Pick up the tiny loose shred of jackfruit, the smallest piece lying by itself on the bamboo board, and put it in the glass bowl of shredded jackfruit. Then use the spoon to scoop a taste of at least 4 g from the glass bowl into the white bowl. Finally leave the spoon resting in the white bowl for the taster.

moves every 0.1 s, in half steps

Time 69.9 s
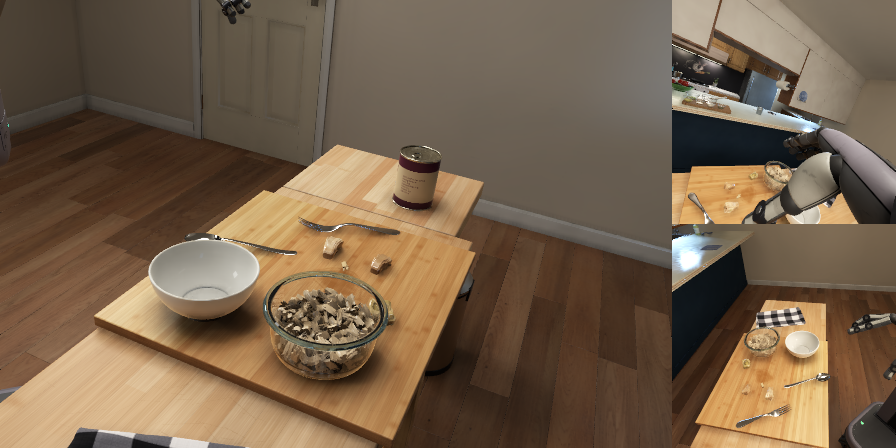C530 R462550502565575488532459414081t513490603i518589604m503590605r489590602e390523461

R498498501
Rm500499500
Ri498500500m500484499r500491501
R498500501i496500500m500463488r500464495
Ri496500500m501453468r502446473
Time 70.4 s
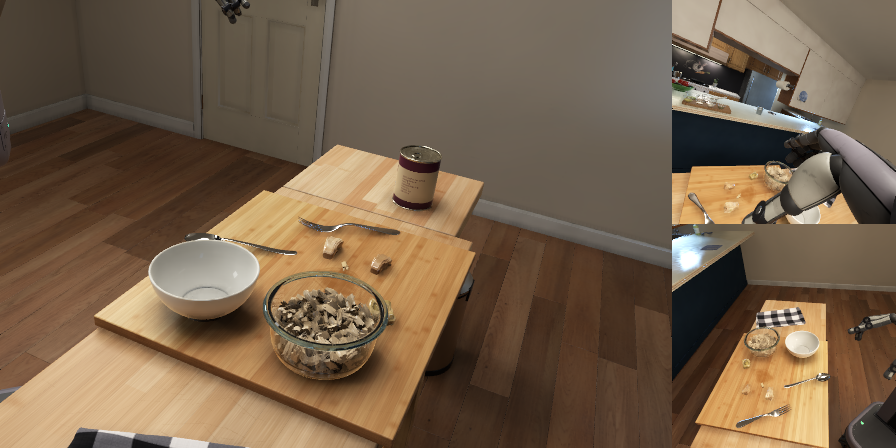C530 R462550502565575489532460414073t513490603i515589604m503562599r489566601e390523461

Ri497500500m502464463r502457456
Rm501484473r502480460
Rm501496488
Rm500499494
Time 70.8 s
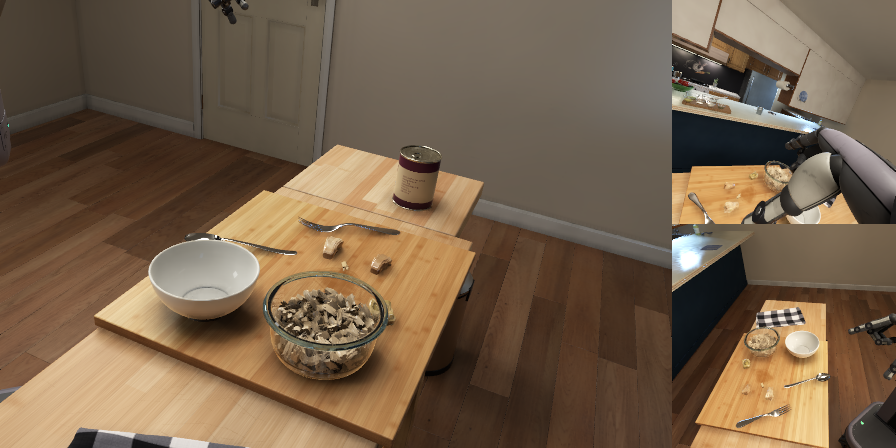C530 R462550502565575488532459414061t513490603i513589604m505537566r491534557e390523461

Rt500501500m500500496r500500498
R509510489501494504500t500508501i500492501m500500497r500500499
R525526470503488513500t500511498i500489497
R546548446504478523500t500514492i500487491
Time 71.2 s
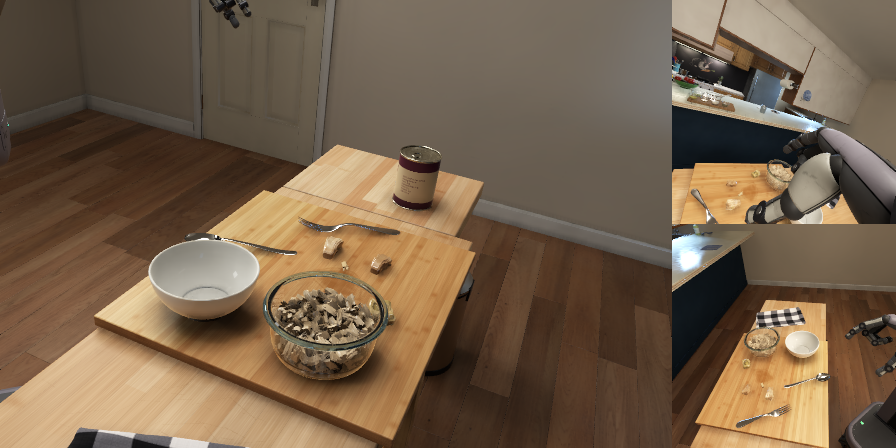C530 R465553500562578492537462415046t513499603i513578603m505537562r491534556e391523459

R561564427506470532500t500513487i500488487
R572576415506466534500t500510489i500490490
R575580413508464533500t500510493i500490495
R575582413506464532500t501509497i501491498
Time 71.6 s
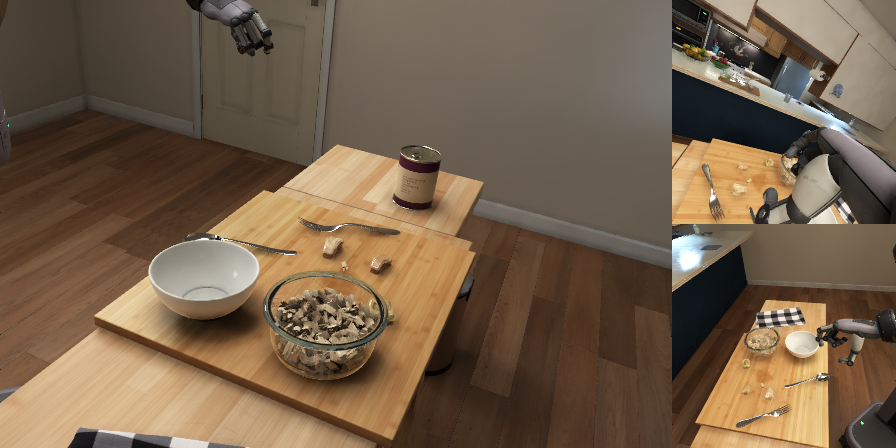C530 R476566486546589505559474423025t513513591i513565592m505537562r491534556e398527442

R575582416505466527500t500504499i500497499r500500499
R575582416505466524500t500509498i501492497m500500498r500500498
R575584416504468520500t500501500i500498500m501500500r501500500
R574582414503468516500i500499501m500500501r500500501
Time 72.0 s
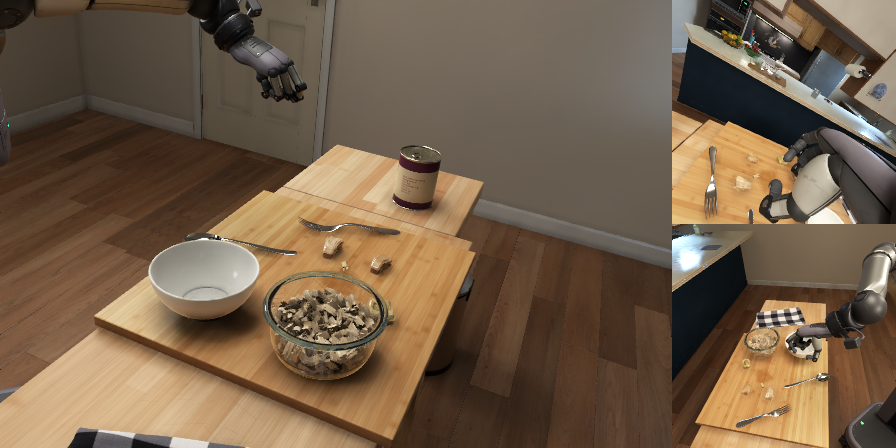C530 R488580472531594516575486436016t513519590i514558590m505537562r492534555e404537426

R572582415502470514500t500498500i500499501m500500501r500500501
R572582415501472510500t500506499i501493498m500500498r500500498
R573582417499474508500t500501500i500501500m500500499r500501500
R573582417497474505500m500500501r500500501
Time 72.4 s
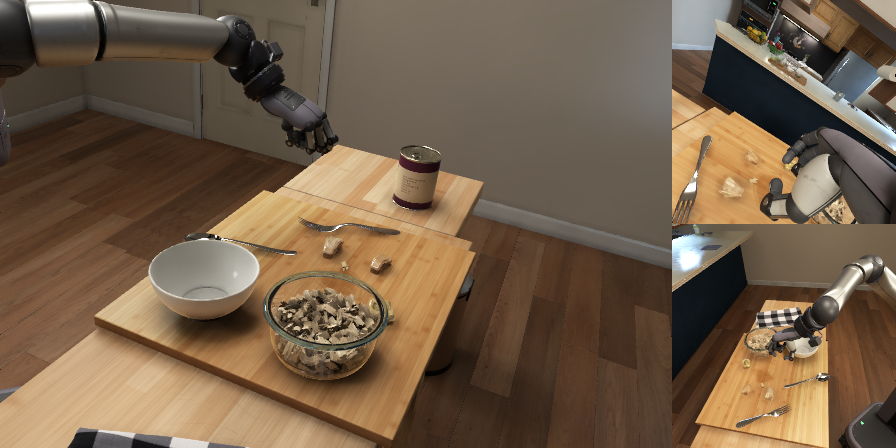C530 R500594458522595521586492449013t514521590i514557590m505537561r492534555e409548417

R573582417495476504500m500500501r500500501
R569590424494478502500m500500501
R562598435493482501500
R548600458494486500500
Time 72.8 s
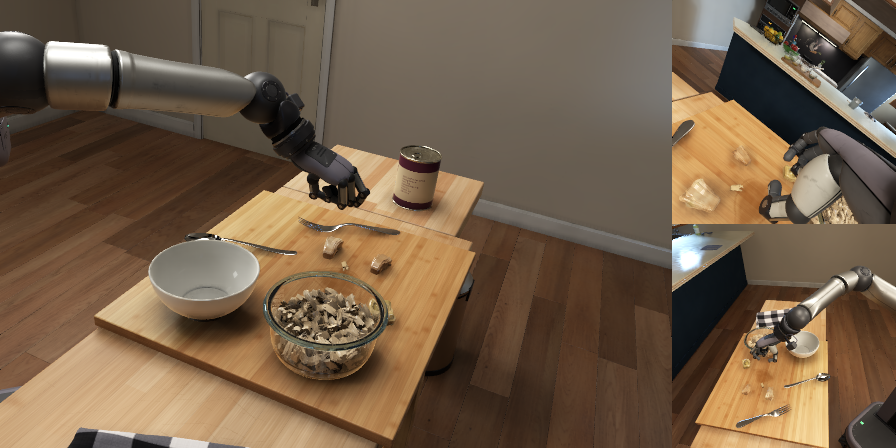C530 R512609445517596520592492460017t514519590i514560591m505537562r492534556e414557414

R531592486
R514568504
R504538507
hold
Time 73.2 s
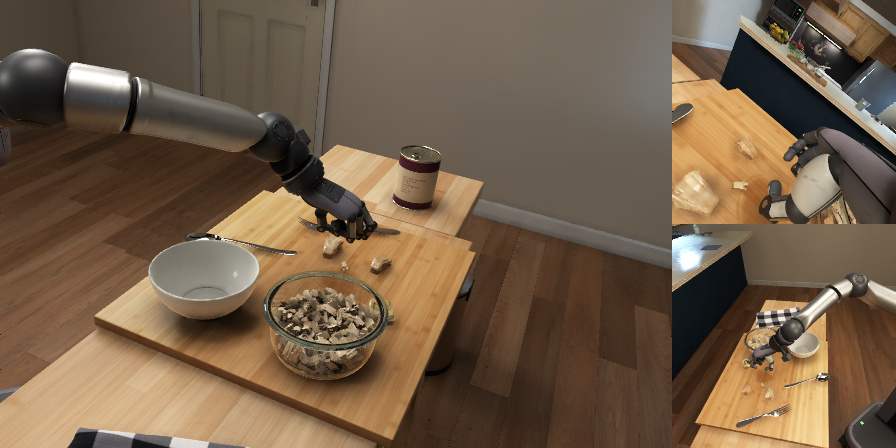C530 R515620445517597520592491463017t514519590i514560591m505537562r492534556e418562416

hold
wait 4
R497496503
R495496504
hold
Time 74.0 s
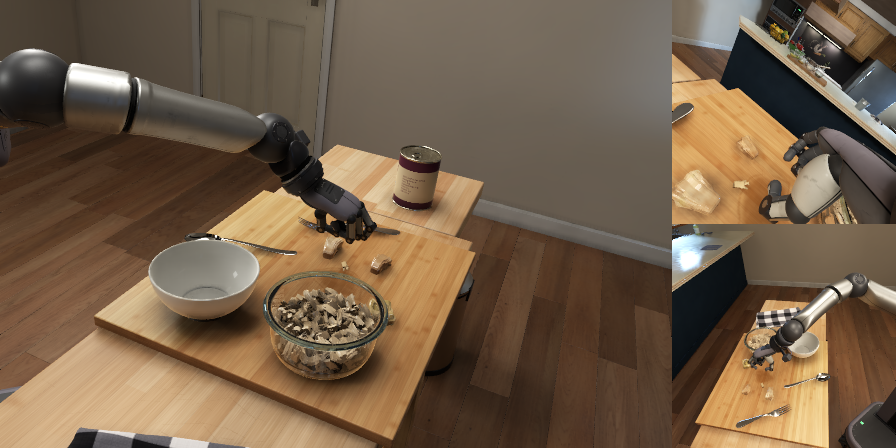C530 R515621445517597520592491463017t514519590i514560591m505537562r492534556e418562416

R497496503
hold
hold
R501514504
R502532509
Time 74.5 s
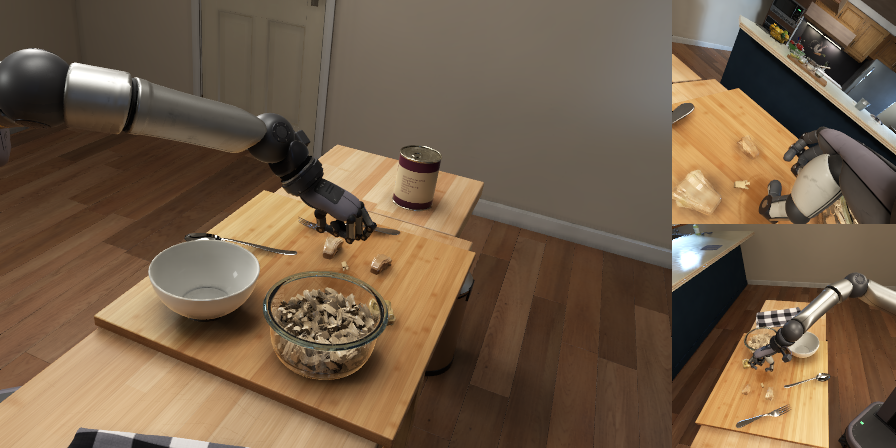C530 R515621445517597520592491463017t514519590i514560591m505537562r492534556e418562416

R503552513
R506558516
R505556514
R503546513
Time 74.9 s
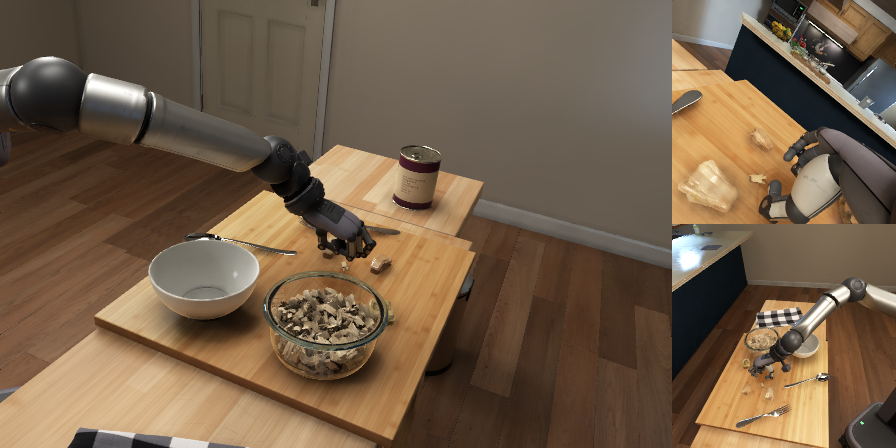C530 R516631447517597520592491463017t514519590i514560591m505537562r492534556e421565419

R501530507
R500514506
hold
hold
hold
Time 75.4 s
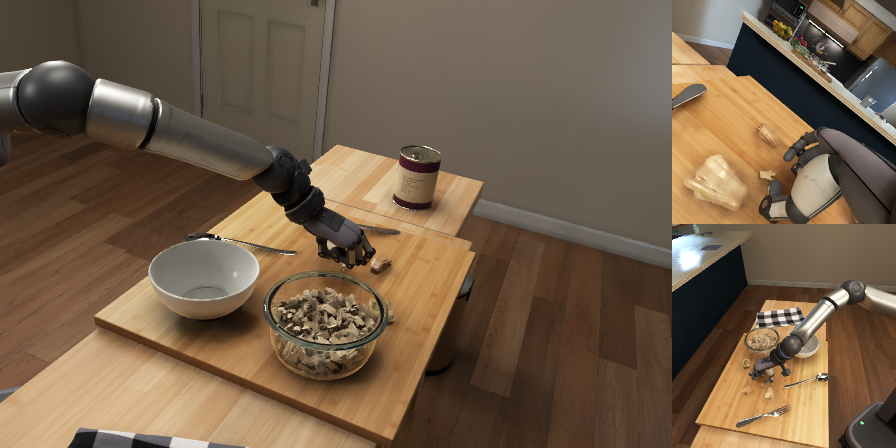C530 R516634448517597520592491463017t514519590i514560591m505537562r492534556e422566421

hold
R497500503
R497504503
R498508504
R498510504
R500512506
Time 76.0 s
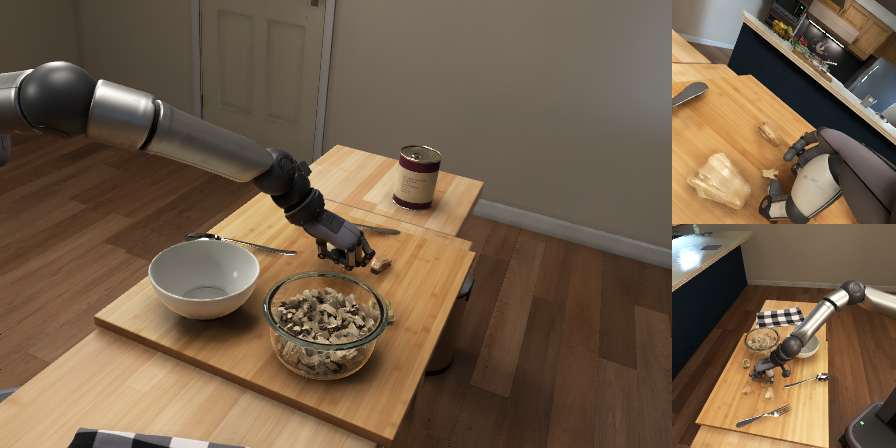C530 R516635449517597520592491463017t514519590i514560591m505537562r492534556e422567421

R498512504
R498512504
R498510504
R498510504
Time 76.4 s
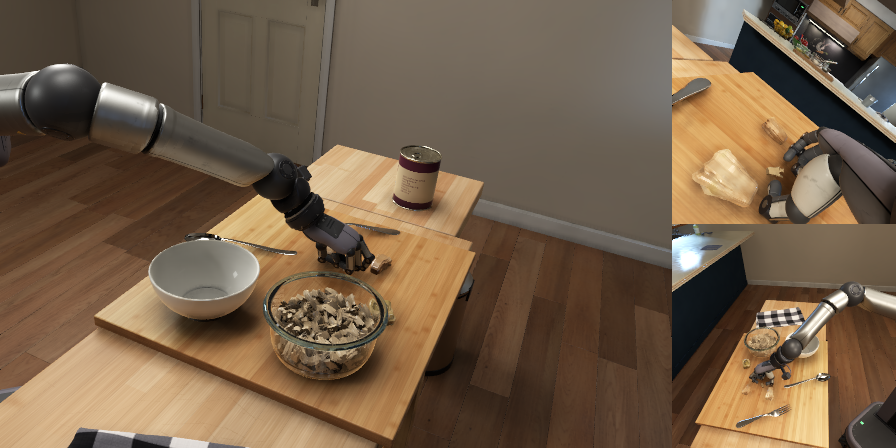C530 R516638449517597520592491463017t514519590i514560591m505537562r492534556e423567422

R498512504
R500512503
R498498501
hold
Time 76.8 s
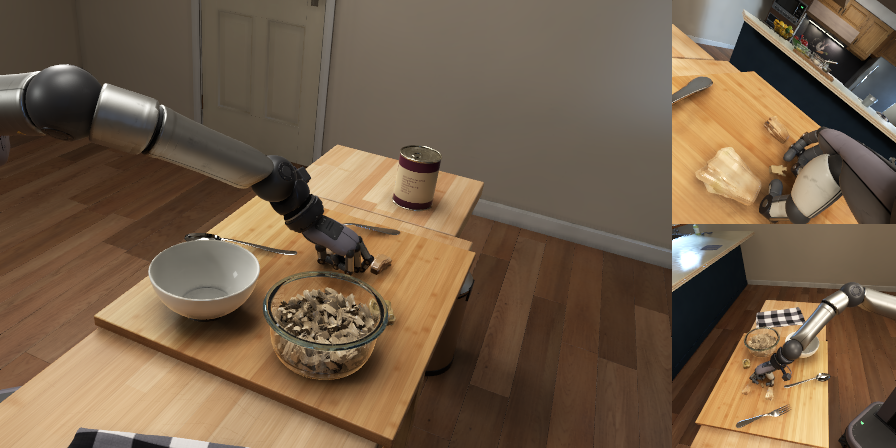C530 R516638449517597520592491463016t514520589i514560591m505537562r492534556e424568423

Rt501499502
Rt501499502
hold
hold
Rt500505500i500496500
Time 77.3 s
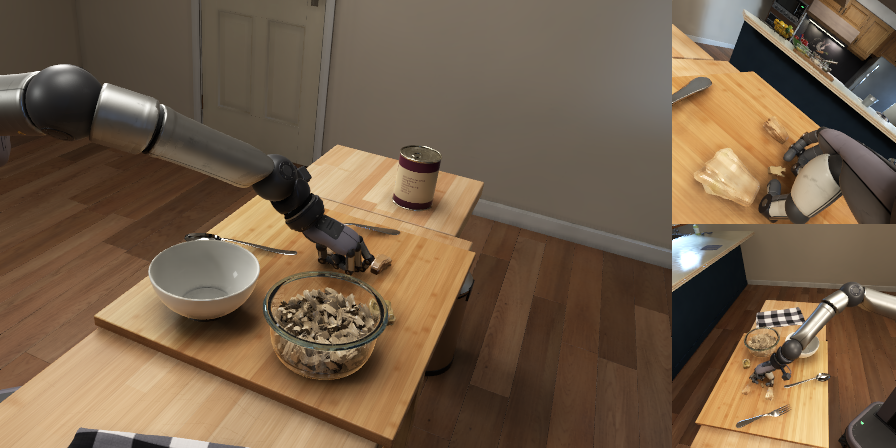C530 R516638449517597520592492463016t514519591i514560591m505537562r492534556e423568422

hold
Ri500496501
Ri500496501
Ri500495500
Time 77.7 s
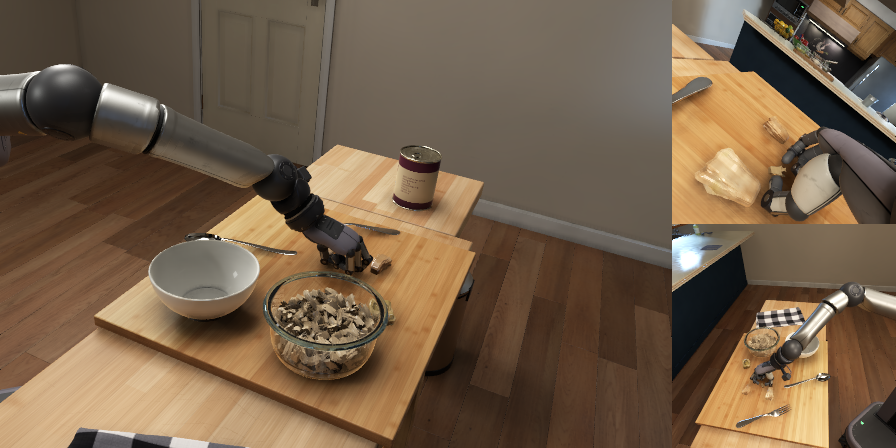C530 R516638449517597520592491463009t514524591i514555592m505537562r492534556e423568422

Rt500501500i501494500
R498498501t500502500i501494500
Rt500503500i500495500
Rt500503500i500494500
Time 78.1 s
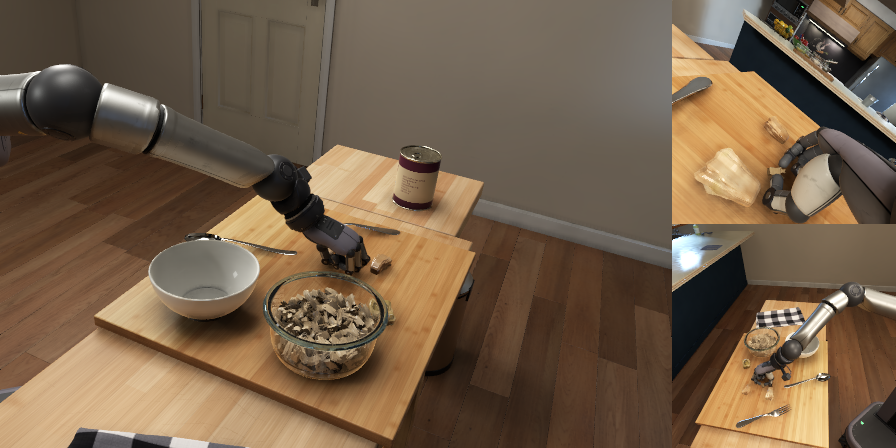C530 R516638449517597520592491463004t514526591i515549592m505537562r492534556e423568422

Rt500503500i501495500
Rt500499499i500499499
Rt501501498i501498497m500500499r500500499
Rt501503498i501497497m500500497r500500497
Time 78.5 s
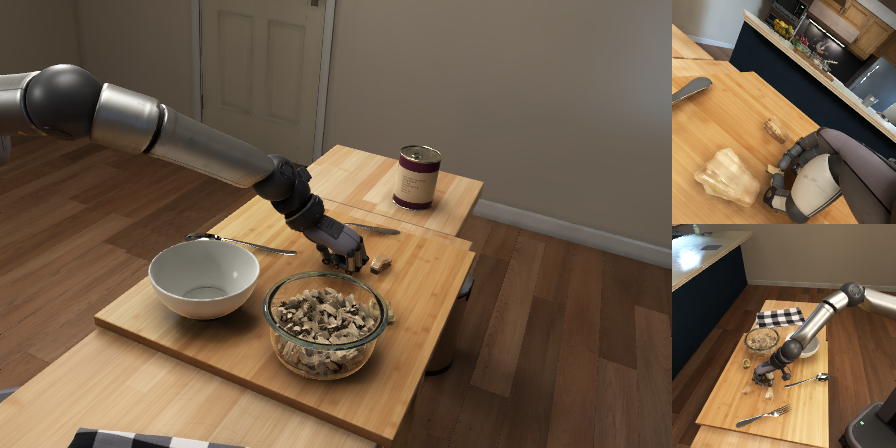C530 R517638449517597520592491463002t514526590i516546592m505537562r492534555e423568422

Ri501496498
Rt500504499m500500497
Rm500500497r500500498
Rr500500498
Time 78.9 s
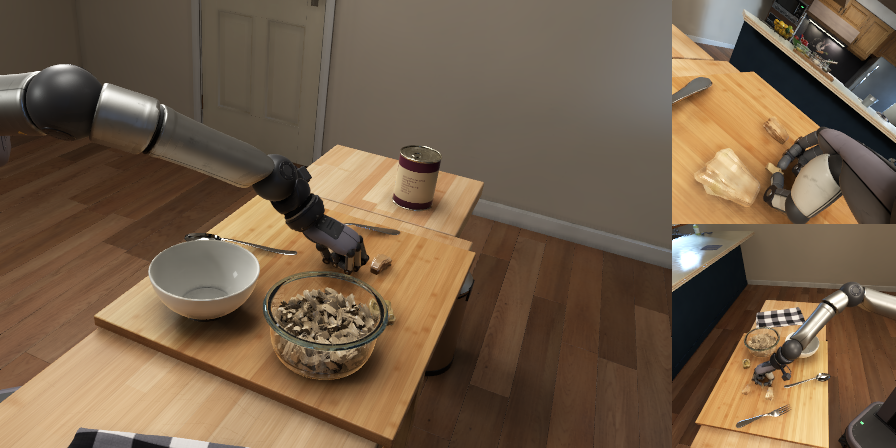C530 R517638449517597520592491463002t515527590i516546591m505537558r492534552e423568422

Rm500500497r500500498
hold
Rm500500498r500501498
hold
R498500501
hold
Rm500501499r500501499
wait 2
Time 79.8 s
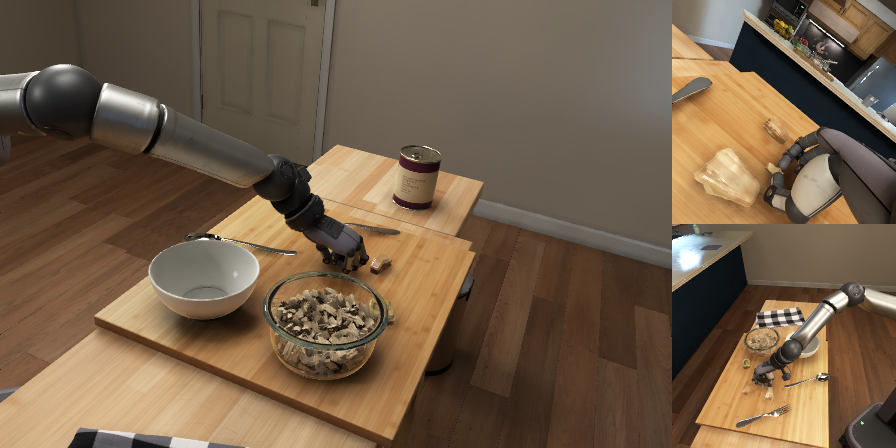C530 R516638449517597520592491463002t515527590i516546591m505538554r492536548e423568422

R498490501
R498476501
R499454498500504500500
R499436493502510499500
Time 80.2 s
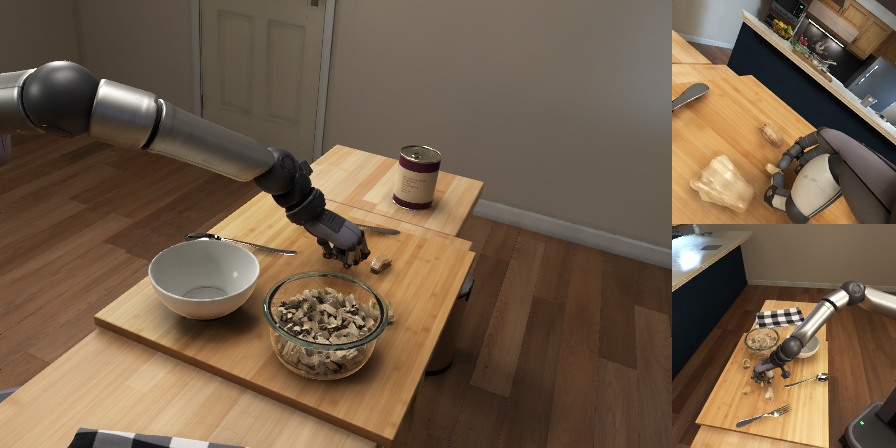C530 R517634449517597519592491462002t515527590i516545591m505538554r492536548e423566422

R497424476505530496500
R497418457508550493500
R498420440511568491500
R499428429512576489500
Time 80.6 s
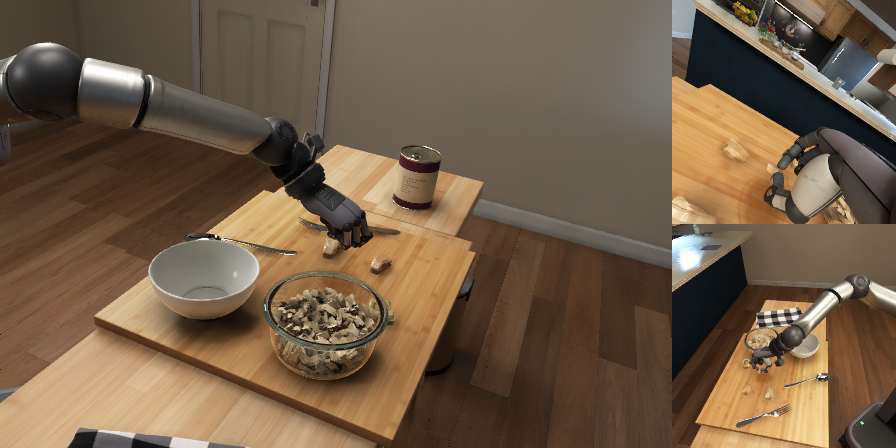C530 R517621442526595518577491437002t515527590i516545591m505538554r492536548e420561421

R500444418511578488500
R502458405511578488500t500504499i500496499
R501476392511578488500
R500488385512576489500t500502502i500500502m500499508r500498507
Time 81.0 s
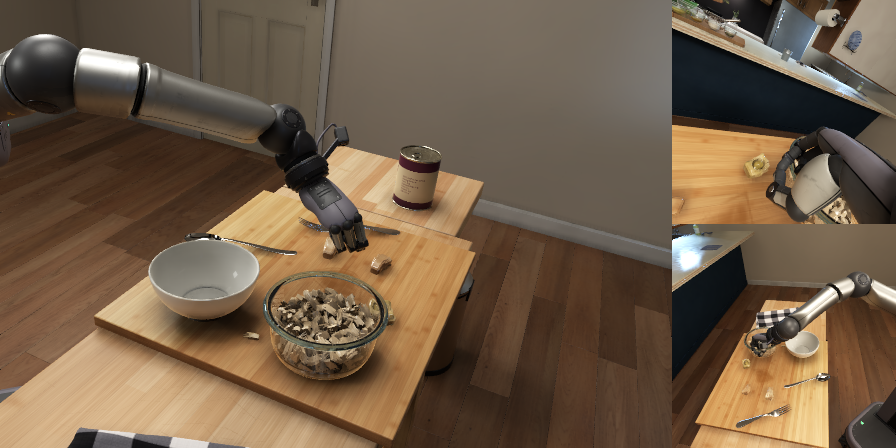C530 R518615425539592510542492409000t515531589i516542590m505538554r492536548e419559422

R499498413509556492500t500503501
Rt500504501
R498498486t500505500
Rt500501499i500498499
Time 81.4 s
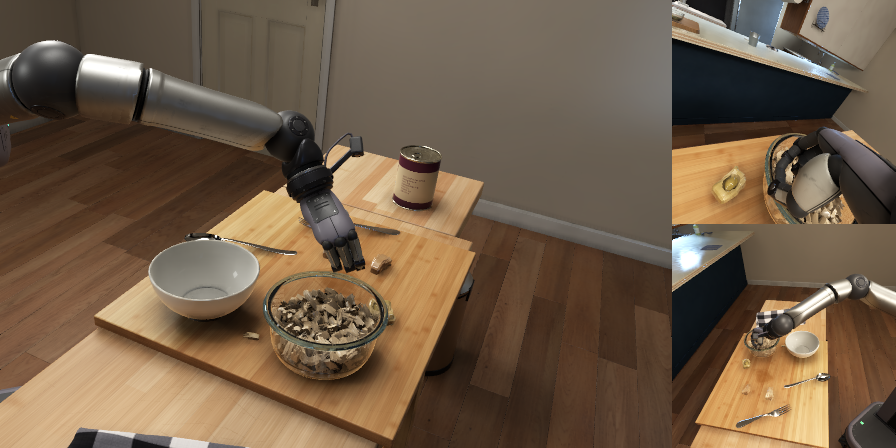C530 R518615417542590505524495403000t514534591i516543592m505537562r492534555e421561422

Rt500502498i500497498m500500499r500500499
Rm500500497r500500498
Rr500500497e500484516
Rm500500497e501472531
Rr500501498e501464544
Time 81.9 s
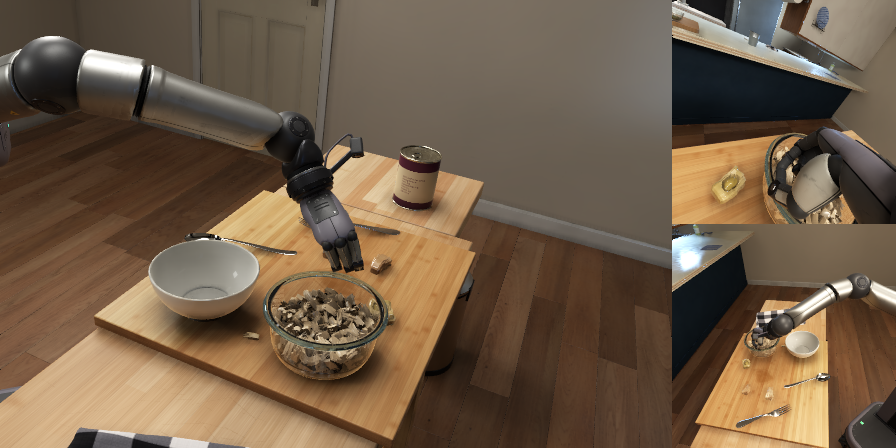C530 R518615417542591505524494403000t514533590i516542592m506537559r492534552e421559424

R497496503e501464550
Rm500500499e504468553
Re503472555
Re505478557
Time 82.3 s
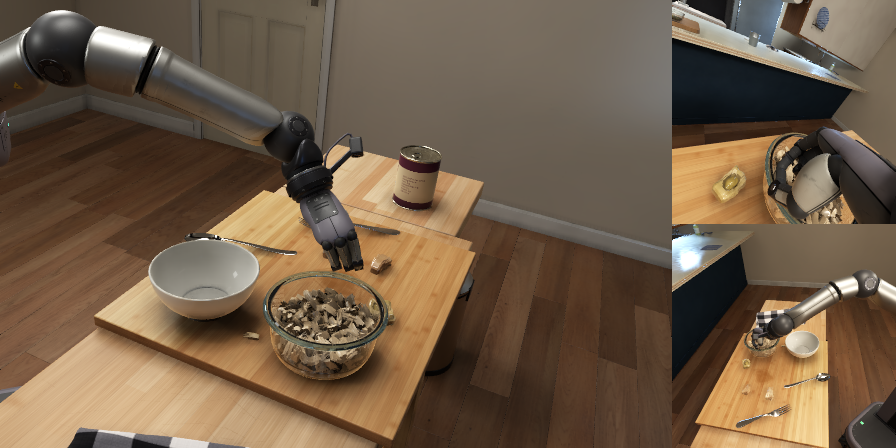C530 R518615417542590505524495403000t514533590i516542592m506537558r492535551e421553433

Re505484557
R491494502e501480555
R470488508496498501500t500497500i499504500m500500501r500499501e486462544
R442480516493496501500t500490500i499512500m500500502r500499503e465440539
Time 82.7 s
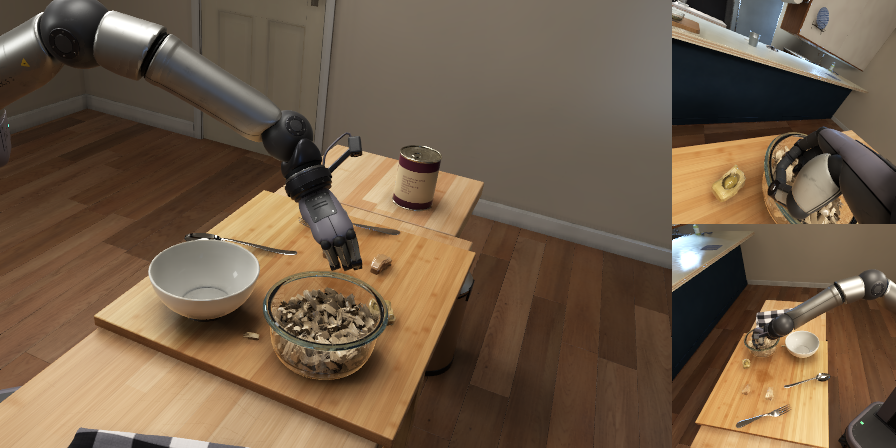C530 R517614417542591505524494403000t514533590i516543591m506537558r492535551e421549442

R412472524490494504500t500488500i498516500m500501503r500499504e445422540
R393466530486494505500t500490501e430416548
R382468532484492506500t500494500m500500503e423418554
R378474530484492506500e418426558
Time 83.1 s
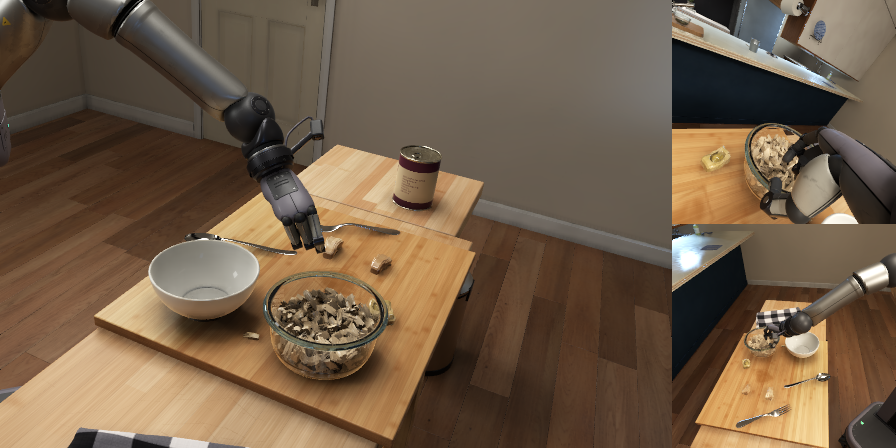C530 R501610421540591500528488405014t514521591i514558591m506537561r492534555e411536450

R375482530484492506500t500499500e418438564
R373490529484492506500e417450570
R373498529485492508500e421462577
R375506527485494508500e424472580
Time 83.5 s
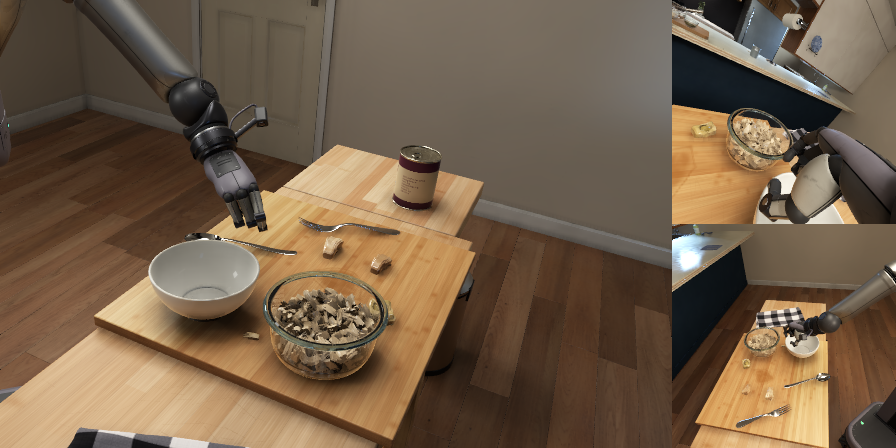C530 R481608426538592494533480408015t514520591i514559591m506537562r492534555e397527462

R376512526487494506500e427480575
R382516523486494505500e431486563
R395516520488494505500e439492551
R417512514490494504500
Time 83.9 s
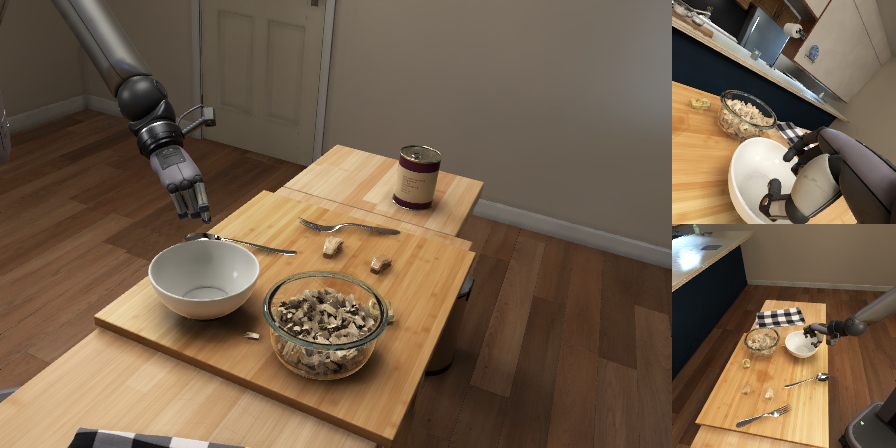C530 R461610430536593488537474411015t514520591i514559591m506537562r492534555e386524474

R450508509
R477504504497498503500
R494502502
hold
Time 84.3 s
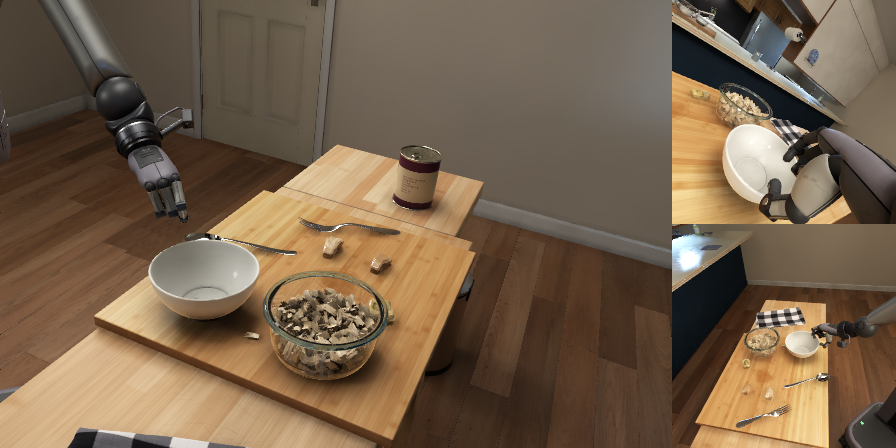C530 R455611431535593486539472412015t514520591i514559591m506537562r492534555e382524477

hold
hold
hold
R505522506e523504490
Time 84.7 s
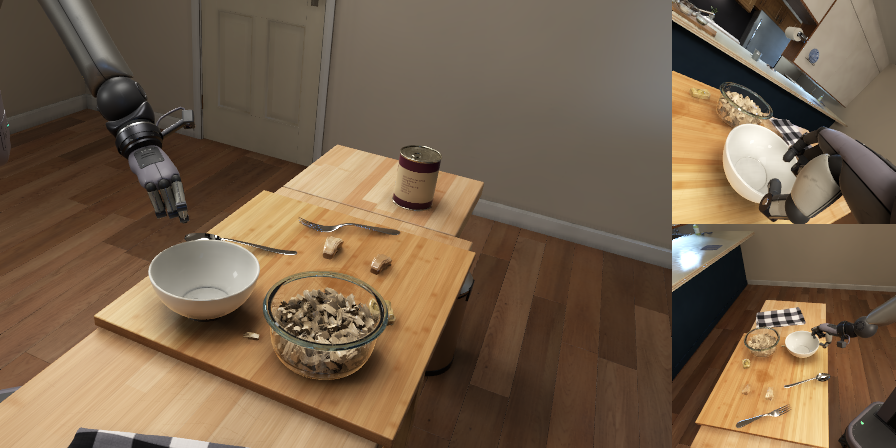C530 R455611431534593486539472412015t514520591i514559591m506537562r492534555e382524477

R511544509e545510482
R516558512e561518484
R518558511
R514550509
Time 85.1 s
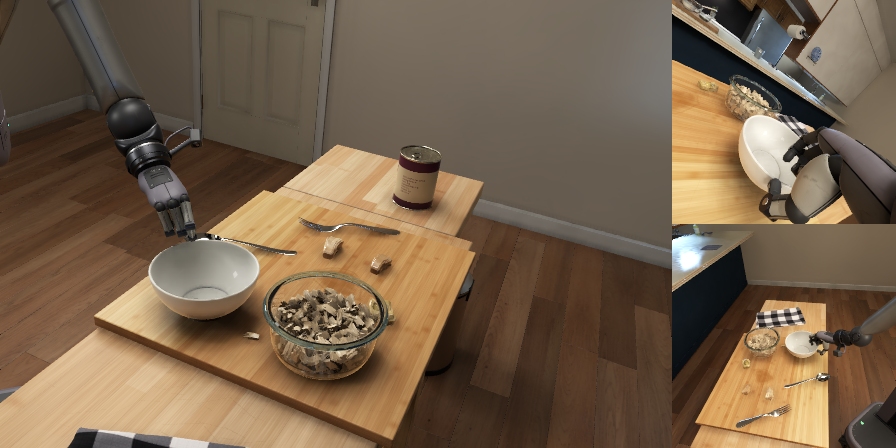C530 R458620432534593486539472412015t514520591i514559591m506537562r492534555e390526474

R509542508
R505528506
hold
hold
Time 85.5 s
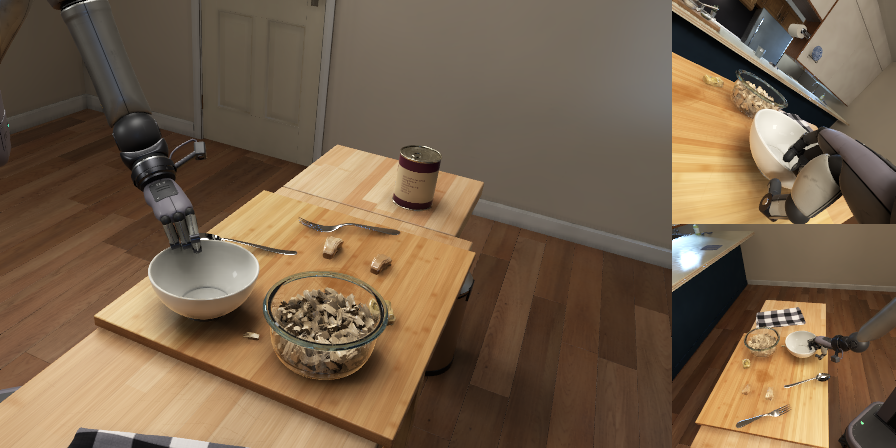C530 R459625433534593486539472412015t514520591i514559591m506537561r492534555e396529474

hold
Rm499499501
Rm499499502
Rt500505500i500495500m500500501
hold
Ri500495500
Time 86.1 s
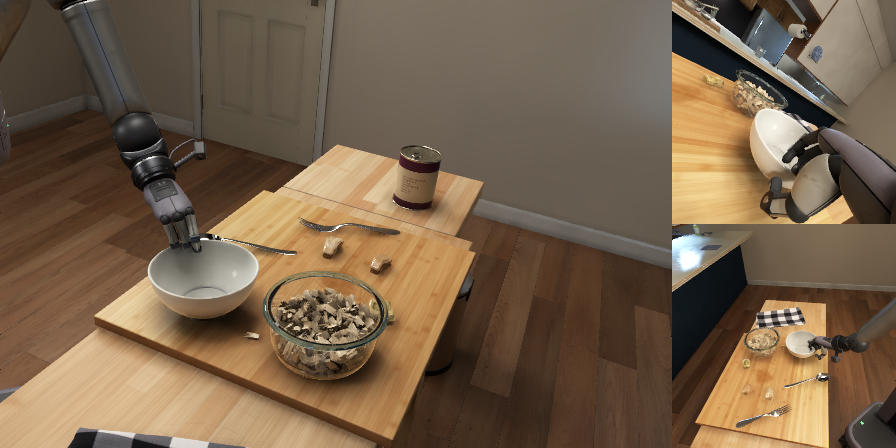C530 R459625433534593486539472412010t514523591i514556592m505536561r492534555e396529474

Ri501495500
Rt500501500i500495500
Rt500502500i500495500
Rt500502500i500495500
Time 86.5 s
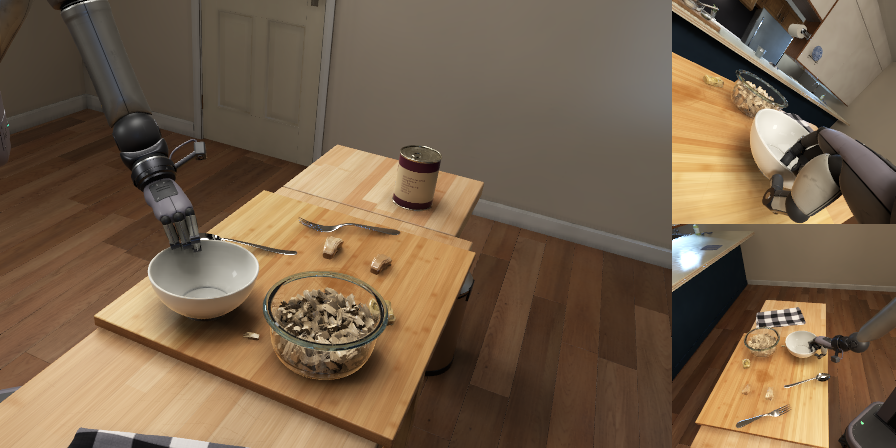C530 R459625433534593486539472412005t514526591i515550592m506537561r492534555e396529474

Rt501503500i501495500
Rt500503500i500495500
Rt500504500i500500499
Rt500504500
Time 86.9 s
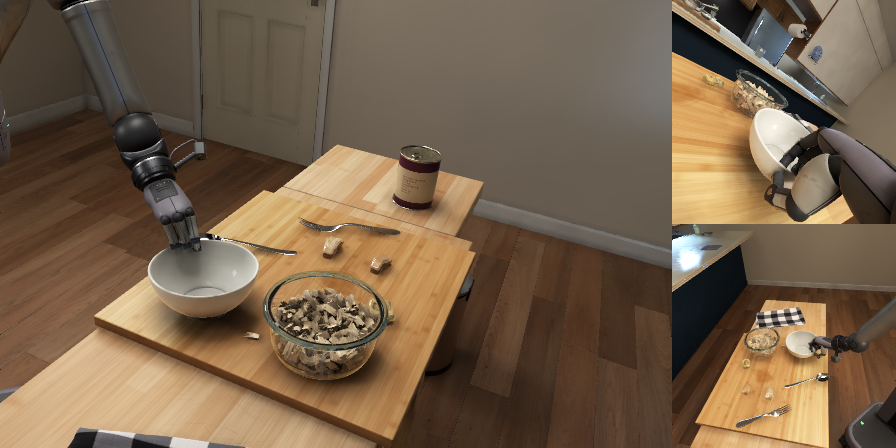C530 R459625433534593486539472412000t514529591i515546592m506537561r492534555e396529474

Rt500504500
Rt500504499
R498500501t500504500
Rt500504500
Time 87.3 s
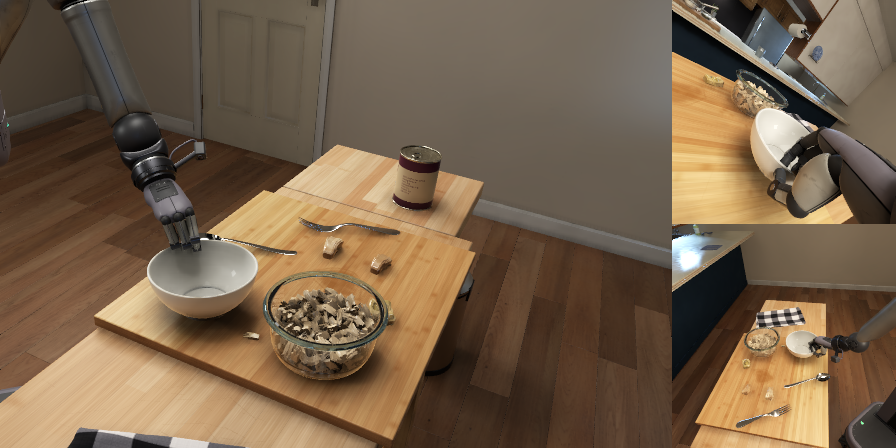C530 R459625433534593486539472412000t514534591i515548591m506537562r492534555e396529474

Rt500501499i500499500
Rt501503497i501496498m500500499r500500498
Rt501505496i501494497m500500497
Rr500500497
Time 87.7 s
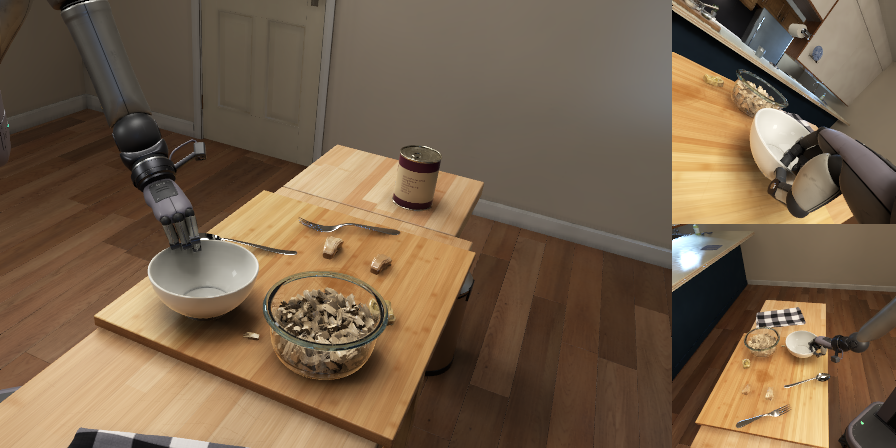C530 R459625433534593486539472412000t515534590i516547591m506537560r492534554e396529474

Rm500500497
Rm500500497r500500498
Rr500500498
Rm500500497r500500498
hold
R498500504m500500498r500500498
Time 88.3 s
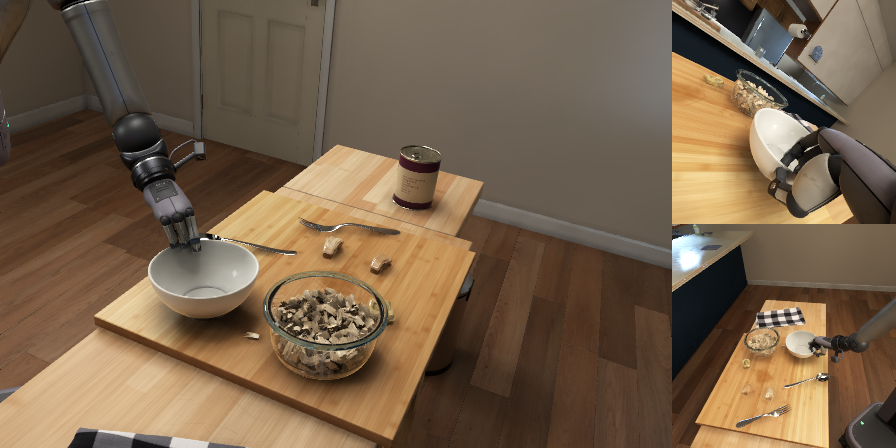C530 R459625433534593486539472412000t515534590i516547591m506537555r492534550e396529474

R492500515m500500498r500500498
R487500527
R483498539
R482498543t500503499i501496499m500501499r500501499e483492507
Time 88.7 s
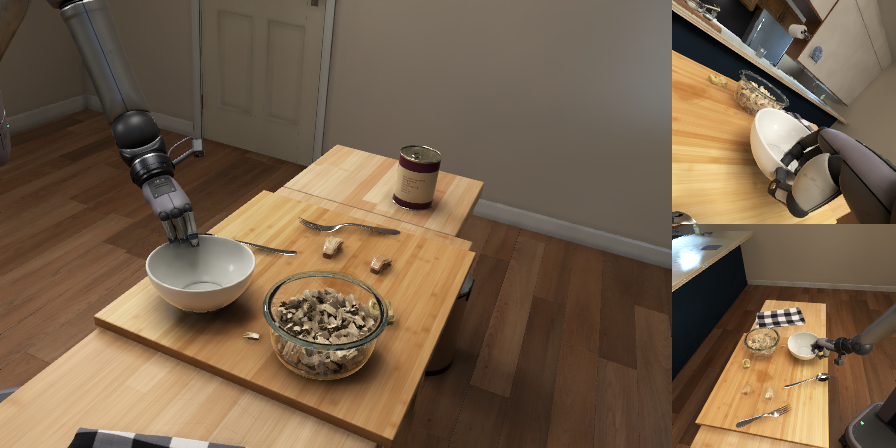C530 R457625437534593486539472412000t515534590i516547591m506537553r492534548e394529476

R480498544t500501500i500498499m500501500e485488492
R479498543m500500501r500502500e486488491
R480498541m500499502r500501501
R482498543502500499500m500499502
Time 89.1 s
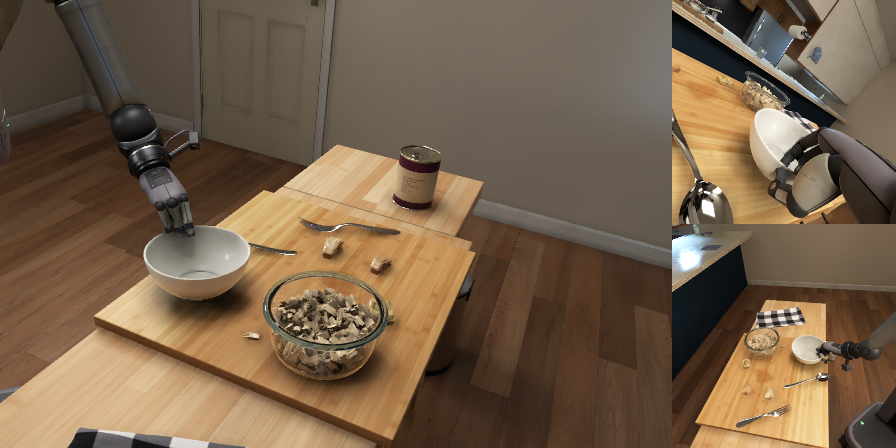C530 R454625444534593486539472412000t515534590i515547591m506537554r492535548e392527476

R480500544r500500501e489494496
R480500541m500500501e494492484
R485500529e498494480
Re501496489
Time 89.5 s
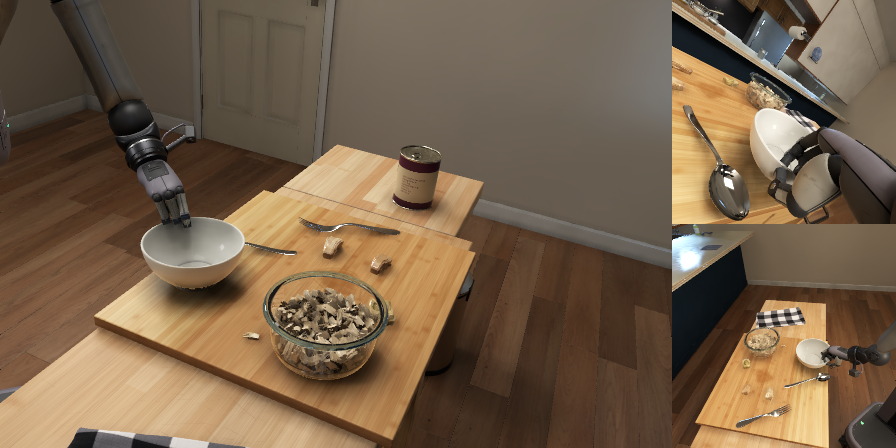C530 R451625449535593486539473412000t515534590i515547591m506537555r492535549e390526475

Rr500500501
hold
hold
hold
Rt500501500i500499500
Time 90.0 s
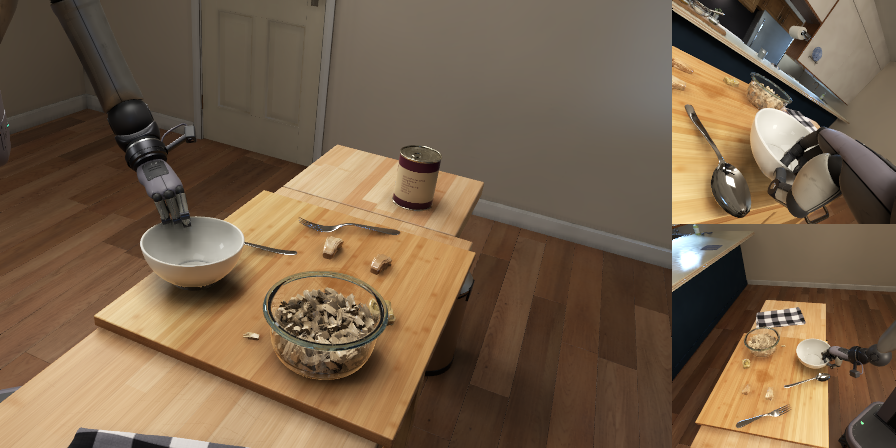C530 R451625450535593487539473412000t515534590i515547591m506537556r492535550e391526474

Rt500499500i500501500
Rt500498500i500502500
Rt500496500i500503500
Rt500495500i499504500
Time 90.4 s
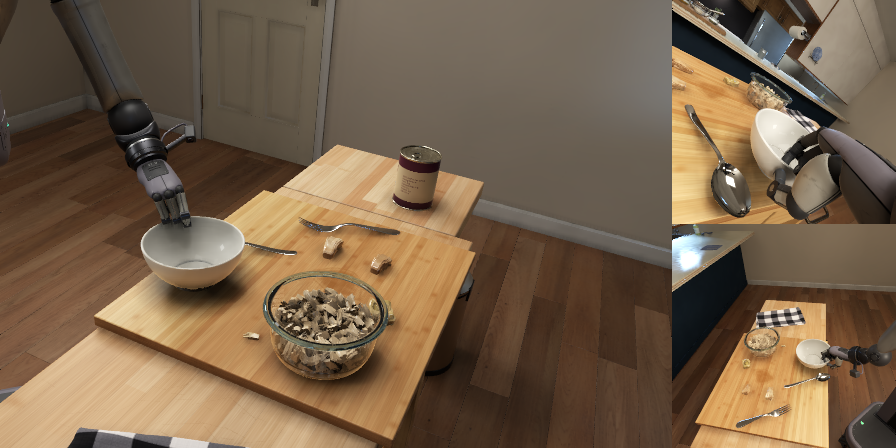C530 R451625450535593487539473412000t515531591i515550591m506537556r492535550e391526474

Rt500489501i499510500m500500503r500499502
Ri499508500m500500505r500499504
Ri500504500r500499504
Rt500497499r500499503
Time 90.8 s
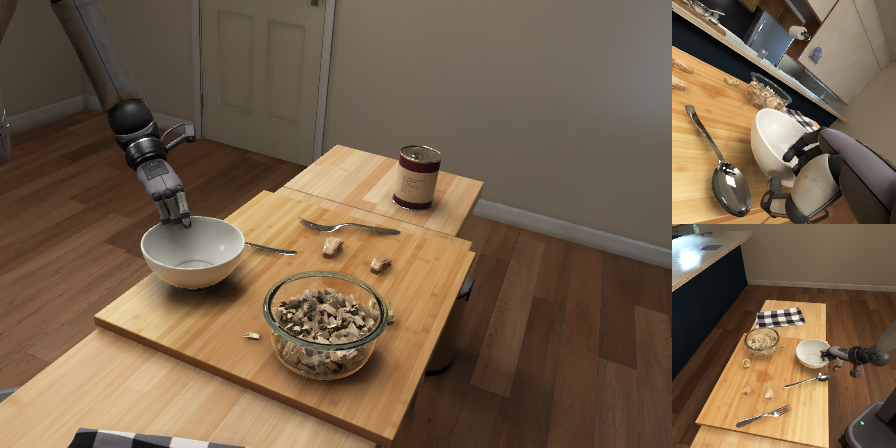C530 R451625450535593487539473412013t515522591i514558591m506537559r492534554e390526474

R498494501m499500502
R500472500m499500503r500500501
R502448496m499500503
R510434478503504503500m500500502
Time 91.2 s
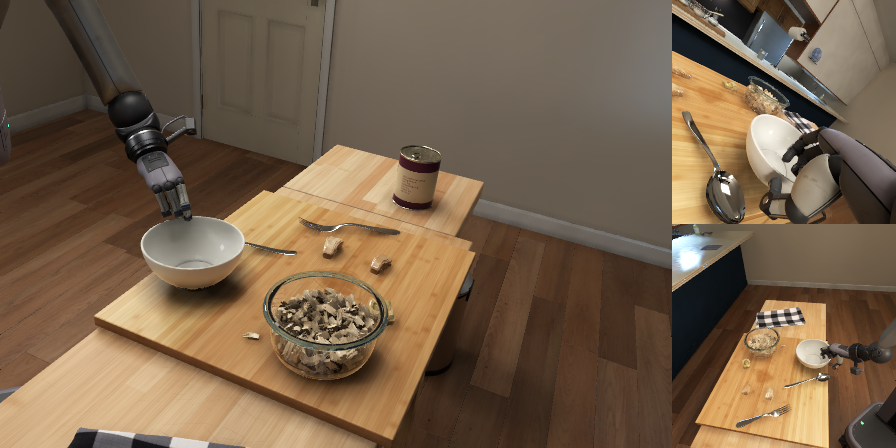C530 R452620450535593486539473412013t514521590i515558591m505537563r492534555e388524472

R523436453505506503500
R541454422511510504500m501500500
R553474397514512504500
R562486382517514504500
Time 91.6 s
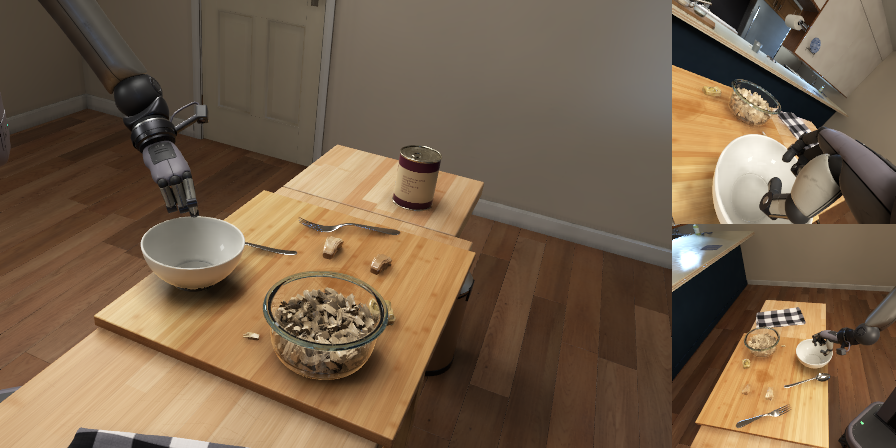C530 R458613437532594491534479408013t514521590i515558591m506537563r492534555e385521460

R562492376517516504500e537512415
R563492375517516504500e540516430
R562492376517516504500e539522429
R563494378515514502500e541530416
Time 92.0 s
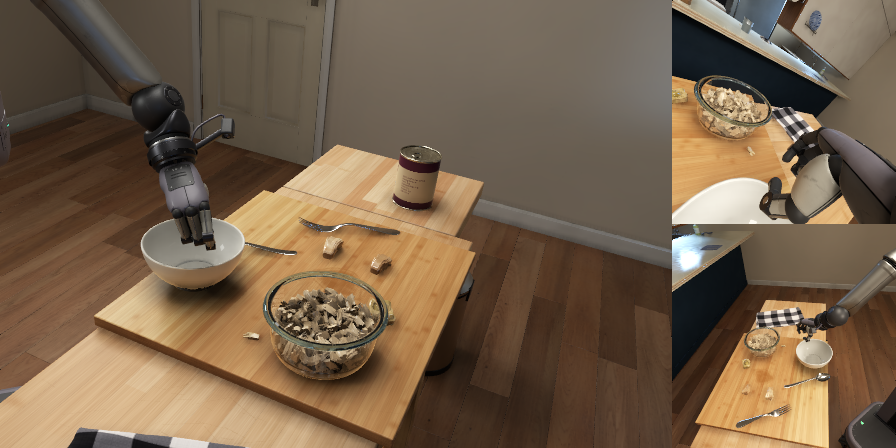C530 R469612416529596498526490404013t514521590i515558591m506537563r492534555e392523446

R561502385515514502500e541540408
R551526413510510502500
R537544449507506502500
R523540480
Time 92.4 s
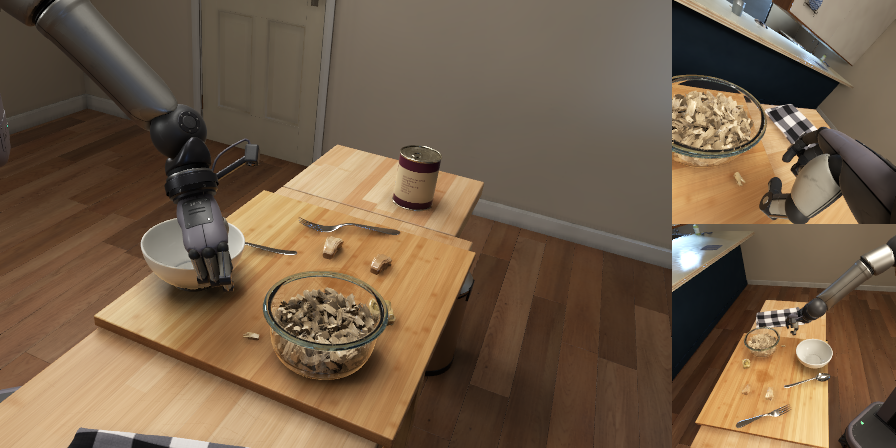C530 R477617402527596503521497402013t514521590i515558591m506537563r492534555e399530434

R510522496500502500500
hold
hold
hold
hold
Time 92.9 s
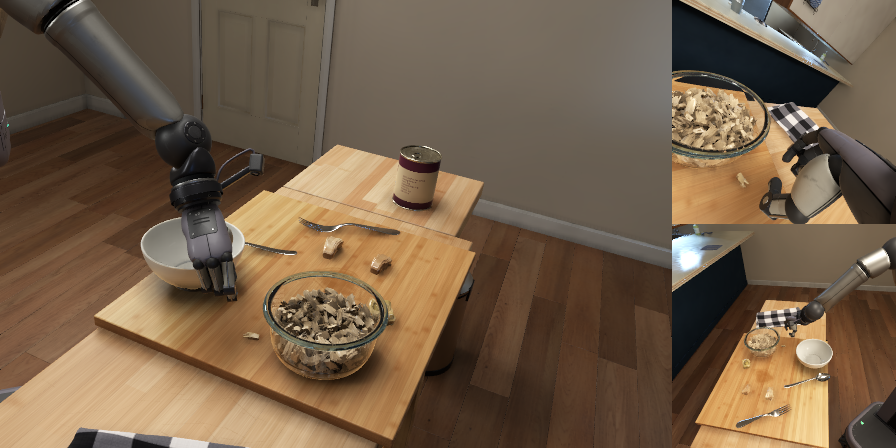C530 R478618402527596502520497402013t514521590i515558591m506537563r492534555e401532434

R503506503502508499500
R504516505502516499500
R510528505503526497500
R512538505503530497500
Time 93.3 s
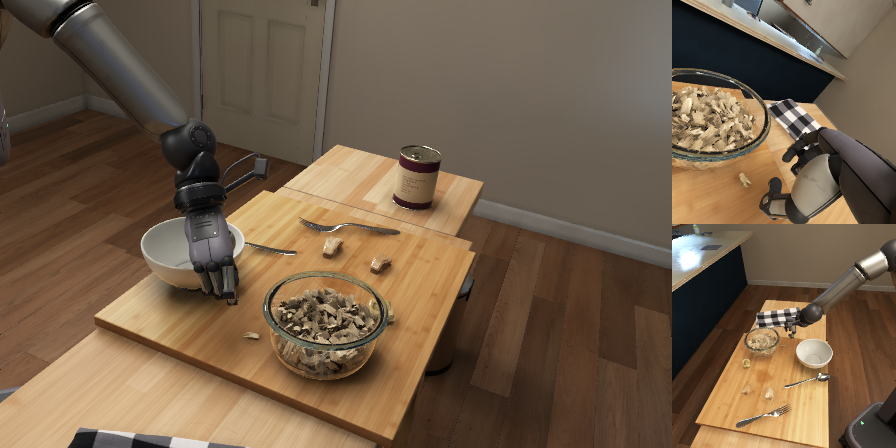C530 R479621402528596501513498401013t514521590i515558591m506537563r492534555e404533435

R514544504503532497500
R515548502503532497500
R515548502503524497500
R515546502
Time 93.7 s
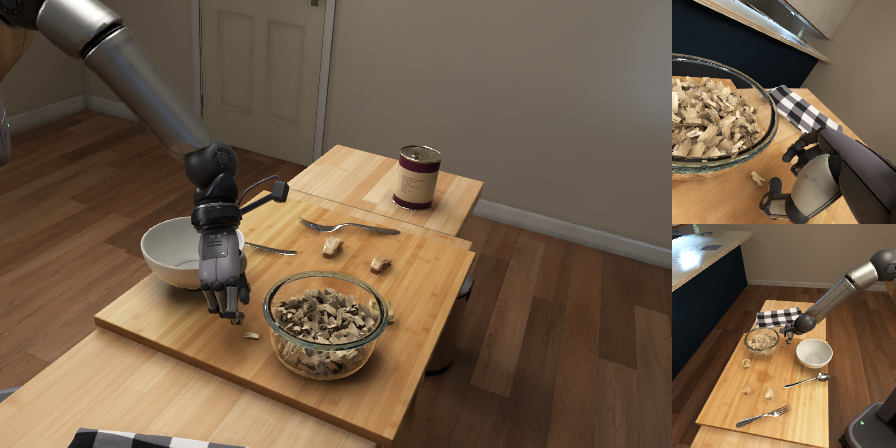C530 R482629402529596498495499400013t514521590i515558591m506537563r492534555e412539436

R508532501502506499500
R504518502
hold
hold
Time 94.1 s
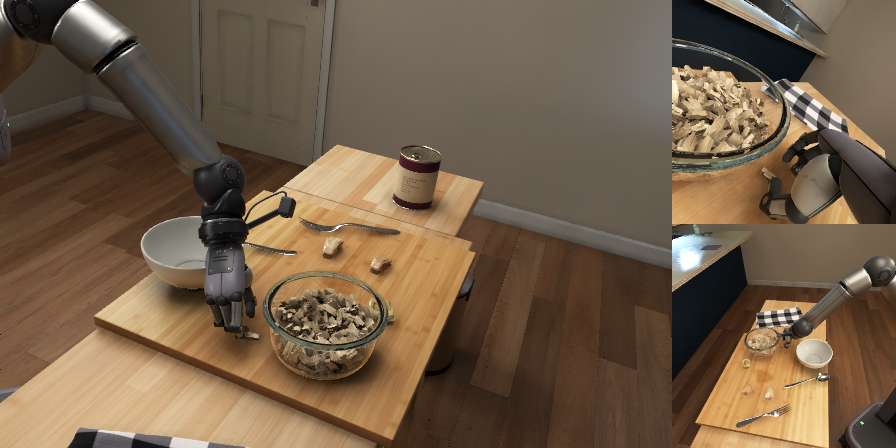C530 R483633402529596498493500400013t514521590i515558591m506537563r492534555e415542436

hold
hold
R500502500
R501506502
R503510500
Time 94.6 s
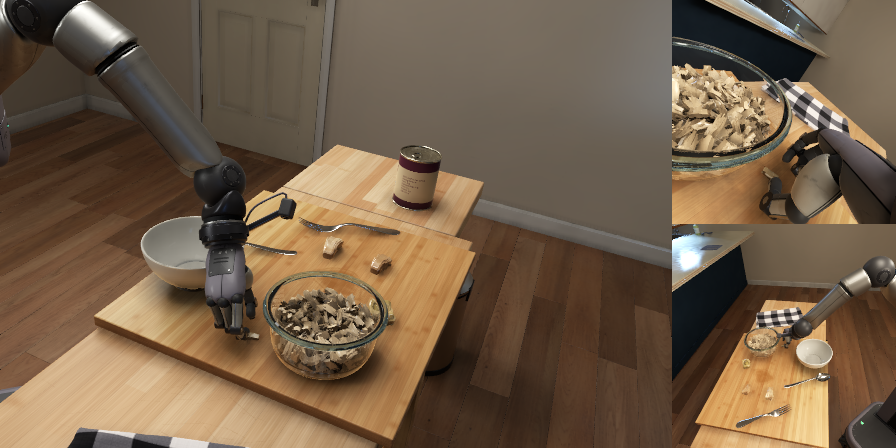C530 R483634402529596498493500400013t514521590i515558591m506537563r492534555e415543436

R503510500
R503510500
R504510502
R503512503
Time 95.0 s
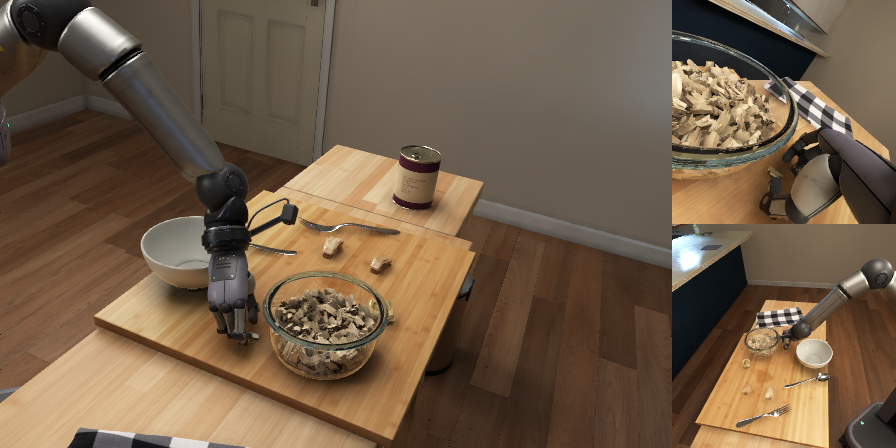C530 R484636402529596498493500400013t514521590i515558591m506537563r492534555e416544437

R501512502
R501512502
R501512502
R501512502
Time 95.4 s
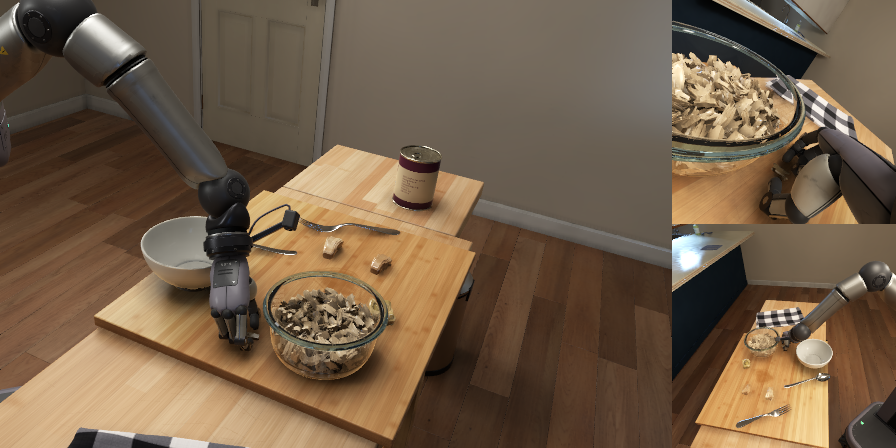C530 R485638402529596498493500400013t514521590i515558591m506537563r492534555e418546437

R498512501
R498498501
Ri499500501
Rt499500501
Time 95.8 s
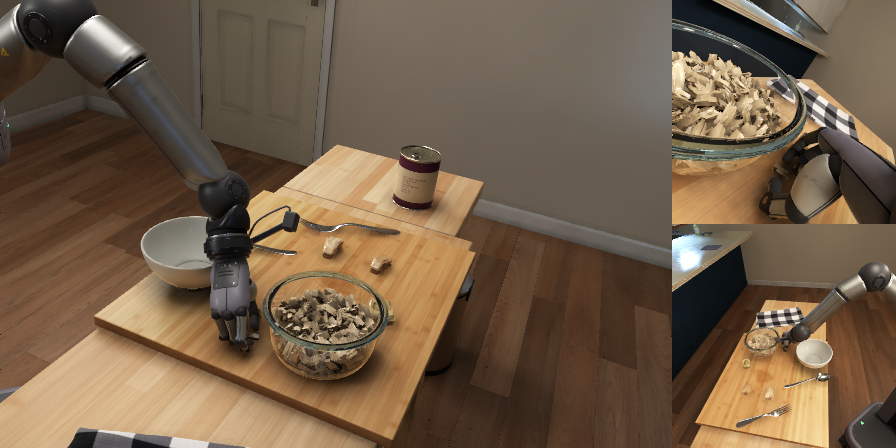C530 R485638402529596498493500400013t515521590i514557591m506537563r492534555e418546437

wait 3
Rt500502500i500499500
Rt500505500i500495500
hold
Ri500495500
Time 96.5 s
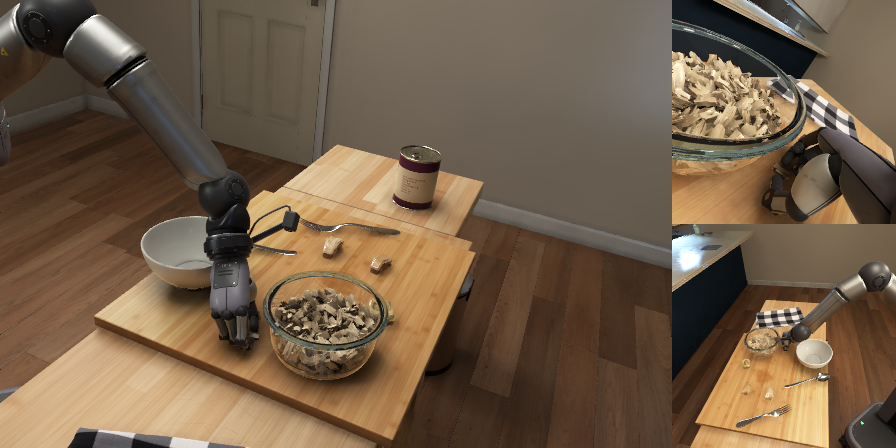C530 R485638402529596498493500400007t514525591i515553592m506537563r492534555e418546437

Ri500495500
Rt500502500i501495500
Ri501495500
Rt500502500i501495500
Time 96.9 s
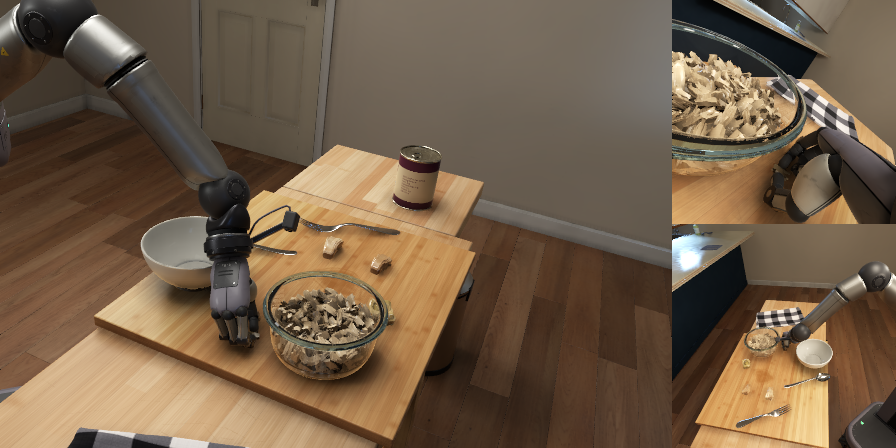C530 R485638402529596498493500400002t514527590i516548592m506537563r492534555e418546437

Rt500503500i500495500
Rt500500499i500499499
Rt501503498i501497497m500500497r500500498
Ri501497497
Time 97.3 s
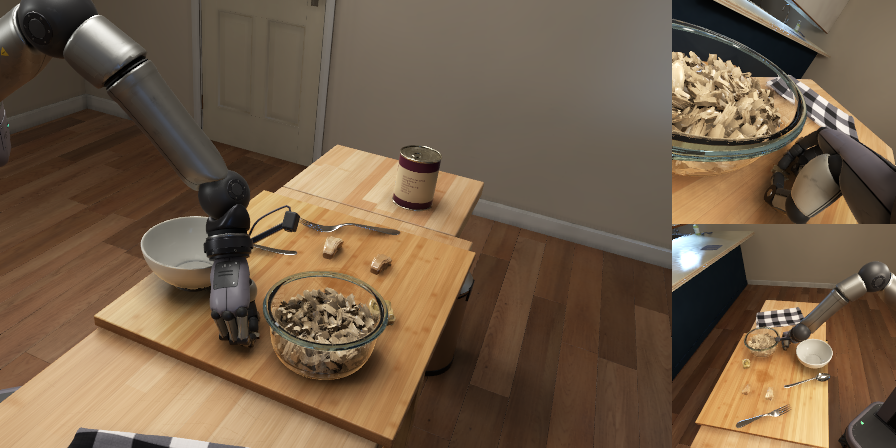C530 R485638402529596498493500400001t515528590i516546591m506537561r492534554e418546437

Rt501505498i501496498r500500497
Rt500504499m500500497
Rr500500498
Rm500500497r500500498
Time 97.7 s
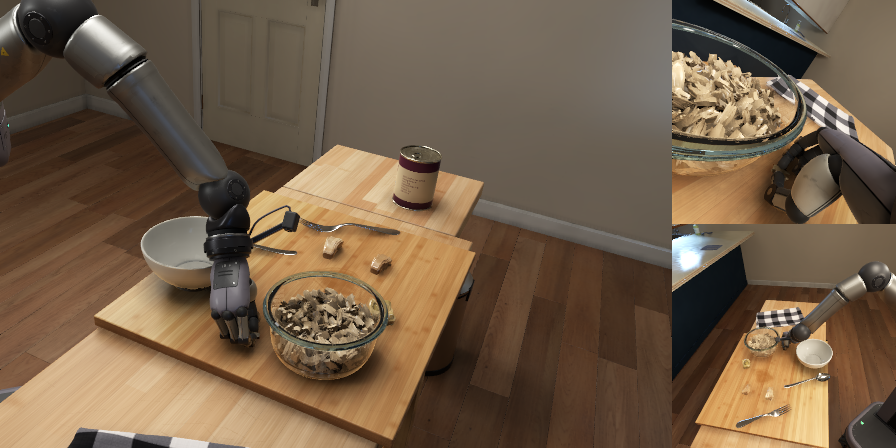C530 R485638402529596498493500400001t515528590i516546592m506537558r492534552e418546437

hold
R498496501m500500497r500500498
R494486502
R490472501
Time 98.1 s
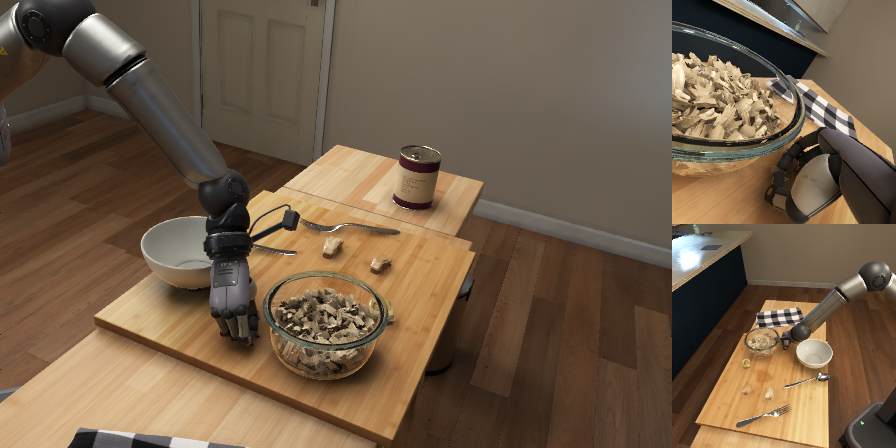C530 R484638402529596498493500400001t515528590i516546592m506537555r492534549e418546437

R489454502t500503499i500497499r500501499
R486438502t500502499i500498499m500500501
R484424503r500501501
R483414502m500500502
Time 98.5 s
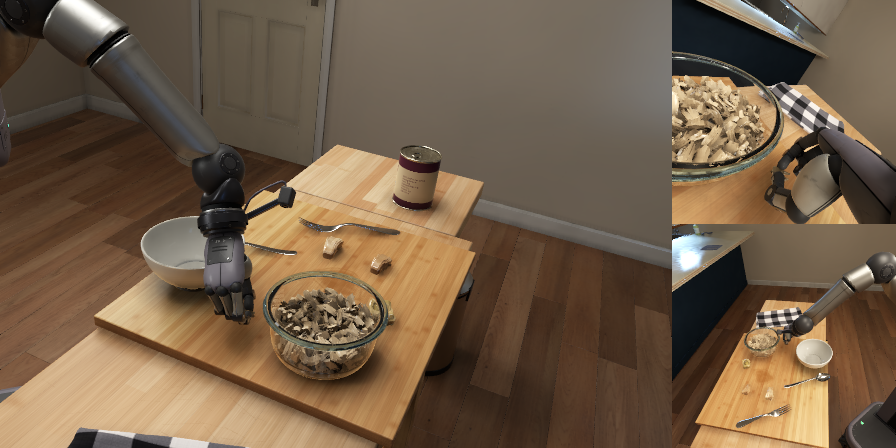C530 R482628402530595498493500400001t515528590i516546592m506537556r492535549e413541435

R486408502
R498414501
R531432502e495496497
R565456501
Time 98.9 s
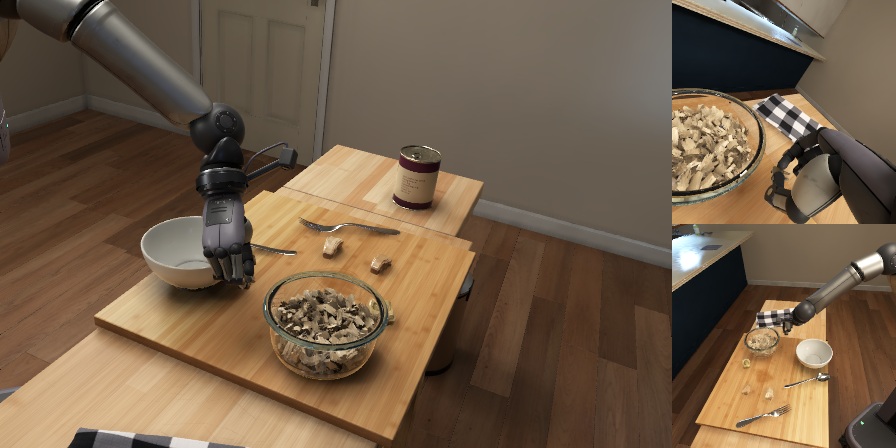C530 R484614402530595498493500400001t515528590i516546592m506537557r492535550e406535433

R589478502
R602492501
R603498500
R601502499t500503499i500496498
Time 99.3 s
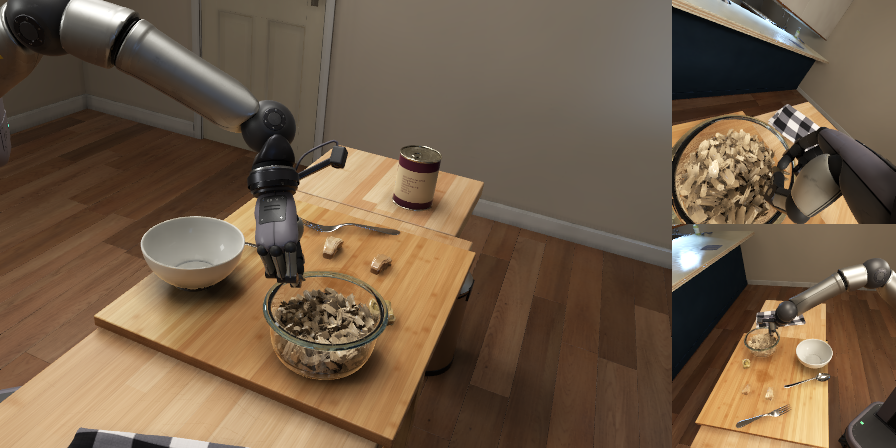C530 R501613402529596498493500400001t515528590i516546592m506537557r492535550e416545434

R595508499499500498500
R584518498t501504499m500500499
R564530500t501505498i501495498r500500499
R544542499m500501498
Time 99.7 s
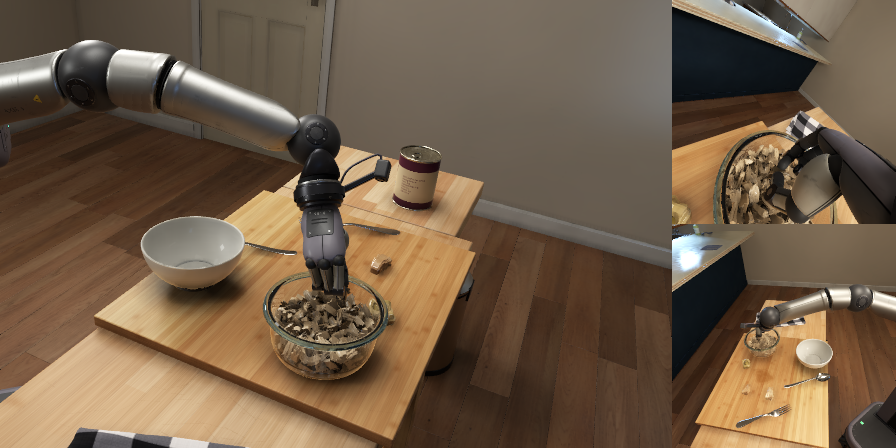C530 R514617402529596498492500400001t515528590i516546592m506537556r492535550e427563437

R527548498r500500498
R517546498i501496498
R507530499t500503499i500497498
Rm500499501r500500501
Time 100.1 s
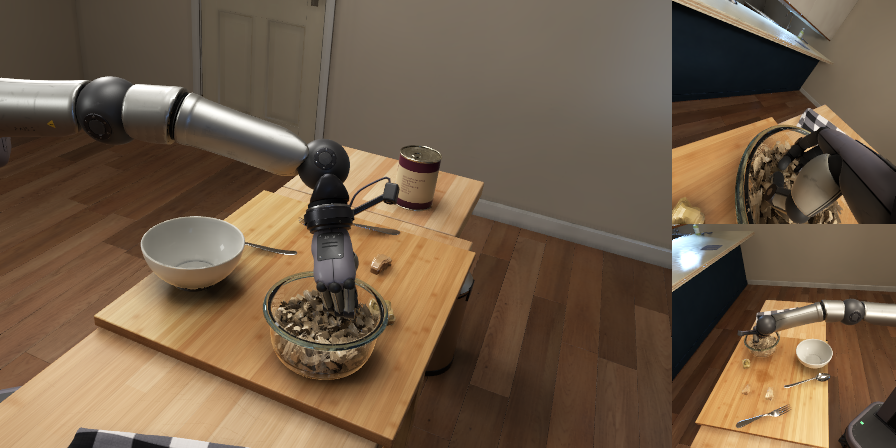C530 R517624401529596498493500400001t515528591i516546592m506538555r492535548e431575438

R498502501m500499502r500500502
hold
hold
hold
Rt500501499i500499499
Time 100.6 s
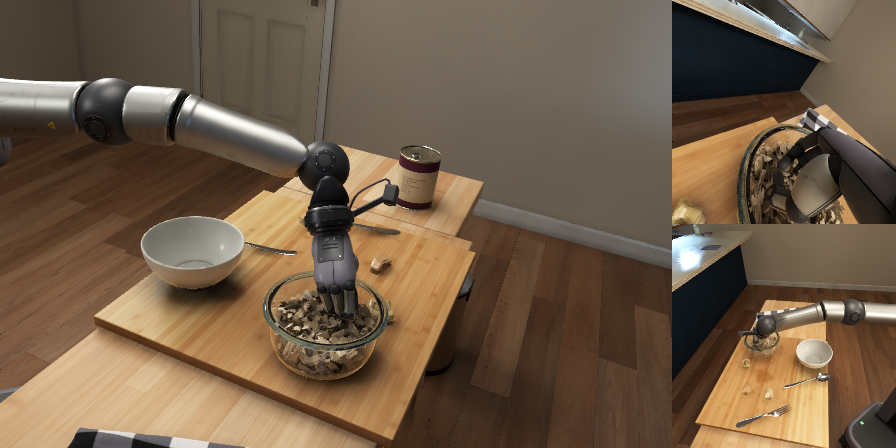C530 R518624401529596498493500400001t515528591i516546592m506537556r492535550e431575438

Rt500499500i500501500
Rt500498500i500502500
Rt500497500i500503500
Rt500494501i499508500m500500501r500499501
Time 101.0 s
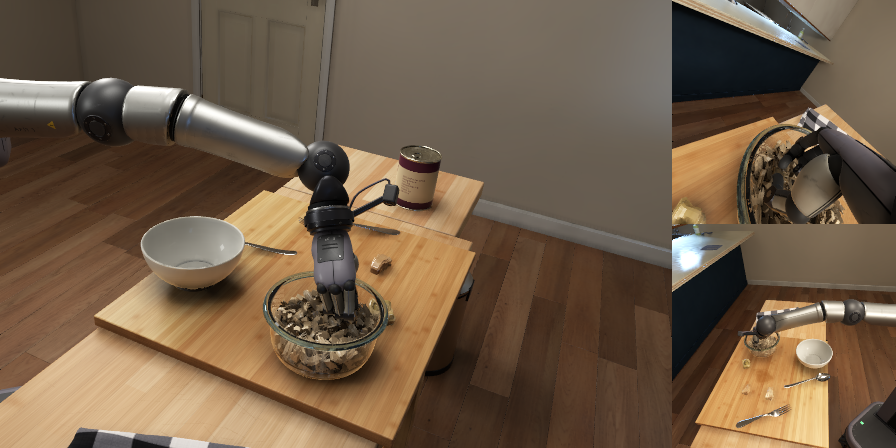C530 R517624401529596498493500400004t514526591i516548592m506537557r492535550e431575438

Rt500498500m500500503r500499503
Rm500500504r500499504
Rm499500504r500499504
hold
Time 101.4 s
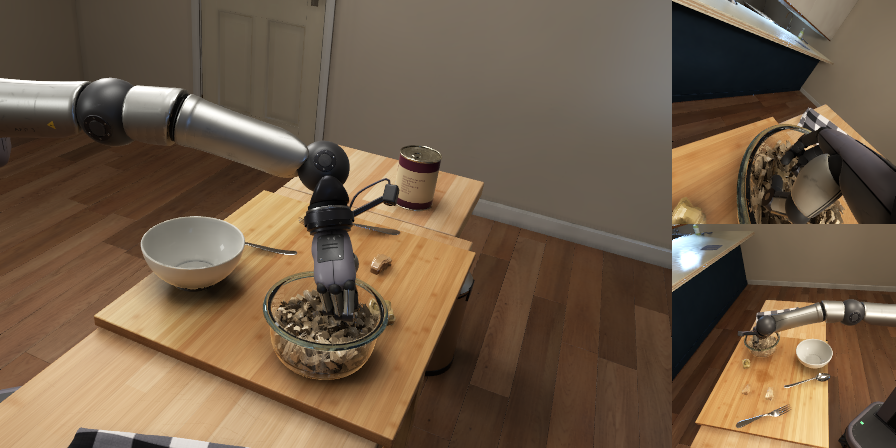C530 R517624402529596498493500400009t514524591i515554592m505537561r492534554e431575438

Rm500500502
Rm500500501
hold
hold
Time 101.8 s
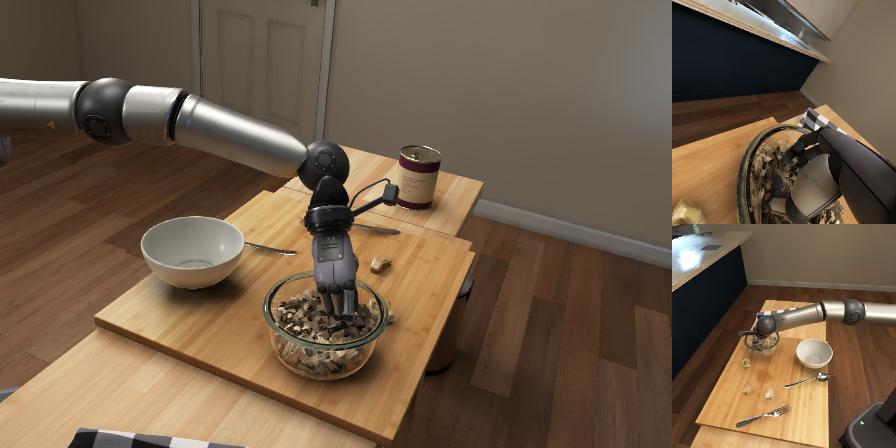C530 R517624402529596498493500400009t514524591i515555592m505536562r492533555e431575438

hold
hold
R497496503
hold
hold
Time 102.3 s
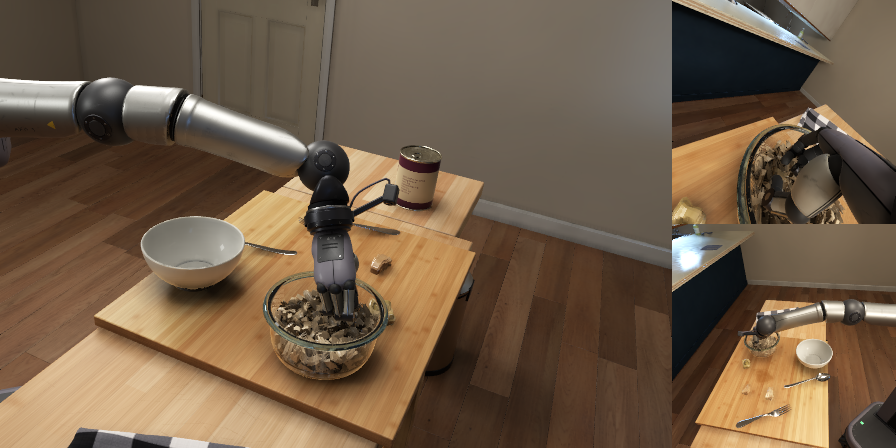C530 R517624402529596498493500400009t514524591i515555592m505536562r492533555e431575438

R497496500
R497496500
hold
hold
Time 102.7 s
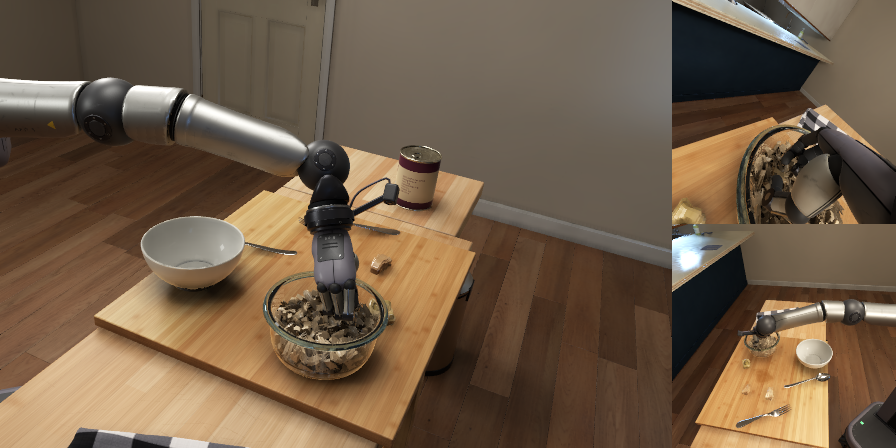C530 R518624401529596498493500400009t514524591i515555592m505536562r492533555e431575438

hold
hold
hold
hold
hold
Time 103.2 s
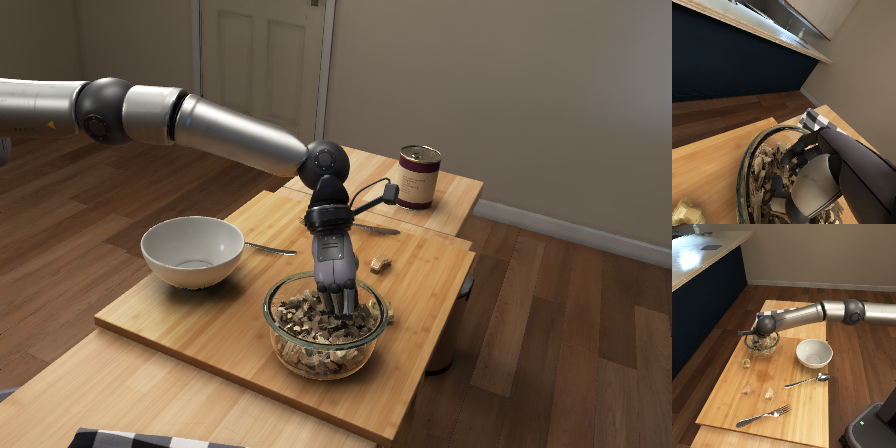C530 R517624401529596498493500400009t514524591i515555592m505536562r492533555e431575438

hold
hold
hold
hold
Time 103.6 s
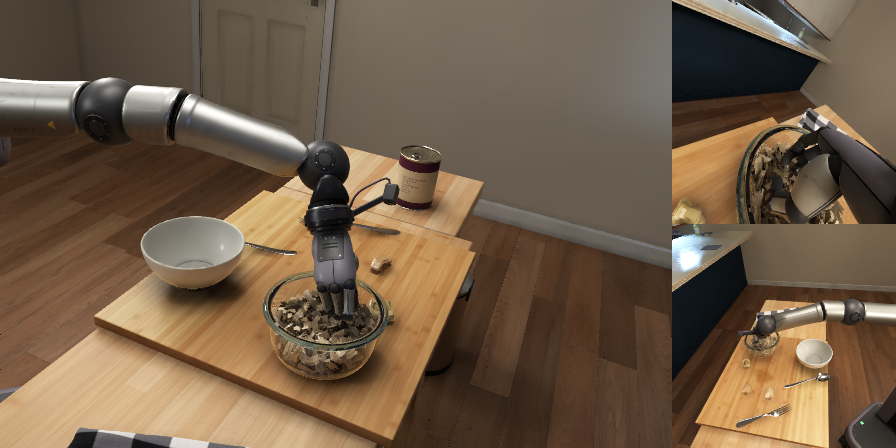C530 R517624401529596498493500400009t514524591i515555592m505536562r492533555e431575438

hold
hold
hold
hold
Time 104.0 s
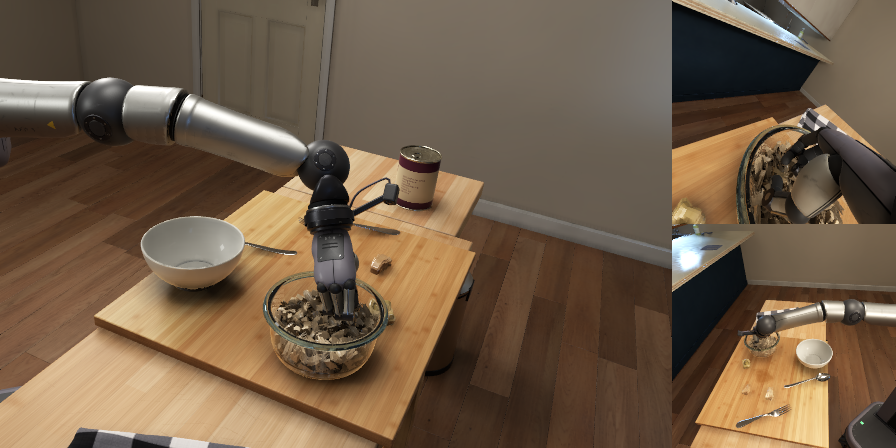C530 R517624401529596498493500400009t514524591i515555592m505536562r492533555e431575438

hold
hold
hold
hold
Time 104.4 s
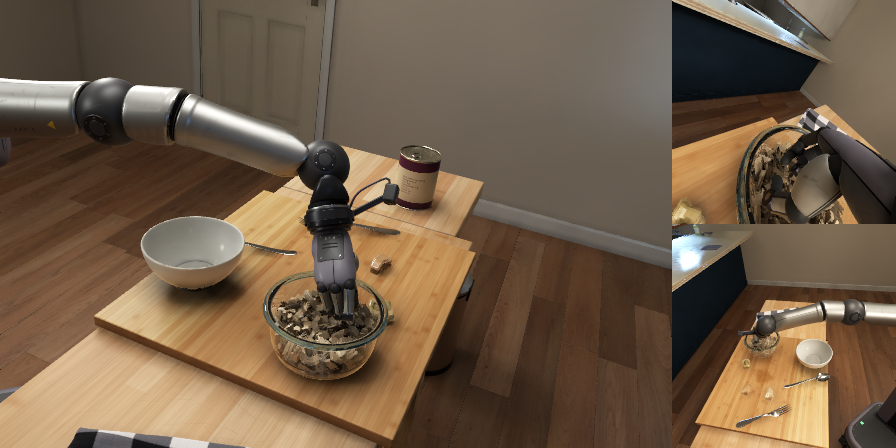C530 R517624401529596498493500400009t514524591i515555592m505536562r492533555e431575438

hold
hold
hold
hold
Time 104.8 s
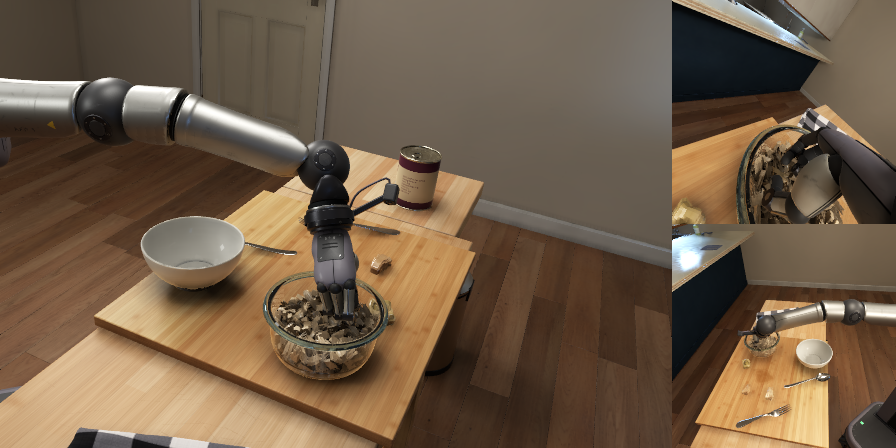C530 R518624401529596498493500400009t514524591i515555592m505536562r492533555e431575438

hold
hold
hold
hold
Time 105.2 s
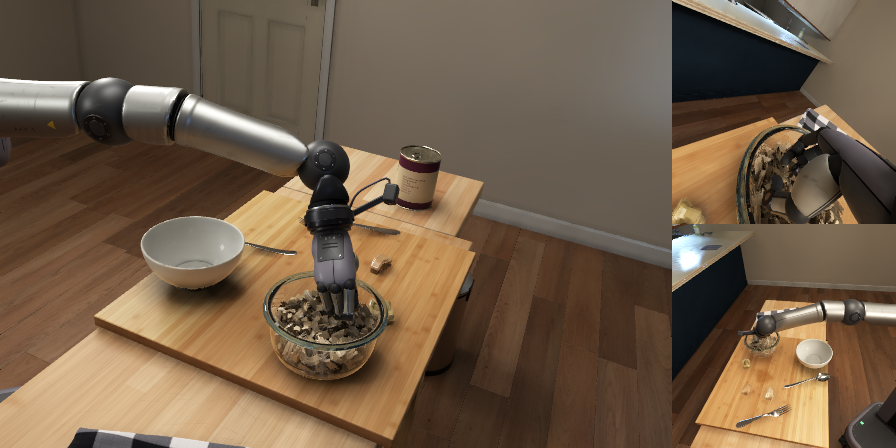C530 R517624401529596498493500400009t514524591i515555592m505536562r492533555e431575438

hold
hold
hold
hold
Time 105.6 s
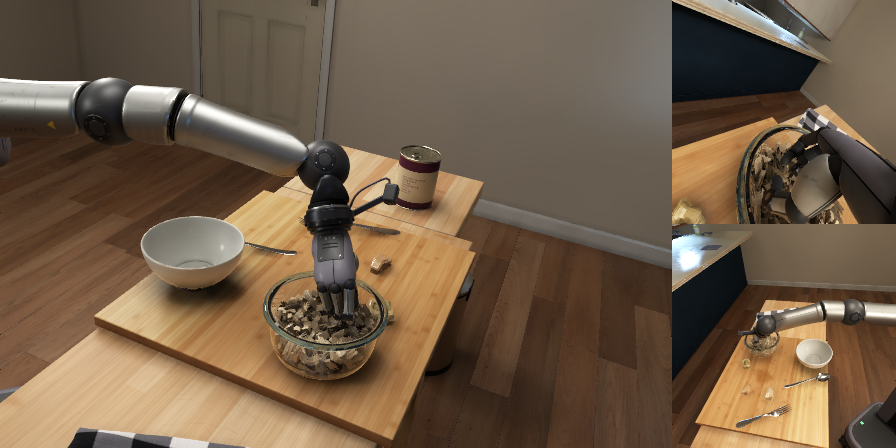C530 R517624401529596498493500400009t514524591i515555592m505536562r492533555e431575438

hold
hold
hold
hold
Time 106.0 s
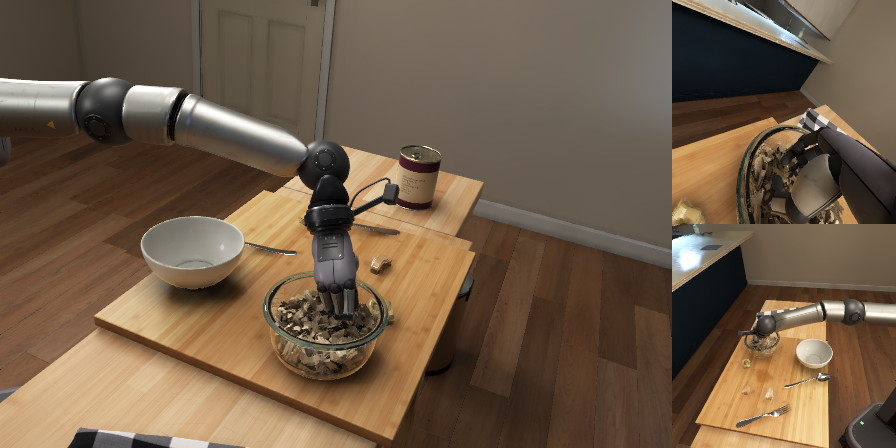C530 R517624401529596498493500400009t514524591i515555592m505536562r492533555e431575438

R493482501t500497500i500503499
R489468502
R486454502
R484452503
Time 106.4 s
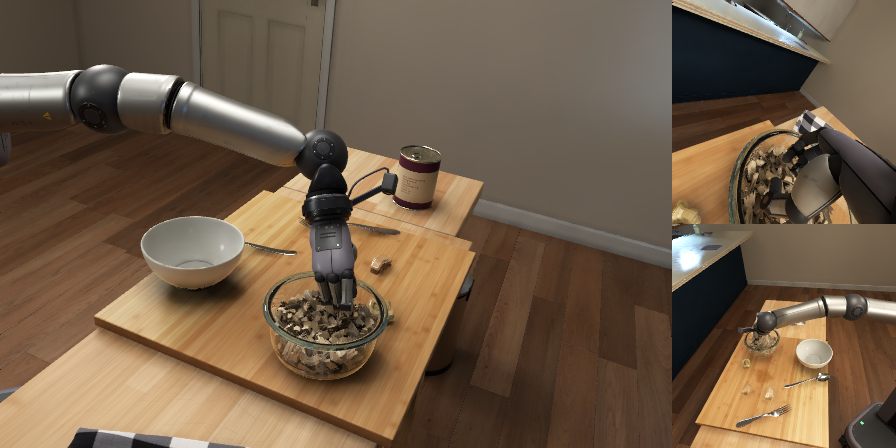C530 R516619402530595498493500400013t514522590i515557591m505537562r492533555e430571438

R484452503
R486456502
R489468502
hold
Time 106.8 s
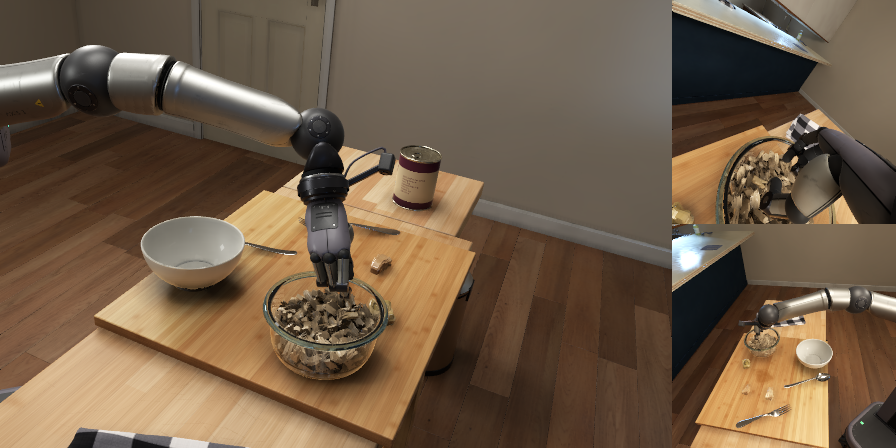C530 R514613402529596498493500400013t514521591i515557591m505537562r492533555e428565437

hold
hold
hold
hold
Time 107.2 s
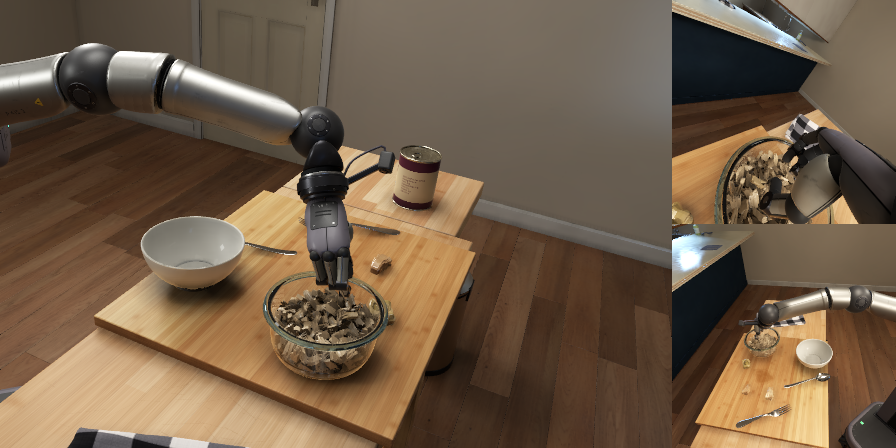C530 R514613402529596498493500400013t514521591i515557591m505537562r492533555e427564437

hold
hold
hold
hold
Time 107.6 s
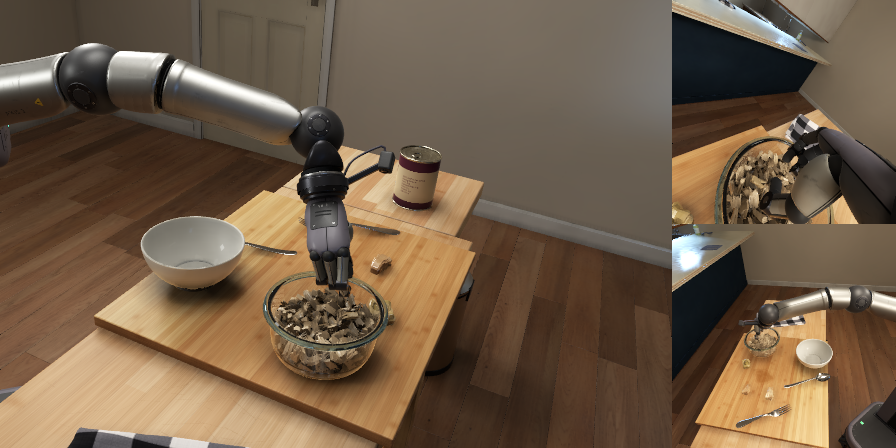C530 R514613402529596498493500400013t514521591i515557591m505537562r492533555e427564437

hold
hold
hold
hold
hold
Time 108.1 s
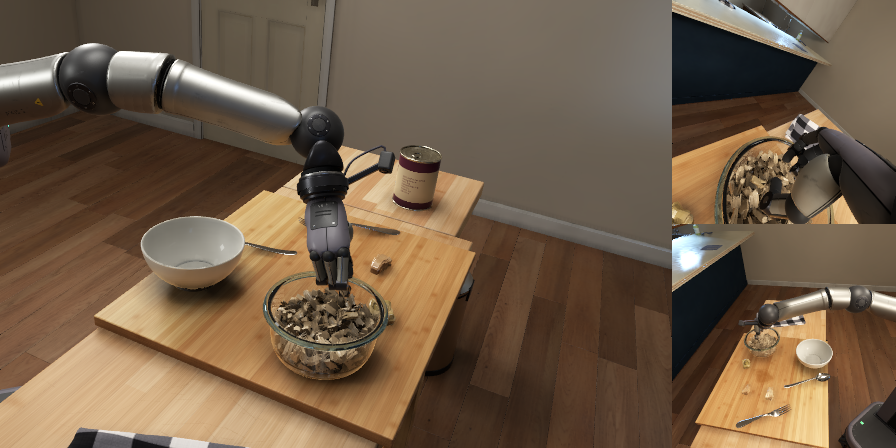C530 R514613402529596498493500400013t514521591i515557591m505537562r492533555e427564437

hold
hold
hold
hold
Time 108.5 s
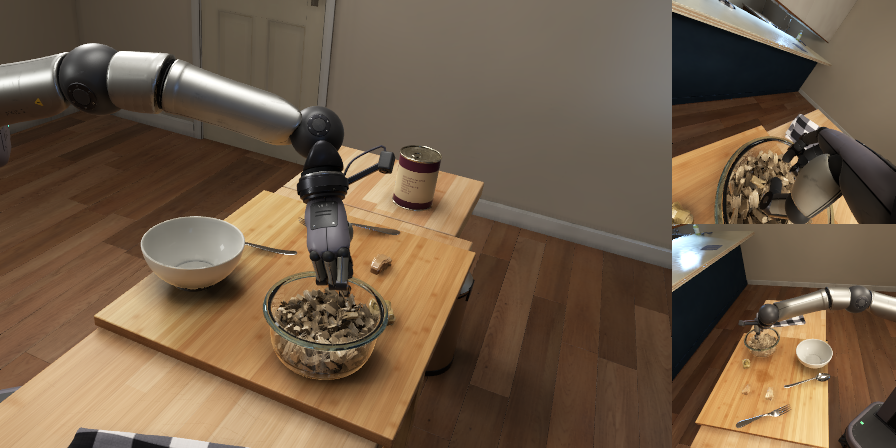C530 R514613402529596498493500400013t514521591i515557591m505537562r492533555e427564437

hold
hold
hold
hold
hold
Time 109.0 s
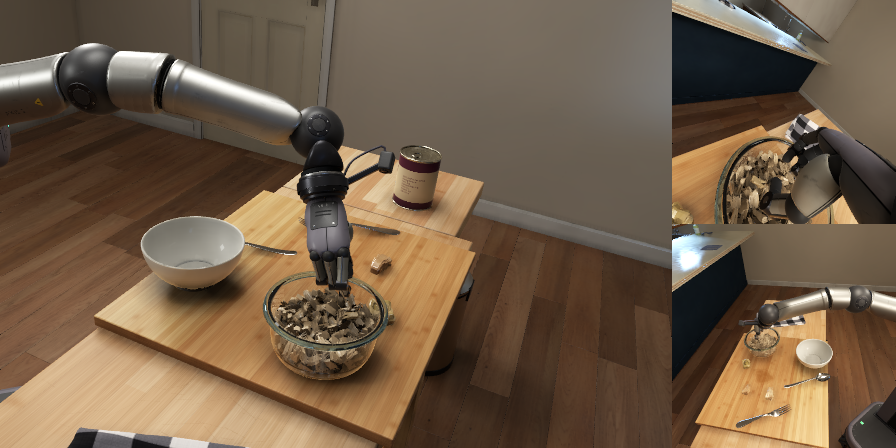C530 R514613402529596498493500400013t514521591i515557591m505537562r492533555e427564437

hold
hold
hold
hold
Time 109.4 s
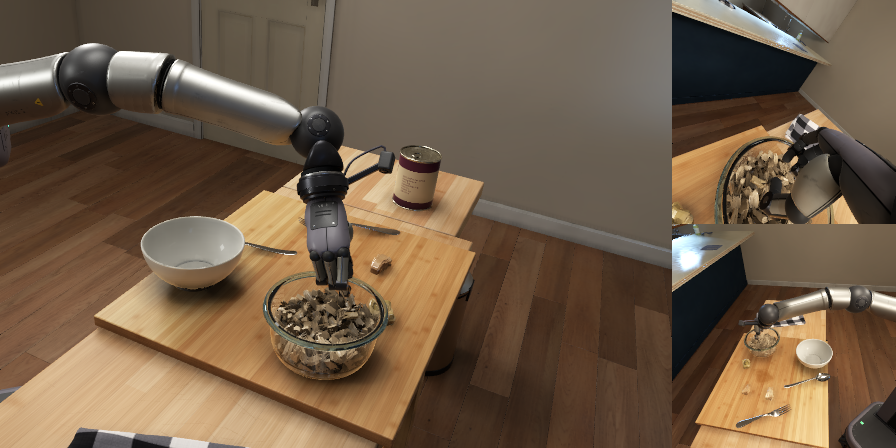C530 R514613402529596498493500400013t514521591i515557591m505537562r492533555e427564437

hold
hold
hold
hold
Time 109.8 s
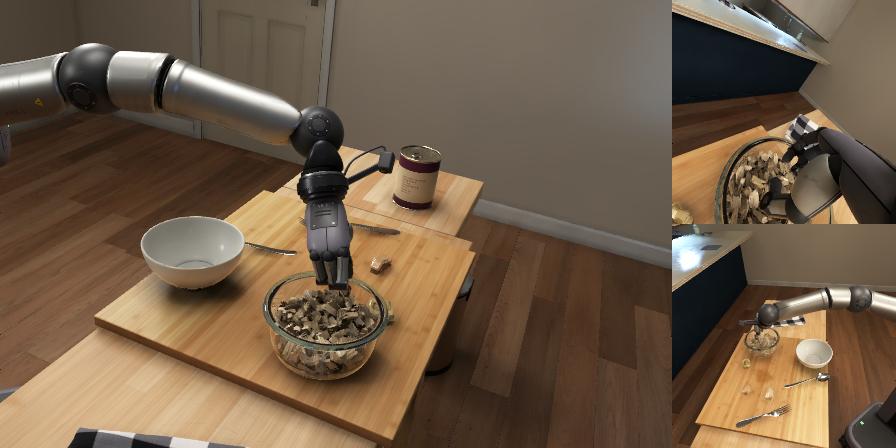C530 R514613402529596498493500400013t514521591i515557591m505537562r492533555e427564437

hold
hold
hold
hold
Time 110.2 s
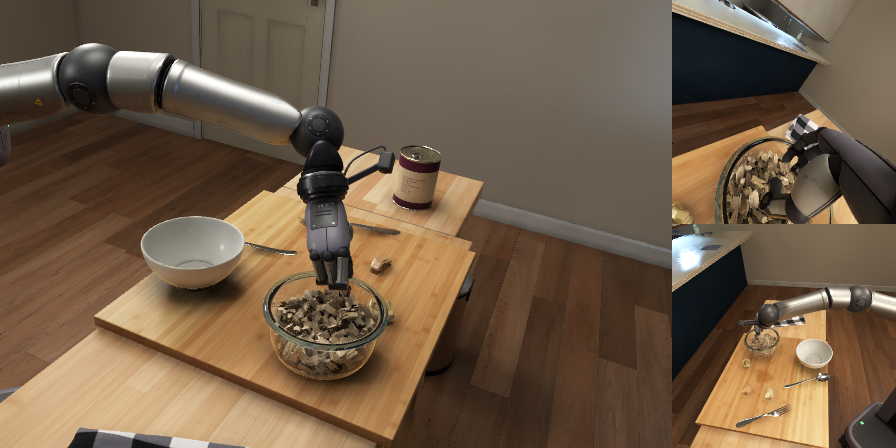C530 R514613402529596498493500400013t514521591i515557591m505537562r492533555e427564437

hold
hold
hold
hold
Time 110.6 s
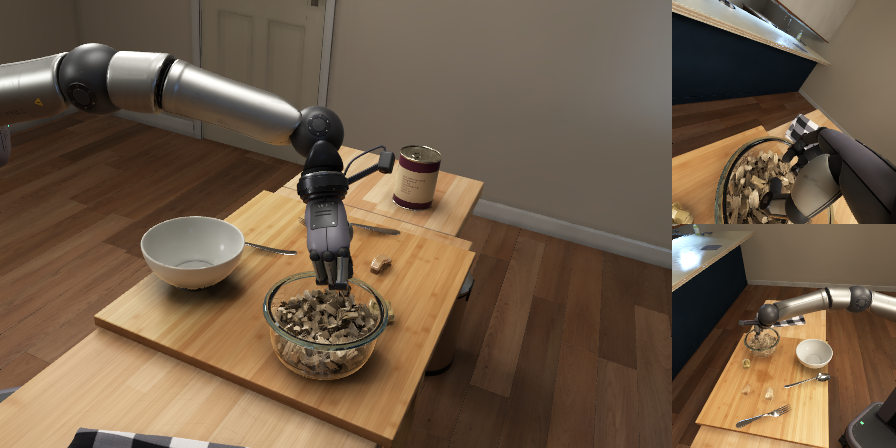C530 R514613402529596498493500400013t514521591i515557591m505537562r492533555e427564437

hold
hold
hold
hold
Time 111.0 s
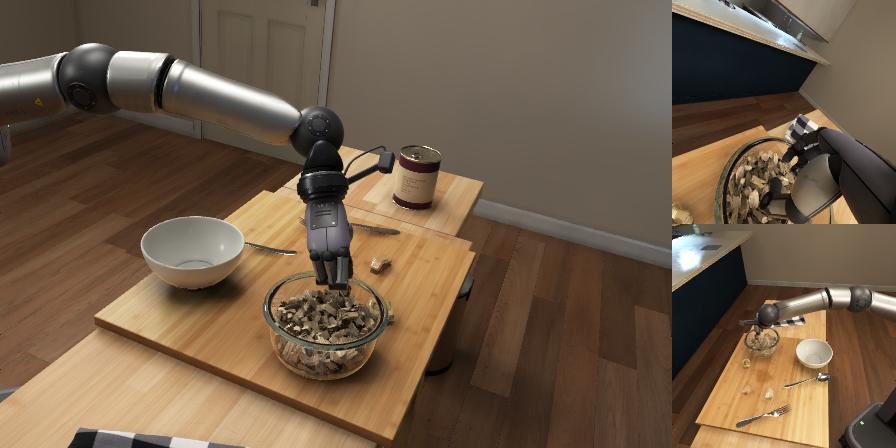C530 R514613402529596498493500400013t514521591i515557591m505537562r492533555e427564437

hold
hold
hold
hold
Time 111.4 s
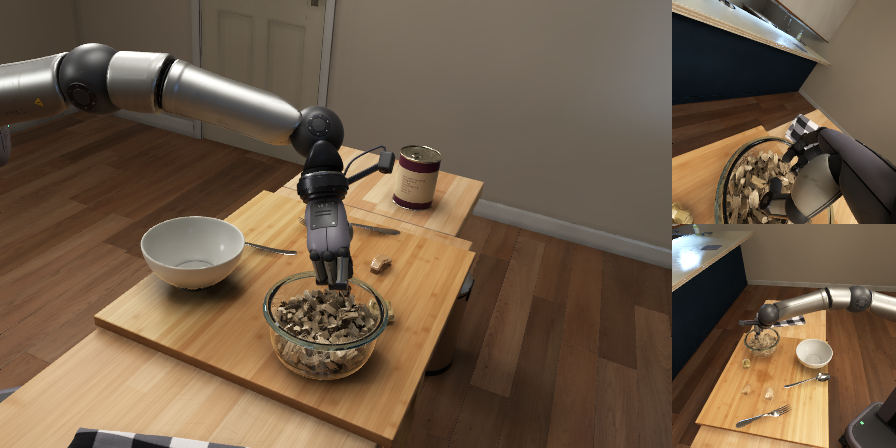C530 R514613402529596498493500400013t514521591i515557591m505537562r492533555e427564437

hold
hold
hold
hold
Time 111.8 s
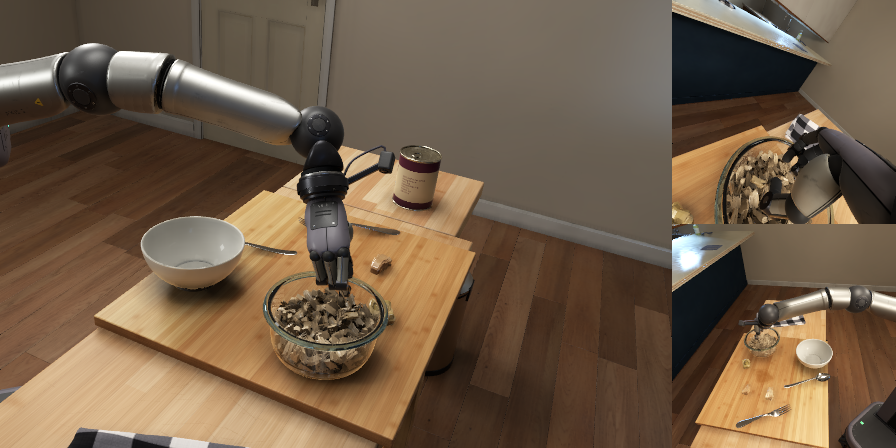C530 R514613402529596498493500400013t514521591i515557591m505537562r492533555e427564437

hold
R476492518497494500500e480450504
R451490538494490500500
R421484559492484499500
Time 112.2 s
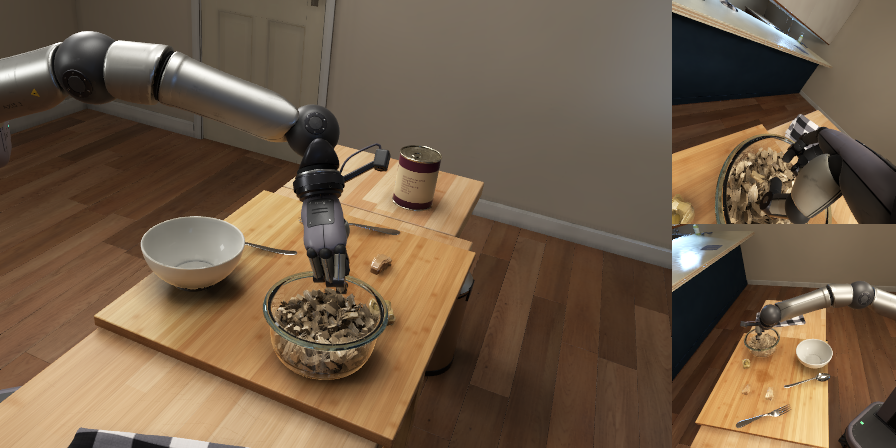C530 R512613404529596497495498400013t514521591i515557591m505537562r492533555e425558437

R400480571489480499500
R390482578487478501500
R387486580487478501500e418398546
R386492579486478502500
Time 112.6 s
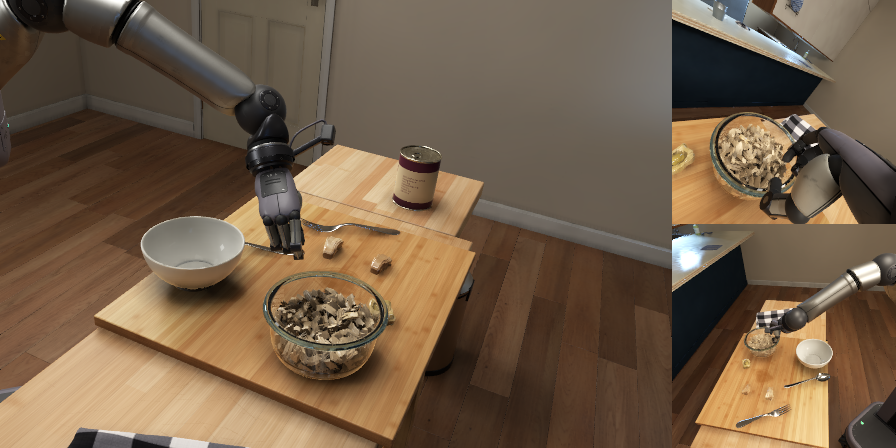C530 R496610416531595494507492401013t514521591i515557591m505537562r492533555e412538442

R386494579486478502500
R384498577486478502500
R386502576487478501500
R385506575487478501500
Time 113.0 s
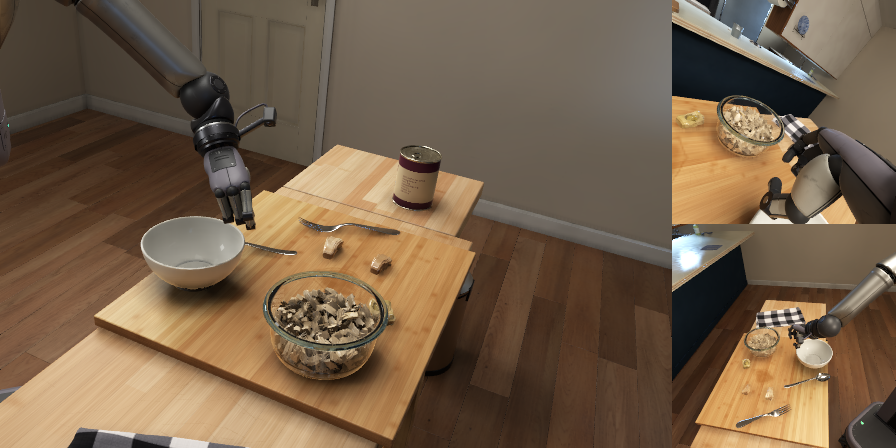C530 R478609429532594490520483403013t514521591i515557591m505537562r492533555e398526452

R385508575487478501500e419466568
R385510575487478501500
R388512572487478501500
R402512562489480502500
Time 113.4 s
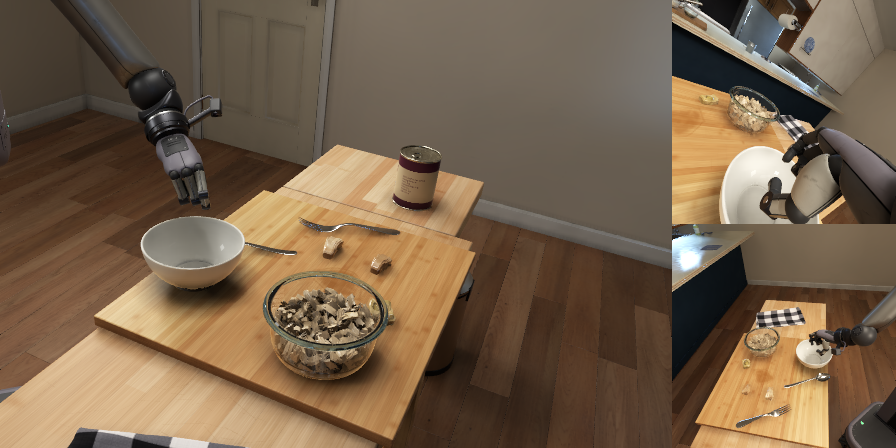C530 R459610442534593488532476408013t514521591i515557591m505537562r492533555e385521464

R422510550491484502500e430500575
R448506532494490502500e441510581
R472504519
hold
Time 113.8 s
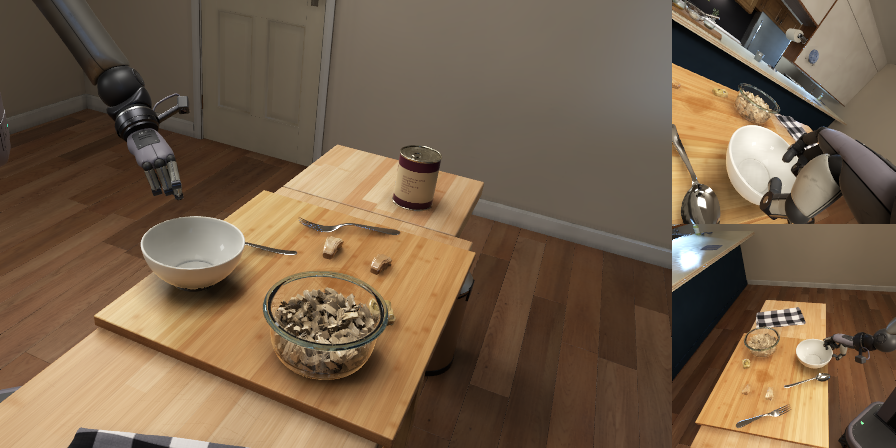C530 R449612448535593486539472412013t514521591i515557591m505537562r492533555e375522475

R497500503
R500500500500500500500
hold
hold
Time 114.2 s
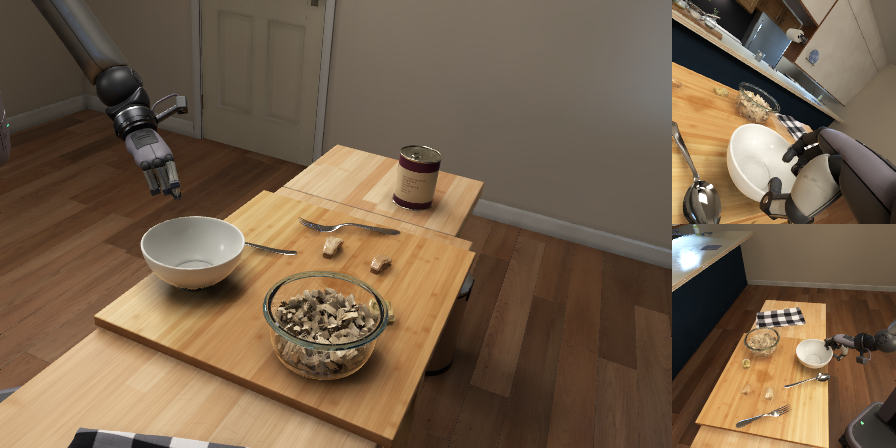C530 R448612448534593486539473412013t514521591i515557591m505537562r492533555e374522476

hold
hold
R500498500
R500500500
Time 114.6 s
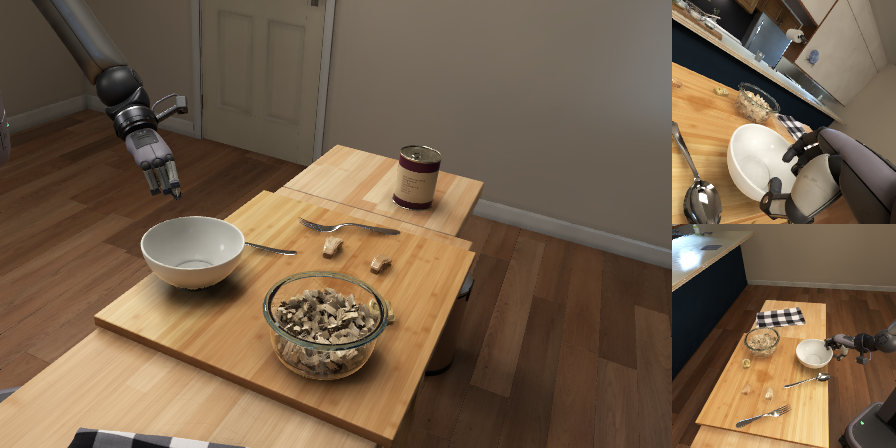C530 R448612448534593486539472412013t514521591i515557591m505537562r492533555e374522476

R501500502
R501500502
hold
hold
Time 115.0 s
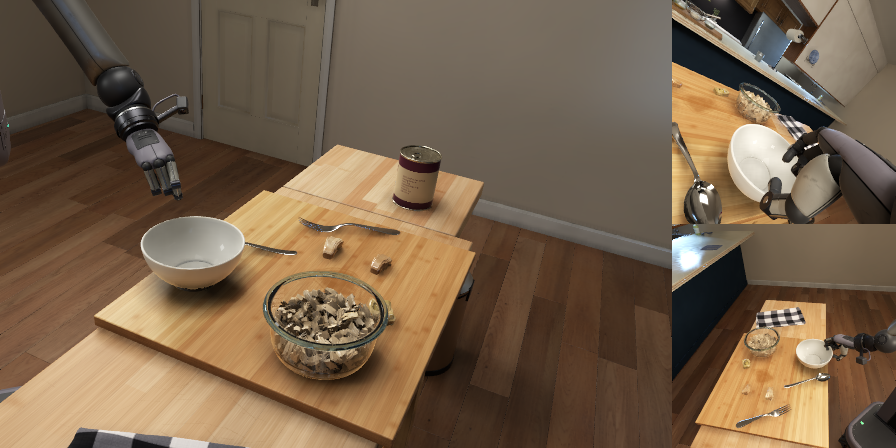C530 R449612448534593486539472412013t514521591i515557591m505537562r492533555e375522476

hold
hold
hold
hold
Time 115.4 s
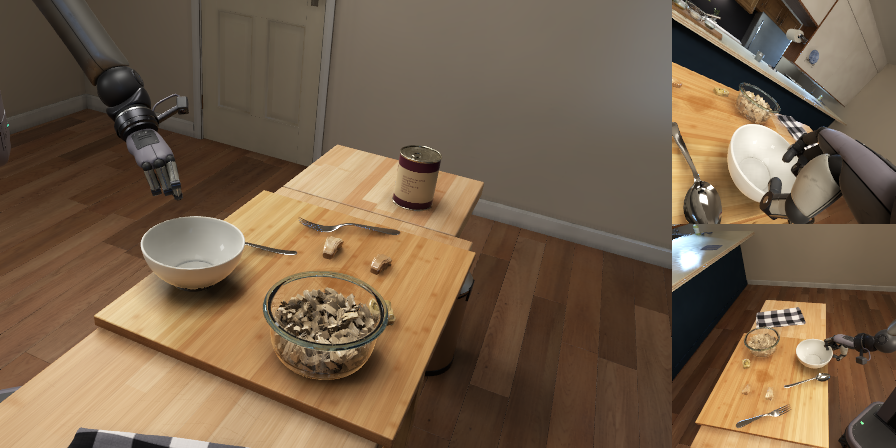C530 R449612448534593486539472412013t514521591i515557591m505537562r492533555e375522476

hold
hold
hold
hold
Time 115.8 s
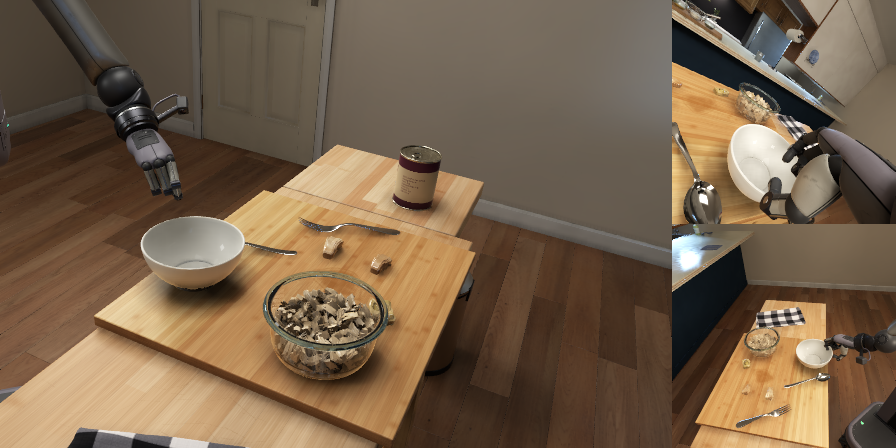C530 R449612448534593486539472412013t514521591i515557591m505537562r492533555e375522476

hold
hold
hold
hold
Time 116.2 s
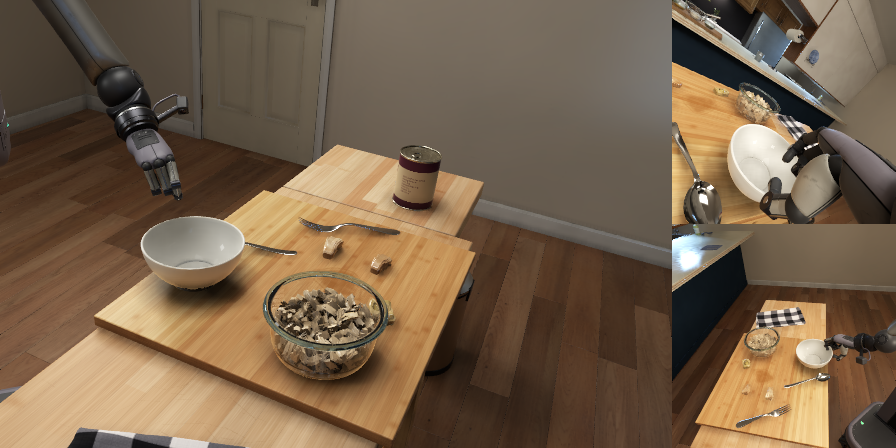C530 R449612448534593486539472412013t514521591i515557591m505537562r492533555e375522476

hold
hold
hold
hold
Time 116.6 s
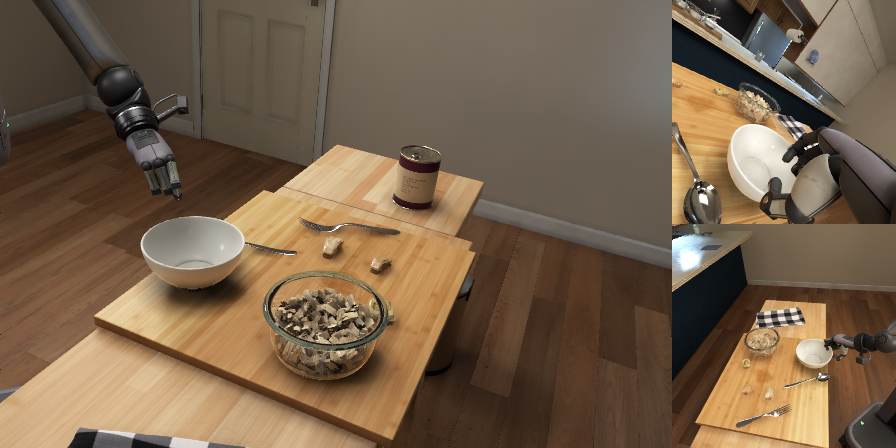C530 R449612448534593486539472412013t514521591i515557591m505537562r492533555e375522476

hold
hold
hold
hold
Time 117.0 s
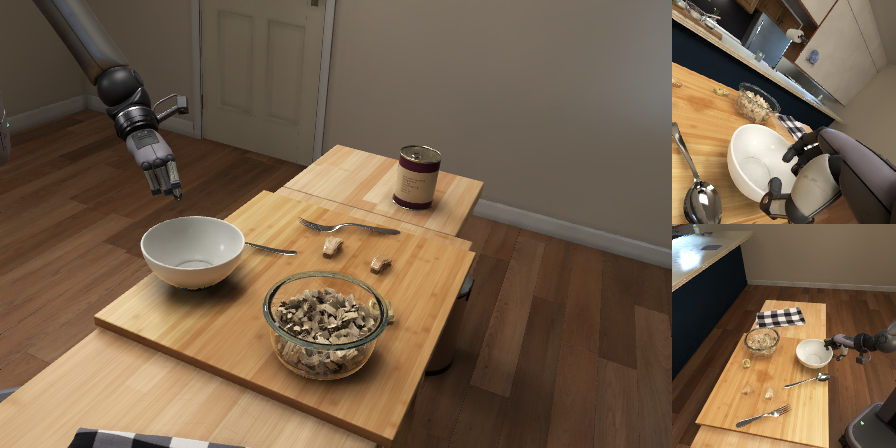C530 R449612448534593486539472412013t514521591i515557591m505537562r492533555e375522476

hold
hold
hold
hold
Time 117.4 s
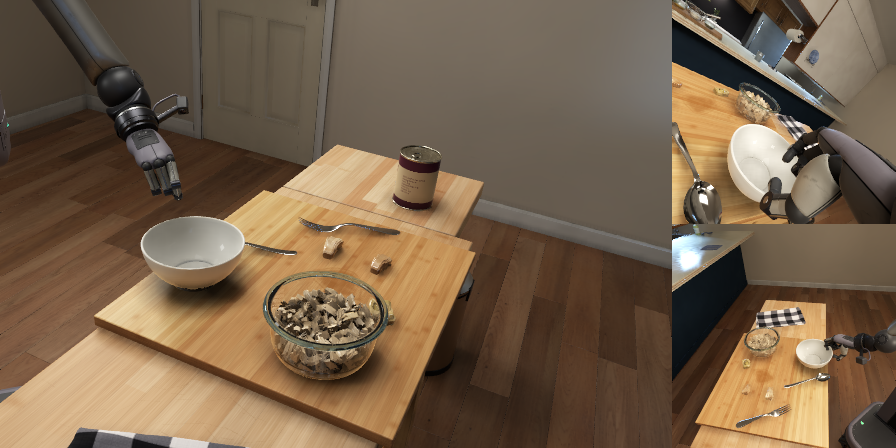C530 R449612448534593486539472412013t514521591i515557591m505537562r492533555e375522476

hold
hold
R503520503e524506503
R507540505e547512502
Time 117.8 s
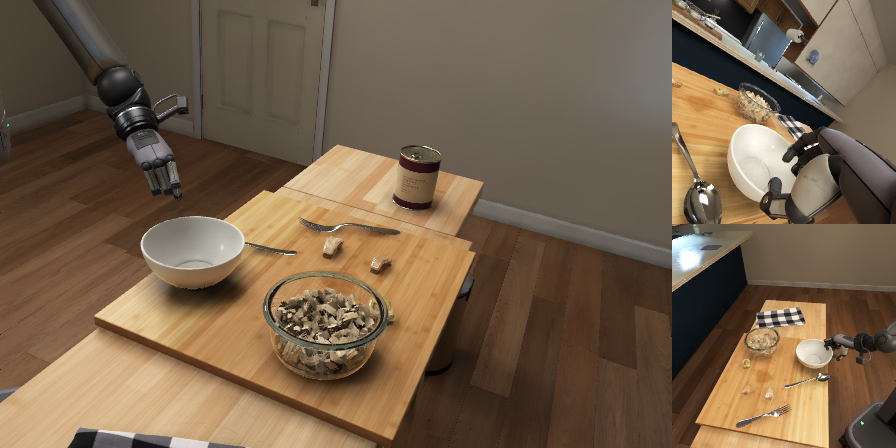C530 R449613448534593486539472412013t514521591i515557591m505537562r492533555e375522476

R511554506e562516498
R511552506e566516490
R510546505e562514483
R507538505e555512478
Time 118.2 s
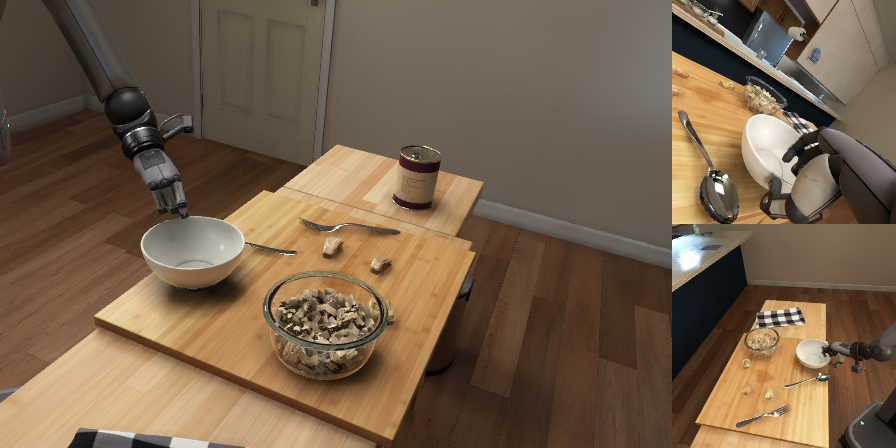C530 R451621449534593486539472412013t514521591i515557591m505537562r492533555e386525475

R504526505e538510483
hold
hold
hold
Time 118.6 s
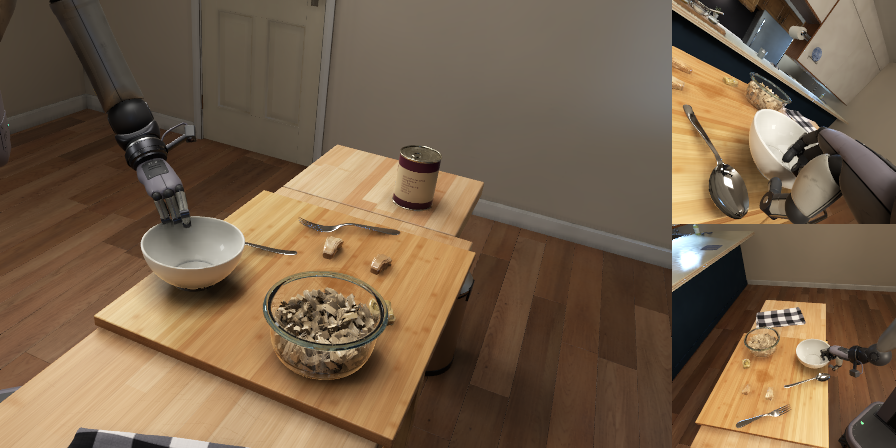C530 R451625449534593486539472412013t514521591i515557591m505537562r492533555e390526473

Rm500500501
hold
hold
Rt500501500
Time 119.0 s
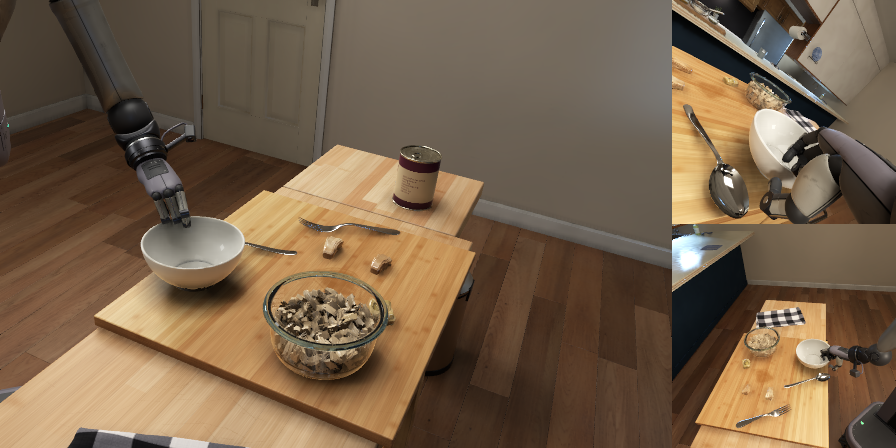C530 R451625450534593486539472412013t514521591i515557591m505537562r492533555e390526473

Rt500505500i500496501
hold
Ri500495500
Rt500502500i501494500
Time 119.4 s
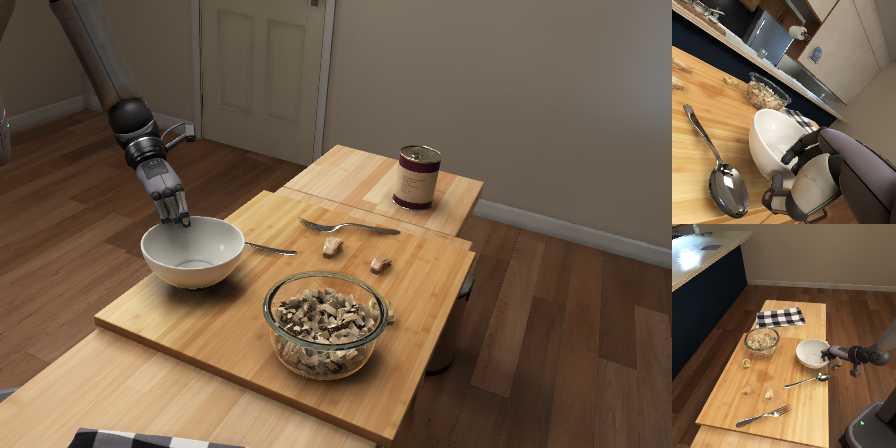C530 R451625450534593486539472412007t514526591i515554592m505537562r492533555e390526473

Ri501494500
Rt500501500i501495500
Rt500502500i500494500
Rt500503500i500498500
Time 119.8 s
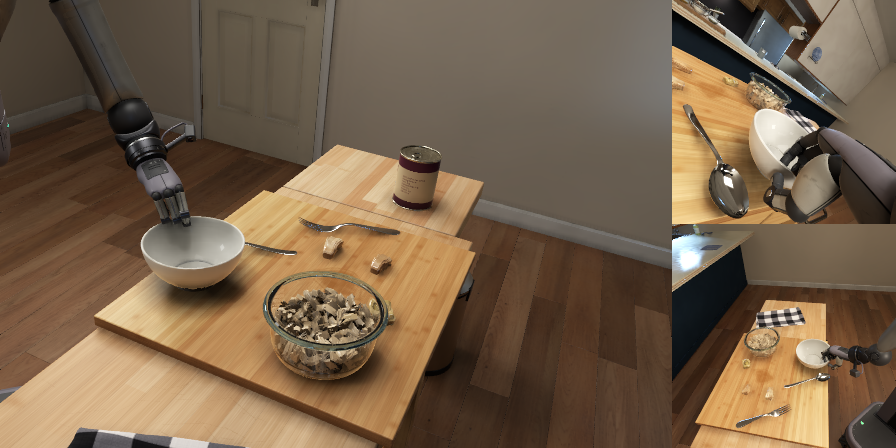C530 R451625450534593486539472412002t514527591i515548592m505537562r492533555e390526473

Rt500504500i500500499
Rt500504500
Rt500504500
Rt500504500
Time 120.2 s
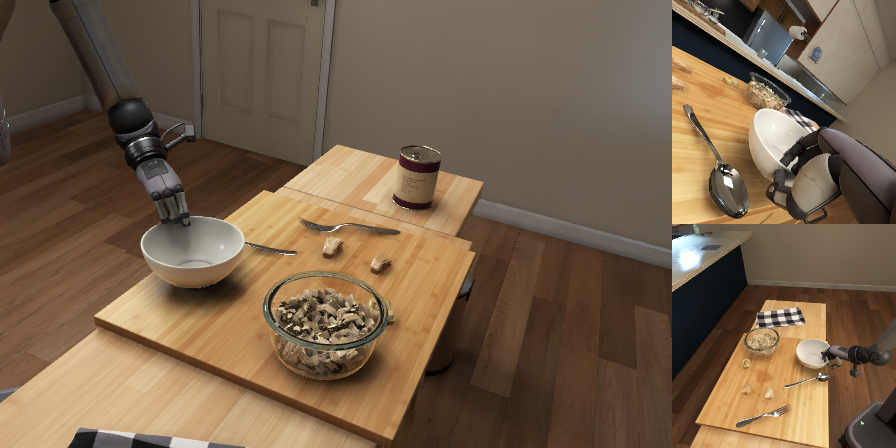C530 R451625449534593486539472412000t515532591i515548592m505537562r492533555e390526473

Rt500504500
Rt500502500
Rt500501498i500497499m500500499
Rt501503497i501495498m500500497r500500498
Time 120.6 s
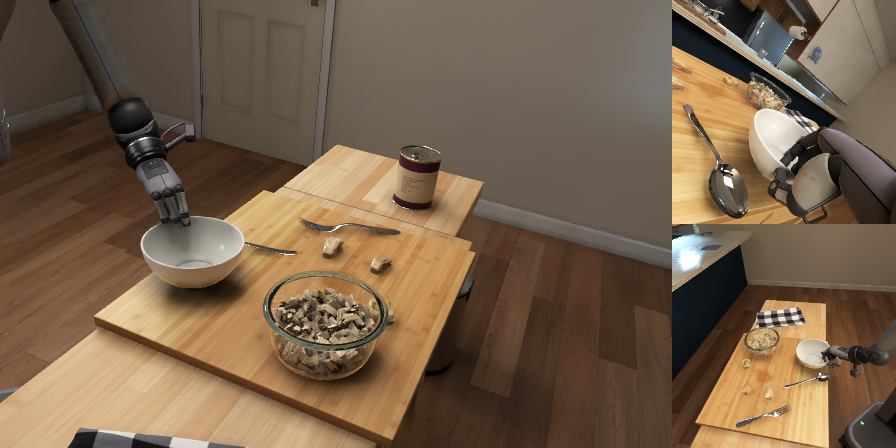C530 R451625450534593486539472412000t514534591i515548592m505537562r492533555e390526473

Rt501505496i501494497
Rt501504498i501495498m500500497r500500497
Rt500502499i500497499m500500497
Rt500501500i500498499r500500498
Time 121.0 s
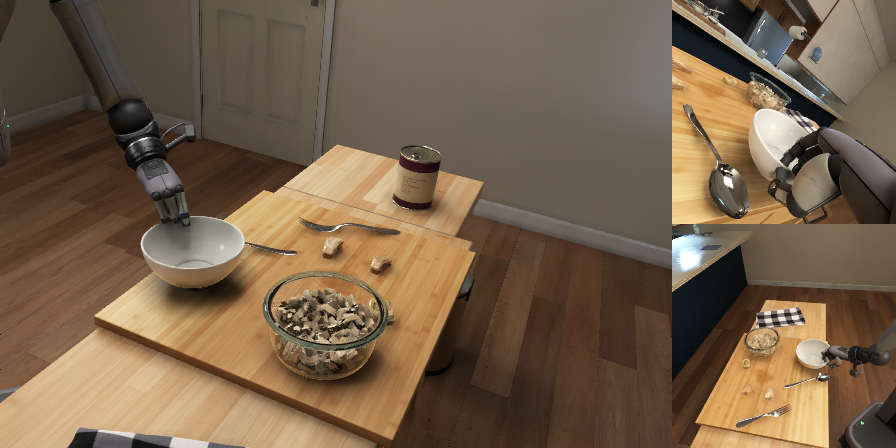C530 R451625449534593486539472412000t515534590i516547591m505537558r492534552e390526473

Rm500500497r500501498
hold
Rm500500499
hold
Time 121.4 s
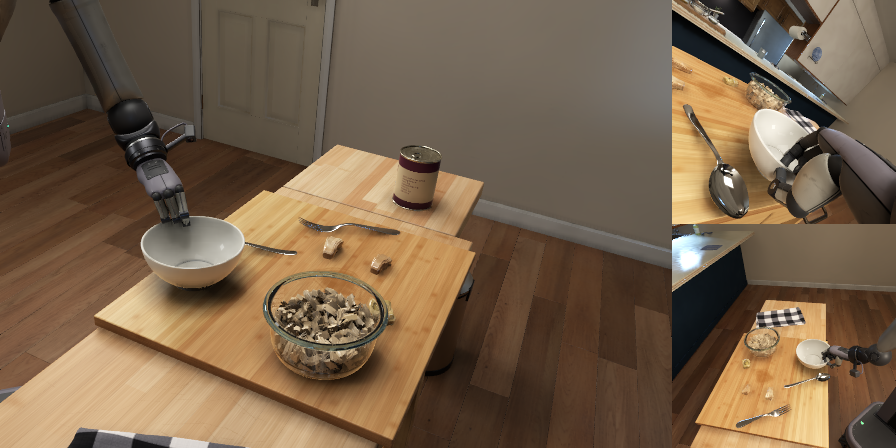C530 R451625449534593486539472412000t515534590i515547591m505537556r492534550e390526473

R503498492
R510498481
R515498468
R517500461t500502499
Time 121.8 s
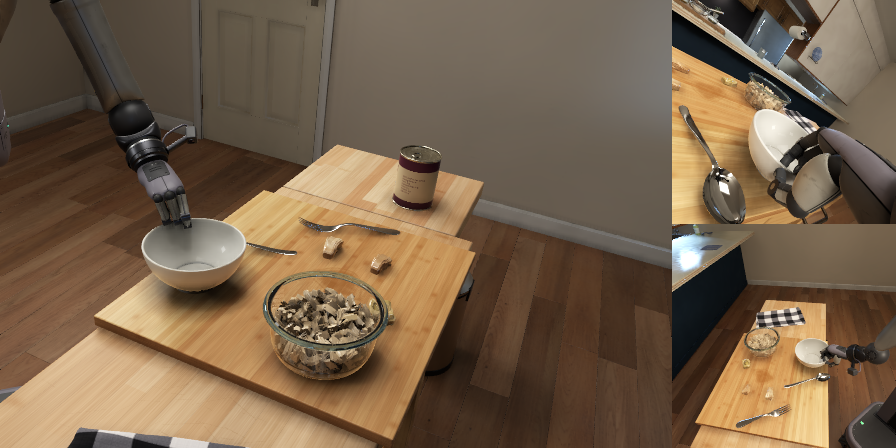C530 R452625447534593486539472412000t515534590i516547591m505537556r492534550e391526472

R517500461
R517500461
R517498461
R517498461
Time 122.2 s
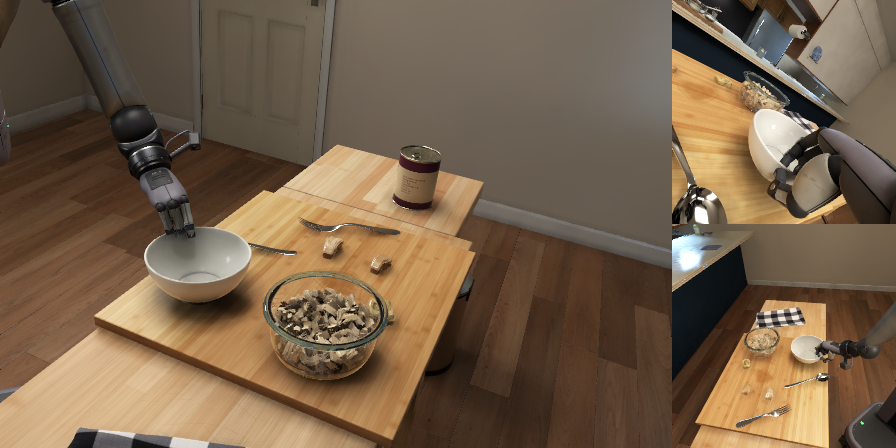C530 R455625441534593486539472412000t515534590i516546591m505537556r492534550e394526469

R517498461
R517498461
R512498471
R507498483
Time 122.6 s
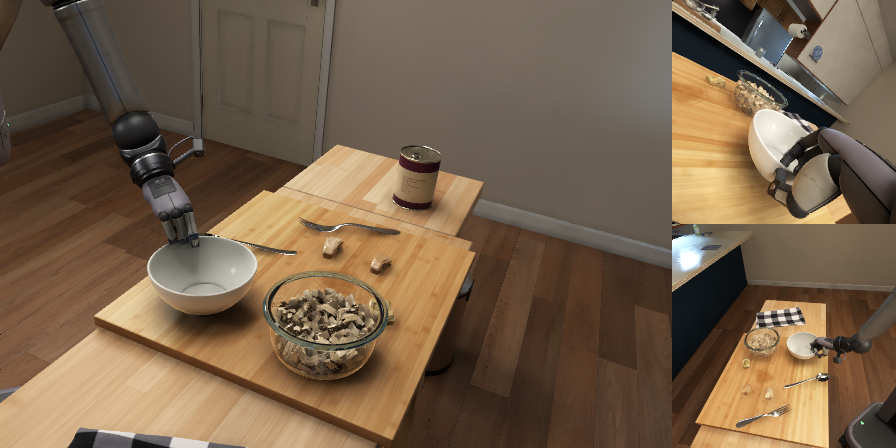C530 R458625434534593486539473412000t515534590i516546591m505537556r492534550e396527466

hold
hold
hold
hold
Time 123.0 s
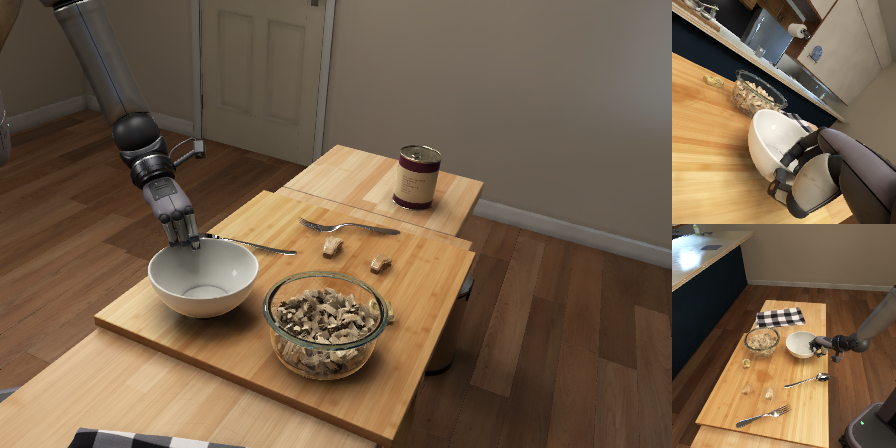C530 R459624433534593486539472412000t515534590i516546591m505537556r492534550e396527465

hold
hold
hold
hold
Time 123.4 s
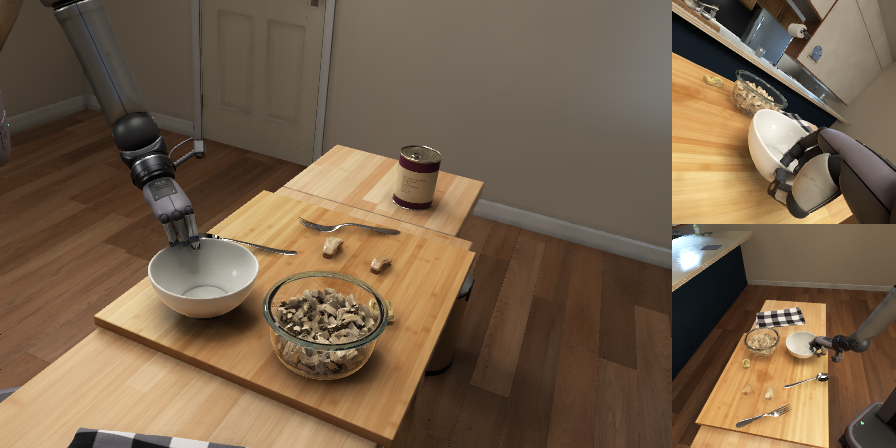C530 R459624433534593486539472412000t515534590i516546591m505537556r492534550e396527465

hold
hold
Rt500501500i500499500
Rt500499500i500501500
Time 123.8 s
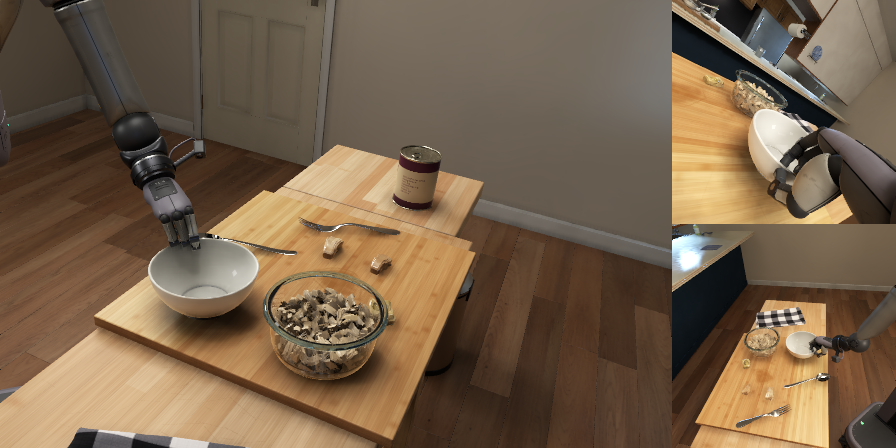C530 R459624433534593486539472412000t514533590i516547591m505537556r492534550e396527465

Rt500498500i500502500
Rt500497500i500503500
R498500501t500496500i499504500
Rt500492501i499507500m500500502r500500502
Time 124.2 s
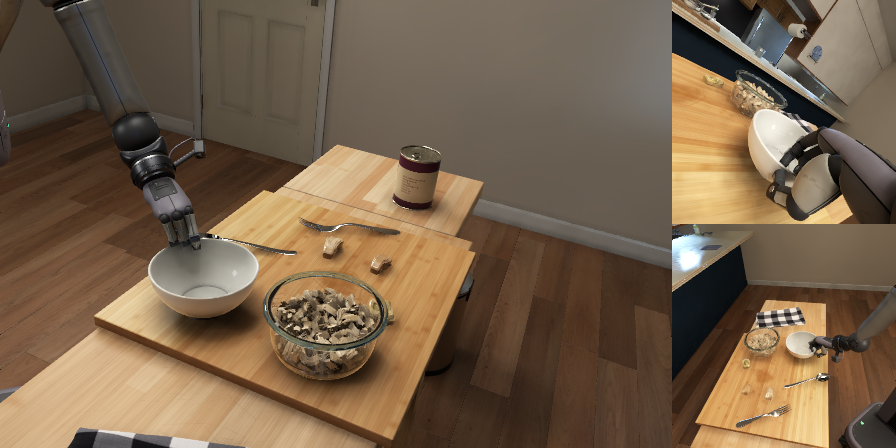C530 R459624433534593486539472412000t514530591i515550591m505537556r492534550e396527465

Rt500493501m500500504r500499503
Rt500495500m500500505r500499504
Rm500500504
Rt500499499i500501500r500500502
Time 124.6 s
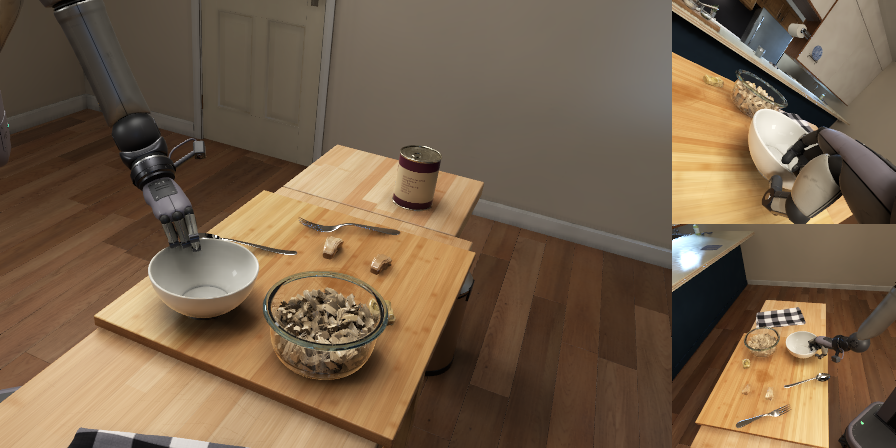C530 R459625433534593486539472412009t514524591i515555591m505537561r492533554e396527465

hold
Rm500500502
hold
hold
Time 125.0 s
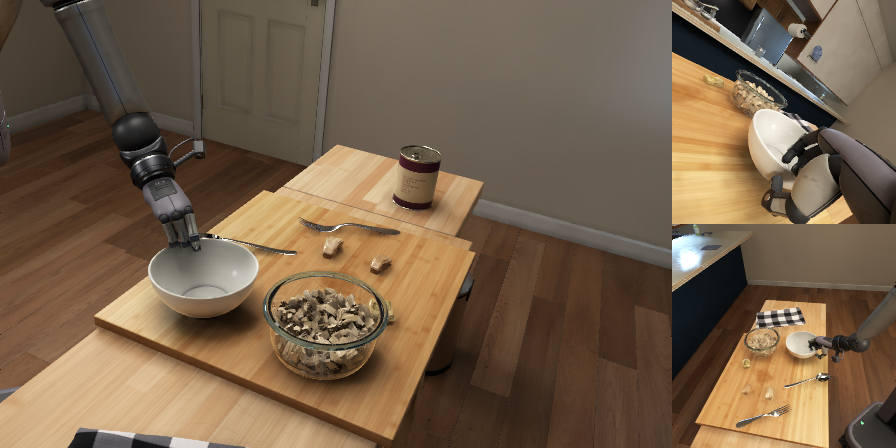C530 R458624433534593486539472412010t514524590i515556591m505537562r492534555e396527465

hold
hold
R500496500
R500484500e501484502
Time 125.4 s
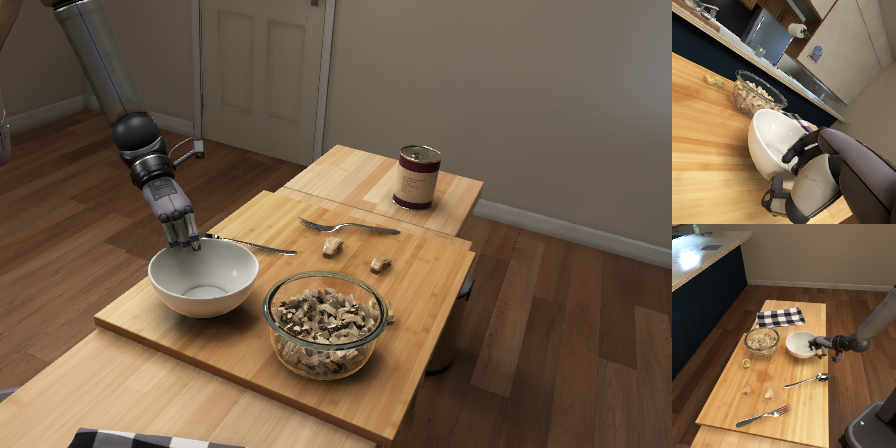C530 R458624433534593486539472412010t514524590i515556591m505537562r492534555e396527465

R500466500e501466502
R500446503e497450503
R497436503e492442499
R497434503e492442499
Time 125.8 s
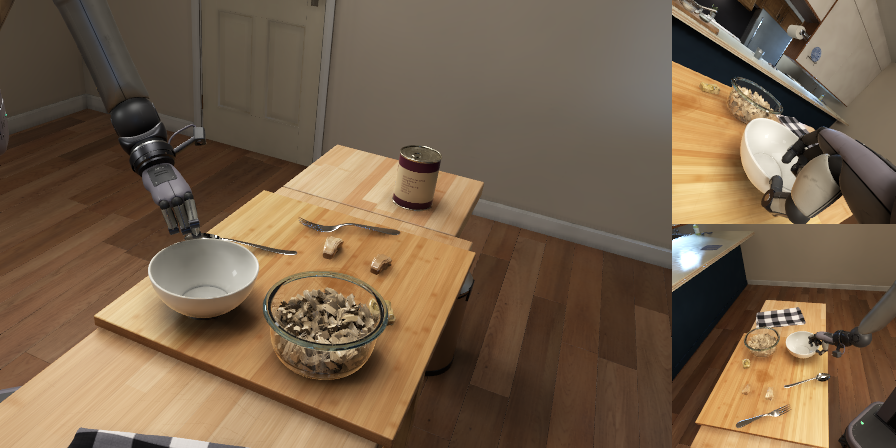C530 R459617433534593486539473412010t514524590i515556591m505537563r492534555e396520465

R498440501e496444501
R498442501e498446501
R500446503e501446502
R498452501e507448499
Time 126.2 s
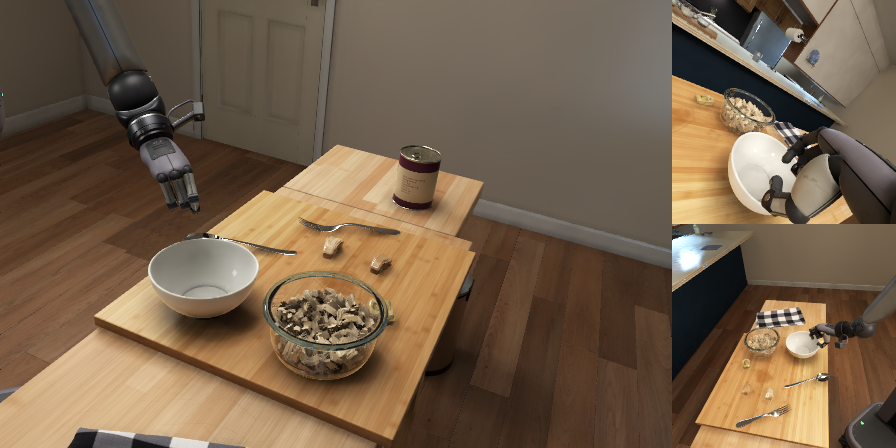C530 R459608433534593486539473412010t514524590i515556591m505537563r492534555e395511465

R498464501e513460499
hold
hold
hold
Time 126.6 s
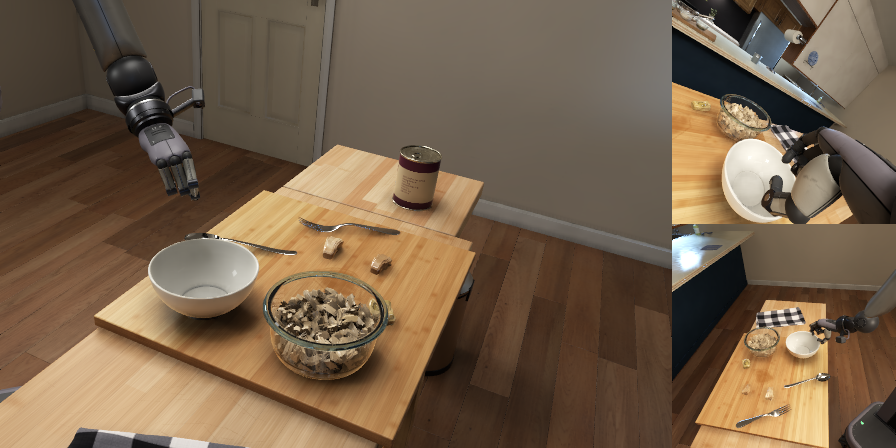C530 R459603433534593486539472412010t514524590i515556591m505537563r492534555e396505465

hold
hold
hold
hold
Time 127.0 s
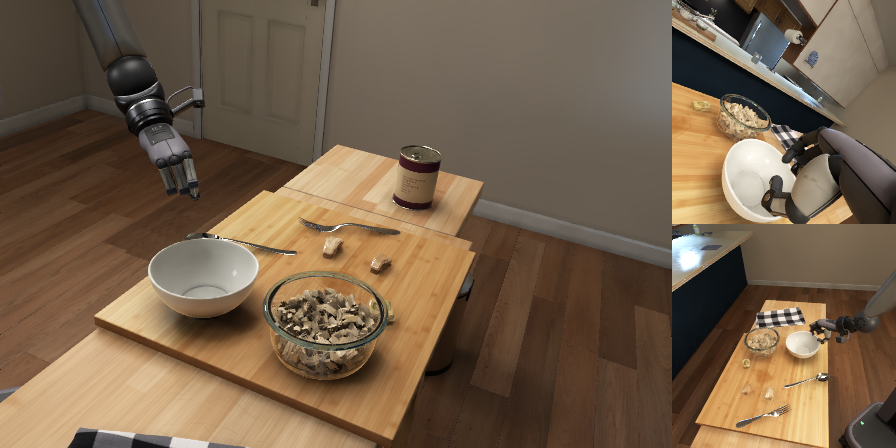C530 R459603433534593486539472412010t514524590i515556591m505537563r492534555e396505465

hold
hold
hold
hold
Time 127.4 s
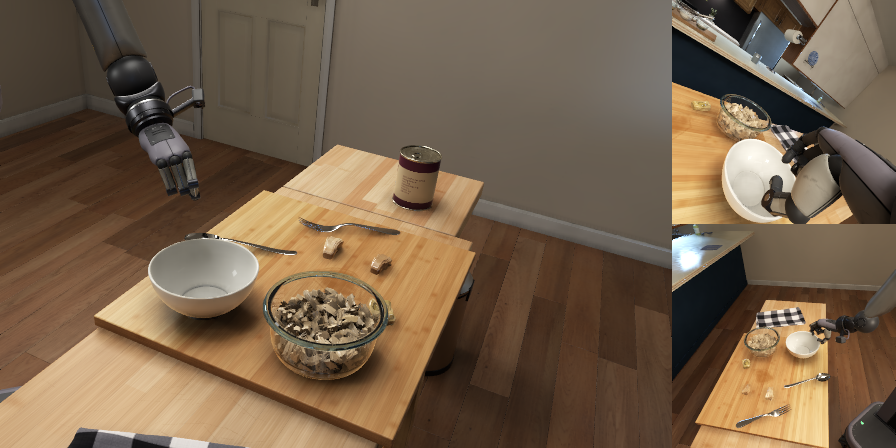C530 R459603433534593486539472412010t514524590i515556591m505537563r492534555e396505465

hold
hold
hold
hold
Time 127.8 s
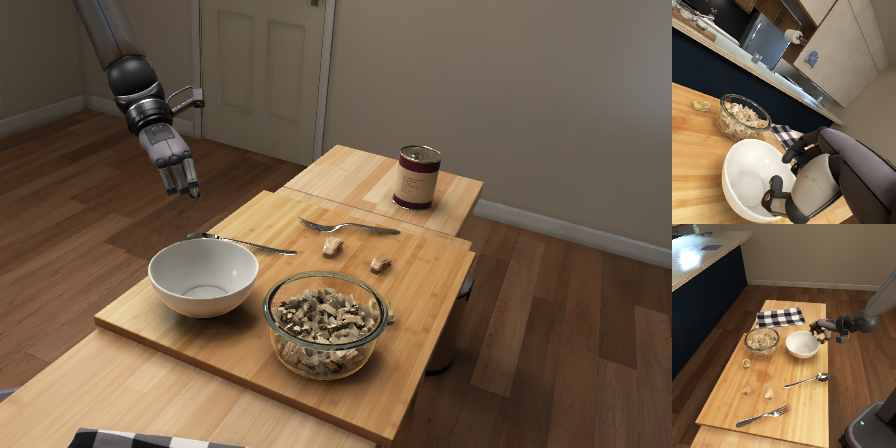C530 R459603433534593486539472412010t514524590i515556591m505537563r492534555e396505465

hold
hold
hold
hold
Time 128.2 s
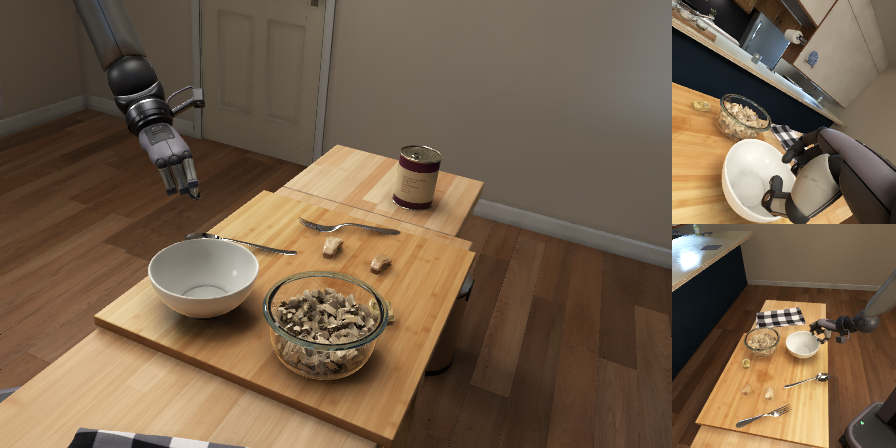C530 R459603433534593486539472412010t514524590i515556591m505537563r492534555e396505465

hold
hold
hold
hold
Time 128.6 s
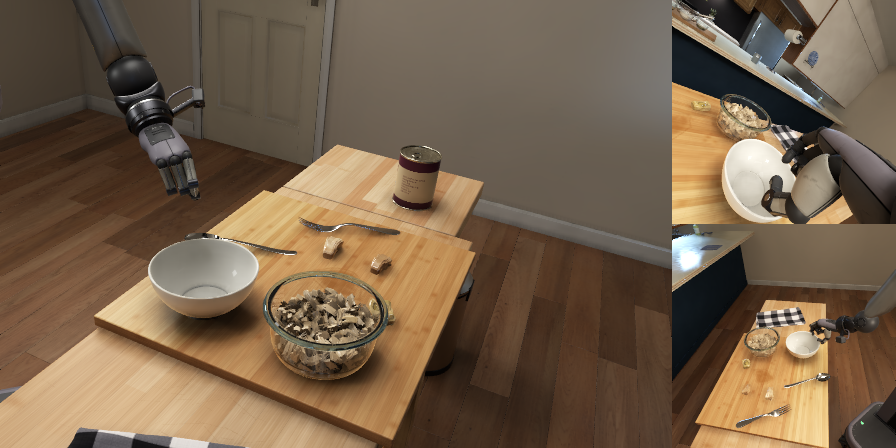C530 R459603433534593486539472412010t514524590i515556591m505537563r492534555e396505465

hold
hold
hold
hold
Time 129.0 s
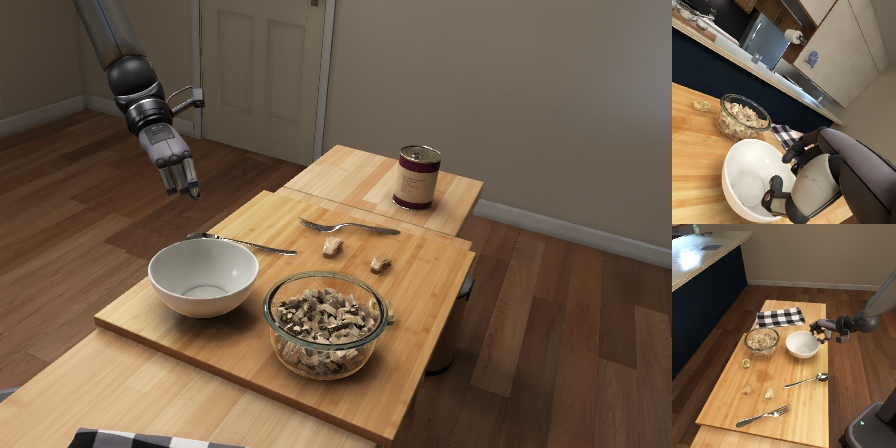C530 R459603433534593486539472412010t514524590i515556591m505537563r492534555e396505465

hold
hold
hold
hold
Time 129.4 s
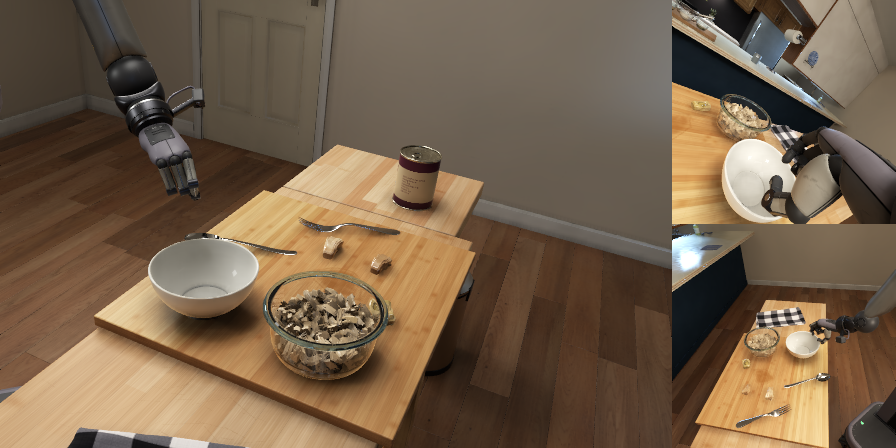C530 R459603433534593486539472412010t514524590i515556591m505537563r492534555e396505465

hold
hold
hold
R502502509500482506500t500497500i500502500
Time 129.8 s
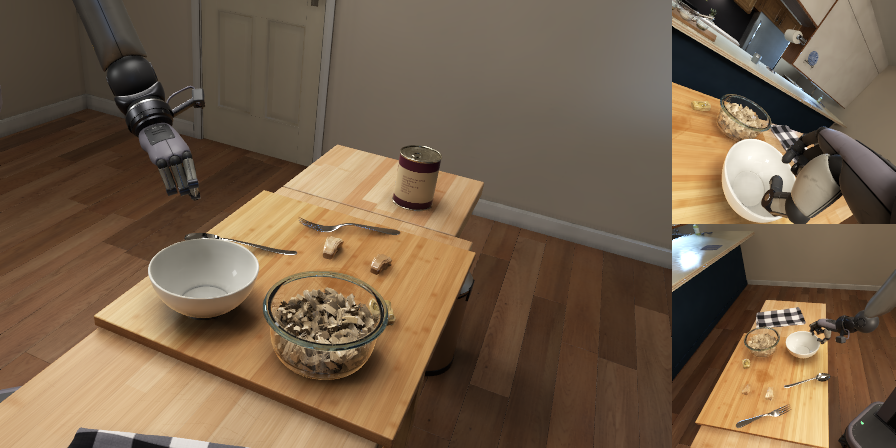C530 R459603433534593486539472412010t514523590i515556591m505537563r492534555e396505465

R507504517501462513500
R514506525500438518500
R516508531501422523500
R519510537500412524500
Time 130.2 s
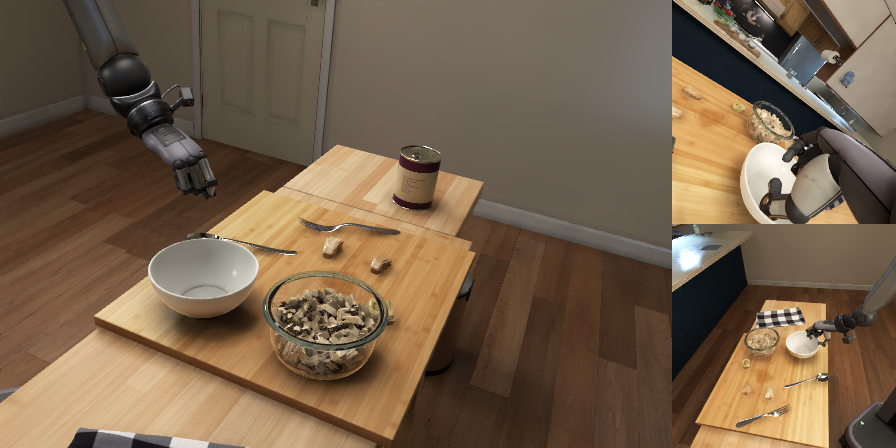C530 R461605438527596497569479431014t514521590i515558591m505537563r492534555e395504458

R519512539497408524500
R521512542492406521500
R521512542489404518500
R521512545485404516500
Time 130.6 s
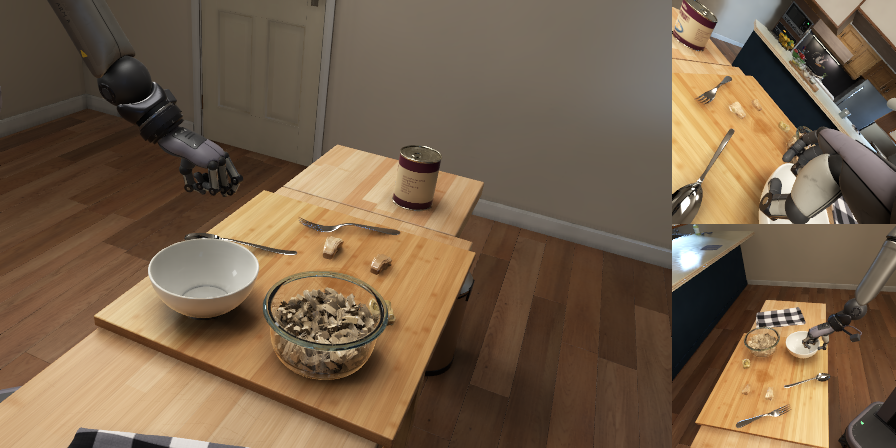C530 R464607445514599504597488478014t514521590i515558591m505537563r492534555e395504442

R521512545482404513500
R520512547478406508500
R520514547474406504500
R518518548470408502500
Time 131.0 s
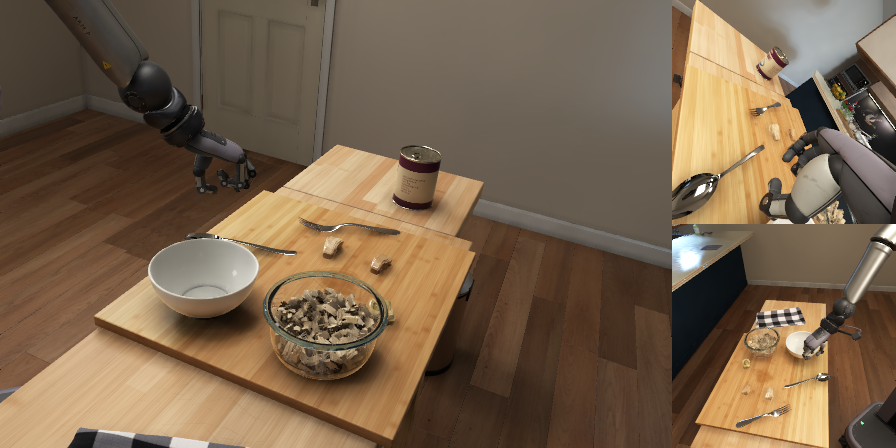C530 R468610452508600497594494533014t514521590i515558591m505537563r492534555e397509430

R518526545470414499500
R515542535477436499500
R508554522486460499500
R501546510
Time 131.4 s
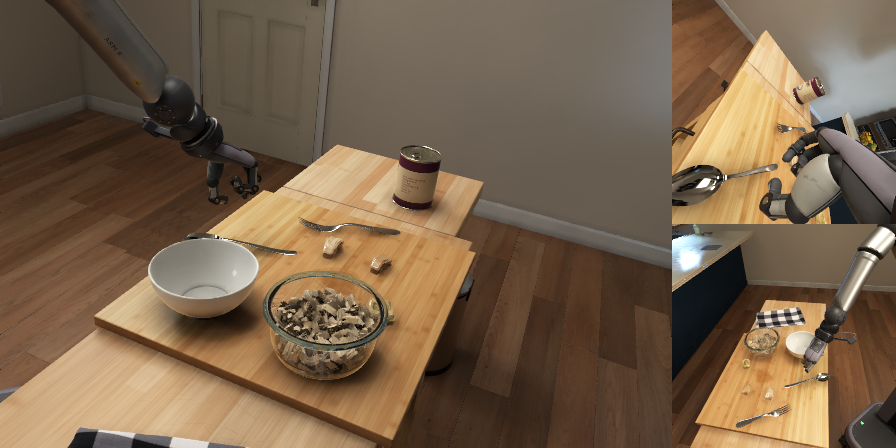C530 R470617457511599487577500564014t514521590i515558591m505537563r492534555e404516426

hold
hold
R497500503
hold
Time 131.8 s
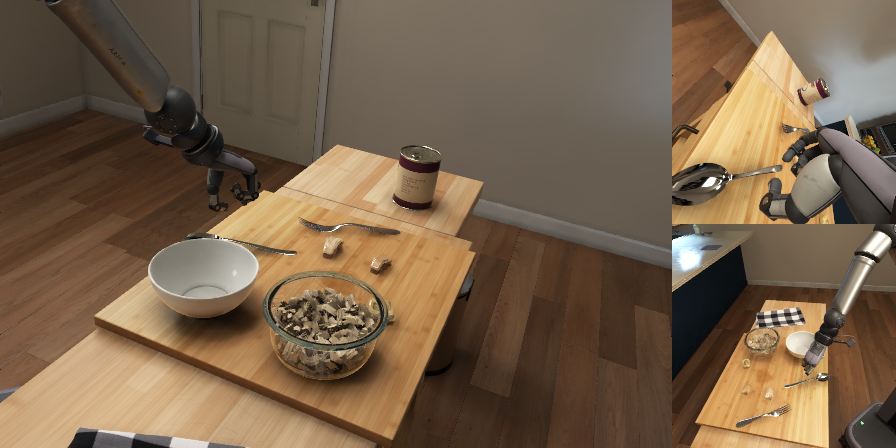C530 R470619457511599487576500565014t514521590i515558591m505537563r492534555e406518425

hold
hold
hold
hold
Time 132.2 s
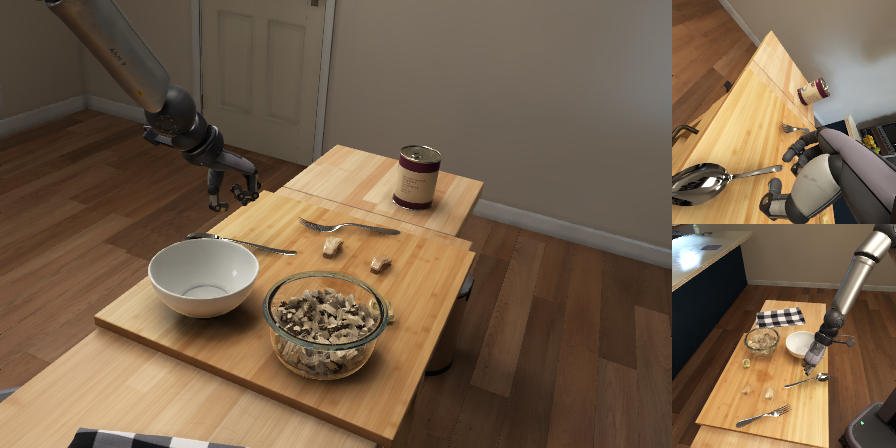C530 R470619457511599487576500565014t514521590i515558591m505537563r492534555e406518425

hold
hold
hold
hold
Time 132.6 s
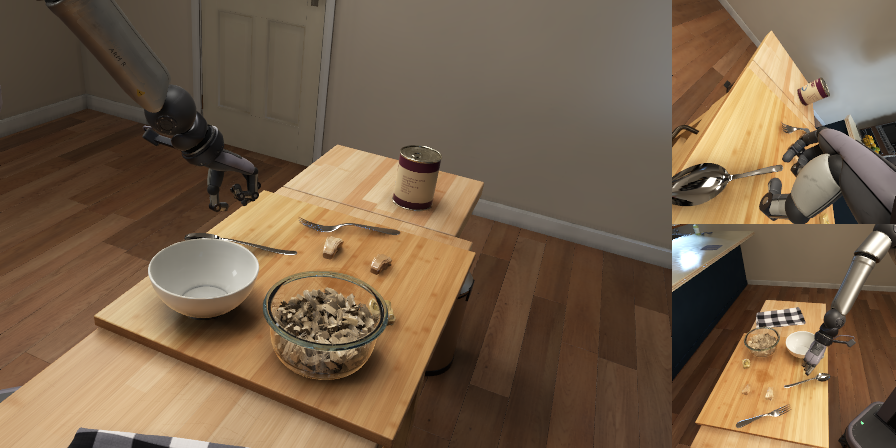C530 R470619457511599487576500565014t514521590i515558591m505537563r492534555e406518425

hold
hold
hold
hold
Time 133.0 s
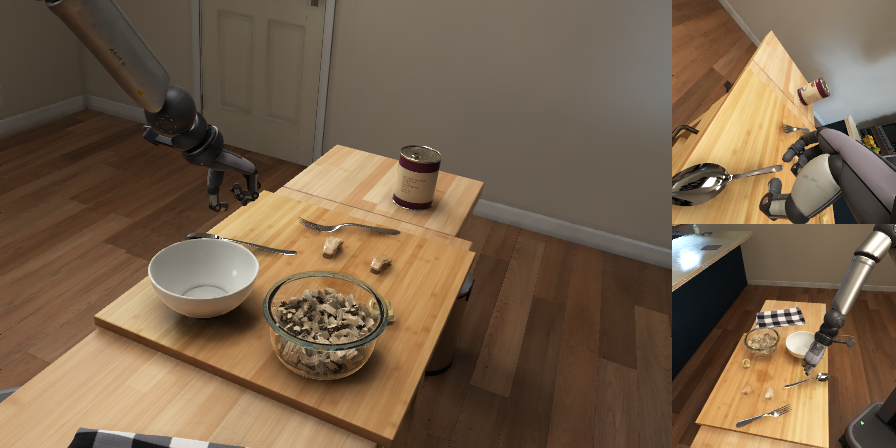C530 R470619457511599487576500565014t514521590i515558591m505537563r492534555e406518425

hold
hold
hold
hold
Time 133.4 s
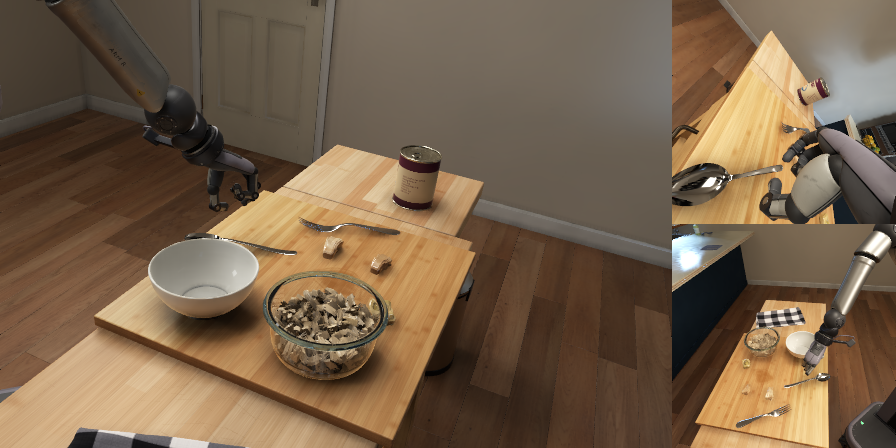C530 R470619457511599487576500565014t514521590i515558591m505537563r492534555e406518425

hold
R498520501499500498500
R500540500
R501562502499502498500
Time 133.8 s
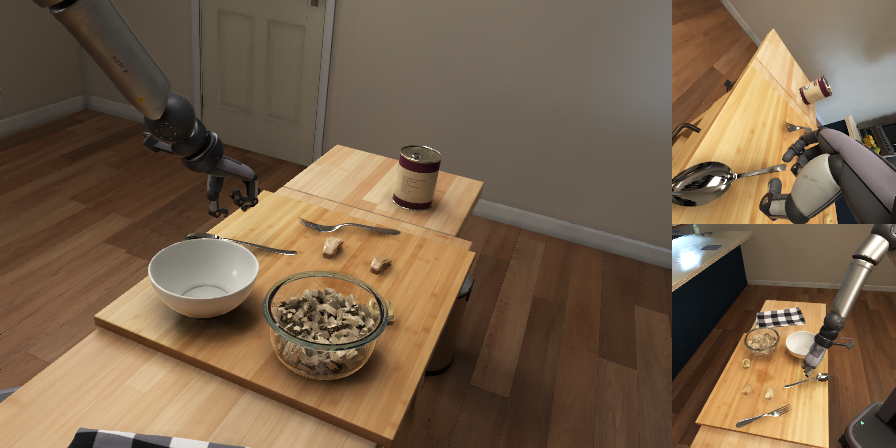C530 R470623457511598487576500565014t514521590i515558591m505537563r492534555e408519425

R503570500
R500566500
R500556500
R498546501
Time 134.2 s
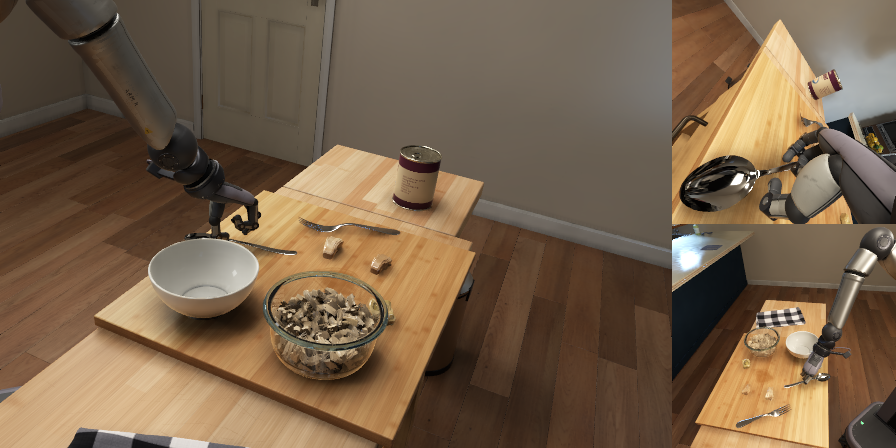C530 R470634457511598486577500564014t514521590i515558591m505537563r492534555e414527425

R498538501
R498526501
hold
hold
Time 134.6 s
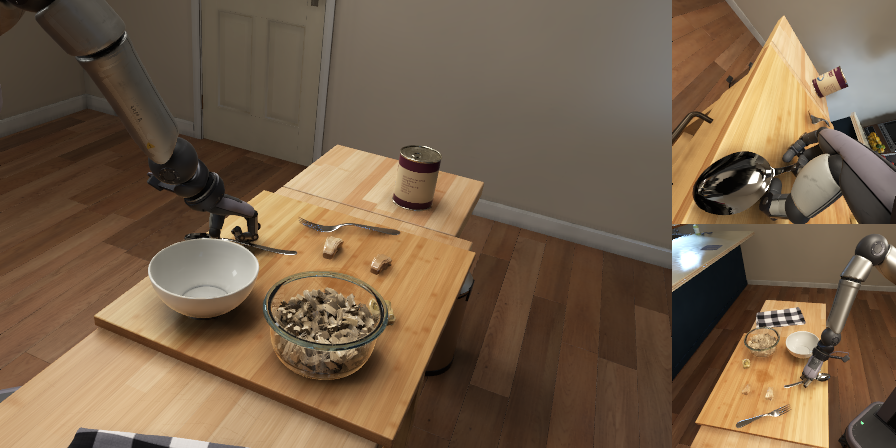C530 R471638457511598487577500564014t514521590i515558591m505537563r492534555e417531425

hold
hold
hold
hold
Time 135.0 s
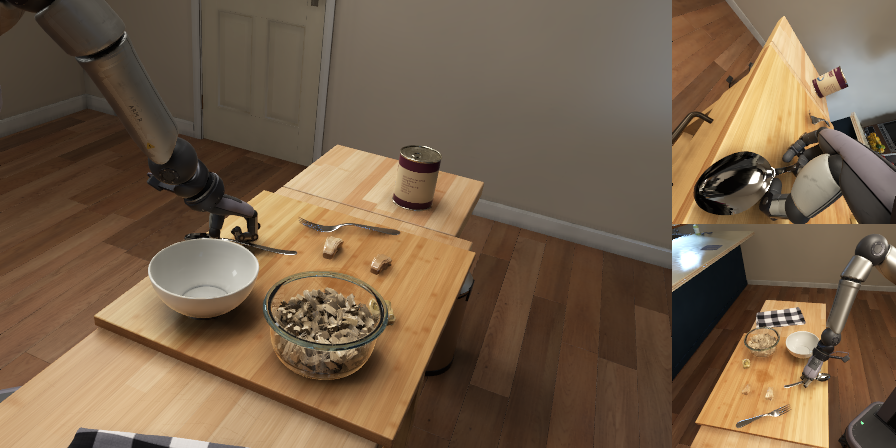C530 R470638457512598487577500564014t514521590i515558591m505537563r492534555e417531425

hold
Rt500505500i500495500
hold
Ri500495500
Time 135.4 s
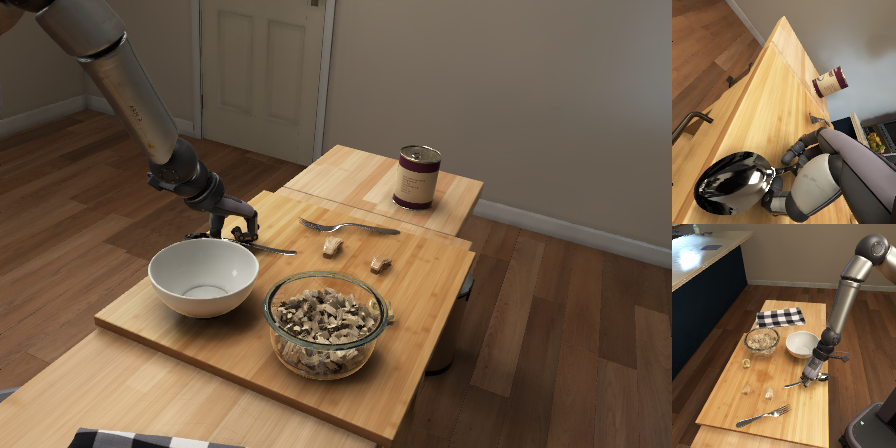C530 R470638457512598487577500564008t514525590i515554592m505537563r492534555e417531425

Ri500495500
Rt500501500i500495500
Rt500502500i500495500
Rt500502500i500495500
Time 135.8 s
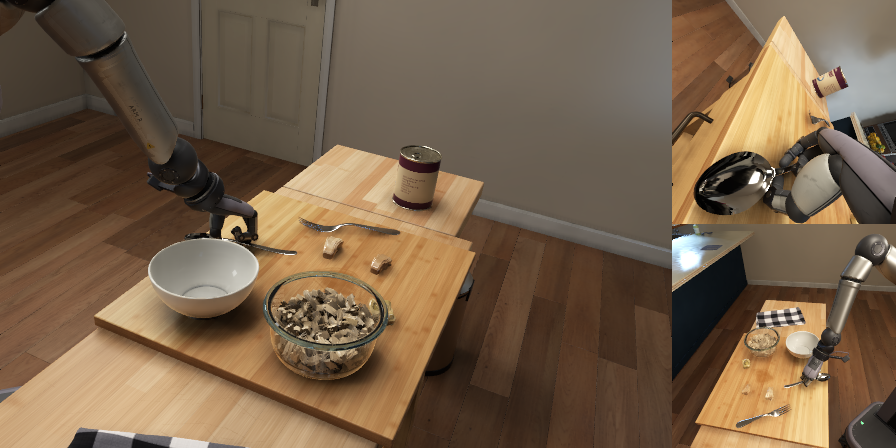C530 R470638457512598487577500564003t514527590i515549592m505537563r492534555e417531425

Rt500503500i500495500
Rt500503500i501495500
Rt500504500i501496499
Rt500504500
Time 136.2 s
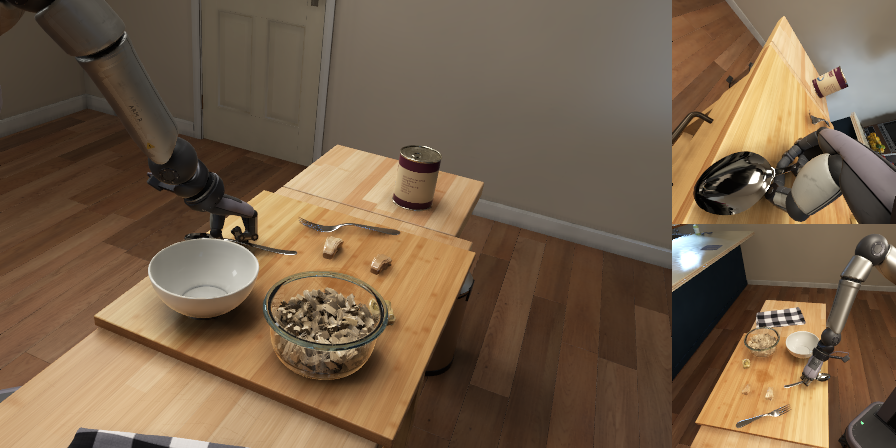C530 R470638457512598487577500564000t514530591i516543592m505537563r492534555e417531425

Rt500504500
Rt500504500i500499500
Rt500505500
Rt500501499m500500499
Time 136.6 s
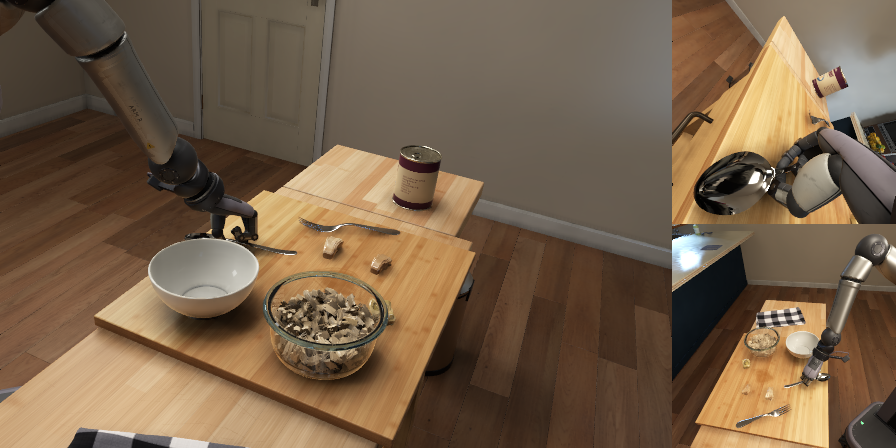C530 R470638457512598487577500564000t514534591i516543592m505537563r492534555e417531425

Rt500502498i500497498m500500498r500500499
Rt501502498m500500497r500500498
Rm500500497
Rt501505498i501495498m500500497r500500498
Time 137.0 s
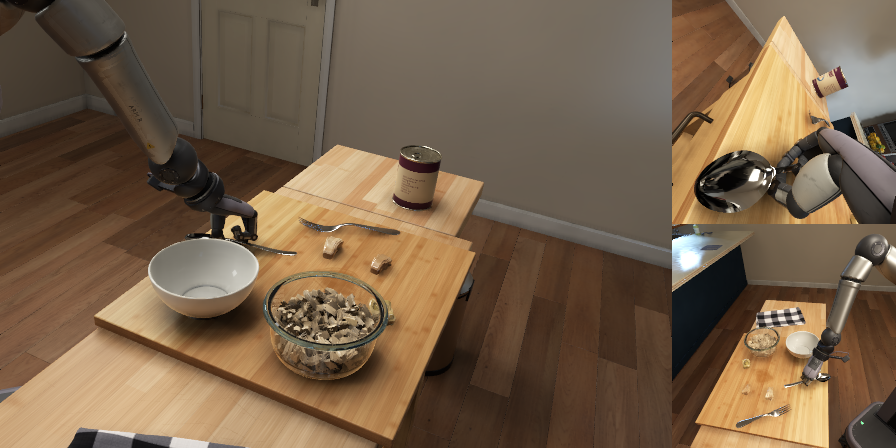C530 R471638457512598487577500564000t514533590i516542591m505537560r492534553e417531425

Ri501495497m500500497r500500498
Rt501504498i501496498r500500498
Rm500500497r500500498
R498492501504500505500r500501498
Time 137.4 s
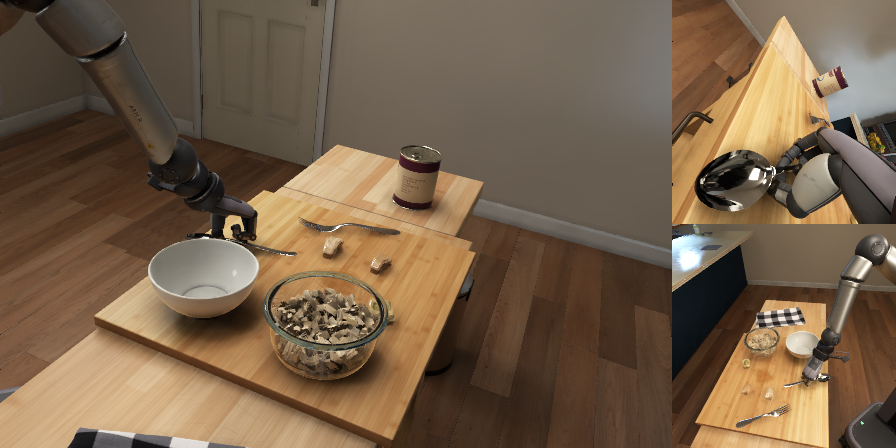C530 R470638457511598487577500564000t515534590i517542591m505537556r492534551e417531425

R498482501512500511500i500497498
R498468501521502518500
R499458498531502526500r500501499
R497454500534500529500i501496498
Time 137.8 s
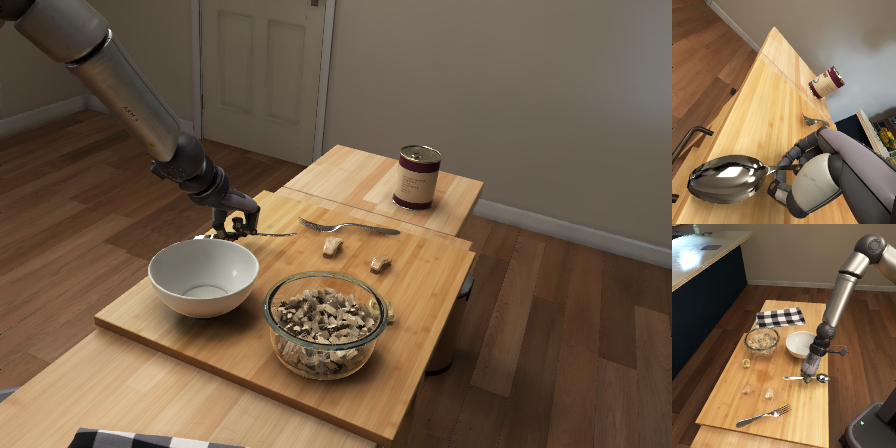C530 R470633457501600499577500564000t515534590i516542591m506537555r492535549e413532418

R497456500532500528500m500501499r500501499
R498464501526500520500i501497498
R498478501516500512500t500502499i500498499
Rm500499501r500499501
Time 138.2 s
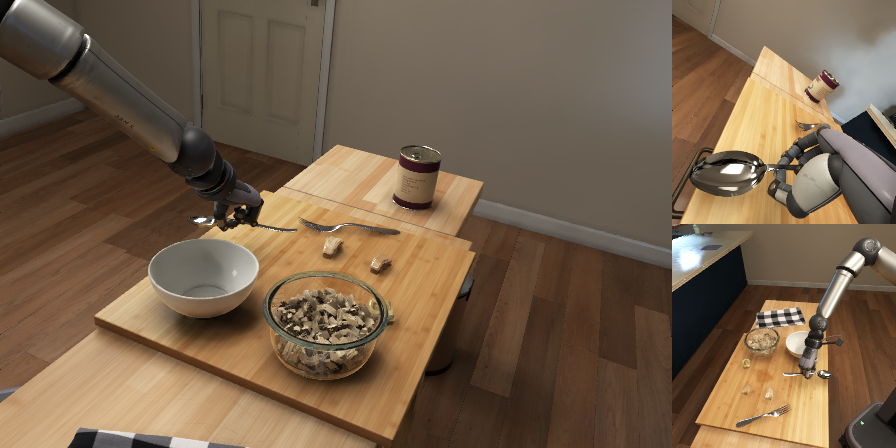C530 R470628457489599513577500564000t514533591i516542591m505538554r492536549e409536408

Rm500499502
hold
Rr500500501
Rm500500501
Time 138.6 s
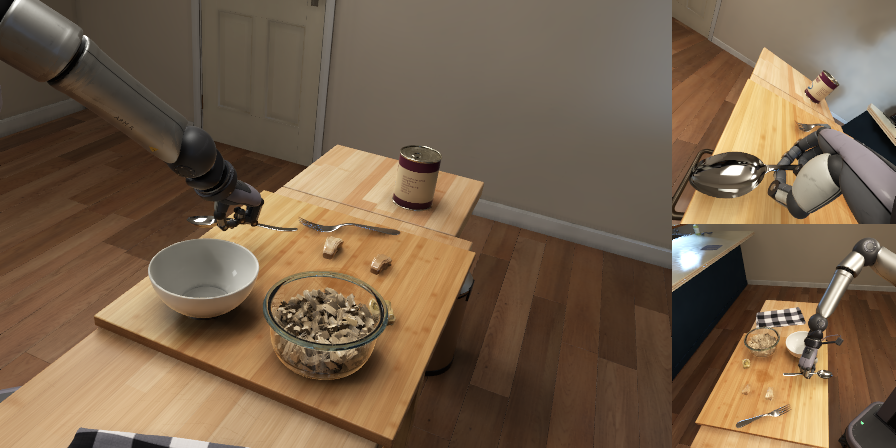C530 R470628457489598513577500564000t514533591i516542592m506537556r492535550e409537408

hold
hold
hold
hold
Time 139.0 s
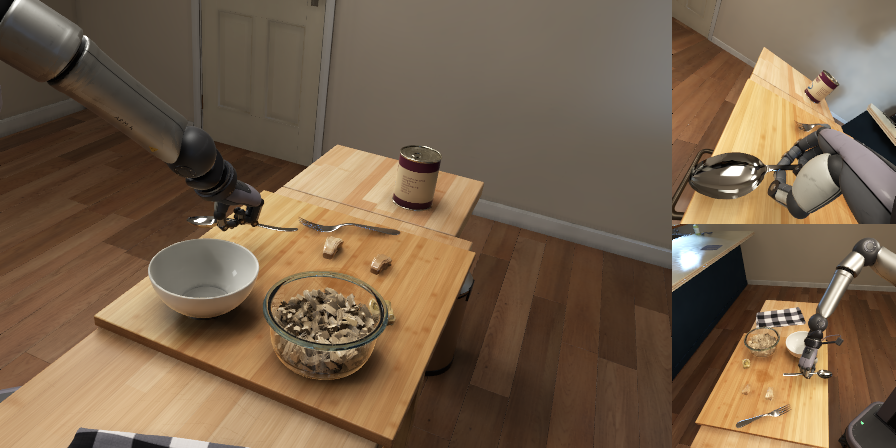C530 R470628457489598513577500564000t514533591i516542592m506537557r492535550e409537408

hold
hold
hold
hold
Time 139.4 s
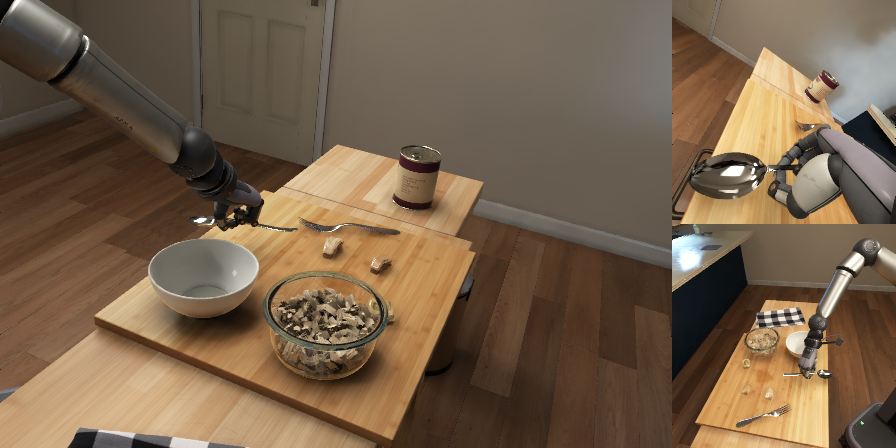C530 R470628457489598513577500564000t514533591i516542592m506537557r492535550e409537408

hold
hold
hold
hold
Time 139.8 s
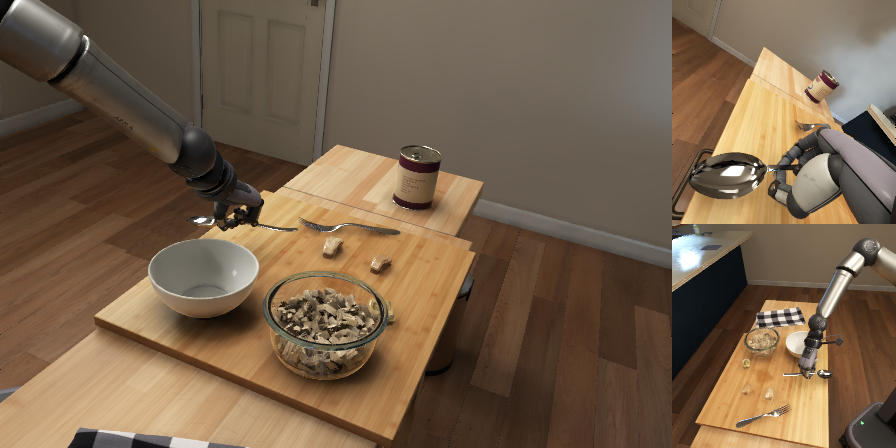C530 R470628457489598513577500564000t514533591i516542592m506537557r492535550e409537408

hold
hold
hold
hold
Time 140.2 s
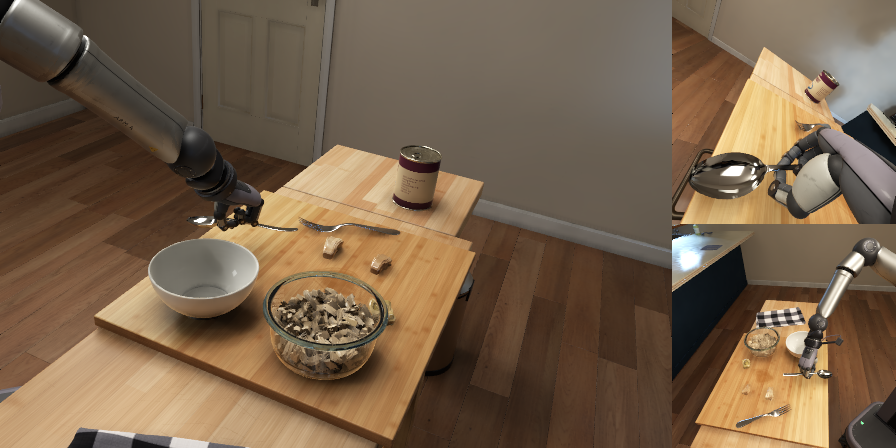C530 R470628457489598513577500564000t514533591i516542592m506537557r492535550e409537408

hold
hold
hold
hold
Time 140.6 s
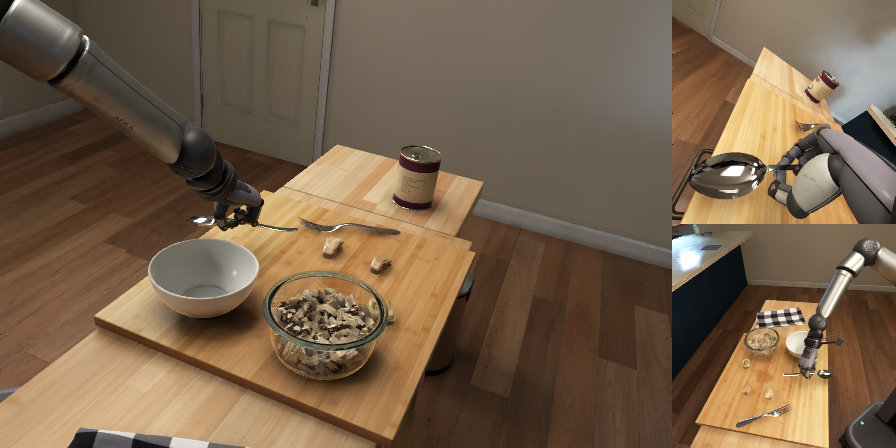C530 R470628457489598513577500564000t514533591i516542592m506537557r492535550e409537408

R502486496500512500500
R505474490500526500500
R508458482498542501500
R510448475498552501500
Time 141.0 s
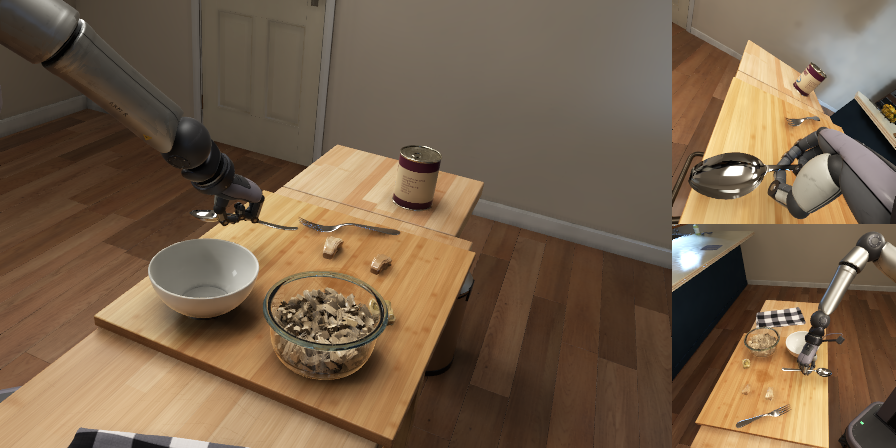C530 R471624455491598515586500551000t514533591i516542592m506537557r492535550e407532410

R515442466500560500500
R518444460500562500500
R523450450500564500500
R526458445499564498500
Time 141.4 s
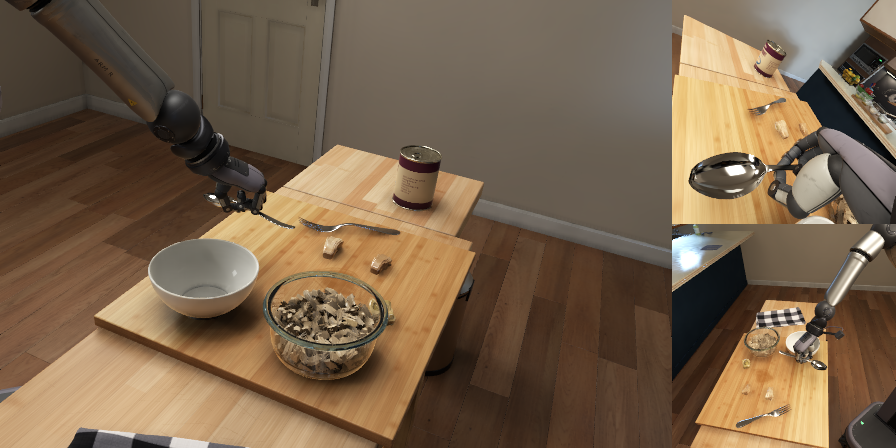C530 R474615448496598517598501518000t514533591i516542592m506537557r492535550e404520418

R530466437499566498500
R533472428499566498500
R538476422500566500500
R540480415498564501500
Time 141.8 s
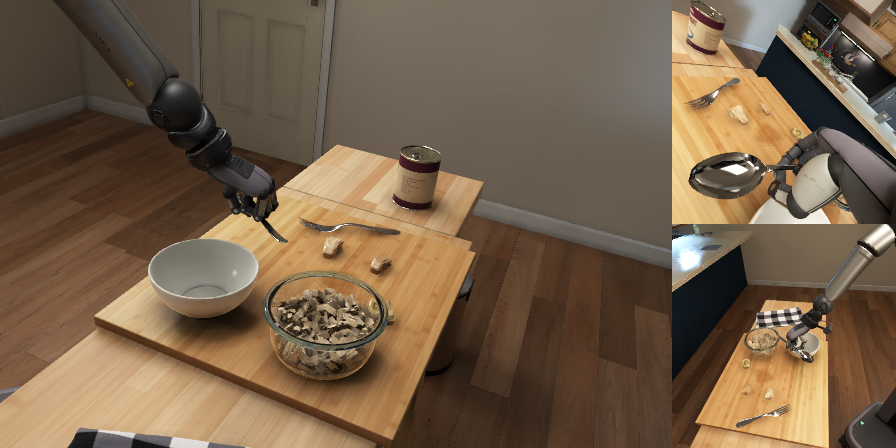C530 R480611436503598518598501480000t514533591i516542592m506537557r492535550e404514429

R543484409498564501500
R546486404499564498500
R549490398499562498500
R552496393499560498500
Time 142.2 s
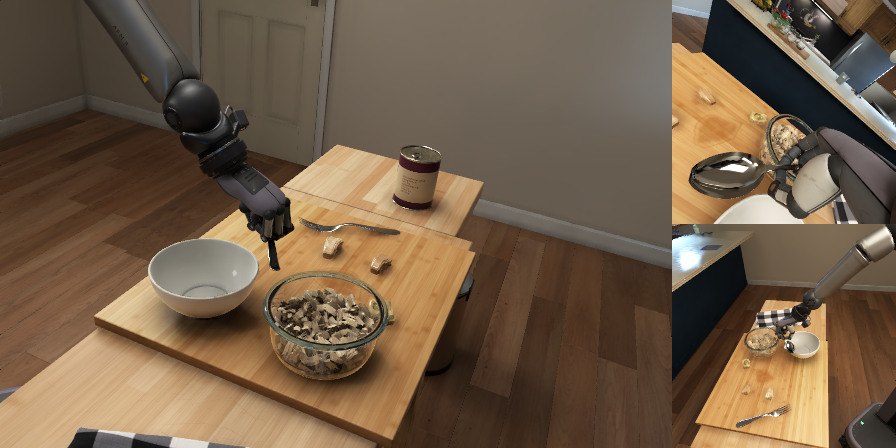C530 R488609419509598515584501446000t514533591i516542592m506537557r492535550e410515441

R554500389499554498500
R554504389499548498500t501504498i501497498e566574535
R554506389499542498500i501496498m500500499e564584516
R552508393499536498500r500500499
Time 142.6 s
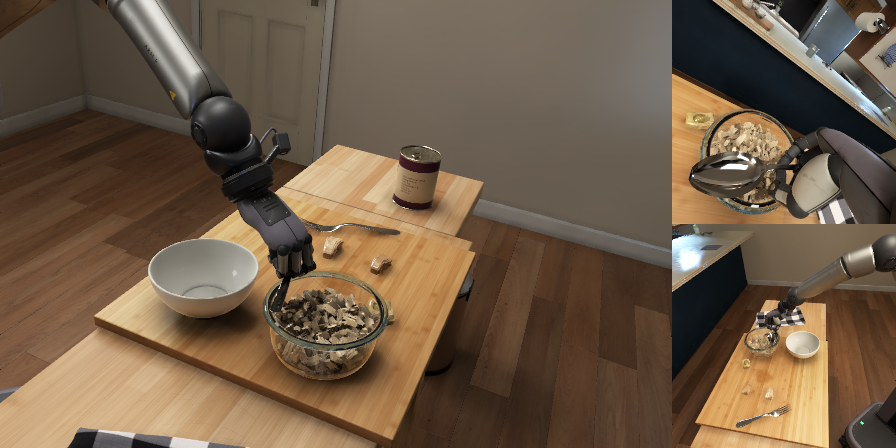C530 R498610400513598512566501425000t514534591i517542591m506537556r492535550e421526447

R546508407499530498500t501505497i500496497m500500498r500501498
R535506424498522501500i500496497m500500498
R520502453498514501500t501505498r500501498
Rt501503499i501498499m500501499
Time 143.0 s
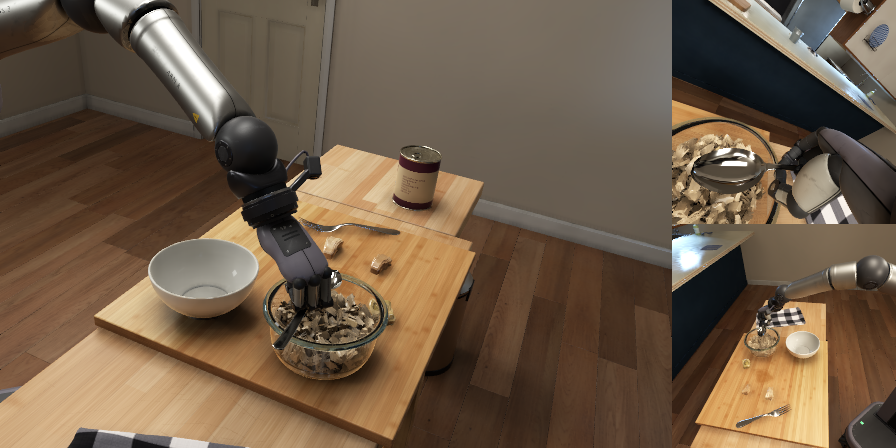C530 R503612388513599510557501418000t514534590i516542591m506537554r492536548e427539444

R500496494499502498500m500500501r500499501
Rm500500502r500499502
hold
Rr500500502
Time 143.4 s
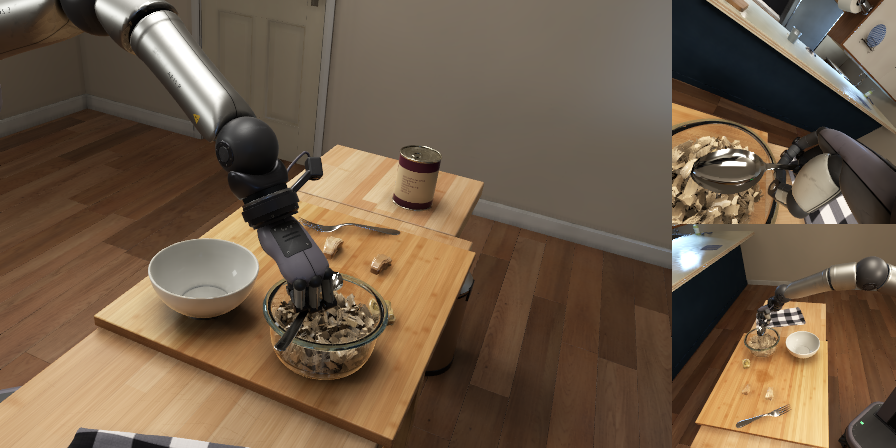C530 R504611388514599510556500417000t514534591i517542592m506537556r492535550e428540444

Rm500500501
hold
R496496501
hold
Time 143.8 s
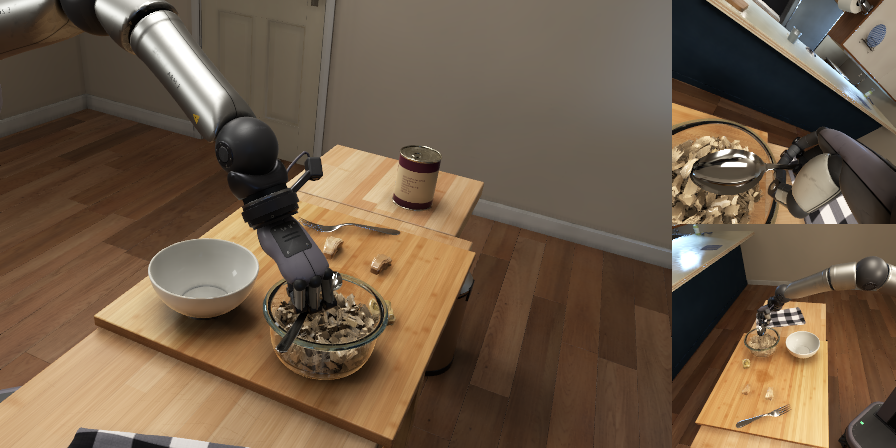C530 R504611388514599510556500417000t514534591i517542592m506537557r492535551e428540444

hold
hold
hold
hold
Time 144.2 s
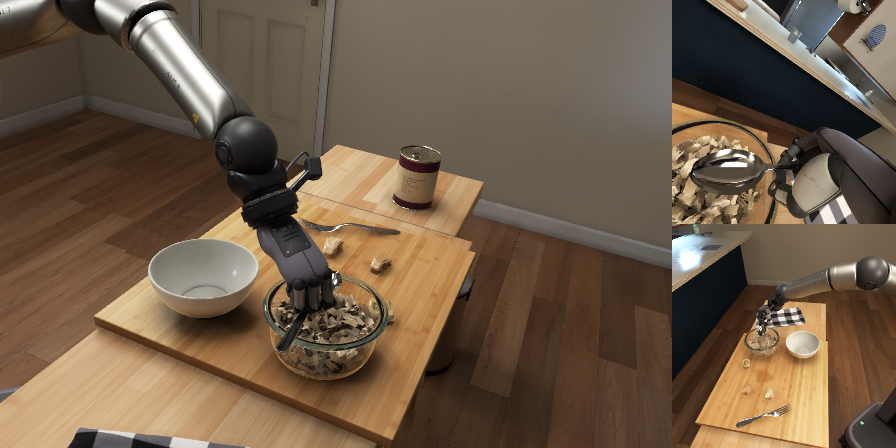C530 R503611387514599510556500417000t514534591i517542592m506537557r492535551e428540444

hold
hold
hold
hold
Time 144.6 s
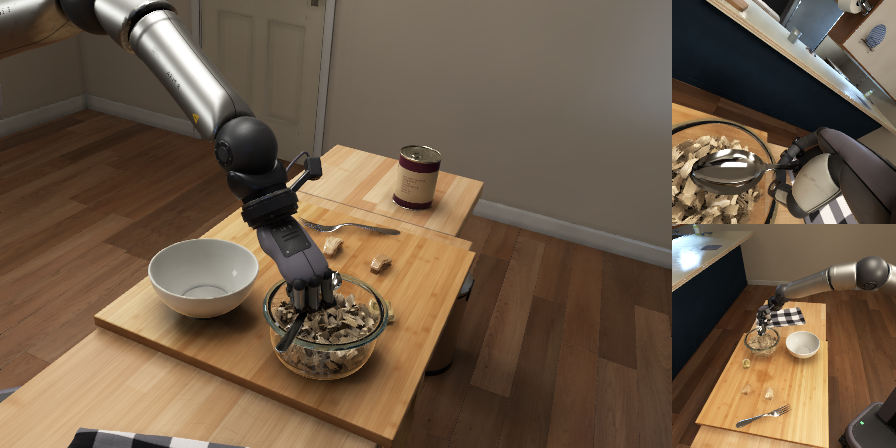C530 R503611387514599510556500417000t514534591i517542592m506537557r492535551e428540444

hold
hold
hold
hold
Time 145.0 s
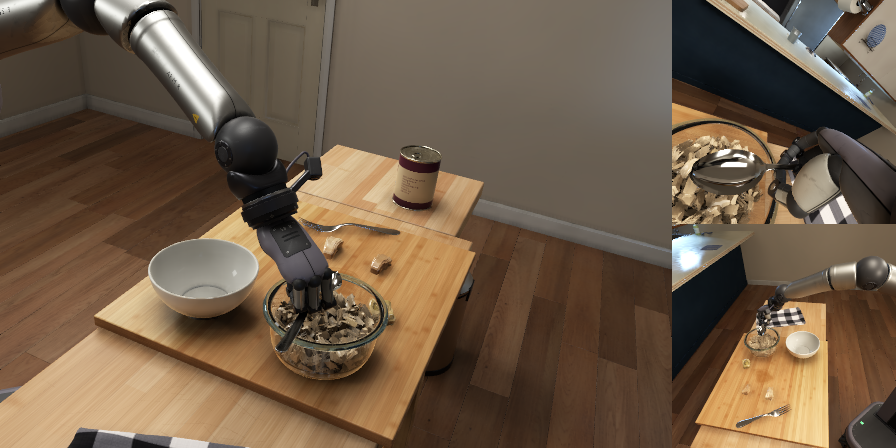C530 R503611387514599510556500417000t514534591i517542592m506537557r492535551e428540444

hold
hold
hold
hold
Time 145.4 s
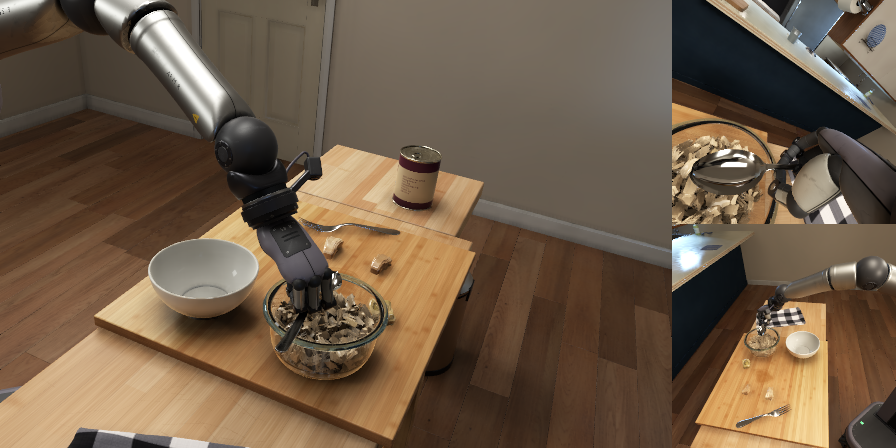C530 R503611387514599510556500417000t514534591i517542592m506537557r492535551e428540444

hold
hold
hold
hold
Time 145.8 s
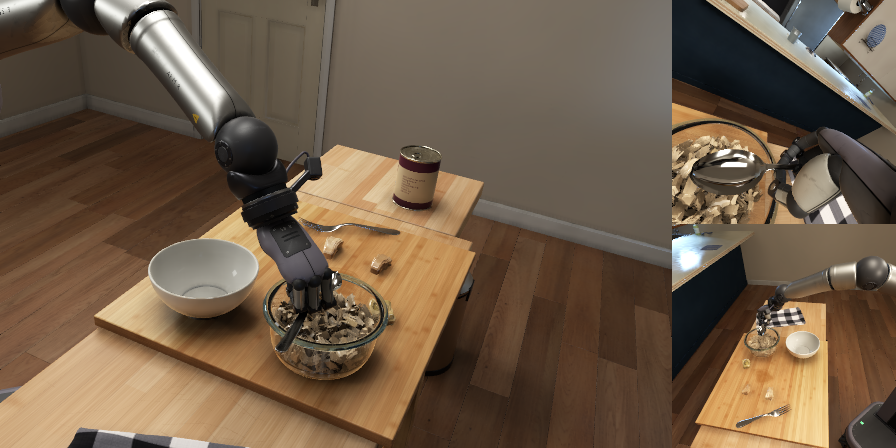C530 R503611387514599510556500417000t514534591i517542592m506537557r492535551e428540444

R497508503494504502500
R498520501487506509500
R498532501479508513500
R498536501478510514500
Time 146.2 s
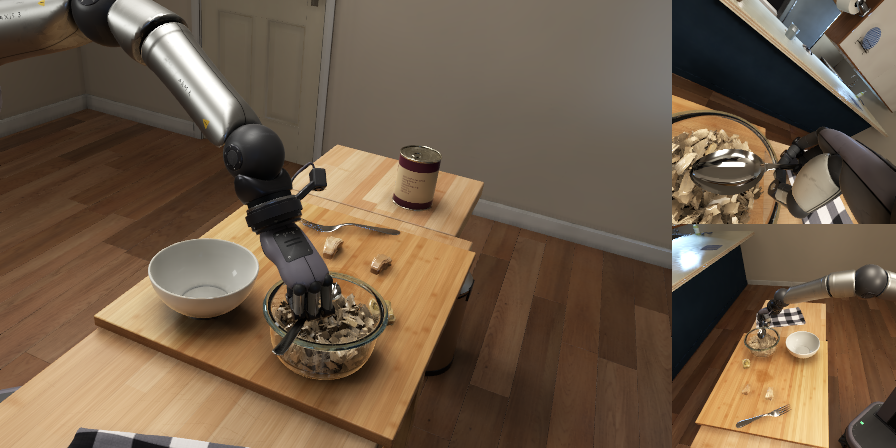C530 R503615387509600502554497416000t514534591i517542592m506537557r492535551e430544447

R498536501478510514500
R498532501479508513500
R498520501
R498510501493502504500
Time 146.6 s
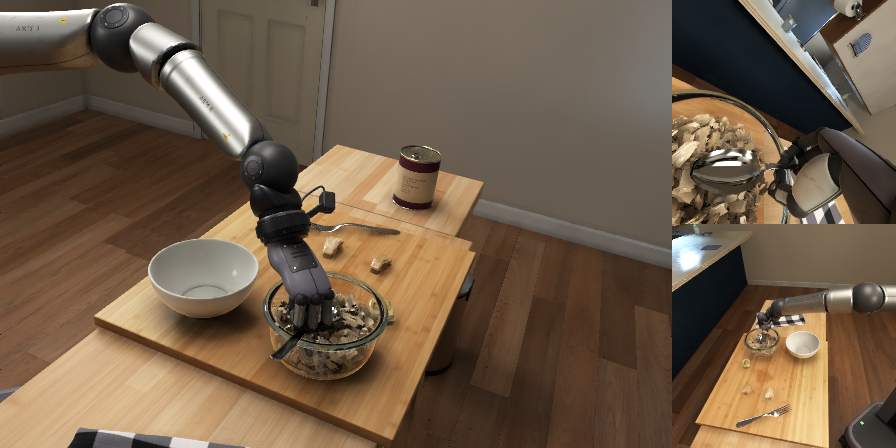C530 R503620387502600492550492414000t514534591i517542592m506537557r492535551e432554453

hold
hold
hold
R497496503
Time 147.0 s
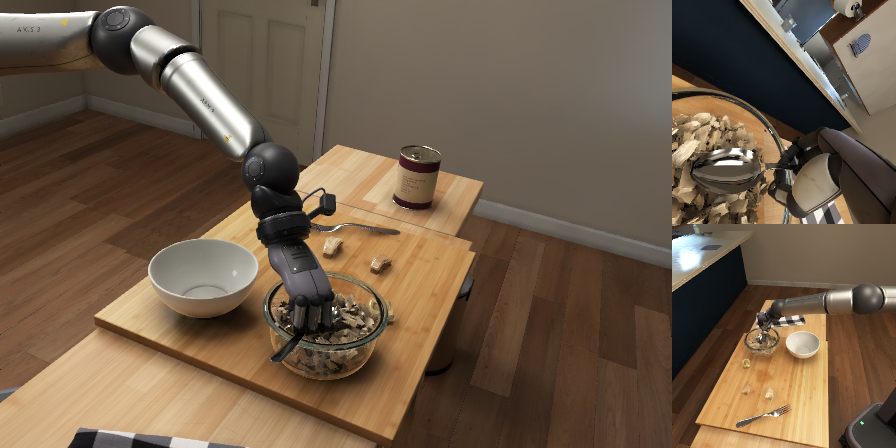C530 R503621387502600491550491414000t514534591i517542592m506537557r492535551e432555453

hold
hold
hold
hold
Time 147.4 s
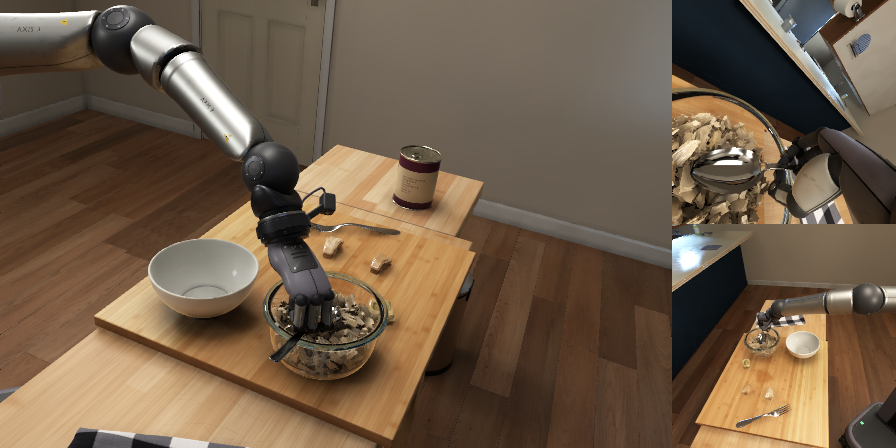C530 R503620387502600491550491414000t514534591i517542592m506537557r492535551e432555453

Rt500501499i499499499m500500501r500499500
Rt500496500i499505500m500500503r500499502
Rt500491500i498511500m500500505r500499504
Rt500490500i498512500m500500502r500499504
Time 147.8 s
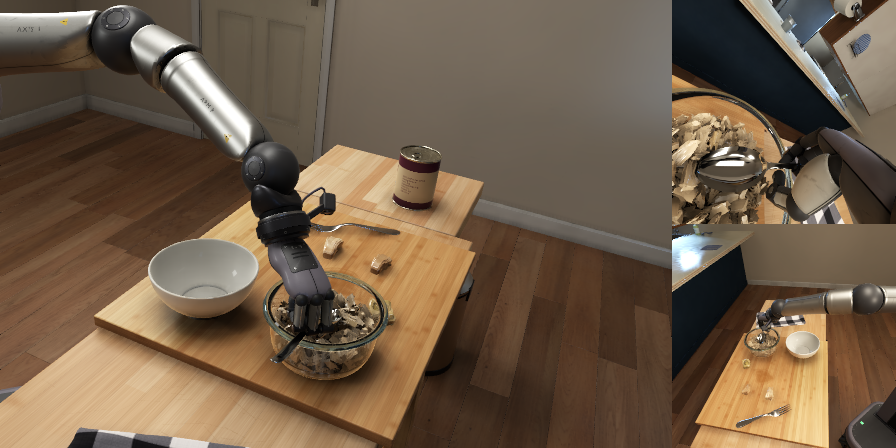C530 R503620387502600491550491414002t514528591i515549592m506537561r492534553e432555453

Ri498510500m500500503
Ri499505500
Ri500501500
hold
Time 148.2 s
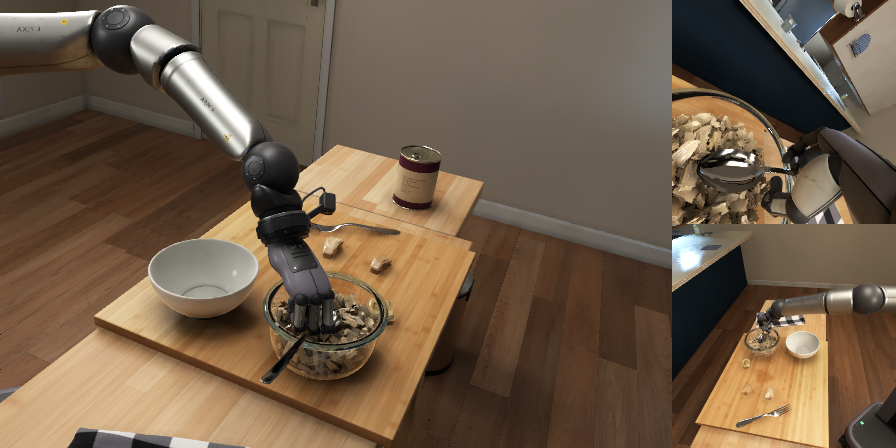C530 R503620387502600491550491414011t514523590i514556592m506537562r492533555e432555453

R497484500
R497462500498502501500
R493440492
R490426482
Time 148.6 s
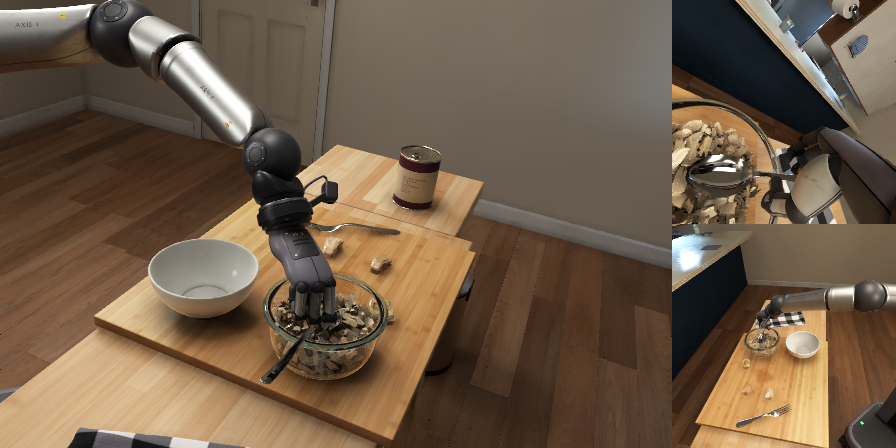C530 R503614386501600490550491414011t514523591i515556592m506537562r492533555e432552453

R485424468
R483426459
R484444464
R489466478
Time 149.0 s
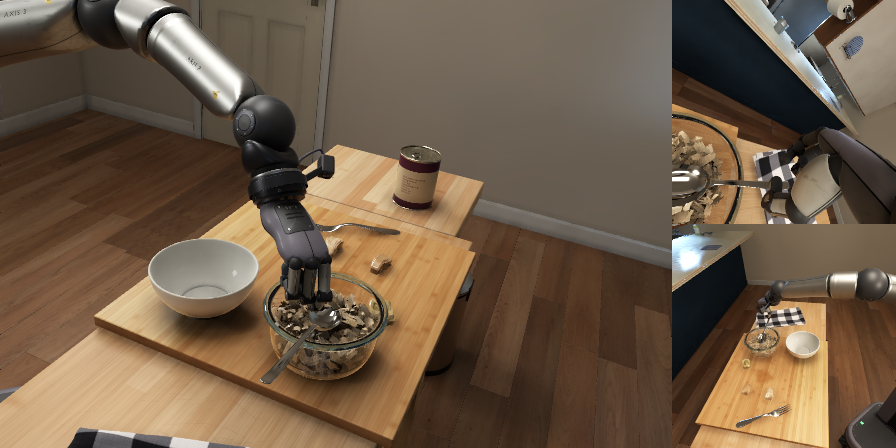C530 R501604380501600491550491414011t514523591i515556592m506537562r492533555e430545450

hold
hold
hold
hold
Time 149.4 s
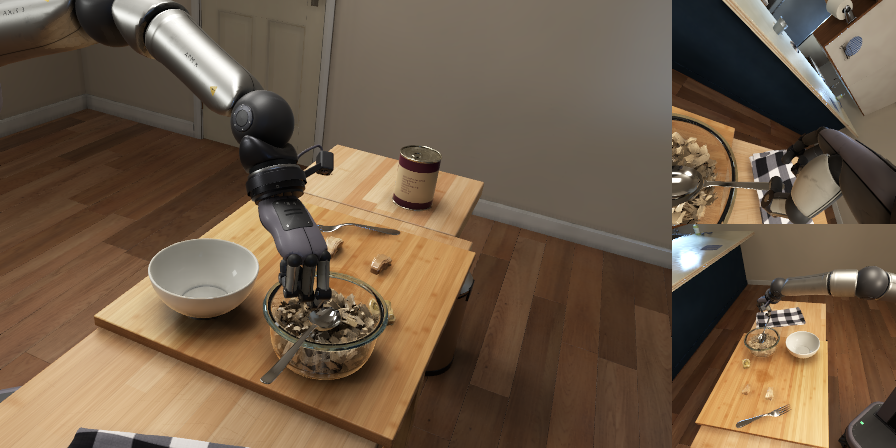C530 R500603379501600490550491414011t514523591i515556592m506537562r492533555e430544449

hold
hold
Rt500498503i499504504m499500503r500500501
Rt500489511i499514512m499501517r500498511
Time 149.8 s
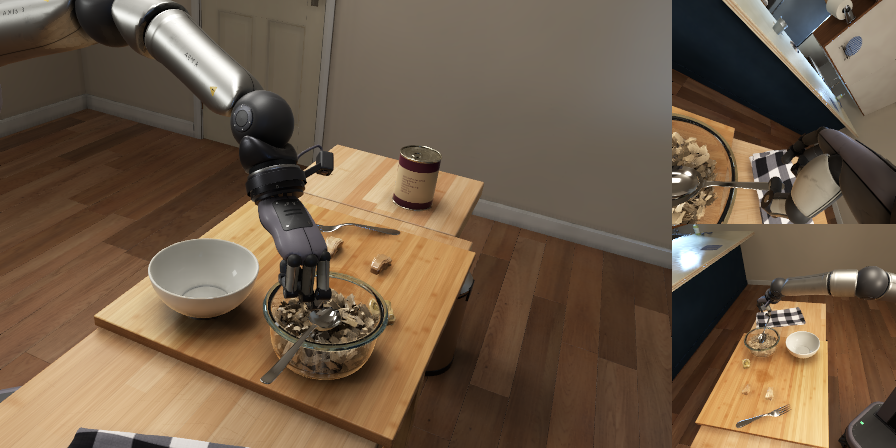C530 R500603379501600490550491414013t514522592i514558594m505536564r492533556e430544449

Rt500480514i500526513m498524537r498509533
Rt501473510i502525508m498546538r497539545
Rt500478503i505518501m499545524r496555534
Rt498487499m500531507r499548514
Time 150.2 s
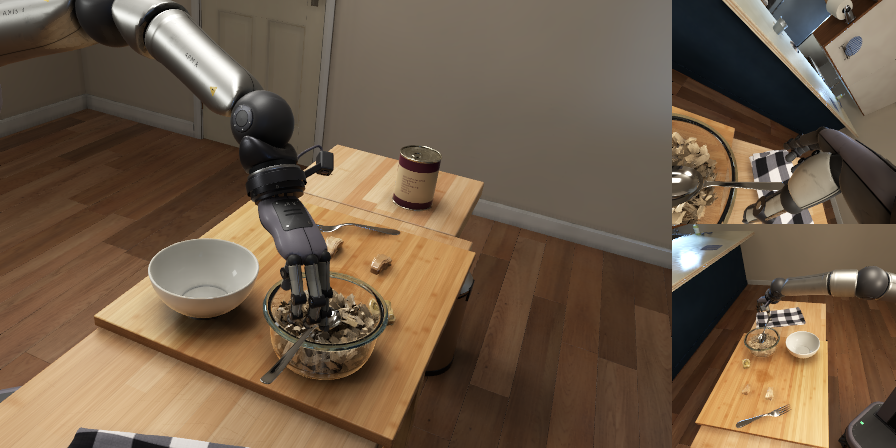C530 R500603379501600490550491414077t514494605i517587605m503579606r488574604e430544449

Rt498494498i502503499m500515500r501520501
Rm500508499r501509498
hold
Rr500504499
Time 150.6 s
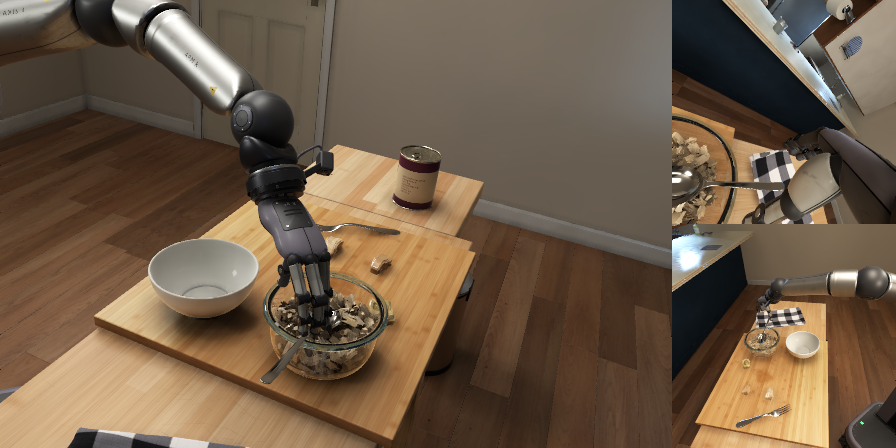C530 R500603379501600490550491414081t513490603i517587605m503590605r489589602e430544449

Rt500499500
hold
hold
hold
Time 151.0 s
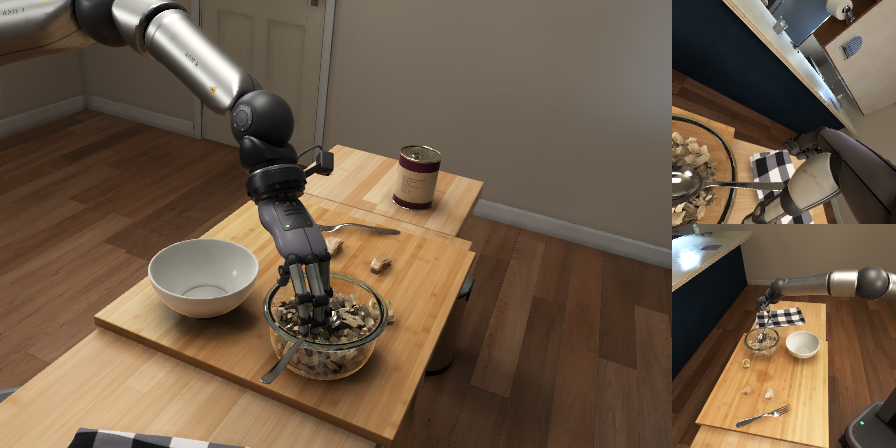C530 R500603379501600490550491414081t513489603i517587605m503590605r489590602e430544449

hold
hold
hold
hold
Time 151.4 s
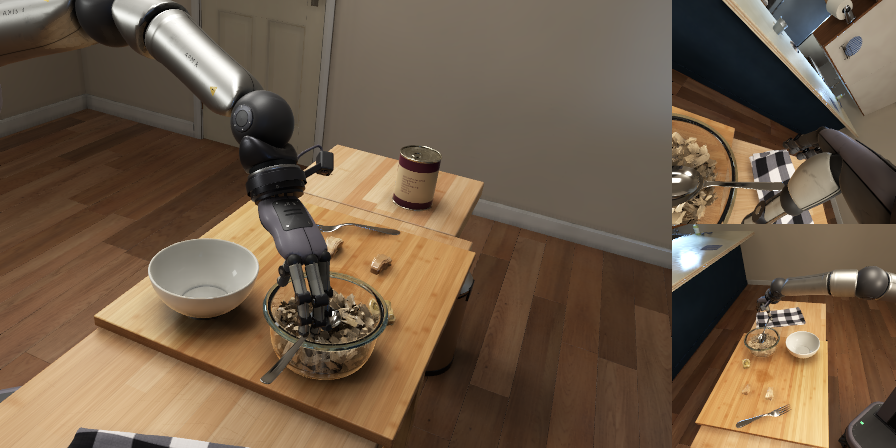C530 R500603379501600490550491414081t513489603i517587605m503590605r489590602e430544449

hold
hold
hold
hold
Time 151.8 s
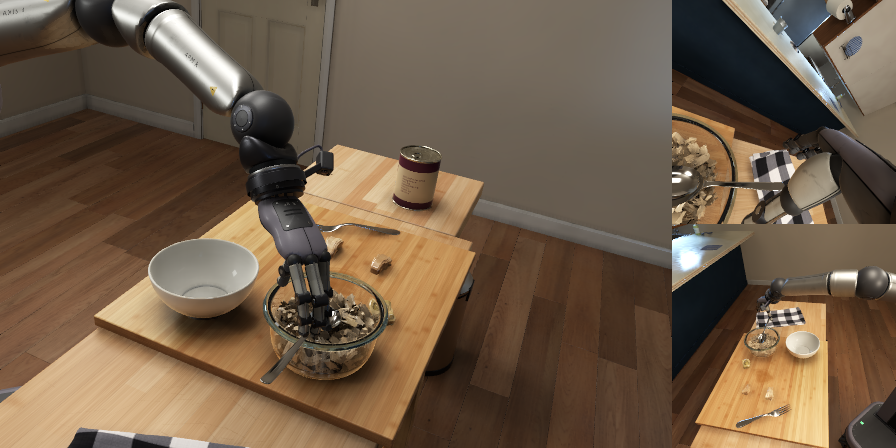C530 R500603379501600490550491414081t513489603i517587605m503590605r489590602e430544449

hold
hold
R490496498511514488500t500506501i500494500m500493500r500493500
R483496496523530477500t500512501i500489500m500488500r500487500
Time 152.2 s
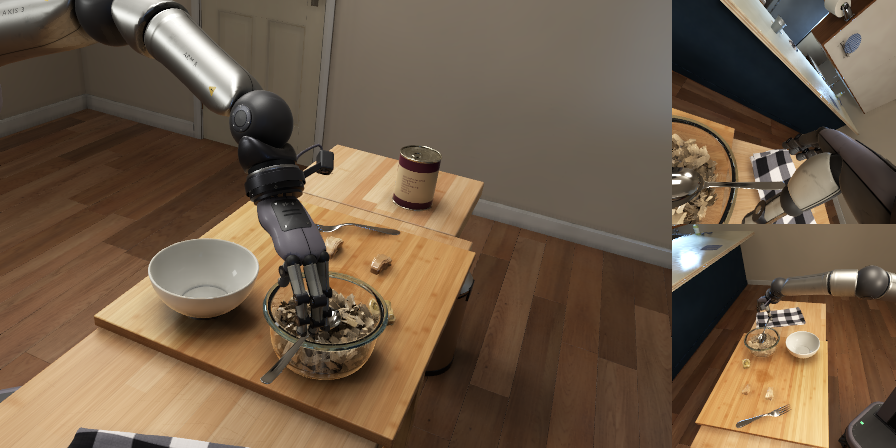C530 R500603379504600493546492412079t513493604i517583606m503586605r489586602e430544449

R473494494536548463500t500512501i500489500m500488500r500488500
R468494491543558455500t500513500i500490500m500488500r500488500
R465494491547564448500t500512500i500488500m500488500r500488500
R462496490549568447500t500512500i500489500m500488500r500488500
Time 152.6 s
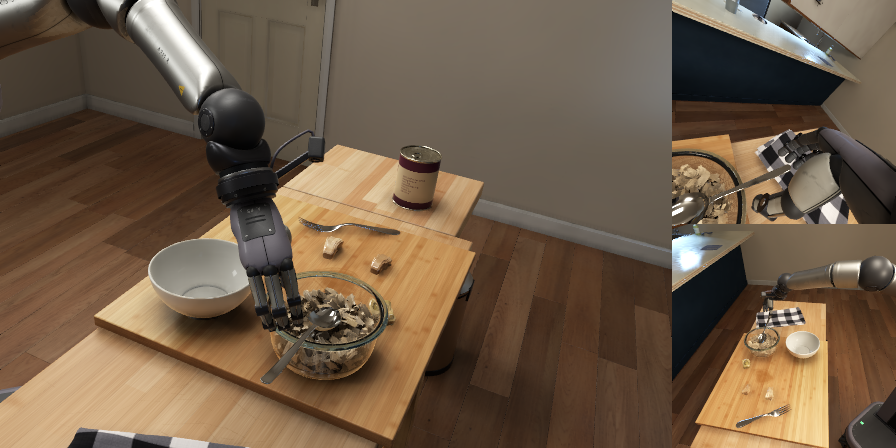C530 R496602378531595511515507401048t513508605i517568606m503570605r489570602e428538448

R462498493552568447500t500512500i500489500m500488500r500488500
R462498493552568447500t500503500i500499500m500499500r500494500
R463498495550568448500t500507499i500496499m500499499r500495500e476460481
R465498496550568448500t500503500i500498500m500496500r500498500e473460478
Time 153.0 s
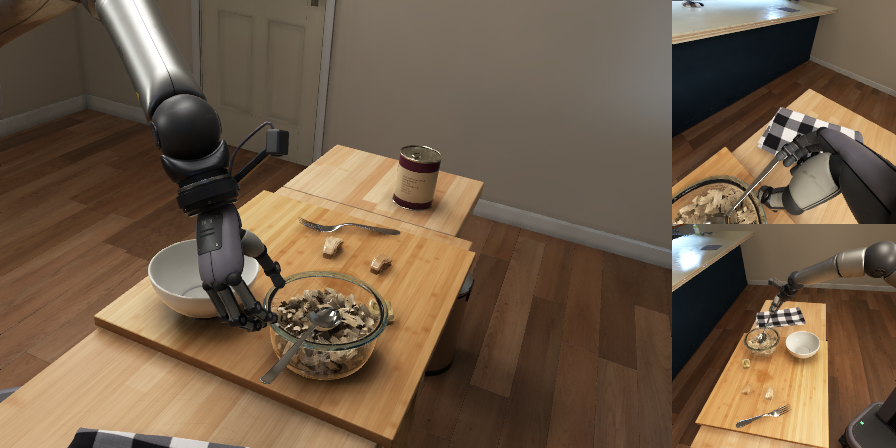C530 R492601377564575518483536408034t513517604i517562605m503565605r489561602e423531445

R466500498550568448500t500503500m500495500
R466500498550568448500
R466500498550568448500t500504500i500497500m500501500
R467500499550566448500t500499500i500499500m500501500
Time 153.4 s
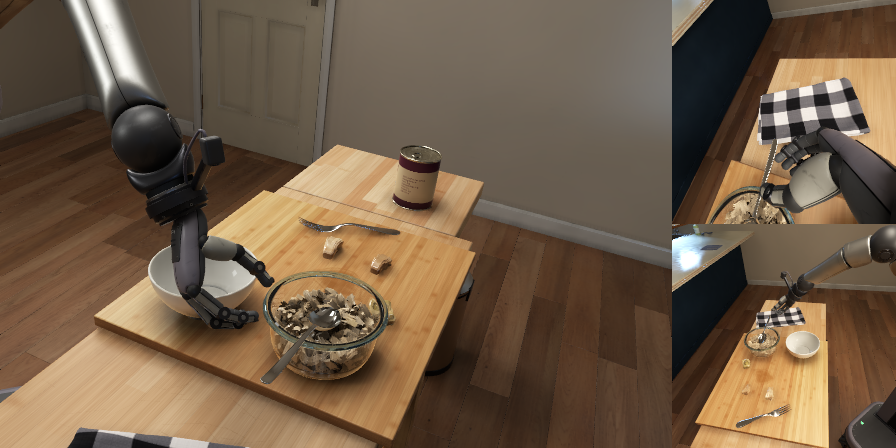C530 R487601376588548506468568434027t513520604i517559606m503561605r489560602e417523439

R470500499544560453500t499500500m500499500
R473502500538552461500t500499500
R479502503535544467500e387508341
R483502507533542465500e412522378
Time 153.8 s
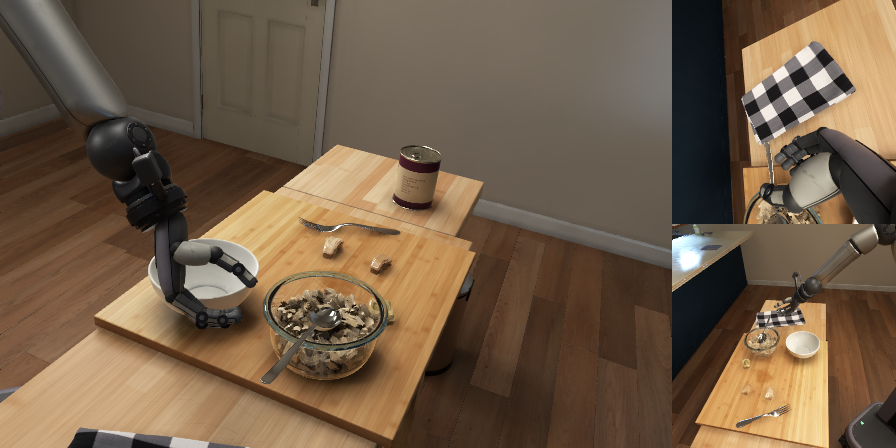C530 R483601375595527486469587461028t513519604i517559606m503560605r489560602e401518417

R485502508534546463500e452518436
R490508506535548461500e484516469
R501536502532544464500e505538466
R512566492527536471500e521564457
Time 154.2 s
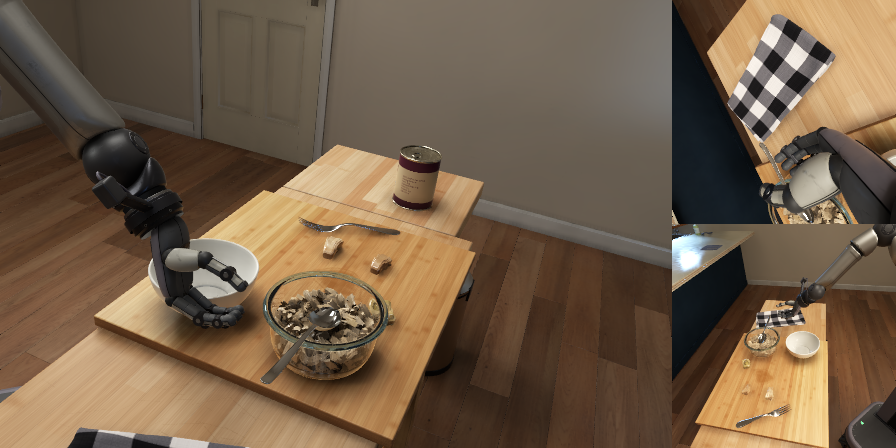C530 R482603375593512465482597485028t513519604i517559606m503560605r489560602e395522408

R522582486517522483500e535574464
R524576485509512492500e540566479
R516550491e529542491
Re516522497
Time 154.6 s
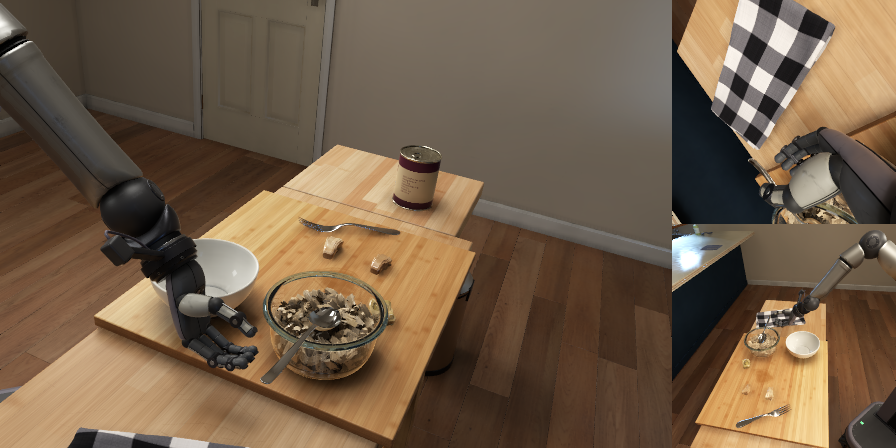C530 R486615372591509458487599492028t513519604i517559606m503560605r489560602e401533403

hold
hold
hold
hold
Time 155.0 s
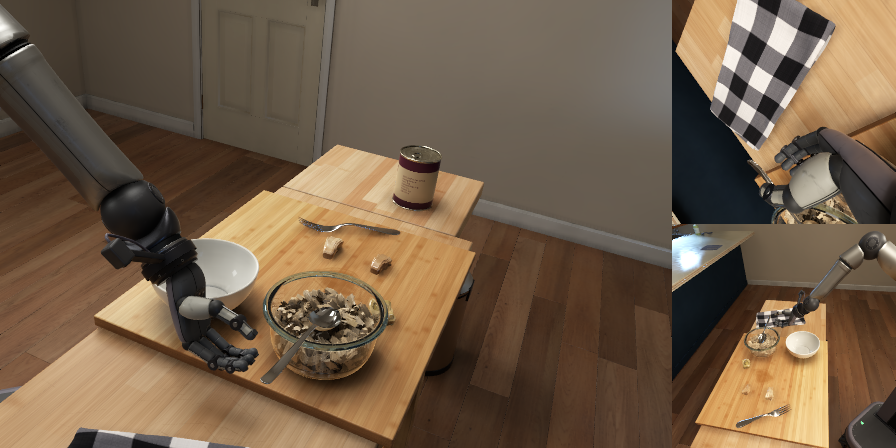C530 R486615372591509458487599492028t513519604i517559606m503560605r489560602e401533403

hold
R500498503
R501498504
hold
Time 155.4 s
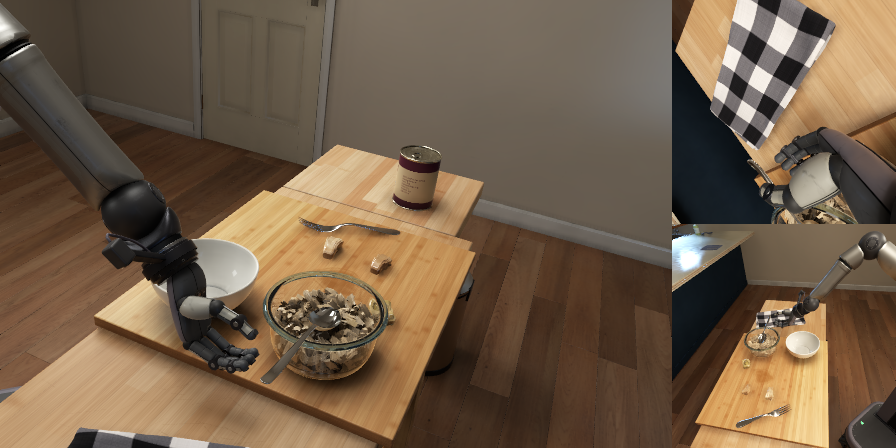C530 R486615372591509458487599492028t513519604i517559606m503560605r489560602e401533403

hold
hold
hold
hold
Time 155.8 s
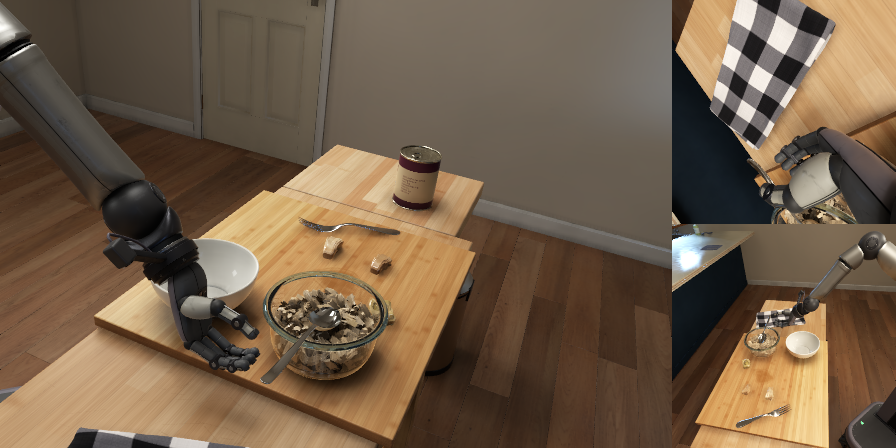C530 R486615372591509458487599492028t513519604i517559606m503560605r489560602e401533404

hold
hold
hold
R487480509e494478511
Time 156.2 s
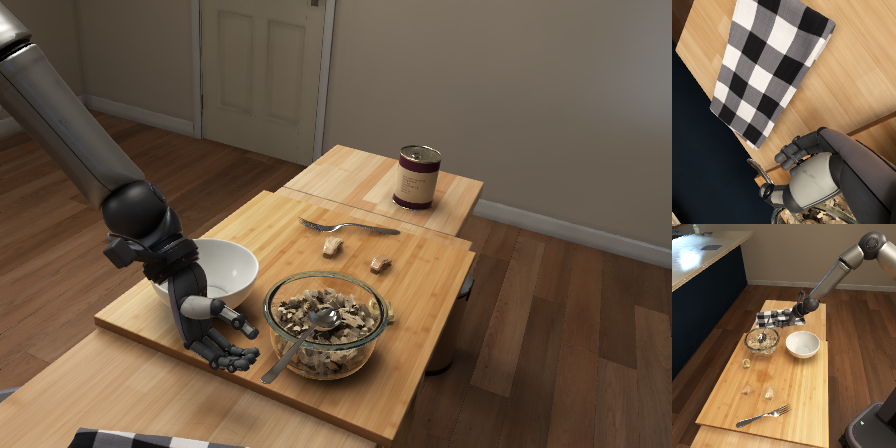C530 R486615373591509458486599492028t513519604i517559606m503560605r489560602e401533404

R475458514e487454525
R466428516e483426547
R468406515e476416558
R474392512e473414566
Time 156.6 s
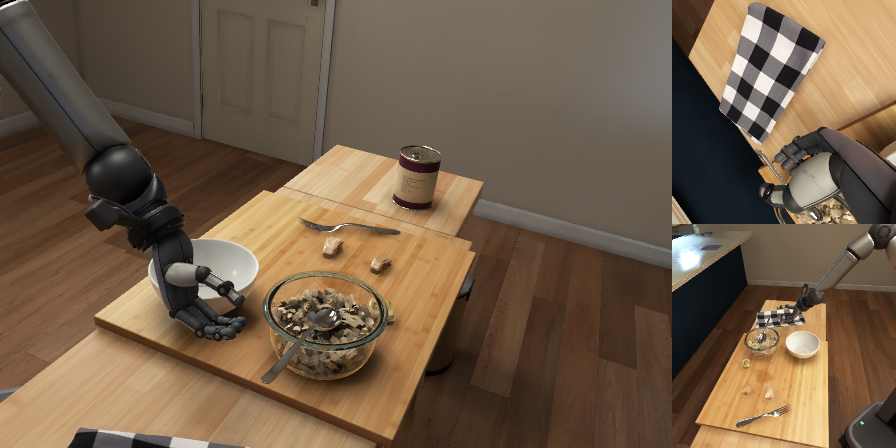C530 R481604375591509459487599492028t513519604i517559606m503560605r489560602e399523410

R482390510e473424569
R490402506e476438564
R493420504e481454554
R495448504e489472536
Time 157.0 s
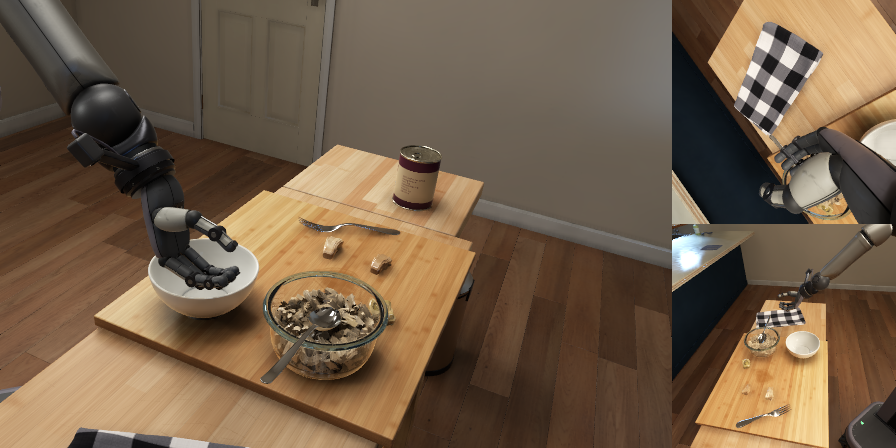C530 R479588376591509459486599492028t513519604i517559606m503560605r489560602e394512420

Re495488518
hold
R498498501
hold
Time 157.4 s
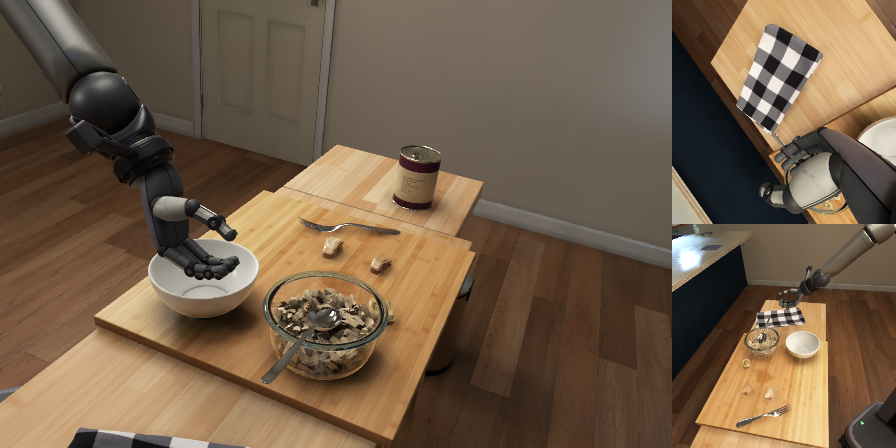C530 R479587376591509458486599492028t513519604i517559606m503560605r489560602e394510423

hold
hold
hold
hold
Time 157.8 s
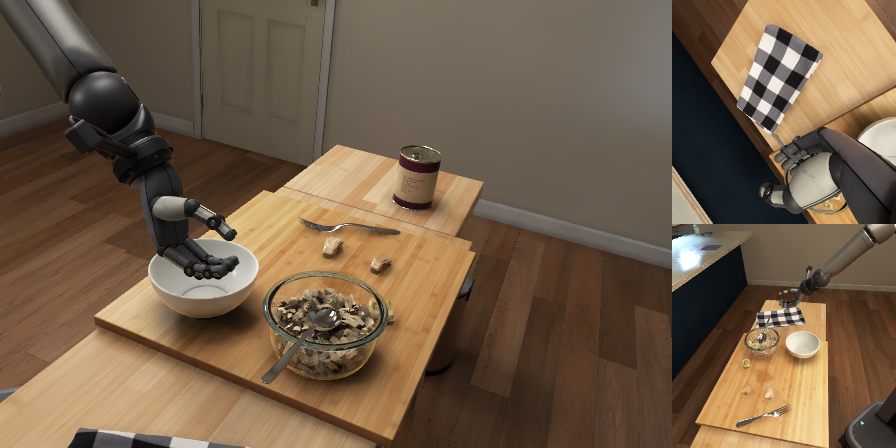C530 R479586376591509458487599492028t513519604i517559606m503560605r489560602e394510423

R500500503
R505504509499498498500
R517512520496492498500
R530522535496488498500
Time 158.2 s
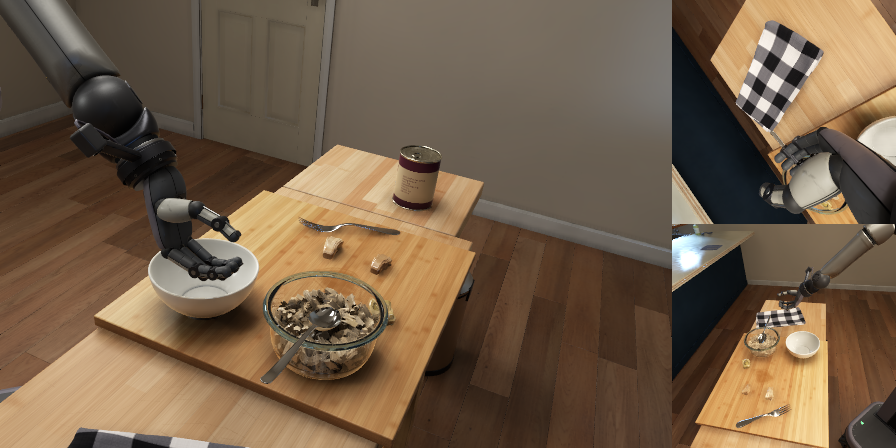C530 R481588377591508460487599491028t513519604i517559606m503560605r489560602e394511422

R545530551493482498500
R557536567492478497500e525540465
R563538581489476494500e526552451
R568538589489476491500e526564442
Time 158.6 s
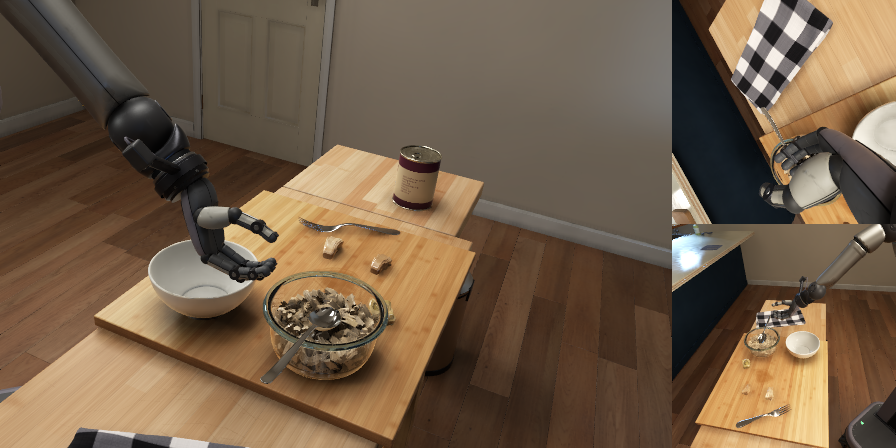C530 R490594389596504471491598484028t513519604i517559606m503560605r489560602e398517417

R566532594488480489500e525574438
R562524595489482488500e524586436
R553516594491486489500e518594436
R541512592496490493500e513600438
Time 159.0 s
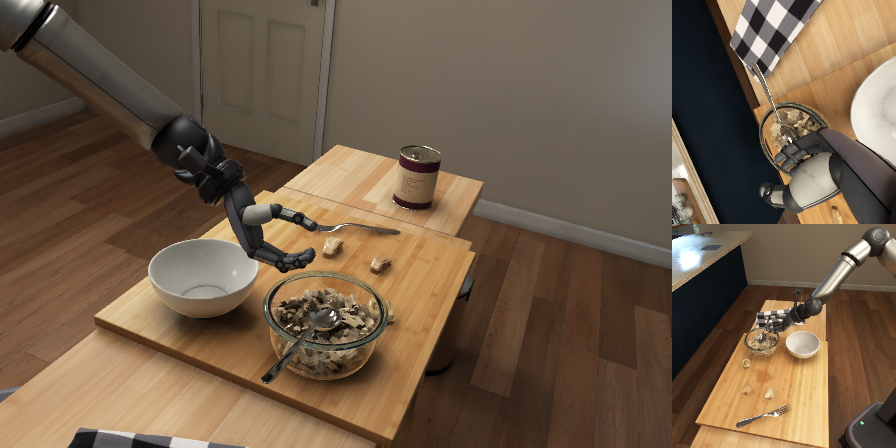C530 R501598404598497481498598478028t513519604i517559606m503560605r489560602e402530407

R528508590502492496500e507606441
R518500578507494499500e501610446
R509488559510496499500e489612448
R499476530511500498500e480610453
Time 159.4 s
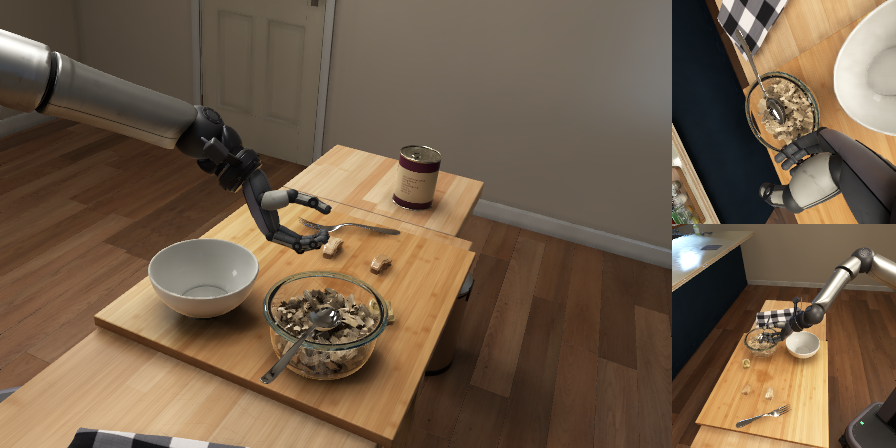C530 R504598417599497483500598482028t513519604i517559606m503560605r489560602e403547398

R490466498510504499500e470606457
R481460466508510501500e459598459
R472458437508514503500e451596466
R462460414507516505500e443592468
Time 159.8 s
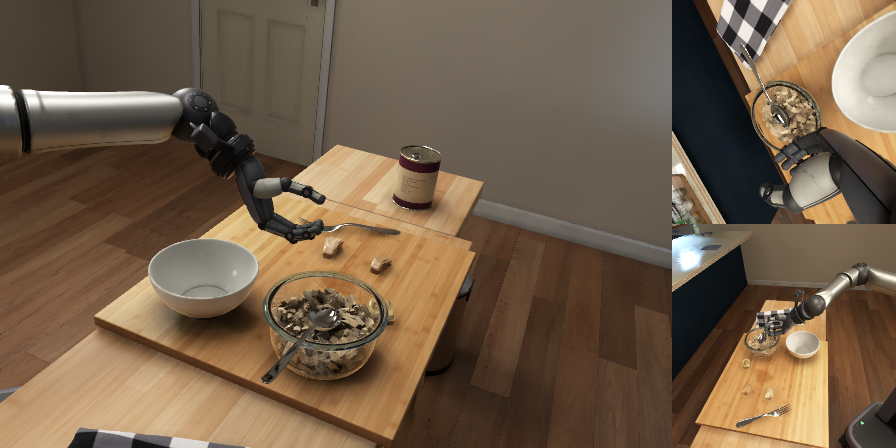C530 R501592411598499478498599487028t513519604i517559606m503560605r489560602e397564391

R453464398505518506500e441582475
R442472386504520507500e436570479
R437474382502520506500e437558483
R434478388501520507500e441548488
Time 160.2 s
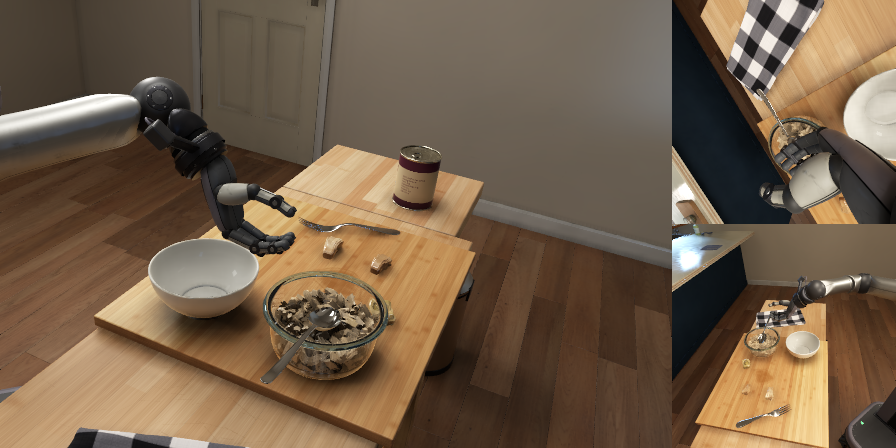C530 R492588392595504468492599490028t513519604i517559606m503560605r489560602e387577387

R434484401501518507500e451540493
R440488417501516507500e455532494
R452492436500512506500
R463494455500508503500
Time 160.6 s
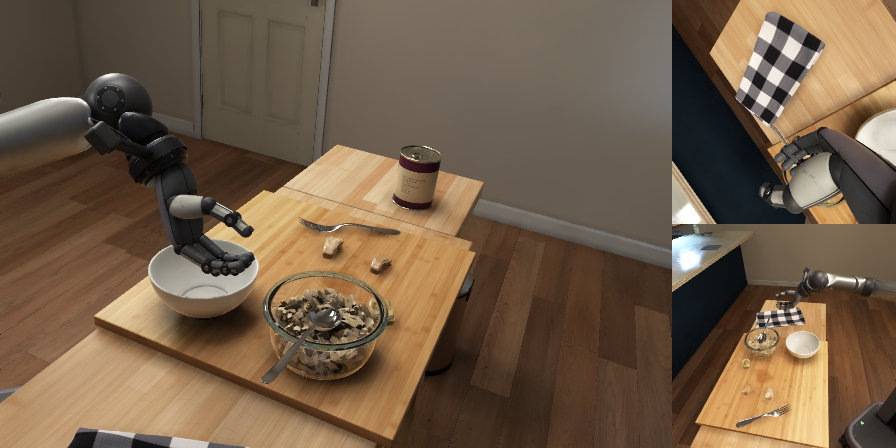C530 R482587377591508460488599492028t513519604i517559606m503560605r489560602e379583386

R478496474
hold
R499498498500502500500
R501498502
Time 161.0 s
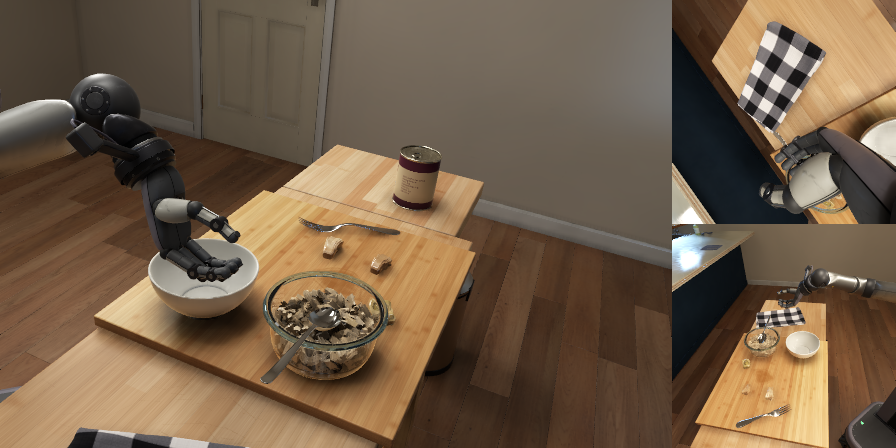C530 R480586375591508459487599492028t513519604i517559606m503560605r489560602e377584386

hold
R500498503
hold
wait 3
R500524503
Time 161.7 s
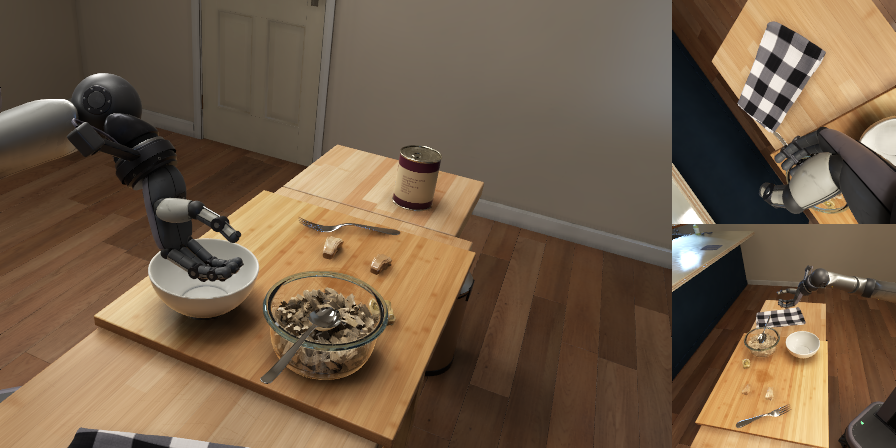C530 R480586375591508459487599492028t513519604i517559606m503560605r489560602e377584386

R500550503498500501500
R503580500
R509596498
R516602494
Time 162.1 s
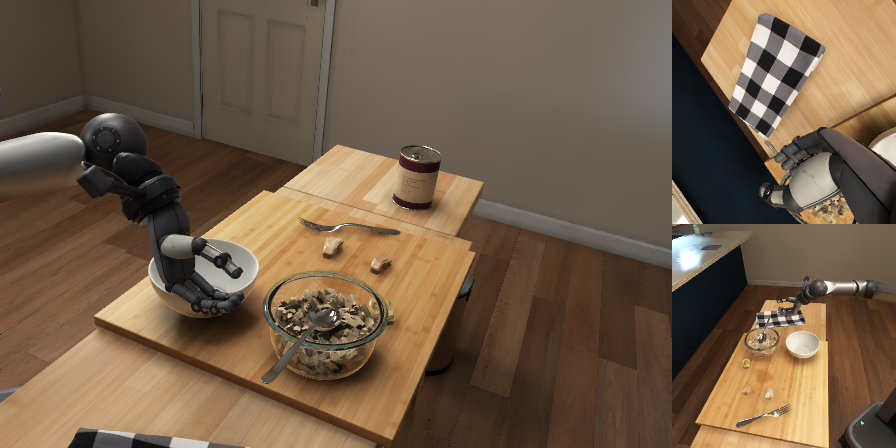C530 R481599375591509458487599492028t513519604i517559606m503560605r489560602e375586386

R522598492
R523586490
R522570492
R516544494
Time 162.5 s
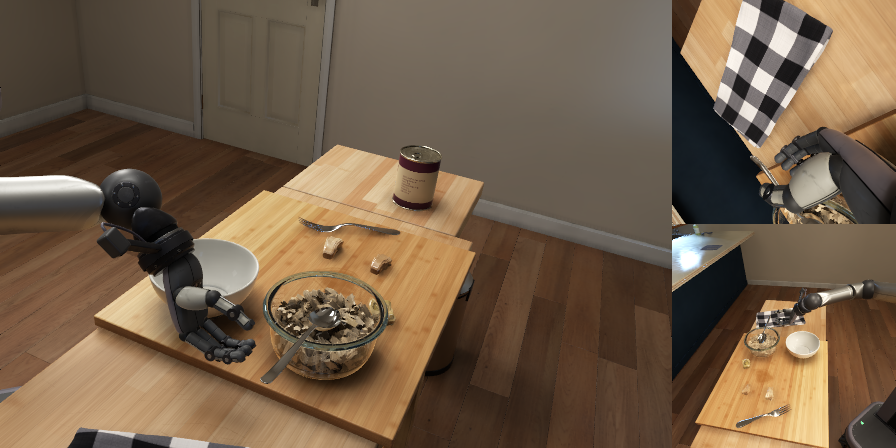C530 R485614373591508459487599491028t513519604i517559606m503560605r489560602e376586387

hold
R501506502
hold
hold
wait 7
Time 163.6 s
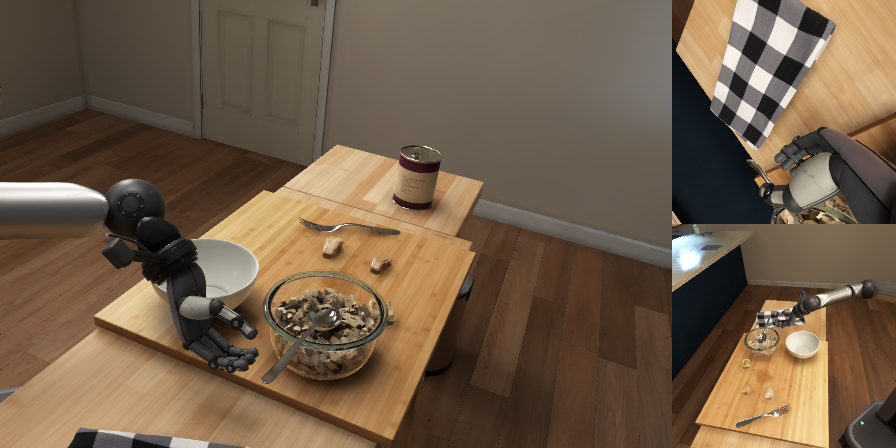C530 R486615372591509459487599492028t513519604i517559606m503560605r489560602e377585387

hold
hold
R503500500
R517508495
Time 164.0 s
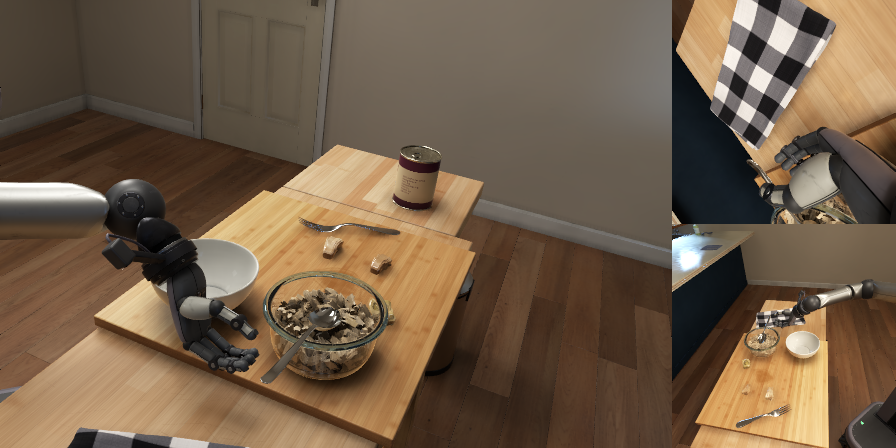C530 R486615372591509459487599492028t513519604i517559606m503560605r489560602e378585387

R535516488
R544518483
R542512482
R529504488
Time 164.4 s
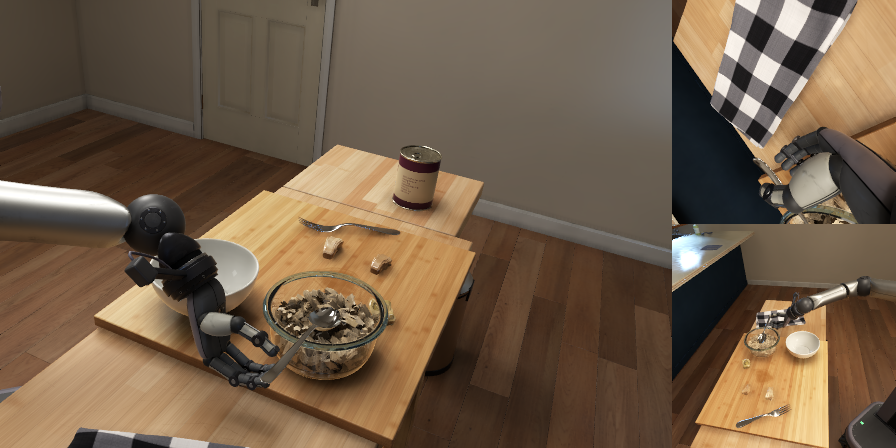C530 R493618369591509459487599491028t513519604i517559606m503560605r489560602e384581387

hold
hold
hold
hold
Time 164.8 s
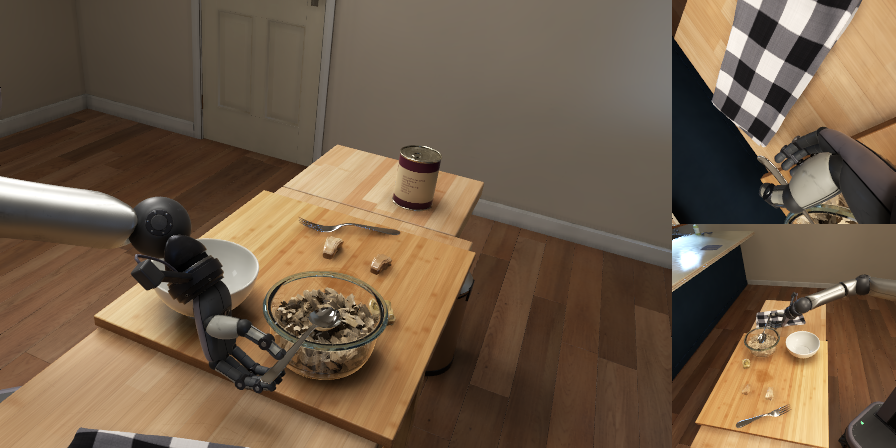C530 R494618369591509459487599492028t513519604i517559606m503560605r489560602e386579387

hold
hold
Rt500505500i500494500m500495500r500495500
hold
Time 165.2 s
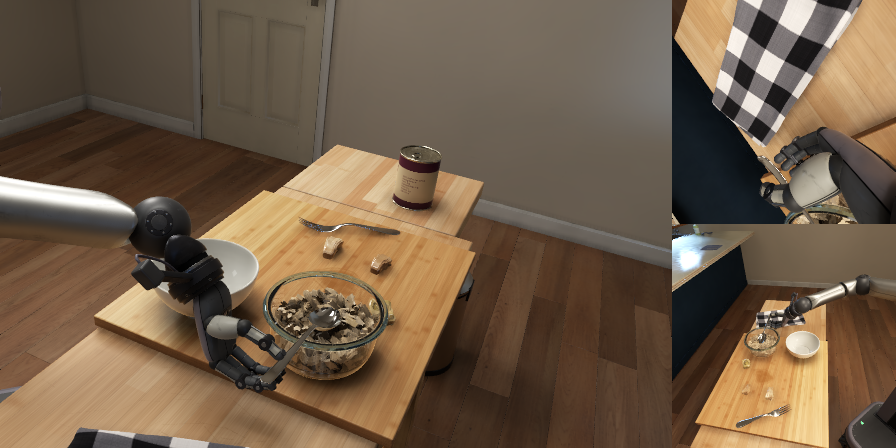C530 R494618369591509459487599492023t513521604i517556606m503557605r489558602e386579387

Ri500494500m500495500r500495500
Rt500504500i500494500m500495500r500495500
Rt500504500i500494500m500495500r500495500
Rt500504500i500494500m500495500r500495500
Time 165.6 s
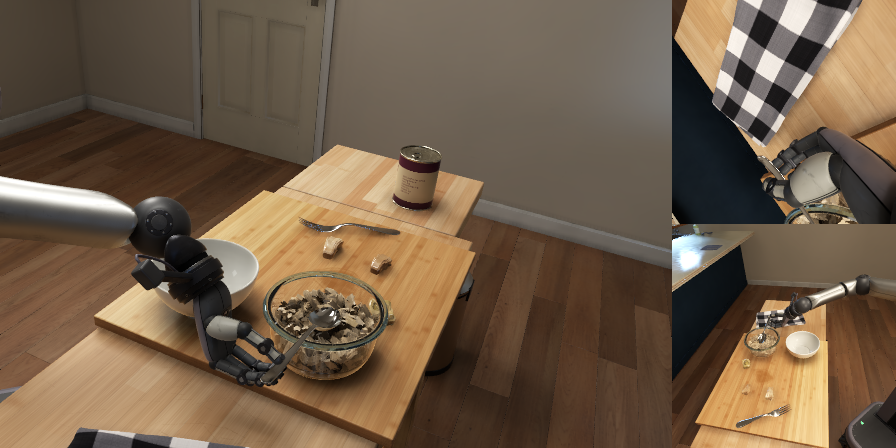C530 R494618369591509459487599492011t513526604i517549606m503551605r489552602e386579387

Rt500504500i500493500m500495500r500495500
Rt500504500i500493499m500495500r500495500
Rt500504500m500495500r500495500
Rt500505500i500497499m500495500r500495500
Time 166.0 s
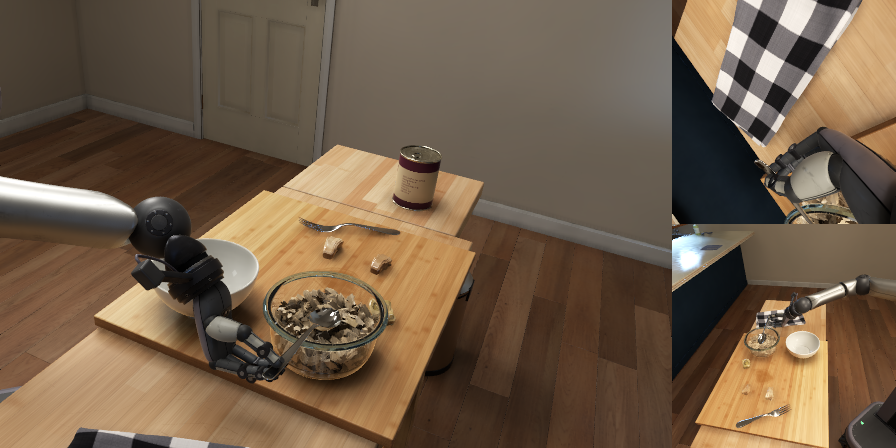C530 R494618369591509459487599492001t513530605i517543605m503545605r489546602e386579387

Rt500503499i500498499m500499499r500492500
Rt501515494i499491496m500498498
Rt503525487i499484492m501495496
Rt504529484i498481491m501493496r502494497
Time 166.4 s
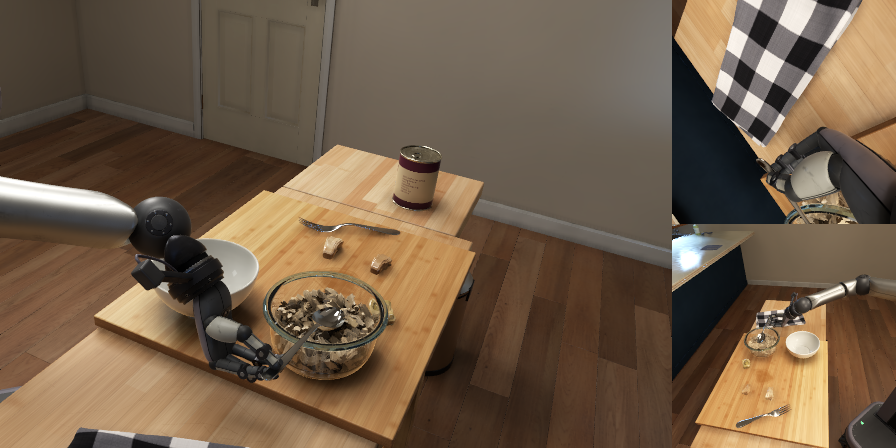C530 R494618369591509459487599492000t513533604i517542605m504543604r489542603e386579387

Ri499481490r502493496
Rt503526486i499480490r502492496
Ri498479489r501495497
hold
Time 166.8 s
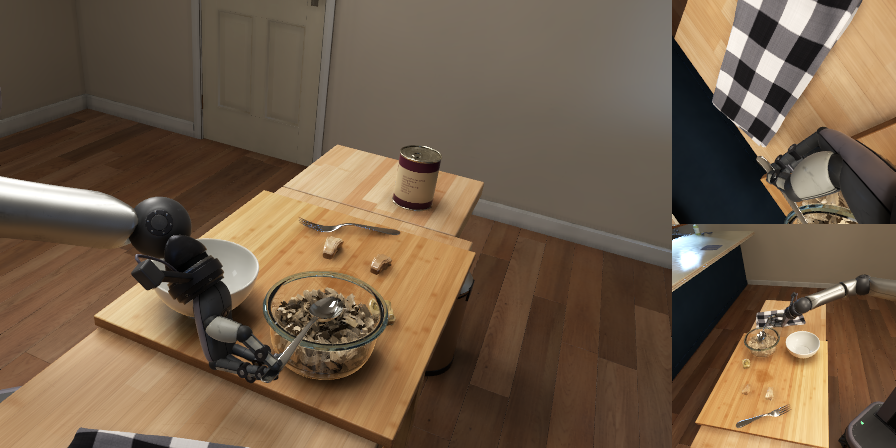C530 R494618369591509459487599491000t514534603i517543606m504542603r490540602e386579387

hold
hold
hold
hold
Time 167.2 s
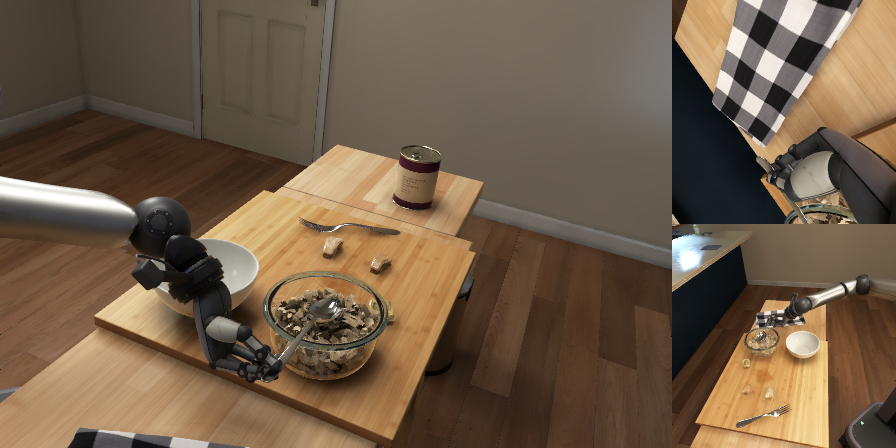C530 R494618369591509459487599491000t514534603i517543606m504542603r490540602e386579387

hold
hold
hold
hold
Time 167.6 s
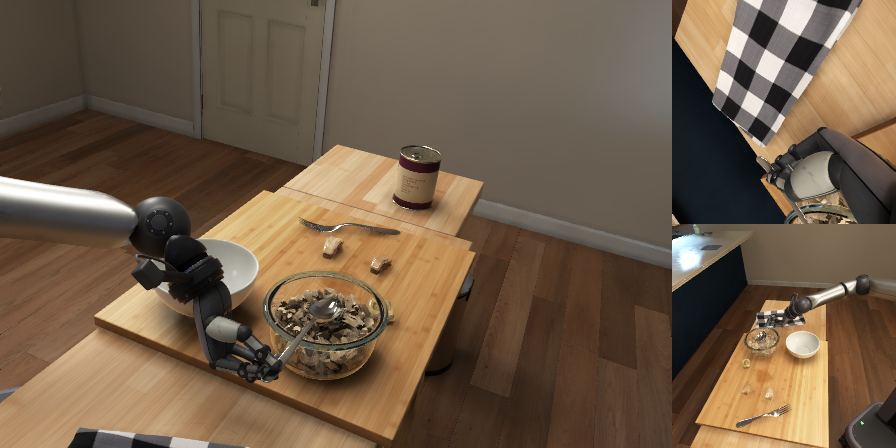C530 R494618369591509459487599491000t514534603i517543606m504542603r490540602e386579387

hold
hold
hold
hold
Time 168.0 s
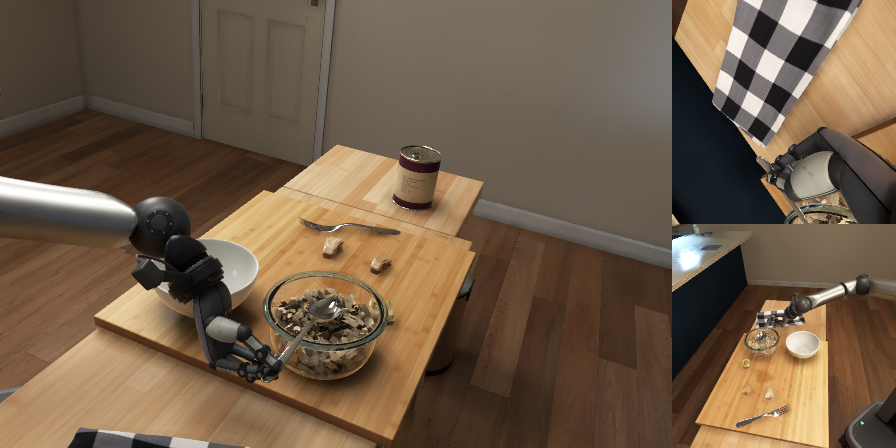C530 R494618369591509459487599491000t514534603i517543606m504542603r490540602e386579387

hold
hold
hold
hold
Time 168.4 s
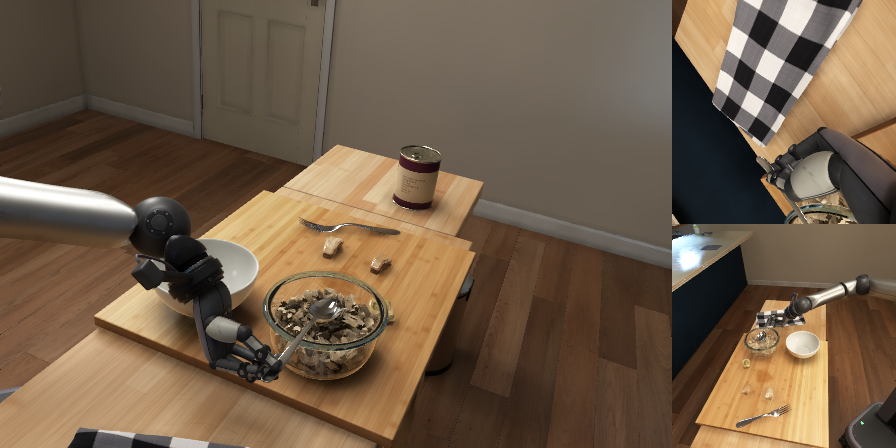C530 R494618369591509459487599491000t514534603i517543606m504542603r490540602e386579387

hold
hold
hold
hold
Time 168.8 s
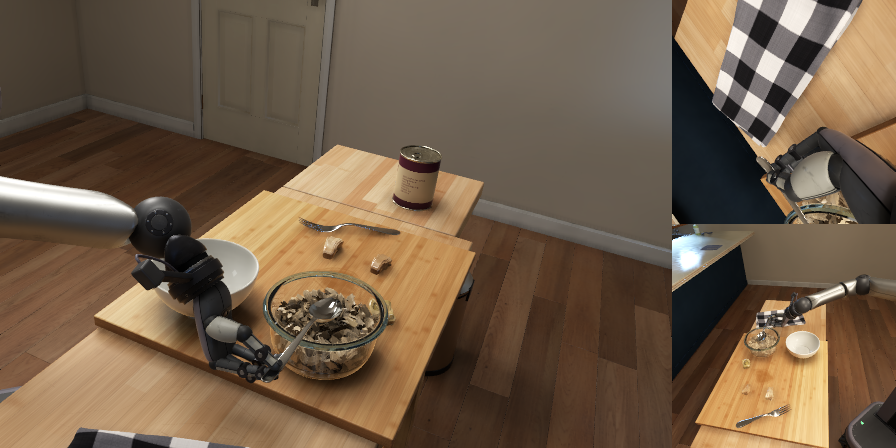C530 R494618369591509459487599491000t514534603i517543606m504542603r490540602e386579387

hold
hold
hold
hold
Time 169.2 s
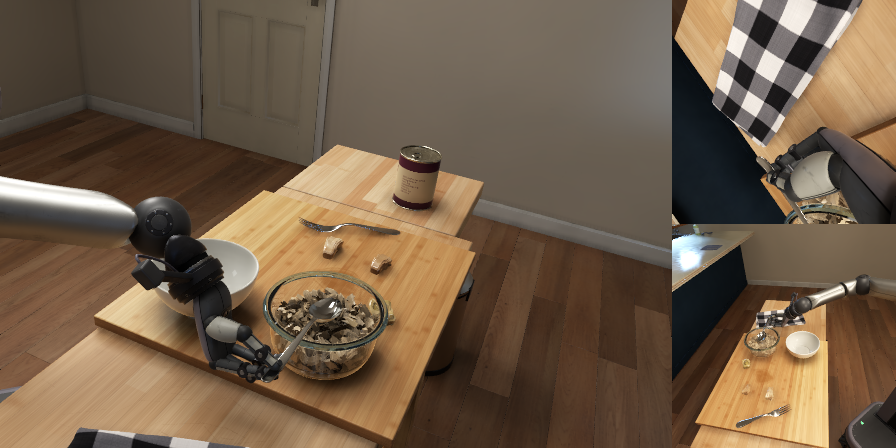C530 R494618369591509459487599491000t514534603i517543606m504542603r490540602e386579387

hold
hold
hold
Rt502526486m500495498
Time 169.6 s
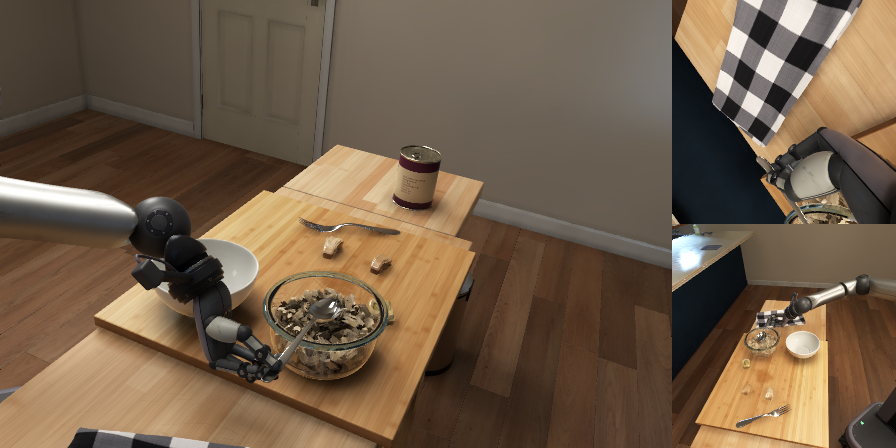C530 R494618369591509459487599491000t514534603i517543606m504542603r490540602e386579387

hold
hold
hold
hold
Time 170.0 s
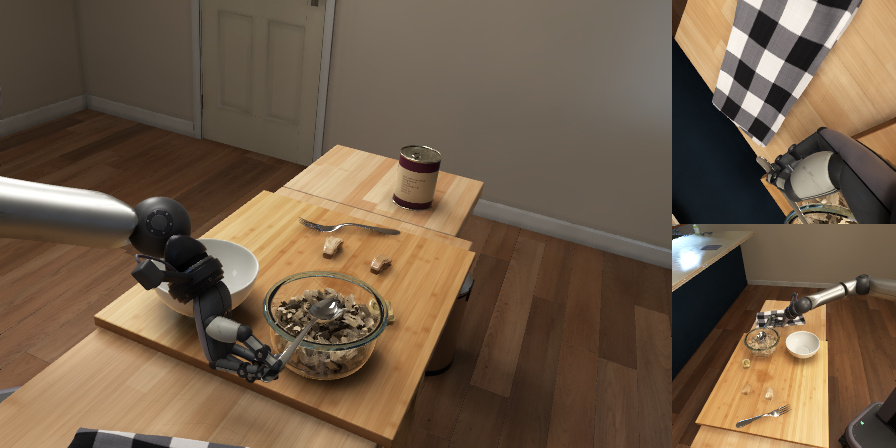C530 R494618369591509459487599491000t514534603i517543606m504542604r490540602e386579387

hold
hold
hold
hold
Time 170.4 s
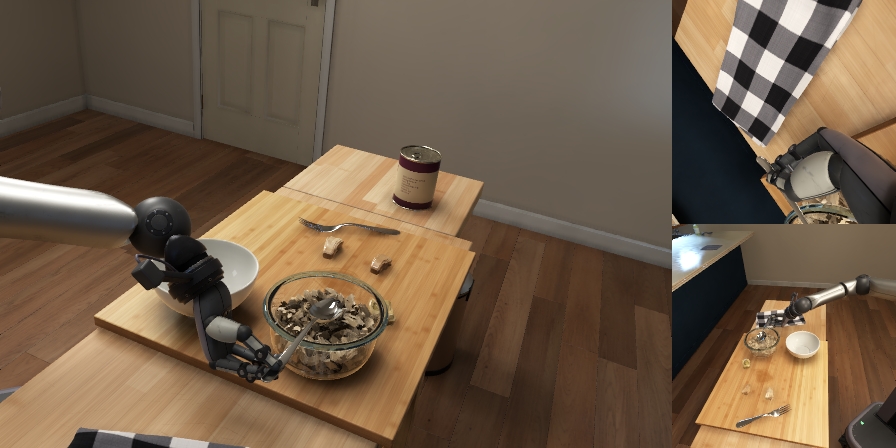C530 R494618369591509459487599491000t514534603i517543606m504542604r490540602e386579387

hold
hold
hold
hold
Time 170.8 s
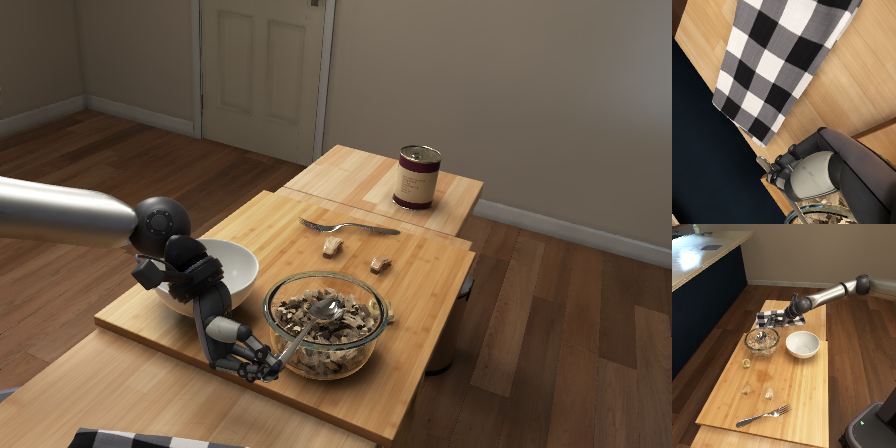C530 R494618369591509459487599491000t514534603i517543606m504542604r490540602e386579387

hold
Rt501525487i498479489
hold
hold
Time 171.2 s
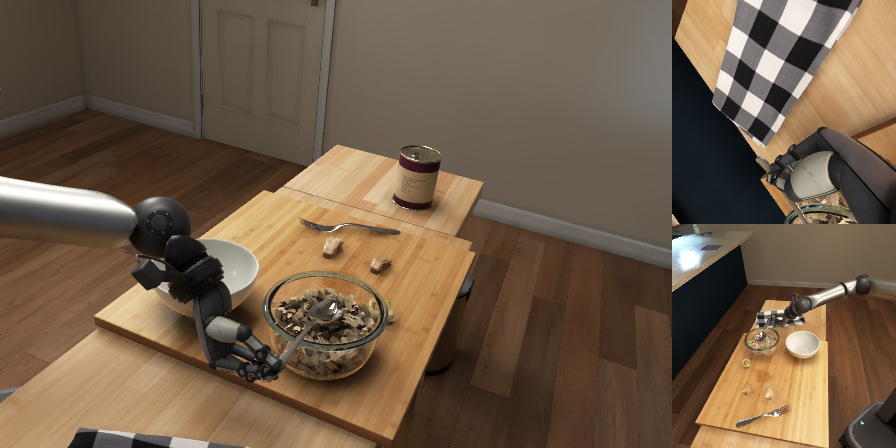C530 R494618369591509459487599491000t514533604i518542606m504542604r490540602e386579387

hold
hold
hold
hold
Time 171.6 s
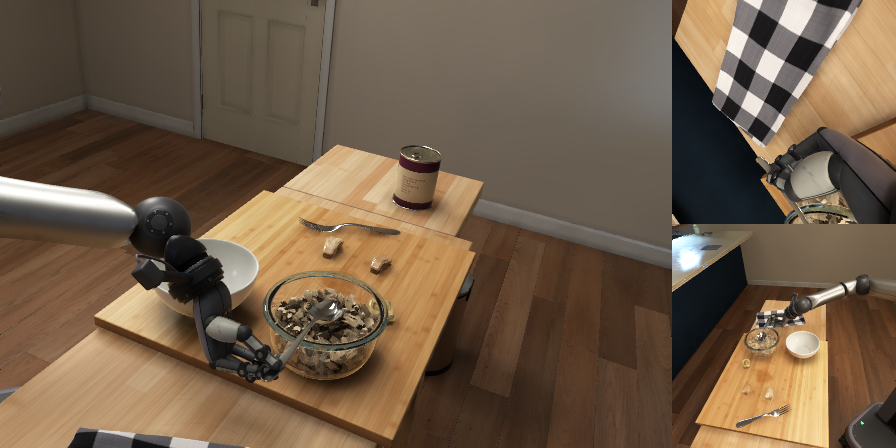C530 R494618369591509459487599491000t514533604i518542606m504542604r490540602e386579387

hold
hold
hold
hold
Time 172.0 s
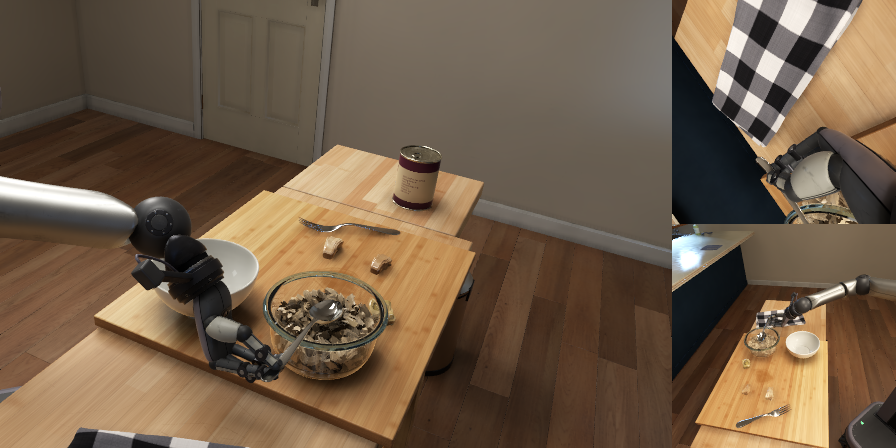C530 R494618369591509459487599491000t514533604i518542606m504542604r490540602e386579387

hold
hold
hold
hold
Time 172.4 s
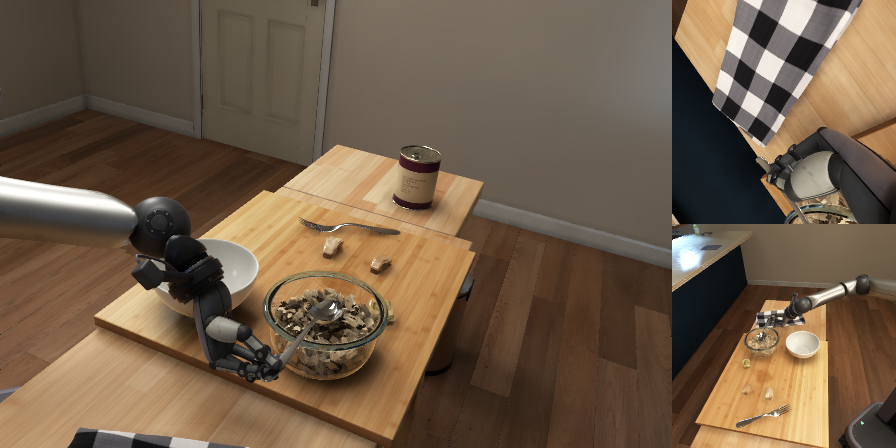C530 R494618369591509459487599491000t514533604i518542606m504542604r490540602e386579387

hold
hold
hold
R497472503484498503500
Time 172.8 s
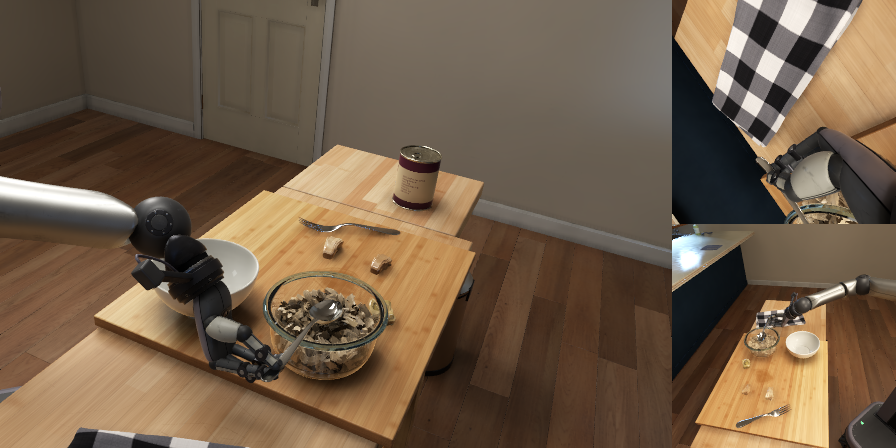C530 R494618369591509459487599491000t514533604i518542606m504542604r490540602e386579387

R495442507465496509500
R494410511445494516500
R493392514431492521500
R496392520423492522500
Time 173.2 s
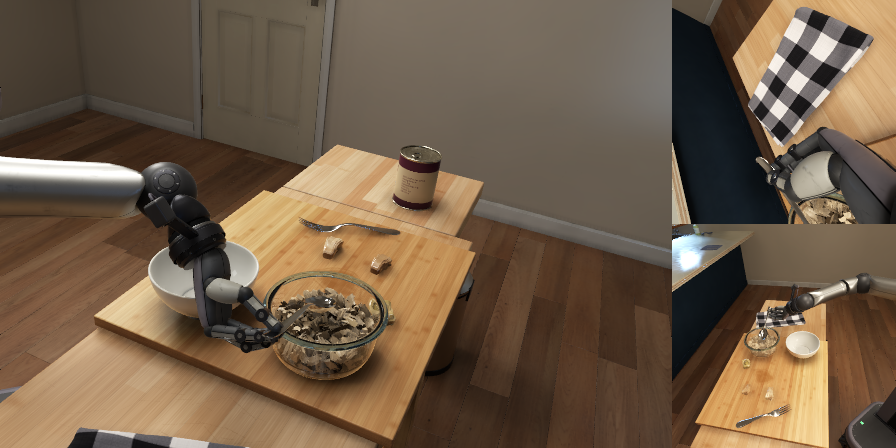C530 R493604370592505460479590461000t514533604i518542606m504542604r490540602e387577387

R502402527420494525500
R510420539420496527500
R517434549422498529500
R522446558423500530500
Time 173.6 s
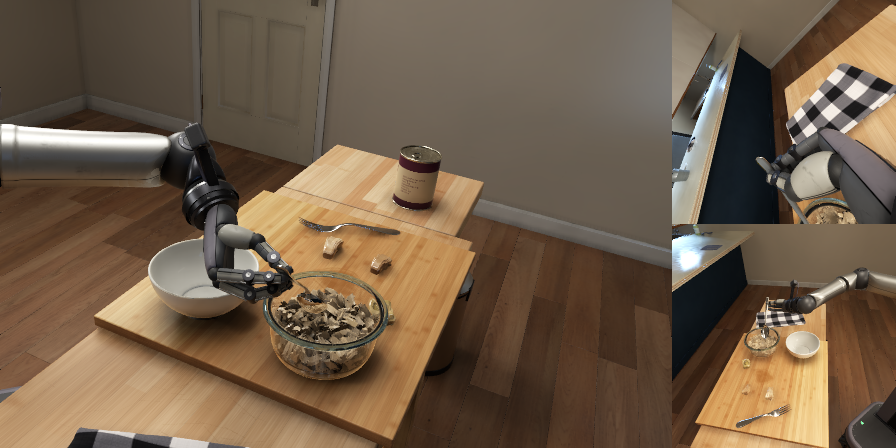C530 R495591376592502461468559426000t514533604i518542606m504542604r490540602e393570389

R524452561424500532500
R524456561426500531500
R522462555432500528500
R517478544448500522500
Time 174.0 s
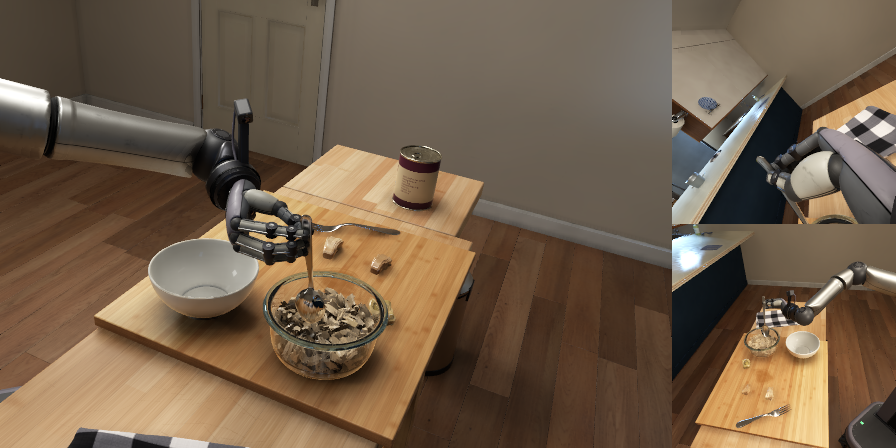C530 R499584386592502461461517410000t514533604i518542606m504542604r490540602e403561395

R511498530465500515500
R505516517
R501526507
R497530500503500497500
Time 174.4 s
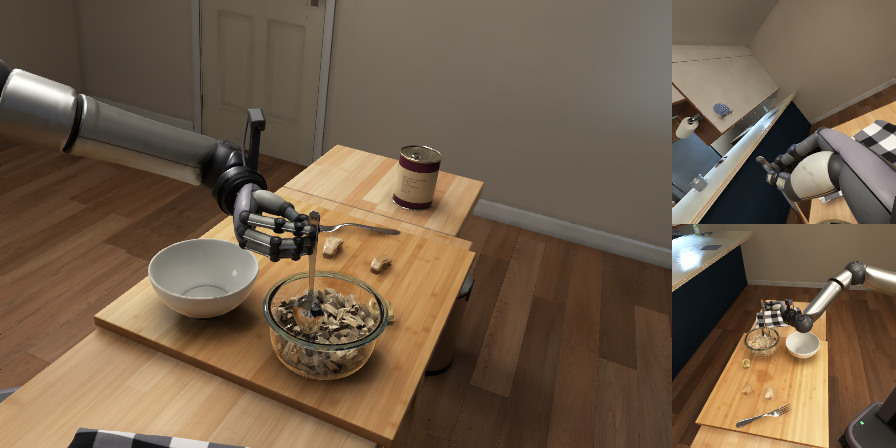C530 R500587388592502460460505408000t514533604i518542606m504542604r490540602e408558399

R495534497507500496500
R495532494513500494500t501524488i497478488m500494497r501495497
R492532491517500493500
R492530488523500490500
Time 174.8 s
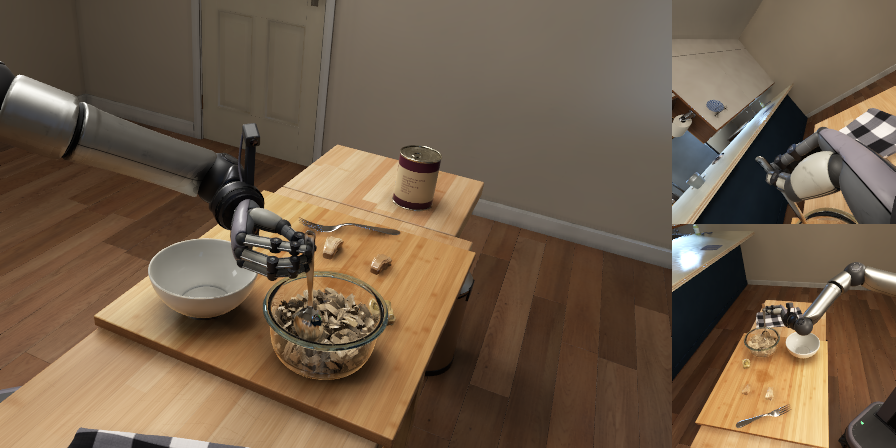C530 R499592387592501461461514409000t514533604i518542605m505542604r490539602e409559400

R491530484528500489500
R490528482533500487500
R490526480538500485500
R490526480541500483500
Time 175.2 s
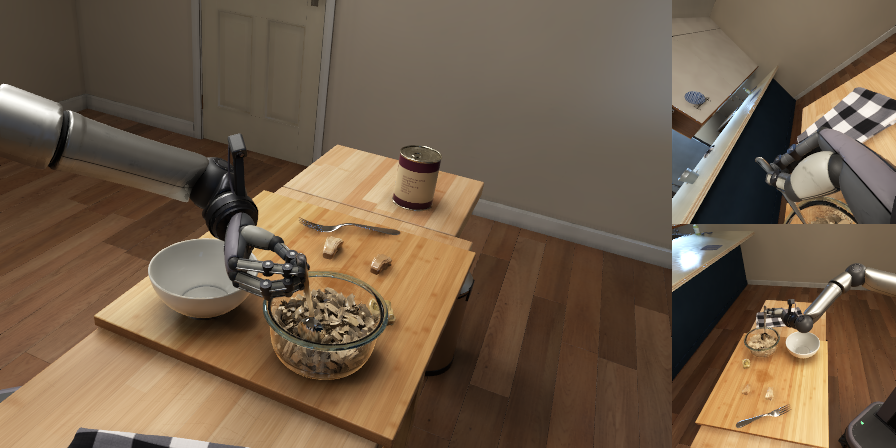C530 R498597384592502461462534414000t514533604i518541605m505542604r489540602e406561397

R490526482541500483500t501526487i497480489m499494496
R492526488542500482500
R495528491542500482500
R496528495542500482500t502526487m501496498
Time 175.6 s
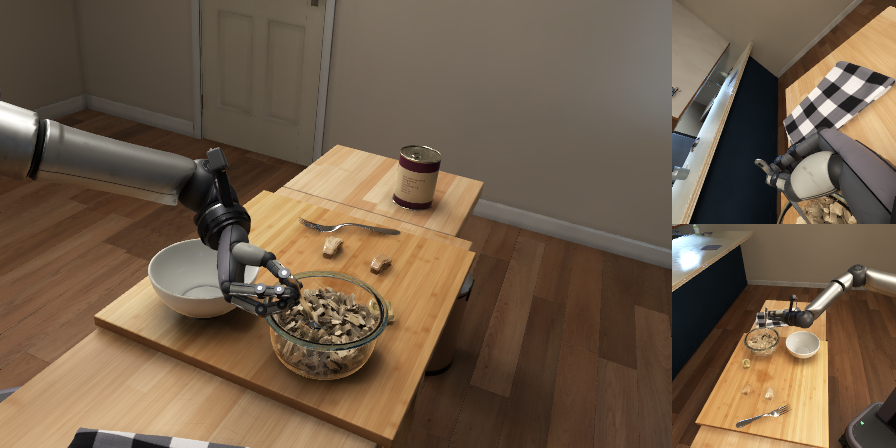C530 R497602381592501461467557425000t513532604i518541605m503542603r489541602e401564394

R499528498541500483500
R499524498541500483500
R497522497544500483500
R495518491542500482500m500495497
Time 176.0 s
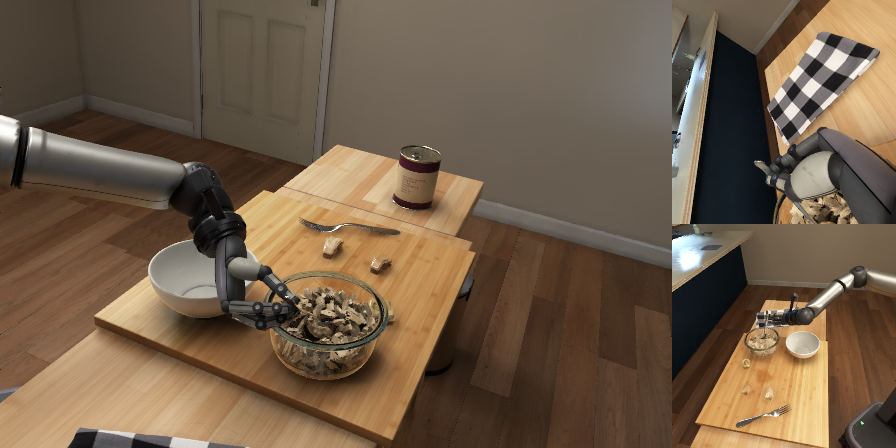C530 R496606380592502461474576441000t513532604i518540605m504542604r489542602e398567391

R491516484542500482500
R489516478542500482500
R486518475542500482500
R488518474542500482500i498483491r502491496
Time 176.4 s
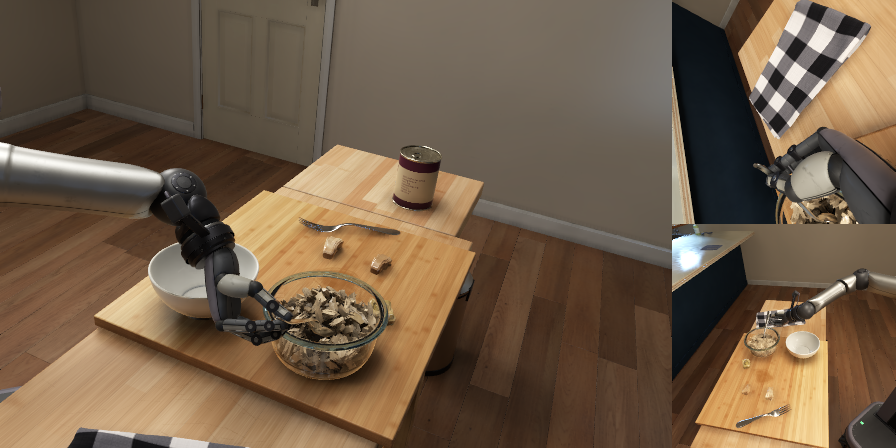C530 R495610376592501462483590461000t512531604i518540605m504542604r489543603e391571388

R487520476542500482500
R489520478542500482500
R490520482544500480500
R491516484544500480500
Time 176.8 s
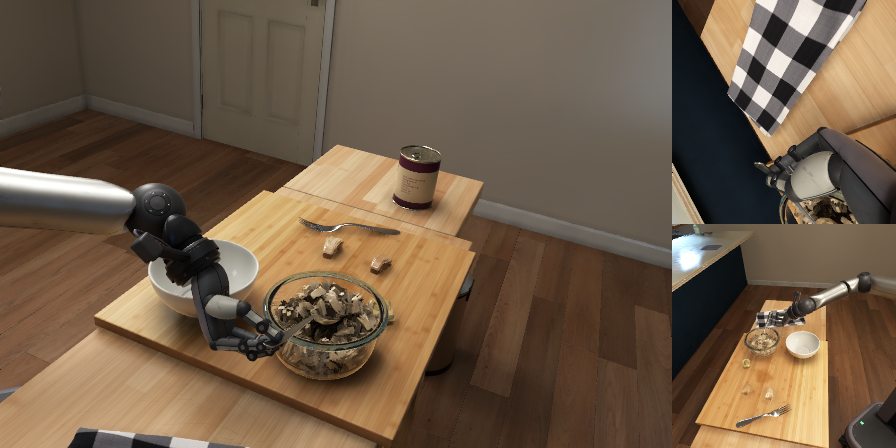C530 R493613373592501462493598484000t512532604i517540605m504542604r489542603e384576386

R492514488542500482500
R494510490541500483500
R496506493536500484500t504527486i498482490
R497502497525500489500
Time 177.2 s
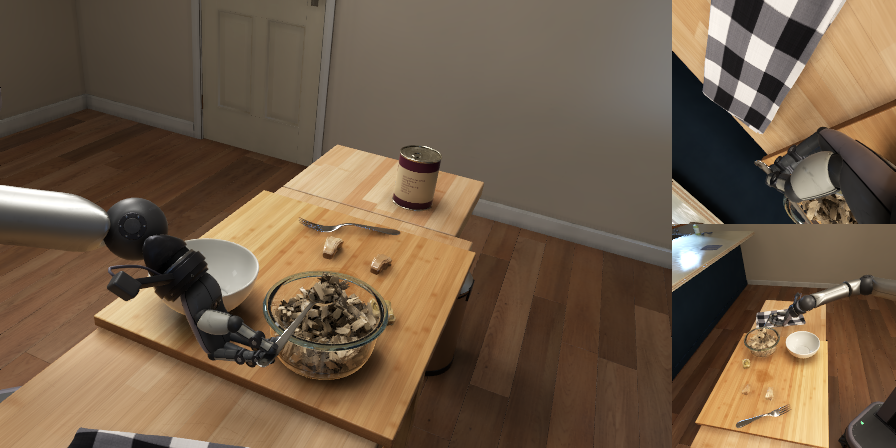C530 R492615370592500462503600507000t513532604i518540605m504542604r489541602e380580386

hold
hold
hold
hold
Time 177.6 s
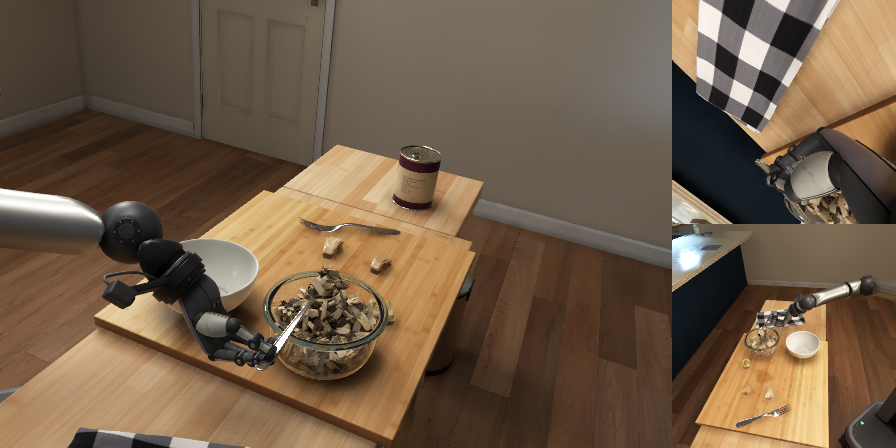C530 R492615370592500462504599510000t513532604i518541605m504542604r489540602e379581386

hold
hold
hold
hold
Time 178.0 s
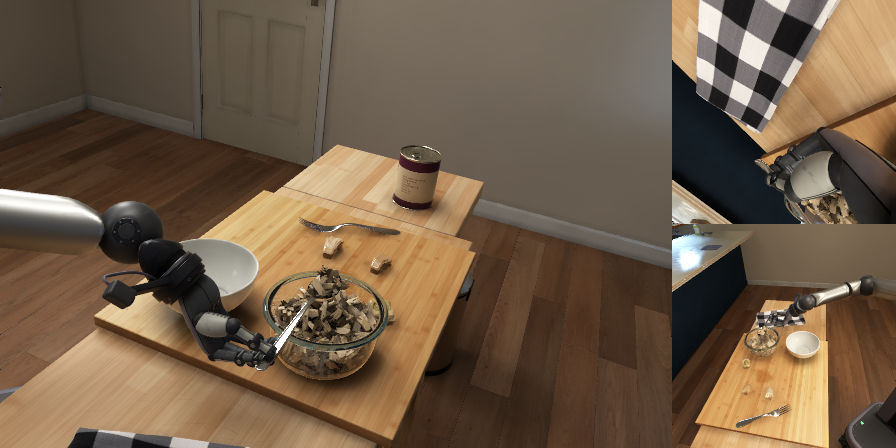C530 R492615370592500462504599510000t513532604i518541605m504542604r489540602e379581386

hold
hold
hold
hold
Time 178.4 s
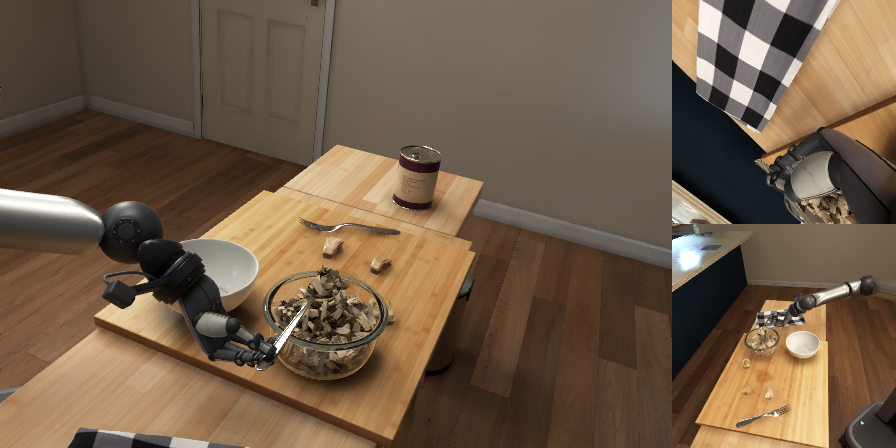C530 R492615370592500462504599510000t513532604i518541605m504542604r489540602e379581386

hold
hold
hold
hold
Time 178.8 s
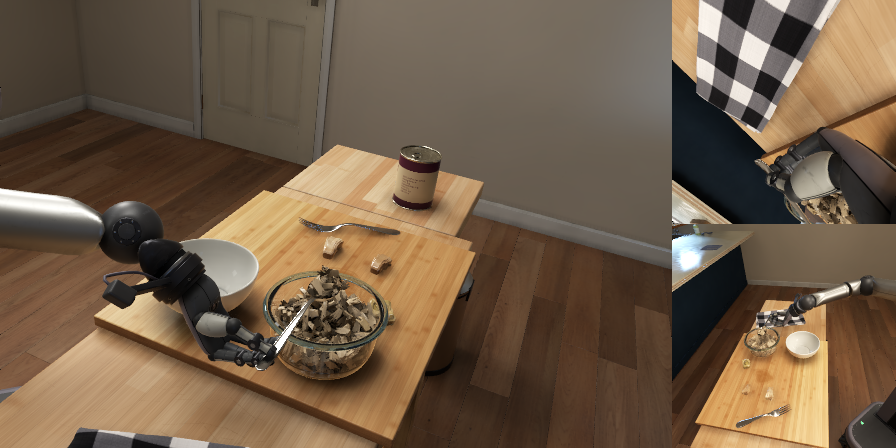C530 R492615370592500462504599510000t513532604i518541605m504542604r489540602e379581386

hold
hold
hold
hold
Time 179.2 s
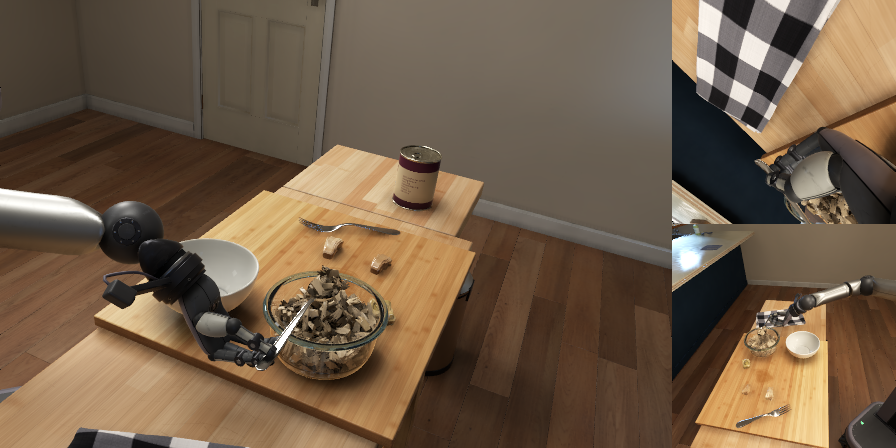C530 R492615370592500462504599510000t513532604i518541605m504542604r489540602e379581386

hold
hold
hold
hold
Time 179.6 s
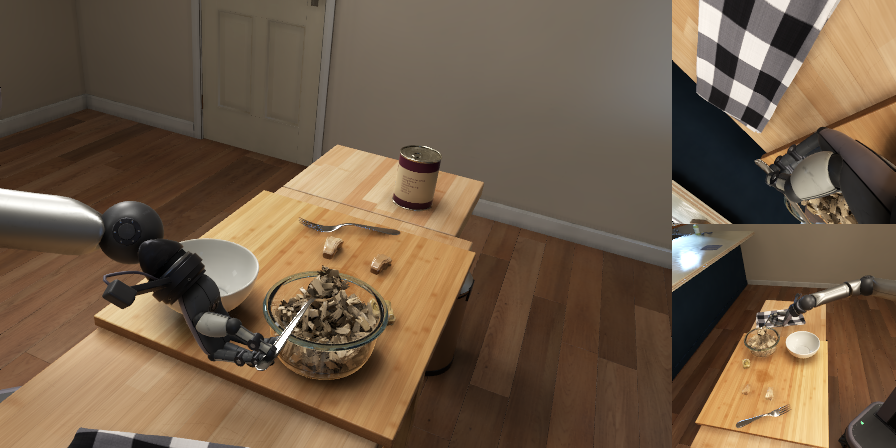C530 R492615370592500462504599510000t513532604i518541605m504542604r489540602e379581386

hold
hold
hold
hold
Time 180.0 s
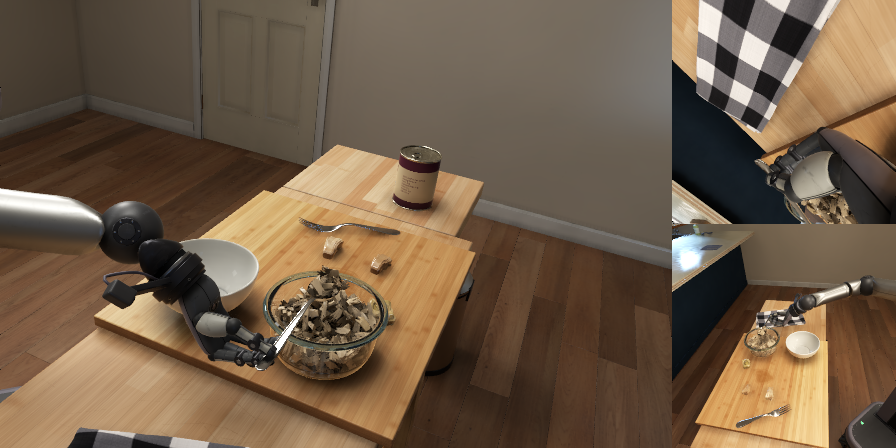C530 R492615370592500462504599510000t513532604i518541605m504542604r489540602e379581386

hold
hold
hold
hold
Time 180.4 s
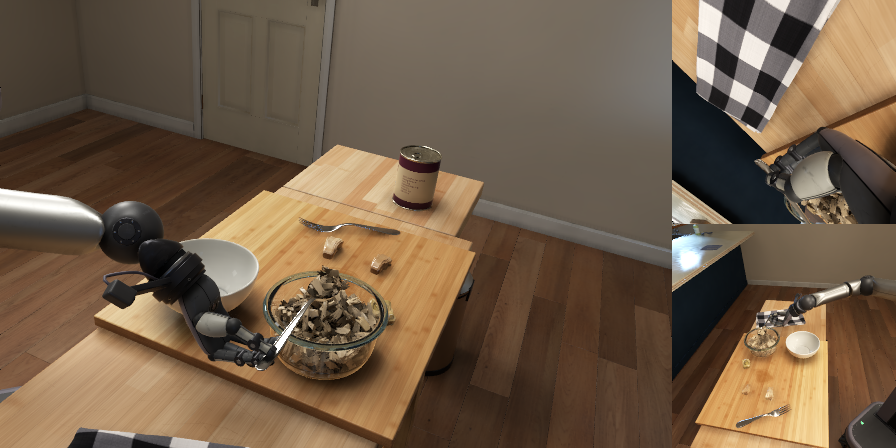C530 R492615370592500462504599510000t513532604i518541605m504542604r489540602e379581386

hold
hold
hold
hold
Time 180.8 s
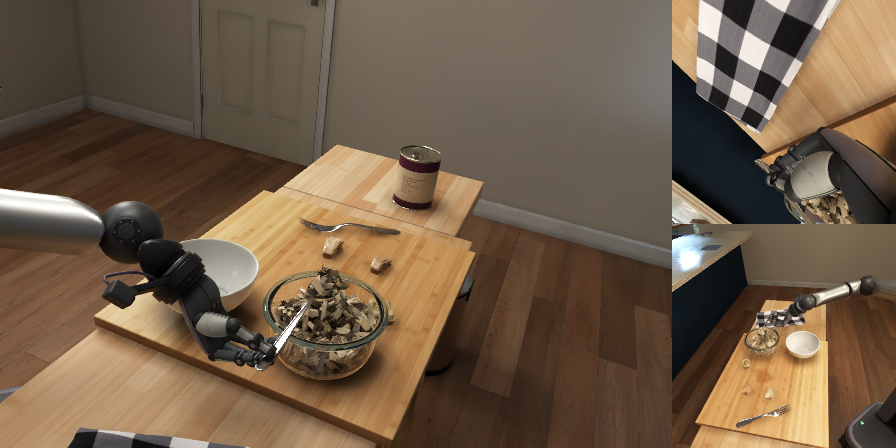C530 R492615370592500462504599510000t513532604i518541605m504542604r489540602e379581386

hold
hold
hold
hold
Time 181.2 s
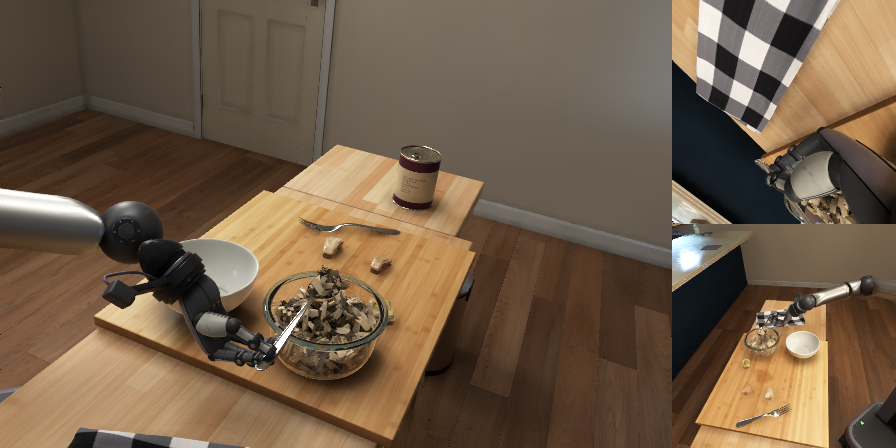C530 R492615370592500462504599510000t513532604i518541605m504542604r489540602e379581386

hold
hold
hold
hold
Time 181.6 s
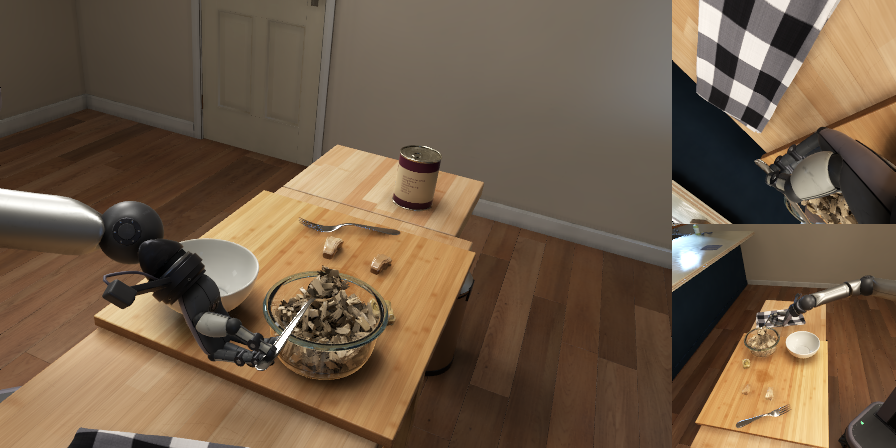C530 R492615370592500462504599510000t513532604i518541605m504542604r489540602e379581386

hold
hold
hold
hold
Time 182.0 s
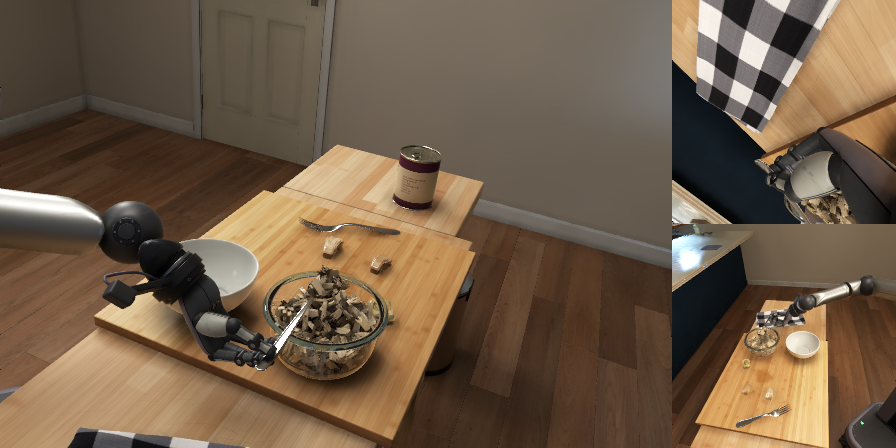C530 R492615370592500462504599510000t513532604i518541605m504542604r489540602e379581386

hold
hold
hold
hold
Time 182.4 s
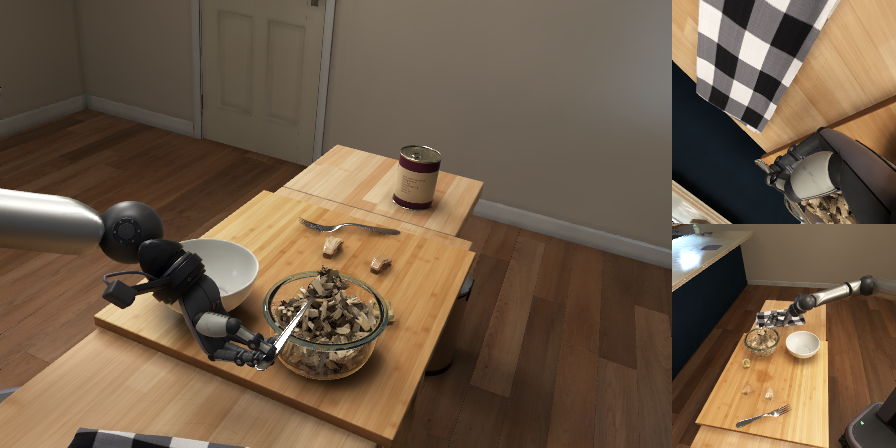C530 R492615370592500462504599510000t513532604i518541605m504542604r489540602e379581386

hold
hold
hold
hold
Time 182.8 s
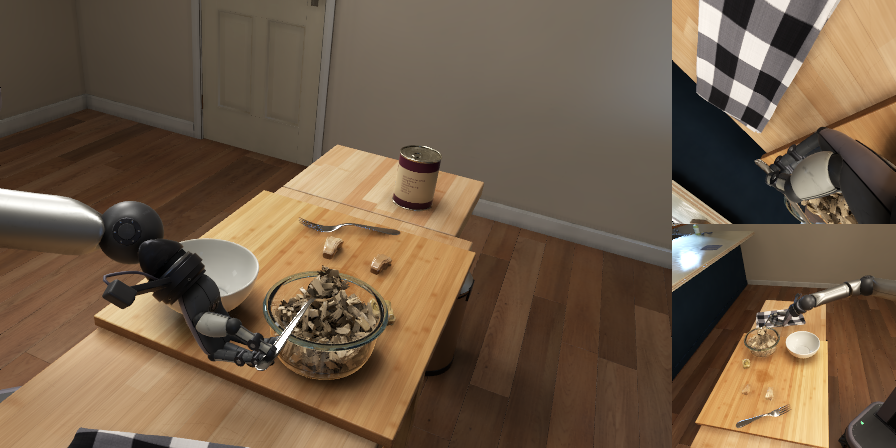C530 R492615370592500462504599510000t513532604i518541605m504542604r489540602e379581386

hold
hold
hold
hold
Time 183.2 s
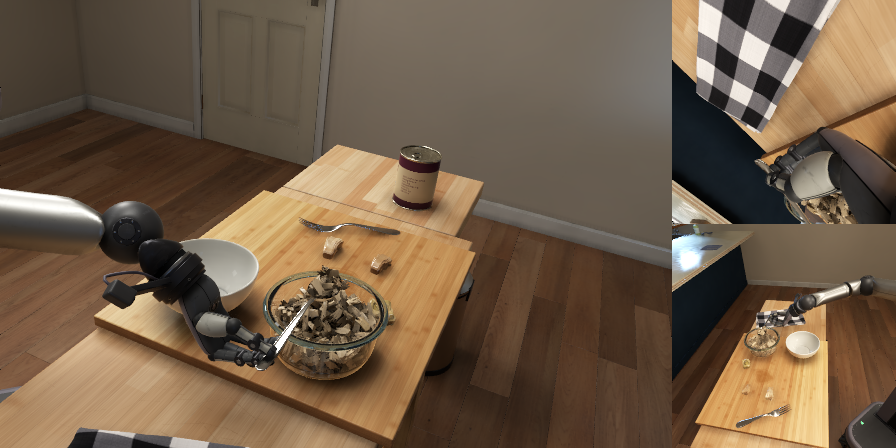C530 R492615370592500462504599510000t513532604i518541605m504542604r489540602e379581386

hold
hold
hold
hold
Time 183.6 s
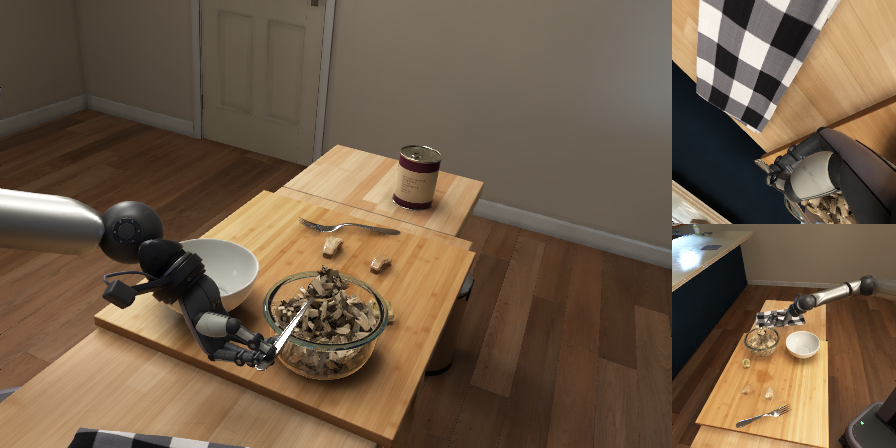C530 R492615370592500462504599510000t513532604i518541605m504542604r489540602e379581386

hold
hold
R490500506503492500500
R479502513503484500500
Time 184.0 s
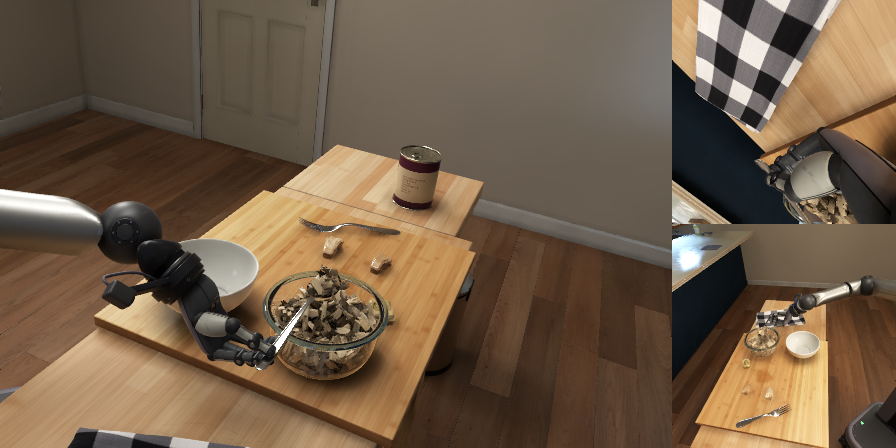C530 R492615371593500464504599511000t513532604i518541605m504542604r489540602e378581386

R465502518504474499500
R456502523504466499500
R449502526504460499500
R446500529504458499500
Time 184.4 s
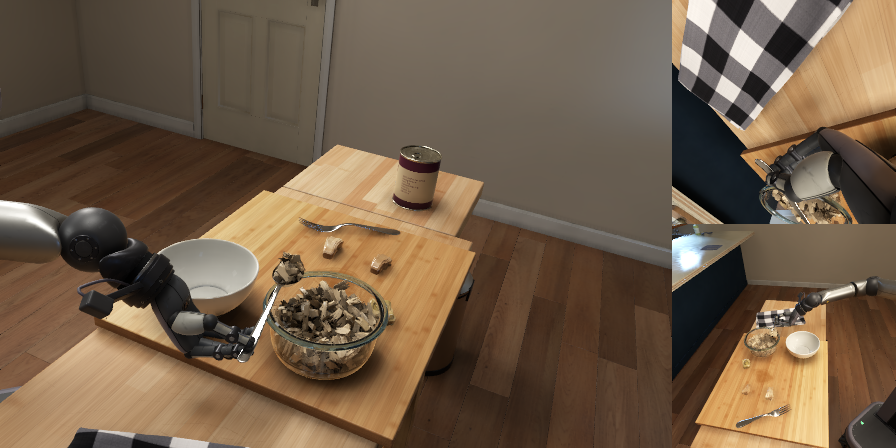C530 R485616375598501482502599514000t513532604i518541605m504542603r489540602e370584385

R444500530506456498500
R444500530506456498500
R448500529506458498500
R453500528504460499500
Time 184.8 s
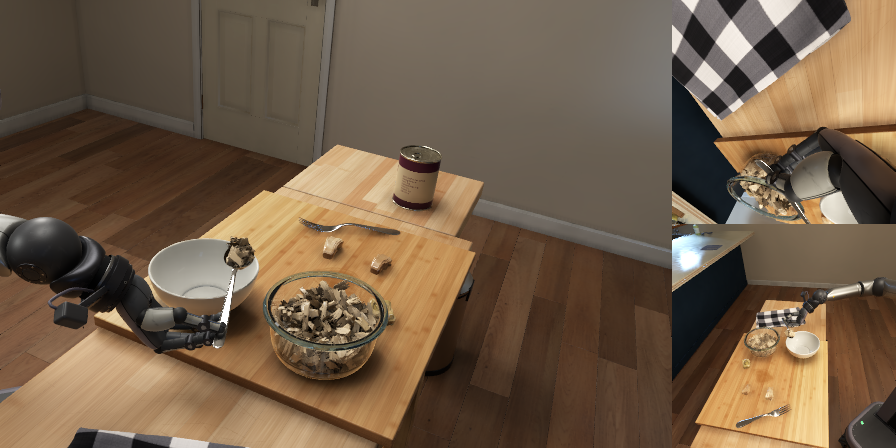C530 R476617380600500506499598517000t513532604i518541605m504542603r489540602e360585385

R462500523504466499500
R470500521504474499500
R482500513503484500500
hold
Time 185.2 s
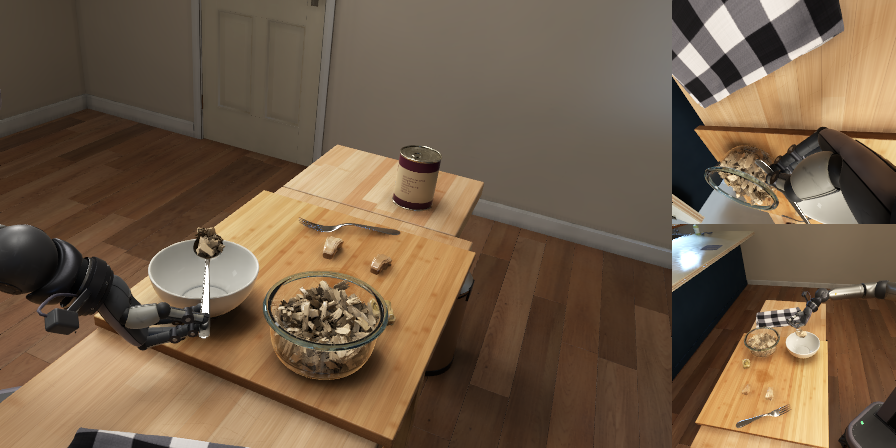C530 R471617383598500520496598519000t513532604i518541605m504542603r489540602e356589387

R498498504500496500500
R500498503
hold
hold
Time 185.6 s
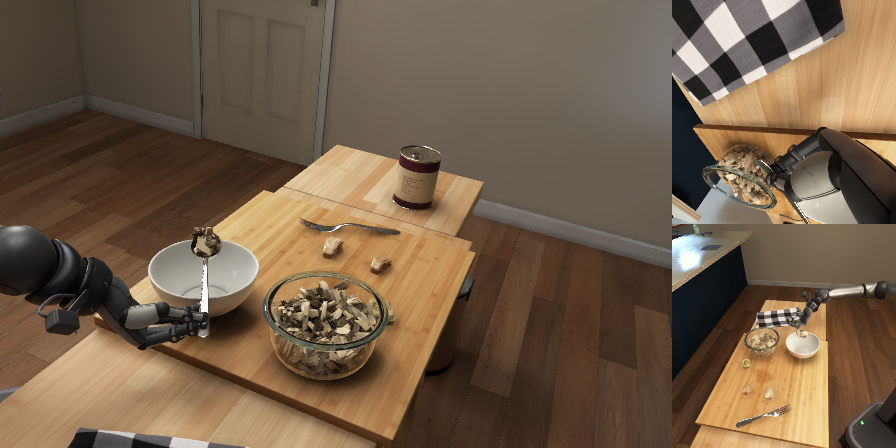C530 R471617384598500521496598519000t513532604i518541605m504542603r489540602e356589387

hold
hold
hold
hold
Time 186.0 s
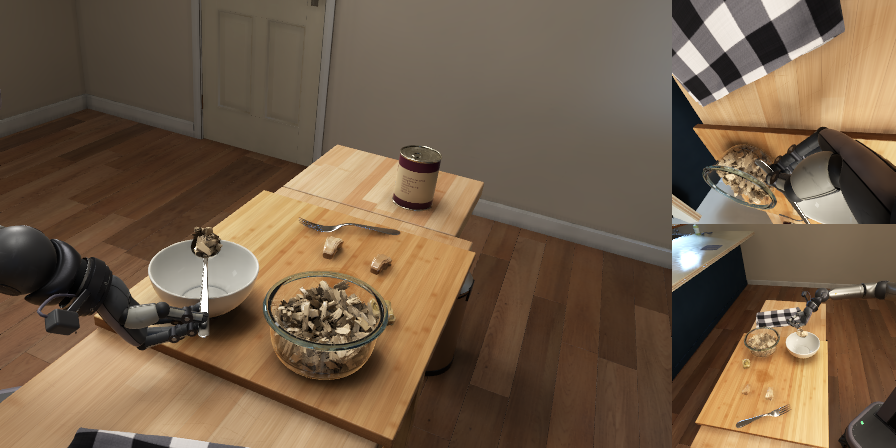C530 R471617384598500521496598519000t513532604i518541605m504542603r489540602e356589387

hold
hold
hold
hold
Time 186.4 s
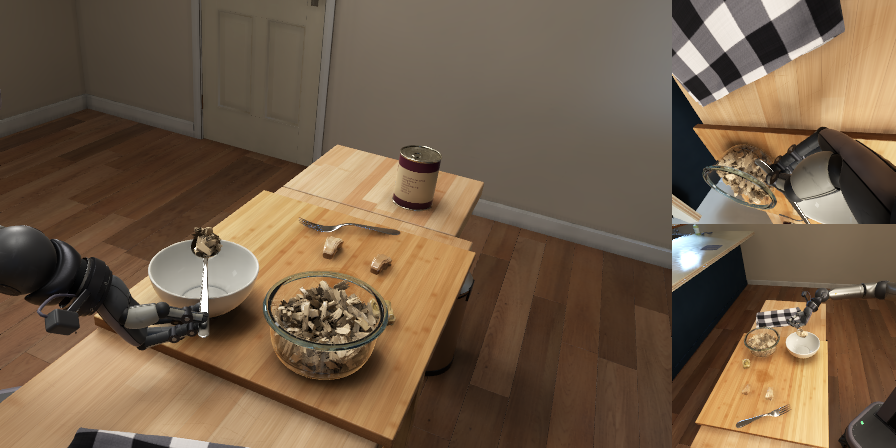C530 R471617384598500521496598519000t513532604i518541605m504542603r489540602e356589387

hold
hold
hold
hold
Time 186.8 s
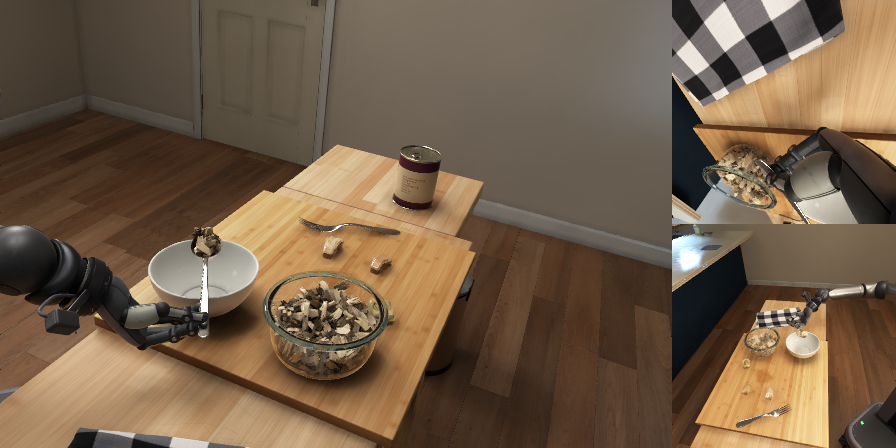C530 R471617384598500521496598519000t513532604i518541605m504542603r489540602e356589387

hold
hold
hold
hold
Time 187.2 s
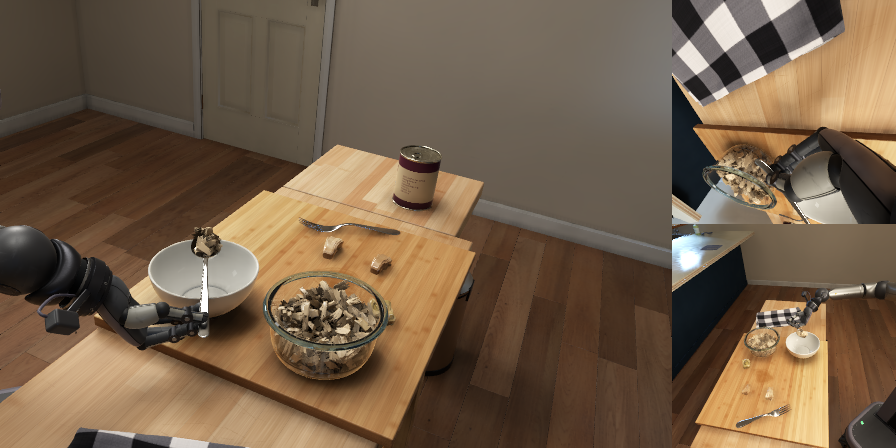C530 R471617384598500521496598519000t513532604i518541605m504542603r489540602e356589387

hold
R500490503487500498500
R498480504476500494500
R500472506464500492500
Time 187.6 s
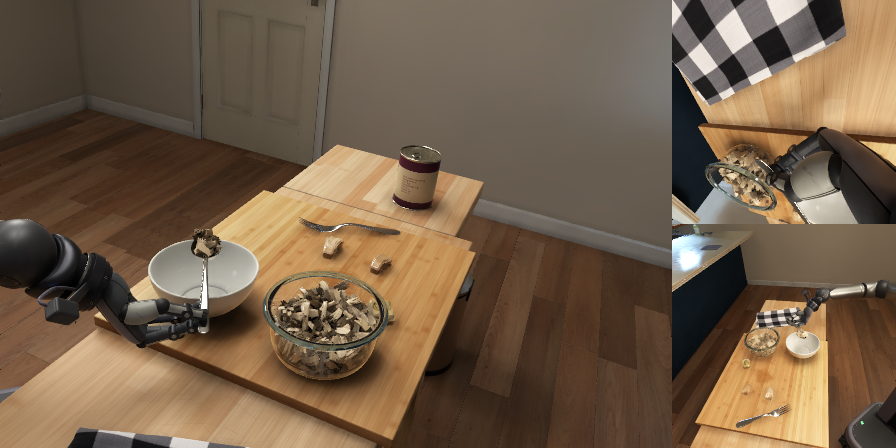C530 R471615384598500521498599511000t513532604i518541605m504542603r489540602e355588386

R500468506457500490500
R501466507454500490500
R499466508453500488500
R498464513453498486500
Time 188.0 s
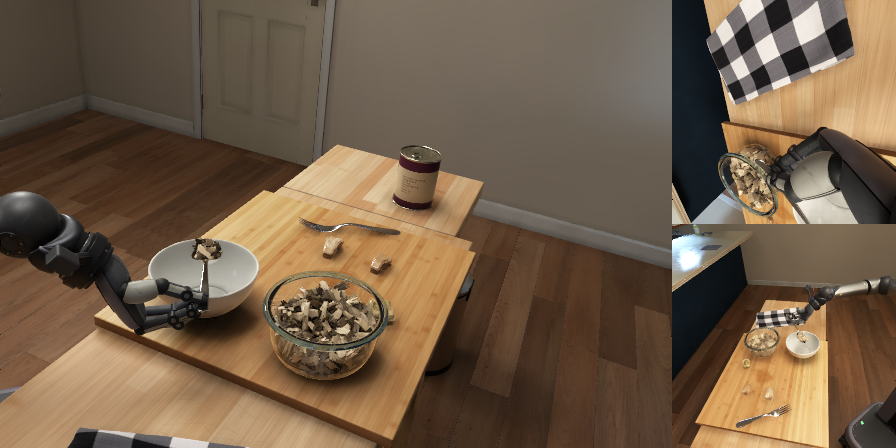C530 R471610384598500521504599484000t513532604i518541605m504542603r489540602e353585386

R498462515452494481500
R497460524449490475500
R497456530447486470500
R496454535444484467500
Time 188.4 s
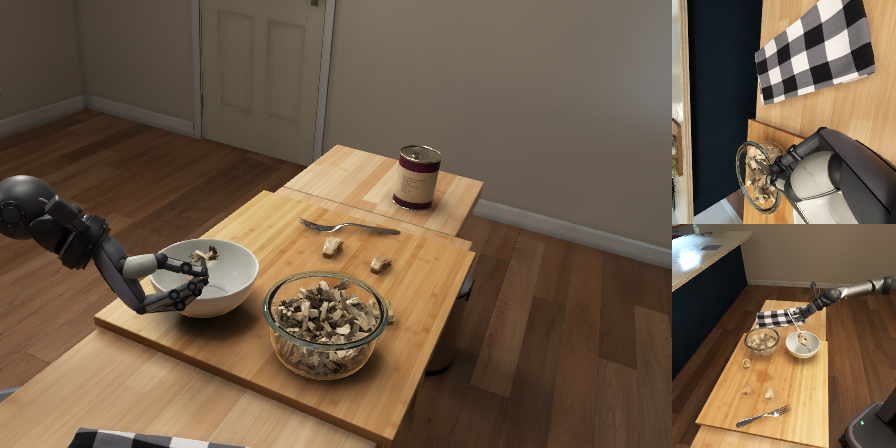C530 R470603388596494528519588457000t513532604i518541605m504542603r489540602e350585386

R495452539443482465500
R496454544443478465500
R494456548443476465500
R494462551444472467500
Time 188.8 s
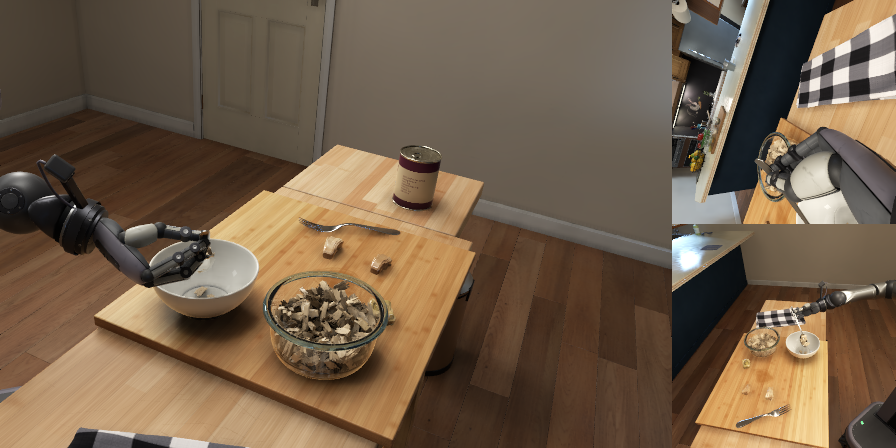C530 R469596395589487543541564435000t514532604i518541605m504541603r490540602e346589388

R493464556444470469500
R493470562445466474500
R491472566445466477500
R491474569445464477500
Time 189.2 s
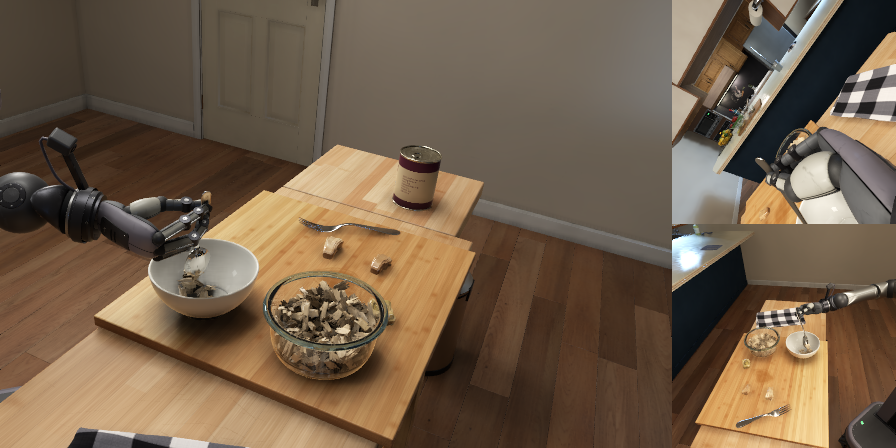C530 R467591406578491562561534429000t514532604i518541605m504541603r490539601e345588388

R491476569446464478500
R491478569446464478500
R493478568447464480500
R493480559453468483500
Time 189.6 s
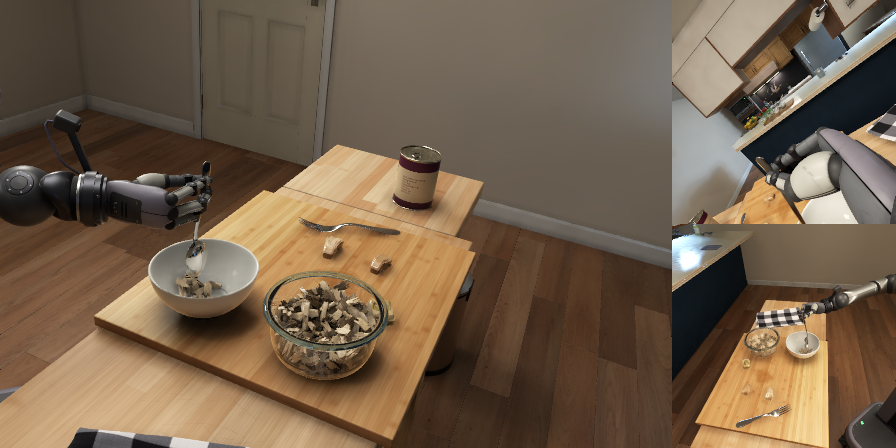C530 R466588417563504578578504437000t514532604i518541605m504541603r490538601e346583386

R495484549464476486500
R496488532478484493500
R499494517489492496500
hold
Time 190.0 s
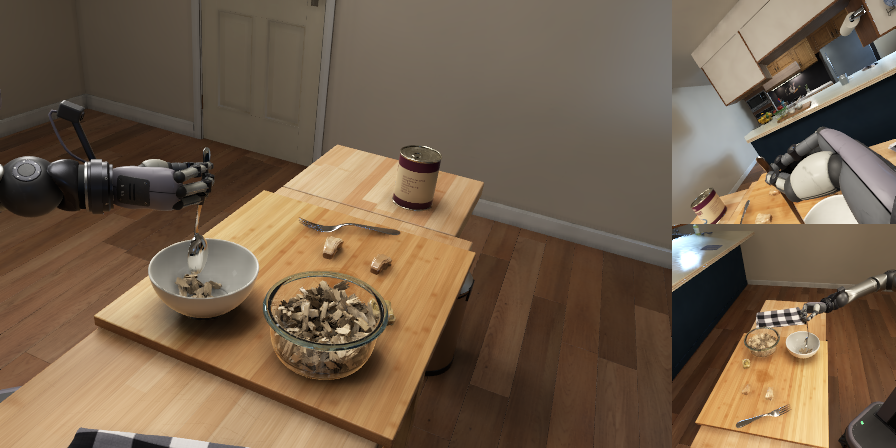C530 R465586422556512582583493445000t514532604i518542605m504541603r490538601e348578385

hold
hold
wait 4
R502506487510512505500
R503512473523524511500
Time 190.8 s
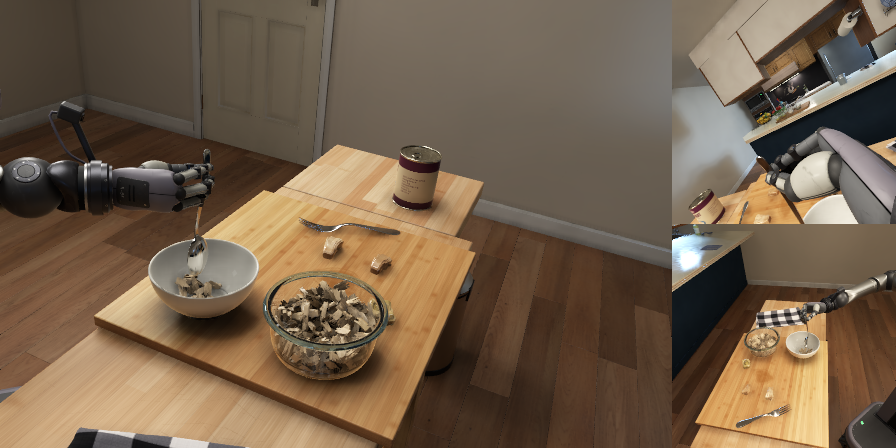C530 R465587421558511581581495442000t514532604i518542605m504541603r490538601e348579385

R504518456537538518500
R505522448544546523500i497480489r501497499
R505524442548552524500
R505526442549552526500
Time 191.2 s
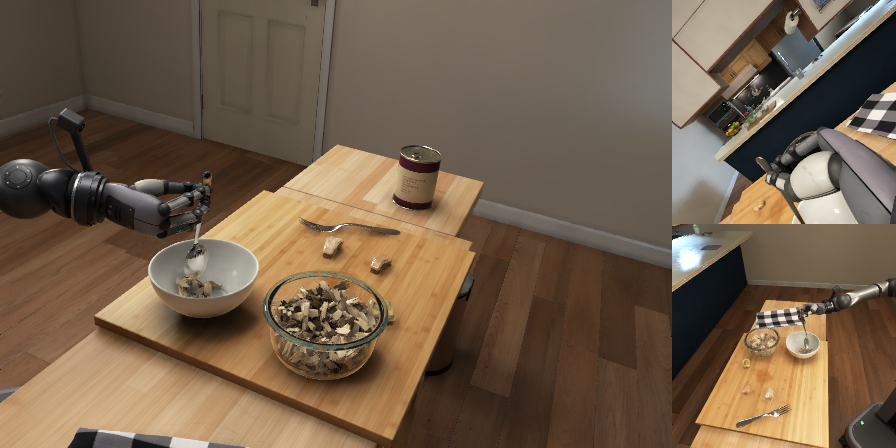C530 R466590411577501564563521425000t514532604i518541605m504541603r490539602e345587388

R505524442549554526500
R505524442549552526500
R508526442552552526500e522542513
R508530445552548526500e529534509
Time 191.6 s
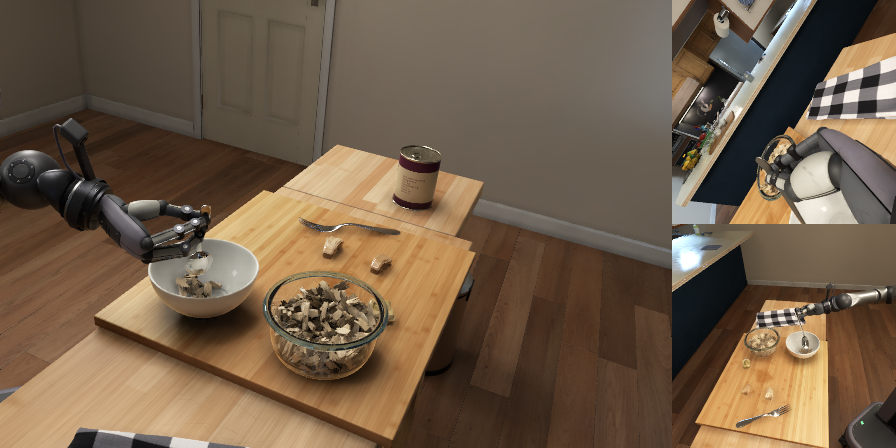C530 R468594400592498539534551421000t514532604i518541605m504541603r490539602e347595391

R507534451550540523500
R507538457544532520500
R507544465540520515500
R506548471537512512500
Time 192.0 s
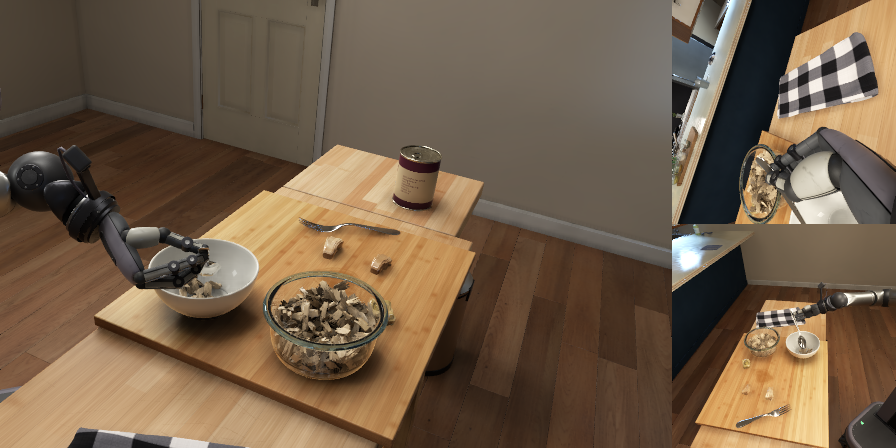C530 R469601392598501522514573433000t514532604i518541605m504541603r490539602e351598391

R506550476536506511500
R504552478536502508500
R504552480536500508500
R503548482532500506500
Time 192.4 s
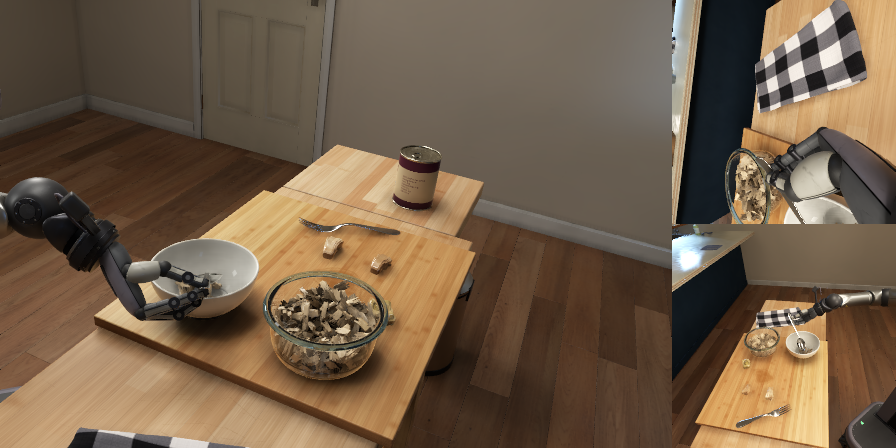C530 R470610388598501521510586450000t514532604i518541605m504541603r490539602e351598391

R502534487522500504500
hold
R500506500504500502500
hold
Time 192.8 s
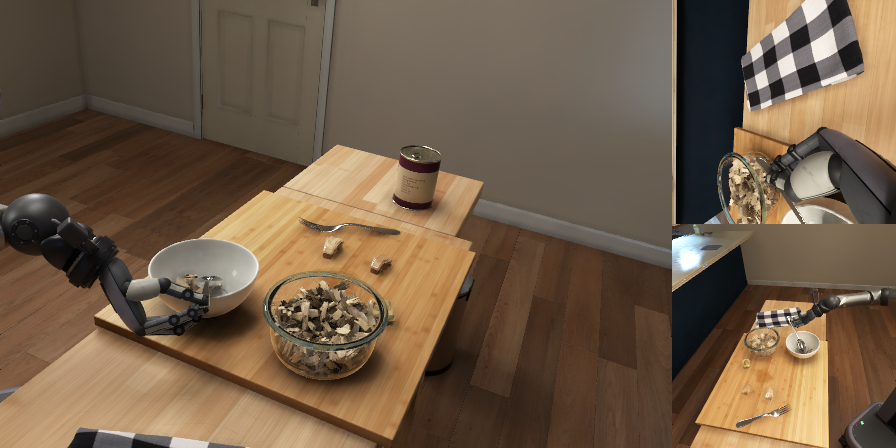C530 R470614387598501521508590457000t514532604i518541605m504541603r490539602e351597391

hold
hold
Rt501514495i498490496m500498499r500498499
Rt499500500i500499500m500499500r500499500
Rt500498500i500501500m500501500r500502500
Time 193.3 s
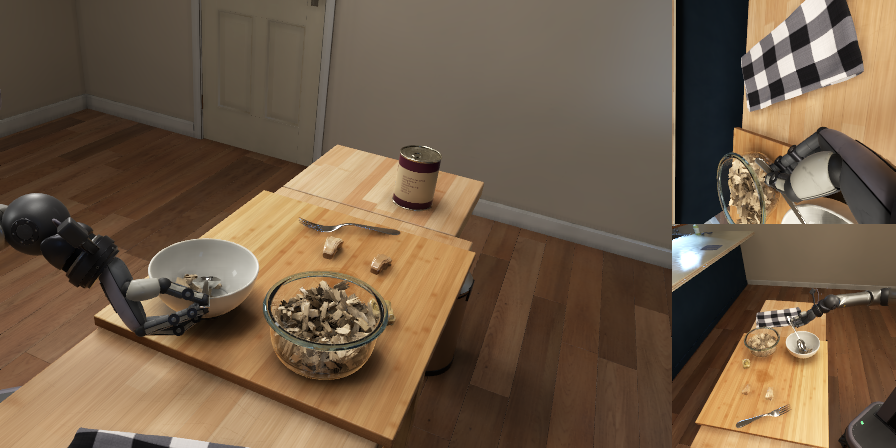C530 R470614387598501521508590457000t514530605i518542605m504542604r490540602e351597391

Rt500498500i501503500m500503500r500503500
Rt500498499i501504500m500504500r500503499
Rt500494500i501513501m500509501r499512500
Rt499492500i500513500m500511501r500515500
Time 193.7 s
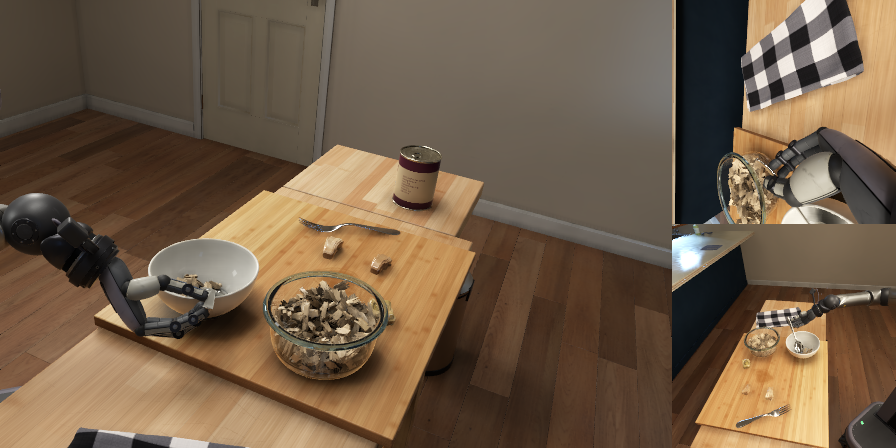C530 R470614387598501521508590457011t514526604i519550606m504548604r489548602e351597391

Rt499495500m500510501r500510500
Rr500506500
Ri499501500
R489498499
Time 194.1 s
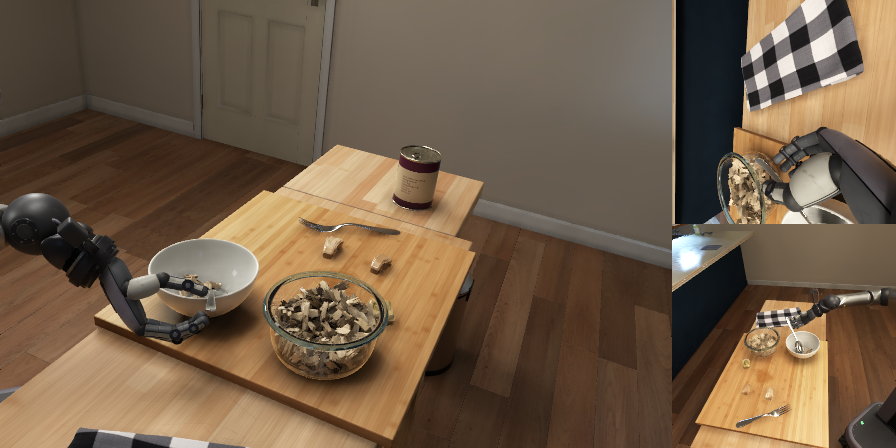C530 R470614387598501521508590457021t513522604i518557605m504556605r489557602e351597391

R468498496e466486501
R448492492t500492500i500508500m499509500r500508500e446464496
R435482490t500486500i500514500m499514500r500510500e437440492
R431460488r500511500e433420490
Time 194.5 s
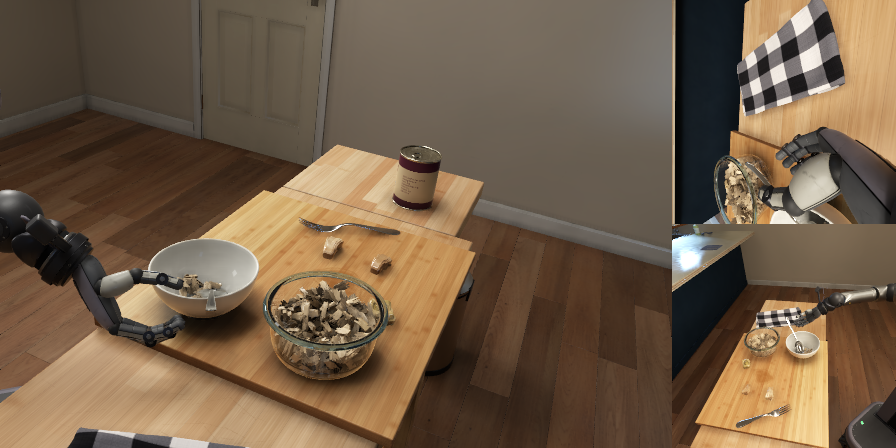C530 R462612385598501521508590457040t513513604i518566606m503566605r489565602e344593390

R431430488m500507500r500508500e432416496
R437412489
R445412492
R461434495
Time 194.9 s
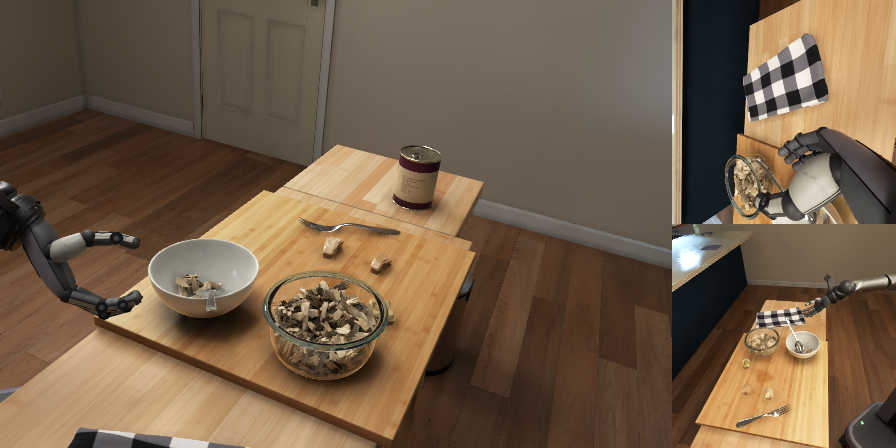C530 R451599383598501521508590457049t513508604i518570605m503570605r489571602e334580390

R477462499
R492484499
hold
hold
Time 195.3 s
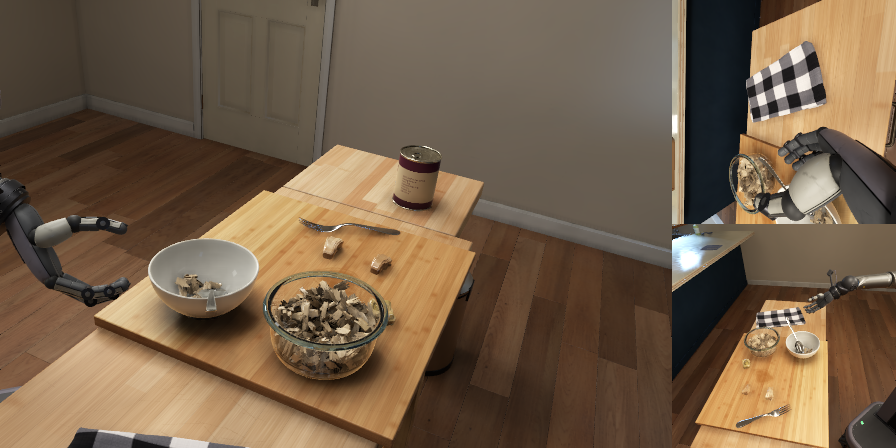C530 R449596382598501521508590457049t513508604i518570605m503570605r489571602e331578391

hold
hold
hold
hold
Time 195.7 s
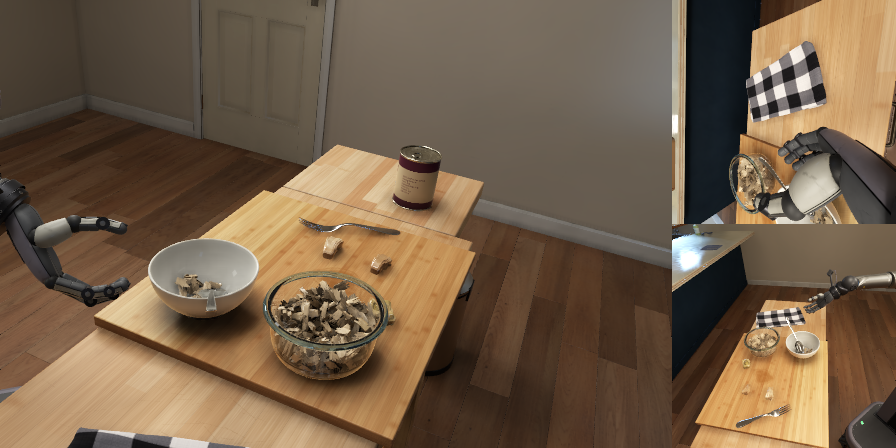C530 R449596382598501521508590457049t513508604i518570605m503570605r489571602e331578391

hold
hold
hold
hold
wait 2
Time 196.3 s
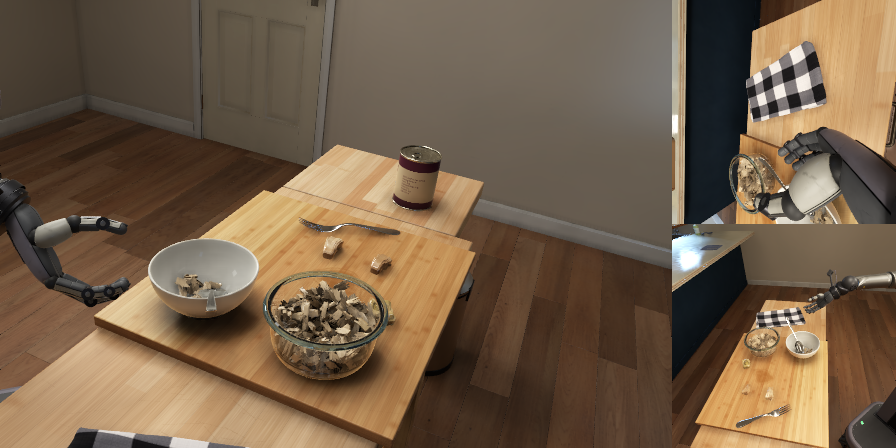C530 R449596382598501521508590457049t513508604i518570605m503570605r489571602e331578391

hold
hold
hold
hold
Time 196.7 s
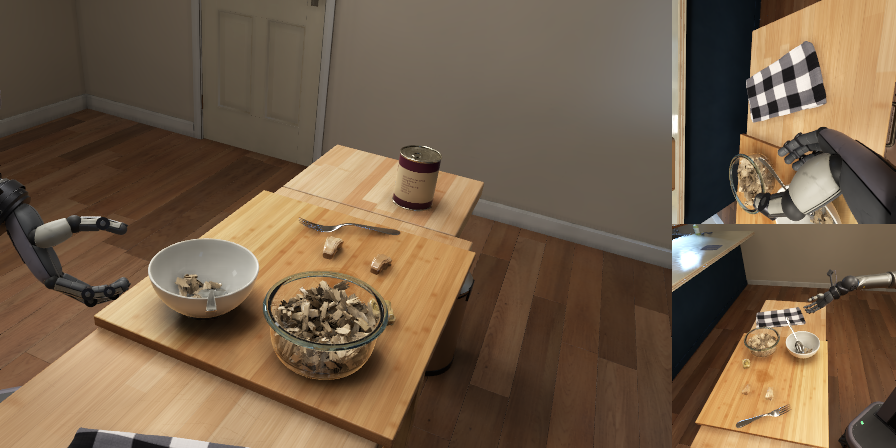C530 R449596382598501521508590457049t513508604i518570605m503570605r489571602e331578391

hold
hold
hold
hold
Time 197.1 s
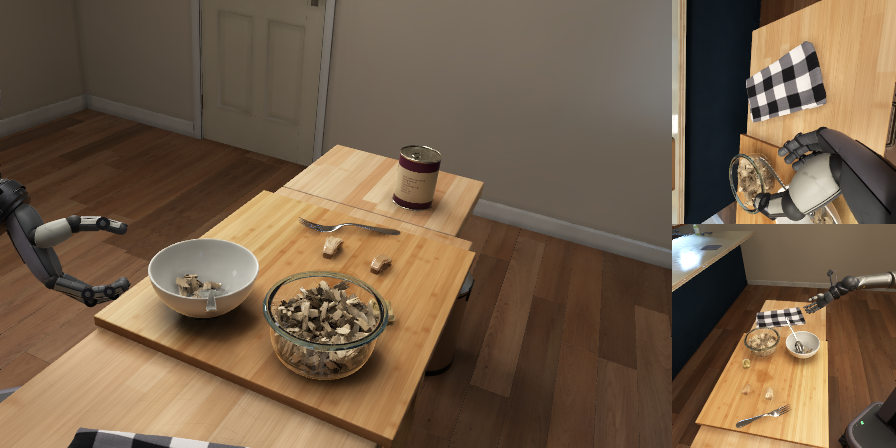C530 R449596382598501521508590457049t513508604i518570605m503570605r489571602e331578391

hold
hold
hold
hold
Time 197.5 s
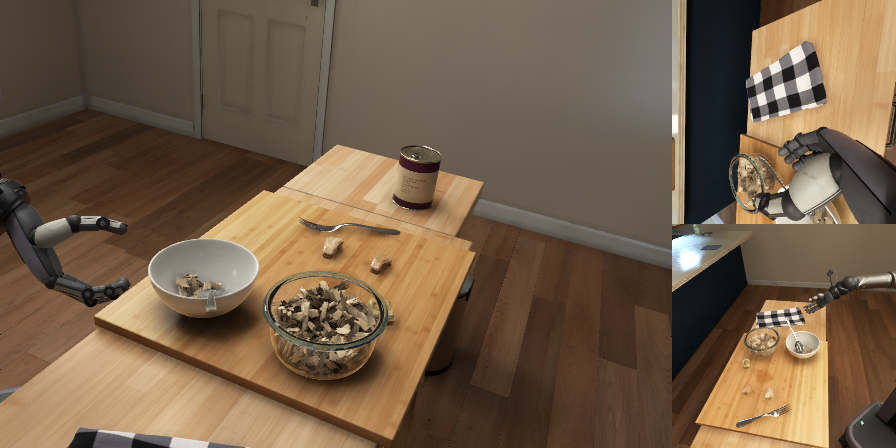C530 R449596382598501521508590457049t513508604i518570605m503570605r489571602e331578391

hold
hold
hold
hold
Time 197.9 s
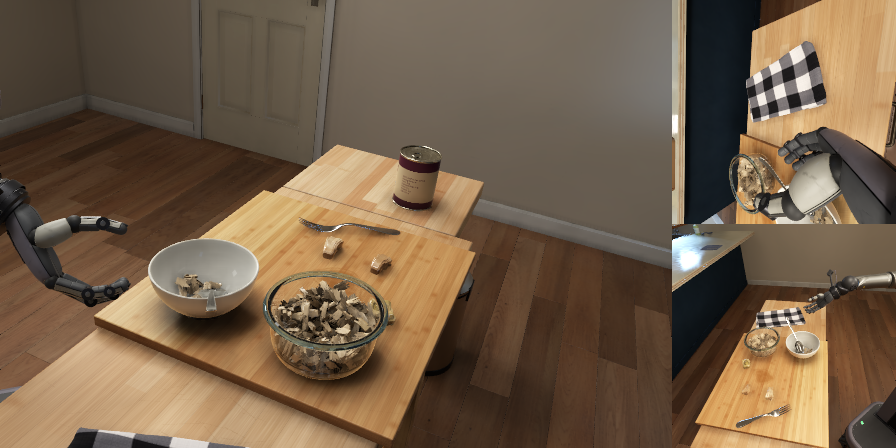C530 R449596382598501521508590457049t513508604i518570605m503570605r489571602e331578391

hold
hold
hold
hold
hold
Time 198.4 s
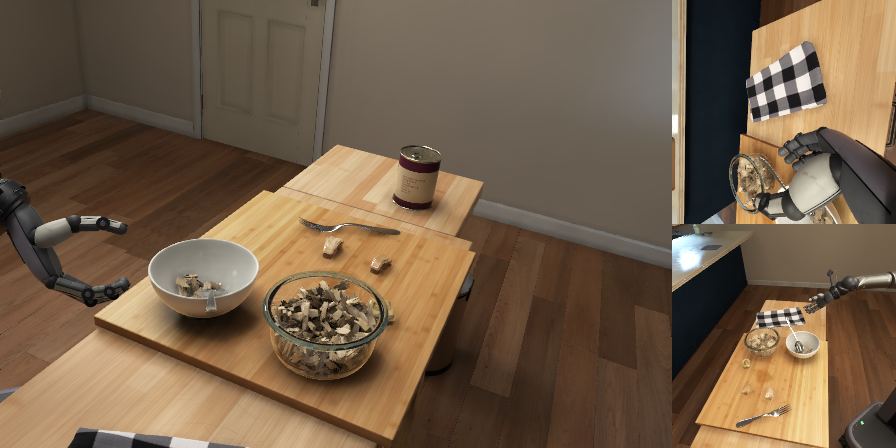C530 R449596382598501521508590457049t513508604i518570605m503570605r489571602e331578391

hold
hold
hold
hold
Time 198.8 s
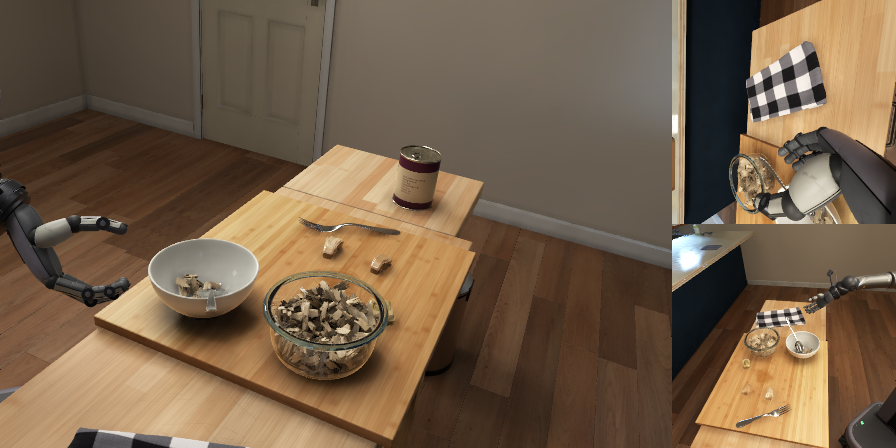C530 R449596382598501521508590457049t513508604i518570605m503570605r489571602e331578391

hold
hold
hold
hold
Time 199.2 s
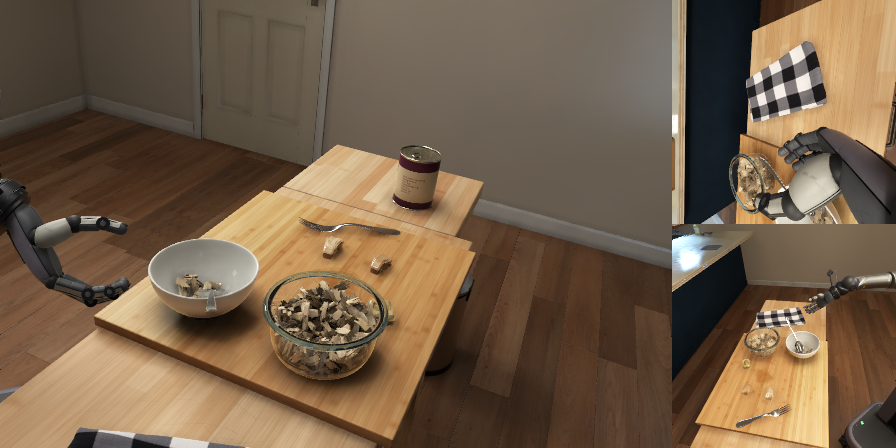C530 R449596382598501521508590457049t513508604i518570605m503570605r489571602e331578391

hold
hold
hold
hold
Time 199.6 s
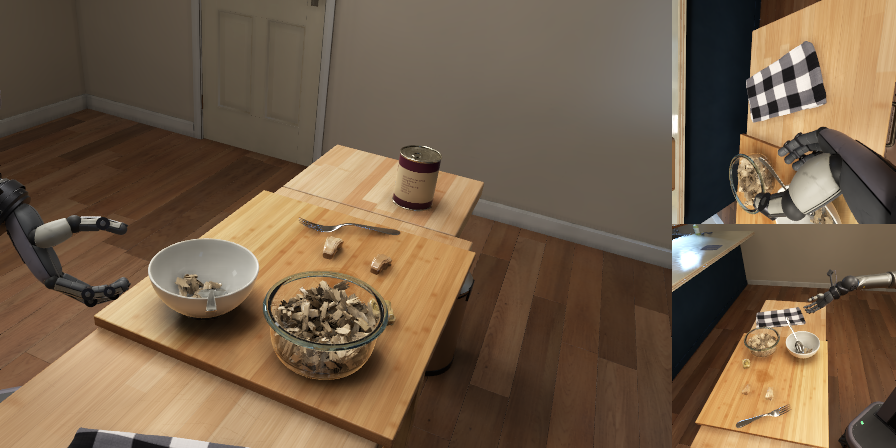C530 R449596382598501521508590457049t513508604i518570605m503570605r489571602e331578391

hold
hold
hold
hold
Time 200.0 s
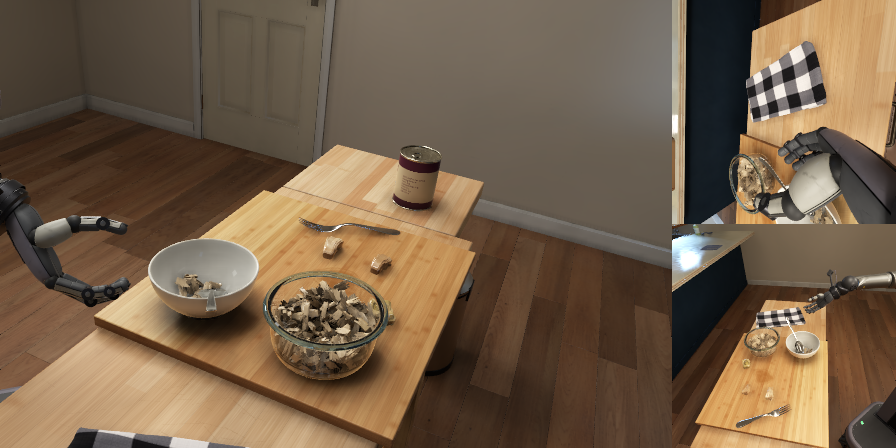C530 R449596382598501521508590457049t513508604i518570605m503570605r489571602e331578391

hold
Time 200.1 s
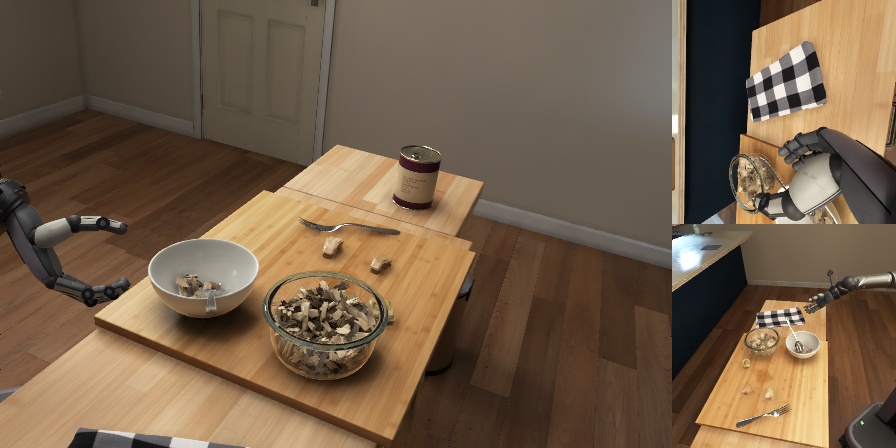C530 R449596382598501521508590457049t513508604i518570605m503570605r489571602e331578391

hold
hold
hold
hold
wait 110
done
